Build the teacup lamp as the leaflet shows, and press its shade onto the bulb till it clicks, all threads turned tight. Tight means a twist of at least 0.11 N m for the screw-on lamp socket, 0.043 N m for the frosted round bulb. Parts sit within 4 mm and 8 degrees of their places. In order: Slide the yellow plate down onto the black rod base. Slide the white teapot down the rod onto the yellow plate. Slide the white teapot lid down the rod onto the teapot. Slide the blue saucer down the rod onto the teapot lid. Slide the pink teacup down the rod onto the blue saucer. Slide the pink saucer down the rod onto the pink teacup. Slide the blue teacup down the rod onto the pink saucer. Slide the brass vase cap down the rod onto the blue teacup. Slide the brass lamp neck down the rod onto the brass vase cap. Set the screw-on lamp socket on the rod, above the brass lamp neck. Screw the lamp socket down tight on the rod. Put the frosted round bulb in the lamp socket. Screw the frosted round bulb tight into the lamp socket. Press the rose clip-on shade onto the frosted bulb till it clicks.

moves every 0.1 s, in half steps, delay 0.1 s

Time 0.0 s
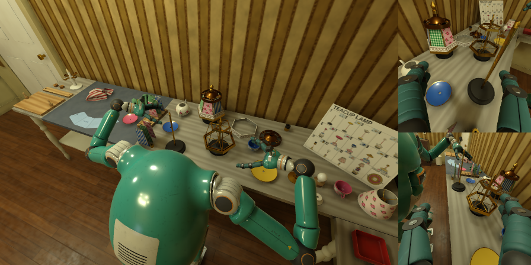C545 R549675389427534559555478581126t500425646i512574647m488574647e582700295 L434684472590542515516501401126t500575645i512426647m488426647e347709419

hold
R500494500 L500494500
R500480498502500500500e500494508 L500480500e502484500
R500464498e499484513 L500462498502500500500e502466498
R500450498502500500500e501470512 L500448498e502454498
R500442498e505458511 L500440498502500500500e500448502
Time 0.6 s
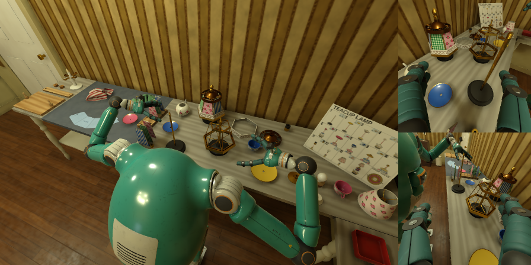C545 R549667388427533559555476580126t500425646i512574647m488574647e582696297 L434676472590541516516502401126t500575645i512426647m488426647e348702419

R500446498e504456507 L500444500e500448500
R500456500e498460502 L500454500e501452494
R498456500502500500500e497460503 L500456498500500500500e500452492
R500454500e496458501 L500454498e500450492
R500456500e498456500 L500458500e498450490
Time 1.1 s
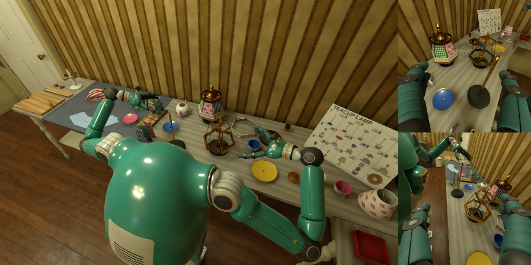C545 R548652388427532560554475580126t500425646i512574647m488574647e582685298 L434660471590541516516503401126t500575645i512426647m488426647e348688418

R500464500e496460499 L500466502e497452488
R500476502498500500500e493464497 L500478502498500500500e498456484
R503492503496500501500e491476498 L501496504496500501500e498468484
R503504503496500501500 L503508503
L500512502
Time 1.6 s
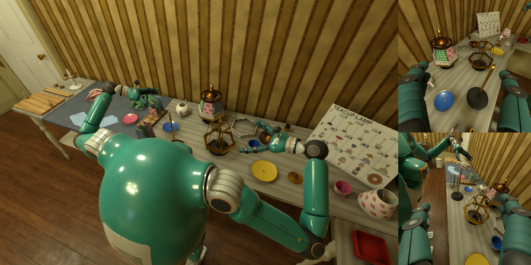C545 R549649389426533559554477581126t500425646i512574647m488574647e580677298 L434658472590541515516502401126t500575645i512426647m488426647e348679415

hold
R498494498 L500492498500500500500
hold
Rt500498499i500502499m500502499 L500496500
Rt500491495i500509496m500509496
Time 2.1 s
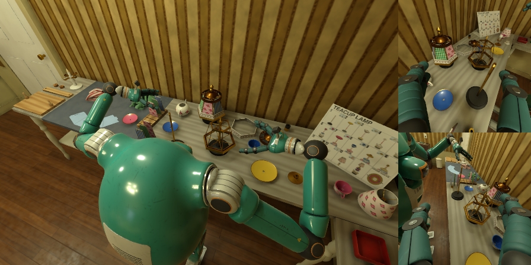C545 R549649389426533559554477581126t500424645i512574646m488574646e581678298 L434658472590542515516501401126t500575645i512426647m488426647e347679415

Rt500482488i500519489m500519489
Rt500477483i500525484m500525484
Rt500481484i500521485m500521485
hold
hold
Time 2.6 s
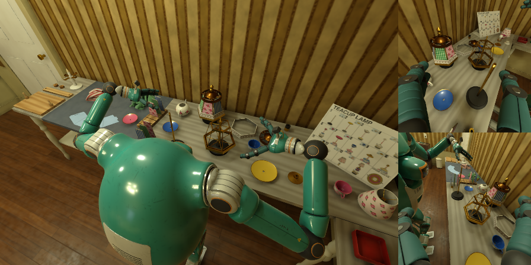C545 R549649389426533559554477581126t500399626i512601630m488601630e581678298 L434658472590542515516501401126t500575645i512426647m488426647e347679415

hold
hold
B499499503
B497498512
B494495525
B491492539
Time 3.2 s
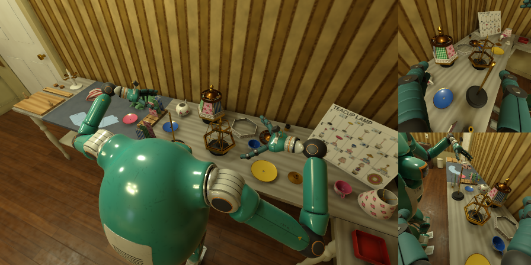C545 R547649391424533556552477583126t500399626i512601629m488601629e583678301 L430658470589542518520501402126t500575645i512426647m488426647e345679410

B488490550
B486488560
B485486568
B484484573
B483484576
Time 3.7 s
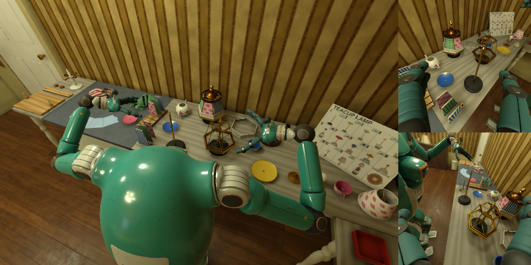C545 R538649400414533538531477592126t500399626i512601629m488601629e593678321 L405658451583541538541501409126t500575645i512426647m488426647e337679373

B483484576
B483485574
B484486570
B486487561
B488489552
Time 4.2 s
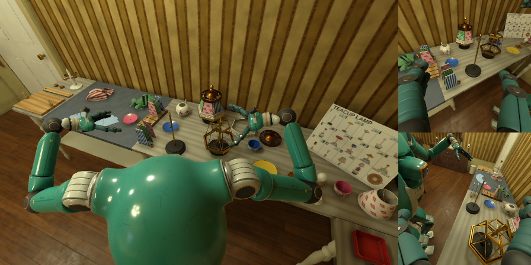C545 R524649409406533512504477597126t500399626i512601629m488601629e599678347 L383658420569541560565501424126t500575645i512426647m488426647e338679330

B491492541
B494494529
B497497516
hold
hold
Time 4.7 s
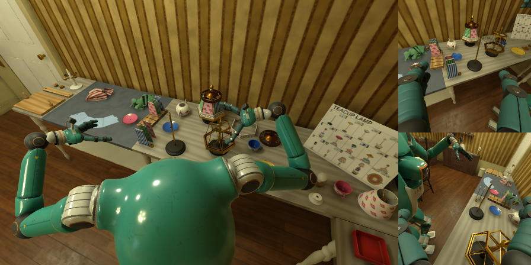C545 R520649411406533505497477597126t500399626i512601629m488601629e599678357 L378658412564541565571501429126t500575645i512426647m488426647e341679315

hold
R500500500
hold
hold
hold
R508508500499506496500t500504504i500495503m500495503
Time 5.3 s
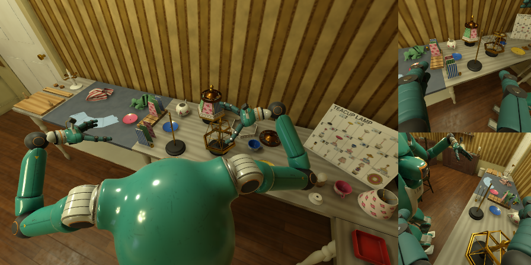C545 R520649411406533505497477597126t500399626i512601629m488601629e599678356 L378658412564542565571501429126t500575645i512426647m488426647e341679315

R518516500498512490500i500494504m500494504
R530526497497520484500t500505504i500494503m500494503
R538536498496528480500t500505504i500494503m500494503
R543542499493532479500t500504504i500495503m500495503
R545544498493532477500
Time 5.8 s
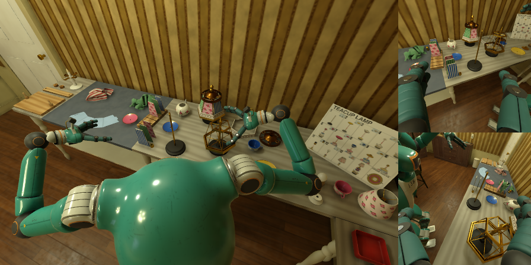C545 R527656411413545520511480597126t500405631i512593634m488593634e602676345 L378658412564541565571501429126t500575645i512426647m488426647e341679315

R547544498491532477500t500499499i500499501m500499501
R547544500488534476500t500502501i500497502m500497502
R549546499487534476500i500499500m500499500
R549548499487534476500t500502502i500500499m500500499
R549548499485534479500i500501499m500501499
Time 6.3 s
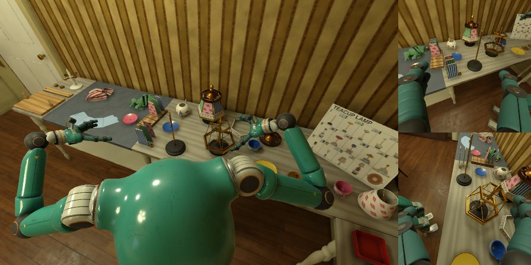C545 R541668412434564538537484592126t500407633i512590636m488590636e604672331 L378658412564541565571501429126t500575645i512426647m488426647e341679315

R551548501483534479500
R553550500481536480500
R553552500479538480500
R551552499477538480500
R551552497477536480500
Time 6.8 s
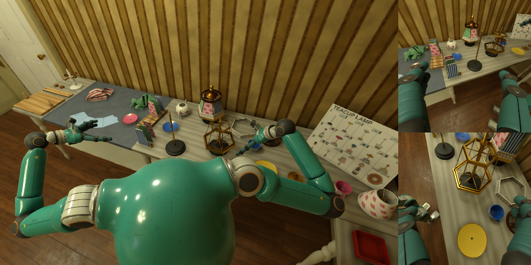C545 R557684412465583543565489575126t500408634i512591635m488591635e606665324 L378658412564541565571501429126t500575645i512426647m488426647e341679315

R550552495476538483500
R548554495474540485500
R546556496472542486500
R548558495469542489500
R548560495467542491500
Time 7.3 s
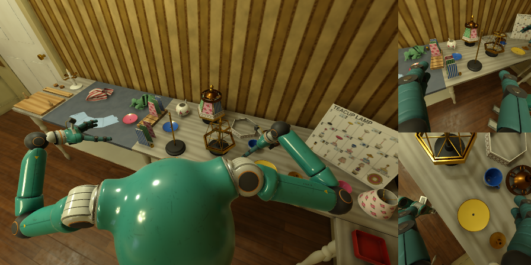C545 R571699410491596528588494548126t500408634i512591635m488591635e609658328 L378658412564542565571501429126t500575645i512426647m488426647e341679315

R548566495468542493500
R550576495468542495500
R546584496471540498500
R534590497478528501500
R520590500488516501500
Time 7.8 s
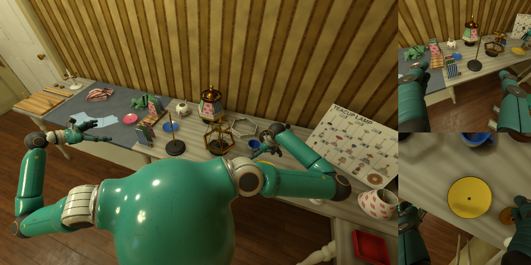C545 R583720408500600502599500515126t500408634i512591635m488591635e609657337 L378658412564542565571501429126t500575645i512426647m488426647e341679315

R508574500494508501500
R502552500
R500526500
R498508500
hold
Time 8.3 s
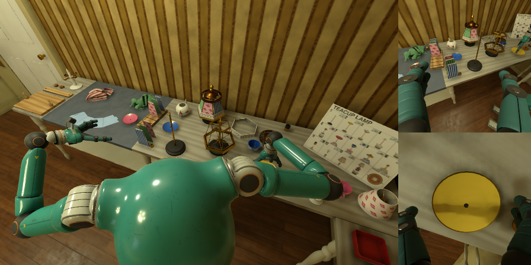C545 R584732408500600500599500512126t500408634i512591635m488591635e608662338 L378658412564542565571501429126t500575645i512426647m488426647e341679315

hold
R504502489
R507508478
R508520480
R504526489
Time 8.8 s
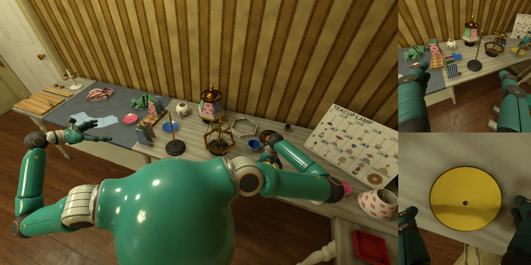C545 R585734405500600500599500512126t500408634i512591635m488591635e608662335 L378658412564541565571501429126t500575645i512426647m488426647e341679315

R502524498
R500516500
R500510500
hold
R500500500
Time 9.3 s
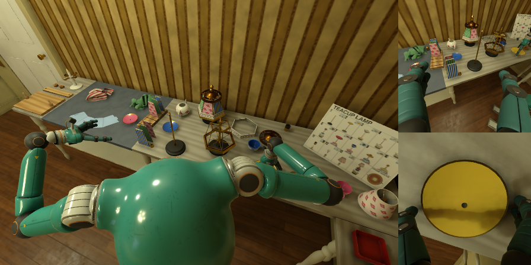C545 R586738404500600500599500512126t500408634i512591635m488591635e607664334 L378658412564542565571501429126t500575645i512426647m488426647e341679315

Rt500504503i500497503m500497503
Rt500512508i500489508m500489508
Rt500512508i500489508m500489508
Rt500511508i500488508m500488508
Rt500510506i500488506m500488506
Rt500508503i500488504m500487504
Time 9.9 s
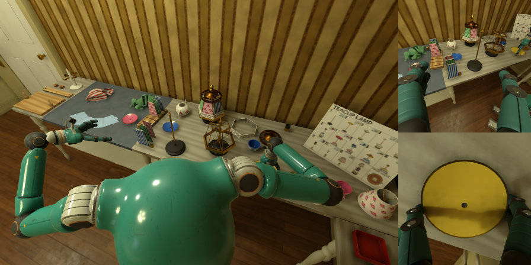C545 R586738405500600500599500512126t500420643i512579644m488580644e607664334 L378658412564541565571501429126t500575645i512426647m488426647e341679315

Rt500501500i500499501m500498501
Rt500507502i500496501m500495502
Rt500514506i500492504m500492504
R500502500498500500500t500518506i500487504m500487505
Ri500487505m500486505
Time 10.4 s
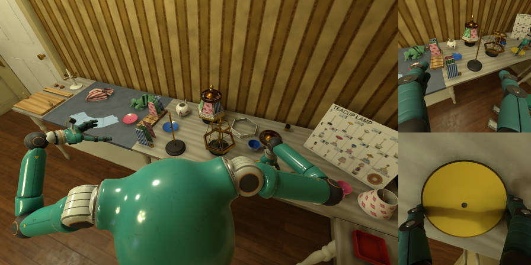C545 R586738404500600500599500512126t500421643i512578644m488579644e607664335 L378658412564541565571501429126t500575645i512426647m488426647e341679315

Rt500517506i500486505m500485506
hold
hold
R500482500 L518504508500498502500t500492500i500509500m500509500
R494460499 L541508520501494504500t500488500i500512500m500512500
R472438504 L566512530500490508500t500489500i500511500m500511500
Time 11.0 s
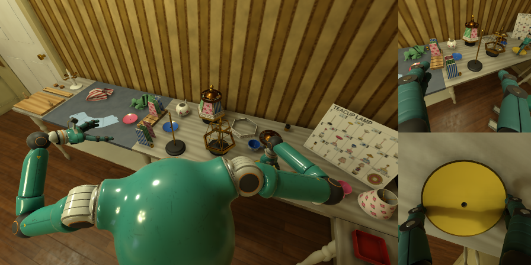C545 R585734404500600499599500512126t500421643i512577645m488578645e608662335 L382659414562542566572502431118t500568646i512434647m488434647e341679316

R446428506i500488504m500487504 L584518539498488511500t500491500i500511500m500511500
R422434507 L596522544500488510500t500493500i500510500m500510500
R405448505500498500500 L598522546500486510500t500494500i500504500m500504500e512502571
R396462503500496500500 L600522545500486510500t500494500i500504500m500504500e524508589
R394468501498494500500 L600520545498486511500t500502500e535510601
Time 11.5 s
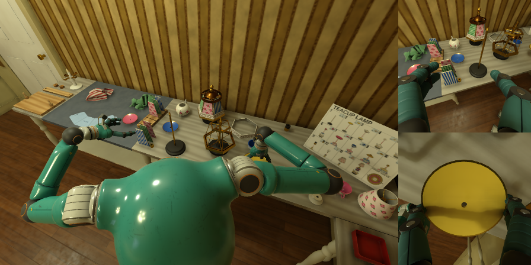C545 R564719406501600500599499513126t500421643i512577645m488578644e608659346 L407664426550548572579509439095t500557646i512445647m488445647e343678333

R398464500498492500500 L596520544498486511500t500495501i500509500m500509500e548512604
R400454500500490502500 L589516542500486508500t500498500i500501500m500501500e557514600
R403446499500490502500 L571514531499488506500t500493500i500505500m500505500e552512577
R408436502498490502500e468484603 L548510520499492506500t500500499i500497500m500497500
R413428507498490500500e459482610 L525504509t500501499
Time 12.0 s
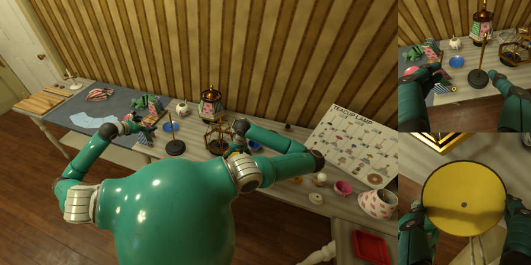C545 R536704406501600500598499522126t500421643i512577645m488578644e602658371 L428669436538553576584515448086t500553646i512449647m488449647e356681356

R416428510498492500500 L507504503
R416428517500492502500e436492608
R417426525500494502500e433460605
R419426532500496500500e434436599
R422426538500496500500e433426585
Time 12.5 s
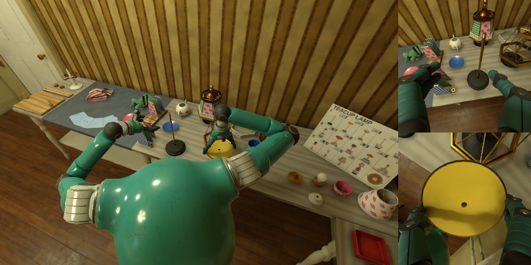C545 R516687411501600500596499527126t500421643i512577645m488578644e585651399 L428669436537553576584515448090t500554645i512447647m488447647e356681357

R423428542e432424572
R424428546500500502500e431420560
R425430548500502502500e431416550
R425430549500504502500e431414540
R427432551500506502500e431414530
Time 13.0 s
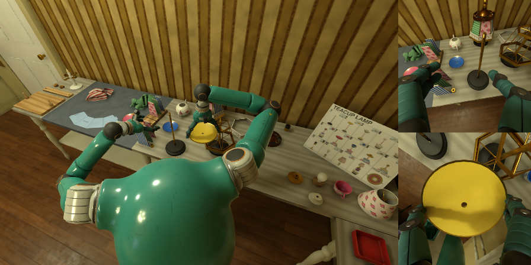C545 R495668423501600499597499526126t500421643i512577645m488578644e566629415 L428669436538553576584515448090t500554645i512447647m488447647e356681357

R428434553500506500500e429414522
R426436555502506500500e425416515
R424438556502508502500t500519506i500489504m500488505e422418507
R423446560502510502500e417436506
R422456564502512502500e408462510
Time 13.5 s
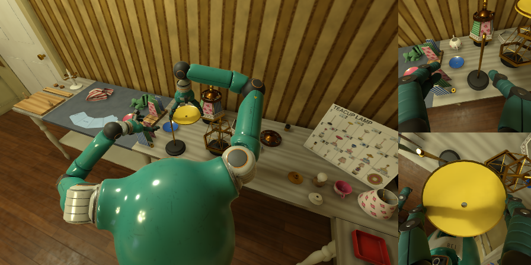C545 R473651439501600499598499518126t500422644i512578644m488579644e545608418 L428669436538553576584515448090t500554645i512447647m488447647e356681356

R417478568500512500500e400488512
R416500564500510500500
R429528549502506502500
R450550532
R475552516
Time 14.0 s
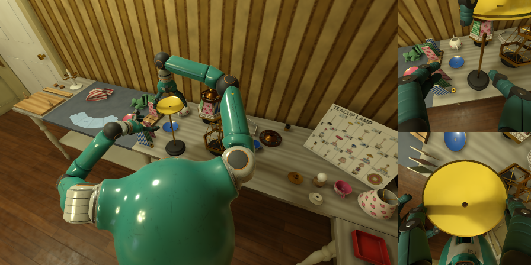C545 R456654452501600499599499512126t500422644i512578644m488579644e522610421 L428669436538553576584515448090t500554645i512447647m488447647e356681357

R491542504
R500522498
L500500500
R500500500
hold
hold
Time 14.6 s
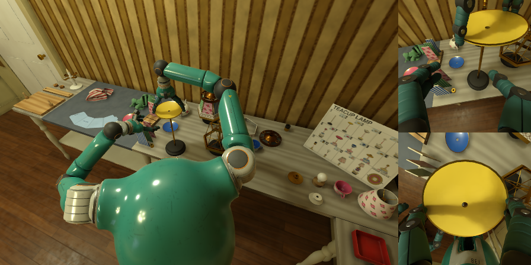C545 R455660452500600500599500512126t500422644i512578644m488579644e522613422 L428669436538553576584515448090t500554645i512447647m488447647e356681357

R501504504
R502510508
hold
hold
hold
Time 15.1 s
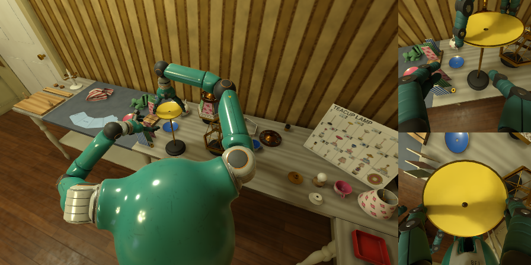C545 R455662453500600500599500512126t500422644i512578644m488579644e522614422 L428669436538553576584515448090t500554645i512447647m488447647e356681357

hold
R498502500
R496506501
R498510500
R500508500
R500508500
R500508500
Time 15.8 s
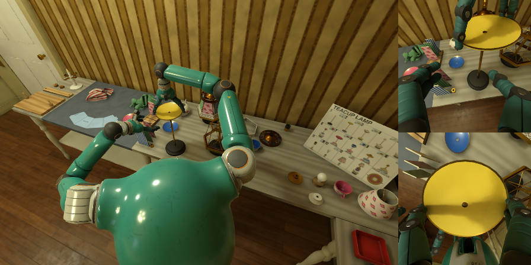C545 R455664453500600500599500512126t500422644i512578644m488579644e521615422 L428669436538553576584515448090t500554645i512447647m488447647e356681357

R500508500
R500508500
R500508500
R500508500
hold
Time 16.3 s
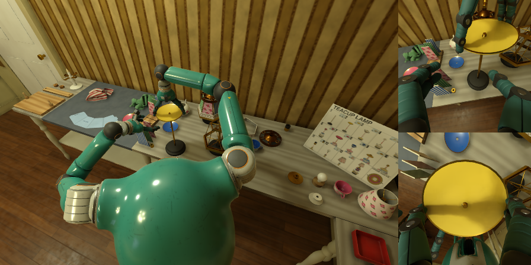C545 R455666453500600500599500512126t500422644i512578644m488579644e522616423 L428669436538553576584515448090t500554645i512447647m488447647e356681357

hold
hold
R500500500496500501500
R502502502495500503500
R502506502493500504500
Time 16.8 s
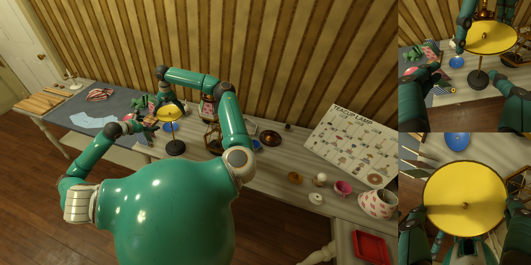C545 R455667453499600498599501512126t500422644i512578644m488579644e522617423 L428669436538553576584515448090t500554645i512447647m488447647e356681357

R502506502493500504500
R500504500493500506500
R500504502493500506500t500517506i500487505m500485505 L500500502
R500504502493500504500 L505500511
R500504502493500504500 L511500522
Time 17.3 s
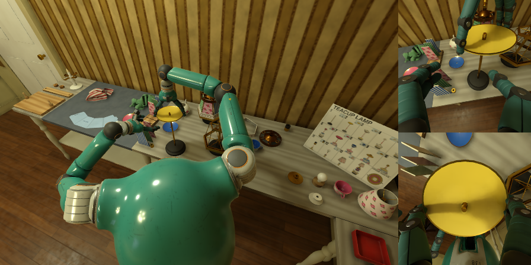C545 R455669454495599491599506511126t500422644i512578645m488578644e522619423 L428669437538553576584515448090t500554645i512447647m488447647e357681357

R500504502493500506500 L515498529
R500506502493500506500 L515500531500498498500
R500504502493500504500 L514500528
R500504500495500503500t500513505i500491504m500490504 L511500522
R500504500t500504502i500497502m500497502 L505500515
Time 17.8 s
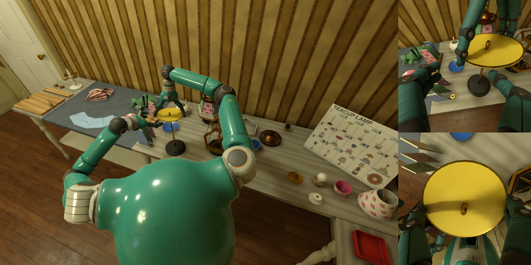C545 R455670454491598484599511511126t500422644i512578645m488579644e523622424 L432669445537552577585514449090t500554645i512447647m488447647e361680363

Rt500499500i500501500m500501500
Rt500498499i500502499m500502499
Rt500497498i500503498m500502498
Rt500496497i500504497m500504497
Rt500488491i500511491m500511491
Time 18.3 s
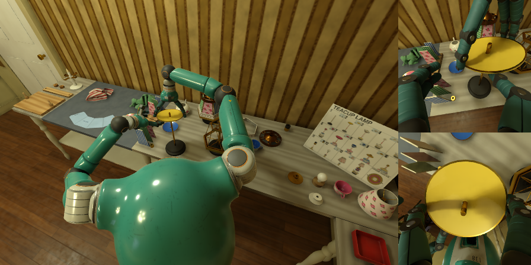C545 R455670454491598484599511511126t500418642i512581643m488582642e523622424 L432669445537552577585514449090t500554645i512447647m488447647e361680363

Ri500510492m500509493
Rt500492494i500507494
Rt500497498
R500498500 L500502500
R500484500 L500518500
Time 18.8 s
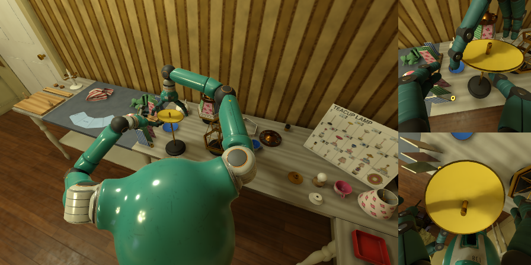C545 R455670454491598484599511511126t500408634i512590635m488591635e523622424 L432669445537552577585514449090t500554645i512447647m488447647e361680363

R500468500 L500540500
R500456500e495472495 L500564500
R500450500e492468493 L500578500
R500454500 L500586498
R500464500 L500584500
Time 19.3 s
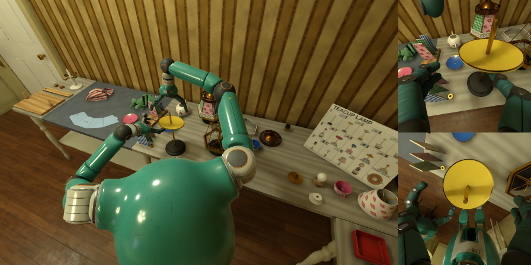C545 R455659454491598485599511511126t500408634i512590635m488591635e521616422 L432686445537552576585514449090t500554645i512447647m488447647e362689355

R500482500 L500586500498500500500
R500492500 L500584500e514536462
L500586500
L500584500
L500586498
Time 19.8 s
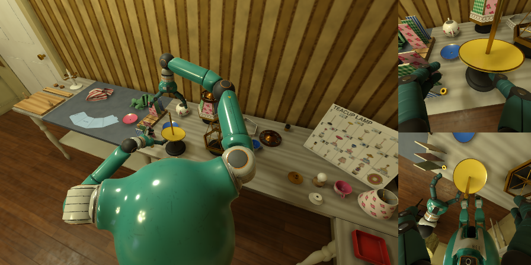C545 R455657454491598484599511511126t500408634i512590635m488591635e521614422 L432711445537553576585514449090t500554645i512447647m488447647e365698345

L500582498
L500568500
L500554500
L500538500
L500530500
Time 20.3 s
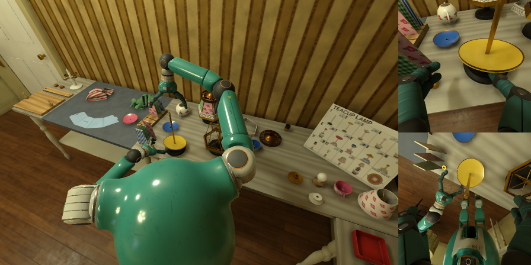C545 R455657454491598484599511511126t500408634i512590635m488591635e521614422 L432726445537553576585514449090t500554645i512447647m488447647e368702340

L500526500
L500526498
L497524497
L496520493
L490512484
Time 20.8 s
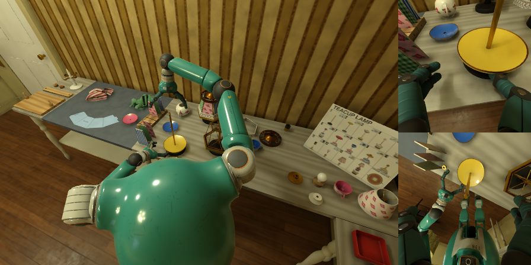C545 R455657454491598484599511511126t500408634i512590635m488591635e521614422 L431733444537553576585514449090t500554645i512447647m488447647e369704337

L485504479
L489500486
hold
hold
Rt500504504i500497503m500497503 L493490485
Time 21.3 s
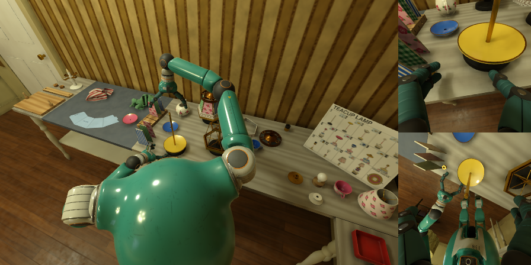C545 R455657454491598484599511511126t500408634i512590635m488591635e521614422 L430733441537553576585514449090t500554645i512447647m488447647e367704334

Rt500512508i500490508m500489508 L481476469t500504500i500496500m500496500
Rt500513509 L466458456500498500500t500509501i500487500m500487500
Rt500515508i500488508m500488508 L454444457500494498500t500519500i500481500m500481500
Rt500512505i500487506m500488506 L442432480497486497500t500515500
Rt500510502i500486504m500488504 L437428510495478497500i500492499m500492499
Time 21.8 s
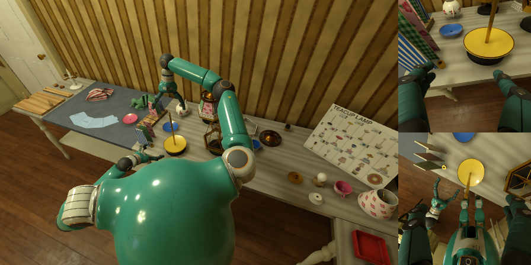C545 R455657454491598484599511511126t500426645i512575645m488575645e521614422 L418719433532554578589512455126t500572646i512429647m488429647e359699326

Ri500488502m500488502 L434426535496472499500
Rt500502500i500487501m500487501 L435430547496470499500
Rt500501500i500488500m500488500 L436432553495470497500
Rt500503500i500489500m500489500 L436434555495470497500
Rt500510500i500489500m500489500 L437434557495470497500
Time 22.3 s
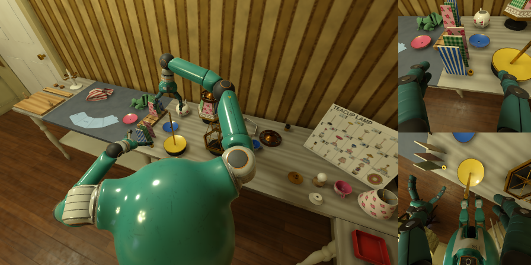C545 R455657454491598484599511511110t500431646i512558647m488558647e521614422 L402702444514556581597509477126t500573646i512428646m488428646e357694337

Rt500511500i500489500m500489500 L439434557495470497500
Rt500511500i500489500m500489500 L439434557496470499500
Rt500509500i500489500m500489500 L439436557496470499500e511468567
Rt500508500i500489500m500489500 L441438556495470497500
Rt500509500i500495500m500490500 L446444551497474497500
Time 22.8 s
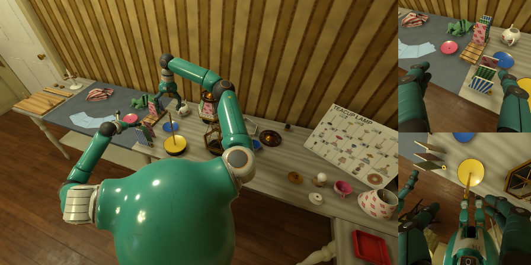C545 R455657454491598484599511511076t500447646i512541647m488541647e521615422 L383683461492560579600505507126t500573646i512428646m488428646e358685354

Rt500509500i500495500m500495500 L458454540500480498500
Rt500510500i500496500m500497500 L471470527500486498500
Rt500510500 L485484514500492498500
Rt500498500i500499500
Rt500503499i500495499m500495499
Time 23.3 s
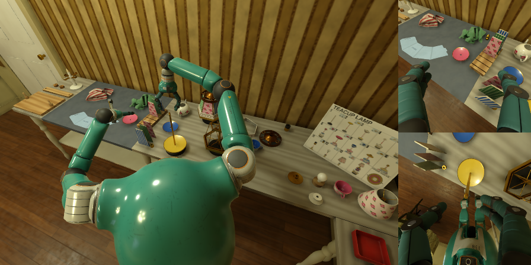C545 R455657454491598484599511511062t500457646i512537647m488537647e521614422 L377678466486561578599503516126t500573646i512428646m488428646e359680361

Rt500503500i500499500m500499500
Rt500506499i500497499m500497499 B500500499
Rt500503500i500502500m500501500 B502501493
Rt500502500m500501500 B504504482
B508506468
Ri500501500 B511508455
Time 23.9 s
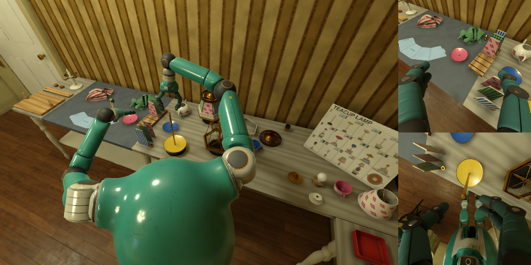C545 R459657455490598485599511507056t500462645i512536646m488535646e524614421 L381678469488561579599503512126t500573646i512428646m488428646e360680368

B514510445
B515512436
B517512430
B518513425
B519513423
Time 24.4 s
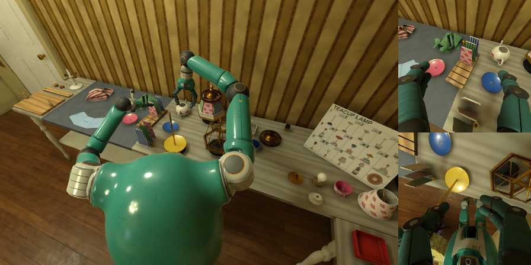C545 R482657462487598487598511485056t500463645i512536646m488535646e539614413 L410678493506561579599503489126t500573646i512428646m488428646e367680401

B519513424
B518513428
B517512432
B515511439
B512509450
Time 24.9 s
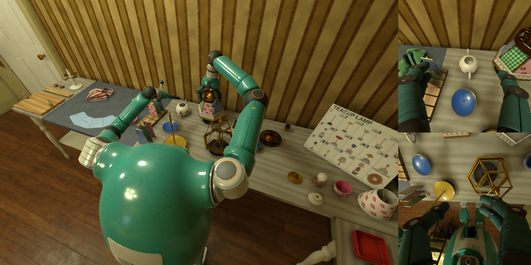C545 R511657463484598491591511459056t500463645i512536646m488535646e553614400 L450678512527561575593503463126t500573646i512428646m488428646e383680434

B509507461
B506504474
B503502487
hold
hold
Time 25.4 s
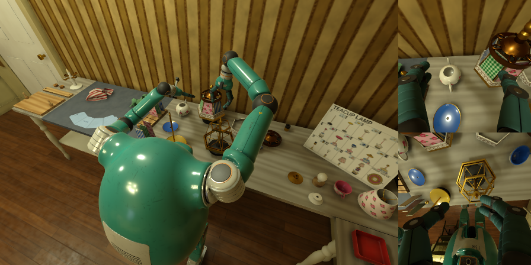C545 R523657460483598493586511450056t500463645i512536646m488535646e556615396 L467678516535561571588503453126t500573646i512428646m488428646e391680444

hold
hold
hold
L497510505500494500500
L490522512498488500500
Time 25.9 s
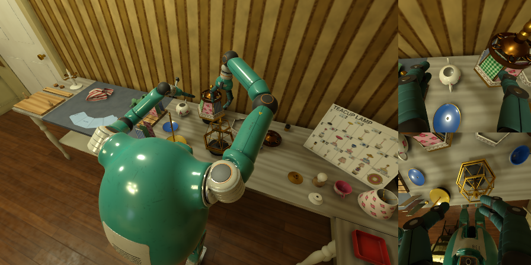C545 R523657460483598493586511450056t500463645i512536646m488535646e556614396 L467679517533561572590503456126t500573646i512428646m488428646e391680443

L486538520498480500500e498498500
L483548526498472498500e491488506
L481560533498468498500e494484510
L480568537498468498500e500484510
L481574543498470498500e505478513
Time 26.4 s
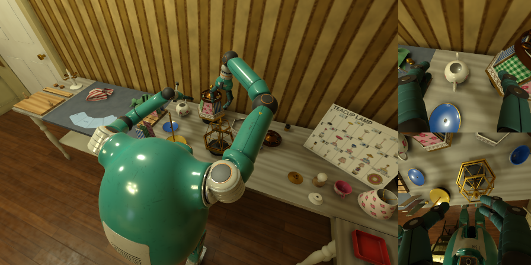C545 R522657460483598493586511450056t500463645i512536646m488535646e556615396 L462693524516562577597502478126t500573646i512428646m488428646e390678445

L484578547498474498500e512474516
L492576547498484498500e516476515
L499570543e518480515
L502554534500498500500e517484511
L501534522e513492505
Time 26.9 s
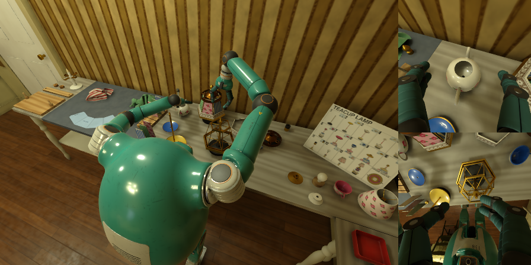C545 R523657460483598493586511450056t500463645i512536646m488535646e556615396 L459712536506563577600501491126t500573646i512428646m488428646e394672449

L503516512
hold
hold
hold
L501516504e503496503
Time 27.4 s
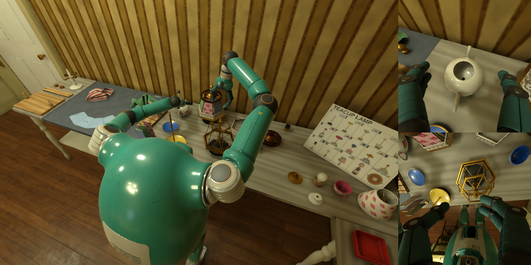C545 R523657460483598493586511450056t500463645i512536646m488535646e556614396 L460714537507563577600501491126t500573646i512428646m488428646e395672449

L500532510e509494504
L502544516e516502500
L502548518e524510497
L502552516e526508498
L503542514e523500501
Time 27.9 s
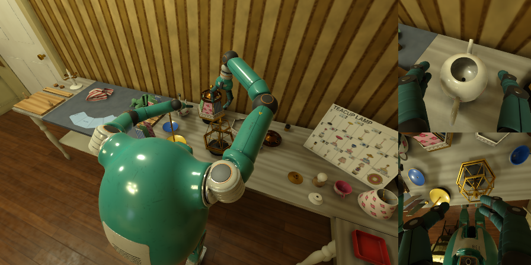C545 R523657460483598493586511450056t500463645i512536646m488535646e556614396 L460725541507563577600501491126t500573646i512428646m488428646e400672449

L503528512e517500502
L501522506e512504499
hold
L498500502
hold
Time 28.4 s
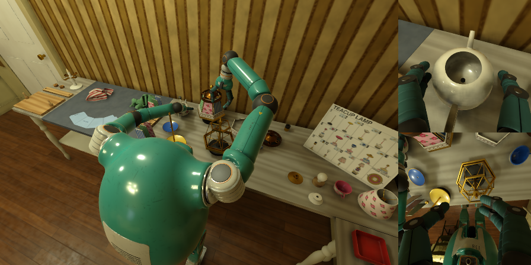C545 R522657460483598493586511450056t500463645i512536646m488535646e556614396 L460730543507563577600501491126t500573646i512428646m488428646e403673449

L500502500t500492500i500509500m500509500
Lt500488500i500512500m500512500
Lt500489500i500512500m500512500
Lt500492500i500511500m500511500
Lt500494500i500512500m500512500
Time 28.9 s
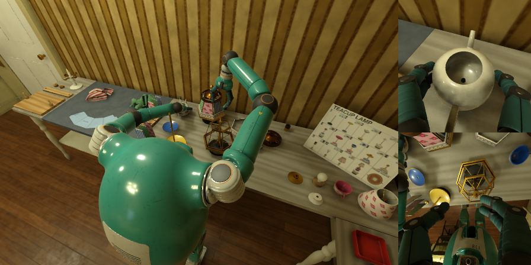C545 R523657460483598493586511450056t500463645i512536646m488535646e556615396 L460730543507563577600501491103t500561646i512441647m488441647e403673449

Lt500496500i500506500m500499500
Lt500498502i500503501m500504501
Lt500488503i500508502m500509502
Lt500481502i500514501m500517501
Lt500482502i500515501m500515501
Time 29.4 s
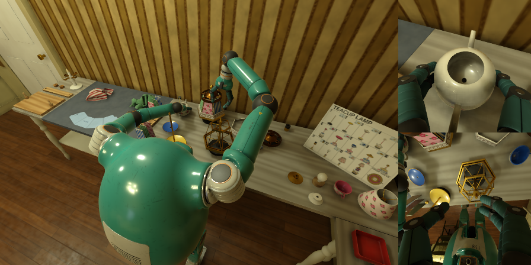C545 R522657460483598493586511450056t500463645i512536646m488535646e556615396 L460730543507563577600500491098t500560646i512445647m488444647e403673449

Lt500479500i500518500m500519500
hold
Lt500479500
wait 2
L502480500
L503456495
L505426487
L510410469500498500500
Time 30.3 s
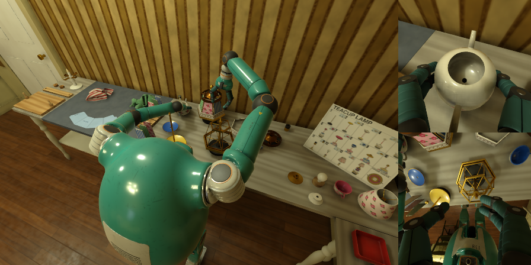C545 R523657461483598493586511450056t500463645i512536646m488535646e556614396 L460724542507563577600501491098t500560646i512446647m488445647e400670450

L515402458500496500500
L522404450500494500500
L525406447500494500500
L529404448500492500500
L529404448500492500500
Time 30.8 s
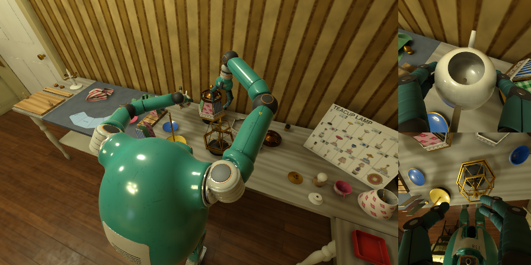C545 R523657460483598493586511450056t500463645i512536646m488535646e556615396 L466696529503563577600500496098t500560646i512446647m488445647e397660453

L531406448500492500500
L532404450500492500500e528444514
L534404449500494500500e532434515
L532402452e530420514
L530408452e525412511
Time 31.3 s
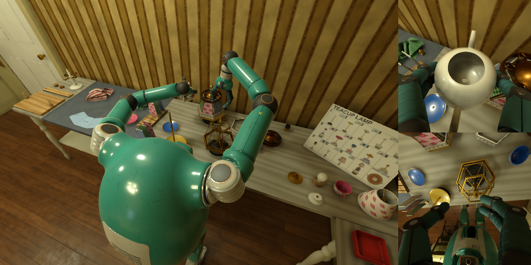C545 R523657460483598493586511450056t500463645i512536646m488535646e556615396 L474674516499563578600500501098t500560646i512446647m488445647e403646457

L526402453500502500500e522418505
L524404452500508500500e515426501
L524404450500512500500e508426498
L522402450500514500500
L518402451498518500500
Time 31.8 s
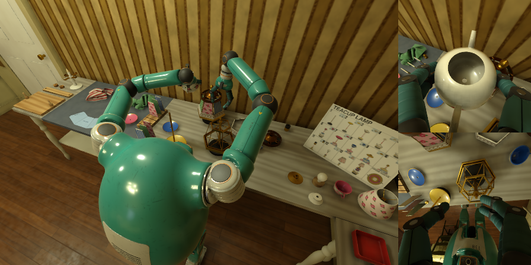C545 R522657460483598493586511450056t500463645i512536646m488535646e556615396 L481648503504563578600500495098t500560646i512446647m488445647e407625457

L518402451498522500500
L515402449500524500500
L513406450500526500500
L511404448500530500500
L507406447500534500500
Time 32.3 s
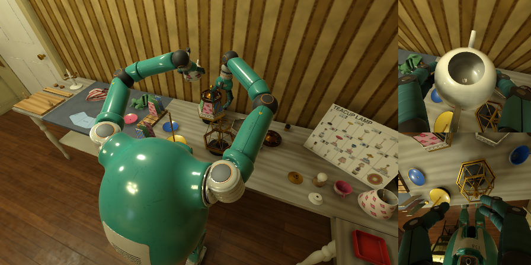C545 R523657460483598493586511450056t500463645i512536646m488535646e556615396 L486622490520563575596500473098t500560646i512446647m488445647e406612455

L501414449500536500500
L497424451500538500500
L492438455500538500500
L487448458500538498500
L481460459500538498500
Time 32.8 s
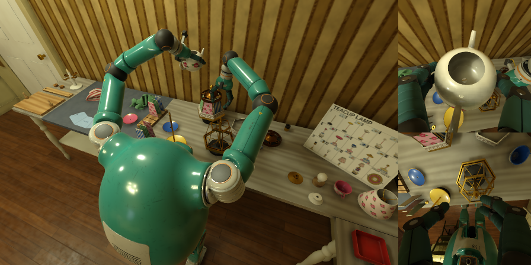C545 R523657460483598493586511450056t500463645i512536646m488535646e556615396 L486601475547563562580500440098t500560646i512446647m488445647e399606452

L477472460500536500500
L471484461500536500500
L467494464498538500500
L464508465498538500500
L458522466500538500500
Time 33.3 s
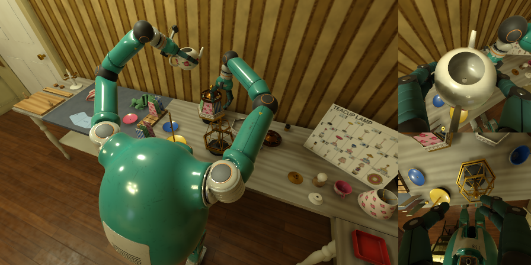C545 R523657460483598493586511450056t500463645i512536646m488535646e556615396 L479598465565563542554500416098t500560646i512446647m488445647e386610451

L450544470500538500500
L445562475500534500500
L445580484498528500500
L447592491498524500500
L450598495498520500500e421574460
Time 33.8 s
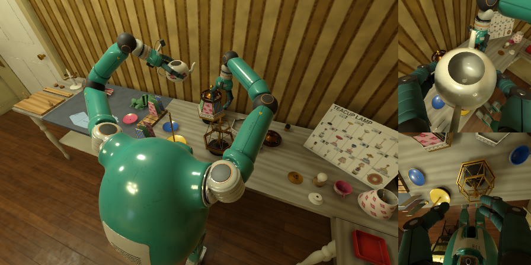C545 R522657460483598493586511450056t500463645i512536646m488535646e556615396 L467613458574563524530500405098t500560646i512446647m488445647e364627445

L451598492500520500500
L453598490500520502500
L457600489498518502500
L468594487498514500500
L480584486498510500500
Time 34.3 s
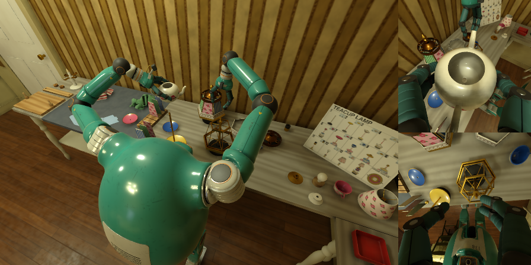C545 R523657460483598493586511450056t500463645i512536646m488535646e556614396 L454639456577563510513501401098t500560646i512446647m488445647e348645433

L490564490500506500500
L497544497
L500522500
hold
hold
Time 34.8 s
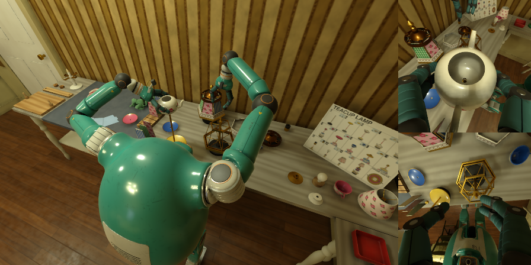C545 R523657460483598493586511450056t500463645i512536646m488535646e556614396 L453652454578563508509501400098t500560646i512446647m488445647e346653429

hold
L502502498498500502500
L503504497
L504506499500500502500
L502506500
L500506500
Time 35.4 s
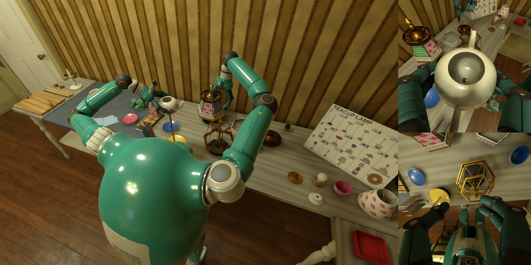C545 R523657460483598493586511450056t500463645i512536646m488535646e556614396 L453653454577564507509501400098t500560646i512446647m488445647e346652429

L500506500
L500508500
L500508500
L500508498
L500506498
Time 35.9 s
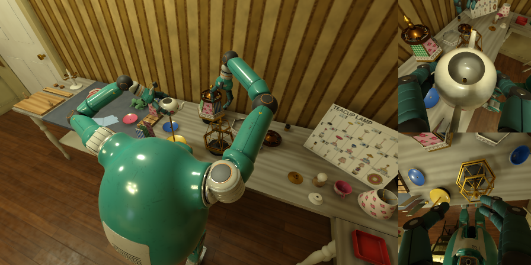C545 R523657460483598493586511450056t500463645i512536646m488535646e556614396 L453655454577564507509501400098t500560646i512446647m488445647e346654429

L500506500
L500506500
L498508500
L498508500
L500506500
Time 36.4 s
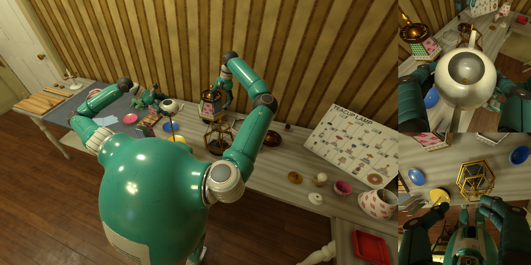C545 R523657460483598493586511450056t500463645i512536646m488535646e556614396 L453658454577564507509501400098t500560646i512446647m488445647e346655428

L500506500
L500506500
hold
hold
hold
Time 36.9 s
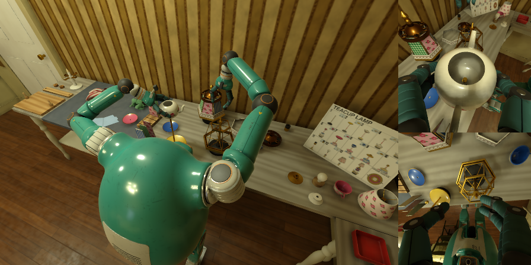C545 R523657460483598493586511450056t500463645i512536646m488535646e556614396 L453659454577564507509501400098t500560646i512446647m488445647e346656428

L500518498
L500542498
L498564498
L498578500
L498586500
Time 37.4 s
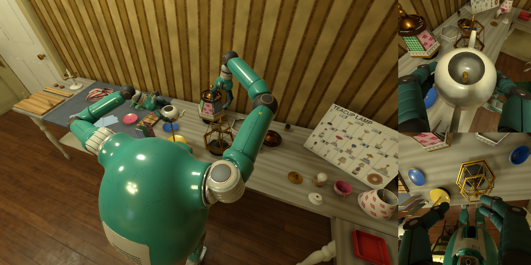C545 R523657460483598493586511450056t500463645i512536646m488535646e556614396 L453672454577564507509501400098t500560646i512446647m488445647e344663423

L500590500
L500588498
L500588498
L500586500
L500588500
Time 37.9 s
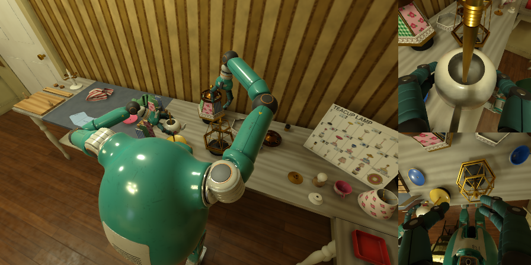C545 R522657460483598493586511450056t500463645i512536646m488535646e556614396 L453696453577564507509501400098t500560646i512446647m488445647e344675415

L498588500
L498586498
L500574498
L500560498e510530481
L500540500e509522486
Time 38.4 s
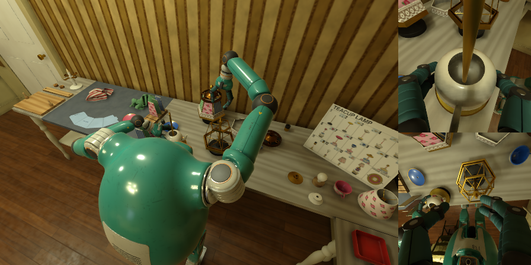C545 R522657460483598493586511450056t500463645i512536646m488535646e556614396 L453718453577564507509501400098t500560646i512446647m488445647e346684408

L500524500498500500500t500483501i500512500m500513500
L500508500t500494501i500504500m500504500
Lt500501500i500499500m500499500
Lt500502500i500498500m500498500
Lt500503500i500497501m500497501
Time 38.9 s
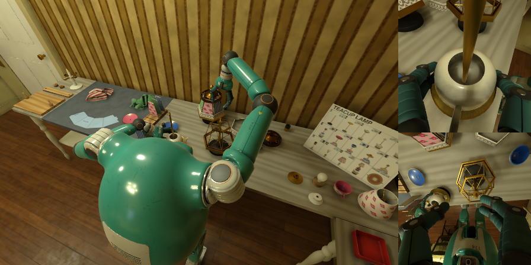C545 R523657460483598493586511450056t500463645i512536646m488535646e556614396 L453721453576564507509500400102t500562646i512444647m488443647e347686407

Lt500504500i500496500m500496500
Lt500507499i500490500m500491500
Lt500505500
Lt500502500
hold
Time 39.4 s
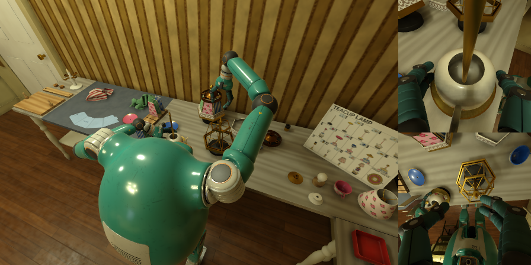C545 R523657460483598493586511450056t500463645i512536646m488535646e556614396 L453721453576564507509500400118t500568646i512433647m488433647e347686407

hold
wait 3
R514506489502498498500 L494482499t500505500i500495500m500495500
R531514475505496495500 L485462499
R555524461508494492500 L475438497
R572532453512492491500 L464422496t500503500i500497500m500497500
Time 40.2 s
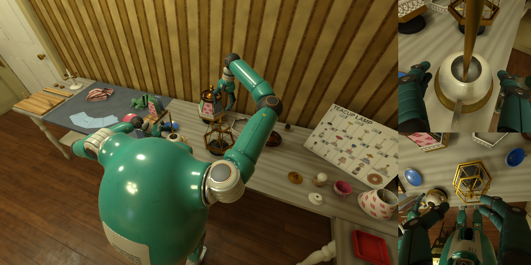C545 R531661455488599497588509453056t500463645i512536646m488535646e564615390 L449711453576564507509500400126t500573646i512428647m488428647e344681407

R582538455514488491500 L439432495
R589540460514486489500 L418448498
R591544465516482488500 L412454511500490498500e455460444
R592546471518480490500e555514426 L421450530501480496500
R595548477520478489500 L437454547501472496500
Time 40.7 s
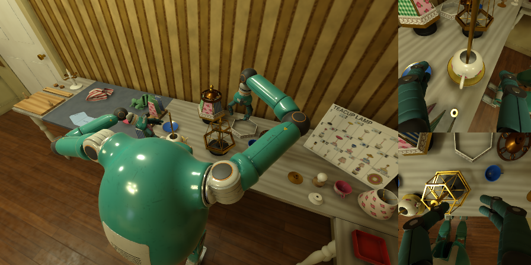C545 R553671446496599510594507467056t500463645i512536646m488535646e582620372 L430698455577563513516500401126t500575646i512426647m488426647e332669397

R594546481522476489500 L452462560501466496500
R590548482525476490500 L458476561501464496500
R585546479527476492500 L460486558502464498500
R580544474527476492500 L461490556503462497500
R578542472529478492500 L461494554503462495500
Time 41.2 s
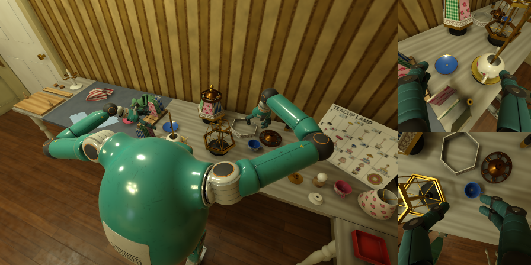C545 R577684441500595531599503490056t500463645i512536646m488535646e593626350 L418691471570560538547501412126t500575646i512426647m488426647e330666392

R575540471529478493500 L459498554503462495500
R575538469530478495500e512504415 L459500554502464498500
R576536465530478497500 L461500554503464497500
R577534460530478497500 L463500553503464497500
R577530452530480497500 L464500549503466497500
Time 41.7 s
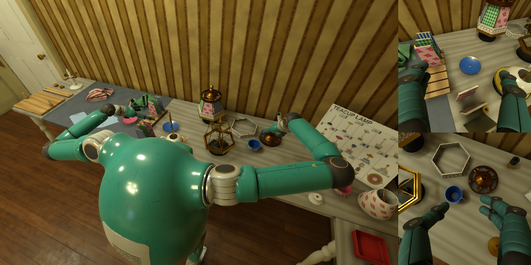C545 R597694432494583555599499511056t500463645i512536646m488535646e596629328 L407690486556557560573500432126t500575646i512426647m488426647e330669391

R576528446530484497500 L467500544504468499500
R576524436528488498500 L475500534502474500500
R574520428526492498500 L483500524502482500500
R570514419522496497500 L489500515502490500500
R562512412518498496500
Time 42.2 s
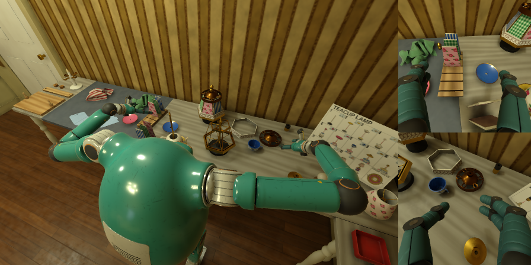C545 R617699415489568573598494520056t500463645i512536646m488535646e594630310 L400690495543555572585501448126t500575646i512426647m488426647e333673393

R549508424514502497500
R533506444508504498500
R523504456506504499500
R521504456504502499500
R524508450504504499500
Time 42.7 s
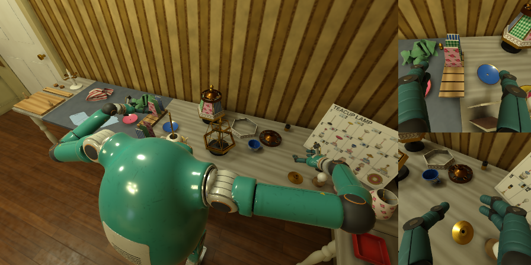C545 R627700398492561579598490517056t500463645i512536646m488535646e591630300 L400690495543554572585501448126t500575646i512426647m488426647e333674393

R526506443503506497500
R526508433503508497500
R526508424503510497500e474524440
R520514414499514496500e468528429
R516520404497516497500e461526425
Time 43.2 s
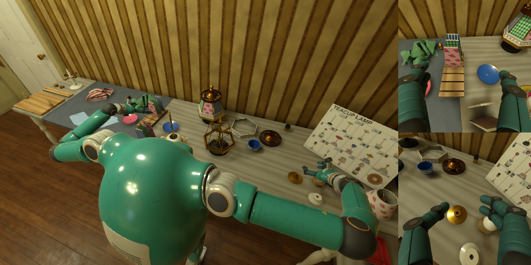C545 R633702381500560580599487509056t500463645i512536646m488535646e586635285 L400690495543554572585501448126t500575646i512426647m488426647e333673393

R513528401497518495500e457540426 L500502500
R516538406499516494500e452560431
R524550415503510493500e454588449
R526568435503506495500e469594478
R523580474503502497500
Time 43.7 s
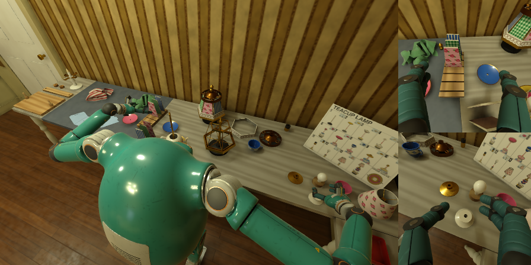C545 R638715357512560579598483497056t500463645i512536646m488535646e574653270 L400690495543554572585501448126t500575646i512426647m488426647e333674393

R516578509503500497500
R510562525
R503540522
R501518512
hold
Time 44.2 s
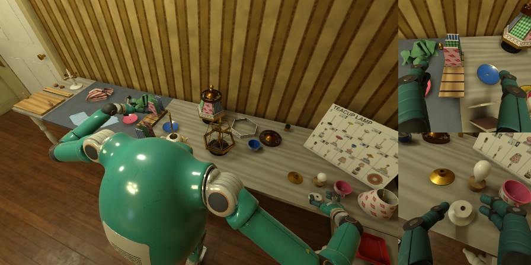C545 R641729361513558580598482497056t500463645i512536646m488535646e575666277 L400690495543554572585501448126t500575646i512426647m488426647e333674393

hold
R497512505
R496524509498498500500
R498526511
R500518508
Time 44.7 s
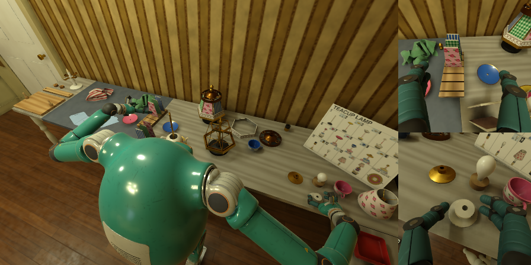C545 R640732362512559580598482498056t500463645i512536646m488535646e575669279 L400690495543554572585501448126t500575646i512426647m488426647e333674393

R501510504
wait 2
Rt500504500i500496500m500496500
Rt500512500i500488500m500488500
Rt500512500m500489500
Rt500504500i500497500m500497500
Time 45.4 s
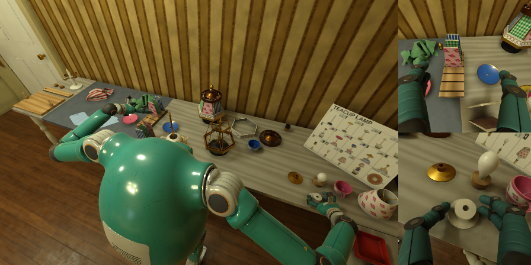C545 R640734363512559580598482498044t500469646i512530647m488529647e575670279 L400690495543554572585501448126t500575646i512426647m488426647e333674393

Rt500502500i500498500m500498500
Rt500503500i500499500m500498500
Rt500508498i500494499m500494499
Rt500512497i500491498m500491498
Rt500511496m500490497
Rt500509498
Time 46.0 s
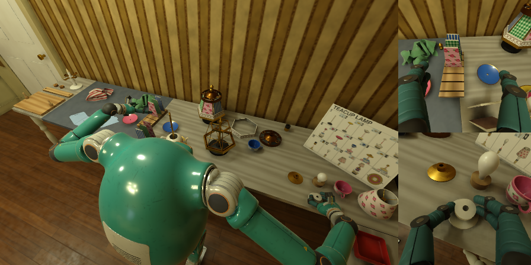C545 R640734363512559580598482498030t500476645i512521645m488526647e575670279 L400690495543554572585501448126t500575646i512426647m488426647e333674393

Rt500506498i500499500m500492498
Rt500504500i500501501m500492499
Rt500502500i500503501m500494499
R500496500t500501500i500503501m500495499
R498480500i500503501
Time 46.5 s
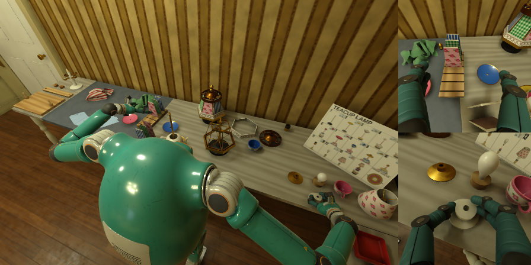C545 R640733363512559580598482498031t500476646i512520646m488526647e575670279 L400690495543554572585501448126t500575646i512426647m488426647e333674393

R495458505500498500500t500501499m500496499
R482438520500490500500i500502500e511450487
R466428538500482500500i500502500m500497499e517446494
R451434558500472500500t500502500i500501500m500496499e520458508
R446450569502466500500t500504499i500499500m500495499e524474523
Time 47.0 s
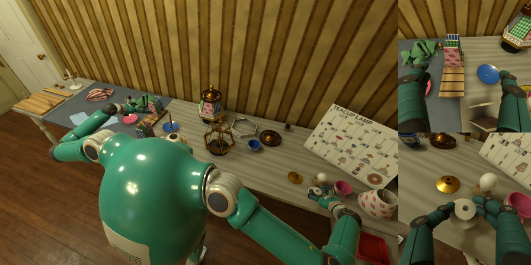C545 R635720369505559580598482507033t500474645i512523646m488526647e578659278 L400690495543554572585501448126t500575646i512426647m488426647e333673393

R445464576502462500500t500506499i500498500m500494499e530490541
R449470577500462500500
R451480574500460500500t500505499
R451486574500460500500t500503499m500495499
R449488577500462500500t500502500i500501500
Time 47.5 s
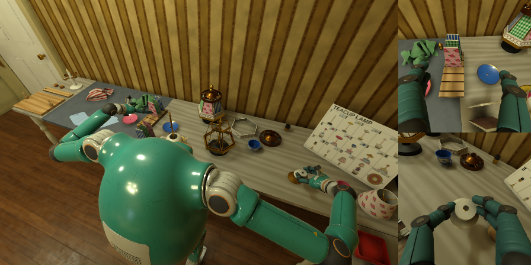C545 R620712388477559578590482541031t500476645i512521646m488526647e586659291 L400690495543554572585501448126t500575646i512426647m488426647e333673393

R446486578500464500500t500501500i500502500m500496499
R437480576500466500500t500501500
R426474572500470500500m500497499e516500554
R419468567500476500500i500501500e513494542
R416464564500480500500e510494537
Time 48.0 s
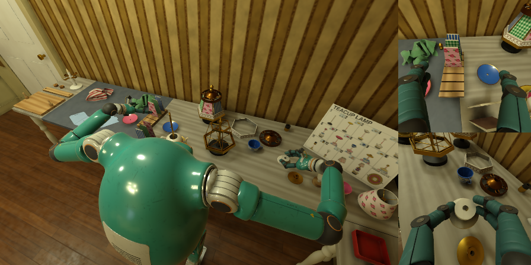C545 R600706410453559566572482567033t500474646i512523646m488526647e590661307 L400690495543554572586501448126t500575646i512426647m488426647e333673393

R415460558500484500500e509494533
R414456554502486500500m500496499e509492533
R411456551500486500500t500503499i500499500
R412450548500488500500
R413446542500490500500
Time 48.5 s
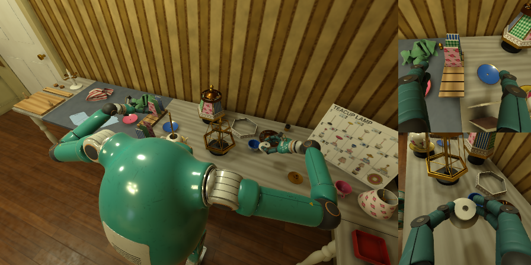C545 R579696423446559559563482576033t500475646i512523646m488526647e593659317 L400690495543554572586501448126t500575646i512426647m488426647e333674393

R412446538502492500500
R412442536502494500500
R411442534500494502500
R413440532
R412440528500496500500e504476546
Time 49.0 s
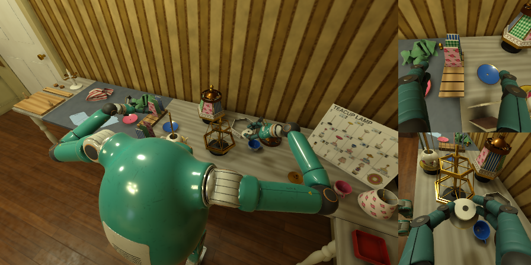C545 R555681433442559556558481579032t500475646i512523646m488526647e594655327 L400690495543554572586501448126t500575646i512426647m488426647e333674393

R410438526
R411438524500498500500
R409440522500498502500
R410440520
R408442520500498500500
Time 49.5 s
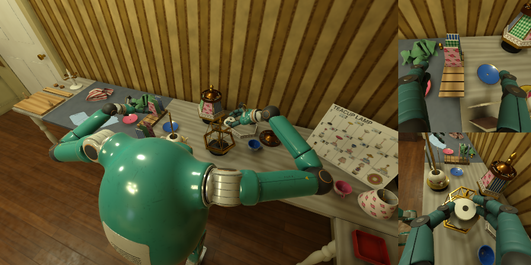C545 R528663440441559555556481580032t500475646i512523646m488526647e594649343 L400690495543554572586501448126t500575646i512426647m488426647e333674393

R408444518
R406446519
R405448517
R402452518
R399458516502502500500
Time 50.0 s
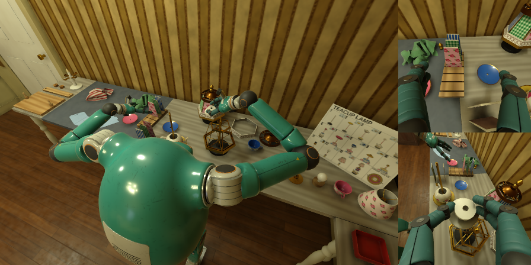C545 R503649445441560555556481581032t500475646i512523646m488526647e587643365 L400690495543554572586501448126t500575646i512426647m488426647e333673393

R394468513502506500500
R394480511500508500500
R390490514500508500500
R391498516500508500500
R393512518500506502500e422488573
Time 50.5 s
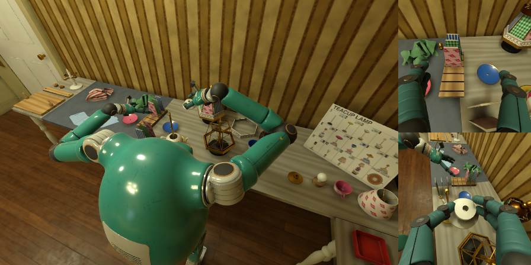C545 R474644450446560559561480577032t500475646i512523646m488526647e570636388 L400690495543554572586501448126t500575646i512426647m488426647e333673393

R398524519500504502500
R416542517
R437554512
R467554507
R490542502
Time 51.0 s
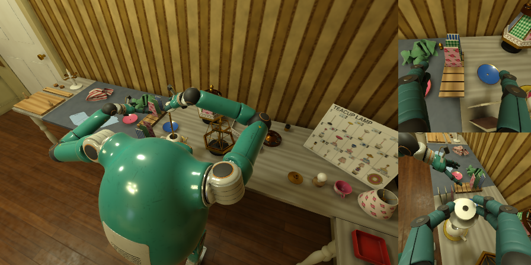C545 R455654453446559560562480575032t500475646i512523646m488526647e555641399 L400690495543554572586501448126t500575646i512426647m488426647e333674393

R500524500
hold
hold
hold
R502500500500502498500
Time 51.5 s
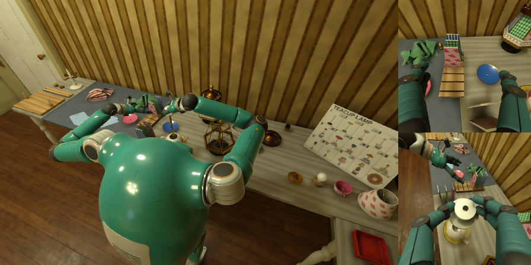C545 R454658454446559560562480575032t500475646i512523646m488526647e555644399 L400690495543554572585501448126t500575646i512426647m488426647e333673393

R502500500498502498500
R500500500498500498500
R500500502498500498500
R500502500498500498500
R500502500496500499500
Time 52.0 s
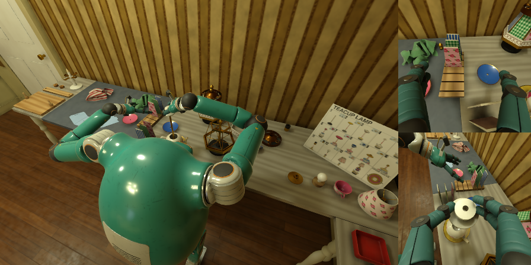C545 R454658454448561560563480575032t500475646i512523646m488526647e554643399 L400690495543554572585501448126t500575646i512426647m488426647e333673393

R502504500
R500504500
R500508500
R500508500
R500508500
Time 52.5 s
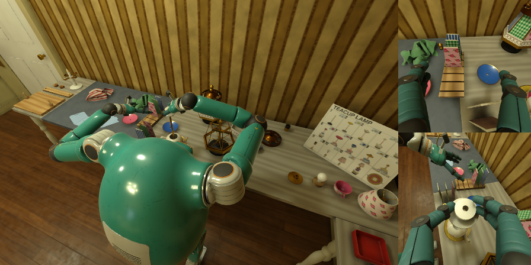C545 R455660454448562559563481576032t500475646i512523646m488526647e554644399 L400690495543554572585501448126t500575646i512426647m488426647e333674393

R500508500
R500510500e502498498
R500510500
R500508500
R502510500
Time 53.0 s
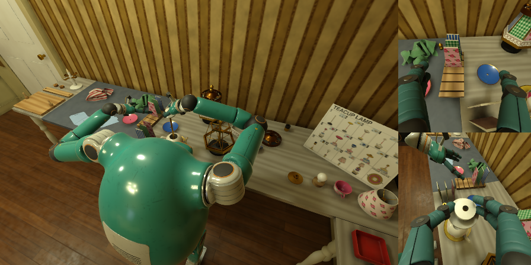C545 R455663454448562559563481576032t500475646i512523646m488526647e554644399 L400690495543554572585501448126t500575646i512426647m488426647e333673393

hold
R500502500
hold
hold
hold
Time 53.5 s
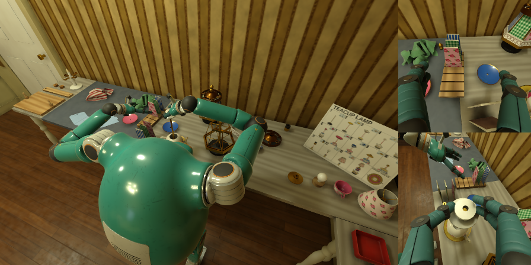C545 R455664454448562559563481576032t500475646i512523646m488526647e554645399 L400690495543554572585501448126t500575646i512426647m488426647e333673393

R500520498
R500542498
R500566500
R500580500
R500588500e503554485
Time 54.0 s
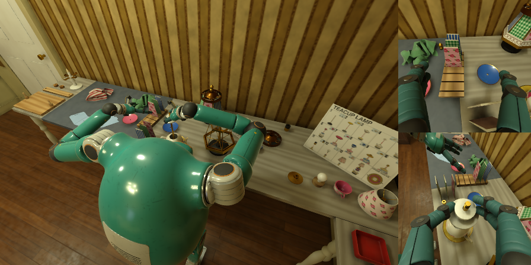C545 R455677454448562559563481576032t500475646i512523646m488526647e555654397 L400690495543554572585501448126t500575646i512426647m488426647e333673393

R500588500
R500590500
R500588500
R502576500e496542482
R500560498
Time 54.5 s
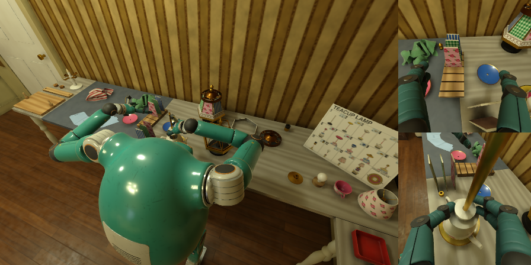C545 R455701454448562559563481576032t500475646i512523646m488526647e554668392 L400690495543554572585501448126t500575646i512426647m488426647e333673393

R500540500
R500526500t500502499m500497499
R500510500t500501500m500499500
Rt500499500i500501500m500501500
Rt500498500i500503500m500502500
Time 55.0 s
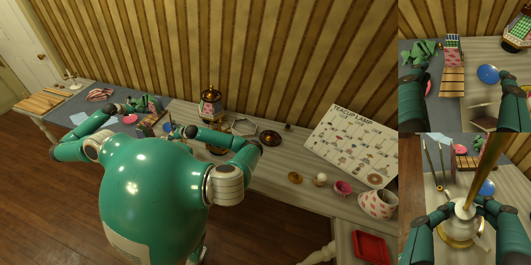C545 R455706453448562559563481576033t500474646i512523646m488527647e553672390 L400690495543554572585501448126t500575646i512426647m488426647e333673393

R500500500t500496500i500504500m500504500
Rt500495500i500505500m500505500
Rt500493500i500508500m500505500
hold
hold
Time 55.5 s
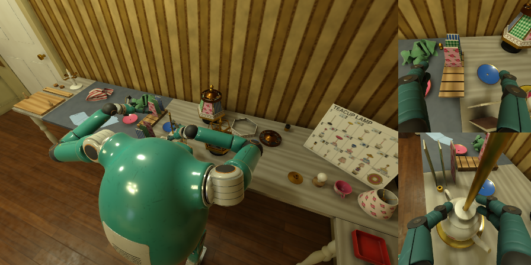C545 R455706453448562559563481576048t500467646i512531646m488532647e553672390 L400690495543554572585501448126t500575646i512426647m488426647e333673393

hold
hold
hold
R508484492t500497500i500503501m500503500
R523468483t500496500i500505501m500504500
R546462465t500488500i500513500m500512500
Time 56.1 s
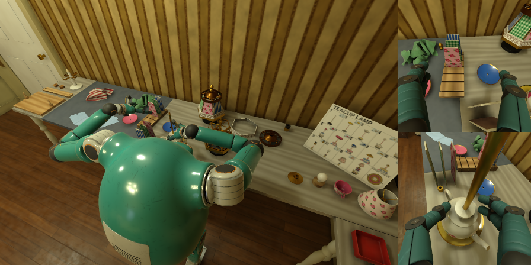C545 R457703452448562559563481576053t500464646i512535647m488535647e556671389 L400690495543554572585501448126t500575646i512426647m488426647e333673393

R567462450t500482500i500518500m500518500e569472462
R579456452498504502500m500516500e577462452
R585446467497508505500
R584438483495510507500
R584432498496514509500
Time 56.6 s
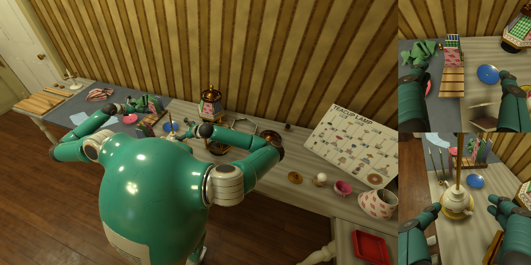C545 R477690442449561560567484573088t500447646i512552647m488552647e575661377 L400690495543554572585501448126t500575646i512426647m488426647e333673393

R582426508498516509500
R581426513498516509500e546434457
R579428515498516509500e541434454
R582428517498518509500
R586434518498518509500
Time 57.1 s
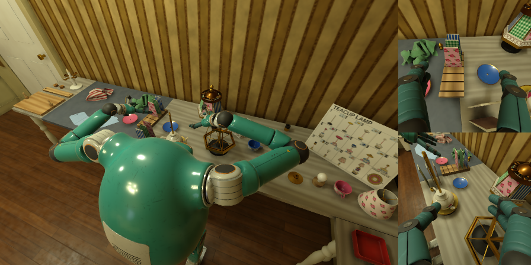C545 R502668446455558567580493560089t500446646i512552647m488553647e587645364 L400690495543554572585501448126t500575646i512426647m488426647e333673393

R590444517500518508500
R592452516500518508500
R587460515500518508500 L500500500
R569470513499514506500
R547480510501510504500
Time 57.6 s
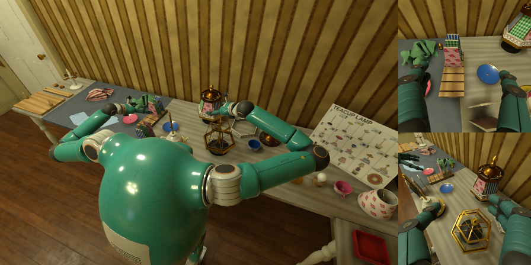C545 R522657449460556573587499548089t500446646i512552647m488553647e593636351 L400690495543554572585501448126t500575646i512426647m488426647e333674393

R524490505
R508498500500502500500
R500500500
hold
hold
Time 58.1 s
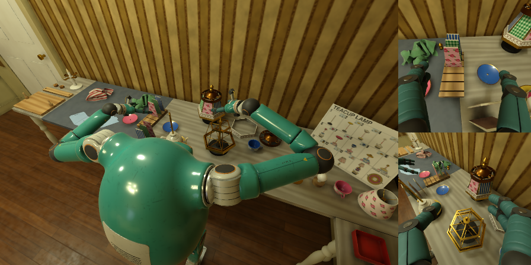C545 R525656450462555574589499546089t500446646i512552647m488553647e593636349 L400690495543554572585501448126t500575646i512426647m488426647e333674393

R500500500
hold
L504498499499498496500
L512496497495498489500
L522494497494498481500e503502503
L530490495492498473500e501500504
L535486492489496468500e503504503
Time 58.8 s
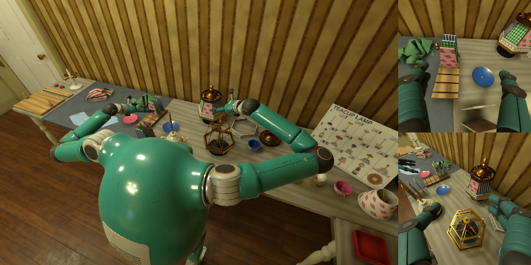C545 R525656450462555574589499546089t500446646i512552647m488553647e593636349 L405688494549551571586487450126t500575646i512426647m488426647e333674393

L543484490485496460500e505506505
L551476489481496451500e505506505
L553472488478496446500e506508507
L556466485472494439500e508510507
L558458485467494434500e508510508
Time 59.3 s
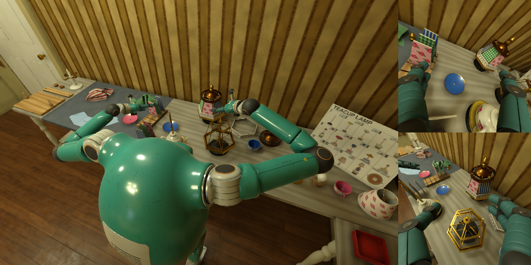C545 R525656450462555574589499546089t500446646i512552647m488553647e593636349 L420680491568534564567436463126t500575646i512426647m488426647e335676395

L558450485463496426500e508508510
L552450484456496424500e508510508
L548440487451498419500e510512510
L543436488446500416500e513512511
L535436492440502413500e513512511
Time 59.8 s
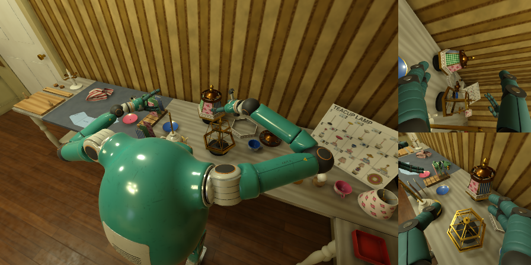C545 R525656450462555574589499546089t500446646i512552647m488553647e593636349 L432666487581507558510401497126t500575646i512426647m488426647e338679398

L528432496435504410500e513514513
L519434502430506407500e516514515
L512438508426508406500e516514515
L503440514426510406500e518514516
L497450521423514402500e518514516
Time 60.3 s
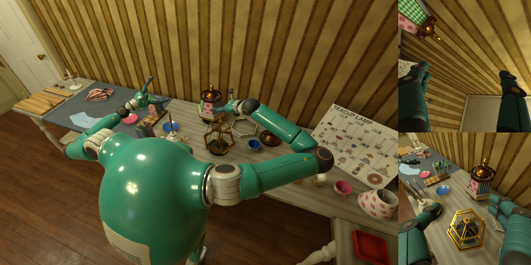C545 R525656450462555574589499546089t500446646i512552647m488553647e593636349 L436648489575474560437444554126t500575646i512426647m488426647e341682402

L490460527420516399500e518512518
L485472532419516401500e516510519
L484486536419516403500e515508519
L484498538419516403500e515504521
L484510540419514405500e515502521
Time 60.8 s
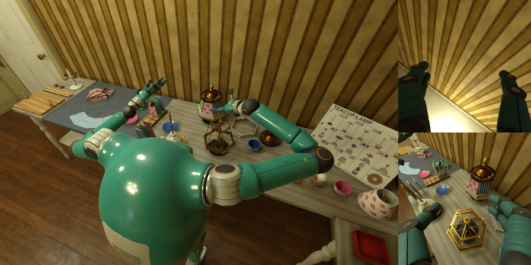C545 R525656450462555574589499546089t500446646i512552647m488553647e593636349 L432642498553463576447556564126t500575646i512426647m488426647e345684408

L488526538420512409500e515500521
L491540535423508411500e513498522
L496550530424506415500e513496524
L503558522425502420500e511496522
L507564513426498424500e511494522
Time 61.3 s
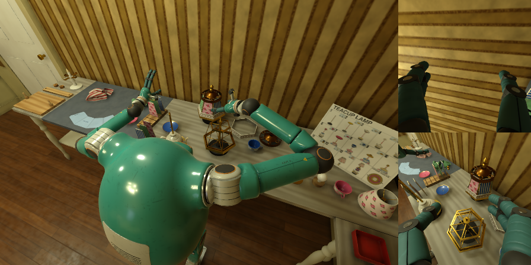C545 R525656450462555574589499546089t500446646i512552647m488553647e593636349 L429654507536487592520598506126t500575646i512426647m488426647e349684413

L511568504429496432500e511494520
L512570497433492439500e510494518
L514568489436490444500e510494518
L515564482440488452500e508494519
L516564478444486459500e508494517
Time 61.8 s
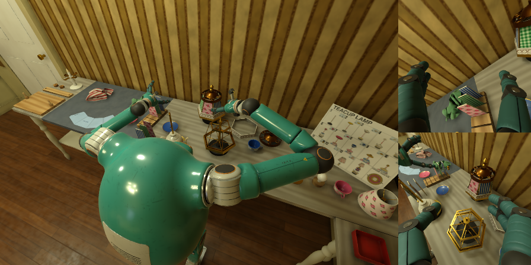C545 R525656450462555574589499546089t500446646i512552647m488553647e593636349 L432673505531525592570559460126t500575646i512426647m488426647e352683418

L515554474451486464500e507494515
L512548473457486471500e507494513
L510548473458488477500e507496511
L509534475465488481500e505494511
L505530476472490486500e504496509
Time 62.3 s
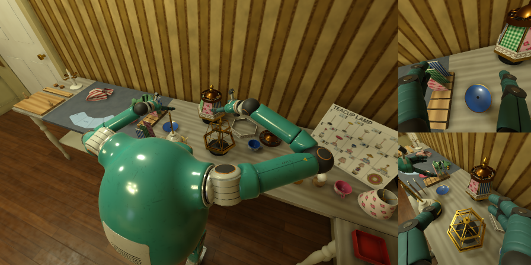C545 R525655450462555574589499546089t500446646i512552647m488553647e593635349 L436686498530551581587520455126t500575646i512426647m488426647e354681421

L504526481477492489500e504498507
L503514487484494491500e503496505
L502508491491496496500e503496503
L501506494494498499500
hold
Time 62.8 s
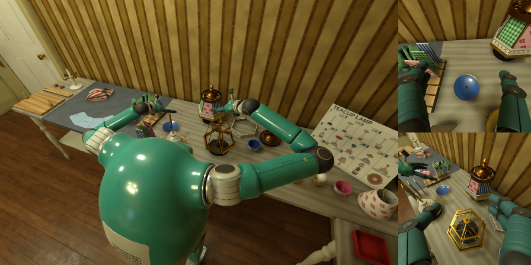C545 R525656450462555574589499546089t500446646i512552647m488553647e593636349 L436691494530559575590509457126t500575646i512426647m488426647e354681423

L500500502500500500500
hold
L500500500
L502510500500502500500
L506528501500508500500
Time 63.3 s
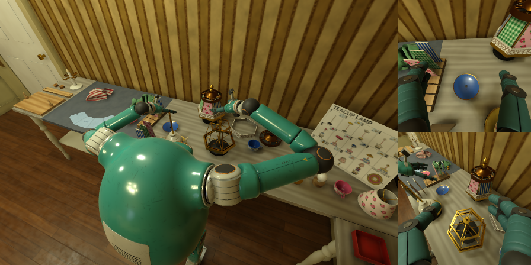C545 R525656450462555574589499546089t500446646i512552647m488553647e593636349 L437692494530559575590509457126t500575646i512426647m488426647e355681422

L506552501502514500500
L504572499503520497500
L501590496e488528457
L499600494500494500500e513550456
L500602500500482500500e534562462
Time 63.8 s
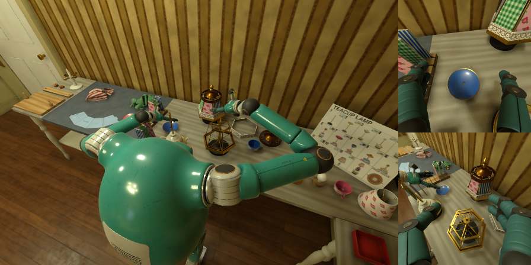C545 R525656450462555574589499546089t500446646i512552647m488553647e593636349 L437712494536558573586508450126t500575646i512426647m488426647e353689413

L501598514500482500500
L503584522498488500500
L507556523
L508532517
hold
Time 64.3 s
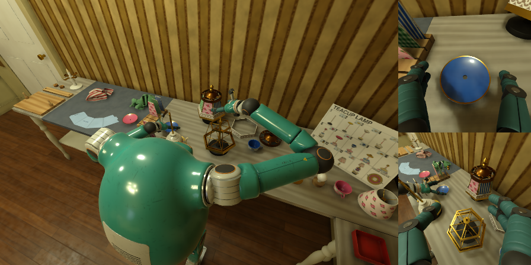C545 R525656450462555574589499546089t500446646i512552647m488553647e593636349 L438731498530559575590508458126t500575646i512426647m488426647e362699409

hold
L500498500
hold
Le491484514
Le477462534
L500500500e473446545
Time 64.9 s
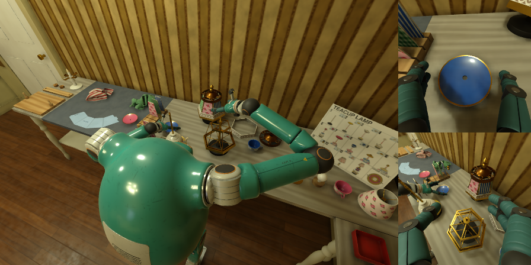C545 R525656450462555574589499546089t500446646i512552647m488553647e593636349 L438731499530559575590508458126t500575646i512426647m488426647e360695412

Le476442546
L500500500e480440548
Le486442546
Le491442543
Le495442542
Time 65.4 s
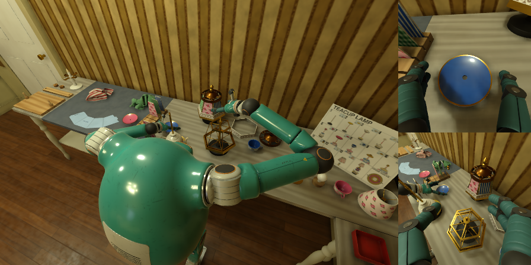C545 R525656450462555574589499546089t500446646i512552647m488553647e593636349 L438731499530558576590508458126t500575646i512426647m488426647e355680424

Le501444541
L500504498498502500500e504446538
Le505450534
hold
hold
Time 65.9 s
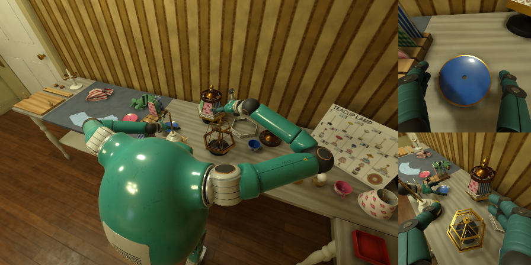C545 R525656450462555574589499546089t500446646i512552647m488553647e593636349 L438731499530558575590508457126t500575646i512426647m488426647e356668433

hold
hold
hold
L501512504
L502524510500498502500e508532490
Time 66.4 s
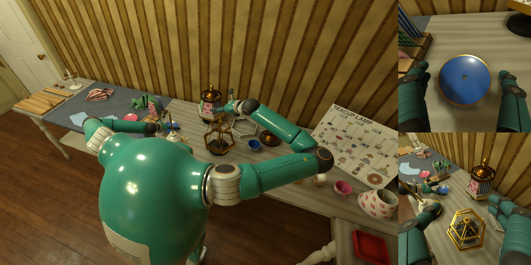C545 R525656450462555574589499546089t500446646i512552647m488553647e593636349 L438733499530559575590509458126t500575646i512426647m488426647e356668433

L504526509e509538486
L503518505500500500500e508528488
L503508503
hold
hold
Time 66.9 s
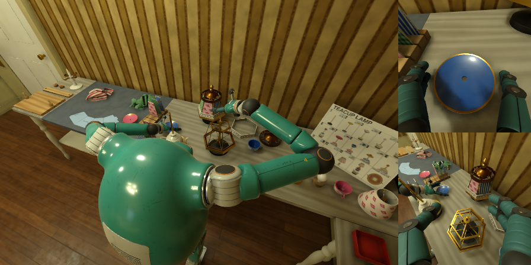C545 R526656449462555574589499546089t500446646i512552647m488553647e593636349 L439735501530558576590509458126t500575646i512426647m488426647e358674430

Lt500496500i500504500m500504500
Lt500488500i500512500m500512500
hold
Lt500490499i500511499m500511499
Lt500493500i500511500m500502500
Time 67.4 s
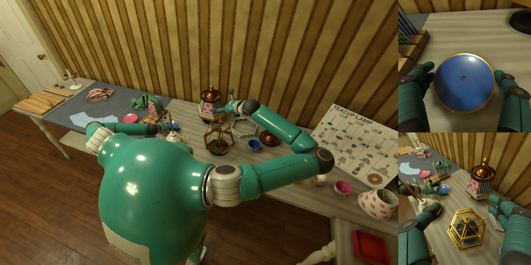C545 R526656449462555574589499546089t500446646i512552647m488553647e593636349 L440735501530558576590509458107t500563645i512440647m488438646e358674430

Lt500501500i500502500
Lt500500502i500500501m500505502
Lt500495502i500503501m500511502
Lt500489503i500507502m500512502
Li500507501
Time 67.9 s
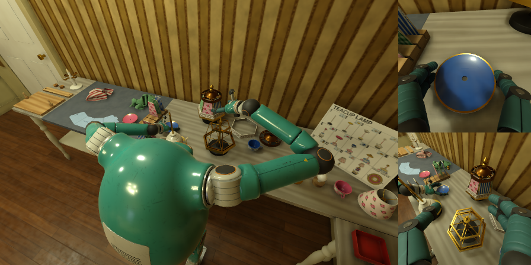C545 R526656450462555574589499546089t500446646i512552647m488553647e593636349 L440735501530558576590509458104t500563647i512445648m488439647e358674430

Lt500486501i500508500m500514501
hold
Li500505499m500516501
L496506501t500487500i500504499m500520501
L496488501t500487500i500504500m500521501e495500495
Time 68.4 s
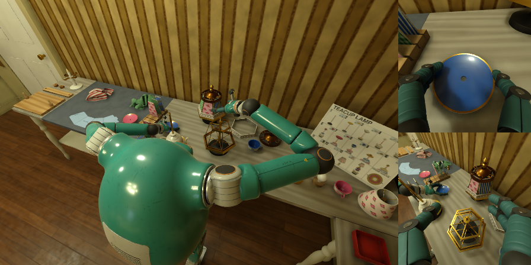C545 R525656450462555574589499546089t500446646i512552647m488553647e593636349 L440735500530558576590509458097t500560647i512454647m488437646e358674430

L498464498e490498492
L504428491500496500500e487500489
L508406480500492500500e491508486
L508398474500488500500e498520484
L504394472500486500500e510526490
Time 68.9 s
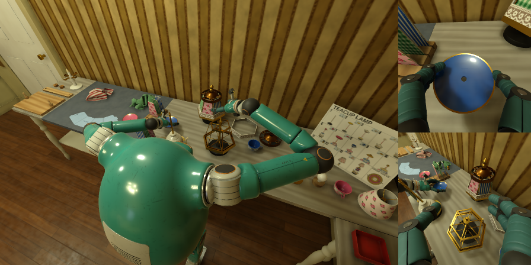C545 R525655450462555574589499546089t500446646i512552647m488553647e593635349 L440716497526559577592509463096t500561646i512456648m488438646e355676427

L500394471500484500500
L498396472500482502500
L499390476502480502500e537502529
L499392478500482500500e544500533
L500392482500486500500e543480544
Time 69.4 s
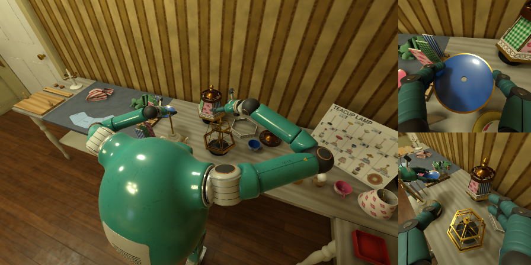C545 R525655450462555574589499546089t500446646i512552647m488553647e593636349 L440684489512559580597509479096t500560646i512457648m488438646e363677432

L501388487e540462549
L506388490500500500500e527440549
L508390490500508500500e518430543
L510390490500516500500e514434534
L514392489500524500500e510438526
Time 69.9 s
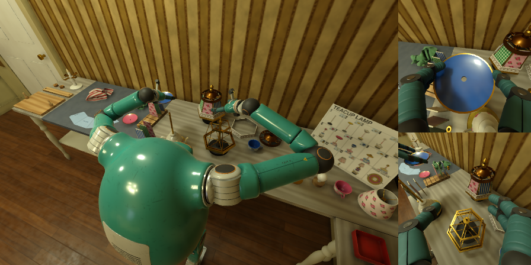C545 R525656450462555574589499546089t500446646i512552647m488553647e593636349 L442657486516559579596509474096t500561646i512457648m488438646e369662444

L515396484500530500500e492424518
L516406480500534500500e473418506
L517422474500538500500e466428495
L516438470500538500500e475458491
L515456468498538500500
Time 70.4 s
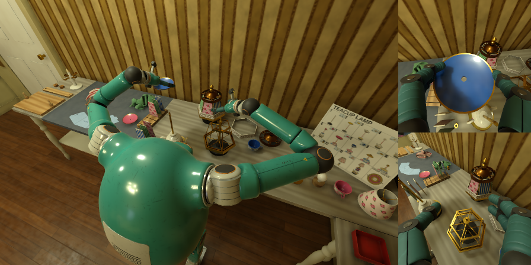C545 R525656450462555574589499546089t500446646i512552647m488553647e593636349 L447634480539559571583509446096t500561646i512457648m488438646e364645446

L515464466500538500500
L514480462500540500500
L511486459500540498500
L511494457498538498500
L510502455500538500500
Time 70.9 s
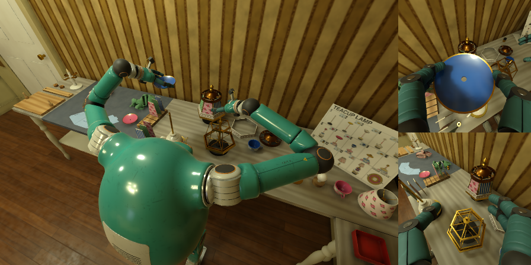C545 R525656450462555574589499546089t500446646i512552647m488553647e593636349 L451628469562559552559508420096t500561646i512457648m488438646e362647444

L510512453500538500500
L508520453500538500500
L505530458500538500500
L503538467500538500500
L501546477498538500500e507564484
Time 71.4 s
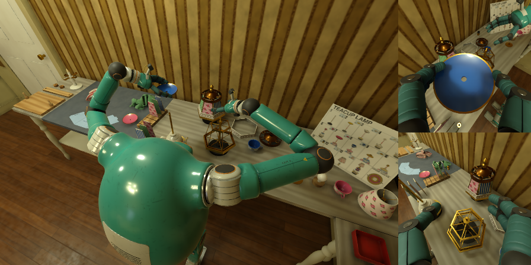C545 R525656450462555574589499546089t500446646i512552647m488553647e593636349 L453636456577559524524509403096t500561646i512457648m488438646e362658441

L499552486498540500500e511566483
L498556490500540500500e508562480
L496558493500536500500e507554478
L494564493500530502500e506552474
L497568495500524502500
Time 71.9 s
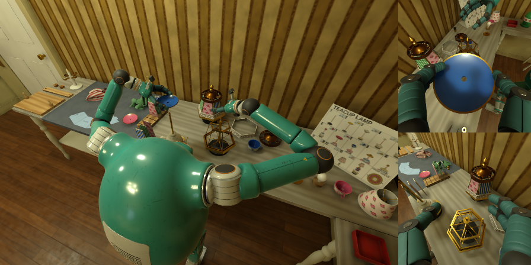C545 R525655450462555574589499546089t500446646i512552647m488553647e593636349 L453650453581559499493508401096t500561646i512457648m488438646e364674435

L500558498500514500500
L500544500
L500522500
L500508500500500502500
hold
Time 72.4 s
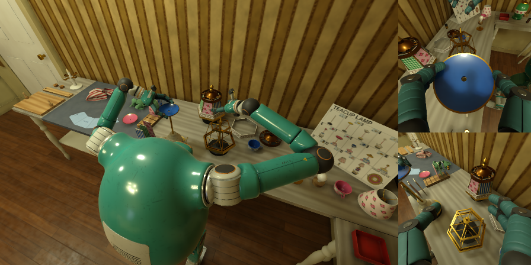C545 R525656450462555574589499546089t500446646i512552647m488553647e593636349 L452659453580559494487508401096t500561646i512457648m488438646e364681430

hold
hold
L500500498
L502502498500500502500
L503504497
L504504499500500502500
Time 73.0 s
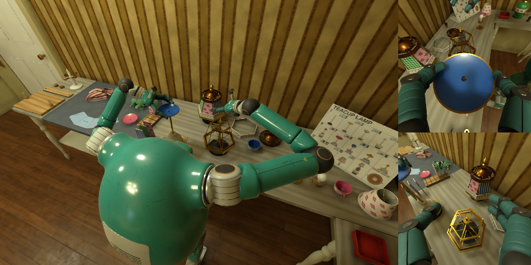C545 R525656450462555574589499546089t500446646i512552647m488553647e593636349 L453660453580560494487508401096t500561646i512457648m488438646e364680431

L502506500
L500508500
L498508500
L498508500
L500508500
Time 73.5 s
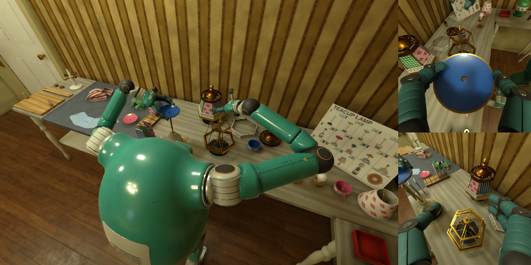C545 R525656450462555574589499546089t500446646i512552647m488553647e593636349 L453662453579561494487508401096t500561646i512457648m488438646e363681430

L500508500
L500506500
L500506500
L500508500
L500508500
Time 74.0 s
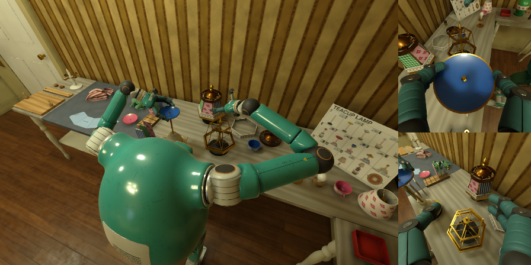C545 R525656450462555574589499546089t500446646i512552647m488553647e593636349 L453664453579561494487508401096t500561646i512457648m488438646e363683428

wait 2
L500500500t500486501m500521502
hold
L500502500
L500516500
L500534500
L500554500
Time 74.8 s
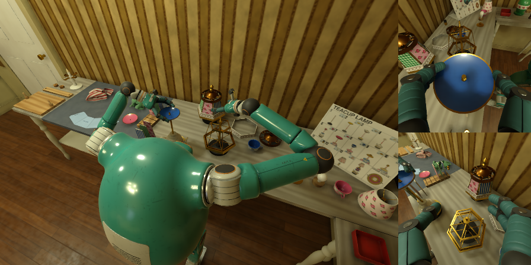C545 R525656450462555574589499546089t500446646i512552647m488553647e593636349 L453667453579561494487508401096t500560646i512457648m488438646e362685426

L500570498
L500578500e498542453
L498578500e500540453
L500578500
L500576498
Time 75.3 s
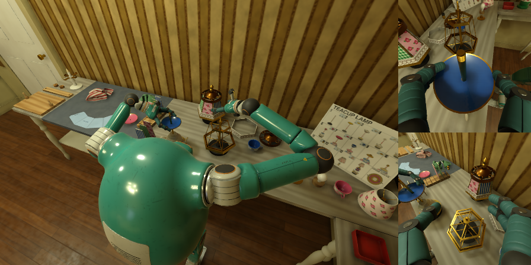C545 R525656450462555574589499546089t500446646i512552647m488553647e593636349 L453689452579561494487508401096t500560646i512457648m488438646e362695414

L500562500
L500548500
L500530500
L500520500t500490501m500516502
L500510500t500497501m500505501
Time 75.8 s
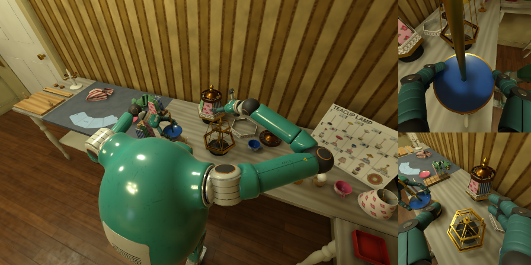C545 R525656450462555574589499546089t500446646i512552647m488553647e593636349 L453700452579561494487508401096t500561646i512457648m488438646e361699407

Lt500501500i500499500m500499500
Lt500502500i500497500m500498500
Lt500503500i500496500m500497500
Lt500504500i500495500m500496500
Lt500509499i500479499m500490500
Lt500505500i500477499
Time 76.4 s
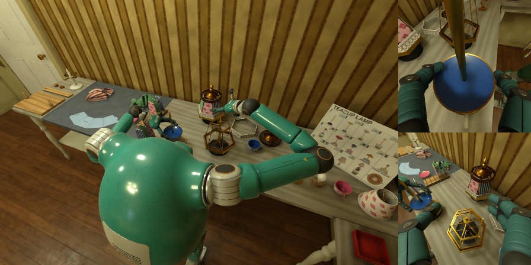C545 R525656450462555574589499546089t500446646i512552647m488553647e593636349 L453701452579561494487508401110t500567645i512449648m488431646e361699407

Lt500505500m500496501
Lm500503501
Lt500501500
hold
hold
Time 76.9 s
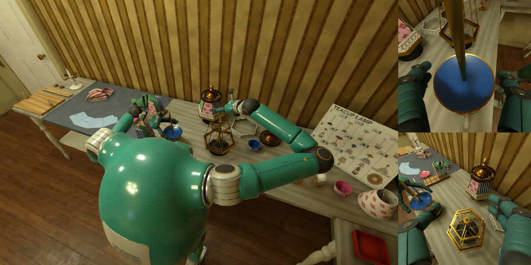C545 R525656450462555574589499546089t500446646i512552647m488553647e593636349 L453701452579561494487508401124t500572645i512431647m488430647e361699407

hold
L488484503t500503500i500495500m500496500
L472466504
L443462509
L417468514498496500500e460478484
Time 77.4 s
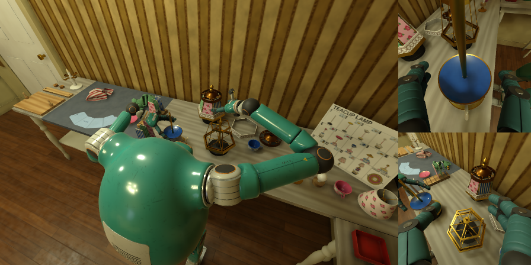C545 R525656450462555574589499546089t500446646i512552647m488553647e593636349 L446695453579561494487508401126t500575645i512425647m488426647e357696408

L408474527498486500500e459482472
L412480538498476498500e464486467
L428488543498468498500e474492467
L443496546498464498500
L455500545498462498500
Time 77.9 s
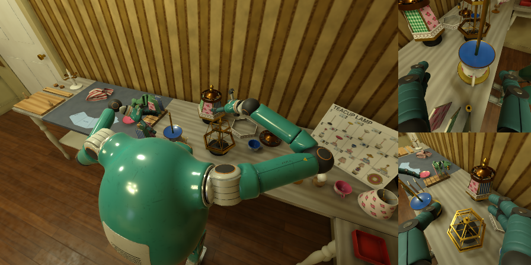C545 R525656450462555574589499546089t500446646i512552647m488553647e593636349 L425690463579560511510506401126t500575645i512426647m488426647e349693399

L461500544498462498500
L463500545497460497500
L465500545499460496500
L467502544500462498500
L468502542500462498500
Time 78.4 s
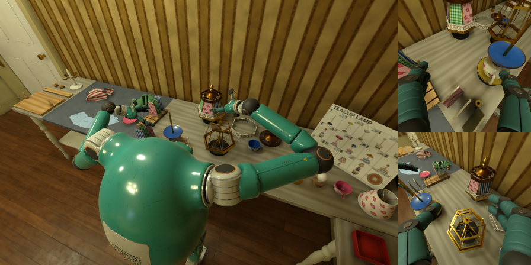C545 R525656450462555574589499546089t500446646i512552647m488553647e593636349 L415691475572559537544503410126t500575645i512426647m488426647e348694394

L467500544499460496500
L469500544499462496500
L469502544500462498500
L469502544502462498500
L470500541502462498500
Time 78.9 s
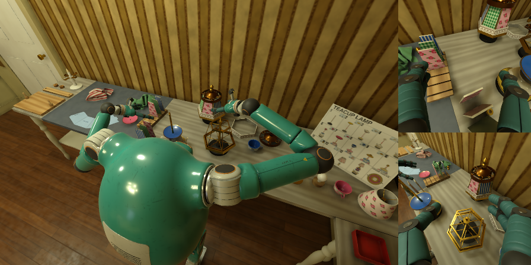C545 R525656450462555574589499546089t500446646i512552647m488553647e593636349 L405691489554557562575501434126t500575645i512426647m488426647e350697393

L473500537502466498500
L478500530502472498500
L484500522500480498500
L492500512
hold
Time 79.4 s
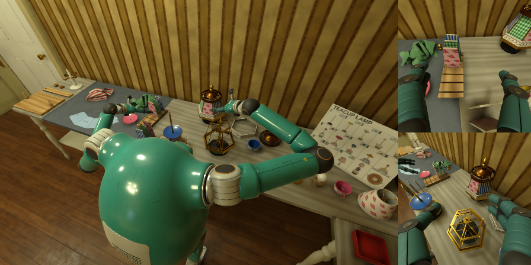C545 R525656450462555574589499546089t500446646i512552647m488553647e593636349 L400691495542556571586500449126t500575645i512426647m488426647e354699395

hold
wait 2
R505500503500502500500
R511498506502504502500
R521498510505506503500e501514494
R532498515505508505500e502526491
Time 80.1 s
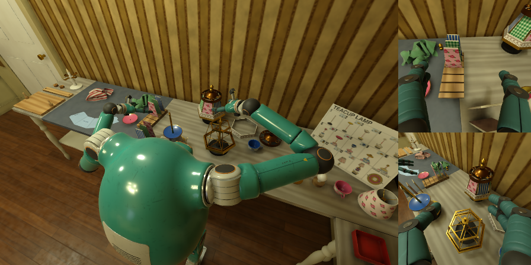C545 R528655452463553576590499544089t500446646i512552647m488553647e593637348 L400691495542556571586500449126t500575645i512426647m488426647e354699395

R541498520505510505500e502532489
R554498521508512507500e501538485
R566498520508516507500e500542482
R582504519508520507500e499550478
R598504515508524507500e497552470
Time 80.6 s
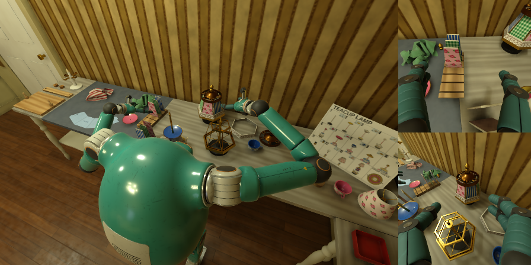C545 R544655457471547583595502532089t500446646i512552647m488553647e594647344 L400691495542556571586500449126t500575645i512426647m488426647e354699395

R610514508506528509500e496556464
R625520499506532509500e495556458
R639530488506534507500e493558452
R652536474505536505500e490556447
R662544456501540504500e485554440
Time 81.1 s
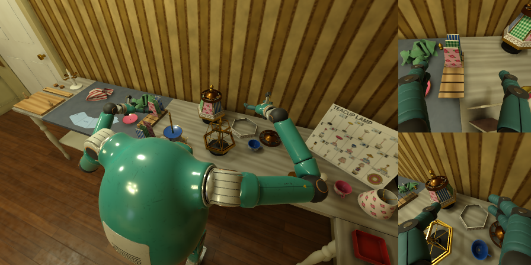C545 R584663454496542591600509501089t500446646i512552647m488553647e592662332 L400691495542556571586500449126t500575645i512426647m488426647e354699395

R670552437499542504500e481550434
R670560419497542503500e479546433
R666568399494544501500e478544429
R662566382492544502500e476536428
R653566368490544500500e474530428
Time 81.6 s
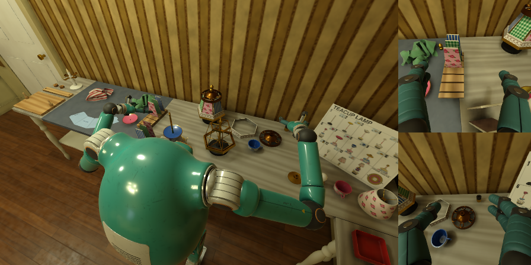C545 R625678431526546585594510466089t500446646i512552647m488553647e587674314 L400691495542556571586500449126t500575645i512426647m488426647e354699395

R639558359489542498500e473522432
R623558352487540499500e471518435
R606548351487536499500e472512439
R587544358487532499500e475508444
R573536367489530498500e477504450
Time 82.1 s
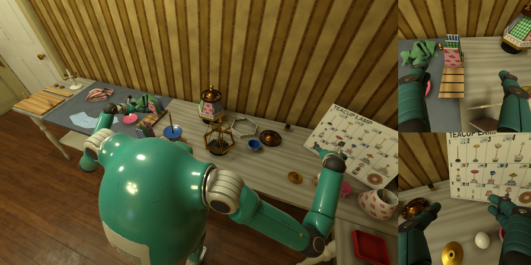C545 R659693388554554565575503434089t500446646i512552647m488553647e580678296 L400691495542556571586500449126t500575645i512426647m488426647e354699395

R558526385491526498500e479502460
R544518402491520498500e482500467
R531516426492514500500e488500476
R520508452496510499500
R509502477
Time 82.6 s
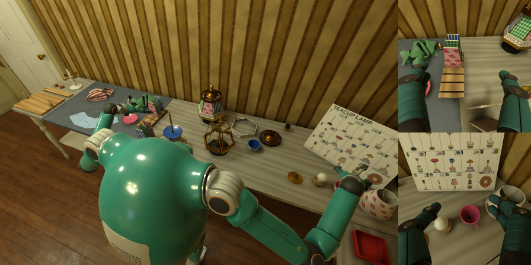C545 R668697368563557553565499424089t500446646i512552647m488553647e576678288 L400691495542556571586500449126t500575645i512426647m488426647e354699395

R503500493
hold
hold
R497516497500498500500
R494536493498496500500
R496562491498492502500
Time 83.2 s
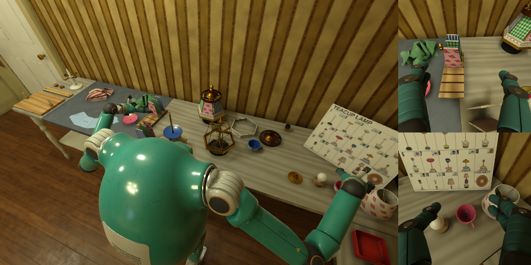C545 R668699366563556553566498424089t500446646i512552647m488553647e574679287 L400691495542556571586500449126t500575645i512426647m488426647e354699395

R501576496500490500500
R512582510
R521576522500498500500
R524556523
R518536516
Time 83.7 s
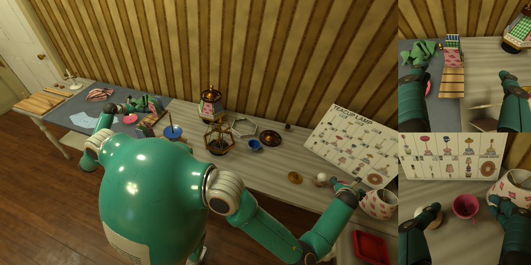C545 R671720369560557556570499428089t500446646i512552647m488553647e574685294 L400691495542556571586500449126t500575645i512426647m488426647e354699395

R508518508
hold
hold
hold
R504516501
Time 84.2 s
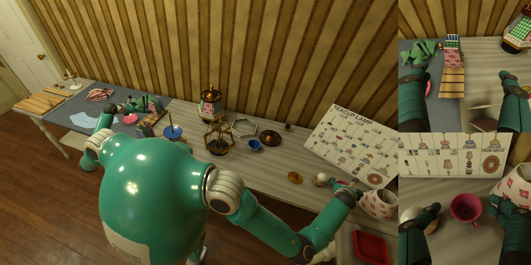C545 R672722370560557556569498428089t500446646i512552647m488553647e575685296 L400691495542556571586500449126t500575645i512426647m488426647e354699395

R509530504
R510538508
R510536510
R508530507
R505520505
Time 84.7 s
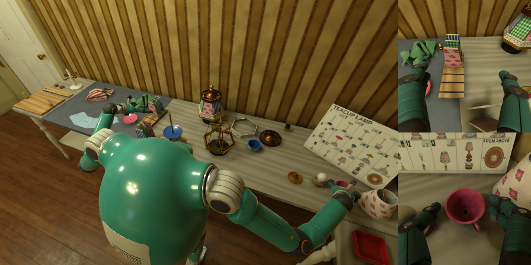C545 R674731371560557557570499428089t500446646i512552647m488553647e575688302 L400691495542556571586500449126t500575645i512426647m488426647e354699395

R503510503
hold
hold
Rt500507500i500497500m500496500
Rt500515500i500489500m500489500
Rt500513500i500489500m500489500
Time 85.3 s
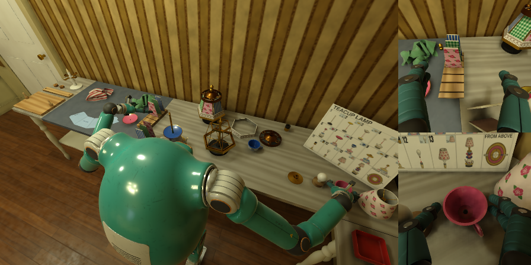C545 R675732372560557557570499428085t500449646i512551647m488551647e575688303 L400691495542556571586500449126t500575645i512426647m488426647e354699395

Ri500489500m500488500
Ri500488500m500488500
Rt500490500i500501500m500488500
Rt500495500i500500499m500500499
Rt500503499i500498499m500500499
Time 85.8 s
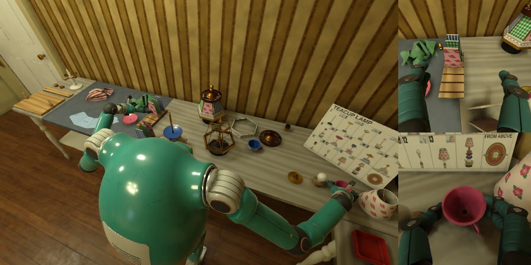C545 R675732372560557556570499428069t500452646i512541647m488535647e575688303 L400691495542556571586500449126t500575645i512426647m488426647e354699395

Rt500511499i500491499m500496499
Rt500515499i500488499m500490499
Rt500514499i500487499m500488499
Rt500514499m500488499
hold
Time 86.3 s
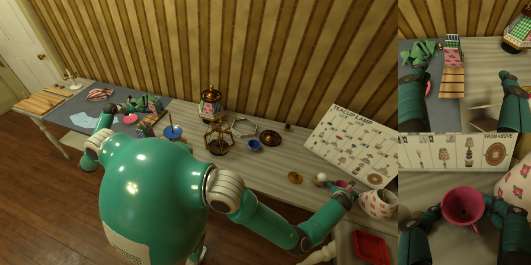C545 R675732372560557556570499428063t500457645i512538646m488535646e575688303 L400691495542556571586500449126t500575645i512426647m488426647e354699395

Rm500489498
Rt500515498
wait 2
R500480498500498500500
R498456498
R493426497500494500500
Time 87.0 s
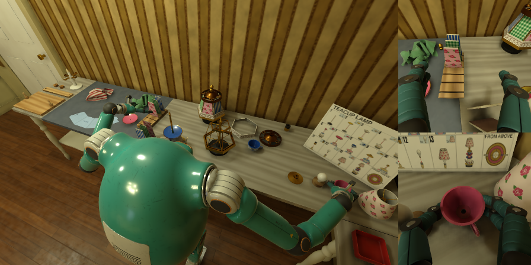C545 R675729372559557557570498429062t500457645i512538647m488535647e576686301 L400691495542556571586500449126t500575645i512426647m488426647e354699395

R483410496500488500500
R467400499500482500500e507454447
R448410507500478500500
R428426518500476500500
R414442527500474500500 L500502500
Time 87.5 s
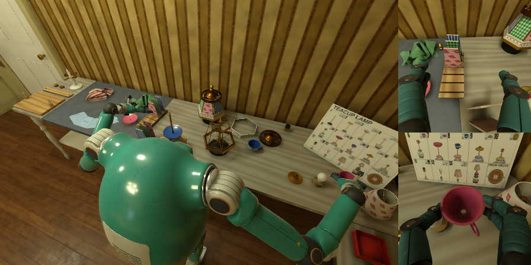C545 R666706372551557564579498439062t500457645i512538647m488535647e576677288 L400691495542556571586500449126t500575645i512426647m488426647e354699395

R407452533500472500500
R405460535500472500500
R404466538500474502500
R402468540500474502500
R402470540500474500500
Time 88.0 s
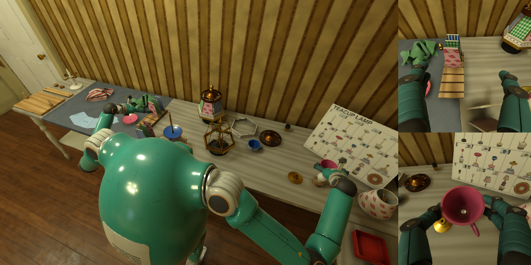C545 R640695382534558574592498460062t500457645i512538647m488535647e573674281 L400691495542556571586500449126t500575645i512426647m488426647e354699395

R402470540500474500500e500488490
R402472540500474502500e503488493
R404472540500474502500e506488499
R404470540500474500500
R402470540500474500500
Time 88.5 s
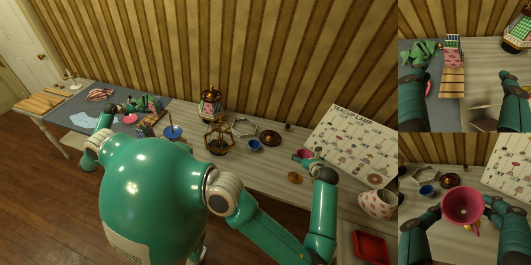C545 R614687393515558580598498482062t500457645i512538647m488535647e574671280 L400691495542556571586500449126t500575645i512426647m488426647e354699395

R402472540500474500500
R402470540500474500500
R402470540500476500500
R402470540500476500500
R402470540500474502500
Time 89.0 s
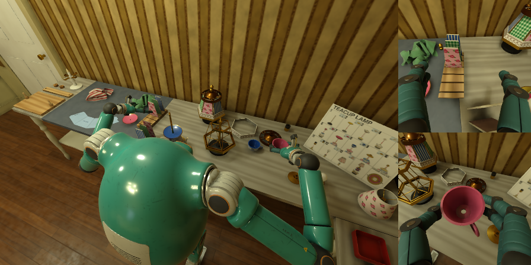C545 R584678404495558581600498507062t500457645i512538647m488535647e580668286 L400691495542556571586500449126t500575645i512426647m488426647e354699395

R404472540500474502500
R402472540500474500500
R400470541500474500500
R402470540500474500500
R404470540500474500500
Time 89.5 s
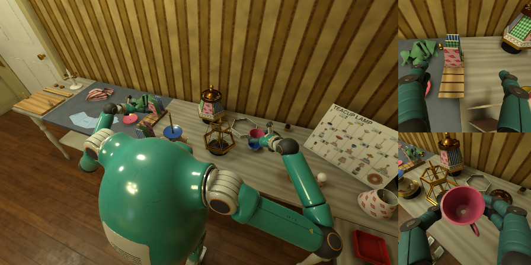C545 R560671414478558578596498528062t500457645i512538647m488535647e589661301 L400691495542556571586500449126t500575645i512426647m488426647e354699395

R402470540500474500500
R402470540500476502500
R402470540500476502500
R400470539500474500500
R400470539502474500500
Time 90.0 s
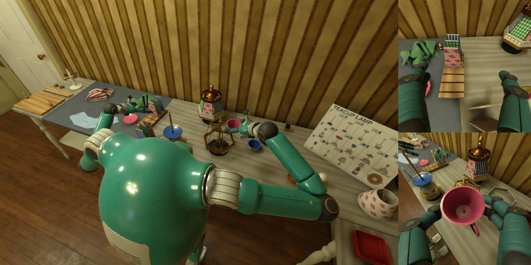C545 R531663426460559570586498551062t500457645i512538647m488535647e593659328 L400691495542556571586501449126t500575645i512426647m488426647e354699395

R402470540502476500500
R404470540500476500500
R402470540500476500500
R400470539500476500500
R400470539500476500500
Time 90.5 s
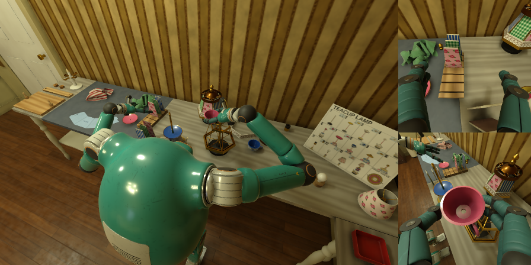C545 R504655436445559560573498569062t500457645i512538647m488535647e586658361 L400691495542556571586501449126t500575645i512426647m488426647e354699395

R404472538500476500500
R402472540500476502500
R402474540500476502500
R400476539502476500500
R400482539502476500500
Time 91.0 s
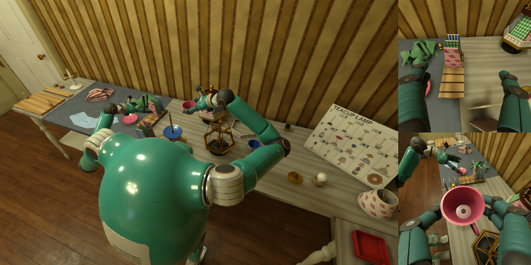C545 R479649446434559547557499582062t500457645i512538647m488535647e569653386 L400691495542556571586500449126t500575645i512426647m488426647e354699395

R402492540500476500500
R416516535500480500500
R436536526500486500500
R464542514500492502500
R489538505
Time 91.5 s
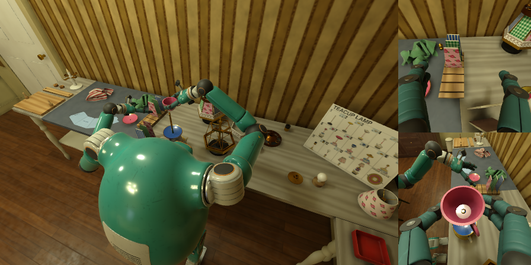C545 R457654454427559534541499591062t500457645i512538647m488535647e553655397 L400691495542556571586500449126t500575645i512426647m488426647e354699395

R500522500
hold
R500500500
hold
hold
R500504498
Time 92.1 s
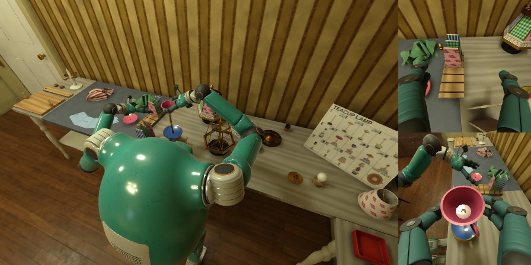C545 R456657454426559534541499591062t500457645i512538647m488535647e553657396 L400691495542556571586500449126t500575645i512426647m488426647e354699395

R500506498
R500508498
R500508500
R500508500
R500508500
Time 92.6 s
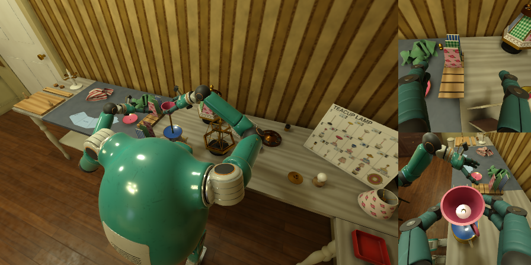C545 R456658454426559534541499591062t500457645i512538647m488535647e554658396 L400691495542556571586500449126t500575645i512426647m488426647e354699395

R500508500
R500508500
R500508500
R500508500
R500506500
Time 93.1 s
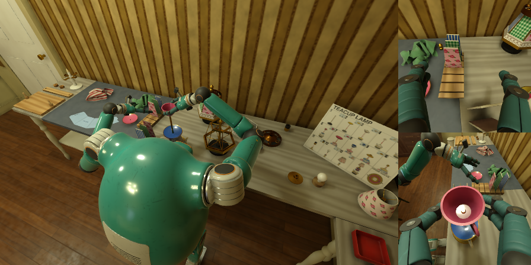C545 R456661454426559534541499591062t500457645i512538647m488535647e554660395 L400691495542556571586500449126t500575645i512426647m488426647e354699395

R500506498
hold
R500502500
hold
hold
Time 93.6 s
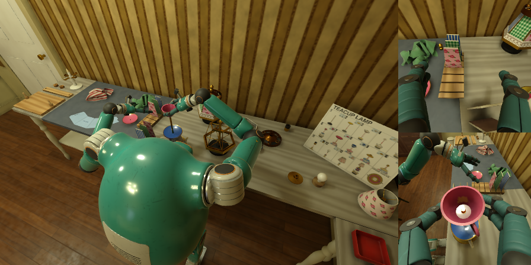C545 R456662454426559534541499591062t500457645i512538647m488535647e554660395 L400691495542556571586500449126t500575645i512426647m488426647e354699395

R500516500
R500534500
R500554500
R500566500
R500576500
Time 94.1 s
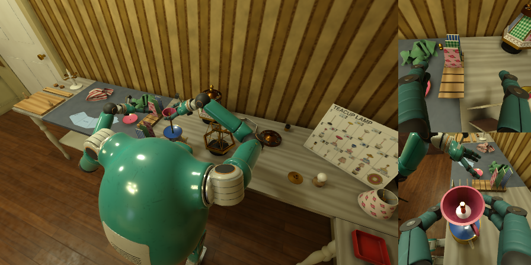C545 R456673454426559534541499591062t500457645i512538647m488535647e554667392 L400691495542556571586500449126t500575645i512426647m488426647e354699395

R502576500
R500576500
R500574500
R500560500
R500544500
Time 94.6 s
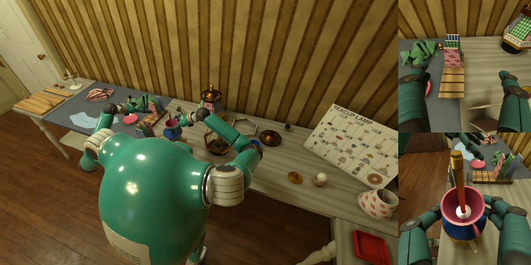C545 R456692454426559534541499591062t500457645i512538647m488535647e553678386 L400691495542556571586500449126t500575645i512426647m488426647e354699395

R500528500
R500520500t500511500i500491499m500492499
R500510500t500504500i500497500m500497500
Rt500499500i500501500m500501500
Rt500498500i500502500m500502500
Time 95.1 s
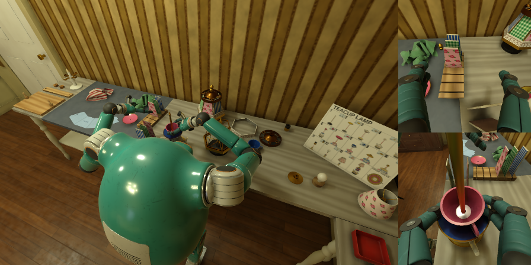C545 R456697454426559534541499591066t500455645i512539647m488536647e553680385 L400691495542556571586500449126t500575645i512426647m488426647e354699395

Rt500497500i500503500m500503500
Rt500496500i500504500m500504500
Rt500493500i500509500m500511500
Rt500496500
Rt500500499i500505500
Rt500502500
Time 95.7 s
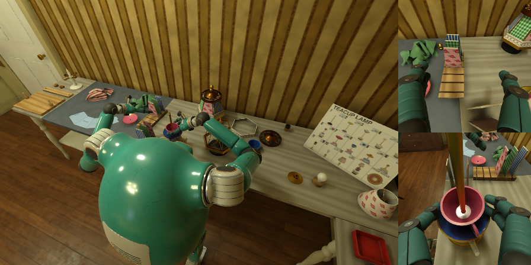C545 R456697454426559534541499591081t500449645i512547647m488546647e553680385 L400691495542556571586500449126t500575645i512426647m488426647e354699395

hold
hold
R505484497t500495500i500506500m500506500 L485510505500496502500
R515464493 L464522514500490502500
R533448484t500496500 L442534523500484502500
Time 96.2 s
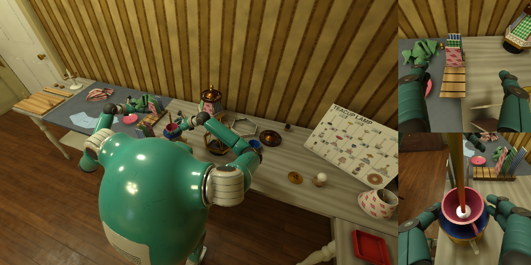C545 R458693453427559534541498591087t500447646i512551647m488551647e554678385 L397693496540556573587501452126t500575645i512426647m488426647e354699393

R554446476e552470484 L427544531501480504500
R573454469500502500500 L418550535501478506500
R587462468500504500500 L414554538501478506500
R591462476500512500500 L416554537501476504500
R593458485500520502500 L418558539501476504500
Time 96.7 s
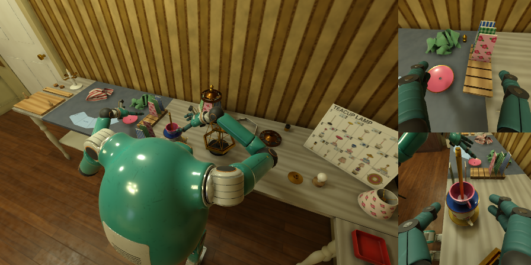C545 R478681446428559537545498589090t500446646i512553647m488553647e570672376 L375706505523557579595505469126t500575645i512426647m488426647e355701390

R591452494500526502500 L426562543501478506500
R588452501498530502500 L435568547499482506500
R587450505500534502500 L458576550499486504500
R586450508500536502500 L479578552
R584454508500536502500 L497562540500496502500
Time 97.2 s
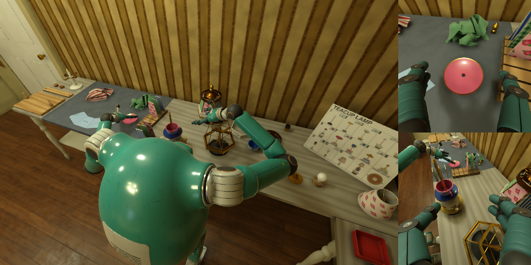C545 R502667447441557557569499573090t500446646i512553647m488553647e582665363 L360725518510557581598508483126t500575645i512426647m488426647e360703397

R584456508500536502500 L502542528
R583460506500534502500 L503520514
R575466508502530502500 L501506504
R559474505502524500500
R540482503500516500500
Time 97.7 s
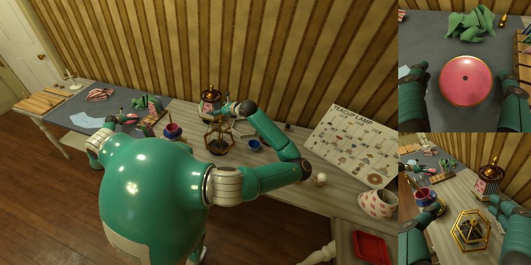C545 R523657449459556572587499550090t500446646i512553647m488553647e588658355 L360731522508557582598509484126t500575645i512426647m488426647e363704400

R519490504500508500500
hold
hold
hold
L501512506
L502524510
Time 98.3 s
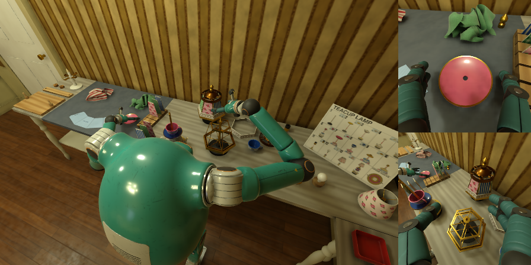C545 R525656450462556574589499547090t500446646i512553647m488553647e589657354 L360732522508557582598509484126t500575645i512426647m488426647e363704400

L504526507
L501520506
L501510504
L500504502
hold
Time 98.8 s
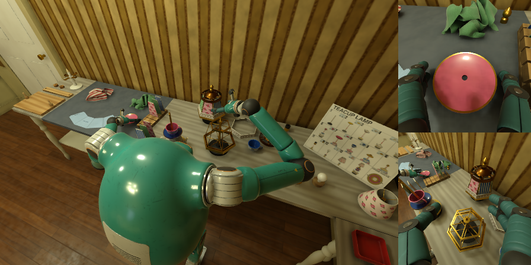C545 R525656450462556574588499547090t500446646i512553647m488553647e589658354 L360736524508557582598509484126t500575645i512426647m488426647e364704402

Lt500491500i500509500m500509500
Lt500487501i500512500m500512500
Lt500488500i500511499m500511499
Lt500491500i500510499m500510499
Lt500499500i500511500m500499500
Lt500503501i500500501m500503501
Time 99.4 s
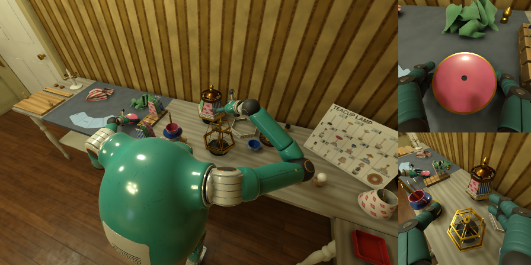C545 R525656450462556574588499547090t500446646i512553647m488553647e589658354 L360736524508557581598509484106t500563645i512443647m488437646e364704402

Lt500497502i500501501m500507502
Lt500491503i500504501m500512502
Lt500488502i500508501m500512502
Lt500486501i500510500m500514501
Lt500486501m500515501
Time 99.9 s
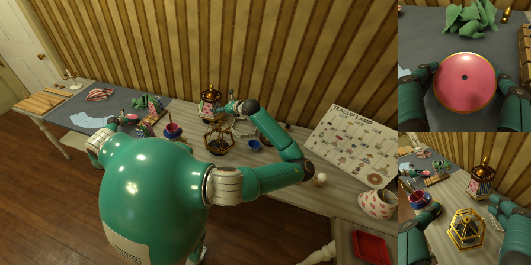C545 R525656450462556574588499547090t500446646i512553647m488553647e589658354 L360736524508557582598509484102t500562647i512447648m488438647e364704402

Li500505500m500517501
Lt500487501i500503500m500519502
L500488500m500520502
L500470500
L507446492500504500500
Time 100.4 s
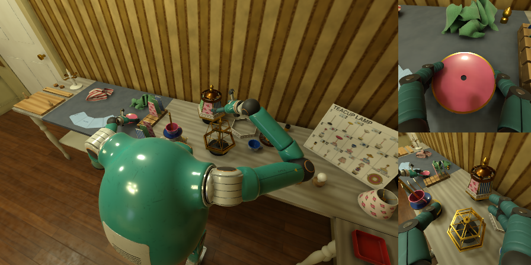C545 R525656450462556574588499547090t500446646i512553647m488553647e589658354 L360735524508557582598509484098t500561647i512454648m488437646e364704402

L518426480500510500500
L531414466500516500500
L543418456500524500500
L554426447500528500500
L557430444500530500500
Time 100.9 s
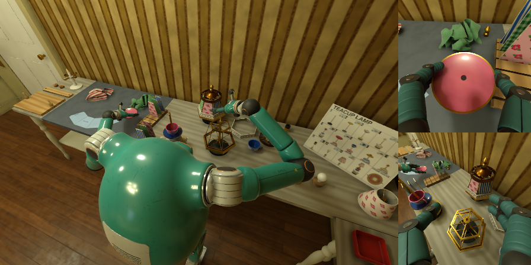C545 R525656450462556574588499547090t500446646i512553647m488553647e589658354 L370713514521557579594509468098t500561646i512454648m488437646e356700396

L561434443500530498500
L563436443500532498500
L565438442500532500500
L565436444500532500500
L568438446500532498500
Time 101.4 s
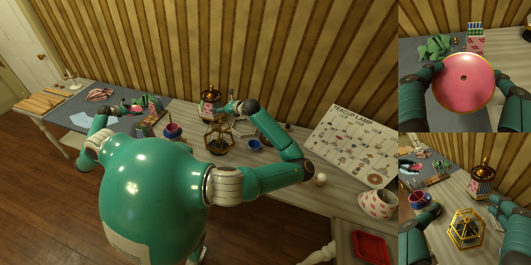C545 R525656450462556574588499547090t500446646i512553647m488553647e589658354 L386697500540557571583509445098t500561646i512454648m488437646e349695393

L570438447500532498500
L568440448500532500500
L570438447500532500500
L571438449500532500500
L573438449500534498500
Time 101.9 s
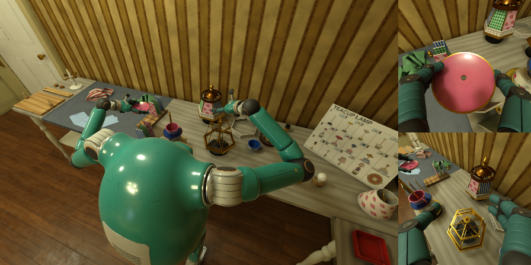C545 R525656450462556574588499547090t500446646i512553647m488553647e589658354 L405681486559557556564509424098t500561646i512454648m488437646e345689398

L571440449500532498500
L573440449500532500500
L573440449500532500500
L573440449500532500500
L572442447500532500500
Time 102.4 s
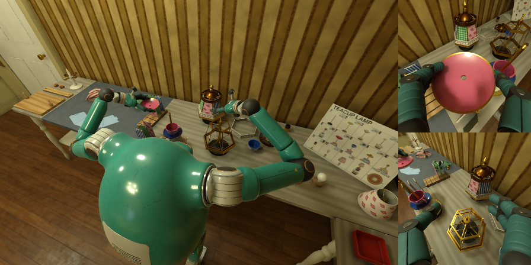C545 R525656450462556574588499547090t500446646i512553647m488553647e589658354 L425665472573557537539509408098t500561646i512454648m488437646e345680412

L572444447500532498500
L576450446498534498500e531466565
L580460445500534500500e539470565
L573484451500530500500
L555520461500524498500
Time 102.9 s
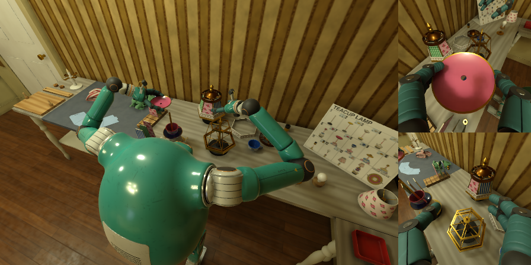C545 R525656450462556574588499547090t500446646i512553647m488553647e589657354 L446652457580558513510509401098t500561646i512454648m488437646e353672428

L533540474500516498500
L514542489
L503530497
hold
hold
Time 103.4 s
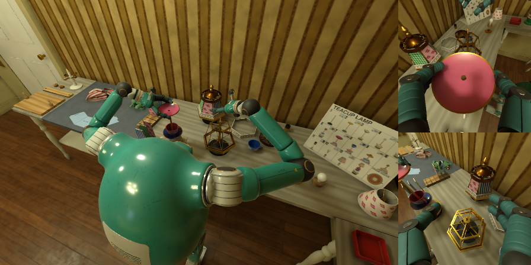C545 R525656450462556574588499547090t500446646i512553647m488553647e589657354 L453661453582557505501508400098t500561646i512454648m488437646e355677426

hold
L500502500
L502504500
L502508498t500488501i500501500m500521502
L502508500
L500508500
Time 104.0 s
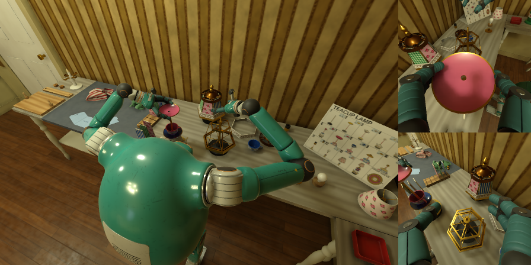C545 R525656450462556574588499547090t500446646i512553647m488553647e589657354 L453662452582557505501508400098t500561646i512454648m488438646e355678425

L500508500
L500508500
L500508500
L500508500
L500508500
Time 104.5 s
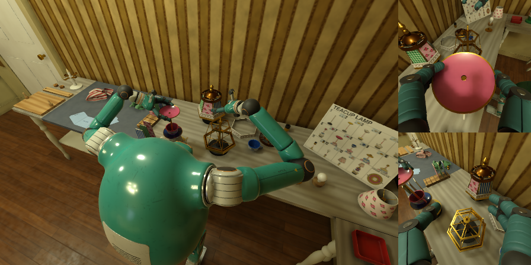C545 R525656450462556574588499547090t500446646i512553647m488553647e589657354 L453664453582557505501508400098t500561646i512455648m488438646e354679424

L500508500
L500508500
L500506500
hold
hold
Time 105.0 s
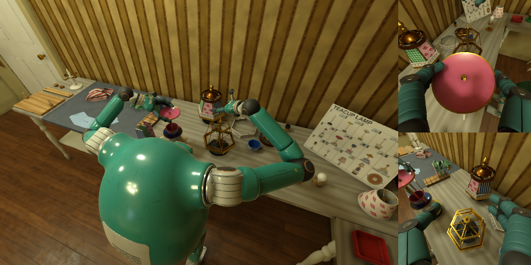C545 R525656450462556574588499547090t500446646i512553647m488553647e589657354 L453666453582557505501508400098t500561646i512455648m488438646e354680423

hold
L498520500
L498542500
L498566500
L500576498
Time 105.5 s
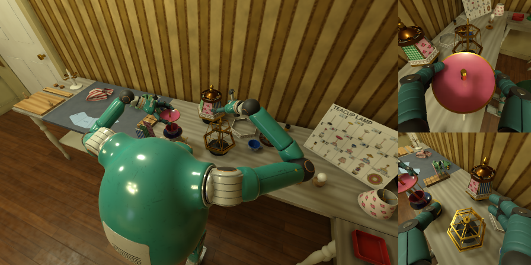C545 R525656450462556574588499547090t500446646i512553647m488553647e589657354 L453674453582557505501508400098t500561646i512455648m488438646e354685418

L500574498e502540454
L500558500
L500540500
L500526500t500491501m500516502
L500512500t500497500m500505501
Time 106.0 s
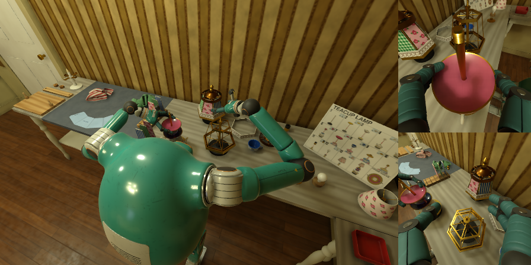C545 R525656450462556574588499547090t500446646i512553647m488553647e589657354 L453689452582557505501508400098t500561646i512455648m488438646e354692409

Lt500501500i500499500m500499500
Lt500502500i500497500m500498500
Lt500503500i500496500m500497500
Lt500504500i500495500m500496500
Lt500507500i500479499m500493501
Li500480499m500493501
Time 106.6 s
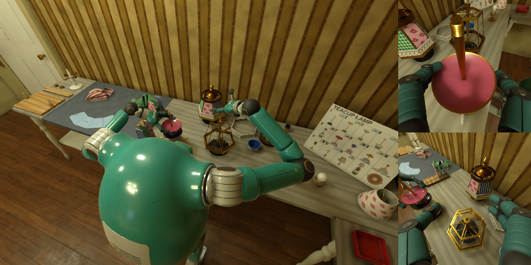C545 R525656450462556574588499547090t500446646i512553647m488553647e589657354 L453689452582557505501508400111t500567646i512447648m488431646e354692409

Lt500505500i500483499m500497501
Lm500502500
Lt500501500
Lt500499500
hold
hold
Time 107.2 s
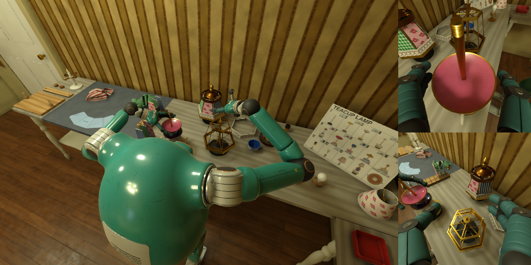C545 R525656450462556574588499547090t500446646i512553647m488553647e589657354 L453689452582557505501508400124t500571646i512430647m488430646e354692409

R516512497 L490484500t500504500i500496500m500496500
R531524493500498500500 L474468502t500499500i500503500m500505500
R551540489500496500500 L445462500t500488500i500511500m500513500
R565552488498496498500 L418464502500498500500t500488500i500511500m500512500
R575558485498494498500 L407462513498492500500t500490499i500510499m500511500e456480461
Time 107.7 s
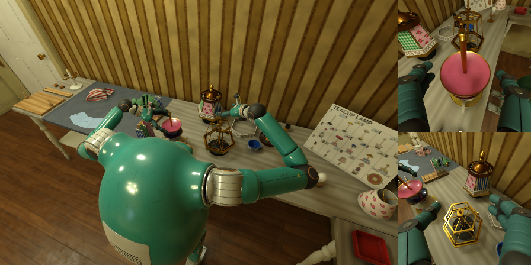C545 R535664447460556572587499549090t500446646i512553647m488553647e591660344 L442682452582557506501508400107t500563646i512438647m488440647e347687406

R580560484500494498500 L405460525496484499500t500494499i500510499m500512500e465482465
R582564484500494500500 L412458538496474499500t500494500i500510500m500512500e471480472
R580564484498494500500 L423454548496466499500t500494500i500511500m500512500
R580564484498494498500 L432454552496462499500t500493500i500512500m500512500
R581564486499494496500 L438458553498464498500t500492500i500511500m500512500
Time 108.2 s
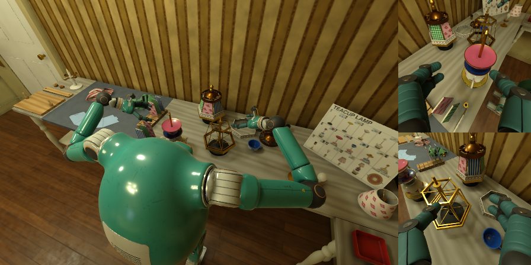C545 R556681443456557569584500554090t500446646i512553647m488553647e591665330 L419670463579557524526504404083t500554646i512453647m488456647e340681399

R579566487500492498500 L442458554498464498500t500492500i500512500m500512500
R579568487498492498500 L444458553497462497500t500491500i500512500m500512500
R577570487498494498500 L448458551497462497500t500491500i500512500m500505500
R574572490500494498500 L451462546497466497500t500491500i500505500m500505500
R567578495500494498500 L463470537500474498500t500489500i500505500m500504500
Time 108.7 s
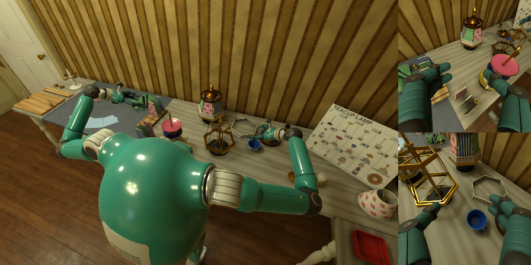C545 R579702439451558565580500560090t500446646i512553647m488553647e588672329 L403658478567556549558500419054t500540646i512469647m488469647e336675400

R554584502499496496500 L475480526500482498500t500488500i500504500
R526582517 L487490513500490500500t500499500
R502578526500498498500 Lt500495499i500507499m500506499
R488562527 Lt500498500i500501500m500501500
R486540520 Lt500492499i500503499m500504499
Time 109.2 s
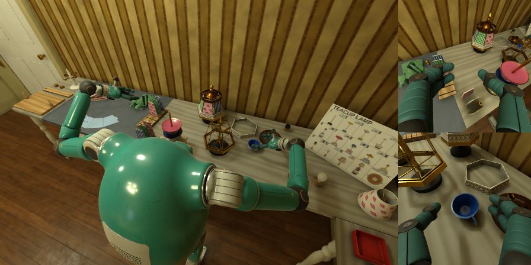C545 R583720443450559563578499563090t500446646i512553647m488553647e583680337 L400656480564556553563500423040t500532645i512474646m488475646e335673400

R492518510 Lt500498500i500498500m500498500
Lt500498500
hold
hold
R497516505
R493530508498500500500
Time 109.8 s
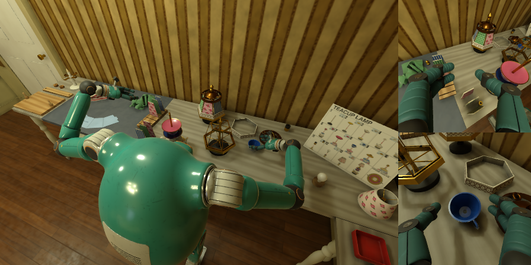C545 R582723444450559563578499562090t500446646i512553647m488553647e582682339 L401656480564556553563500423038t500528645i512473646m488473646e335673400

R492536510
R494534510
R493530508
R495520505
R498510502
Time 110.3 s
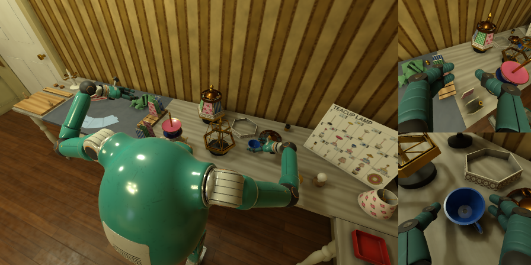C545 R580731447450560563578500562090t500446646i512553647m488553647e579685343 L401656480564556553563500423038t500528645i512473646m488473646e335673400

hold
hold
Rt500508500i500497500m500496500
Rt500515500i500489500m500489500
Ri500489500m500488500
Rt500507500i500489500m500488500
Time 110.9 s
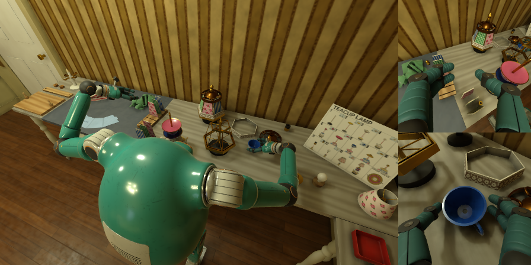C545 R580732447450560563578500562075t500455646i512548647m488547647e578685343 L401656480564556553563500423038t500528645i512473646m488473646e335673400

Rt500491500i500488500m500488500
Ri500501500m500488500
Rt500496500i500500499m500499500
Rt500506499i500498499m500499499
Rt500516499i500489499m500494499
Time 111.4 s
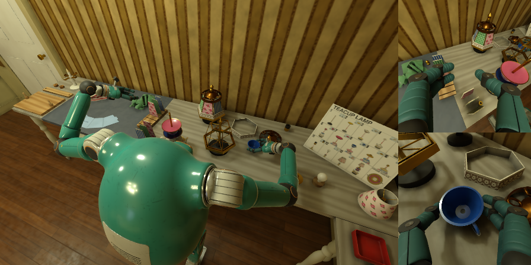C545 R580732447450560563578500562070t500451646i512541647m488535647e578685343 L401656480564556553563500423038t500528645i512473646m488473646e335673400

Rt500516499i500488499m500491498
Rt500515499i500488499m500488498
Ri500488499m500488498
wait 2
R500480500e512488491
R498454498
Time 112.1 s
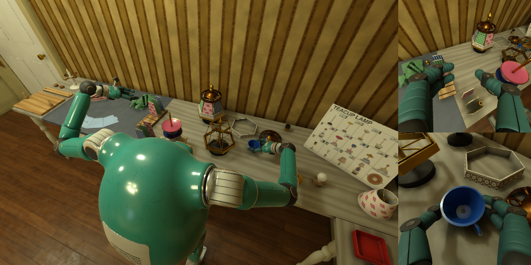C545 R579731447450560563578500562063t500456645i512538647m488535646e579684342 L401656480564556553563500423038t500528645i512473646m488473646e335673400

R489424498
R479404497
R465398491 L500500500
R457398489
R452398488500498502500
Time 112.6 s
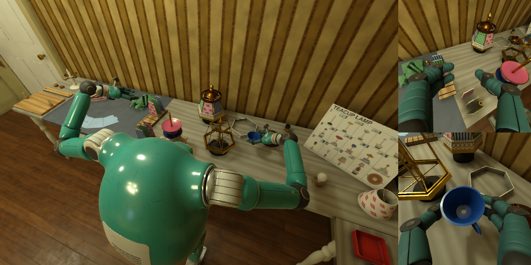C545 R573707445451560563578499562063t500456645i512538647m488534646e586676336 L401656480564556553563500423038t500528645i512473646m488473646e335673401

R450398489
R446402489500498500500e521452491
R440404489500496500500
R436406490
R430410491
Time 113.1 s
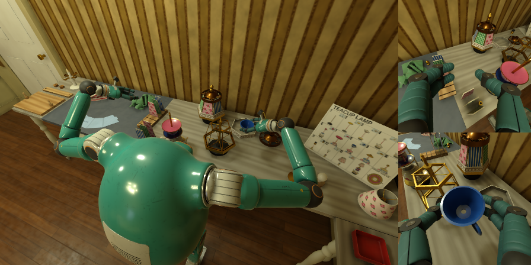C545 R556678442450560562577499563063t500456645i512538647m488534646e591664334 L401656480564556553563500423038t500528645i512473646m488473646e335673400

R425416494
R420424497500498500500
R410432502
R403440505
R399452508500498502500
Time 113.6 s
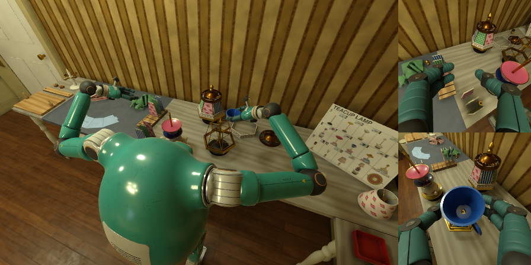C545 R535661442450560562577499564063t500456645i512538647m488534646e592655343 L401656480564556553563500423038t500528645i512473646m488473646e335673400

R396460511500496502500
R392466514
R393470516500498500500
R391472516
R391474516
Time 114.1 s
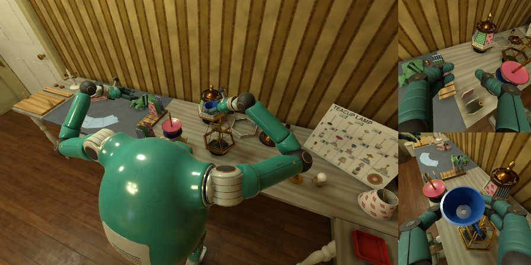C545 R506652446449560561576499565063t500456645i512538647m488534646e585651366 L401656480564556553563501423038t500528645i512473646m488473646e335673401

R392476514500498500500
R392478514
R391480516
R389484517
R391490516500498500500
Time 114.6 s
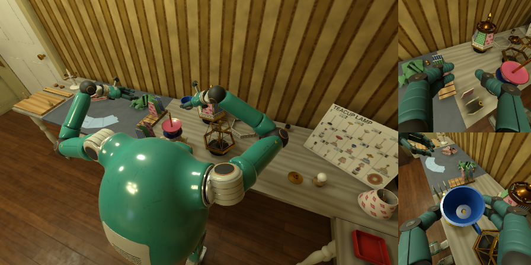C545 R477646451448560561576499565063t500456645i512538647m488534646e568646389 L401656480564556553563501423038t500528645i512473646m488473646e335673401

R395500515
R410524512e436502545
R436544508e456520524
R466548505500498502500e479530507
R490540502e497528497
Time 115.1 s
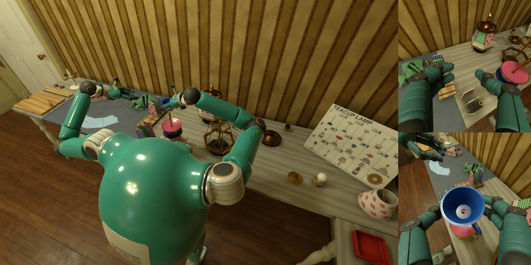C545 R456653453448560560575499566063t500456645i512538647m488534646e553648399 L400656480564556553563501423038t500528645i512473646m488473646e335673401

R500524500
hold
hold
hold
R502500500
R502504500
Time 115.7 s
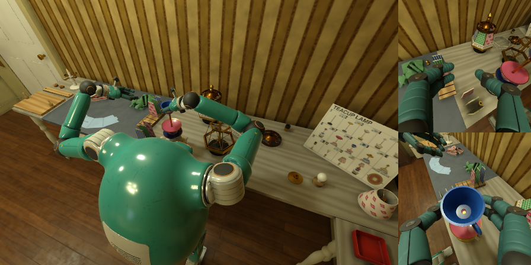C545 R456656453447560560575499567063t500456645i512538647m488534646e553650398 L401656480564556553563500423038t500528645i512473646m488473646e335673401

R500506500
R500508502
R500506502
R500508500
R500508500
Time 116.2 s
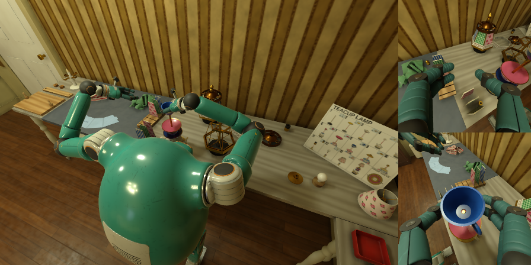C545 R456659454447560560575499567063t500456645i512538647m488534646e553651398 L401656480564556553563500423038t500528645i512473646m488473646e335673401

R500508500
R500506500
R500506498
R500508498
R500508500
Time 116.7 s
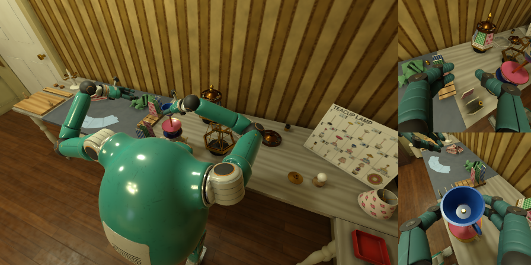C545 R456661454447560560575499567063t500456645i512538647m488534646e553653398 L401656480564556553563500423038t500528645i512473646m488473646e335673401

R500508500
hold
hold
hold
R500518500
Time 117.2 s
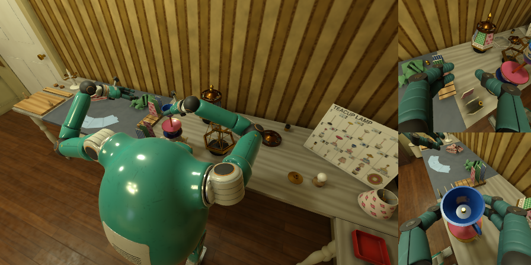C545 R456662454447560560575499567063t500456645i512538647m488534646e553654397 L401656480564556553563500423038t500528645i512473646m488473646e335673401

R500540500
R500564500
R500572500e504544483
R500570498e504540483
R500554500e503532485
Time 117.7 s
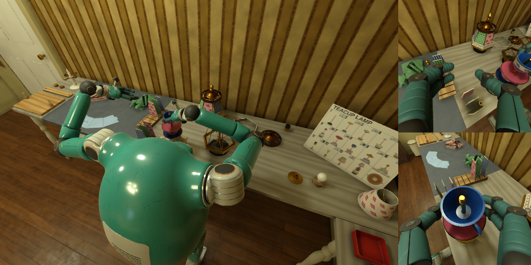C545 R456677454447560560575499567063t500456645i512538647m488534646e554664394 L401656480564556553563500423038t500528645i512473646m488473646e335673401

R500538500e499524488
R500524500t500511499i500491499m500492499e500514492
R500512500t500504500i500497500m500497500
Rt500499500i500501500m500501500
Rt500498500i500502500m500502500
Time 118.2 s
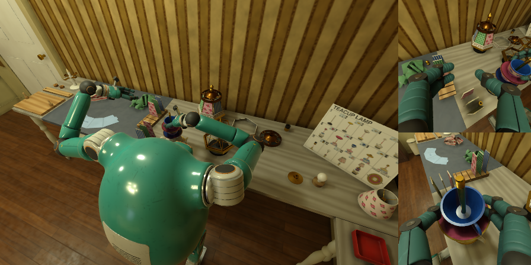C545 R456683454447560560575499567065t500454646i512539647m488536647e554667392 L401656480564556553563501423038t500528645i512473646m488473646e335673401

Rt500497500i500503500m500503500
Rt500496500i500504500m500504500
Rt500493500i500508500m500511500
Rt500497500
Rt500501500m500508500
Rt500502500
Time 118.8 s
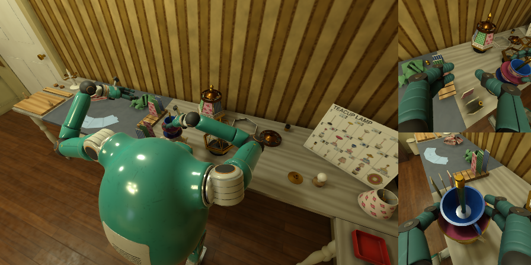C545 R456683454447560560575499567080t500449646i512546647m488546647e554667392 L401656480564556553563500423038t500528645i512473646m488473646e335673401

hold
Ri500501500
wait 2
R505480495t500495500i500506500m500505500
R511462487
R526448470
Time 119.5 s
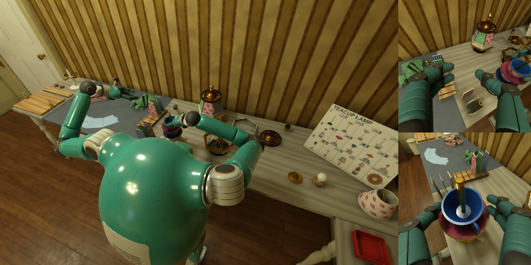C545 R458679452447560560575499567086t500447646i512551647m488551647e555665392 L401656480564556553563500423038t500528645i512473646m488473646e335673401

R545446453t500507500i500495500m500496500
R560452439500502498500t500515500i500489500m500489500e561470468
R572460435502504498500i500489500m500488500e568470454
R577456442502504498500t500508500i500488500m500488500e570466447
R579448452502504498500i500488500m500488500e568456446
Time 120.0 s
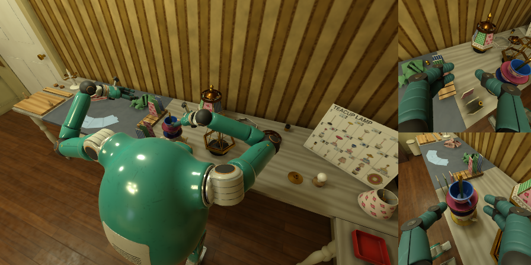C545 R474666438449560562576497565064t500460646i512542647m488541647e571657383 L401656480564556553563500423038t500528645i512473646m488473646e335673400

R580440462502500498500t500501500i500488500m500488500
R579434470502496498500t500508500i500495500m500495500
R582432473504492499500t500505500i500495500m500495500
R585438477504488501500t500505500m500498500
R593456483504486501500t500501500i500499500m500499500
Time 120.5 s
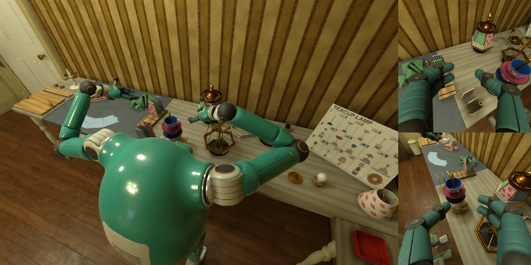C545 R496649429447558562573495568048t500466646i512531647m488530647e588645362 L401656480564556553563500423038t500528645i512473646m488473646e335673401

R602478488506484501500t500505499i500496499m500496499
R606498489506484501500t500504500i500499500m500499500
R610510488507484503500t500504499i500497499m500497499
R605520485507486503500t500501500i500501500m500501500
R604528481506490501500
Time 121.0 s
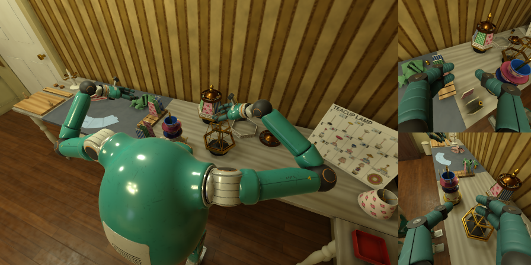C545 R527649425437554556562492578041t500470645i512528646m488528646e595647334 L401656480564556553563500423038t500528645i512473646m488473646e335673401

R600534478506492501500i500501500e496538425
R598540472507496503500e491542430
R595544469507500503500
R595548465506506501500
R590546462506510499500
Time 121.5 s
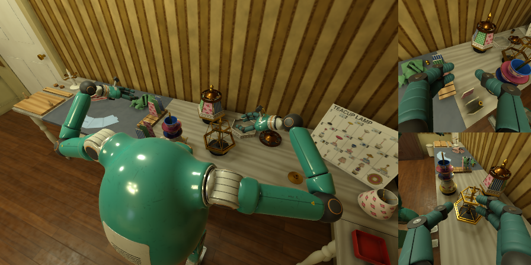C545 R550659417435549558562488578042t500470645i512529646m488529646e593657314 L401656480564556553563500423038t500528645i512473646m488473646e335673401

R587548458504514499500
R586548454504518499500
R583550451504524499500
R581550449503530497500
R580550447501534496500
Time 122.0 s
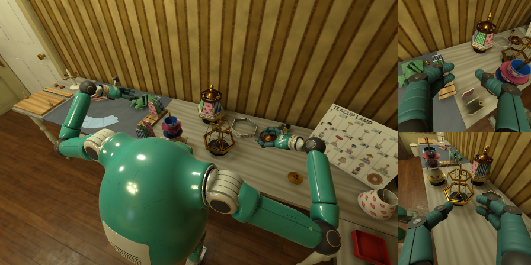C545 R573672405448547572575485564042t500470645i512529646m488529646e585666294 L401656480564556553563500423038t500528645i512473646m488473646e335673401

R575548451501534496500
R569546452501536496500
R566546455499538496500
R562548457497538497500e462502447
R560552464495538495500e466502456
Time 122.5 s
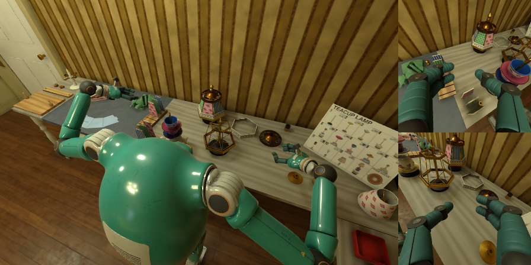C545 R595686392480549585593482533042t500470645i512529646m488529646e573671278 L401656480564556553563500423038t500528645i512473646m488473646e335673401

R557556469495536495500e470504466
R556564475493536495500e478502476
R557572481491536496500
R562576486491534496500
R567580487491532496500
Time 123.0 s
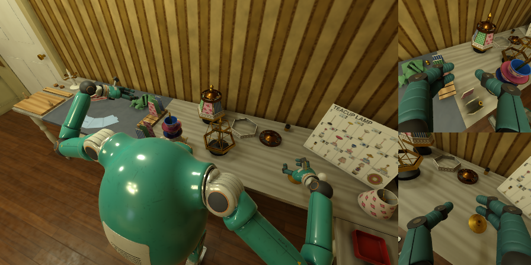C545 R610703386507554584598479506042t500470645i512529646m488529646e568672273 L401656480564556553563500423038t500528645i512473646m488473646e335673401

R568580493491526496500
R566580502493520497500
R553582517495514497500
R537580529497508497500
R519564531498504498500
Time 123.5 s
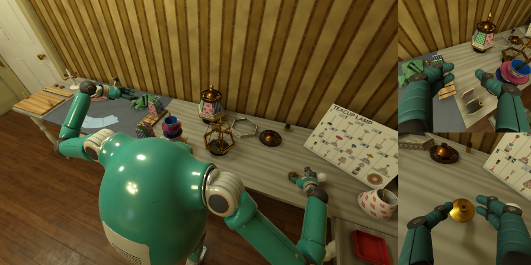C545 R625724388521558578597476491042t500470645i512529646m488529646e570681282 L401656480564556553563500423038t500528645i512473646m488473646e335673401

R508544525
R501520514
hold
hold
R500500500
R500502500
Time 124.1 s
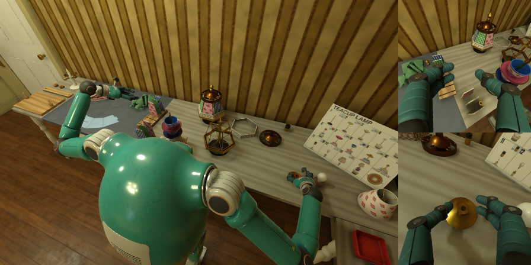C545 R626730392522559578597476491042t500470645i512529646m488529646e570685286 L401656480564556553563501423038t500528645i512473646m488473646e335673401

R501512504
R500520508
R500522508
R501518506
hold
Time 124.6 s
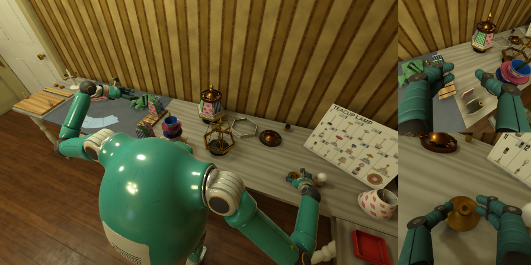C545 R626735393522559578597476491042t500470645i512529646m488529646e569687289 L401656480564556553563500423038t500528645i512473646m488473646e335673401

R500504500
hold
Rt500508500i500492500m500492500
Rt500512500i500489500m500488500
Rt500508500i500492500m500492500
R500500500t500504499i500497499m500497499
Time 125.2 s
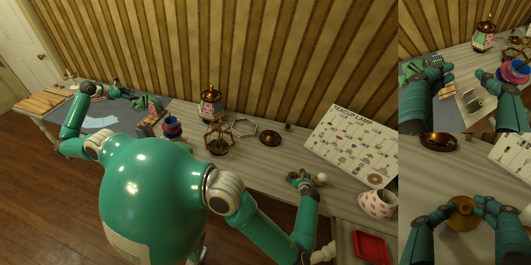C545 R626735393522559578597476491024t500479645i512520646m488520647e569687289 L401656480564556553563500423038t500528645i512473646m488473646e335673401

Rt500508497i500494498m500494498
Rt500509497i500493498m500493498
Rt500504499i500496500m500496499
hold
Rt500502500m500495499
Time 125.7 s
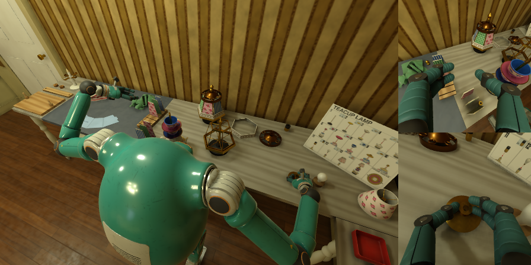C545 R626735393522559578597476491018t500482644i512516645m488520646e569687289 L401656480564556553563500423038t500528645i512473646m488473646e335673401

Rt500503499m500494499
Rt500504499i500499500
R498488500
R498468500
R487446505500496500500
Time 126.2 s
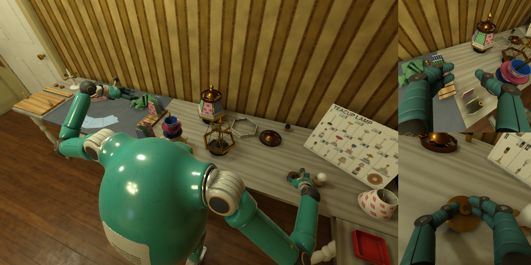C545 R625731393522559578597476491018t500482644i512515645m488519647e570686288 L401656480564556553563500423038t500528645i512473646m488473646e335673401

R466426514500492500500m500494498
R442420523500488500500t500505499i500499500m500493498
R425426529500482500500
R413438532500480500500t500506498i500498499m500492497
R409444535500480500500i500498499m500491498
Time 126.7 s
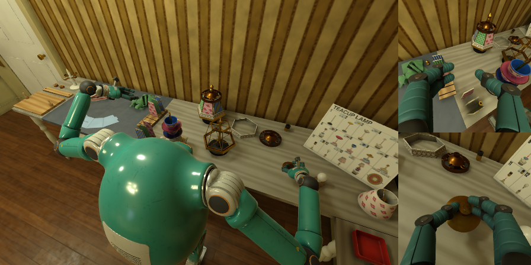C545 R610713399513559580597476503017t500483645i512514645m488519646e573679284 L401656480564556553563500423038t500528645i512473646m488473646e335673401

R405446535500478500500m500492498
R406448537500478500500t500504499i500500501m500493498
R406452537500478500500
R406452537500478500500t500503499m500494498
R405452535500478502500t500503499i500501500
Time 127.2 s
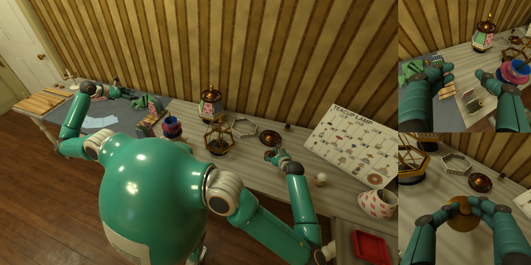C545 R584700409497559580595475521017t500482645i512513646m488519647e577676289 L401656480564556553563500423038t500528645i512473646m488473646e335673401

R405452535500478502500
R403454536500478500500t500502500i500502500m500495499
R405454535500478500500
R406452537500478502500
R404452538500478502500
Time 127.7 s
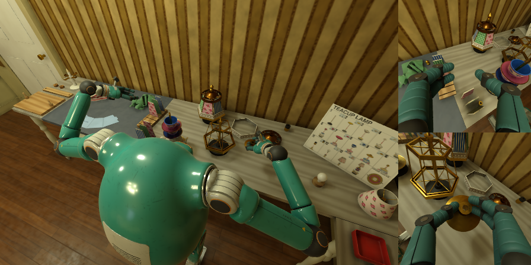C545 R556686420480559578588476541018t500481646i512515646m488519647e584675303 L401656480564556553563501423038t500528645i512473646m488473646e335673401

R404454538500478500500i500501500m500496499
R405454535502478500500t500502499
R405452535502478500500m500497499
R403454534500480502500i500501500
R403454534500482502500
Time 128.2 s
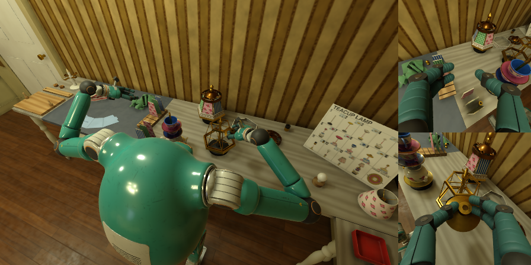C545 R532675429467559574580476555019t500481646i512516646m488519647e588674329 L401656480564556553563501423038t500528645i512473646m488473646e335673401

R401456532500484500500t500503499i500499500m500496498
R401458532500484500500t500504499m500495498
R400458530500486500500
R403458532500488500500i500499500
R400458530500488500500
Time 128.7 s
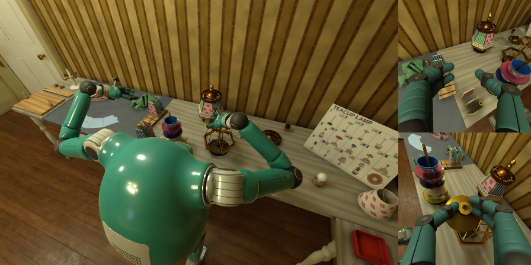C545 R505663437458559569572476565018t500482645i512515646m488519647e581671361 L401656480564556553563501423038t500528645i512473646m488473646e335673401

R399460533500488500500
R399462533500488502500
R399464533500488502500m500496499
R400466530500488500500t500503499i500501500
R397468533500488500500
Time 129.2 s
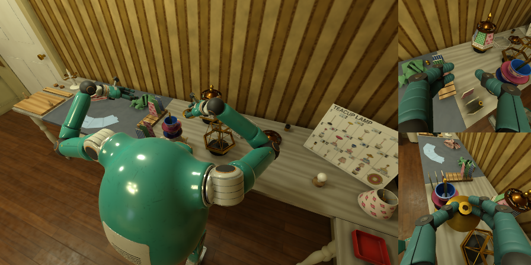C545 R478654446450559564564476573018t500482645i512515646m488519647e564663387 L401656480564556553563501423038t500528645i512473646m488473646e335673401

R397474533500488500500
R406494529500488500500
R424522525502490502500
R451540517502494502500
R477542507
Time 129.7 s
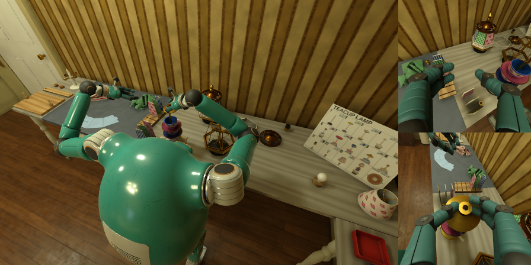C545 R455655453445559559557476578019t500482645i512516646m488519647e547661398 L401656480564556553563500423038t500528645i512473646m488473646e335673401

R496530501
R502514498
R502504500
hold
hold
R502502500
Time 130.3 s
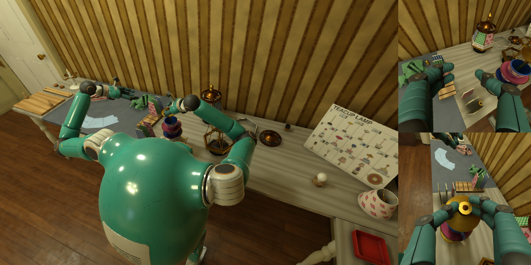C545 R455659453444559559557475578019t500482645i512516646m488519647e547664397 L401656480564556553563500423038t500528645i512473646m488473646e335673401

R502504500
R502506500
R500506500
R500508500
R500508500
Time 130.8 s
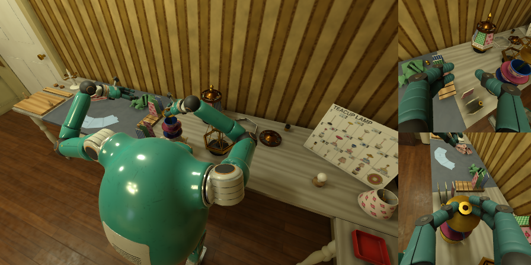C545 R455661453444559559557475578019t500482645i512516646m488519647e547665397 L401656480564556553563500423038t500528645i512473646m488473646e335673401

R500508500
R500508500
R500508500
R500508500
R500506500
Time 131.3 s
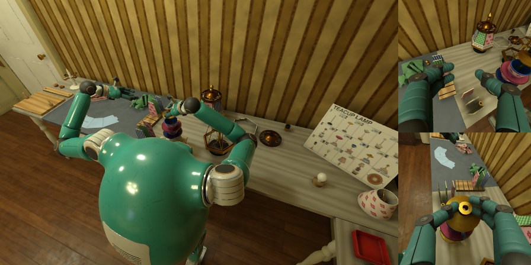C545 R455663453444558559557475578018t500482645i512516646m488519647e548667396 L401656480564556553563500423038t500528645i512473646m488473646e335673401

R500508500
R500508500m500495499
R500494500i500499500
hold
hold
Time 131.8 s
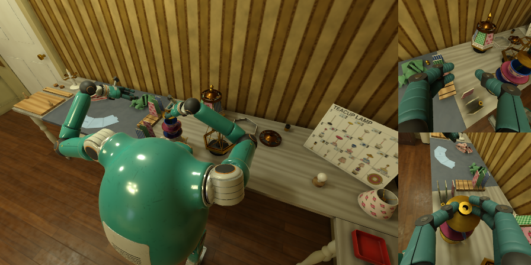C545 R455663453444559559557475578018t500482645i512515646m488519647e547667396 L401656480564556553563500423038t500528645i512473646m488473646e335673401

hold
hold
hold
Ri500501500m500496498
R500502498t500502499
R500504498m500496499
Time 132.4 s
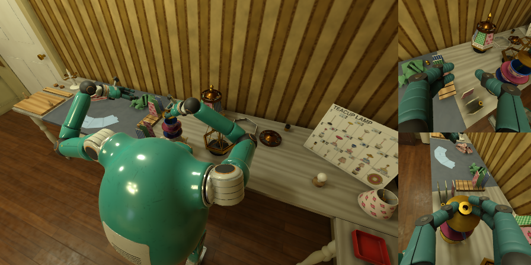C545 R455663453444559559557475578018t500482645i512515646m488519647e547667396 L401656480564556553563500423038t500528645i512473646m488473646e335673401

R500506500
R500504500t500504499i500499500m500495499
Rt500505499m500494498
hold
Rt500504499
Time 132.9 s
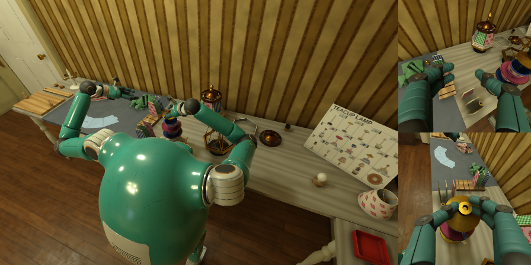C545 R455664453444559559557475578018t500482645i512515646m488519647e547668395 L401656480564556553563500423038t500528645i512473646m488473646e335673401

Rt500503499m500495499
R500508500t500502499i500501500m500496499
R500522500
R502532500t500501500m500496499
R502536500
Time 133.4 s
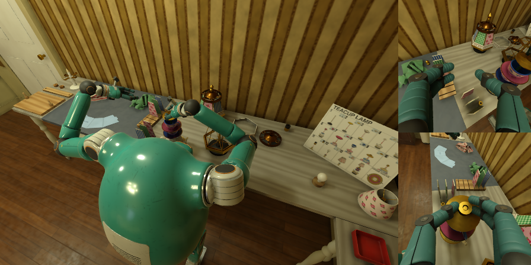C545 R455668453444559559557476578019t500481645i512515646m488519647e548670394 L401656480564556553563500423038t500528645i512473646m488473646e335673401

R500532500t500502499
R500524500t500503499
R500514500t500502499m500498499
Rt500500501m500499500
Rt500498500i500501500m500501500
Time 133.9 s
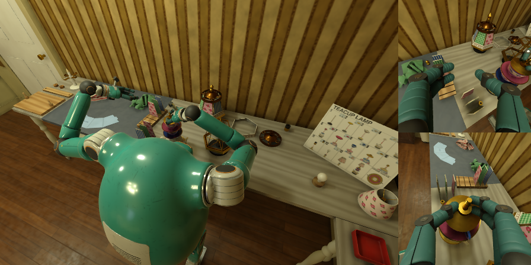C545 R455674453444559559557475578019t500481646i512516646m488519647e548674392 L401656480564556553563500423038t500528645i512473646m488473646e335673401

Rt500497500i500503500m500503500
Rt500496500i500505500m500504500
Rt500493500i500508501m500507500
Ri500507501
Ri500506501m500503500
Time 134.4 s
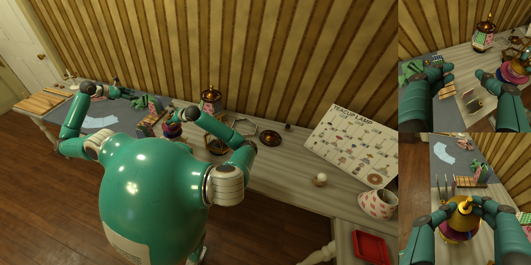C545 R455674453444559559557475578033t500474646i512522646m488525647e548674392 L401656480564556553563500423038t500528645i512473646m488473646e335673401

hold
Ri500502500
hold
hold
R509484494t500497500i500503500m500503500 L501506496497506503500
R521470485i500504500 L504514491493512508500
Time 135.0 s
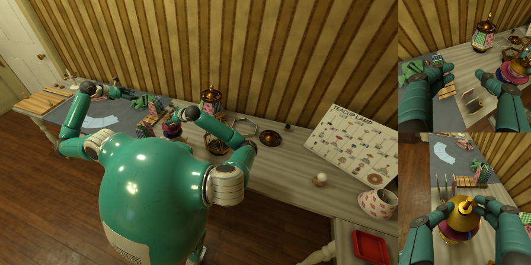C545 R456672452444559559557475578039t500471646i512527647m488527647e549673392 L401657480565557550561500421038t500528645i512473646m488473646e335672401

R544464470t500495500i500506500m500506500 L509522484493520514500
R568468456498502500500 L512530479490528519500
R587470456497506503500e570490456 L513534477488532521500
R595474469493510508500e574490447 L515536474489534523500
R601480486492516510500 L514538472489534525500
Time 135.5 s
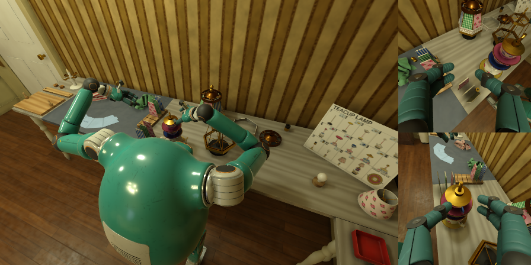C545 R474664443445558560561479576047t500467646i512532647m488532647e564670383 L404665474564571529540501409038t500528645i512473646m488473646e334666405

R604482499492520510500 L514540472489534525500
R605482510492522510500 L514540472492536526500
R604484516492524510500 L516540472496536528500
R604486518494526511500 L516540472498536527500
R605486520496526511500 L518542469498538529500
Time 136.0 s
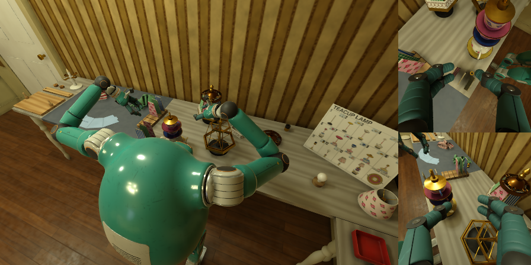C545 R502659445453557567577490563048t500467646i512532647m488532647e577670368 L407676466550586505508501400038t500528645i512473646m488473646e335657411

R601486521496526511500 L517544467499538531500
R592488518496524511500 L519546467503538530500
R571492515496520509500 L519548467505540530500
R549494510499514504500 L517548467507542531500
R524496505500506502500 L517550467511542530500
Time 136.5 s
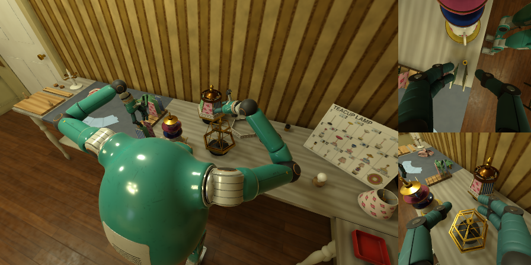C545 R524657450461556573588499547048t500467646i512532647m488532647e583669359 L412689457522597493471500404038t500528645i512473646m488473646e338649420

L517556467512540528500
R500498500 L517570474514540528500
L513582483516540527500
R500500500 L506592501513530522500
L502596518509518514500
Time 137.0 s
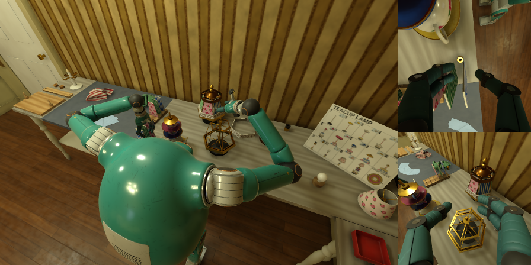C545 R525656450462556574589500546048t500467646i512532647m488532647e583669359 L414708452496600502440499420038t500528645i512473646m488473646e346657428

L501598524506510509500
L504592520505504503500
L502572510
L500550502502500500500
L500524500
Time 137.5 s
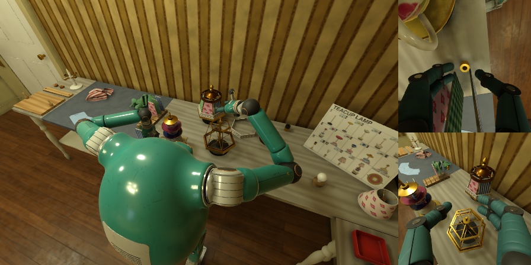C545 R525656450462556574589499546048t500467646i512532647m488532647e583669359 L415729456492600506437499423038t500528645i512473646m488473646e350668427

L500508500
L500500500500500500500
hold
L500500500
L500506500500504500500
L502512500500506500500
L502520500500506500500
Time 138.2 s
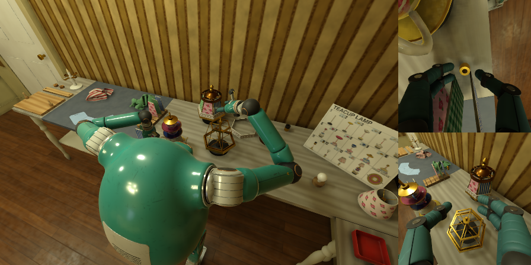C545 R525656450462556574589499546048t500467646i512532647m488532647e583669359 L415731456492600506435499424038t500528645i512473646m488473646e350669426

L500526500
L498522498
L498516500
L500508500
hold
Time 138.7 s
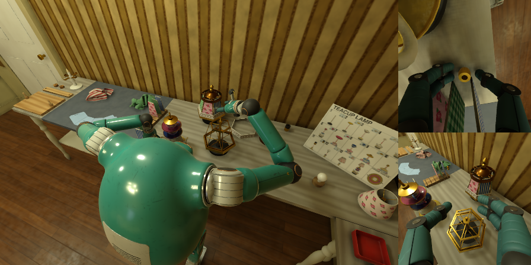C545 R525656450462556574589499546048t500467646i512532647m488532647e583669359 L415736456492600506434499425038t500528645i512473646m488473646e350671425

Lt500496500i500503500m500504500
Lt500489500i500511500m500511500
Lt500488500m500511500
L500502500t500493500i500511500m500510500
Lt500497499i500502499m500502499
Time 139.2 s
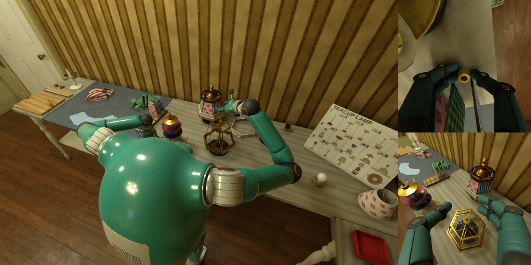C545 R525656450462556574589500546048t500467646i512532647m488532647e583669359 L415736456493600506434500425020t500519646i512482646m488481647e350671425

Lt500495497i500501499m500505498
Lt500491496i500501499m500507497
Lt500492497i500503499m500507498
Lt500492498i500504499m500508498
Lt500493498
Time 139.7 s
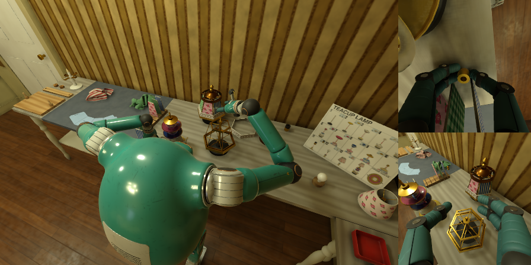C545 R525656450462556574589500546048t500467646i512532647m488532647e583669359 L415737456492600506434499425017t500517644i512485645m488481646e350671425

Lm500509497
Lt500493498i500502500m500510497
hold
L500498500
L500480500
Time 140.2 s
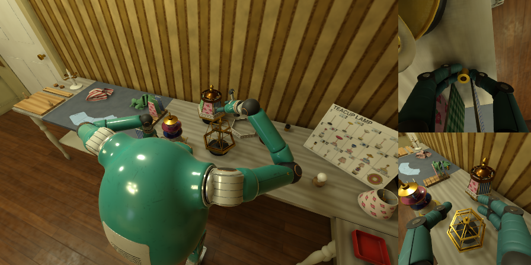C545 R525656450462556574589499546048t500467646i512532647m488532647e583669359 L415736456492600506434499425015t500517645i512488645m488481647e350671425

L500458498
L499432494500496500500
L497410486500494500500
L502398481500492500500
L507394478498488500500e501448522
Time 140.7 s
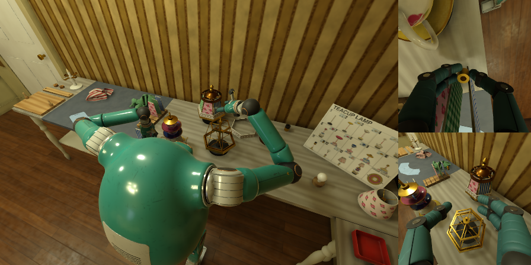C545 R525656450462556574589499546048t500467646i512532647m488532647e583669359 L415717453493600506437500422015t500516645i512488645m488481647e348662428

L516396478498482500500t500492498i500501500m500511497e511438532
L523396483498476502500e519424541
L530402489498470502500e528420545
L534408498500466500500t500492497i500502499m500513496e534422542
L537416502500462500500e539432538
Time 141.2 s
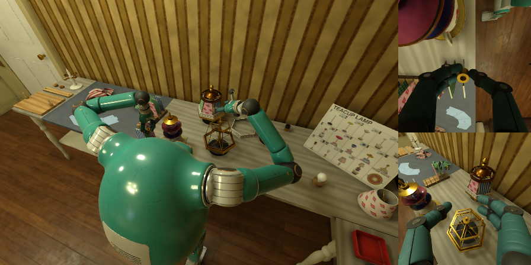C545 R525657450462556574589500546048t500467646i512532647m488532647e583669359 L422688450491599504460500408014t500516645i512489644m488481647e354643438

L540422503500462498500e544440533
L540428505500462498500e545446529
L542434505498462500500e543448527
L544436506500462500500e546446524
L545440508500464500500e546446521
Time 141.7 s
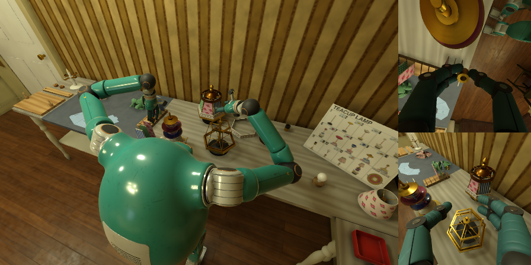C545 R525656450462556574589499546048t500467646i512532647m488532647e583669359 L432671451490600501491500400014t500516645i512490644m488481647e365628446

L546442506500462500500e547444516
L548442506500462500500e546444512
L548444506500462498500e549442508
L550452505500462498500e547454508
L550460505500464500500e549464510
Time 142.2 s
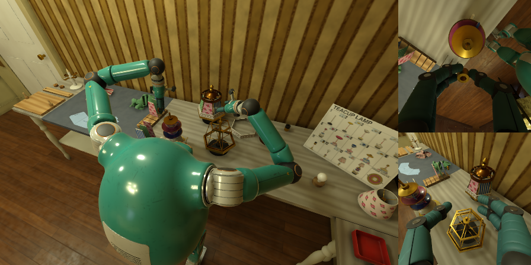C545 R525657450462556574589500546048t500467646i512532647m488532647e583669359 L445657453491600497526500403014t500516645i512490644m488481647e378613450

L548470506500464500500e546462504
L538502506500470500500
L528528504502480500500
L515542501502490500500
L506538501
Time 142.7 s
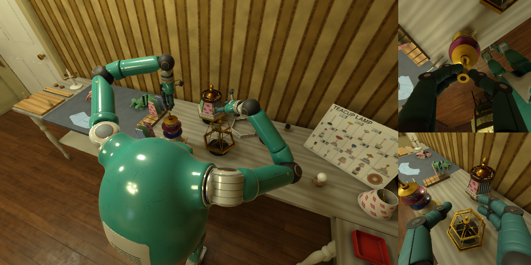C545 R525657450462556574589500546048t500467646i512532647m488532647e583669359 L455659454491600496548500412014t500516645i512490644m488481647e386611452

L500522500500498498500
hold
L500500500500500500500
hold
L500500500
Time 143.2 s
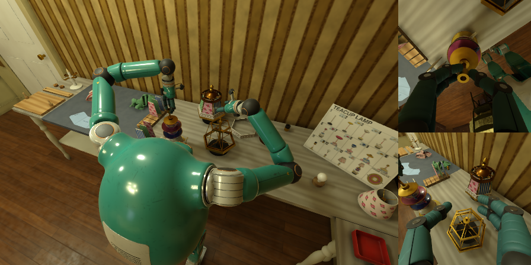C545 R525656450462556574589499546048t500467646i512532647m488532647e583669359 L455661454492600496548500412014t500516645i512490644m488481647e386612452

L500502498
L500506498
L500508498
L500508500
L500508500
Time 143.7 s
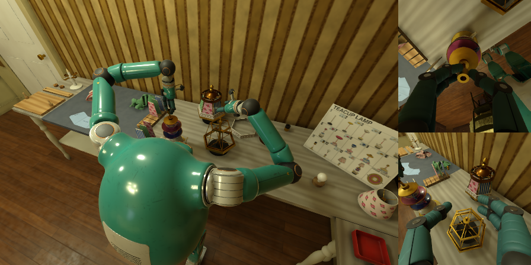C545 R525656450462556574589500546048t500467646i512532647m488532647e583669359 L455663453492600496548500412014t500516645i512490644m488481647e386613452

L500510500
L500510500
L500510500
L500508500
L500508500
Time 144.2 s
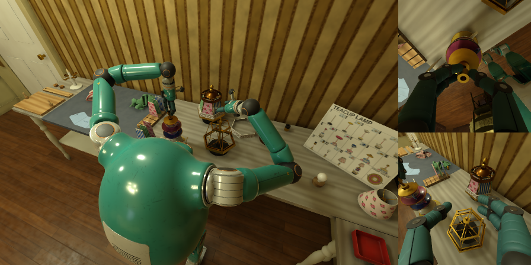C545 R525656450462556574589499546048t500467646i512532647m488532647e583669359 L455665454492600496548500412014t500516645i512490644m488481647e385614452

hold
L500502500m500514495
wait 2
L500508500
L498518500
L498520498
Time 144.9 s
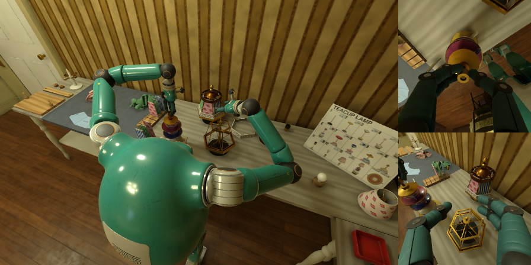C545 R525656450462556574589499546048t500467646i512532647m488532647e583669359 L455667454492600496548500412014t500516645i512490644m488481647e385615453

L500516500t500494498m500511497
L500508500t500498499m500504499
Lt500501500i500499500m500499500
Lt500502500i500497500m500498500
Lt500503500i500496500m500497500
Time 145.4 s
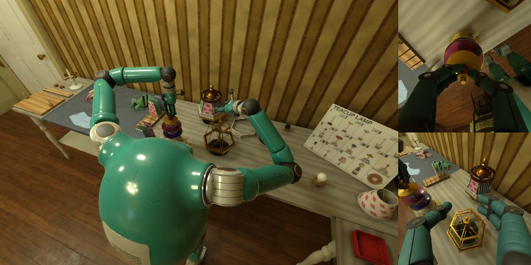C545 R525656450462556574589499546048t500467646i512532647m488532647e583669359 L454670453492600496548500412016t500517646i512489644m488480647e385616453

Lt500504500i500495501m500496500
Lt500509500i500490502m500493500
Li500489502m500496499
Lt500505500
Li500494501
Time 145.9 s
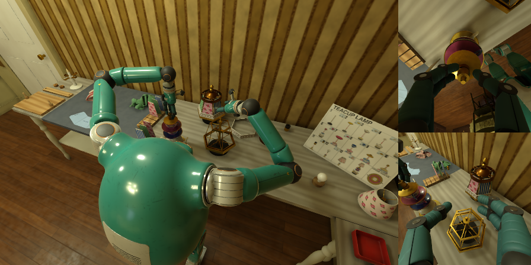C545 R525656450462556574589499546048t500467646i512532647m488532647e583669359 L454670453492600496548500412033t500526646i512479646m488474647e385616453

hold
hold
L500480500t500502500i500497500m500499500
L500454502t500500499i500500501m500501500
L497426507503500495500t500499500i500501500
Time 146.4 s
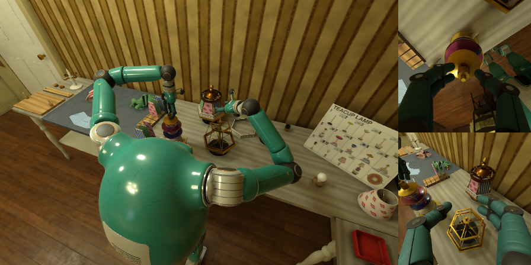C545 R525656450462556574589500546048t500467646i512532647m488532647e583669359 L454665454492600496548500412037t500528646i512473647m488474646e385614452

L493410516506500489500t500499500i500501500
L489414531512496479500e462464476
L488432548516492472500
L488454556518490469500
L486476558518488469500
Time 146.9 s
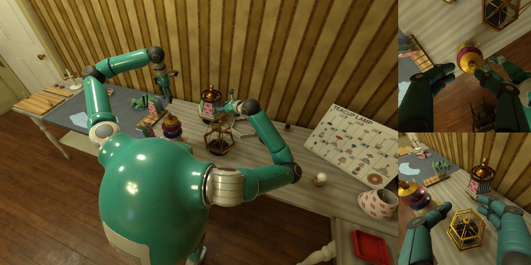C545 R525656450462556574589499546048t500467646i512532647m488532647e583669359 L452646463511599507552500415035t500527646i512475647m488475646e375608446

L486490556519490467500
L485496553521492467500
L480498549522492469500
L478498548522494469500
L474498547524492468500
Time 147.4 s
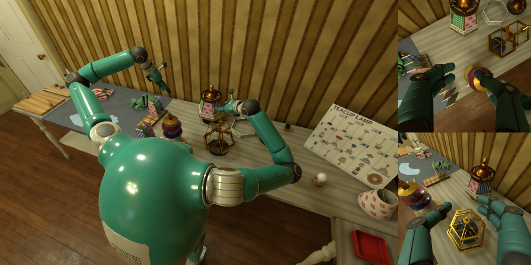C545 R525656450462556574589500546048t500467646i512532647m488532647e583669359 L447644479541586530559500420035t500527646i512475647m488475646e358611437

L469498544524492470500
L464496543524490470500
L462494543522490470500
L464494543523488472500
L468494542521488475500
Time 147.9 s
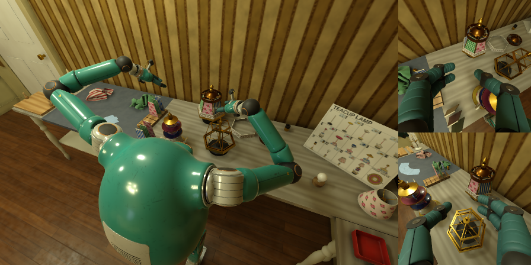C545 R525656450462556574589500546048t500467646i512532647m488532647e583669359 L438642491556565552567501426035t500527646i512475647m488475646e344611422

L477494534518492480500
L485496524513494485500
hold
L498498502
hold
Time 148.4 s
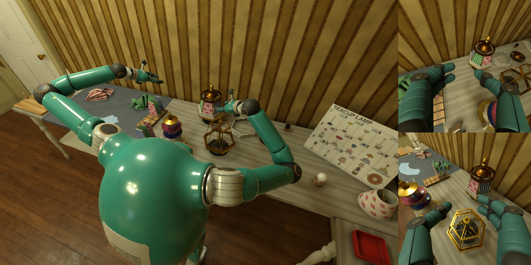C545 R525656450462556574589500546048t500467646i512532647m488532647e583669359 L435641496559556558570500428035t500527646i512475647m488475646e341611417

hold
hold
B502497503
B506492507
B510487512
B514482517
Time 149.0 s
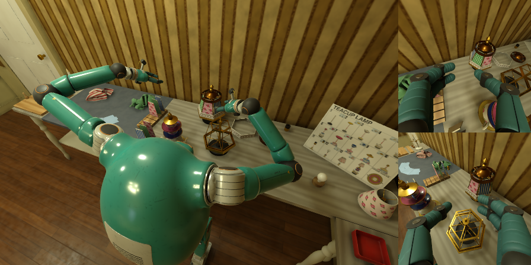C545 R526656452460556573588499548048t500467646i512532647m488532647e586669362 L436641496558555559571500430035t500527646i512475647m488475646e343610416

B518477522
B522473525
B525469528
B527467531
L502502502 B528465533
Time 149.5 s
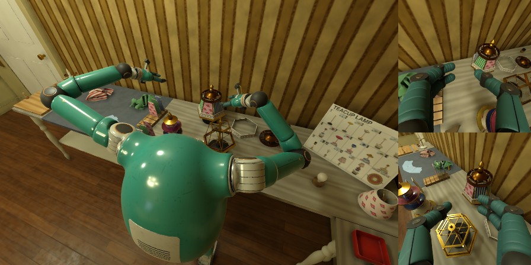C545 R534656464453556569583499556048t500467646i512532647m488532647e602669380 L440641499552556565578500437035t500527646i512475647m488475646e355611410

B528464534
B529464534
B528465533
B527467532
B525469530
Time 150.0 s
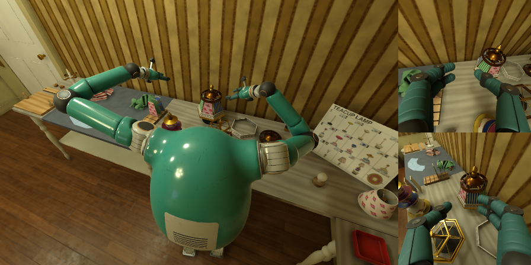C545 R542656479445556562575500566048t500467646i512532647m488532647e620669404 L444641502544556571585500447035t500527646i512475647m488475646e371611403

B522472526
B519476522
B516480519
B512485514
B507491509
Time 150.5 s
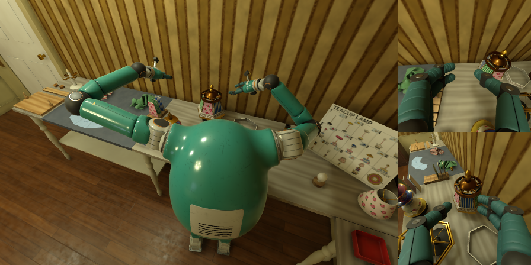C545 R546657490440556558569500572048t500467646i512532647m488532647e629669421 L447641505538556574589500454035t500527646i512475647m488475646e381611401

hold
hold
hold
hold
hold
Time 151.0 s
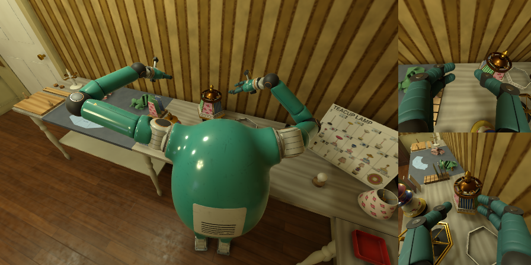C545 R546656490440556558569499572048t500467646i512532647m488532647e630669423 L446641505538556574589500455035t500527646i512475647m488475646e382611400

hold
hold
hold
R516508500497502497500
R539520500492504492500
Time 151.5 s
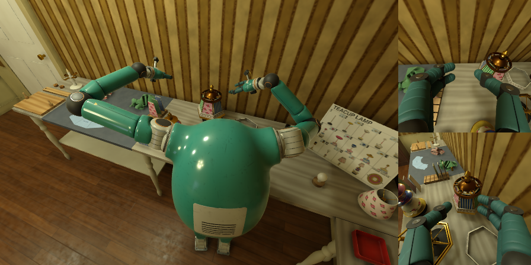C545 R548658490442558557570499572048t500467646i512532647m488532647e631669422 L446641505538556574589500455035t500527646i512475647m488475646e382611400

R563532498487506487500
R579540497484506483500
R589544496482506482500
R594546498480508482500
R596550499477508480500
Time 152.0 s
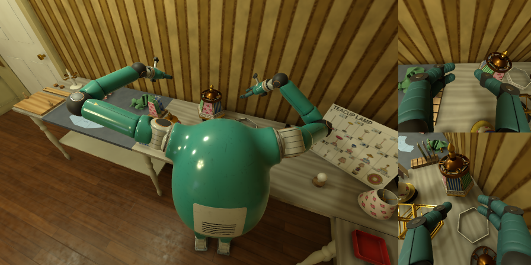C545 R569668489453572551573500568048t500467646i512532647m488532647e639664413 L446641505538556574589500455035t500527646i512475647m488475646e382611400

R596550499477508480500
R594548498479508480500
R594548498479508480500
R594548498478508482500
R594548500478508482500
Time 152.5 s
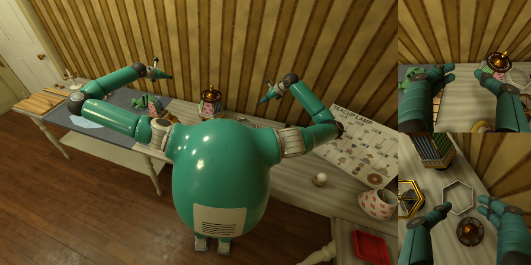C545 R597682488472589535578500562048t500467646i512532647m488532647e645659407 L446641505538556574589500455035t500527646i512475647m488475646e382611400

R594550500478508482500
R596550499478510482500
R596550499478510482500
R594550500478508482500
R592554500476508483500
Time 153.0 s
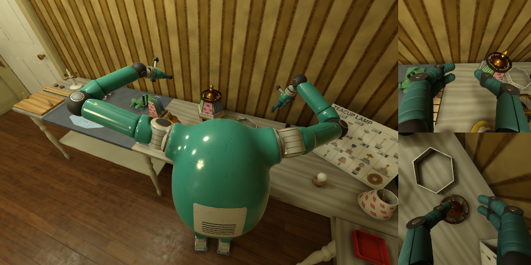C545 R621695488487597519583500556048t500467646i512532647m488532647e646656407 L446641505538556574589500455035t500527646i512475647m488475646e382611400

R590556500476508485500
R586562501478508484500
R579570503480506486500
R556580504488504490500
R536584504492504493500
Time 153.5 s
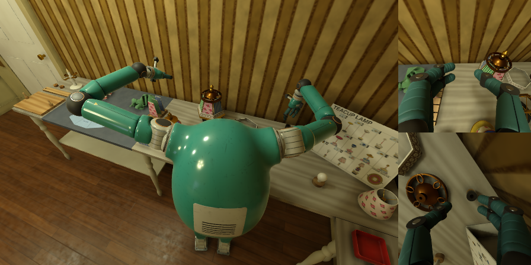C545 R643715487499600500586501551048t500467646i512532647m488532647e642659413 L446641505537556574589500455035t500527646i512475647m488475646e382611400

R517572502
R504552501
R500526500
hold
hold
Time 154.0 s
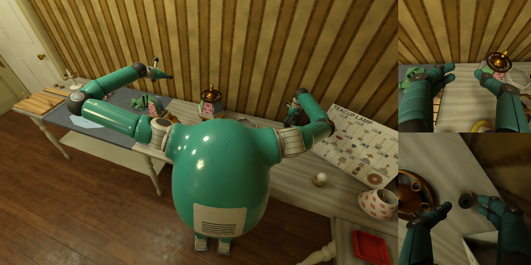C545 R644724488500600499586500550048t500467646i512532647m488532647e640663414 L446641505538556574589500455035t500527646i512475647m488475646e382611400

R500516500
R502532502
R500536500
R500526500
R500514500
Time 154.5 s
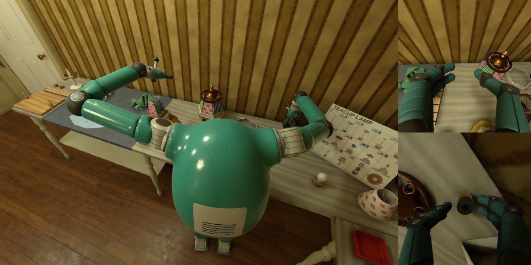C545 R645731488500600499587500550048t500467646i512532647m488532647e638666414 L446641505538556574589500455035t500527646i512475647m488475646e382611400

hold
hold
Rt500505500i500496500m500495500
Rt500513500i500488500m500487500
Ri500488500m500487500
Rt500512500i500488500m500487500
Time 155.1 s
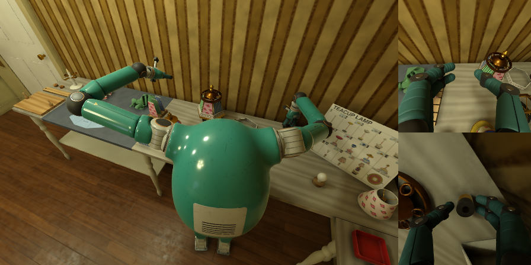C545 R645731488500600499586500550029t500477646i512524647m488523647e638666414 L446641505538556574589500455035t500527646i512475647m488475646e382611400

Ri500494499m500493499
Rt500501499i500498500m500498499
Rt500507497i500497498m500494497
Rt500511496i500493498m500490497
Rt500515495i500491497m500488496
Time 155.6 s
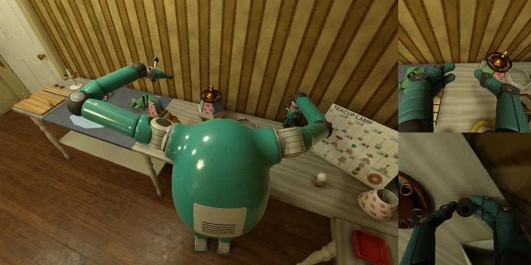C545 R645731488500600499587500550023t500480646i512520646m488521647e638666414 L446641505538556574589500455035t500527646i512475647m488475646e382611400

Rt500514495
Rm500488496
Ri500491497
hold
R500496500500498500500
R498482500500486498500
R496462499500468498500
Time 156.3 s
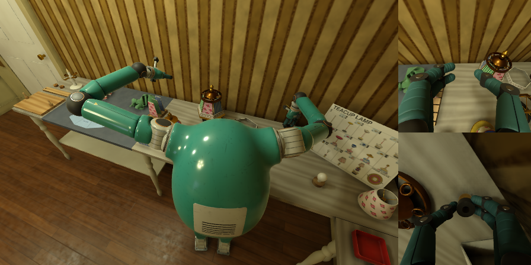C545 R645730488501600499584500554023t500480646i512520646m488520647e639666414 L446641505538556574589500455035t500527646i512475647m488475646e382611400

R480442492500448500500
R462432486500434502500
R441430484500428500500e518466490
R424436490498428500500
R414446499498428500500
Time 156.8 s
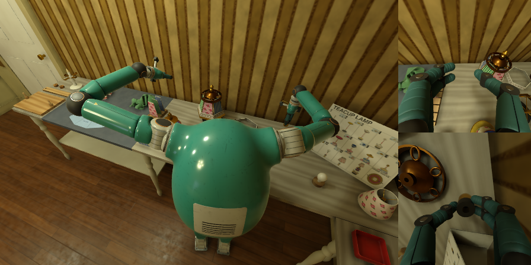C545 R633713485501600499541500591023t500480646i512520646m488520647e643658412 L446641505538556574589500455035t500527646i512475647m488475646e382610400

R409454506498428500500
R406458511500426500500
R407460515500426502500
R407464515498428502500
R405462517500428500500
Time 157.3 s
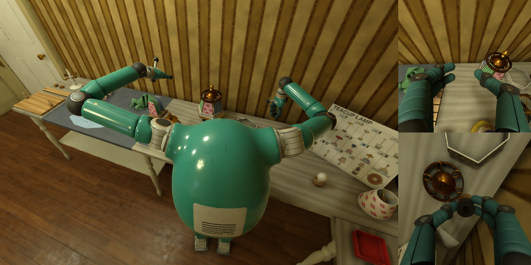C545 R608701488501600499474501597023t500480646i512520646m488520647e637656421 L446641505537556574589500455035t500527646i512475647m488475646e382611400

R405464517500428500500
R405464517500426500500e462466551
R409466516500426500500e461462548
R418468516500428502500e459472544
R437478512498442502500e467476534
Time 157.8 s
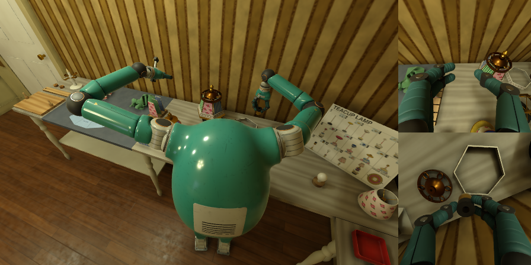C545 R586693492501600500423501564023t500480646i512520646m488520647e626649434 L446641505537556574589500455035t500527646i512475647m488475646e382610400

R459486507498460500500e480474521
R480490504500478500500e492480510
R494496501
hold
hold
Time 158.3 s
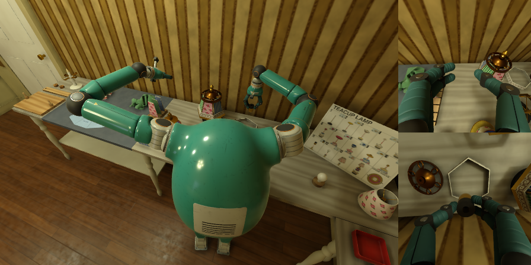C545 R578690493501600499409501542023t500480646i512520646m488520647e623645437 L446641505538556574589500455035t500527646i512475647m488475646e382611400

hold
B499504500
B497511500
B494519500
B493526501
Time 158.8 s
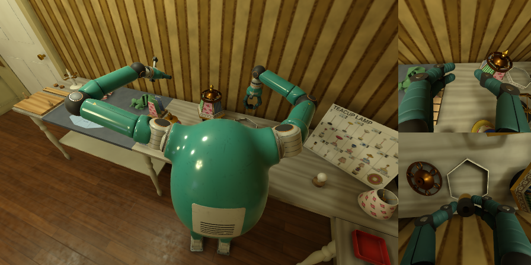C545 R574691493500600499409501542023t500480646i512520646m488520647e619645436 L443641504537556574589500455035t500527646i512475647m488475646e378611399

B492530501
B491532501
B491532501
B491530501
B493525500
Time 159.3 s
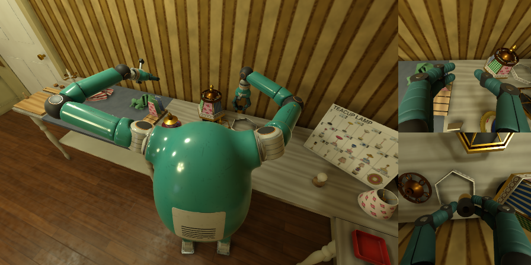C545 R555690489501600499409501542023t500480646i512520646m488520647e602645433 L423641500537556574589500455035t500527646i512475647m488475646e361611396

B495519500
B497511500
hold
hold
hold
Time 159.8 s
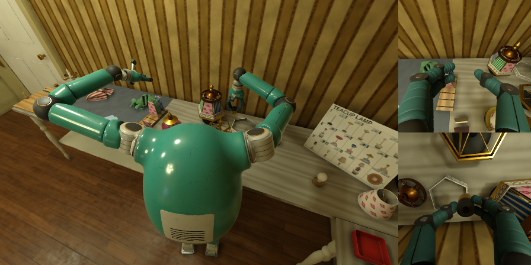C545 R551690489501600499409501542023t500480646i512520646m488520647e596645432 L419641500537556574589500455035t500527646i512475647m488475646e355611395

hold
hold
hold
hold
R485490495500484500500
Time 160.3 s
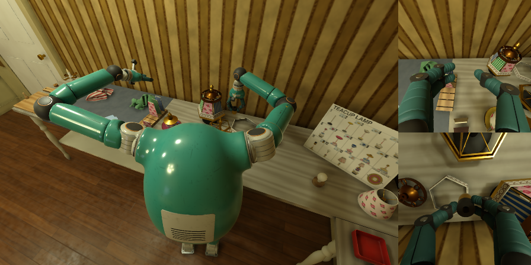C545 R551690489501600499409501542023t500480646i512520646m488520647e597645432 L419641500537556574589500455035t500527646i512475647m488475646e355611395

R465480489500466500500
R441466482500448500500e479474517
R425458476500434500500e472460523
R414452472500424500500e463452527
R411452471500424500500e457450528
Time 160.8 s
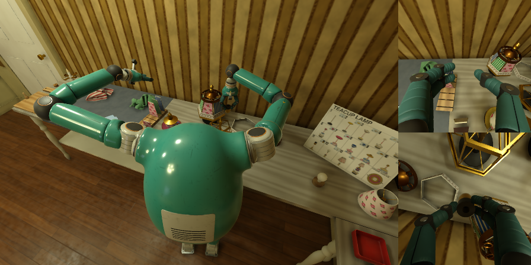C545 R535681484501600499400501492023t500480646i512520646m488520647e590638437 L419641500537556574589500455035t500527646i512475647m488475646e355611395

R410450471500426500500e451456527
R409452469500426500500e448450524
R409452467498424502500e444452523
R411452469498424502500e439458522
R411456467500424500500e434454519
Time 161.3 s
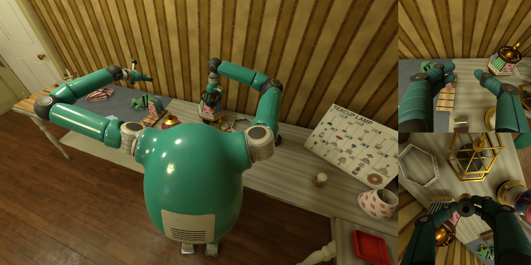C545 R508667475501600499434500425023t500480646i512520646m488520647e575625444 L419641500537556574589500455035t500527646i512475647m488475646e355611395

R411454467500426500500e431456513
R411452467500426502500e427464512
R409454467500424502500e426456506
R411458467500424500500e422456501
R411454467500426500500e418464498
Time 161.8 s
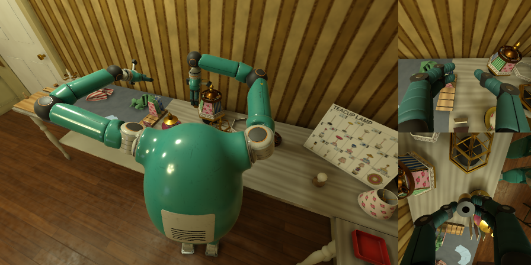C545 R484655466501600499498499400023t500480646i512520646m488520647e555613446 L419641500537556574589500455035t500527646i512475647m488475646e355611395

R408458465500426502500e413474497
R408462465500424502500e415464488
R406466466500424502500e412464481
R408476465500424500500e411480479
R426508471500426500500e430506489
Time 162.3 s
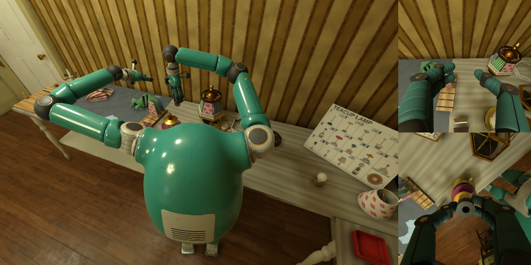C545 R461646457501600499557499418023t500480646i512520646m488520647e532605442 L419641500537556574589500455035t500527646i512475647m488475646e355610395

R449536481500430502500e457526499
R475544491500444502500e482528504
R491534496500460502500
R500520498500480502500
hold
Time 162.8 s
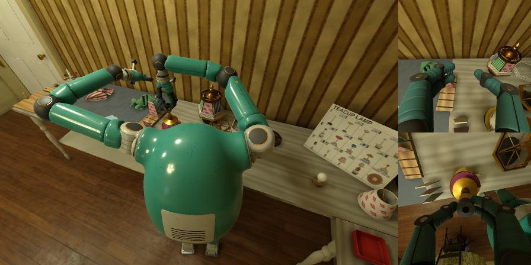C545 R454655454500600499587499451023t500480646i512520646m488520647e526611442 L419641500537556574589500455035t500527646i512475647m488475646e355610395

R500500502
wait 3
R500500500
R502504500
R502508500
R500510500
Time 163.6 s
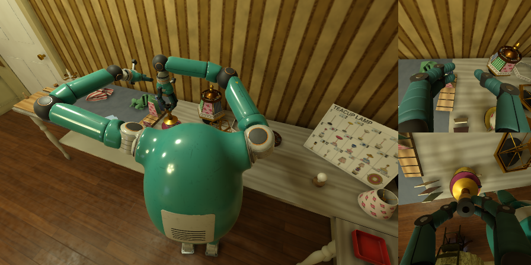C545 R454656454500600499587500451023t500480646i512520646m488520647e526612443 L419641500537556574589500455035t500527646i512475647m488475646e355610395

R500510500
R500508500
R500506500
R500504500
R500504500
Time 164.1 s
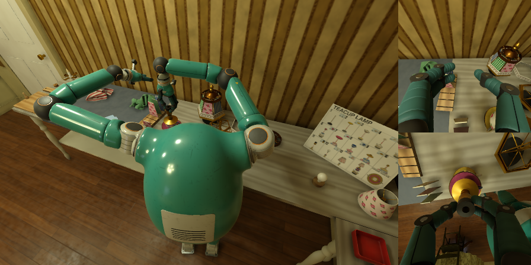C545 R454658454500600499587500451023t500480646i512519646m488520647e527613443 L419641500537556574589500455035t500527646i512475647m488475646e355610395

R500504500
hold
R500500500
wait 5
R502500500502542498500t500515494i500489497m500487496
R502500500502586498500t500518492i500487495m500484495
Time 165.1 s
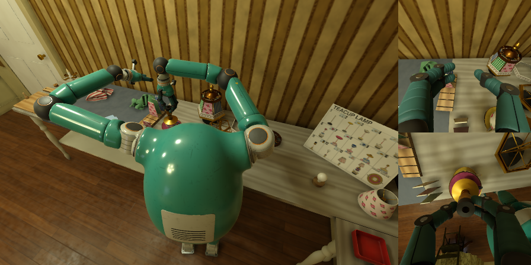C545 R454658454501600500575499434022t500480646i512519646m488520647e526613443 L419641500537556574589500455035t500527646i512475647m488475646e355610395

R502500500500604498500t500519492e499486496
R502500500500606500500i500487495
R502500500500606500500
R502500498500606500500t500519492e502486498
R500500498500606500500
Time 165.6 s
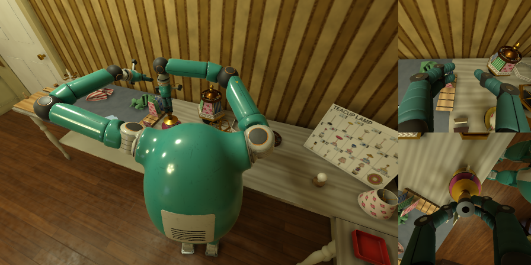C545 R455658454501600500487500401022t500480646i512519646m488520647e527609442 L419641500537556574589500455035t500527646i512475647m488475646e355611395

R500502498500606500500
R502500500500606500500e503484495
R500502500500604500500
R500502498500606500500e501482494
R500502498500606500500
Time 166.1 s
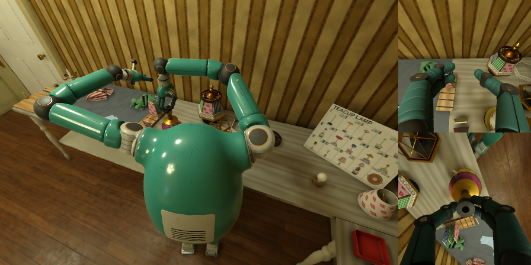C545 R455658454500600500416500446022t500480646i512519646m488520647e528605441 L419641500537556574589500455035t500527646i512475647m488475646e355610395

R500502500500606500500e500480492
R500502500500606500500
R500502500500606500500
R500502500498606500500e498480492
R500502500498608500500
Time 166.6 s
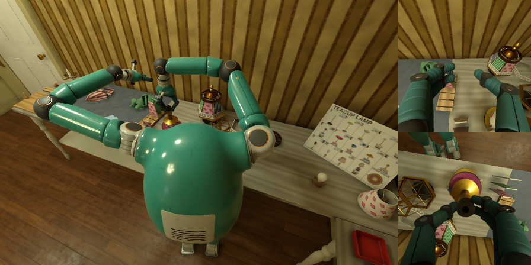C545 R455658454500600500408500539022t500480646i512519646m488520647e528600439 L419641500537556574589500455035t500527646i512475647m488475646e355610395

R500502500500608498500
R500502500500606498500e495476487
R500502502500606500500
R500502502500608500500
R502502502500608498500e492474483
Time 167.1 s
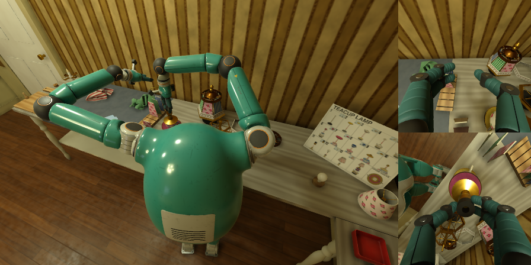C545 R454658453500600500491500600022t500480646i512519646m488520647e527594436 L419641500537556574589500455035t500527646i512475647m488475646e355610395

R502504502500606498500
R502504502502606498500
R502504502502606500500
R502504502500606500500e491474479
R504504501500606500500
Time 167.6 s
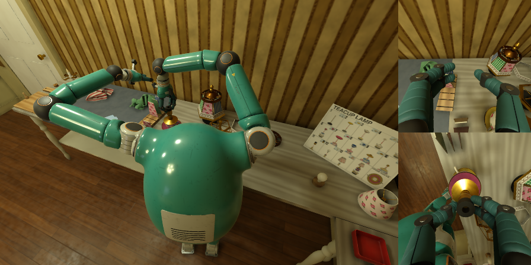C545 R454658454500600501578500563022t500480646i512519646m488520647e524588431 L419641500537556574589500455035t500527646i512475647m488475646e355611395

R504504501500598498500
R504504501500564498500
hold
hold
hold
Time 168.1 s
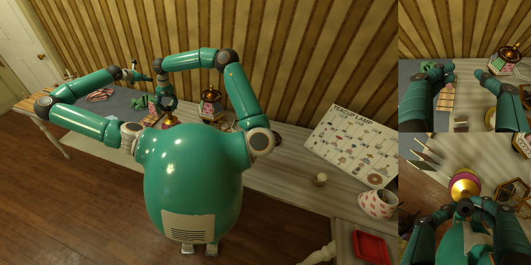C545 R454658454501600500596499530022t500480646i512519646m488520647e522585428 L419641500537556574589500455035t500527646i512475647m488475646e355611395

R500500500500500500500
hold
hold
hold
R500500500500500500500
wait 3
Rt500514494i500491497m500489496
Rt500504499i500497499m500497499
Rt500499500i500501500m500501500
Rt500498500i500502500m500502500
Rt500497500i500503500m500503500
Rt500496500i500504500m500505500
Rt500495500i500505500m500505500
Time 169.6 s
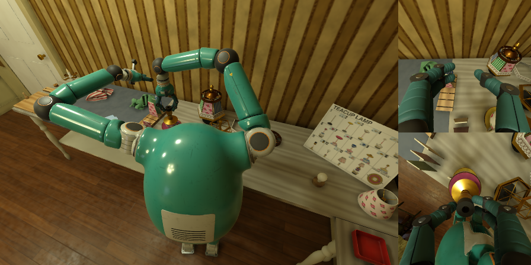C545 R454658454500600500596499529029t500476646i512522646m488523647e522585428 L419641500537556574589500455035t500527646i512475647m488475646e355611395

Ri500503500m500503499
Rt500499499m500501499
Rm500499500
R500500500500488500500
R502502500500448500500
R504504499500410500500
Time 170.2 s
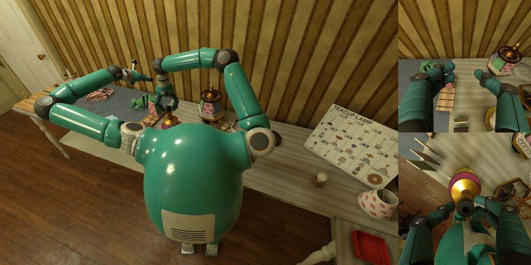C545 R454658454500600501593499537034t500474645i512525646m488526647e523586430 L419641500537556574589500455035t500527646i512475647m488475646e355611395

R504504499500392500500t500500501e515524521
R502500500500388500500
R500500498500388500500e510522516
R502500498498388500500
R500500500498390500500
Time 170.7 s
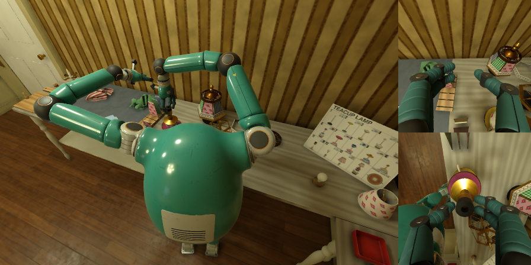C545 R454658453500600500510500600034t500474646i512525646m488525647e526593435 L419641500537556574589500455035t500527646i512475647m488475646e355611395

R500500500500390500500e507524515
R500500500500388500500
R502500500500390500500e505520511
R502500500500388500500
R500500502500388500500
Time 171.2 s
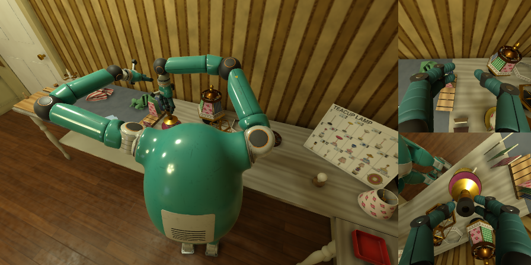C545 R455658454500600500420500560034t500474646i512525646m488525647e528599439 L419641500537556574589500455035t500527646i512475647m488475646e355611395

R500500502498388500500e500520508
R500500502500390500500
R500498500500390500500
R500502500500388500500e498520509
R498500502500388500500
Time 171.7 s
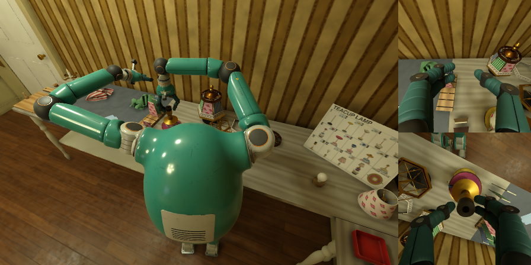C545 R455658454501600499404500473034t500474646i512525646m488525647e528605441 L419641500537556574589500455035t500527646i512475647m488475646e355611395

R498500500500390500500
R498498500500388500500e497514503
R498500500500388500500
R498500500500388500500
R498502500500390500500e497510503
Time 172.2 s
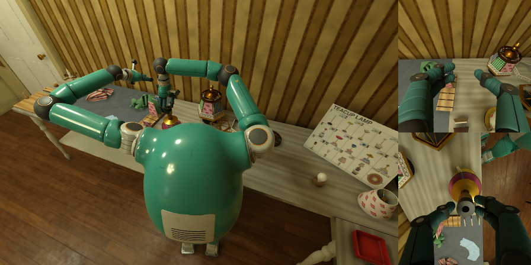C545 R455658454501600500474500403034t500474646i512525646m488525647e527610442 L419641500537556574589500455035t500527646i512475647m488475646e355611395

R500500500500388500500
R500498500500388500500
R498500498500390500500
R498500500500398500500t500506500i500496501m500494500e498508502
R500500500500438500500i500490501
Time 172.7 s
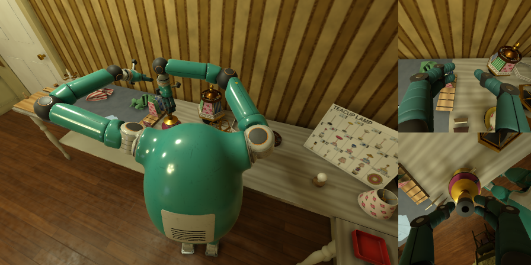C545 R454658454501600500568499427034t500474646i512525646m488525647e526613443 L419641500537556574589500455035t500527646i512475647m488475646e355611395

Rt500506499i500490500m500494499
Rt500501500i500494500
Rt500507498i500496498m500495498
Rt500515495i500490496m500490497
Rt500522491i500485494m500485495
Rt500522491i500484494m500484495
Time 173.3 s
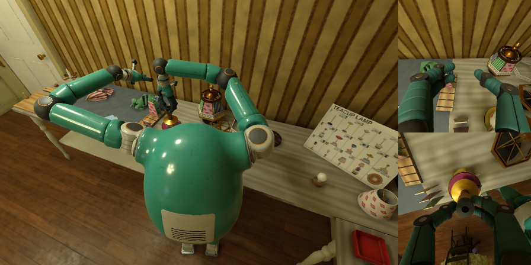C545 R454658454501600500580499440023t500480646i512519647m488520646e526613443 L419641500537556574589500455035t500527646i512475647m488475646e355611395

R500500500500510500500i500483494
R500500500500552500500
R502500500500594500500i500484494
R502500500500612500500t500520492e503486495
R502500500500616500500
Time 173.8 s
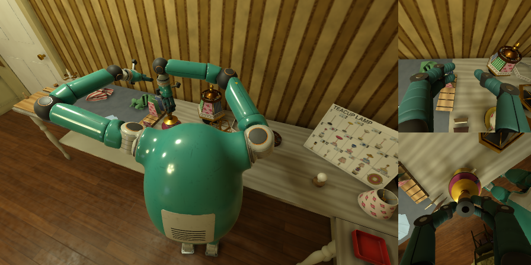C545 R454658454501600500525499403022t500480646i512519647m488519647e526612443 L419641500537556574589500455035t500527646i512475647m488475646e355611395

R502500500500616500500
R502500500500616500500e503484497
R502500500500616500500
R502502500500616500500t500519492i500485494m500485495
R502500500500616500500e501482496
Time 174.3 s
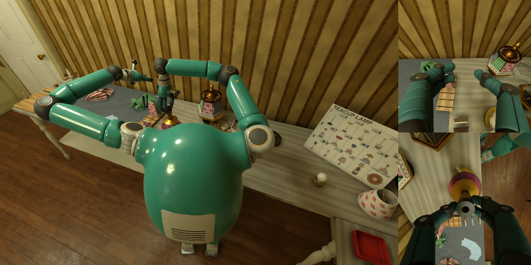C545 R455659454500600499427500431022t500480645i512519647m488519647e527608442 L419641500537556574589500455035t500527646i512475647m488475646e355611395

R500500500500616498500
R500502498500616498500e500478492
R500502498500616500500
R502502500500616500500
R500502500500616500500e500476490
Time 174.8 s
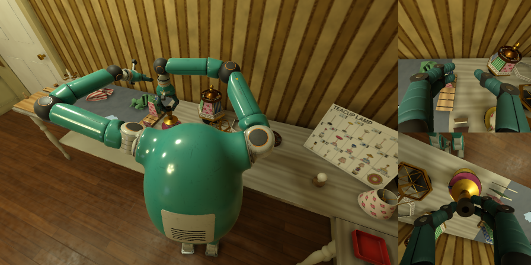C545 R455659454500600499402500520022t500480645i512519647m488519647e528603440 L419641500537556574589500455035t500527646i512475647m488475646e355611395

R500502500500616500500
R500502500500618500500
R500502500500618498500e495476487
R500502500500616498500
R500502500500616500500
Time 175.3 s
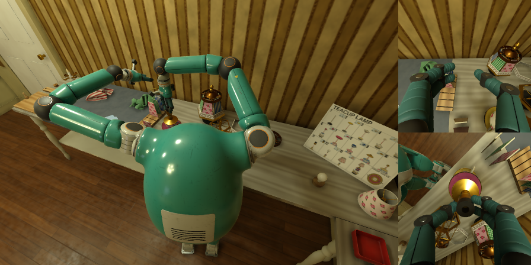C545 R454659453500600500481500598022t500480645i512519647m488519646e527596437 L419641500537556574589500455035t500527646i512475647m488475646e355611395

R502502500500616500500e492472483
R502502502500616498500
R500502502500618498500
R502504502502616500500e489474480
R502504502502616500500t500520491i500484494
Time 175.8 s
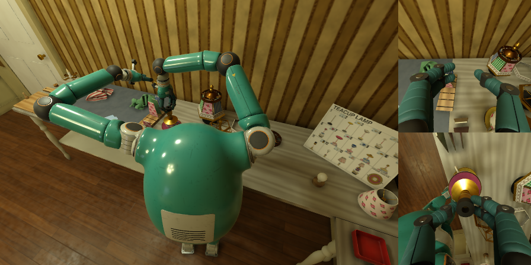C545 R454658454500600501570499572022t500480645i512519646m488519646e524589432 L419641500537556574589500455035t500527646i512475647m488475646e355611395

R502504502500616498500e487474476
R502504502500604498500
R502502502500564500500
Rt500522491i500484494m500484494
hold
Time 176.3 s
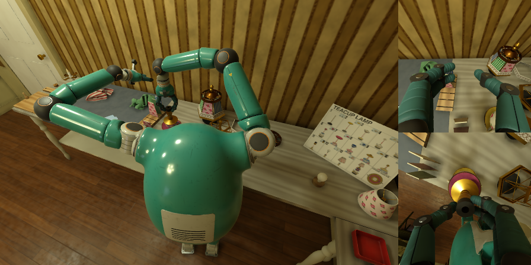C545 R454658454500600500600500508022t500480645i512519646m488519646e522585428 L419641500537556574589500455035t500527646i512475647m488475646e355611395

hold
R500500500500500500500
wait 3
Rt500518493i500487495m500487496
Rt500507498i500495499m500495499
Rt500499500i500501500m500501500
Rt500498500i500502500m500502500
Rt500497500i500503500m500503500
Rt500497500i500504500m500504500
Rt500497500m500504500
Ri500503500
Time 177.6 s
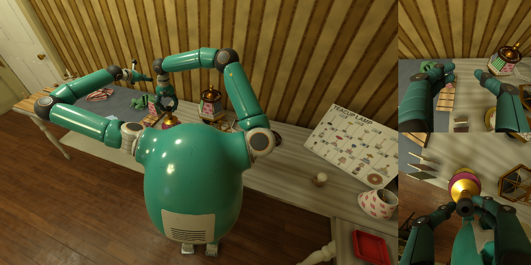C545 R454658454500600500600500508030t500475646i512523647m488523647e522585428 L419641500537556574589500455035t500527646i512475647m488475646e355611395

hold
hold
R500500500500494500500i500501500
R502502500500456498500
R502502500500414498500
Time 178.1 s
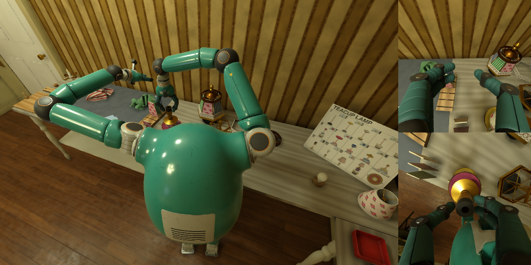C545 R454659454501600500598499521034t500474646i512525647m488525647e522586429 L419641500537556574589500455035t500527646i512475647m488475646e355611395

R502502500500390500500e517522521
R502500498500386502500
R502500498500384500500e513524520
R500498498500384500500
R500500498498384500500e508526517
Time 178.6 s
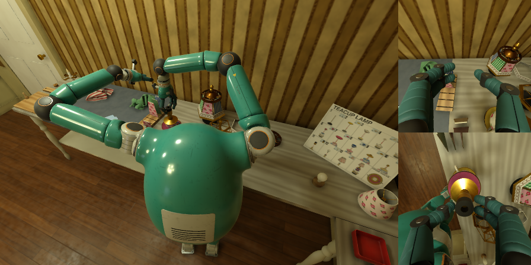C545 R454659454500600501531499595034t500474646i512525647m488525647e526592435 L419641500537555574589500455035t500527646i512475647m488475646e355611395

R500502500498384500500
R500500502500384500500e505524513
R502502500500384500500
R500498500500384500500
R500500500498384500500e503522512
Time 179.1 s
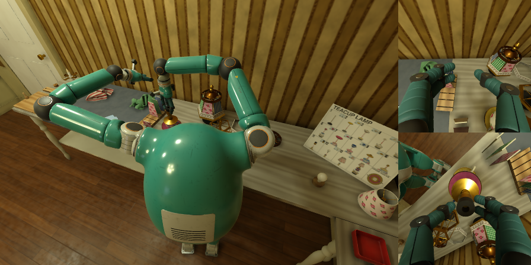C545 R455659454500600500432500573034t500474646i512525647m488525647e528600439 L419641500537556574589500455035t500527646i512475647m488475646e355611395

R500500502500384500500
R500500502500386500500
R500500500500386500500e499520506
R500500502500384500500
R498498502500384500500
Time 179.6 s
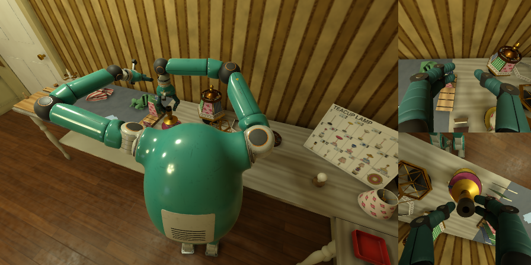C545 R455658454500600500403500476034t500474646i512525647m488525647e528605441 L419641500537555574589500455035t500527646i512475647m488475646e355611395

R500502502500384500500e497518507
R500500500500384500500
R498500500500384500500
R498500500500384500500e495514503
R498500500500384500500
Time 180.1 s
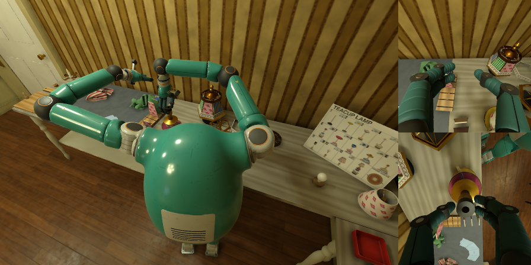C545 R455659454501600499474500403034t500474646i512525647m488525647e527610443 L419641500537556574589500455035t500527646i512475647m488475646e355611395

R498500500500384500500
R498502500500384500500e497512503
R498500500500384500500
R500498498500390500500t500504500i500496500m500496500
R500500498500426500500t500505500i500494500m500495500
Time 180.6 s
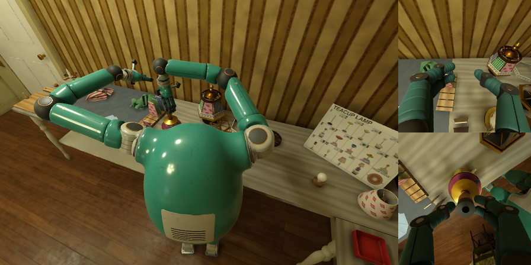C545 R454659454501600500571499430033t500474646i512525647m488525647e526614443 L419641500537556574589500455035t500527646i512475647m488475646e355611395

Rt500505500m500495500
R500500500500494500500t500505500i500494500m500495500
Rt500501500i500498500m500499500
Rt500508497i500494498m500494498
Rt500516494i500488496m500488496
Rt500522490i500483493m500484493
R500500500500506500500m500484494
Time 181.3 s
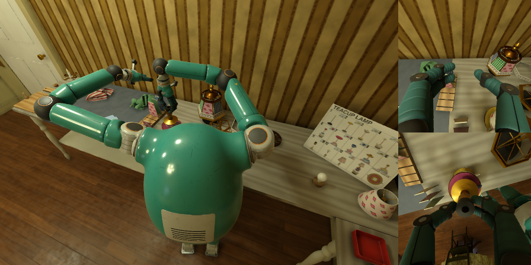C545 R454659454501600500580499440023t500479645i512519647m488520646e526614443 L419641500537556574589500455035t500527646i512475647m488475646e355611395

R500500500500544500500t500522491i500483494m500483494e502488498
R502500500500588500500
R502500500500610500500
R502500500500614500500
R502500500500616500500e503482497
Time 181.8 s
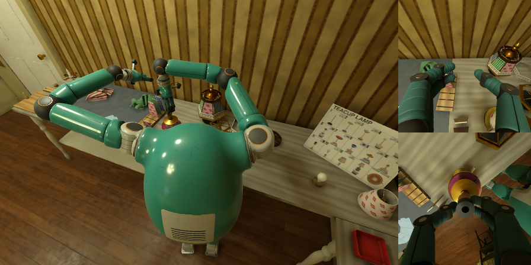C545 R454659454501600500528499404022t500480645i512519646m488519646e526612443 L419641500537556574589500455035t500527646i512475647m488475646e355611395

R502500500500616500500
R502500500500616500500
R502500500500616500500e503482495
R502500500500616500500
R502500498500618498500
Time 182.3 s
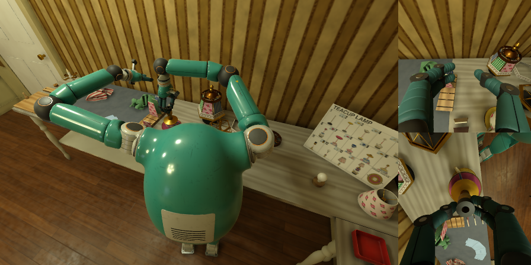C545 R455659454500600499423500437022t500480645i512519646m488519646e528607442 L419641500537556574589500455035t500527646i512475647m488475646e355611395

R502500498500616498500e503482493
R500502498500616500500
R500502500502616500500e502476491
R500502500500616500500
R500502500500616498500
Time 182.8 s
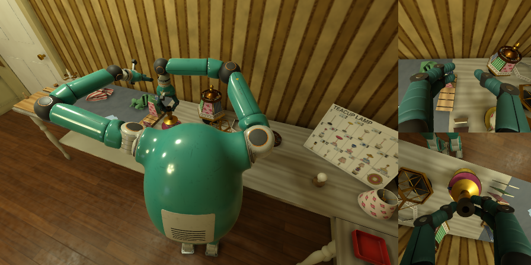C545 R455659454500600500407500538022t500480645i512519646m488519646e528602440 L419641500537556574589500455035t500527646i512475647m488475646e355611395

R500502500500616498500e499478488
R500502500500616500500
R500502500502618500500e497472484
R500502500500618498500
R500502500500616498500e492474483
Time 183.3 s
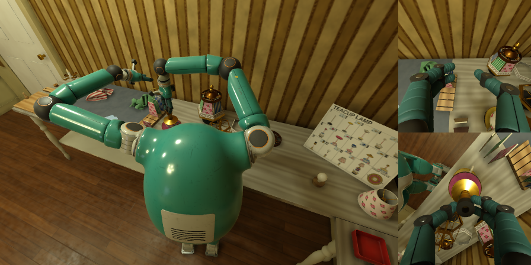C545 R454659453500600501478499598022t500480645i512519646m488519646e527596437 L419641500537556574589500455035t500527646i512475647m488475646e355611395

R502502502500616500500
R502502502500616500500e492472481
R502502502500616498500
R502504502500616498500
R502504502500616500500e485474479
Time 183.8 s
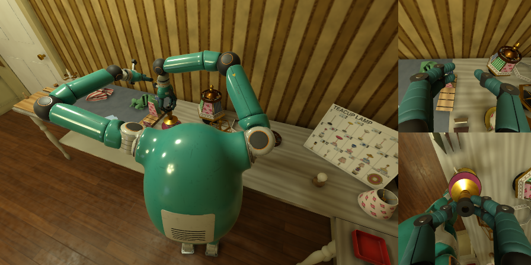C545 R454659454501600500575499567022t500480645i512518646m488519646e524589432 L419641500537556574589500455035t500527646i512475647m488475646e355611395

R502504502502612500500
R502504502502574498500
R504504501500530498500
Rt500521491i500485494m500485494
hold
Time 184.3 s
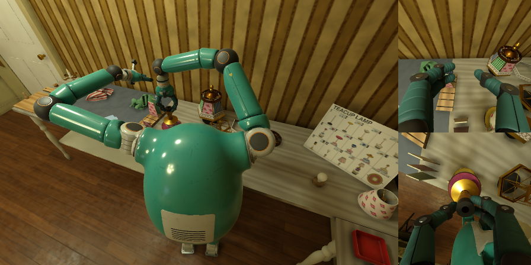C545 R454659454501600501600499507022t500480645i512518646m488519646e522585428 L419641500537556574589500455035t500527646i512475647m488475646e355611395

R500500500500500500500
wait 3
Rt500519492i500486495m500486495
Rt500509497i500494498m500494498
Rt500499500i500501500m500501500
Rt500498500i500502500m500502500
Rt500497500i500503500m500503500
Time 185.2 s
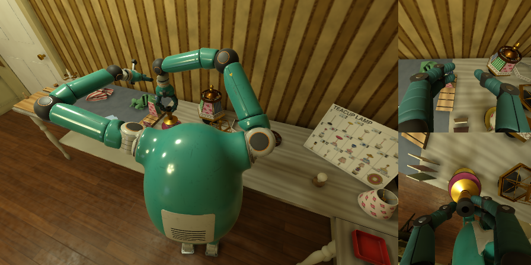C545 R454659454501600501600499506026t500477646i512520646m488521646e522585428 L419641500537556574589500455035t500527646i512475647m488475646e355611395

Rt500497500i500503500m500504500
Rt500497500i500503500
Ri500503500
Ri500503500
Rt500499500m500501500
R500500500500498500500
R502502500500464500500
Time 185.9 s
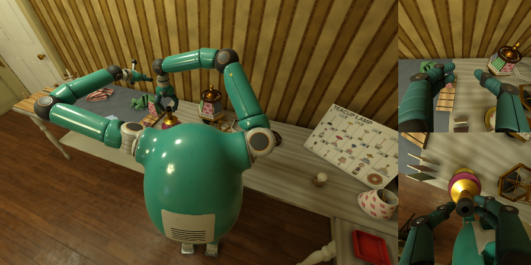C545 R454659454501600501600499507034t500474646i512525647m488525646e522585429 L419641500537556574589500455035t500527646i512475647m488475646e355611395

R502502500500420500500
R502502500498394500500e513522520
R502500500498390500500
R502500498500388500500
R500500498500388500500e510526518
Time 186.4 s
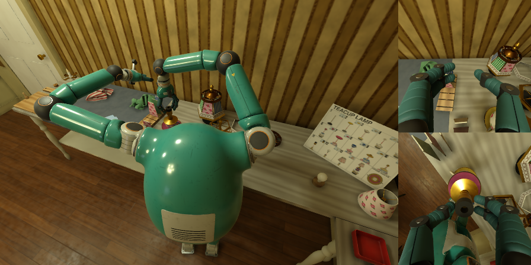C545 R454659454501600500566499576035t500474646i512525647m488525646e525591434 L419641500537556574589500455035t500527646i512475647m488475646e355611395

R500500500500386500500
R500500500500386500500e507524515
R502502500498388500500
R502500500498388500500e505522513
R500500500500386500500
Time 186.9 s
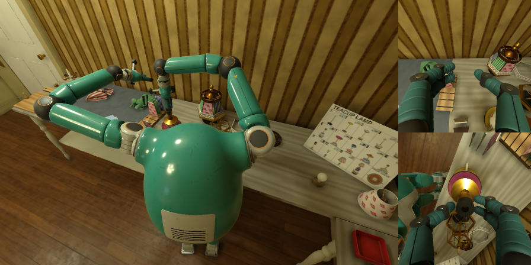C545 R455659454500600500458500591035t500474646i512525647m488525646e527598438 L419641500537556574589500455035t500527646i512475647m488475646e355611395

R500498500500388500500
R500500500500388500500e502522510
R500500502500386500500
R500500502500386500500
R500500502498386500500e499516506
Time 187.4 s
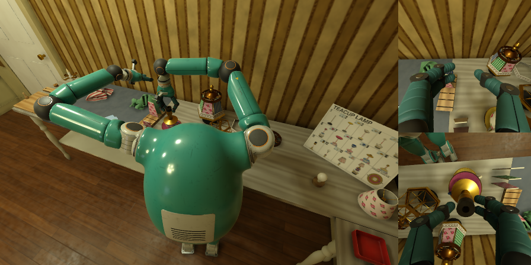C545 R455659454500600500402500520035t500474646i512525647m488525646e528605441 L419641500537556574589500455035t500527646i512475647m488475646e355611395

R498500500498386500500
R500500500500388500500
R500500500500388500500
R500500502500388500500e497514505
R498500502500386500500
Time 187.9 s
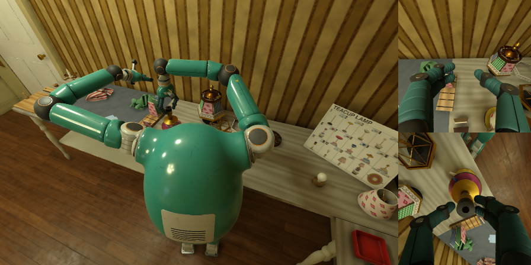C545 R455659454501600499433500426035t500474646i512525647m488525646e527609442 L419641500537556574589500455035t500527646i512475647m488475646e355611395

R498500500500388500500t500502500i500498500m500499500
R498500498500420500500t500510500i500490500m500490500e498506500
R500500500500466500500t500504499i500497499m500497499
Rt500501500i500499500m500499500
R500500500t500505498i500497499m500497499
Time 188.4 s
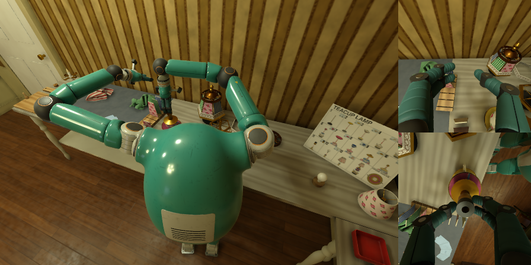C545 R455659454502600500494500400027t500477646i512521646m488522647e527611443 L419641500537556574589500455035t500527646i512475647m488475646e355611395

Rt500514496i500490498m500490498
Rt500521492i500484495m500484495
Rt500523490i500483494m500482494
hold
R500500500500532500500
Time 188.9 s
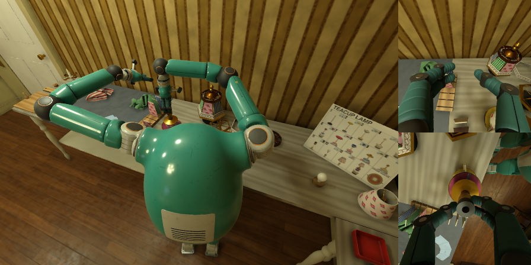C545 R455659454501600499494500400022t500480645i512519646m488520646e527611443 L419641500537556574589500455035t500527646i512475647m488475646e355611395

R502500500500576500500t500521491
R502500498502600500500
R502500498502608500500e505482495
R500500500500608500500
R500500500500610500500e503480493
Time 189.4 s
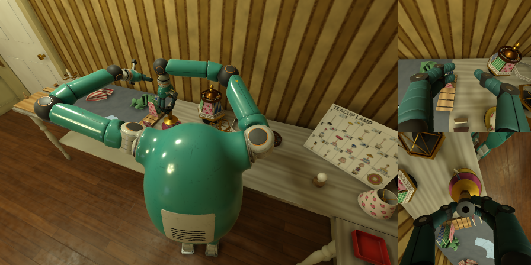C545 R455659454501600499421500439022t500480645i512519646m488520646e527608442 L419641500537556574589500455035t500527646i512475647m488475646e355611395

R500500498500610500500
R500500498500610500500
R500502500500610500500e501480494
R500502500500608500500
R500500500500592498500
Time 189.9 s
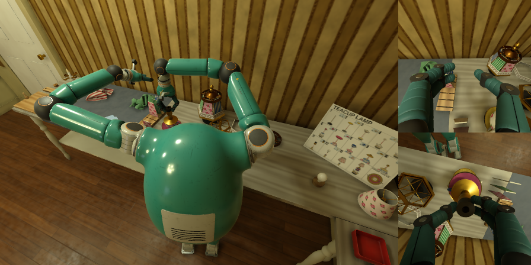C545 R455659454500600500409500542022t500480645i512519646m488520646e528603440 L419641500537556574589500455035t500527646i512475647m488475646e355611395

R500500500500566498500
R500502500500550500500
R502502500500546500500e501486494
R502502500500546498500
R500502500500546498500
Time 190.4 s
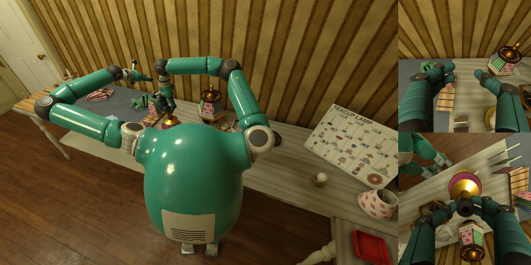C545 R455659453500600500435500576022t500480645i512519646m488520646e528600439 L419641500537556574589500455035t500527646i512475647m488475646e355611395

R500502500500546500500
R502500502500544500500
R502502502500544498500
R502502502500546498500
R502502500500538500500e501488494
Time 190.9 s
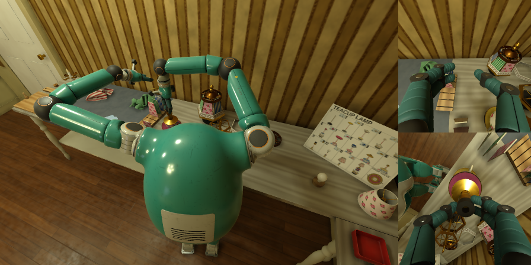C545 R454659453500600500475500597022t500480645i512519646m488520646e527598438 L419641500537556574589500455035t500527646i512475647m488475646e355611395

R502502502500526500500
R502502502500518498500
R502502502500514498500
R502502502500514500500
R502502502500516500500
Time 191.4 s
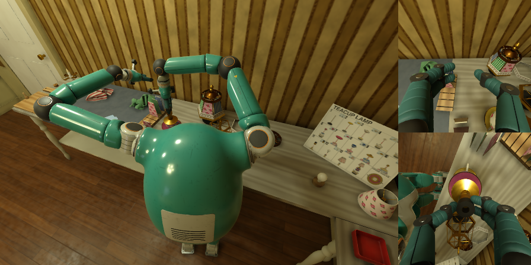C545 R454659453500600500490500599022t500480645i512519646m488520646e527596437 L419641500537556574589500455035t500527646i512475647m488475646e355611395

R502502502500516500500
R502502502500514500500
R502502502500514500500
R502502502500516498500
R502502502500516498500
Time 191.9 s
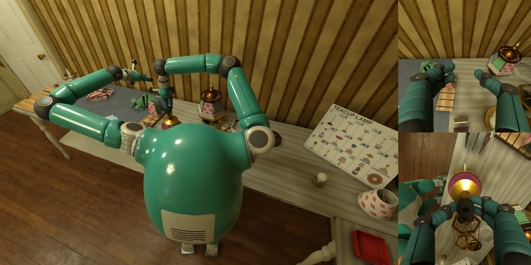C545 R454659453500600501504499600022t500480645i512519646m488520646e527596437 L419641500537556574589500455035t500527646i512475647m488475646e355611395

R500500500500496500500
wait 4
Rt500515495i500489497m500488496
Rt500504499i500497499m500496499
Rt500499500i500501500m500501500
Rt500498500i500502500m500502500
Rt500497500i500503500m500503500
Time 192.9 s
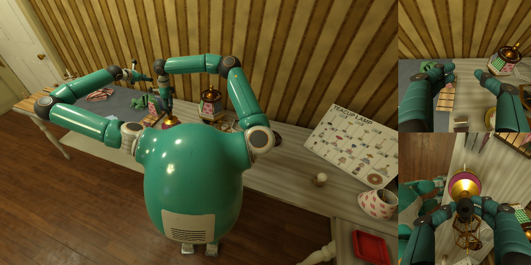C545 R454659454500600501502499600026t500478646i512520646m488521647e527596437 L419641500537556574589500455035t500527646i512475647m488475646e355611395

Rt500496500i500505500m500504500
Rt500494500i500508500m500507500
Ri500506500m500505500
R500500500
hold
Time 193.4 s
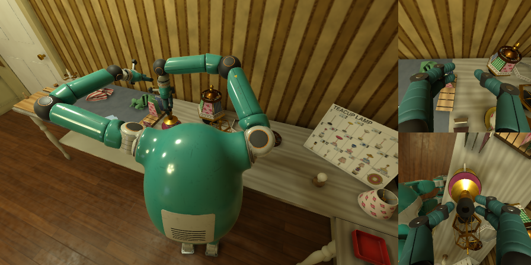C545 R454659453500600501502499600040t500471646i512528646m488528647e527596437 L419641500537556574589500455035t500527646i512475647m488475646e355611395

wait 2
L500520500
L500542500
L498568500
L498586500
L500596500
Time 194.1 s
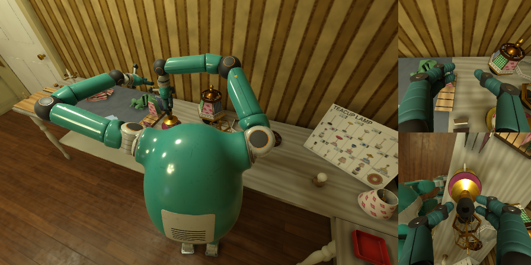C545 R454659454500600501502499600040t500471646i512528646m488528647e527596437 L419654500537556574589500455035t500527646i512475647m488475646e355612396

L500592498
L500572498
L500548500502500500500
L500526500
hold
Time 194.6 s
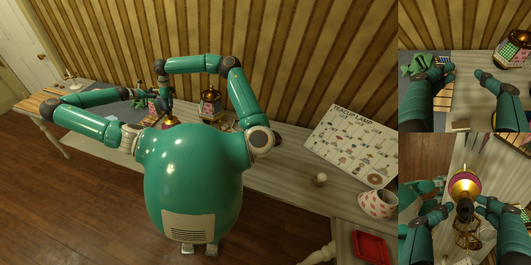C545 R454659454500600501502499600040t500471646i512528646m488528647e527596437 L419671500537555575589501455035t500527646i512475647m488475646e355617399

hold
hold
R500480500t500496500i500504500m500504500
R500462500
R500452500
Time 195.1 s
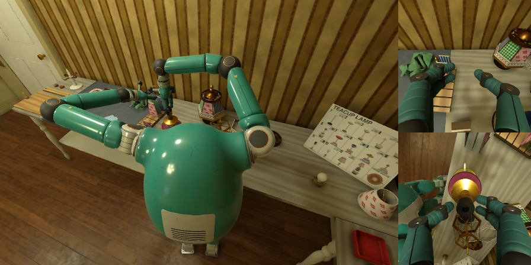C545 R454656454500600501502499600043t500469646i512530646m488529647e527594436 L419671500537555575589501455035t500527646i512475647m488475646e355617399

R500460500
R500474500
hold
hold
hold
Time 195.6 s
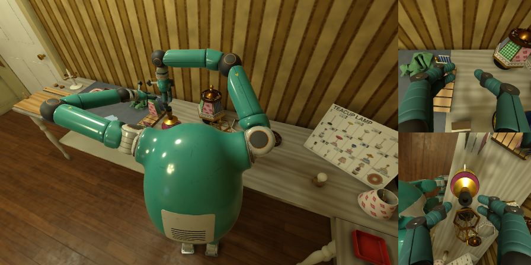C545 R454649453500600501502499600047t500467646i512532646m488532647e526592435 L419671500537555575589501455035t500527646i512475647m488475646e355617399

R502500500
R509498494498504500500
R523496485494508501500
R539492475492510500500e544506515
R556486467490514500500e560516521
R572482464490518500500e577522524
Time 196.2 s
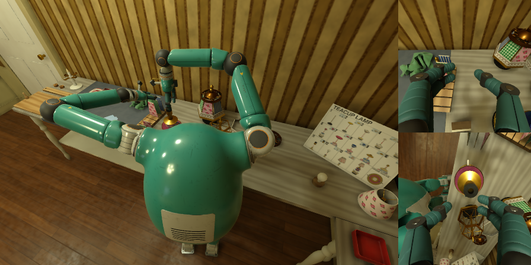C545 R464647447499600495512505599047t500467646i512532646m488532647e535594438 L419671500537555575589501455035t500527646i512475647m488475646e355617399

R585478460491522498500e588524519
R596482462493524497500e592530516
R599480466500526498500e594528508
R600486472503526497500e591532504
R597490476507526496500e584532500
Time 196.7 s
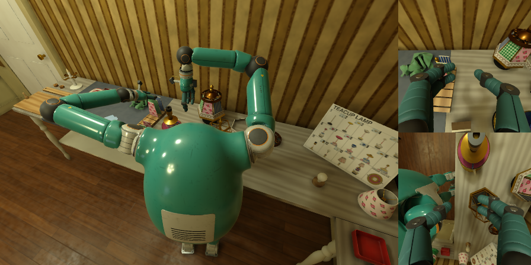C545 R487643439499600494532506595047t500467646i512532646m488532647e560601441 L419671500537555575589501455035t500527646i512475647m488475646e355617399

R586494481509524496500e572526494
R570496484507520496500e557520491
R549500489505514497500e539516493
R527502494503508497500e521508495
Re506502499
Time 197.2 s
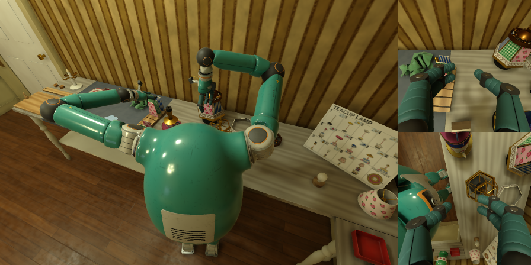C545 R503642436500600501547499589047t500467646i512532646m488532647e574605439 L419671500537555575589501455035t500527646i512475647m488475646e355617399

hold
hold
hold
R520504496500504500500t500495500i500505500m500505500e524490487
R541512491500510500500t500493500i500507500m500507500e551482470
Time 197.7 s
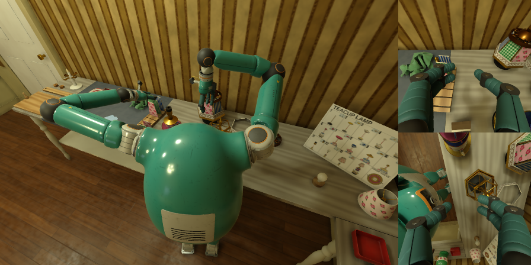C545 R506643435501600501549499587051t500465646i512534646m488534647e576605438 L419671500537555575589501455035t500527646i512475647m488475646e355617399

R566518483500514500500
R587522478500518502500
R599528476500520502500
R601528475500518500500
R601526473500518500500
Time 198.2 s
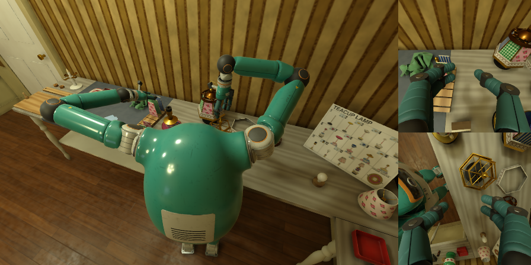C545 R530649429500600502562499578061t500461646i512538646m488538647e600607424 L419671500537555575589501455035t500527646i512475647m488475646e355617399

R601526473500516500500
R601528473500516502500
R601530473500516502500
R601530473500516500500
R601532475502516500500
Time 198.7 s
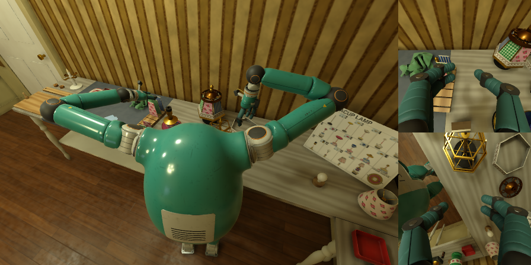C545 R555657423498600502572500569061t500461646i512538646m488538647e622611391 L419671500537555575589501455035t500527646i512475647m488475646e355617399

R602534481502518500500
R603534483500520500500
R602534490500522498500
R603536491500522498500
R603536493498524498500
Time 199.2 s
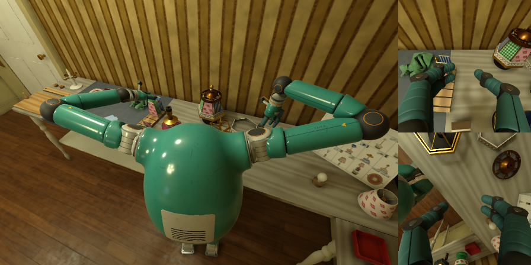C545 R582666419499600502584500555061t500461646i512538646m488538647e622604354 L419671500537555575589501455035t500527646i512475647m488475646e355617399

R600536490498528498500
R598538482500532498500e477484452
R596540472500534498500e478486456
R595540465500536498500e477486460
R592538461500538498500
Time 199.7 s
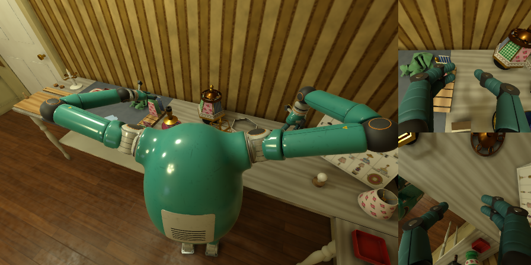C545 R609677413500600501596500528061t500461646i512538646m488538647e616599341 L419671500537555575589501455035t500527646i512475647m488475646e355617399

R593536459500538498500
R593534457498538498500
R592534455498536498500
R590536453500536498500
R582542447500534500500e499504494
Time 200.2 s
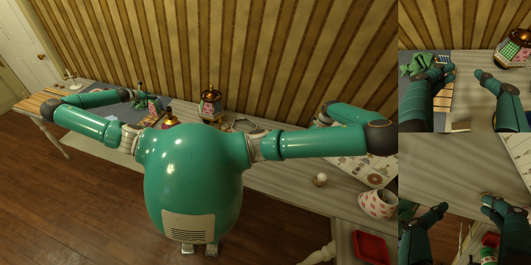C545 R636687399500600500600500490061t500461646i512539646m488538647e612596337 L419671500537555575589501455035t500527646i512475647m488475646e355617399

R575550440500530500500e503508497
R569560444500526498500e509512504
R564568449500522498500
R549578462500516500500
R532584477500510500500
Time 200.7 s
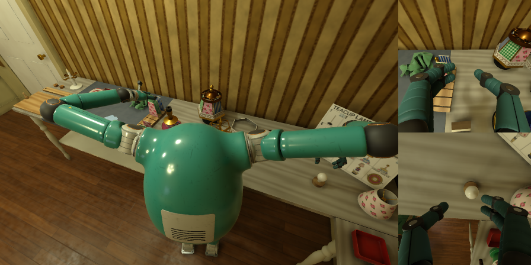C545 R652703387500600500596500471061t500461646i512539646m488538647e616600339 L419671500537555575589501455035t500527646i512475647m488475646e355617399

R516572490
R505548497500502498500
R500524500
hold
hold
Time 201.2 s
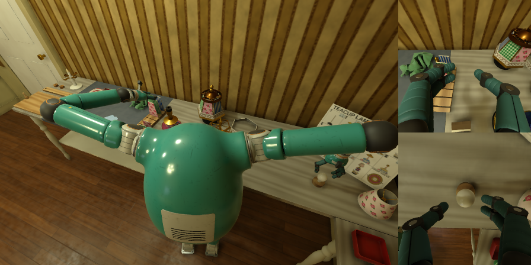C545 R654714386500600499595500469061t500461646i512539646m488538647e620604345 L419671500537555575589501455035t500527646i512475647m488475646e355617399

hold
R500514500
R500528500
R500536500
R500536500
R498528500
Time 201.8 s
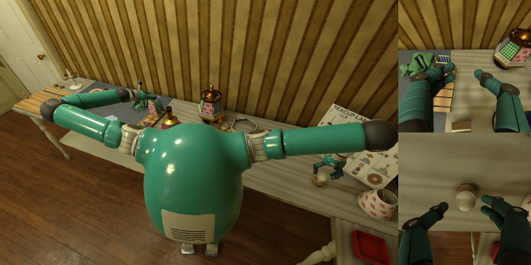C545 R654720386500600499595500469061t500461646i512539646m488538647e622606349 L419671500537555575589501455035t500527646i512475647m488475646e355617399

R500518500
R500510500
hold
hold
Rt500504500i500496500m500496500
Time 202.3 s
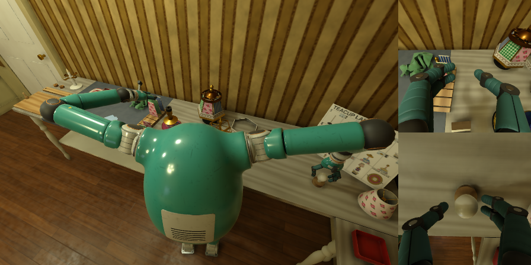C545 R654724386500600499595499469061t500461646i512538646m488538647e623608351 L419671500537555575589501455035t500527646i512475647m488475646e355617399

Rt500512500i500488500m500488500
Rt500512500m500488500
Rt500512500i500488500m500488500
Rt500502500i500499500m500499500
Rt500504498i500498499m500497499
Rt500508497i500496498m500495498
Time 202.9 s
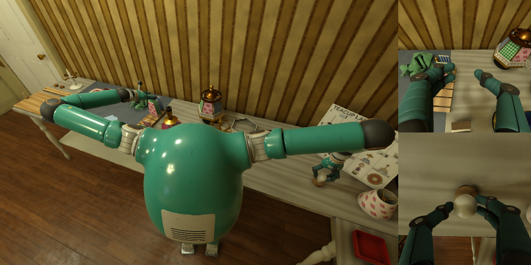C545 R654724386500600499595499469040t500471646i512528647m488528647e623608351 L419671500537555575589501455035t500527646i512475647m488475646e355617399

Rt500510497i500493498m500492498
hold
Rt500509498i500493499
hold
hold
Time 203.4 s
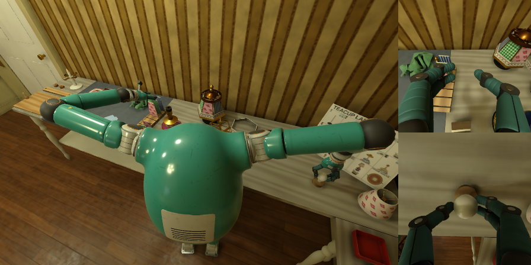C545 R654724386500600499595499469037t500473645i512527646m488527646e623608351 L419671500537555575589501455035t500527646i512475647m488475646e355617399

R500478500500486500500
R498454500500470500500
R485428507500454500500
R469414515500440500500e469474445
R450410523500430500500
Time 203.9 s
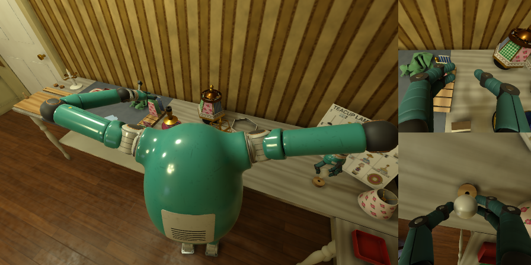C545 R651710387501600499600499501037t500473645i512527646m488527646e618602342 L419671500537555575589501455035t500527646i512475647m488475646e355617399

R435416531500424500500
R426424537498422500500
R419432541498420502500
R413444544500420502500
R410452549500420502500e503508495
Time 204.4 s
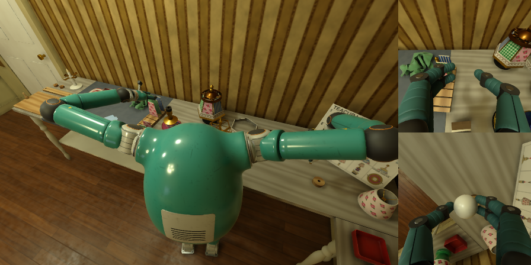C545 R630690397501600499574500567037t500473645i512527646m488527646e612598334 L419671500537555575589501455035t500527646i512475647m488475646e355617399

R409456551500420500500e512514508
R409458553500420500500e519516520
R409460551498422502500e526516533
R409458551498422502500e530520544
R409460551500422502500
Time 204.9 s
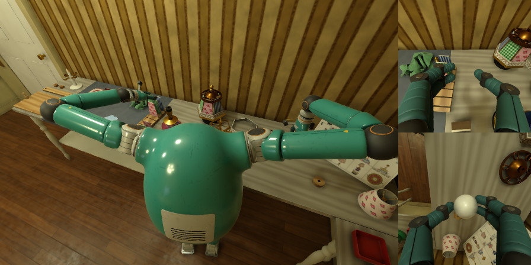C545 R606679411501600499509501600037t500473645i512527646m488527646e617602340 L419671500537555575589501455035t500527646i512475647m488475646e355617399

R407460549500420502500
R406460546500420502500
R405460544500422500500
R402462538500422500500
R401462534498422500500
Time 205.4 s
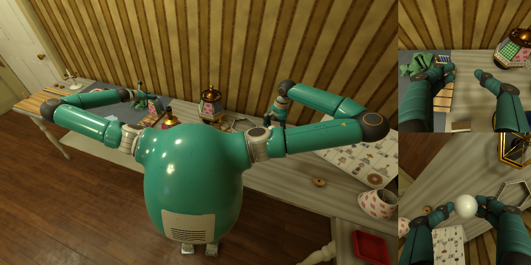C545 R580668423501600500439501580037t500473645i512527646m488527646e625608364 L419671500537555575589501455035t500527646i512475647m488475646e355617399

R398464529498422502500
R395464527500422502500e484512633
R397464525500422502500e466502635
R397462523500424500500
R397464523498424500500
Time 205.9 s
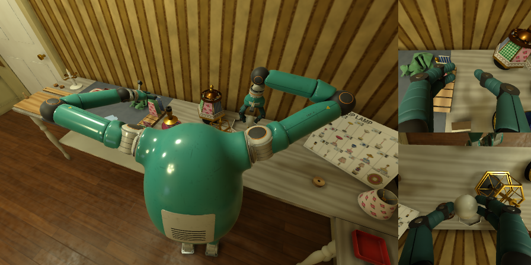C545 R552658430501600500402501519037t500473645i512527646m488527646e619611400 L419671500537555575589501455035t500527646i512475647m488475646e355617399

R395462523500422502500
R397464525500424502500
R397462525500424500500e407488599
R397460525500422500500e401476581
R397460525500424502500e403464561
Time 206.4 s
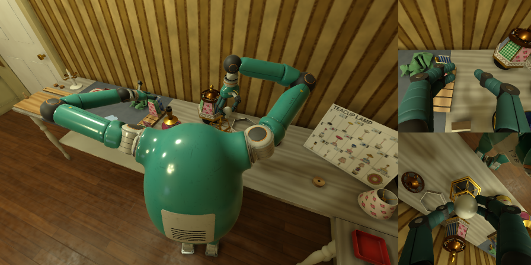C545 R522646437501600500418501443037t500473645i512527646m488527646e595608428 L419671500537555575589501455035t500527646i512475647m488475646e355617399

R397462525500424502500e400462549
R397460525500424500500e400460537
R397460525500422500500e399454525
R397460527500424502500e400462518
R397462527500424502500e400468512
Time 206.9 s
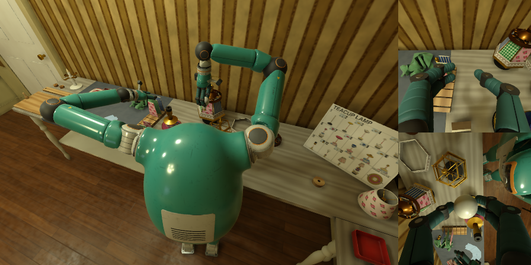C545 R496637444501600499468500405037t500473645i512527646m488527646e567597438 L419671500537555575589501455035t500527646i512475647m488475646e355617399

R399460525502424502500e397470505
R395466525502422502500e394468495
R393476526500420502500e392482493
R393488528500420502500e388500494
R396508529500420502500e390522496
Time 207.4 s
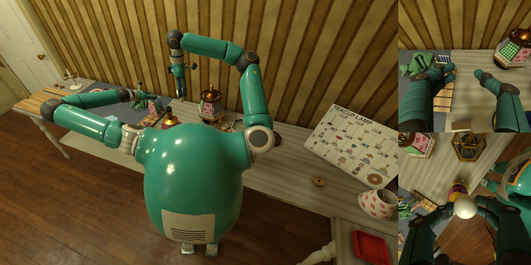C545 R468629450501600499538499408037t500473645i512527646m488527646e538592437 L419671500537555575589501455035t500527646i512475647m488475646e355617399

R413534523502422502500e410534500
R434552517502428502500e439536501
R466554512500444502500
R489542505500462502500
R500524500500480502500
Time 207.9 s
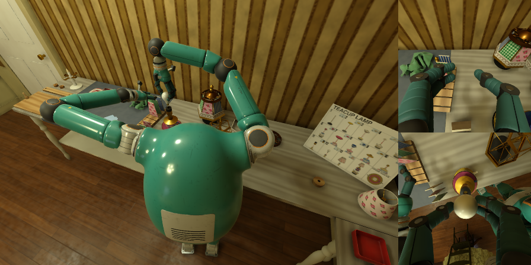C545 R454640454501600500582499443037t500473645i512527646m488527646e523600438 L419671500537555575589501455035t500527646i512475647m488475646e355617399

hold
hold
hold
hold
R502500502502500502500
hold
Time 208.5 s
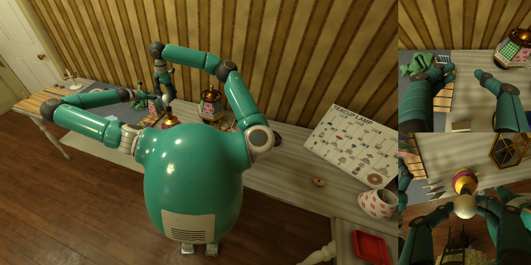C545 R454641454500600500584500445037t500473645i512527646m488527646e524601438 L419671500537555575589501455035t500527646i512475647m488475646e355617399

R502500500502500502500
R502500498501500504500
R502502500
R500506502500500502500
R500508500
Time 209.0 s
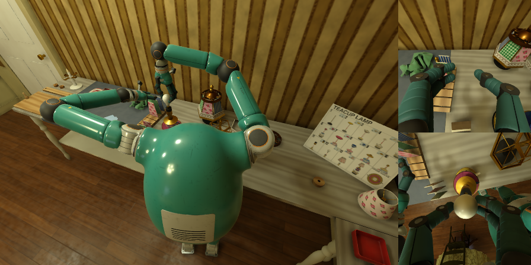C545 R454642454498600501584503445037t500473645i512527646m488527646e526602439 L419671500537555575589501455035t500527646i512475647m488475646e355617399

R500508500
R500508500
R500508500
hold
hold
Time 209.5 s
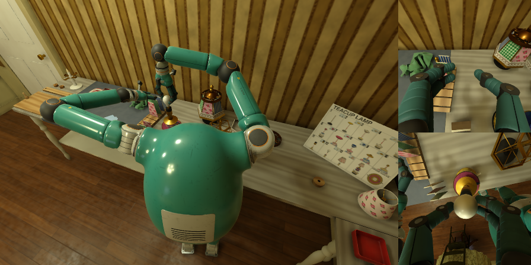C545 R454644454498600502584503445037t500473645i512527646m488527646e527603440 L419671500537555575589501455035t500527646i512475647m488475646e355617399

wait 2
R500502500
R498504500
R498506500
R500506500
hold
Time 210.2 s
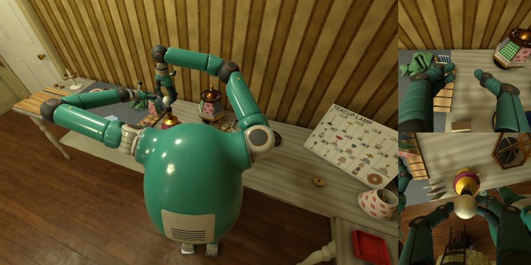C545 R454645454498600501584503445037t500473645i512527646m488527646e527603440 L419671500537555575589501455035t500527646i512475647m488475646e355617399

R500502500
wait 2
R500502500497546497500
R500502502497592495500e490484490
R500502502497612497500
R500502500498614498500e500482492
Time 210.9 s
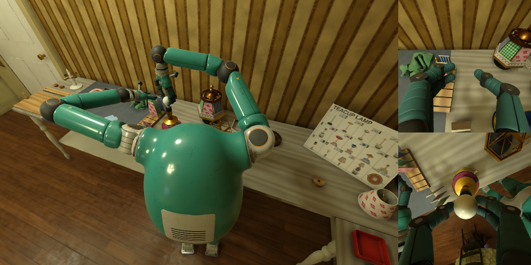C545 R454645454501600501554500416036t500474645i512527646m488527646e525601439 L419671500537555575589501455035t500527646i512475647m488475646e355617399

R502502500500614500500
R500502500500614500500
R500502500500612500500e502478489
R500502500500614500500
R500502500500614500500
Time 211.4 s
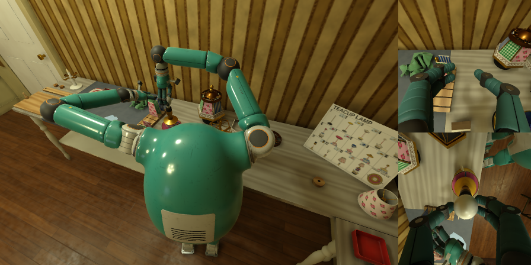C545 R455645454501600500454500411036t500474645i512527646m488527646e526596436 L419671500537555575589501455035t500527646i512475647m488475646e355617399

R500502500500614500500e499478488
R500502500500612500500
R500500500500612500500i500493498m500492498
R500500500500614500500e497478486
R498502500500614500500
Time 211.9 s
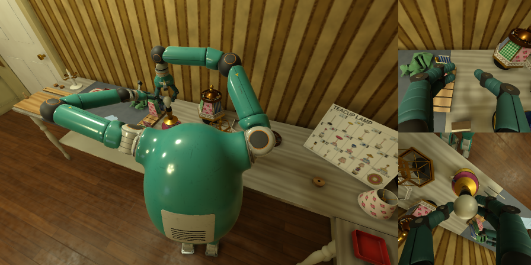C545 R455646454501600500400501506035t500474645i512526646m488526646e526590433 L419671500537555575589501455035t500527646i512475647m488475646e355617399

R498502500500614500500e494476483
R500500502500614500500
R500500502500612500500e490476482
R500502502502614498500
R500502502502614500500e489474478
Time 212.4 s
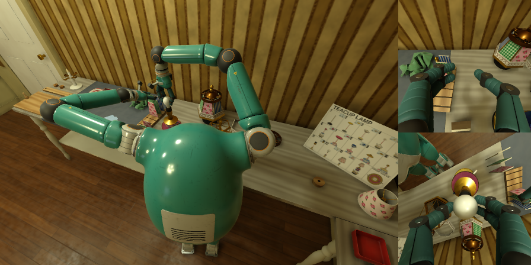C545 R454646453500600500446501584035t500473645i512525645m488525646e524584428 L419671500537555575589501455035t500527646i512475647m488475646e355617399

R500502502500614500500
R500500502500612500500e496490491
R500500502500614500500e498498500
R500502502502614500500e500498500
R500502502500612500500e498500498
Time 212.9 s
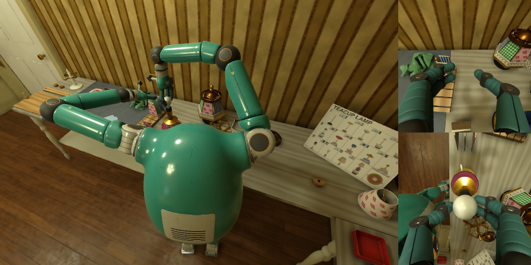C545 R454646454500600500546500589035t500473645i512525645m488525646e523581426 L419671500537555575589501455035t500527646i512475647m488475646e355617399

R500500502500614500500e499502504
R500502502500606500500
R500500502500566498500
R500500502502524498500
R500500502
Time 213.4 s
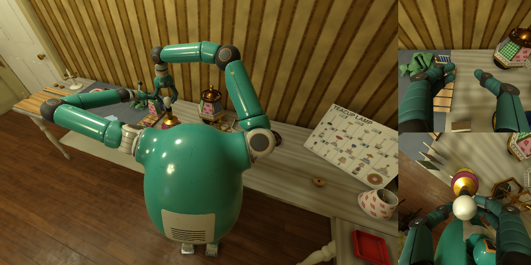C545 R454646454501600500596499528034t500473645i512525645m488525646e522581425 L419671500537555575589501455035t500527646i512475647m488475646e355617399

R500500502500500500500
Rt500507499i500497500m500496500
Rt500502500i500499500m500499500
Rt500499500i500501500m500501500
Rt500498500i500502500m500502500
Rt500497500i500503500m500503500
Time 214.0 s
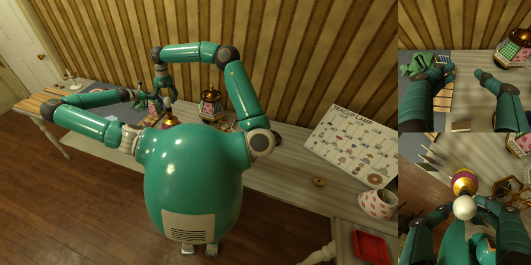C545 R454646454501600500596499527037t500472646i512526646m488526646e522581425 L419671500537555575589501455035t500527646i512475647m488475646e355617399

Rt500496500i500504500m500504500
hold
Ri500503500m500503500
Ri500503501m500502500
Rt500499500m500502500
R500500498500492500500
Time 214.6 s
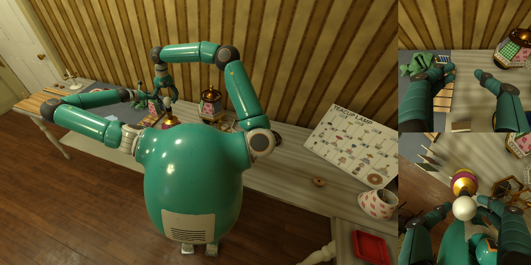C545 R454646454501600500596499527046t500467646i512531646m488531646e522581425 L419671500537555575589501455035t500527646i512475647m488475646e355617399

R500500498500454500500i500501500
R502500500500414500500
R502500500498394500500
R500498500498392500500e508522519
R500498500500390502500
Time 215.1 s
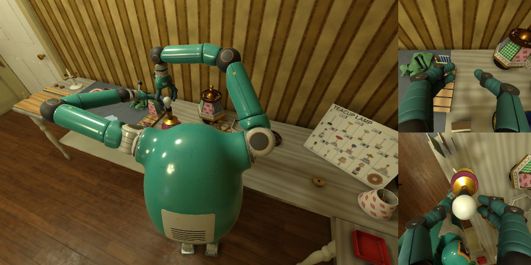C545 R454646454501600500554500584048t500467645i512532646m488532646e524586430 L419671500537555575589501455035t500527646i512475647m488475646e355617399

R500498498500388502500
R502504500498388500500e506524519
R500500502500390500500
R500500500500390500500
R500498500500388500500e501520512
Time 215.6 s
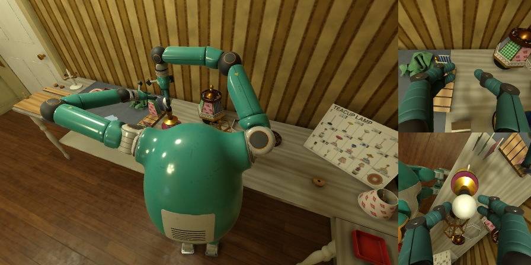C545 R454646454500600500456500590048t500467645i512532646m488532646e526592434 L419671500537555575589501455035t500527646i512475647m488475646e355617399

R500500500500390500500
R500500500500390500500
R500502502500390500500e500518510
R500500502500388500500
R500498500500388500500
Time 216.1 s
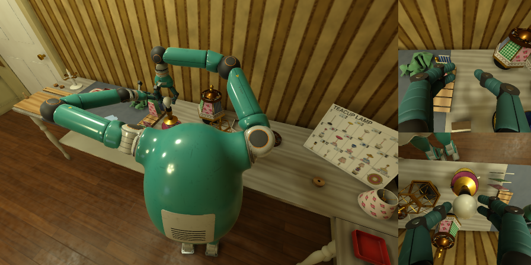C545 R455646454500600500400500499048t500467645i512532646m488532646e526597437 L419671500537555575589501455035t500527646i512475647m488475646e355617399

R500500500500390500500
R500500502500390500500e497514507
R500500502500390500500
R498500500500390500500
R498500500500390500500e495516505
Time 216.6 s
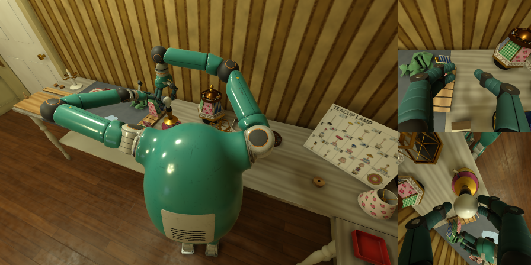C545 R454646454501600500448500415048t500467645i512532646m488532646e526603440 L419671500537555575589501455035t500527646i512475647m488475646e355617399

R498500500500390500500
R500500500500388500500
R500500500500388500500e497510503
R498500500502390500500
R498500498502390500500
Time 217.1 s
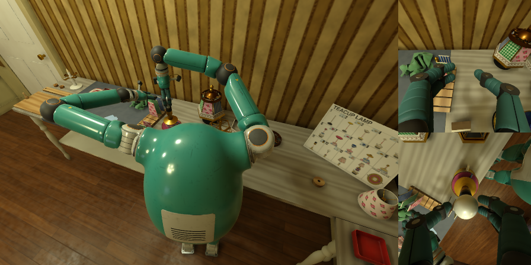C545 R454646454501600500537500407048t500467645i512532646m488532646e525606440 L419671500537555575589501455035t500527646i512475647m488475646e355617399

R498502498500396500500t500504500i500496500m500496500
R500500500500434500500t500511500i500488500m500489500e500502502
R500500500500476500500t500503499i500498500m500498500
Rt500502500i500498500
Rt500502500i500498500m500499500
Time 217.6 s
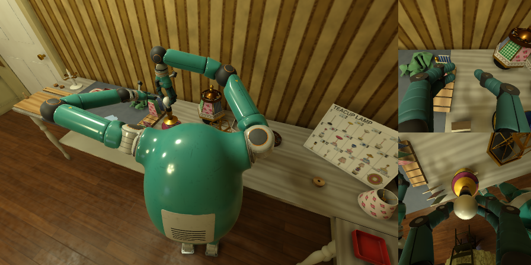C545 R454646454501600500577500436039t500472645i512528647m488528646e524607441 L419671500537555575589501455035t500527646i512475647m488475646e355617399

Rt500507499i500494499m500495499
Rt500510498i500492499m500492499
Rt500507498i500494498m500494499
R500498500500508500500t500507498i500494498m500494499
R500500500500548500500
R500500500500590500500
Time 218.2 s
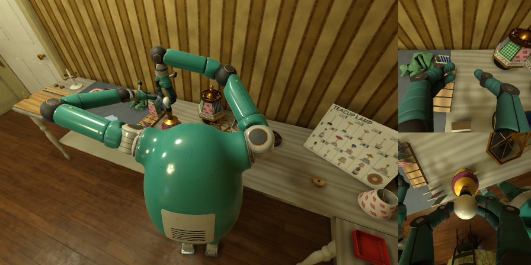C545 R454646454501600500567500425035t500474645i512527646m488527646e524607441 L419671500537555575589501455035t500527646i512475647m488475646e355617399

R502500500500610500500i500494499e503486495
R502500500500614500500t500508498i500493499m500494499
R500500500500616500500t500509498m500493499
R500500500500616500500t500510497i500492498m500492498e503484495
R500500500500616500500
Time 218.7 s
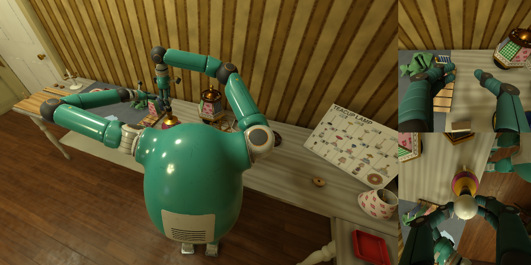C545 R455646454501600500469500405035t500474645i512526647m488526646e525604440 L419671500537555575589501455035t500527646i512475647m488475646e355617399

R500500500500616500500i500492498
R500500500500616500500e502478491
R500500500500618500500
R500500500500618500500
R498500500500616500500
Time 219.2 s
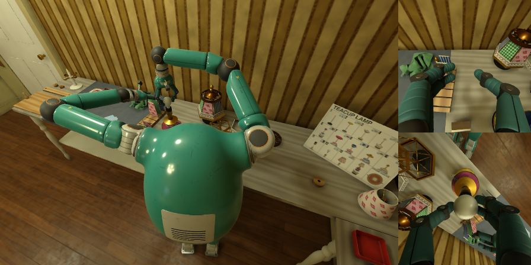C545 R455646454501600500402501482035t500474645i512526646m488526646e526599438 L419671500537555575589501455035t500527646i512475647m488475646e355617399

R498500500500616500500e500478490
R498500500500618500500
R498500500502616500500
R498500502502616500500e499476486
R500500502500616500500
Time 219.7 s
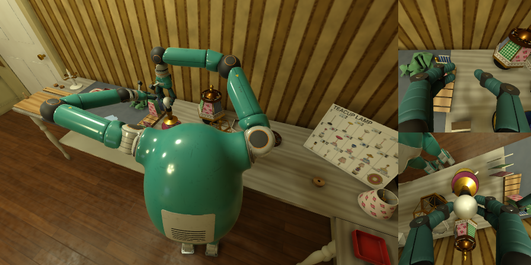C545 R454646454501600500436500577035t500474645i512525646m488526646e526593435 L419671500537555575589501455035t500527646i512475647m488475646e355617399

R500500502500618500500e496472482
R498502502500616500500
R500500502502618500500
R500500502500616500500e495480485
R500502502500616500500
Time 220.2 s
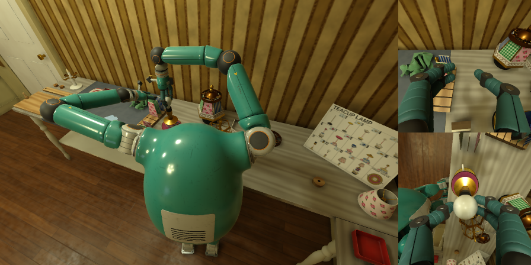C545 R454646454500600500547500588035t500474645i512525646m488526646e525587431 L419671500537555575589501455035t500527646i512475647m488475646e355617399

R501502504500616500500e493472477
R501502504500616500500
R501502504502616498500
R502498502502608498500
R502500502500568500500e492482481
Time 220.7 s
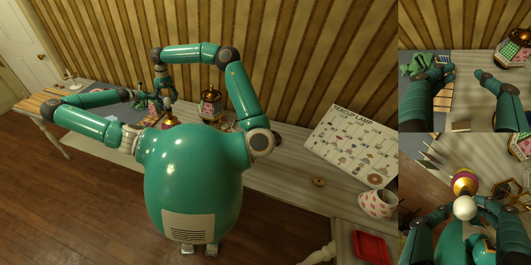C545 R454647454501600500599499514033t500474645i512524646m488525646e522582426 L419671500537555575589501455035t500527646i512475647m488475646e355617399

R502498502500526500500
hold
hold
Rt500508498i500496499m500496499
Rt500503500i500499500m500499500
Rt500499500i500501500m500501500
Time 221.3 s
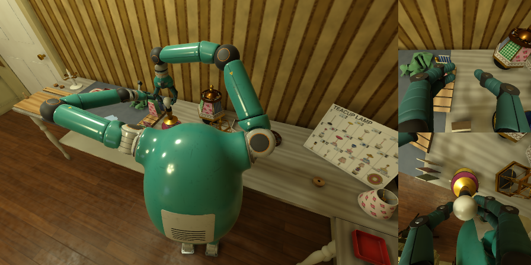C545 R454647454500600500600500502035t500473646i512525646m488526646e521580424 L419671500537555575589501455035t500527646i512475647m488475646e355617399

Rt500498500i500502500m500502500
Rt500497500i500504500m500504500
Rt500496500i500505500m500505500
Rt500495499i500506500
Rt500496500m500503500
Rt500498500m500502500
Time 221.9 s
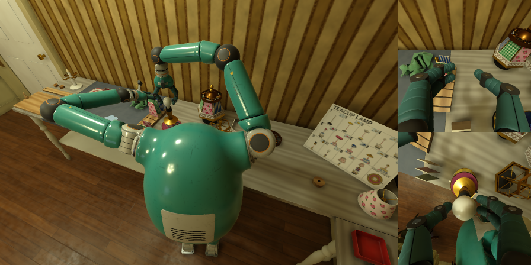C545 R454646454501600500600499503048t500466645i512532646m488531646e522580424 L419671500537555575589501455035t500527646i512475647m488475646e355617399

hold
R500502500500492500500
R500502500500454500500
R500500498500414500500
R500498498500394500500
R500498500500390500500e509522521
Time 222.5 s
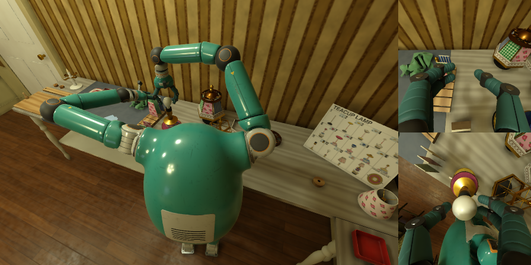C545 R454647454501600500590499544049t500466646i512532646m488532646e523584428 L419671500537555575589501455035t500527646i512475647m488475646e355617399

R500500500498390500500
R500500498498390500500e508520517
R502502498500390500500
R502498500500388500500
R500498500500390500500e505520513
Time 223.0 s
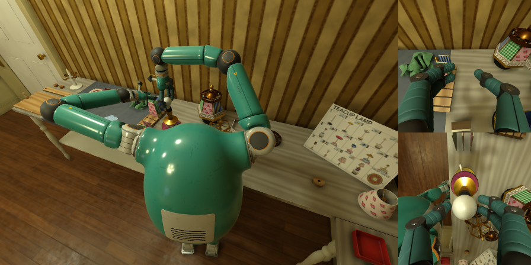C545 R454647454501600500510500599049t500466646i512532646m488532646e526590433 L419671500537555575589501455035t500527646i512475647m488475646e355617399

R500500500498398500500t500504500i500496500m500496500
R500500500498434500500t500512500i500488500m500488500
R500502500500474500500t500503500i500498500m500498500
Rt500502500i500498500m500498500
Rt500503499i500499500m500499500
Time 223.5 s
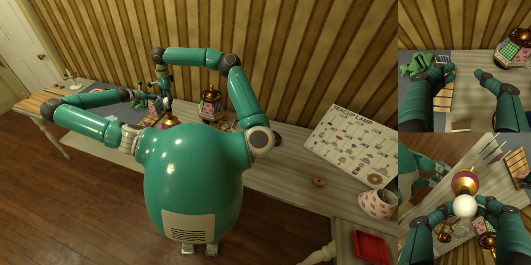C545 R455647454501600500452500588038t500471646i512527647m488526646e526593435 L419671500537555575589501455035t500527646i512475647m488475646e355617399

Rt500507498i500494499m500495499
Rt500511497i500492498m500492498
Rt500511497i500492498m500492498
R500500500500504500500
R500498500500514500500
R500498502500526500500
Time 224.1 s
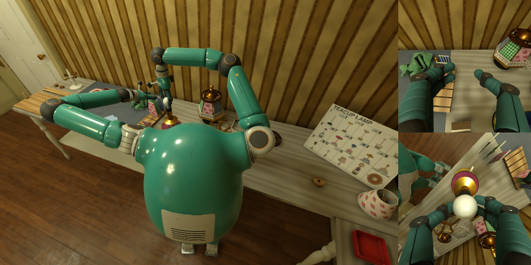C545 R454647454501600500456500590034t500473645i512525646m488525646e526593435 L419671500537555575589501455035t500527646i512475647m488475646e355617399

R500500502500534500500
R500500500500536500500e498488492
R500498500500534500500
R500500500500538500500
R498500500500562500500
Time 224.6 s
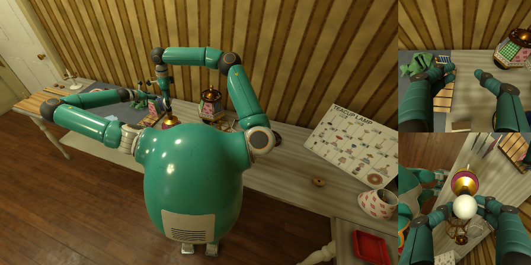C545 R454647454501600500487500599034t500473645i512525646m488525646e526590433 L419671500537555575589501455035t500527646i512475647m488475646e355617399

R498500502500582500500
R500500502500562500500e495484489
R500500502500528500500
R500498502500512500500
R500500502500510500500
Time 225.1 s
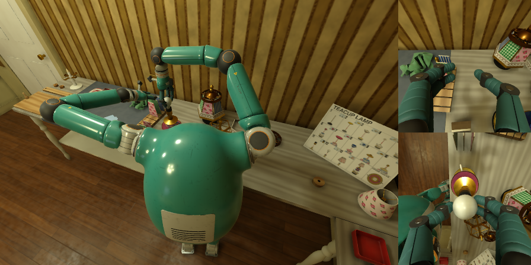C545 R454647454500600500531500595034t500473645i512525646m488525646e525588431 L419671500537555575589501455035t500527646i512475647m488475646e355617399

R500500502500508500500
R500500502500510500500
R500500502500516500500
R500500502500522500500
R500500502500526500500
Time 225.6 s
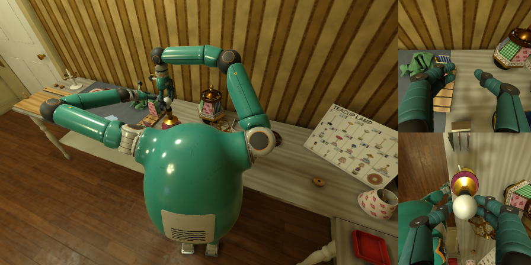C545 R454647454500600500543500590034t500473645i512525646m488525646e525587431 L419671500537555575589501455035t500527646i512475647m488475646e355617399

R500500502500526500500
R500500502500526500500
R500500502500528500500
R500500502500528500500
R500500502500526500500
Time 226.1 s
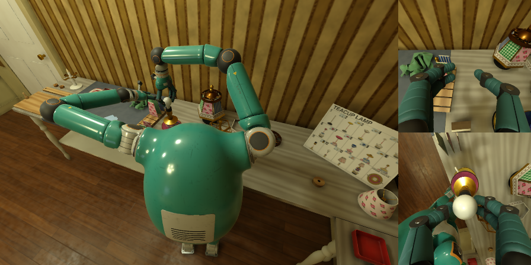C545 R454647454500600500564500577034t500473645i512525646m488525646e524586430 L419671500537555575589501455035t500527646i512475647m488475646e355617399

R500500502500526500500e498488490
R500500502500526500500
R500500502500520500500
R500498502502514500500
R500500502500510500500
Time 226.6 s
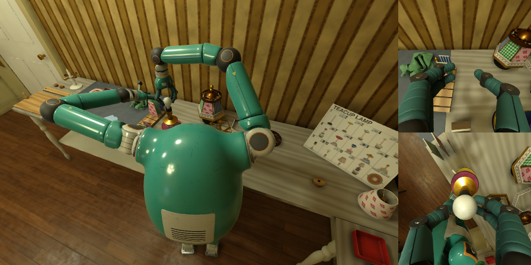C545 R454647454500600500578500562034t500473645i512524646m488525646e524584428 L419671500537555575589501455035t500527646i512475647m488475646e355617399

R500500500500500500500 L500500500
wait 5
Rt500505499i500497499m500497499
Rt500499500i500501500m500501500
Rt500498500i500502500m500502500
Rt500497500i500503500m500503500
Rt500496500i500504500m500504500
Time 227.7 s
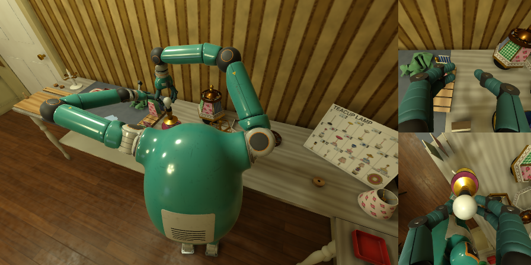C545 R454647454500600500578500563038t500471645i512527646m488527646e524584428 L419671500537555575589501455035t500527646i512475647m488475646e355617399

Rt500492500i500508500m500508500
Rt500494500
hold
hold
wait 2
R500480500t500496500i500504500m500504500 L488502501500494500500
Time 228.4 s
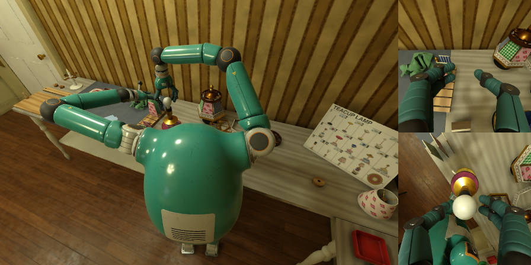C545 R454647454500600500578500563053t500464645i512534646m488534646e524584428 L419671500537555575589501455035t500527646i512475647m488475646e355617399

R502456500i500505500m500505500 L477504499500486500500
R510432500502502502500t500488500i500512500m500513500 L474504502498476500500
R527422500505502503500t500481500i500519500m500519500 L477502509496470501500
R561438509510506508500t500477500i500522500m500525500e571454480 L481500515498466500500
R592468518515510511500t500481500i500519500m500520500e613456483 L480494513498462502500
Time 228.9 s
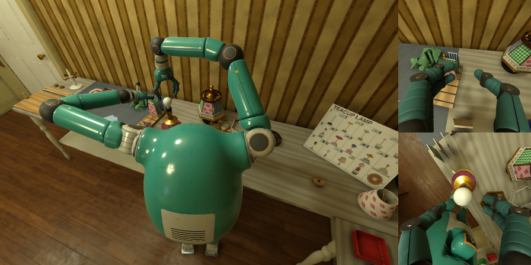C545 R458632454498600503579500562082t500450646i512549647m488549647e531577425 L413671501522556580596500473035t500527646i512475647m488475646e355618400

R605494528520514514500i500513500m500512500 L467484497500462502500
R604508536522516516500t500494500 L447474483500464500500
R598522544521516514500 L420480471498472500500
R591526549523516513500 L406488466498482500500
R587534552523518511500e589506478 L400500463498488500500
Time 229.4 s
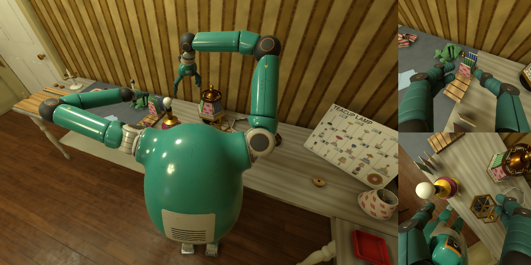C545 R485633464487597523586500551114t500434646i512565647m488565647e563574421 L398667497497556583600501503035t500527646i512475647m488475646e355612391

R585542553521518510500e573508480 L399508461
R585550549518518508500 L402512456500500500500
R583552541516518507500 L405512451502504500500e512472424
R584560535513520505500 L413518448502504500500e506494427
R584560535513520503500 L419510450e503504432
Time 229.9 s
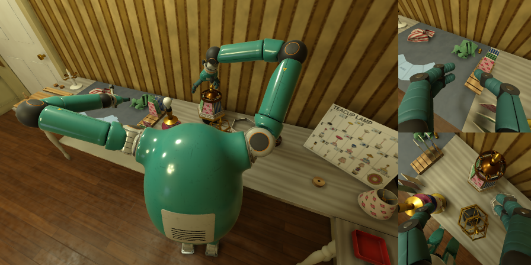C545 R508646477485590542594500535115t500433646i512565647m488565647e582578417 L372669485495556582600501505035t500527646i512475647m488475646e358603371

R581560533511520502500 L438506461502500500500e503506450
R583564531511520502500 L456504475502498500500e501508469
R585568530511520502500 L479506488
R583562531511520502500 L493500497
R584566528508522500500
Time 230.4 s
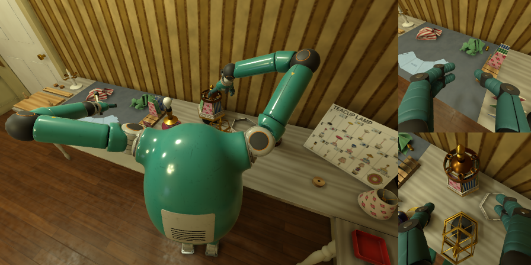C545 R530662486491584553599499517115t500433646i512565647m488565647e593586416 L360671478496555584600500505035t500527646i512475647m488475646e358604363

R583564524508520500500e544550503
R583564523508520500500e551566501 Le502500502
R585566522508520500500e553578500
R584556520508520500500e555580490
R585564516506520499500e560596485
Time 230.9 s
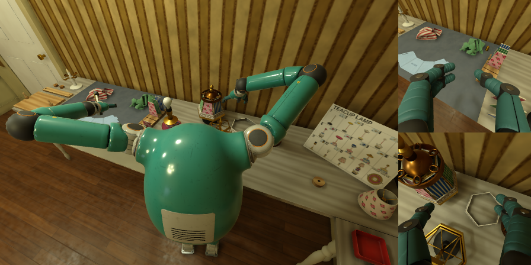C545 R556681493503580560600499496115t500433646i512565647m488565647e606603416 L360671478495555583600501505035t500527646i512475647m488475646e358604363

R588562509508520498500e558602475
R590562500508520498500e554600465
R586556491508520500500e549594454
R582556482508520498500e544592447
R576546473510518498500e536582441
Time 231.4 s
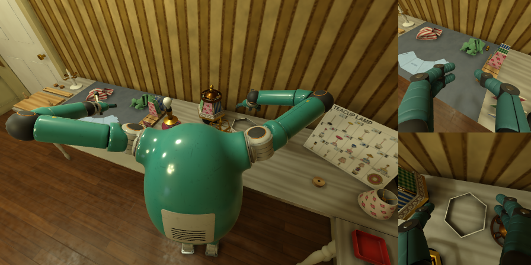C545 R579697493516576564597499478115t500433646i512565647m488565647e620629406 L360670478495555583600501505035t500527646i512475647m488475646e358604363

R572546465510518498500e533578435
R569542458508518498500e529570430
R567536452508516498500e522566425
R568532448509516496500e521556418
R570528439509514496500e515548411
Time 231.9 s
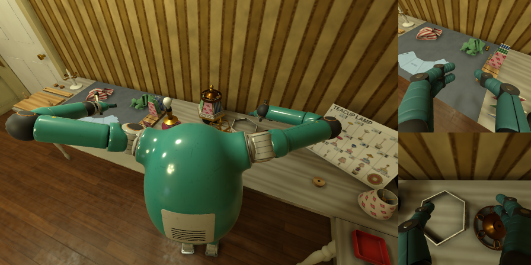C545 R599707481527570566593498463115t500433646i512565647m488565647e628647387 L360671478495555583600500505035t500527646i512475647m488475646e358604363

R570524435509514496500e512538405
R571518431507512496500e509522402
R568512428505510497500e505508403
R565506424503508497500e503492401
R559498425e498478408
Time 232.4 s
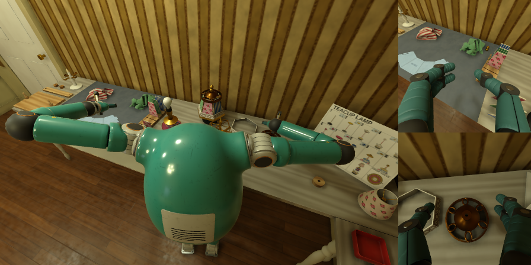C545 R615711465535565567589498455115t500433646i512565647m488565647e630651361 L360671478496555583600500505035t500527646i512475647m488475646e358604363

R553494427502502500500e493482403
R557490424e482502389 Le500500500
R564488418503502497500e466522376
R569488415505502495500e454532377
R573492414505504497500e445534383
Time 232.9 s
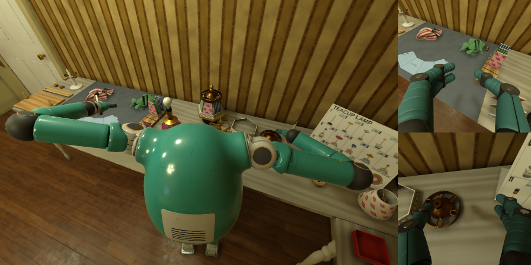C545 R631708445536564568589499454115t500433646i512565647m488565647e624652331 L360670478496555584600500505035t500527646i512475647m488475646e358604363

R576496418505506497500e444530404
R579500421505506495500
R576508428507508494500
R576514436509510494500
R561516454509510496500
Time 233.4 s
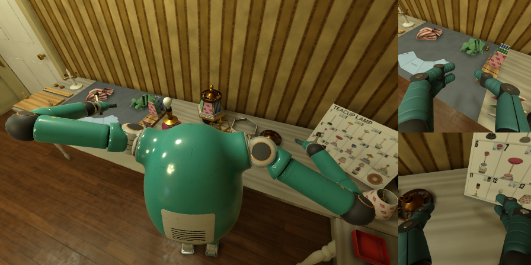C545 R651709423542559569586498449115t500433646i512565647m488565647e612655311 L360671478495555583600500505035t500527646i512475647m488475646e358604363

R543516470505510497500
R522510487503506497500
hold
hold
R500500500
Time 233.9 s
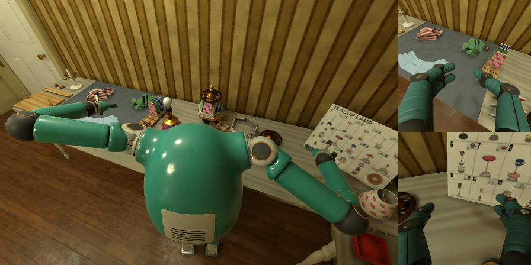C545 R659711418547555569584498445115t500433646i512565647m488565647e609658309 L360671478495555583600501505035t500527646i512475647m488475646e358604363

hold
B500500492
B500500476
B499500459
B499500445
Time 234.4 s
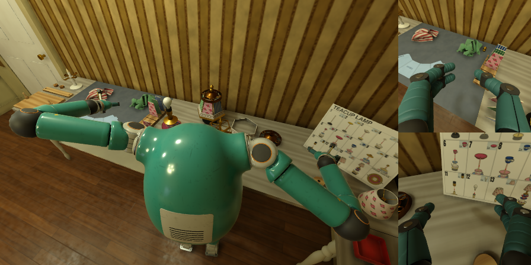C545 R663711403552555565579498438115t500433646i512565647m488565647e605658301 L370671488503555583600501497035t500527646i512475647m488475646e358604371

B499500437
B500500434
B500500439
B499500447
B499500461
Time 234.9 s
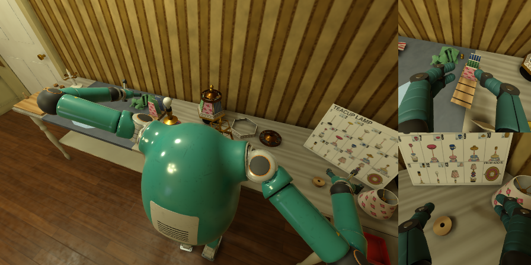C545 R668711364565555552563498423115t500433646i512565647m488565647e589658276 L400671511521555581597501475035t500527646i512475647m488475646e364604400

B500500479
hold
hold
hold
hold
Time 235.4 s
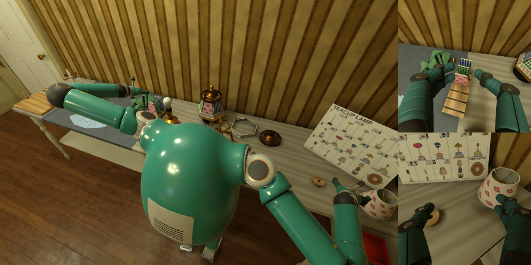C545 R668711360566555551561498421115t500433646i512565647m488565647e585658273 L403671513522555580596501473035t500527646i512475647m488475646e365604405

hold
hold
R506496501500506500500
R513492501500514500500
R519488502498522502500
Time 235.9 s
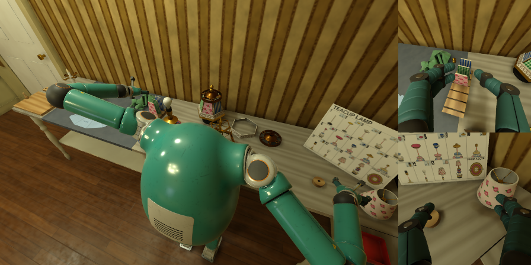C545 R670710360570555546556498417115t500433646i512565647m488565647e585660274 L403671513522555580596501473035t500527646i512475647m488475646e365604405

R525484501498528502500
R531480499498534502500
R533480499498536502500
R533480501498536502500
R533480501498534502500e532544550
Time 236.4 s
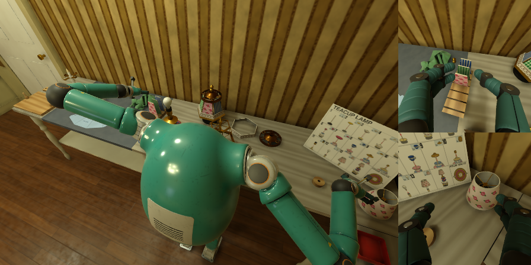C545 R678705359579557522528498404115t500433646i512565647m488565647e591671282 L403671513522555580596501473035t500527646i512475647m488475646e365604405

R535478500498536502500e530554559
R535480500498536502500e529556565
R535482500498536502500e532548571
R534486498499536504500e535538572
R537484500501536504500e538524571
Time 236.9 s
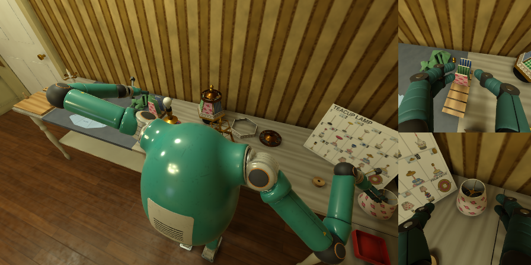C545 R686700359580560498498498400115t500433646i512565647m488565647e599683299 L403671513522555580596501473035t500527646i512475647m488475646e365604405

R539488500500536502500e537518574
R544496496500536502500e532518579
R550508495499534504500e531512575
R553534490498524502500e522506554
R552552486500516500500e512506534
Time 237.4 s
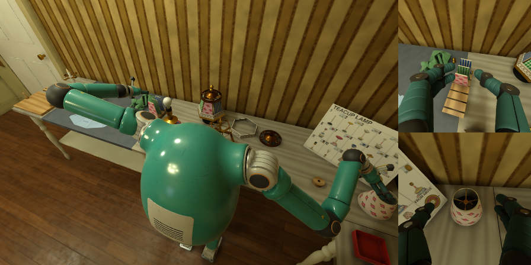C545 R698702357574562474469498405115t500433646i512565647m488565647e607687318 L403671513522555580596501473035t500527646i512475647m488475646e365604405

R540550487e504504520
R525538490
R511520495
hold
hold
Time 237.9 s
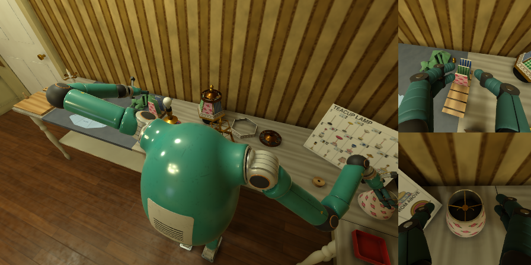C545 R704710355574562472466498406115t500433646i512565647m488565647e608688321 L403671513522555580596501473035t500527646i512475647m488475646e365604405

hold
R506514499e494512511
R512530497e489524523
R513540495
R511540495
R509532496
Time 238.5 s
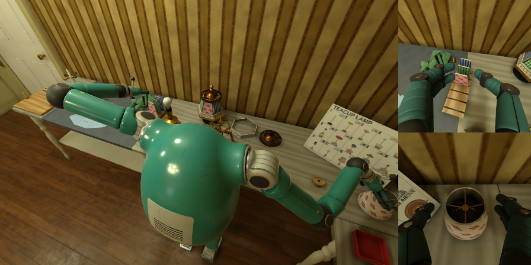C545 R707716354573562472466498406115t500433646i512565647m488565647e606692324 L403671513522555580596501473035t500527646i512475647m488475646e365604405

R507522496
R504510499500500500500
hold
hold
Rt500505500i500496500m500496500
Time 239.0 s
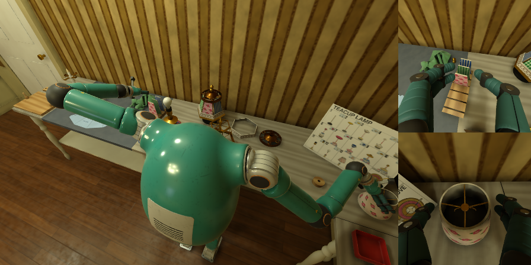C545 R708720353573562472466498406115t500433646i512565647m488565647e605692325 L403671513522555580596501473035t500527646i512475647m488475646e365604405

Rt500513500i500488500m500488500
Rm500488500
Ri500489500m500488500
Rt500504500i500489500m500488500
Rt500493500i500501500m500499500
Rt500498501i500500501m500498501
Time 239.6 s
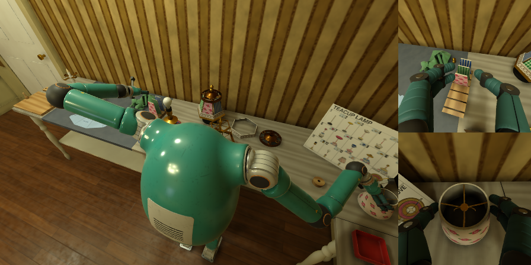C545 R708720353573562472466498406090t500444646i512549647m488553646e605692325 L403671513522555580596501473035t500527646i512475647m488475646e365604405

Rt500504501i500499500m500497500
Rt500513501i500490500m500489501
Rm500489500
Rt500511500i500492500m500487500
Rt500511500m500487500
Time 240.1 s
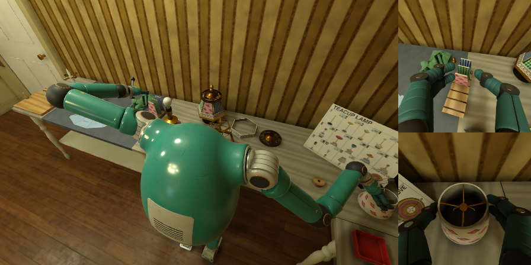C545 R708720353573562472466498406088t500444646i512546647m488551647e605692325 L403671513522555580596501473035t500527646i512475647m488475646e365604405

hold
R500496500
R498480500
R493458504500496500500
R476434513500490500500
R458418524500484500500e501486467
R443418537500476500500e498486462
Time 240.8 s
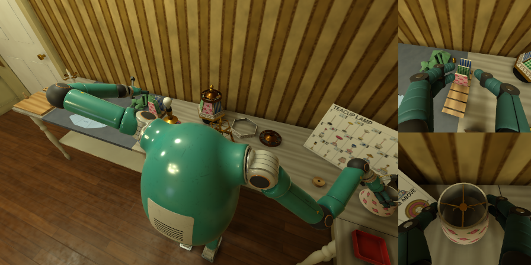C545 R704710356575562476470498405088t500444646i512546647m488551647e606690321 L403671513522555580596501473035t500527646i512475647m488475646e365604405

R434424545500470500500e494490464
R428432553500466500500e494492473
R427440557500466502500e498492480
R426442564500464502500e501490485
R428446565500462500500e504488491
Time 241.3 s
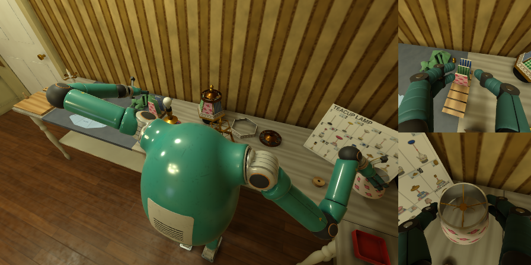C545 R684690371578562501502498400088t500444646i512546647m488551647e605688314 L403671513522555580596501473035t500527646i512475647m488475646e365604405

R429448567500460500500e508488498
R429452569498460500500e511488504
R431452569500460500500e515486511
R433452566500462500500e518484515
R430452565500462502500e522482518
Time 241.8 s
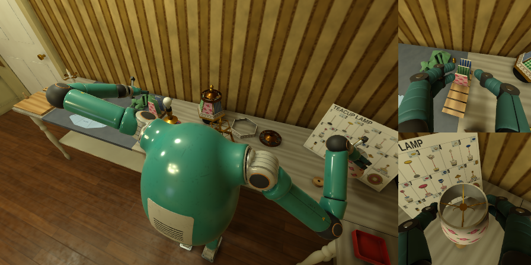C545 R667678388574562526534498406088t500444646i512546647m488551647e608684315 L403671513522555580596501473035t500527646i512475647m488475646e365604405

R428446561500462502500e525478521
R425444558500460500500e526476525
R426440555500462500500e529472528
R428440553500462502500e531468536
R428438553500462502500e536450525
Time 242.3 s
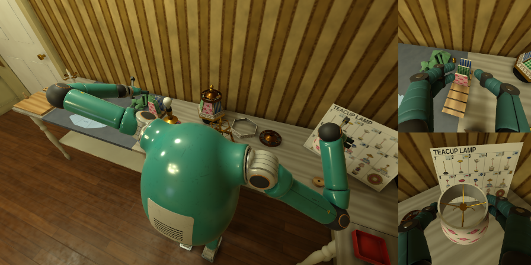C545 R645661406558563552567498426088t500444646i512546647m488551647e615677323 L403670513522555581596501473035t500527646i512475647m488475646e365604405

R426440553500462500500e536434516
R423440552500462500500e534436525
R421440548500462502500
R418444547500462502500
R415444543502464500500
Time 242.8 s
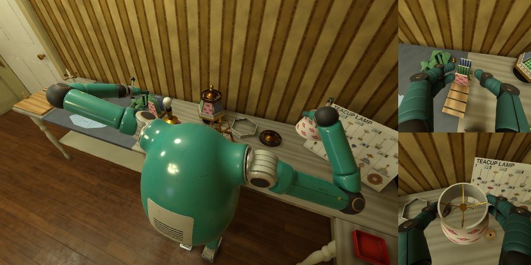C545 R626647419539563567587498451088t500444646i512546647m488551647e624661331 L403671513522555580596501473035t500527646i512475647m488475646e365604405

R411450540502466500500
R408454537500466500500
R405456533500466500500
R403458532500468502500
R402462528500468502500
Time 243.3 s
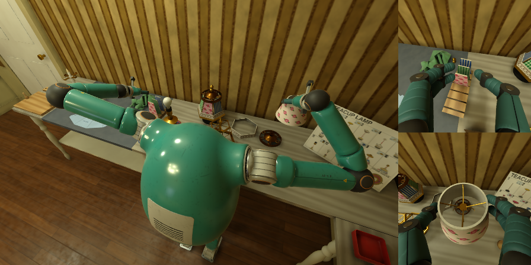C545 R598633430515563577598498482088t500444646i512546647m488551647e628644343 L403671513522555580596501473035t500527646i512475647m488475646e365604405

R399462527500468502500
R397464525500470502500e498454574
R397464525500470500500
R397466525500470500500
R396466521502470500500
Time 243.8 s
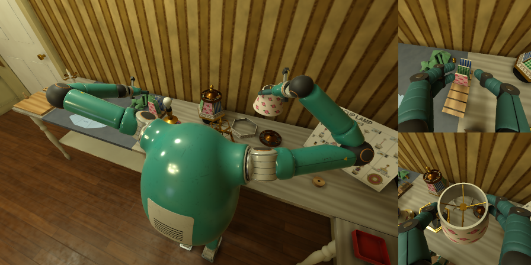C545 R570623436494563578600499509088t500444646i512546647m488551647e627631363 L403671513522555580596501473035t500527646i512475647m488475646e365604405

R396466519502472502500
R396468519500472502500
R396468519500472502500
R393468518500472500500
R395468515500474500500e444468588
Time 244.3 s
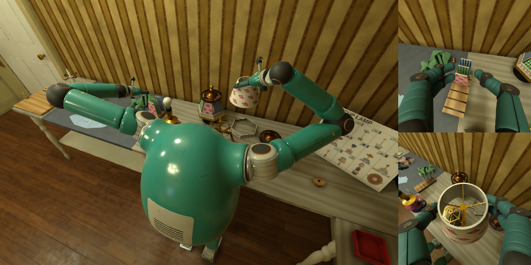C545 R545615441476562574595499532088t500444646i512546647m488551647e617621388 L403671513522555580596501473035t500527646i512475647m488475646e365604405

R395468515500474502500
R395470515502474502500
R395472515502474500500
R397472515500474500500
R395474515500474502500
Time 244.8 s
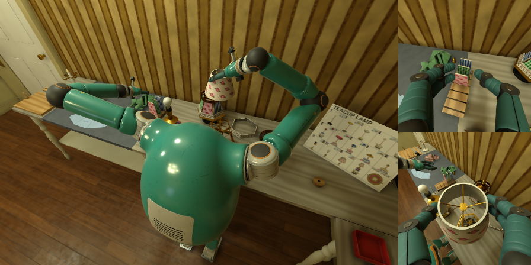C545 R516607445459563566584499554088t500444646i512546647m488551647e599613407 L403671513522555580596501473035t500527646i512475647m488475646e365604405

R392476514500476502500
R392482512500476500500
R390490510502476500500
R390502512502474502500
R392508514500472502500
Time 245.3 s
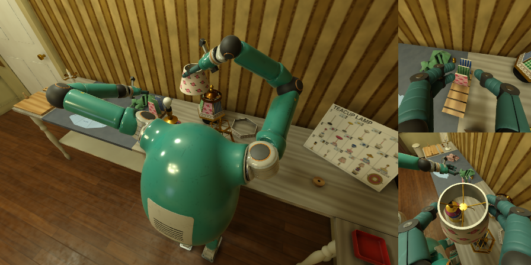C545 R486603448445563555570498571088t500444646i512546647m488551647e578608419 L403671513522555580596501473035t500527646i512475647m488475646e365604405

R396518521500472502500
R399528525500472502500
R413544523500476500500
R433556519500480500500
R463554510500488502500
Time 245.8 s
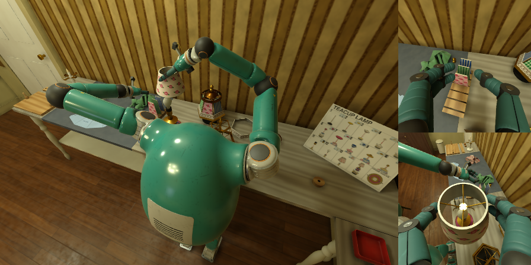C545 R459611453433563540551499586088t500444646i512546647m488551647e560615426 L403671513522555580596501473035t500527646i512475647m488475646e365604405

R486544503
R500524500
hold
R500500500
hold
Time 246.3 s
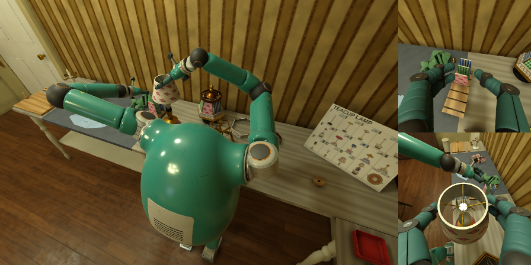C545 R456619454431562538548499588088t500444646i512546647m488551647e560620427 L403671513522555580596501473035t500527646i512475647m488475646e365604405

R500502500
R502516500
R502534500
R500550500
R500556500
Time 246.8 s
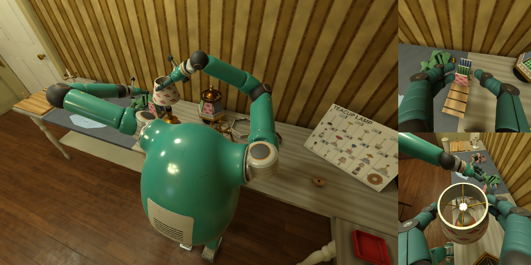C545 R456624454431562538548499588088t500444646i512546647m488551647e562624427 L403671513522555580596501473035t500527646i512475647m488475646e365604405

R500556500
R500552500
R500542500
R500530498
R500516500
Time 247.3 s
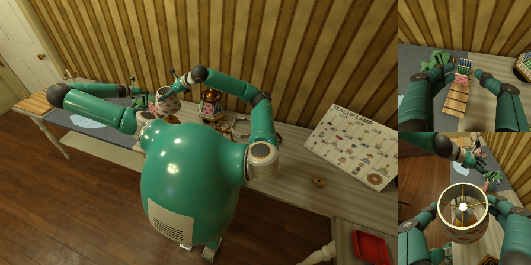C545 R456637454431562538548499588088t500444646i512546647m488551647e563633428 L403671513522555580596501473035t500527646i512475647m488475646e365604405

hold
hold
hold
R500502500t500513501m500487500
R500504500i500493500
R500508500
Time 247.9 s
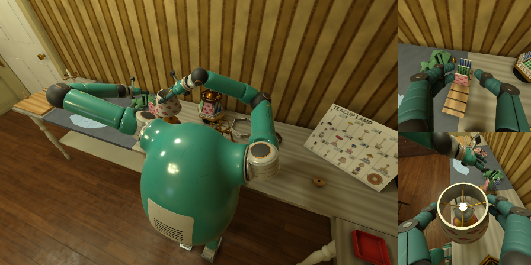C545 R456639454432562538548499588088t500444646i512546647m488551647e564634428 L403671513522555580596501473035t500527646i512475647m488475646e365604405

R500508500i500493499
R500510500
R500512500
R500516500500500498500
R500518500
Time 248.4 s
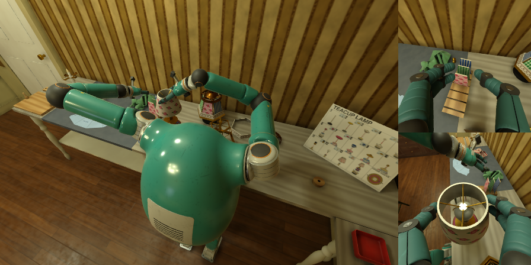C545 R456640454431561538547499588088t500443646i512546646m488552646e564635428 L403671513522555580596501473035t500527646i512475647m488475646e365604405

R500522500
R500524500
R500524500
hold
R500500502500500500500
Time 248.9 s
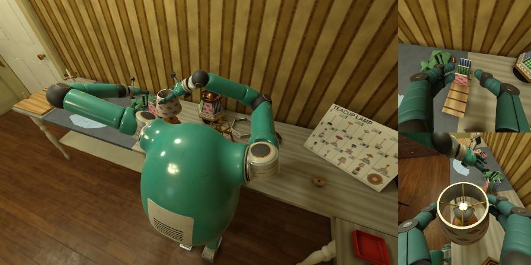C545 R456640454430561538547499588089t500444646i512547646m488552646e564635427 L403671512522555580596501473035t500527646i512475647m488475646e365604405

R500500502500500498500
hold
hold
hold
hold
R500498500497500497500
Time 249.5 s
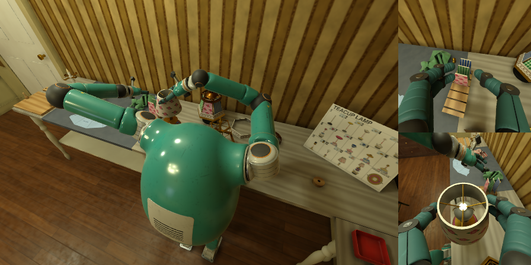C545 R456640454431561538547499588088t500443646i512546646m488551646e564635428 L403671513522555580596501473035t500527646i512475647m488475646e365604405

R500494500 L500502500
hold
hold
hold
Rt500506500i500496500m500494500 L500500500
R500496500t500500499i500501500m500501500
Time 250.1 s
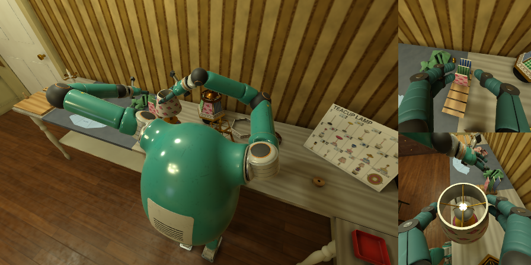C545 R456639454432563537547499588088t500443646i512546646m488551646e563634428 L403671513523555580596500473035t500527646i512475647m488475646e365604405

Rt500498500i500502500m500502500
Rt500497500i500503500m500503500
Rt500496500i500504500m500504500
Rt500494500i500512500m500508500
Rt500497500m500506500
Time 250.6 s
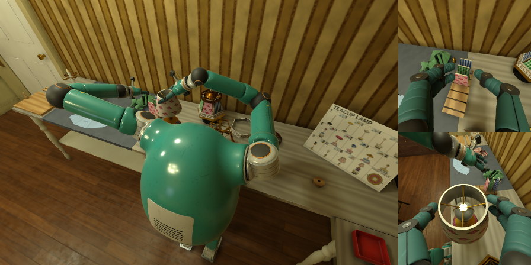C545 R456639454432563537547499588101t500438645i512554647m488558647e563633428 L403671513522555580596501473035t500527646i512475647m488475646e365604405

Rt500499500i500509500
hold
Rt500501500
Rt500501500
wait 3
R505484497t500495500i500505500m500505500
R513464493
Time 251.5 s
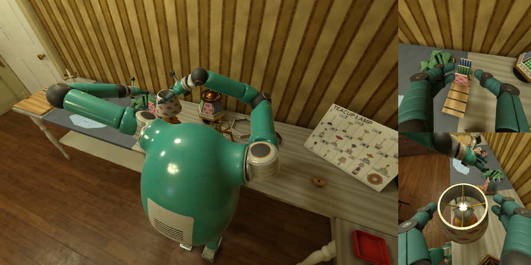C545 R456639454432563537547499588104t500439645i512560647m488560647e564633428 L403671513522555580596501473035t500527646i512475647m488475646e365604405

R529448483
R546444475m500502500
R566452465
R581470457
R585486457500500500500
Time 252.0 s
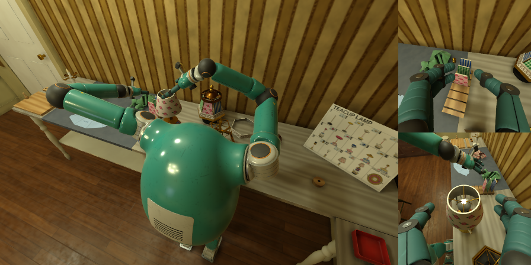C545 R468626448432562538547499588114t500434645i512565647m488565647e574628424 L403671513523555580596500473035t500527646i512475647m488475646e365604405

R577496460
R561504468
R540506479
R520504489
R505502497
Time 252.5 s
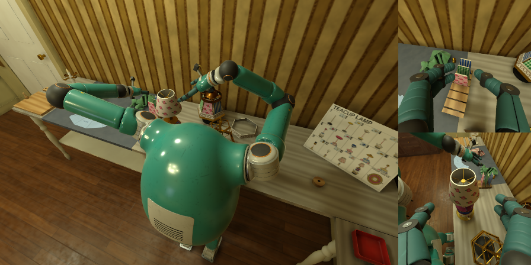C545 R485625439431562538547499588114t500434645i512565647m488565647e586631419 L403671513523555580596501473035t500527646i512475647m488475646e365604405

hold
hold
hold
hold
hold
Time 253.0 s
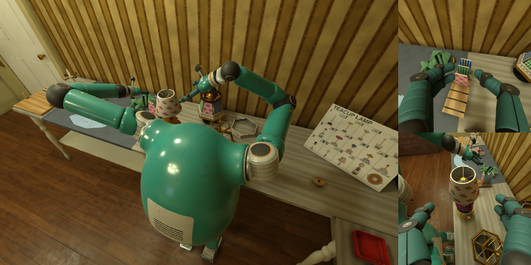C545 R485625439431562538547499588114t500434645i512565647m488565647e586631419 L403671513522555580596501473035t500527646i512475647m488475646e365604405

hold
hold
hold
hold
hold
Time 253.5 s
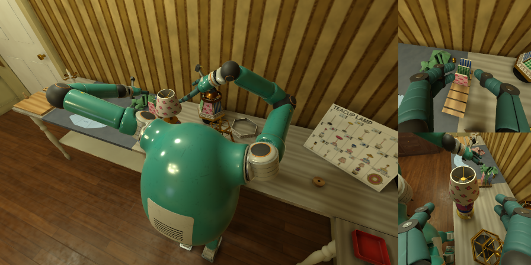C545 R485625439431562537547499588114t500434645i512565647m488565647e586631419 L403671513522555580596501473035t500527646i512475647m488475646e365604405

done
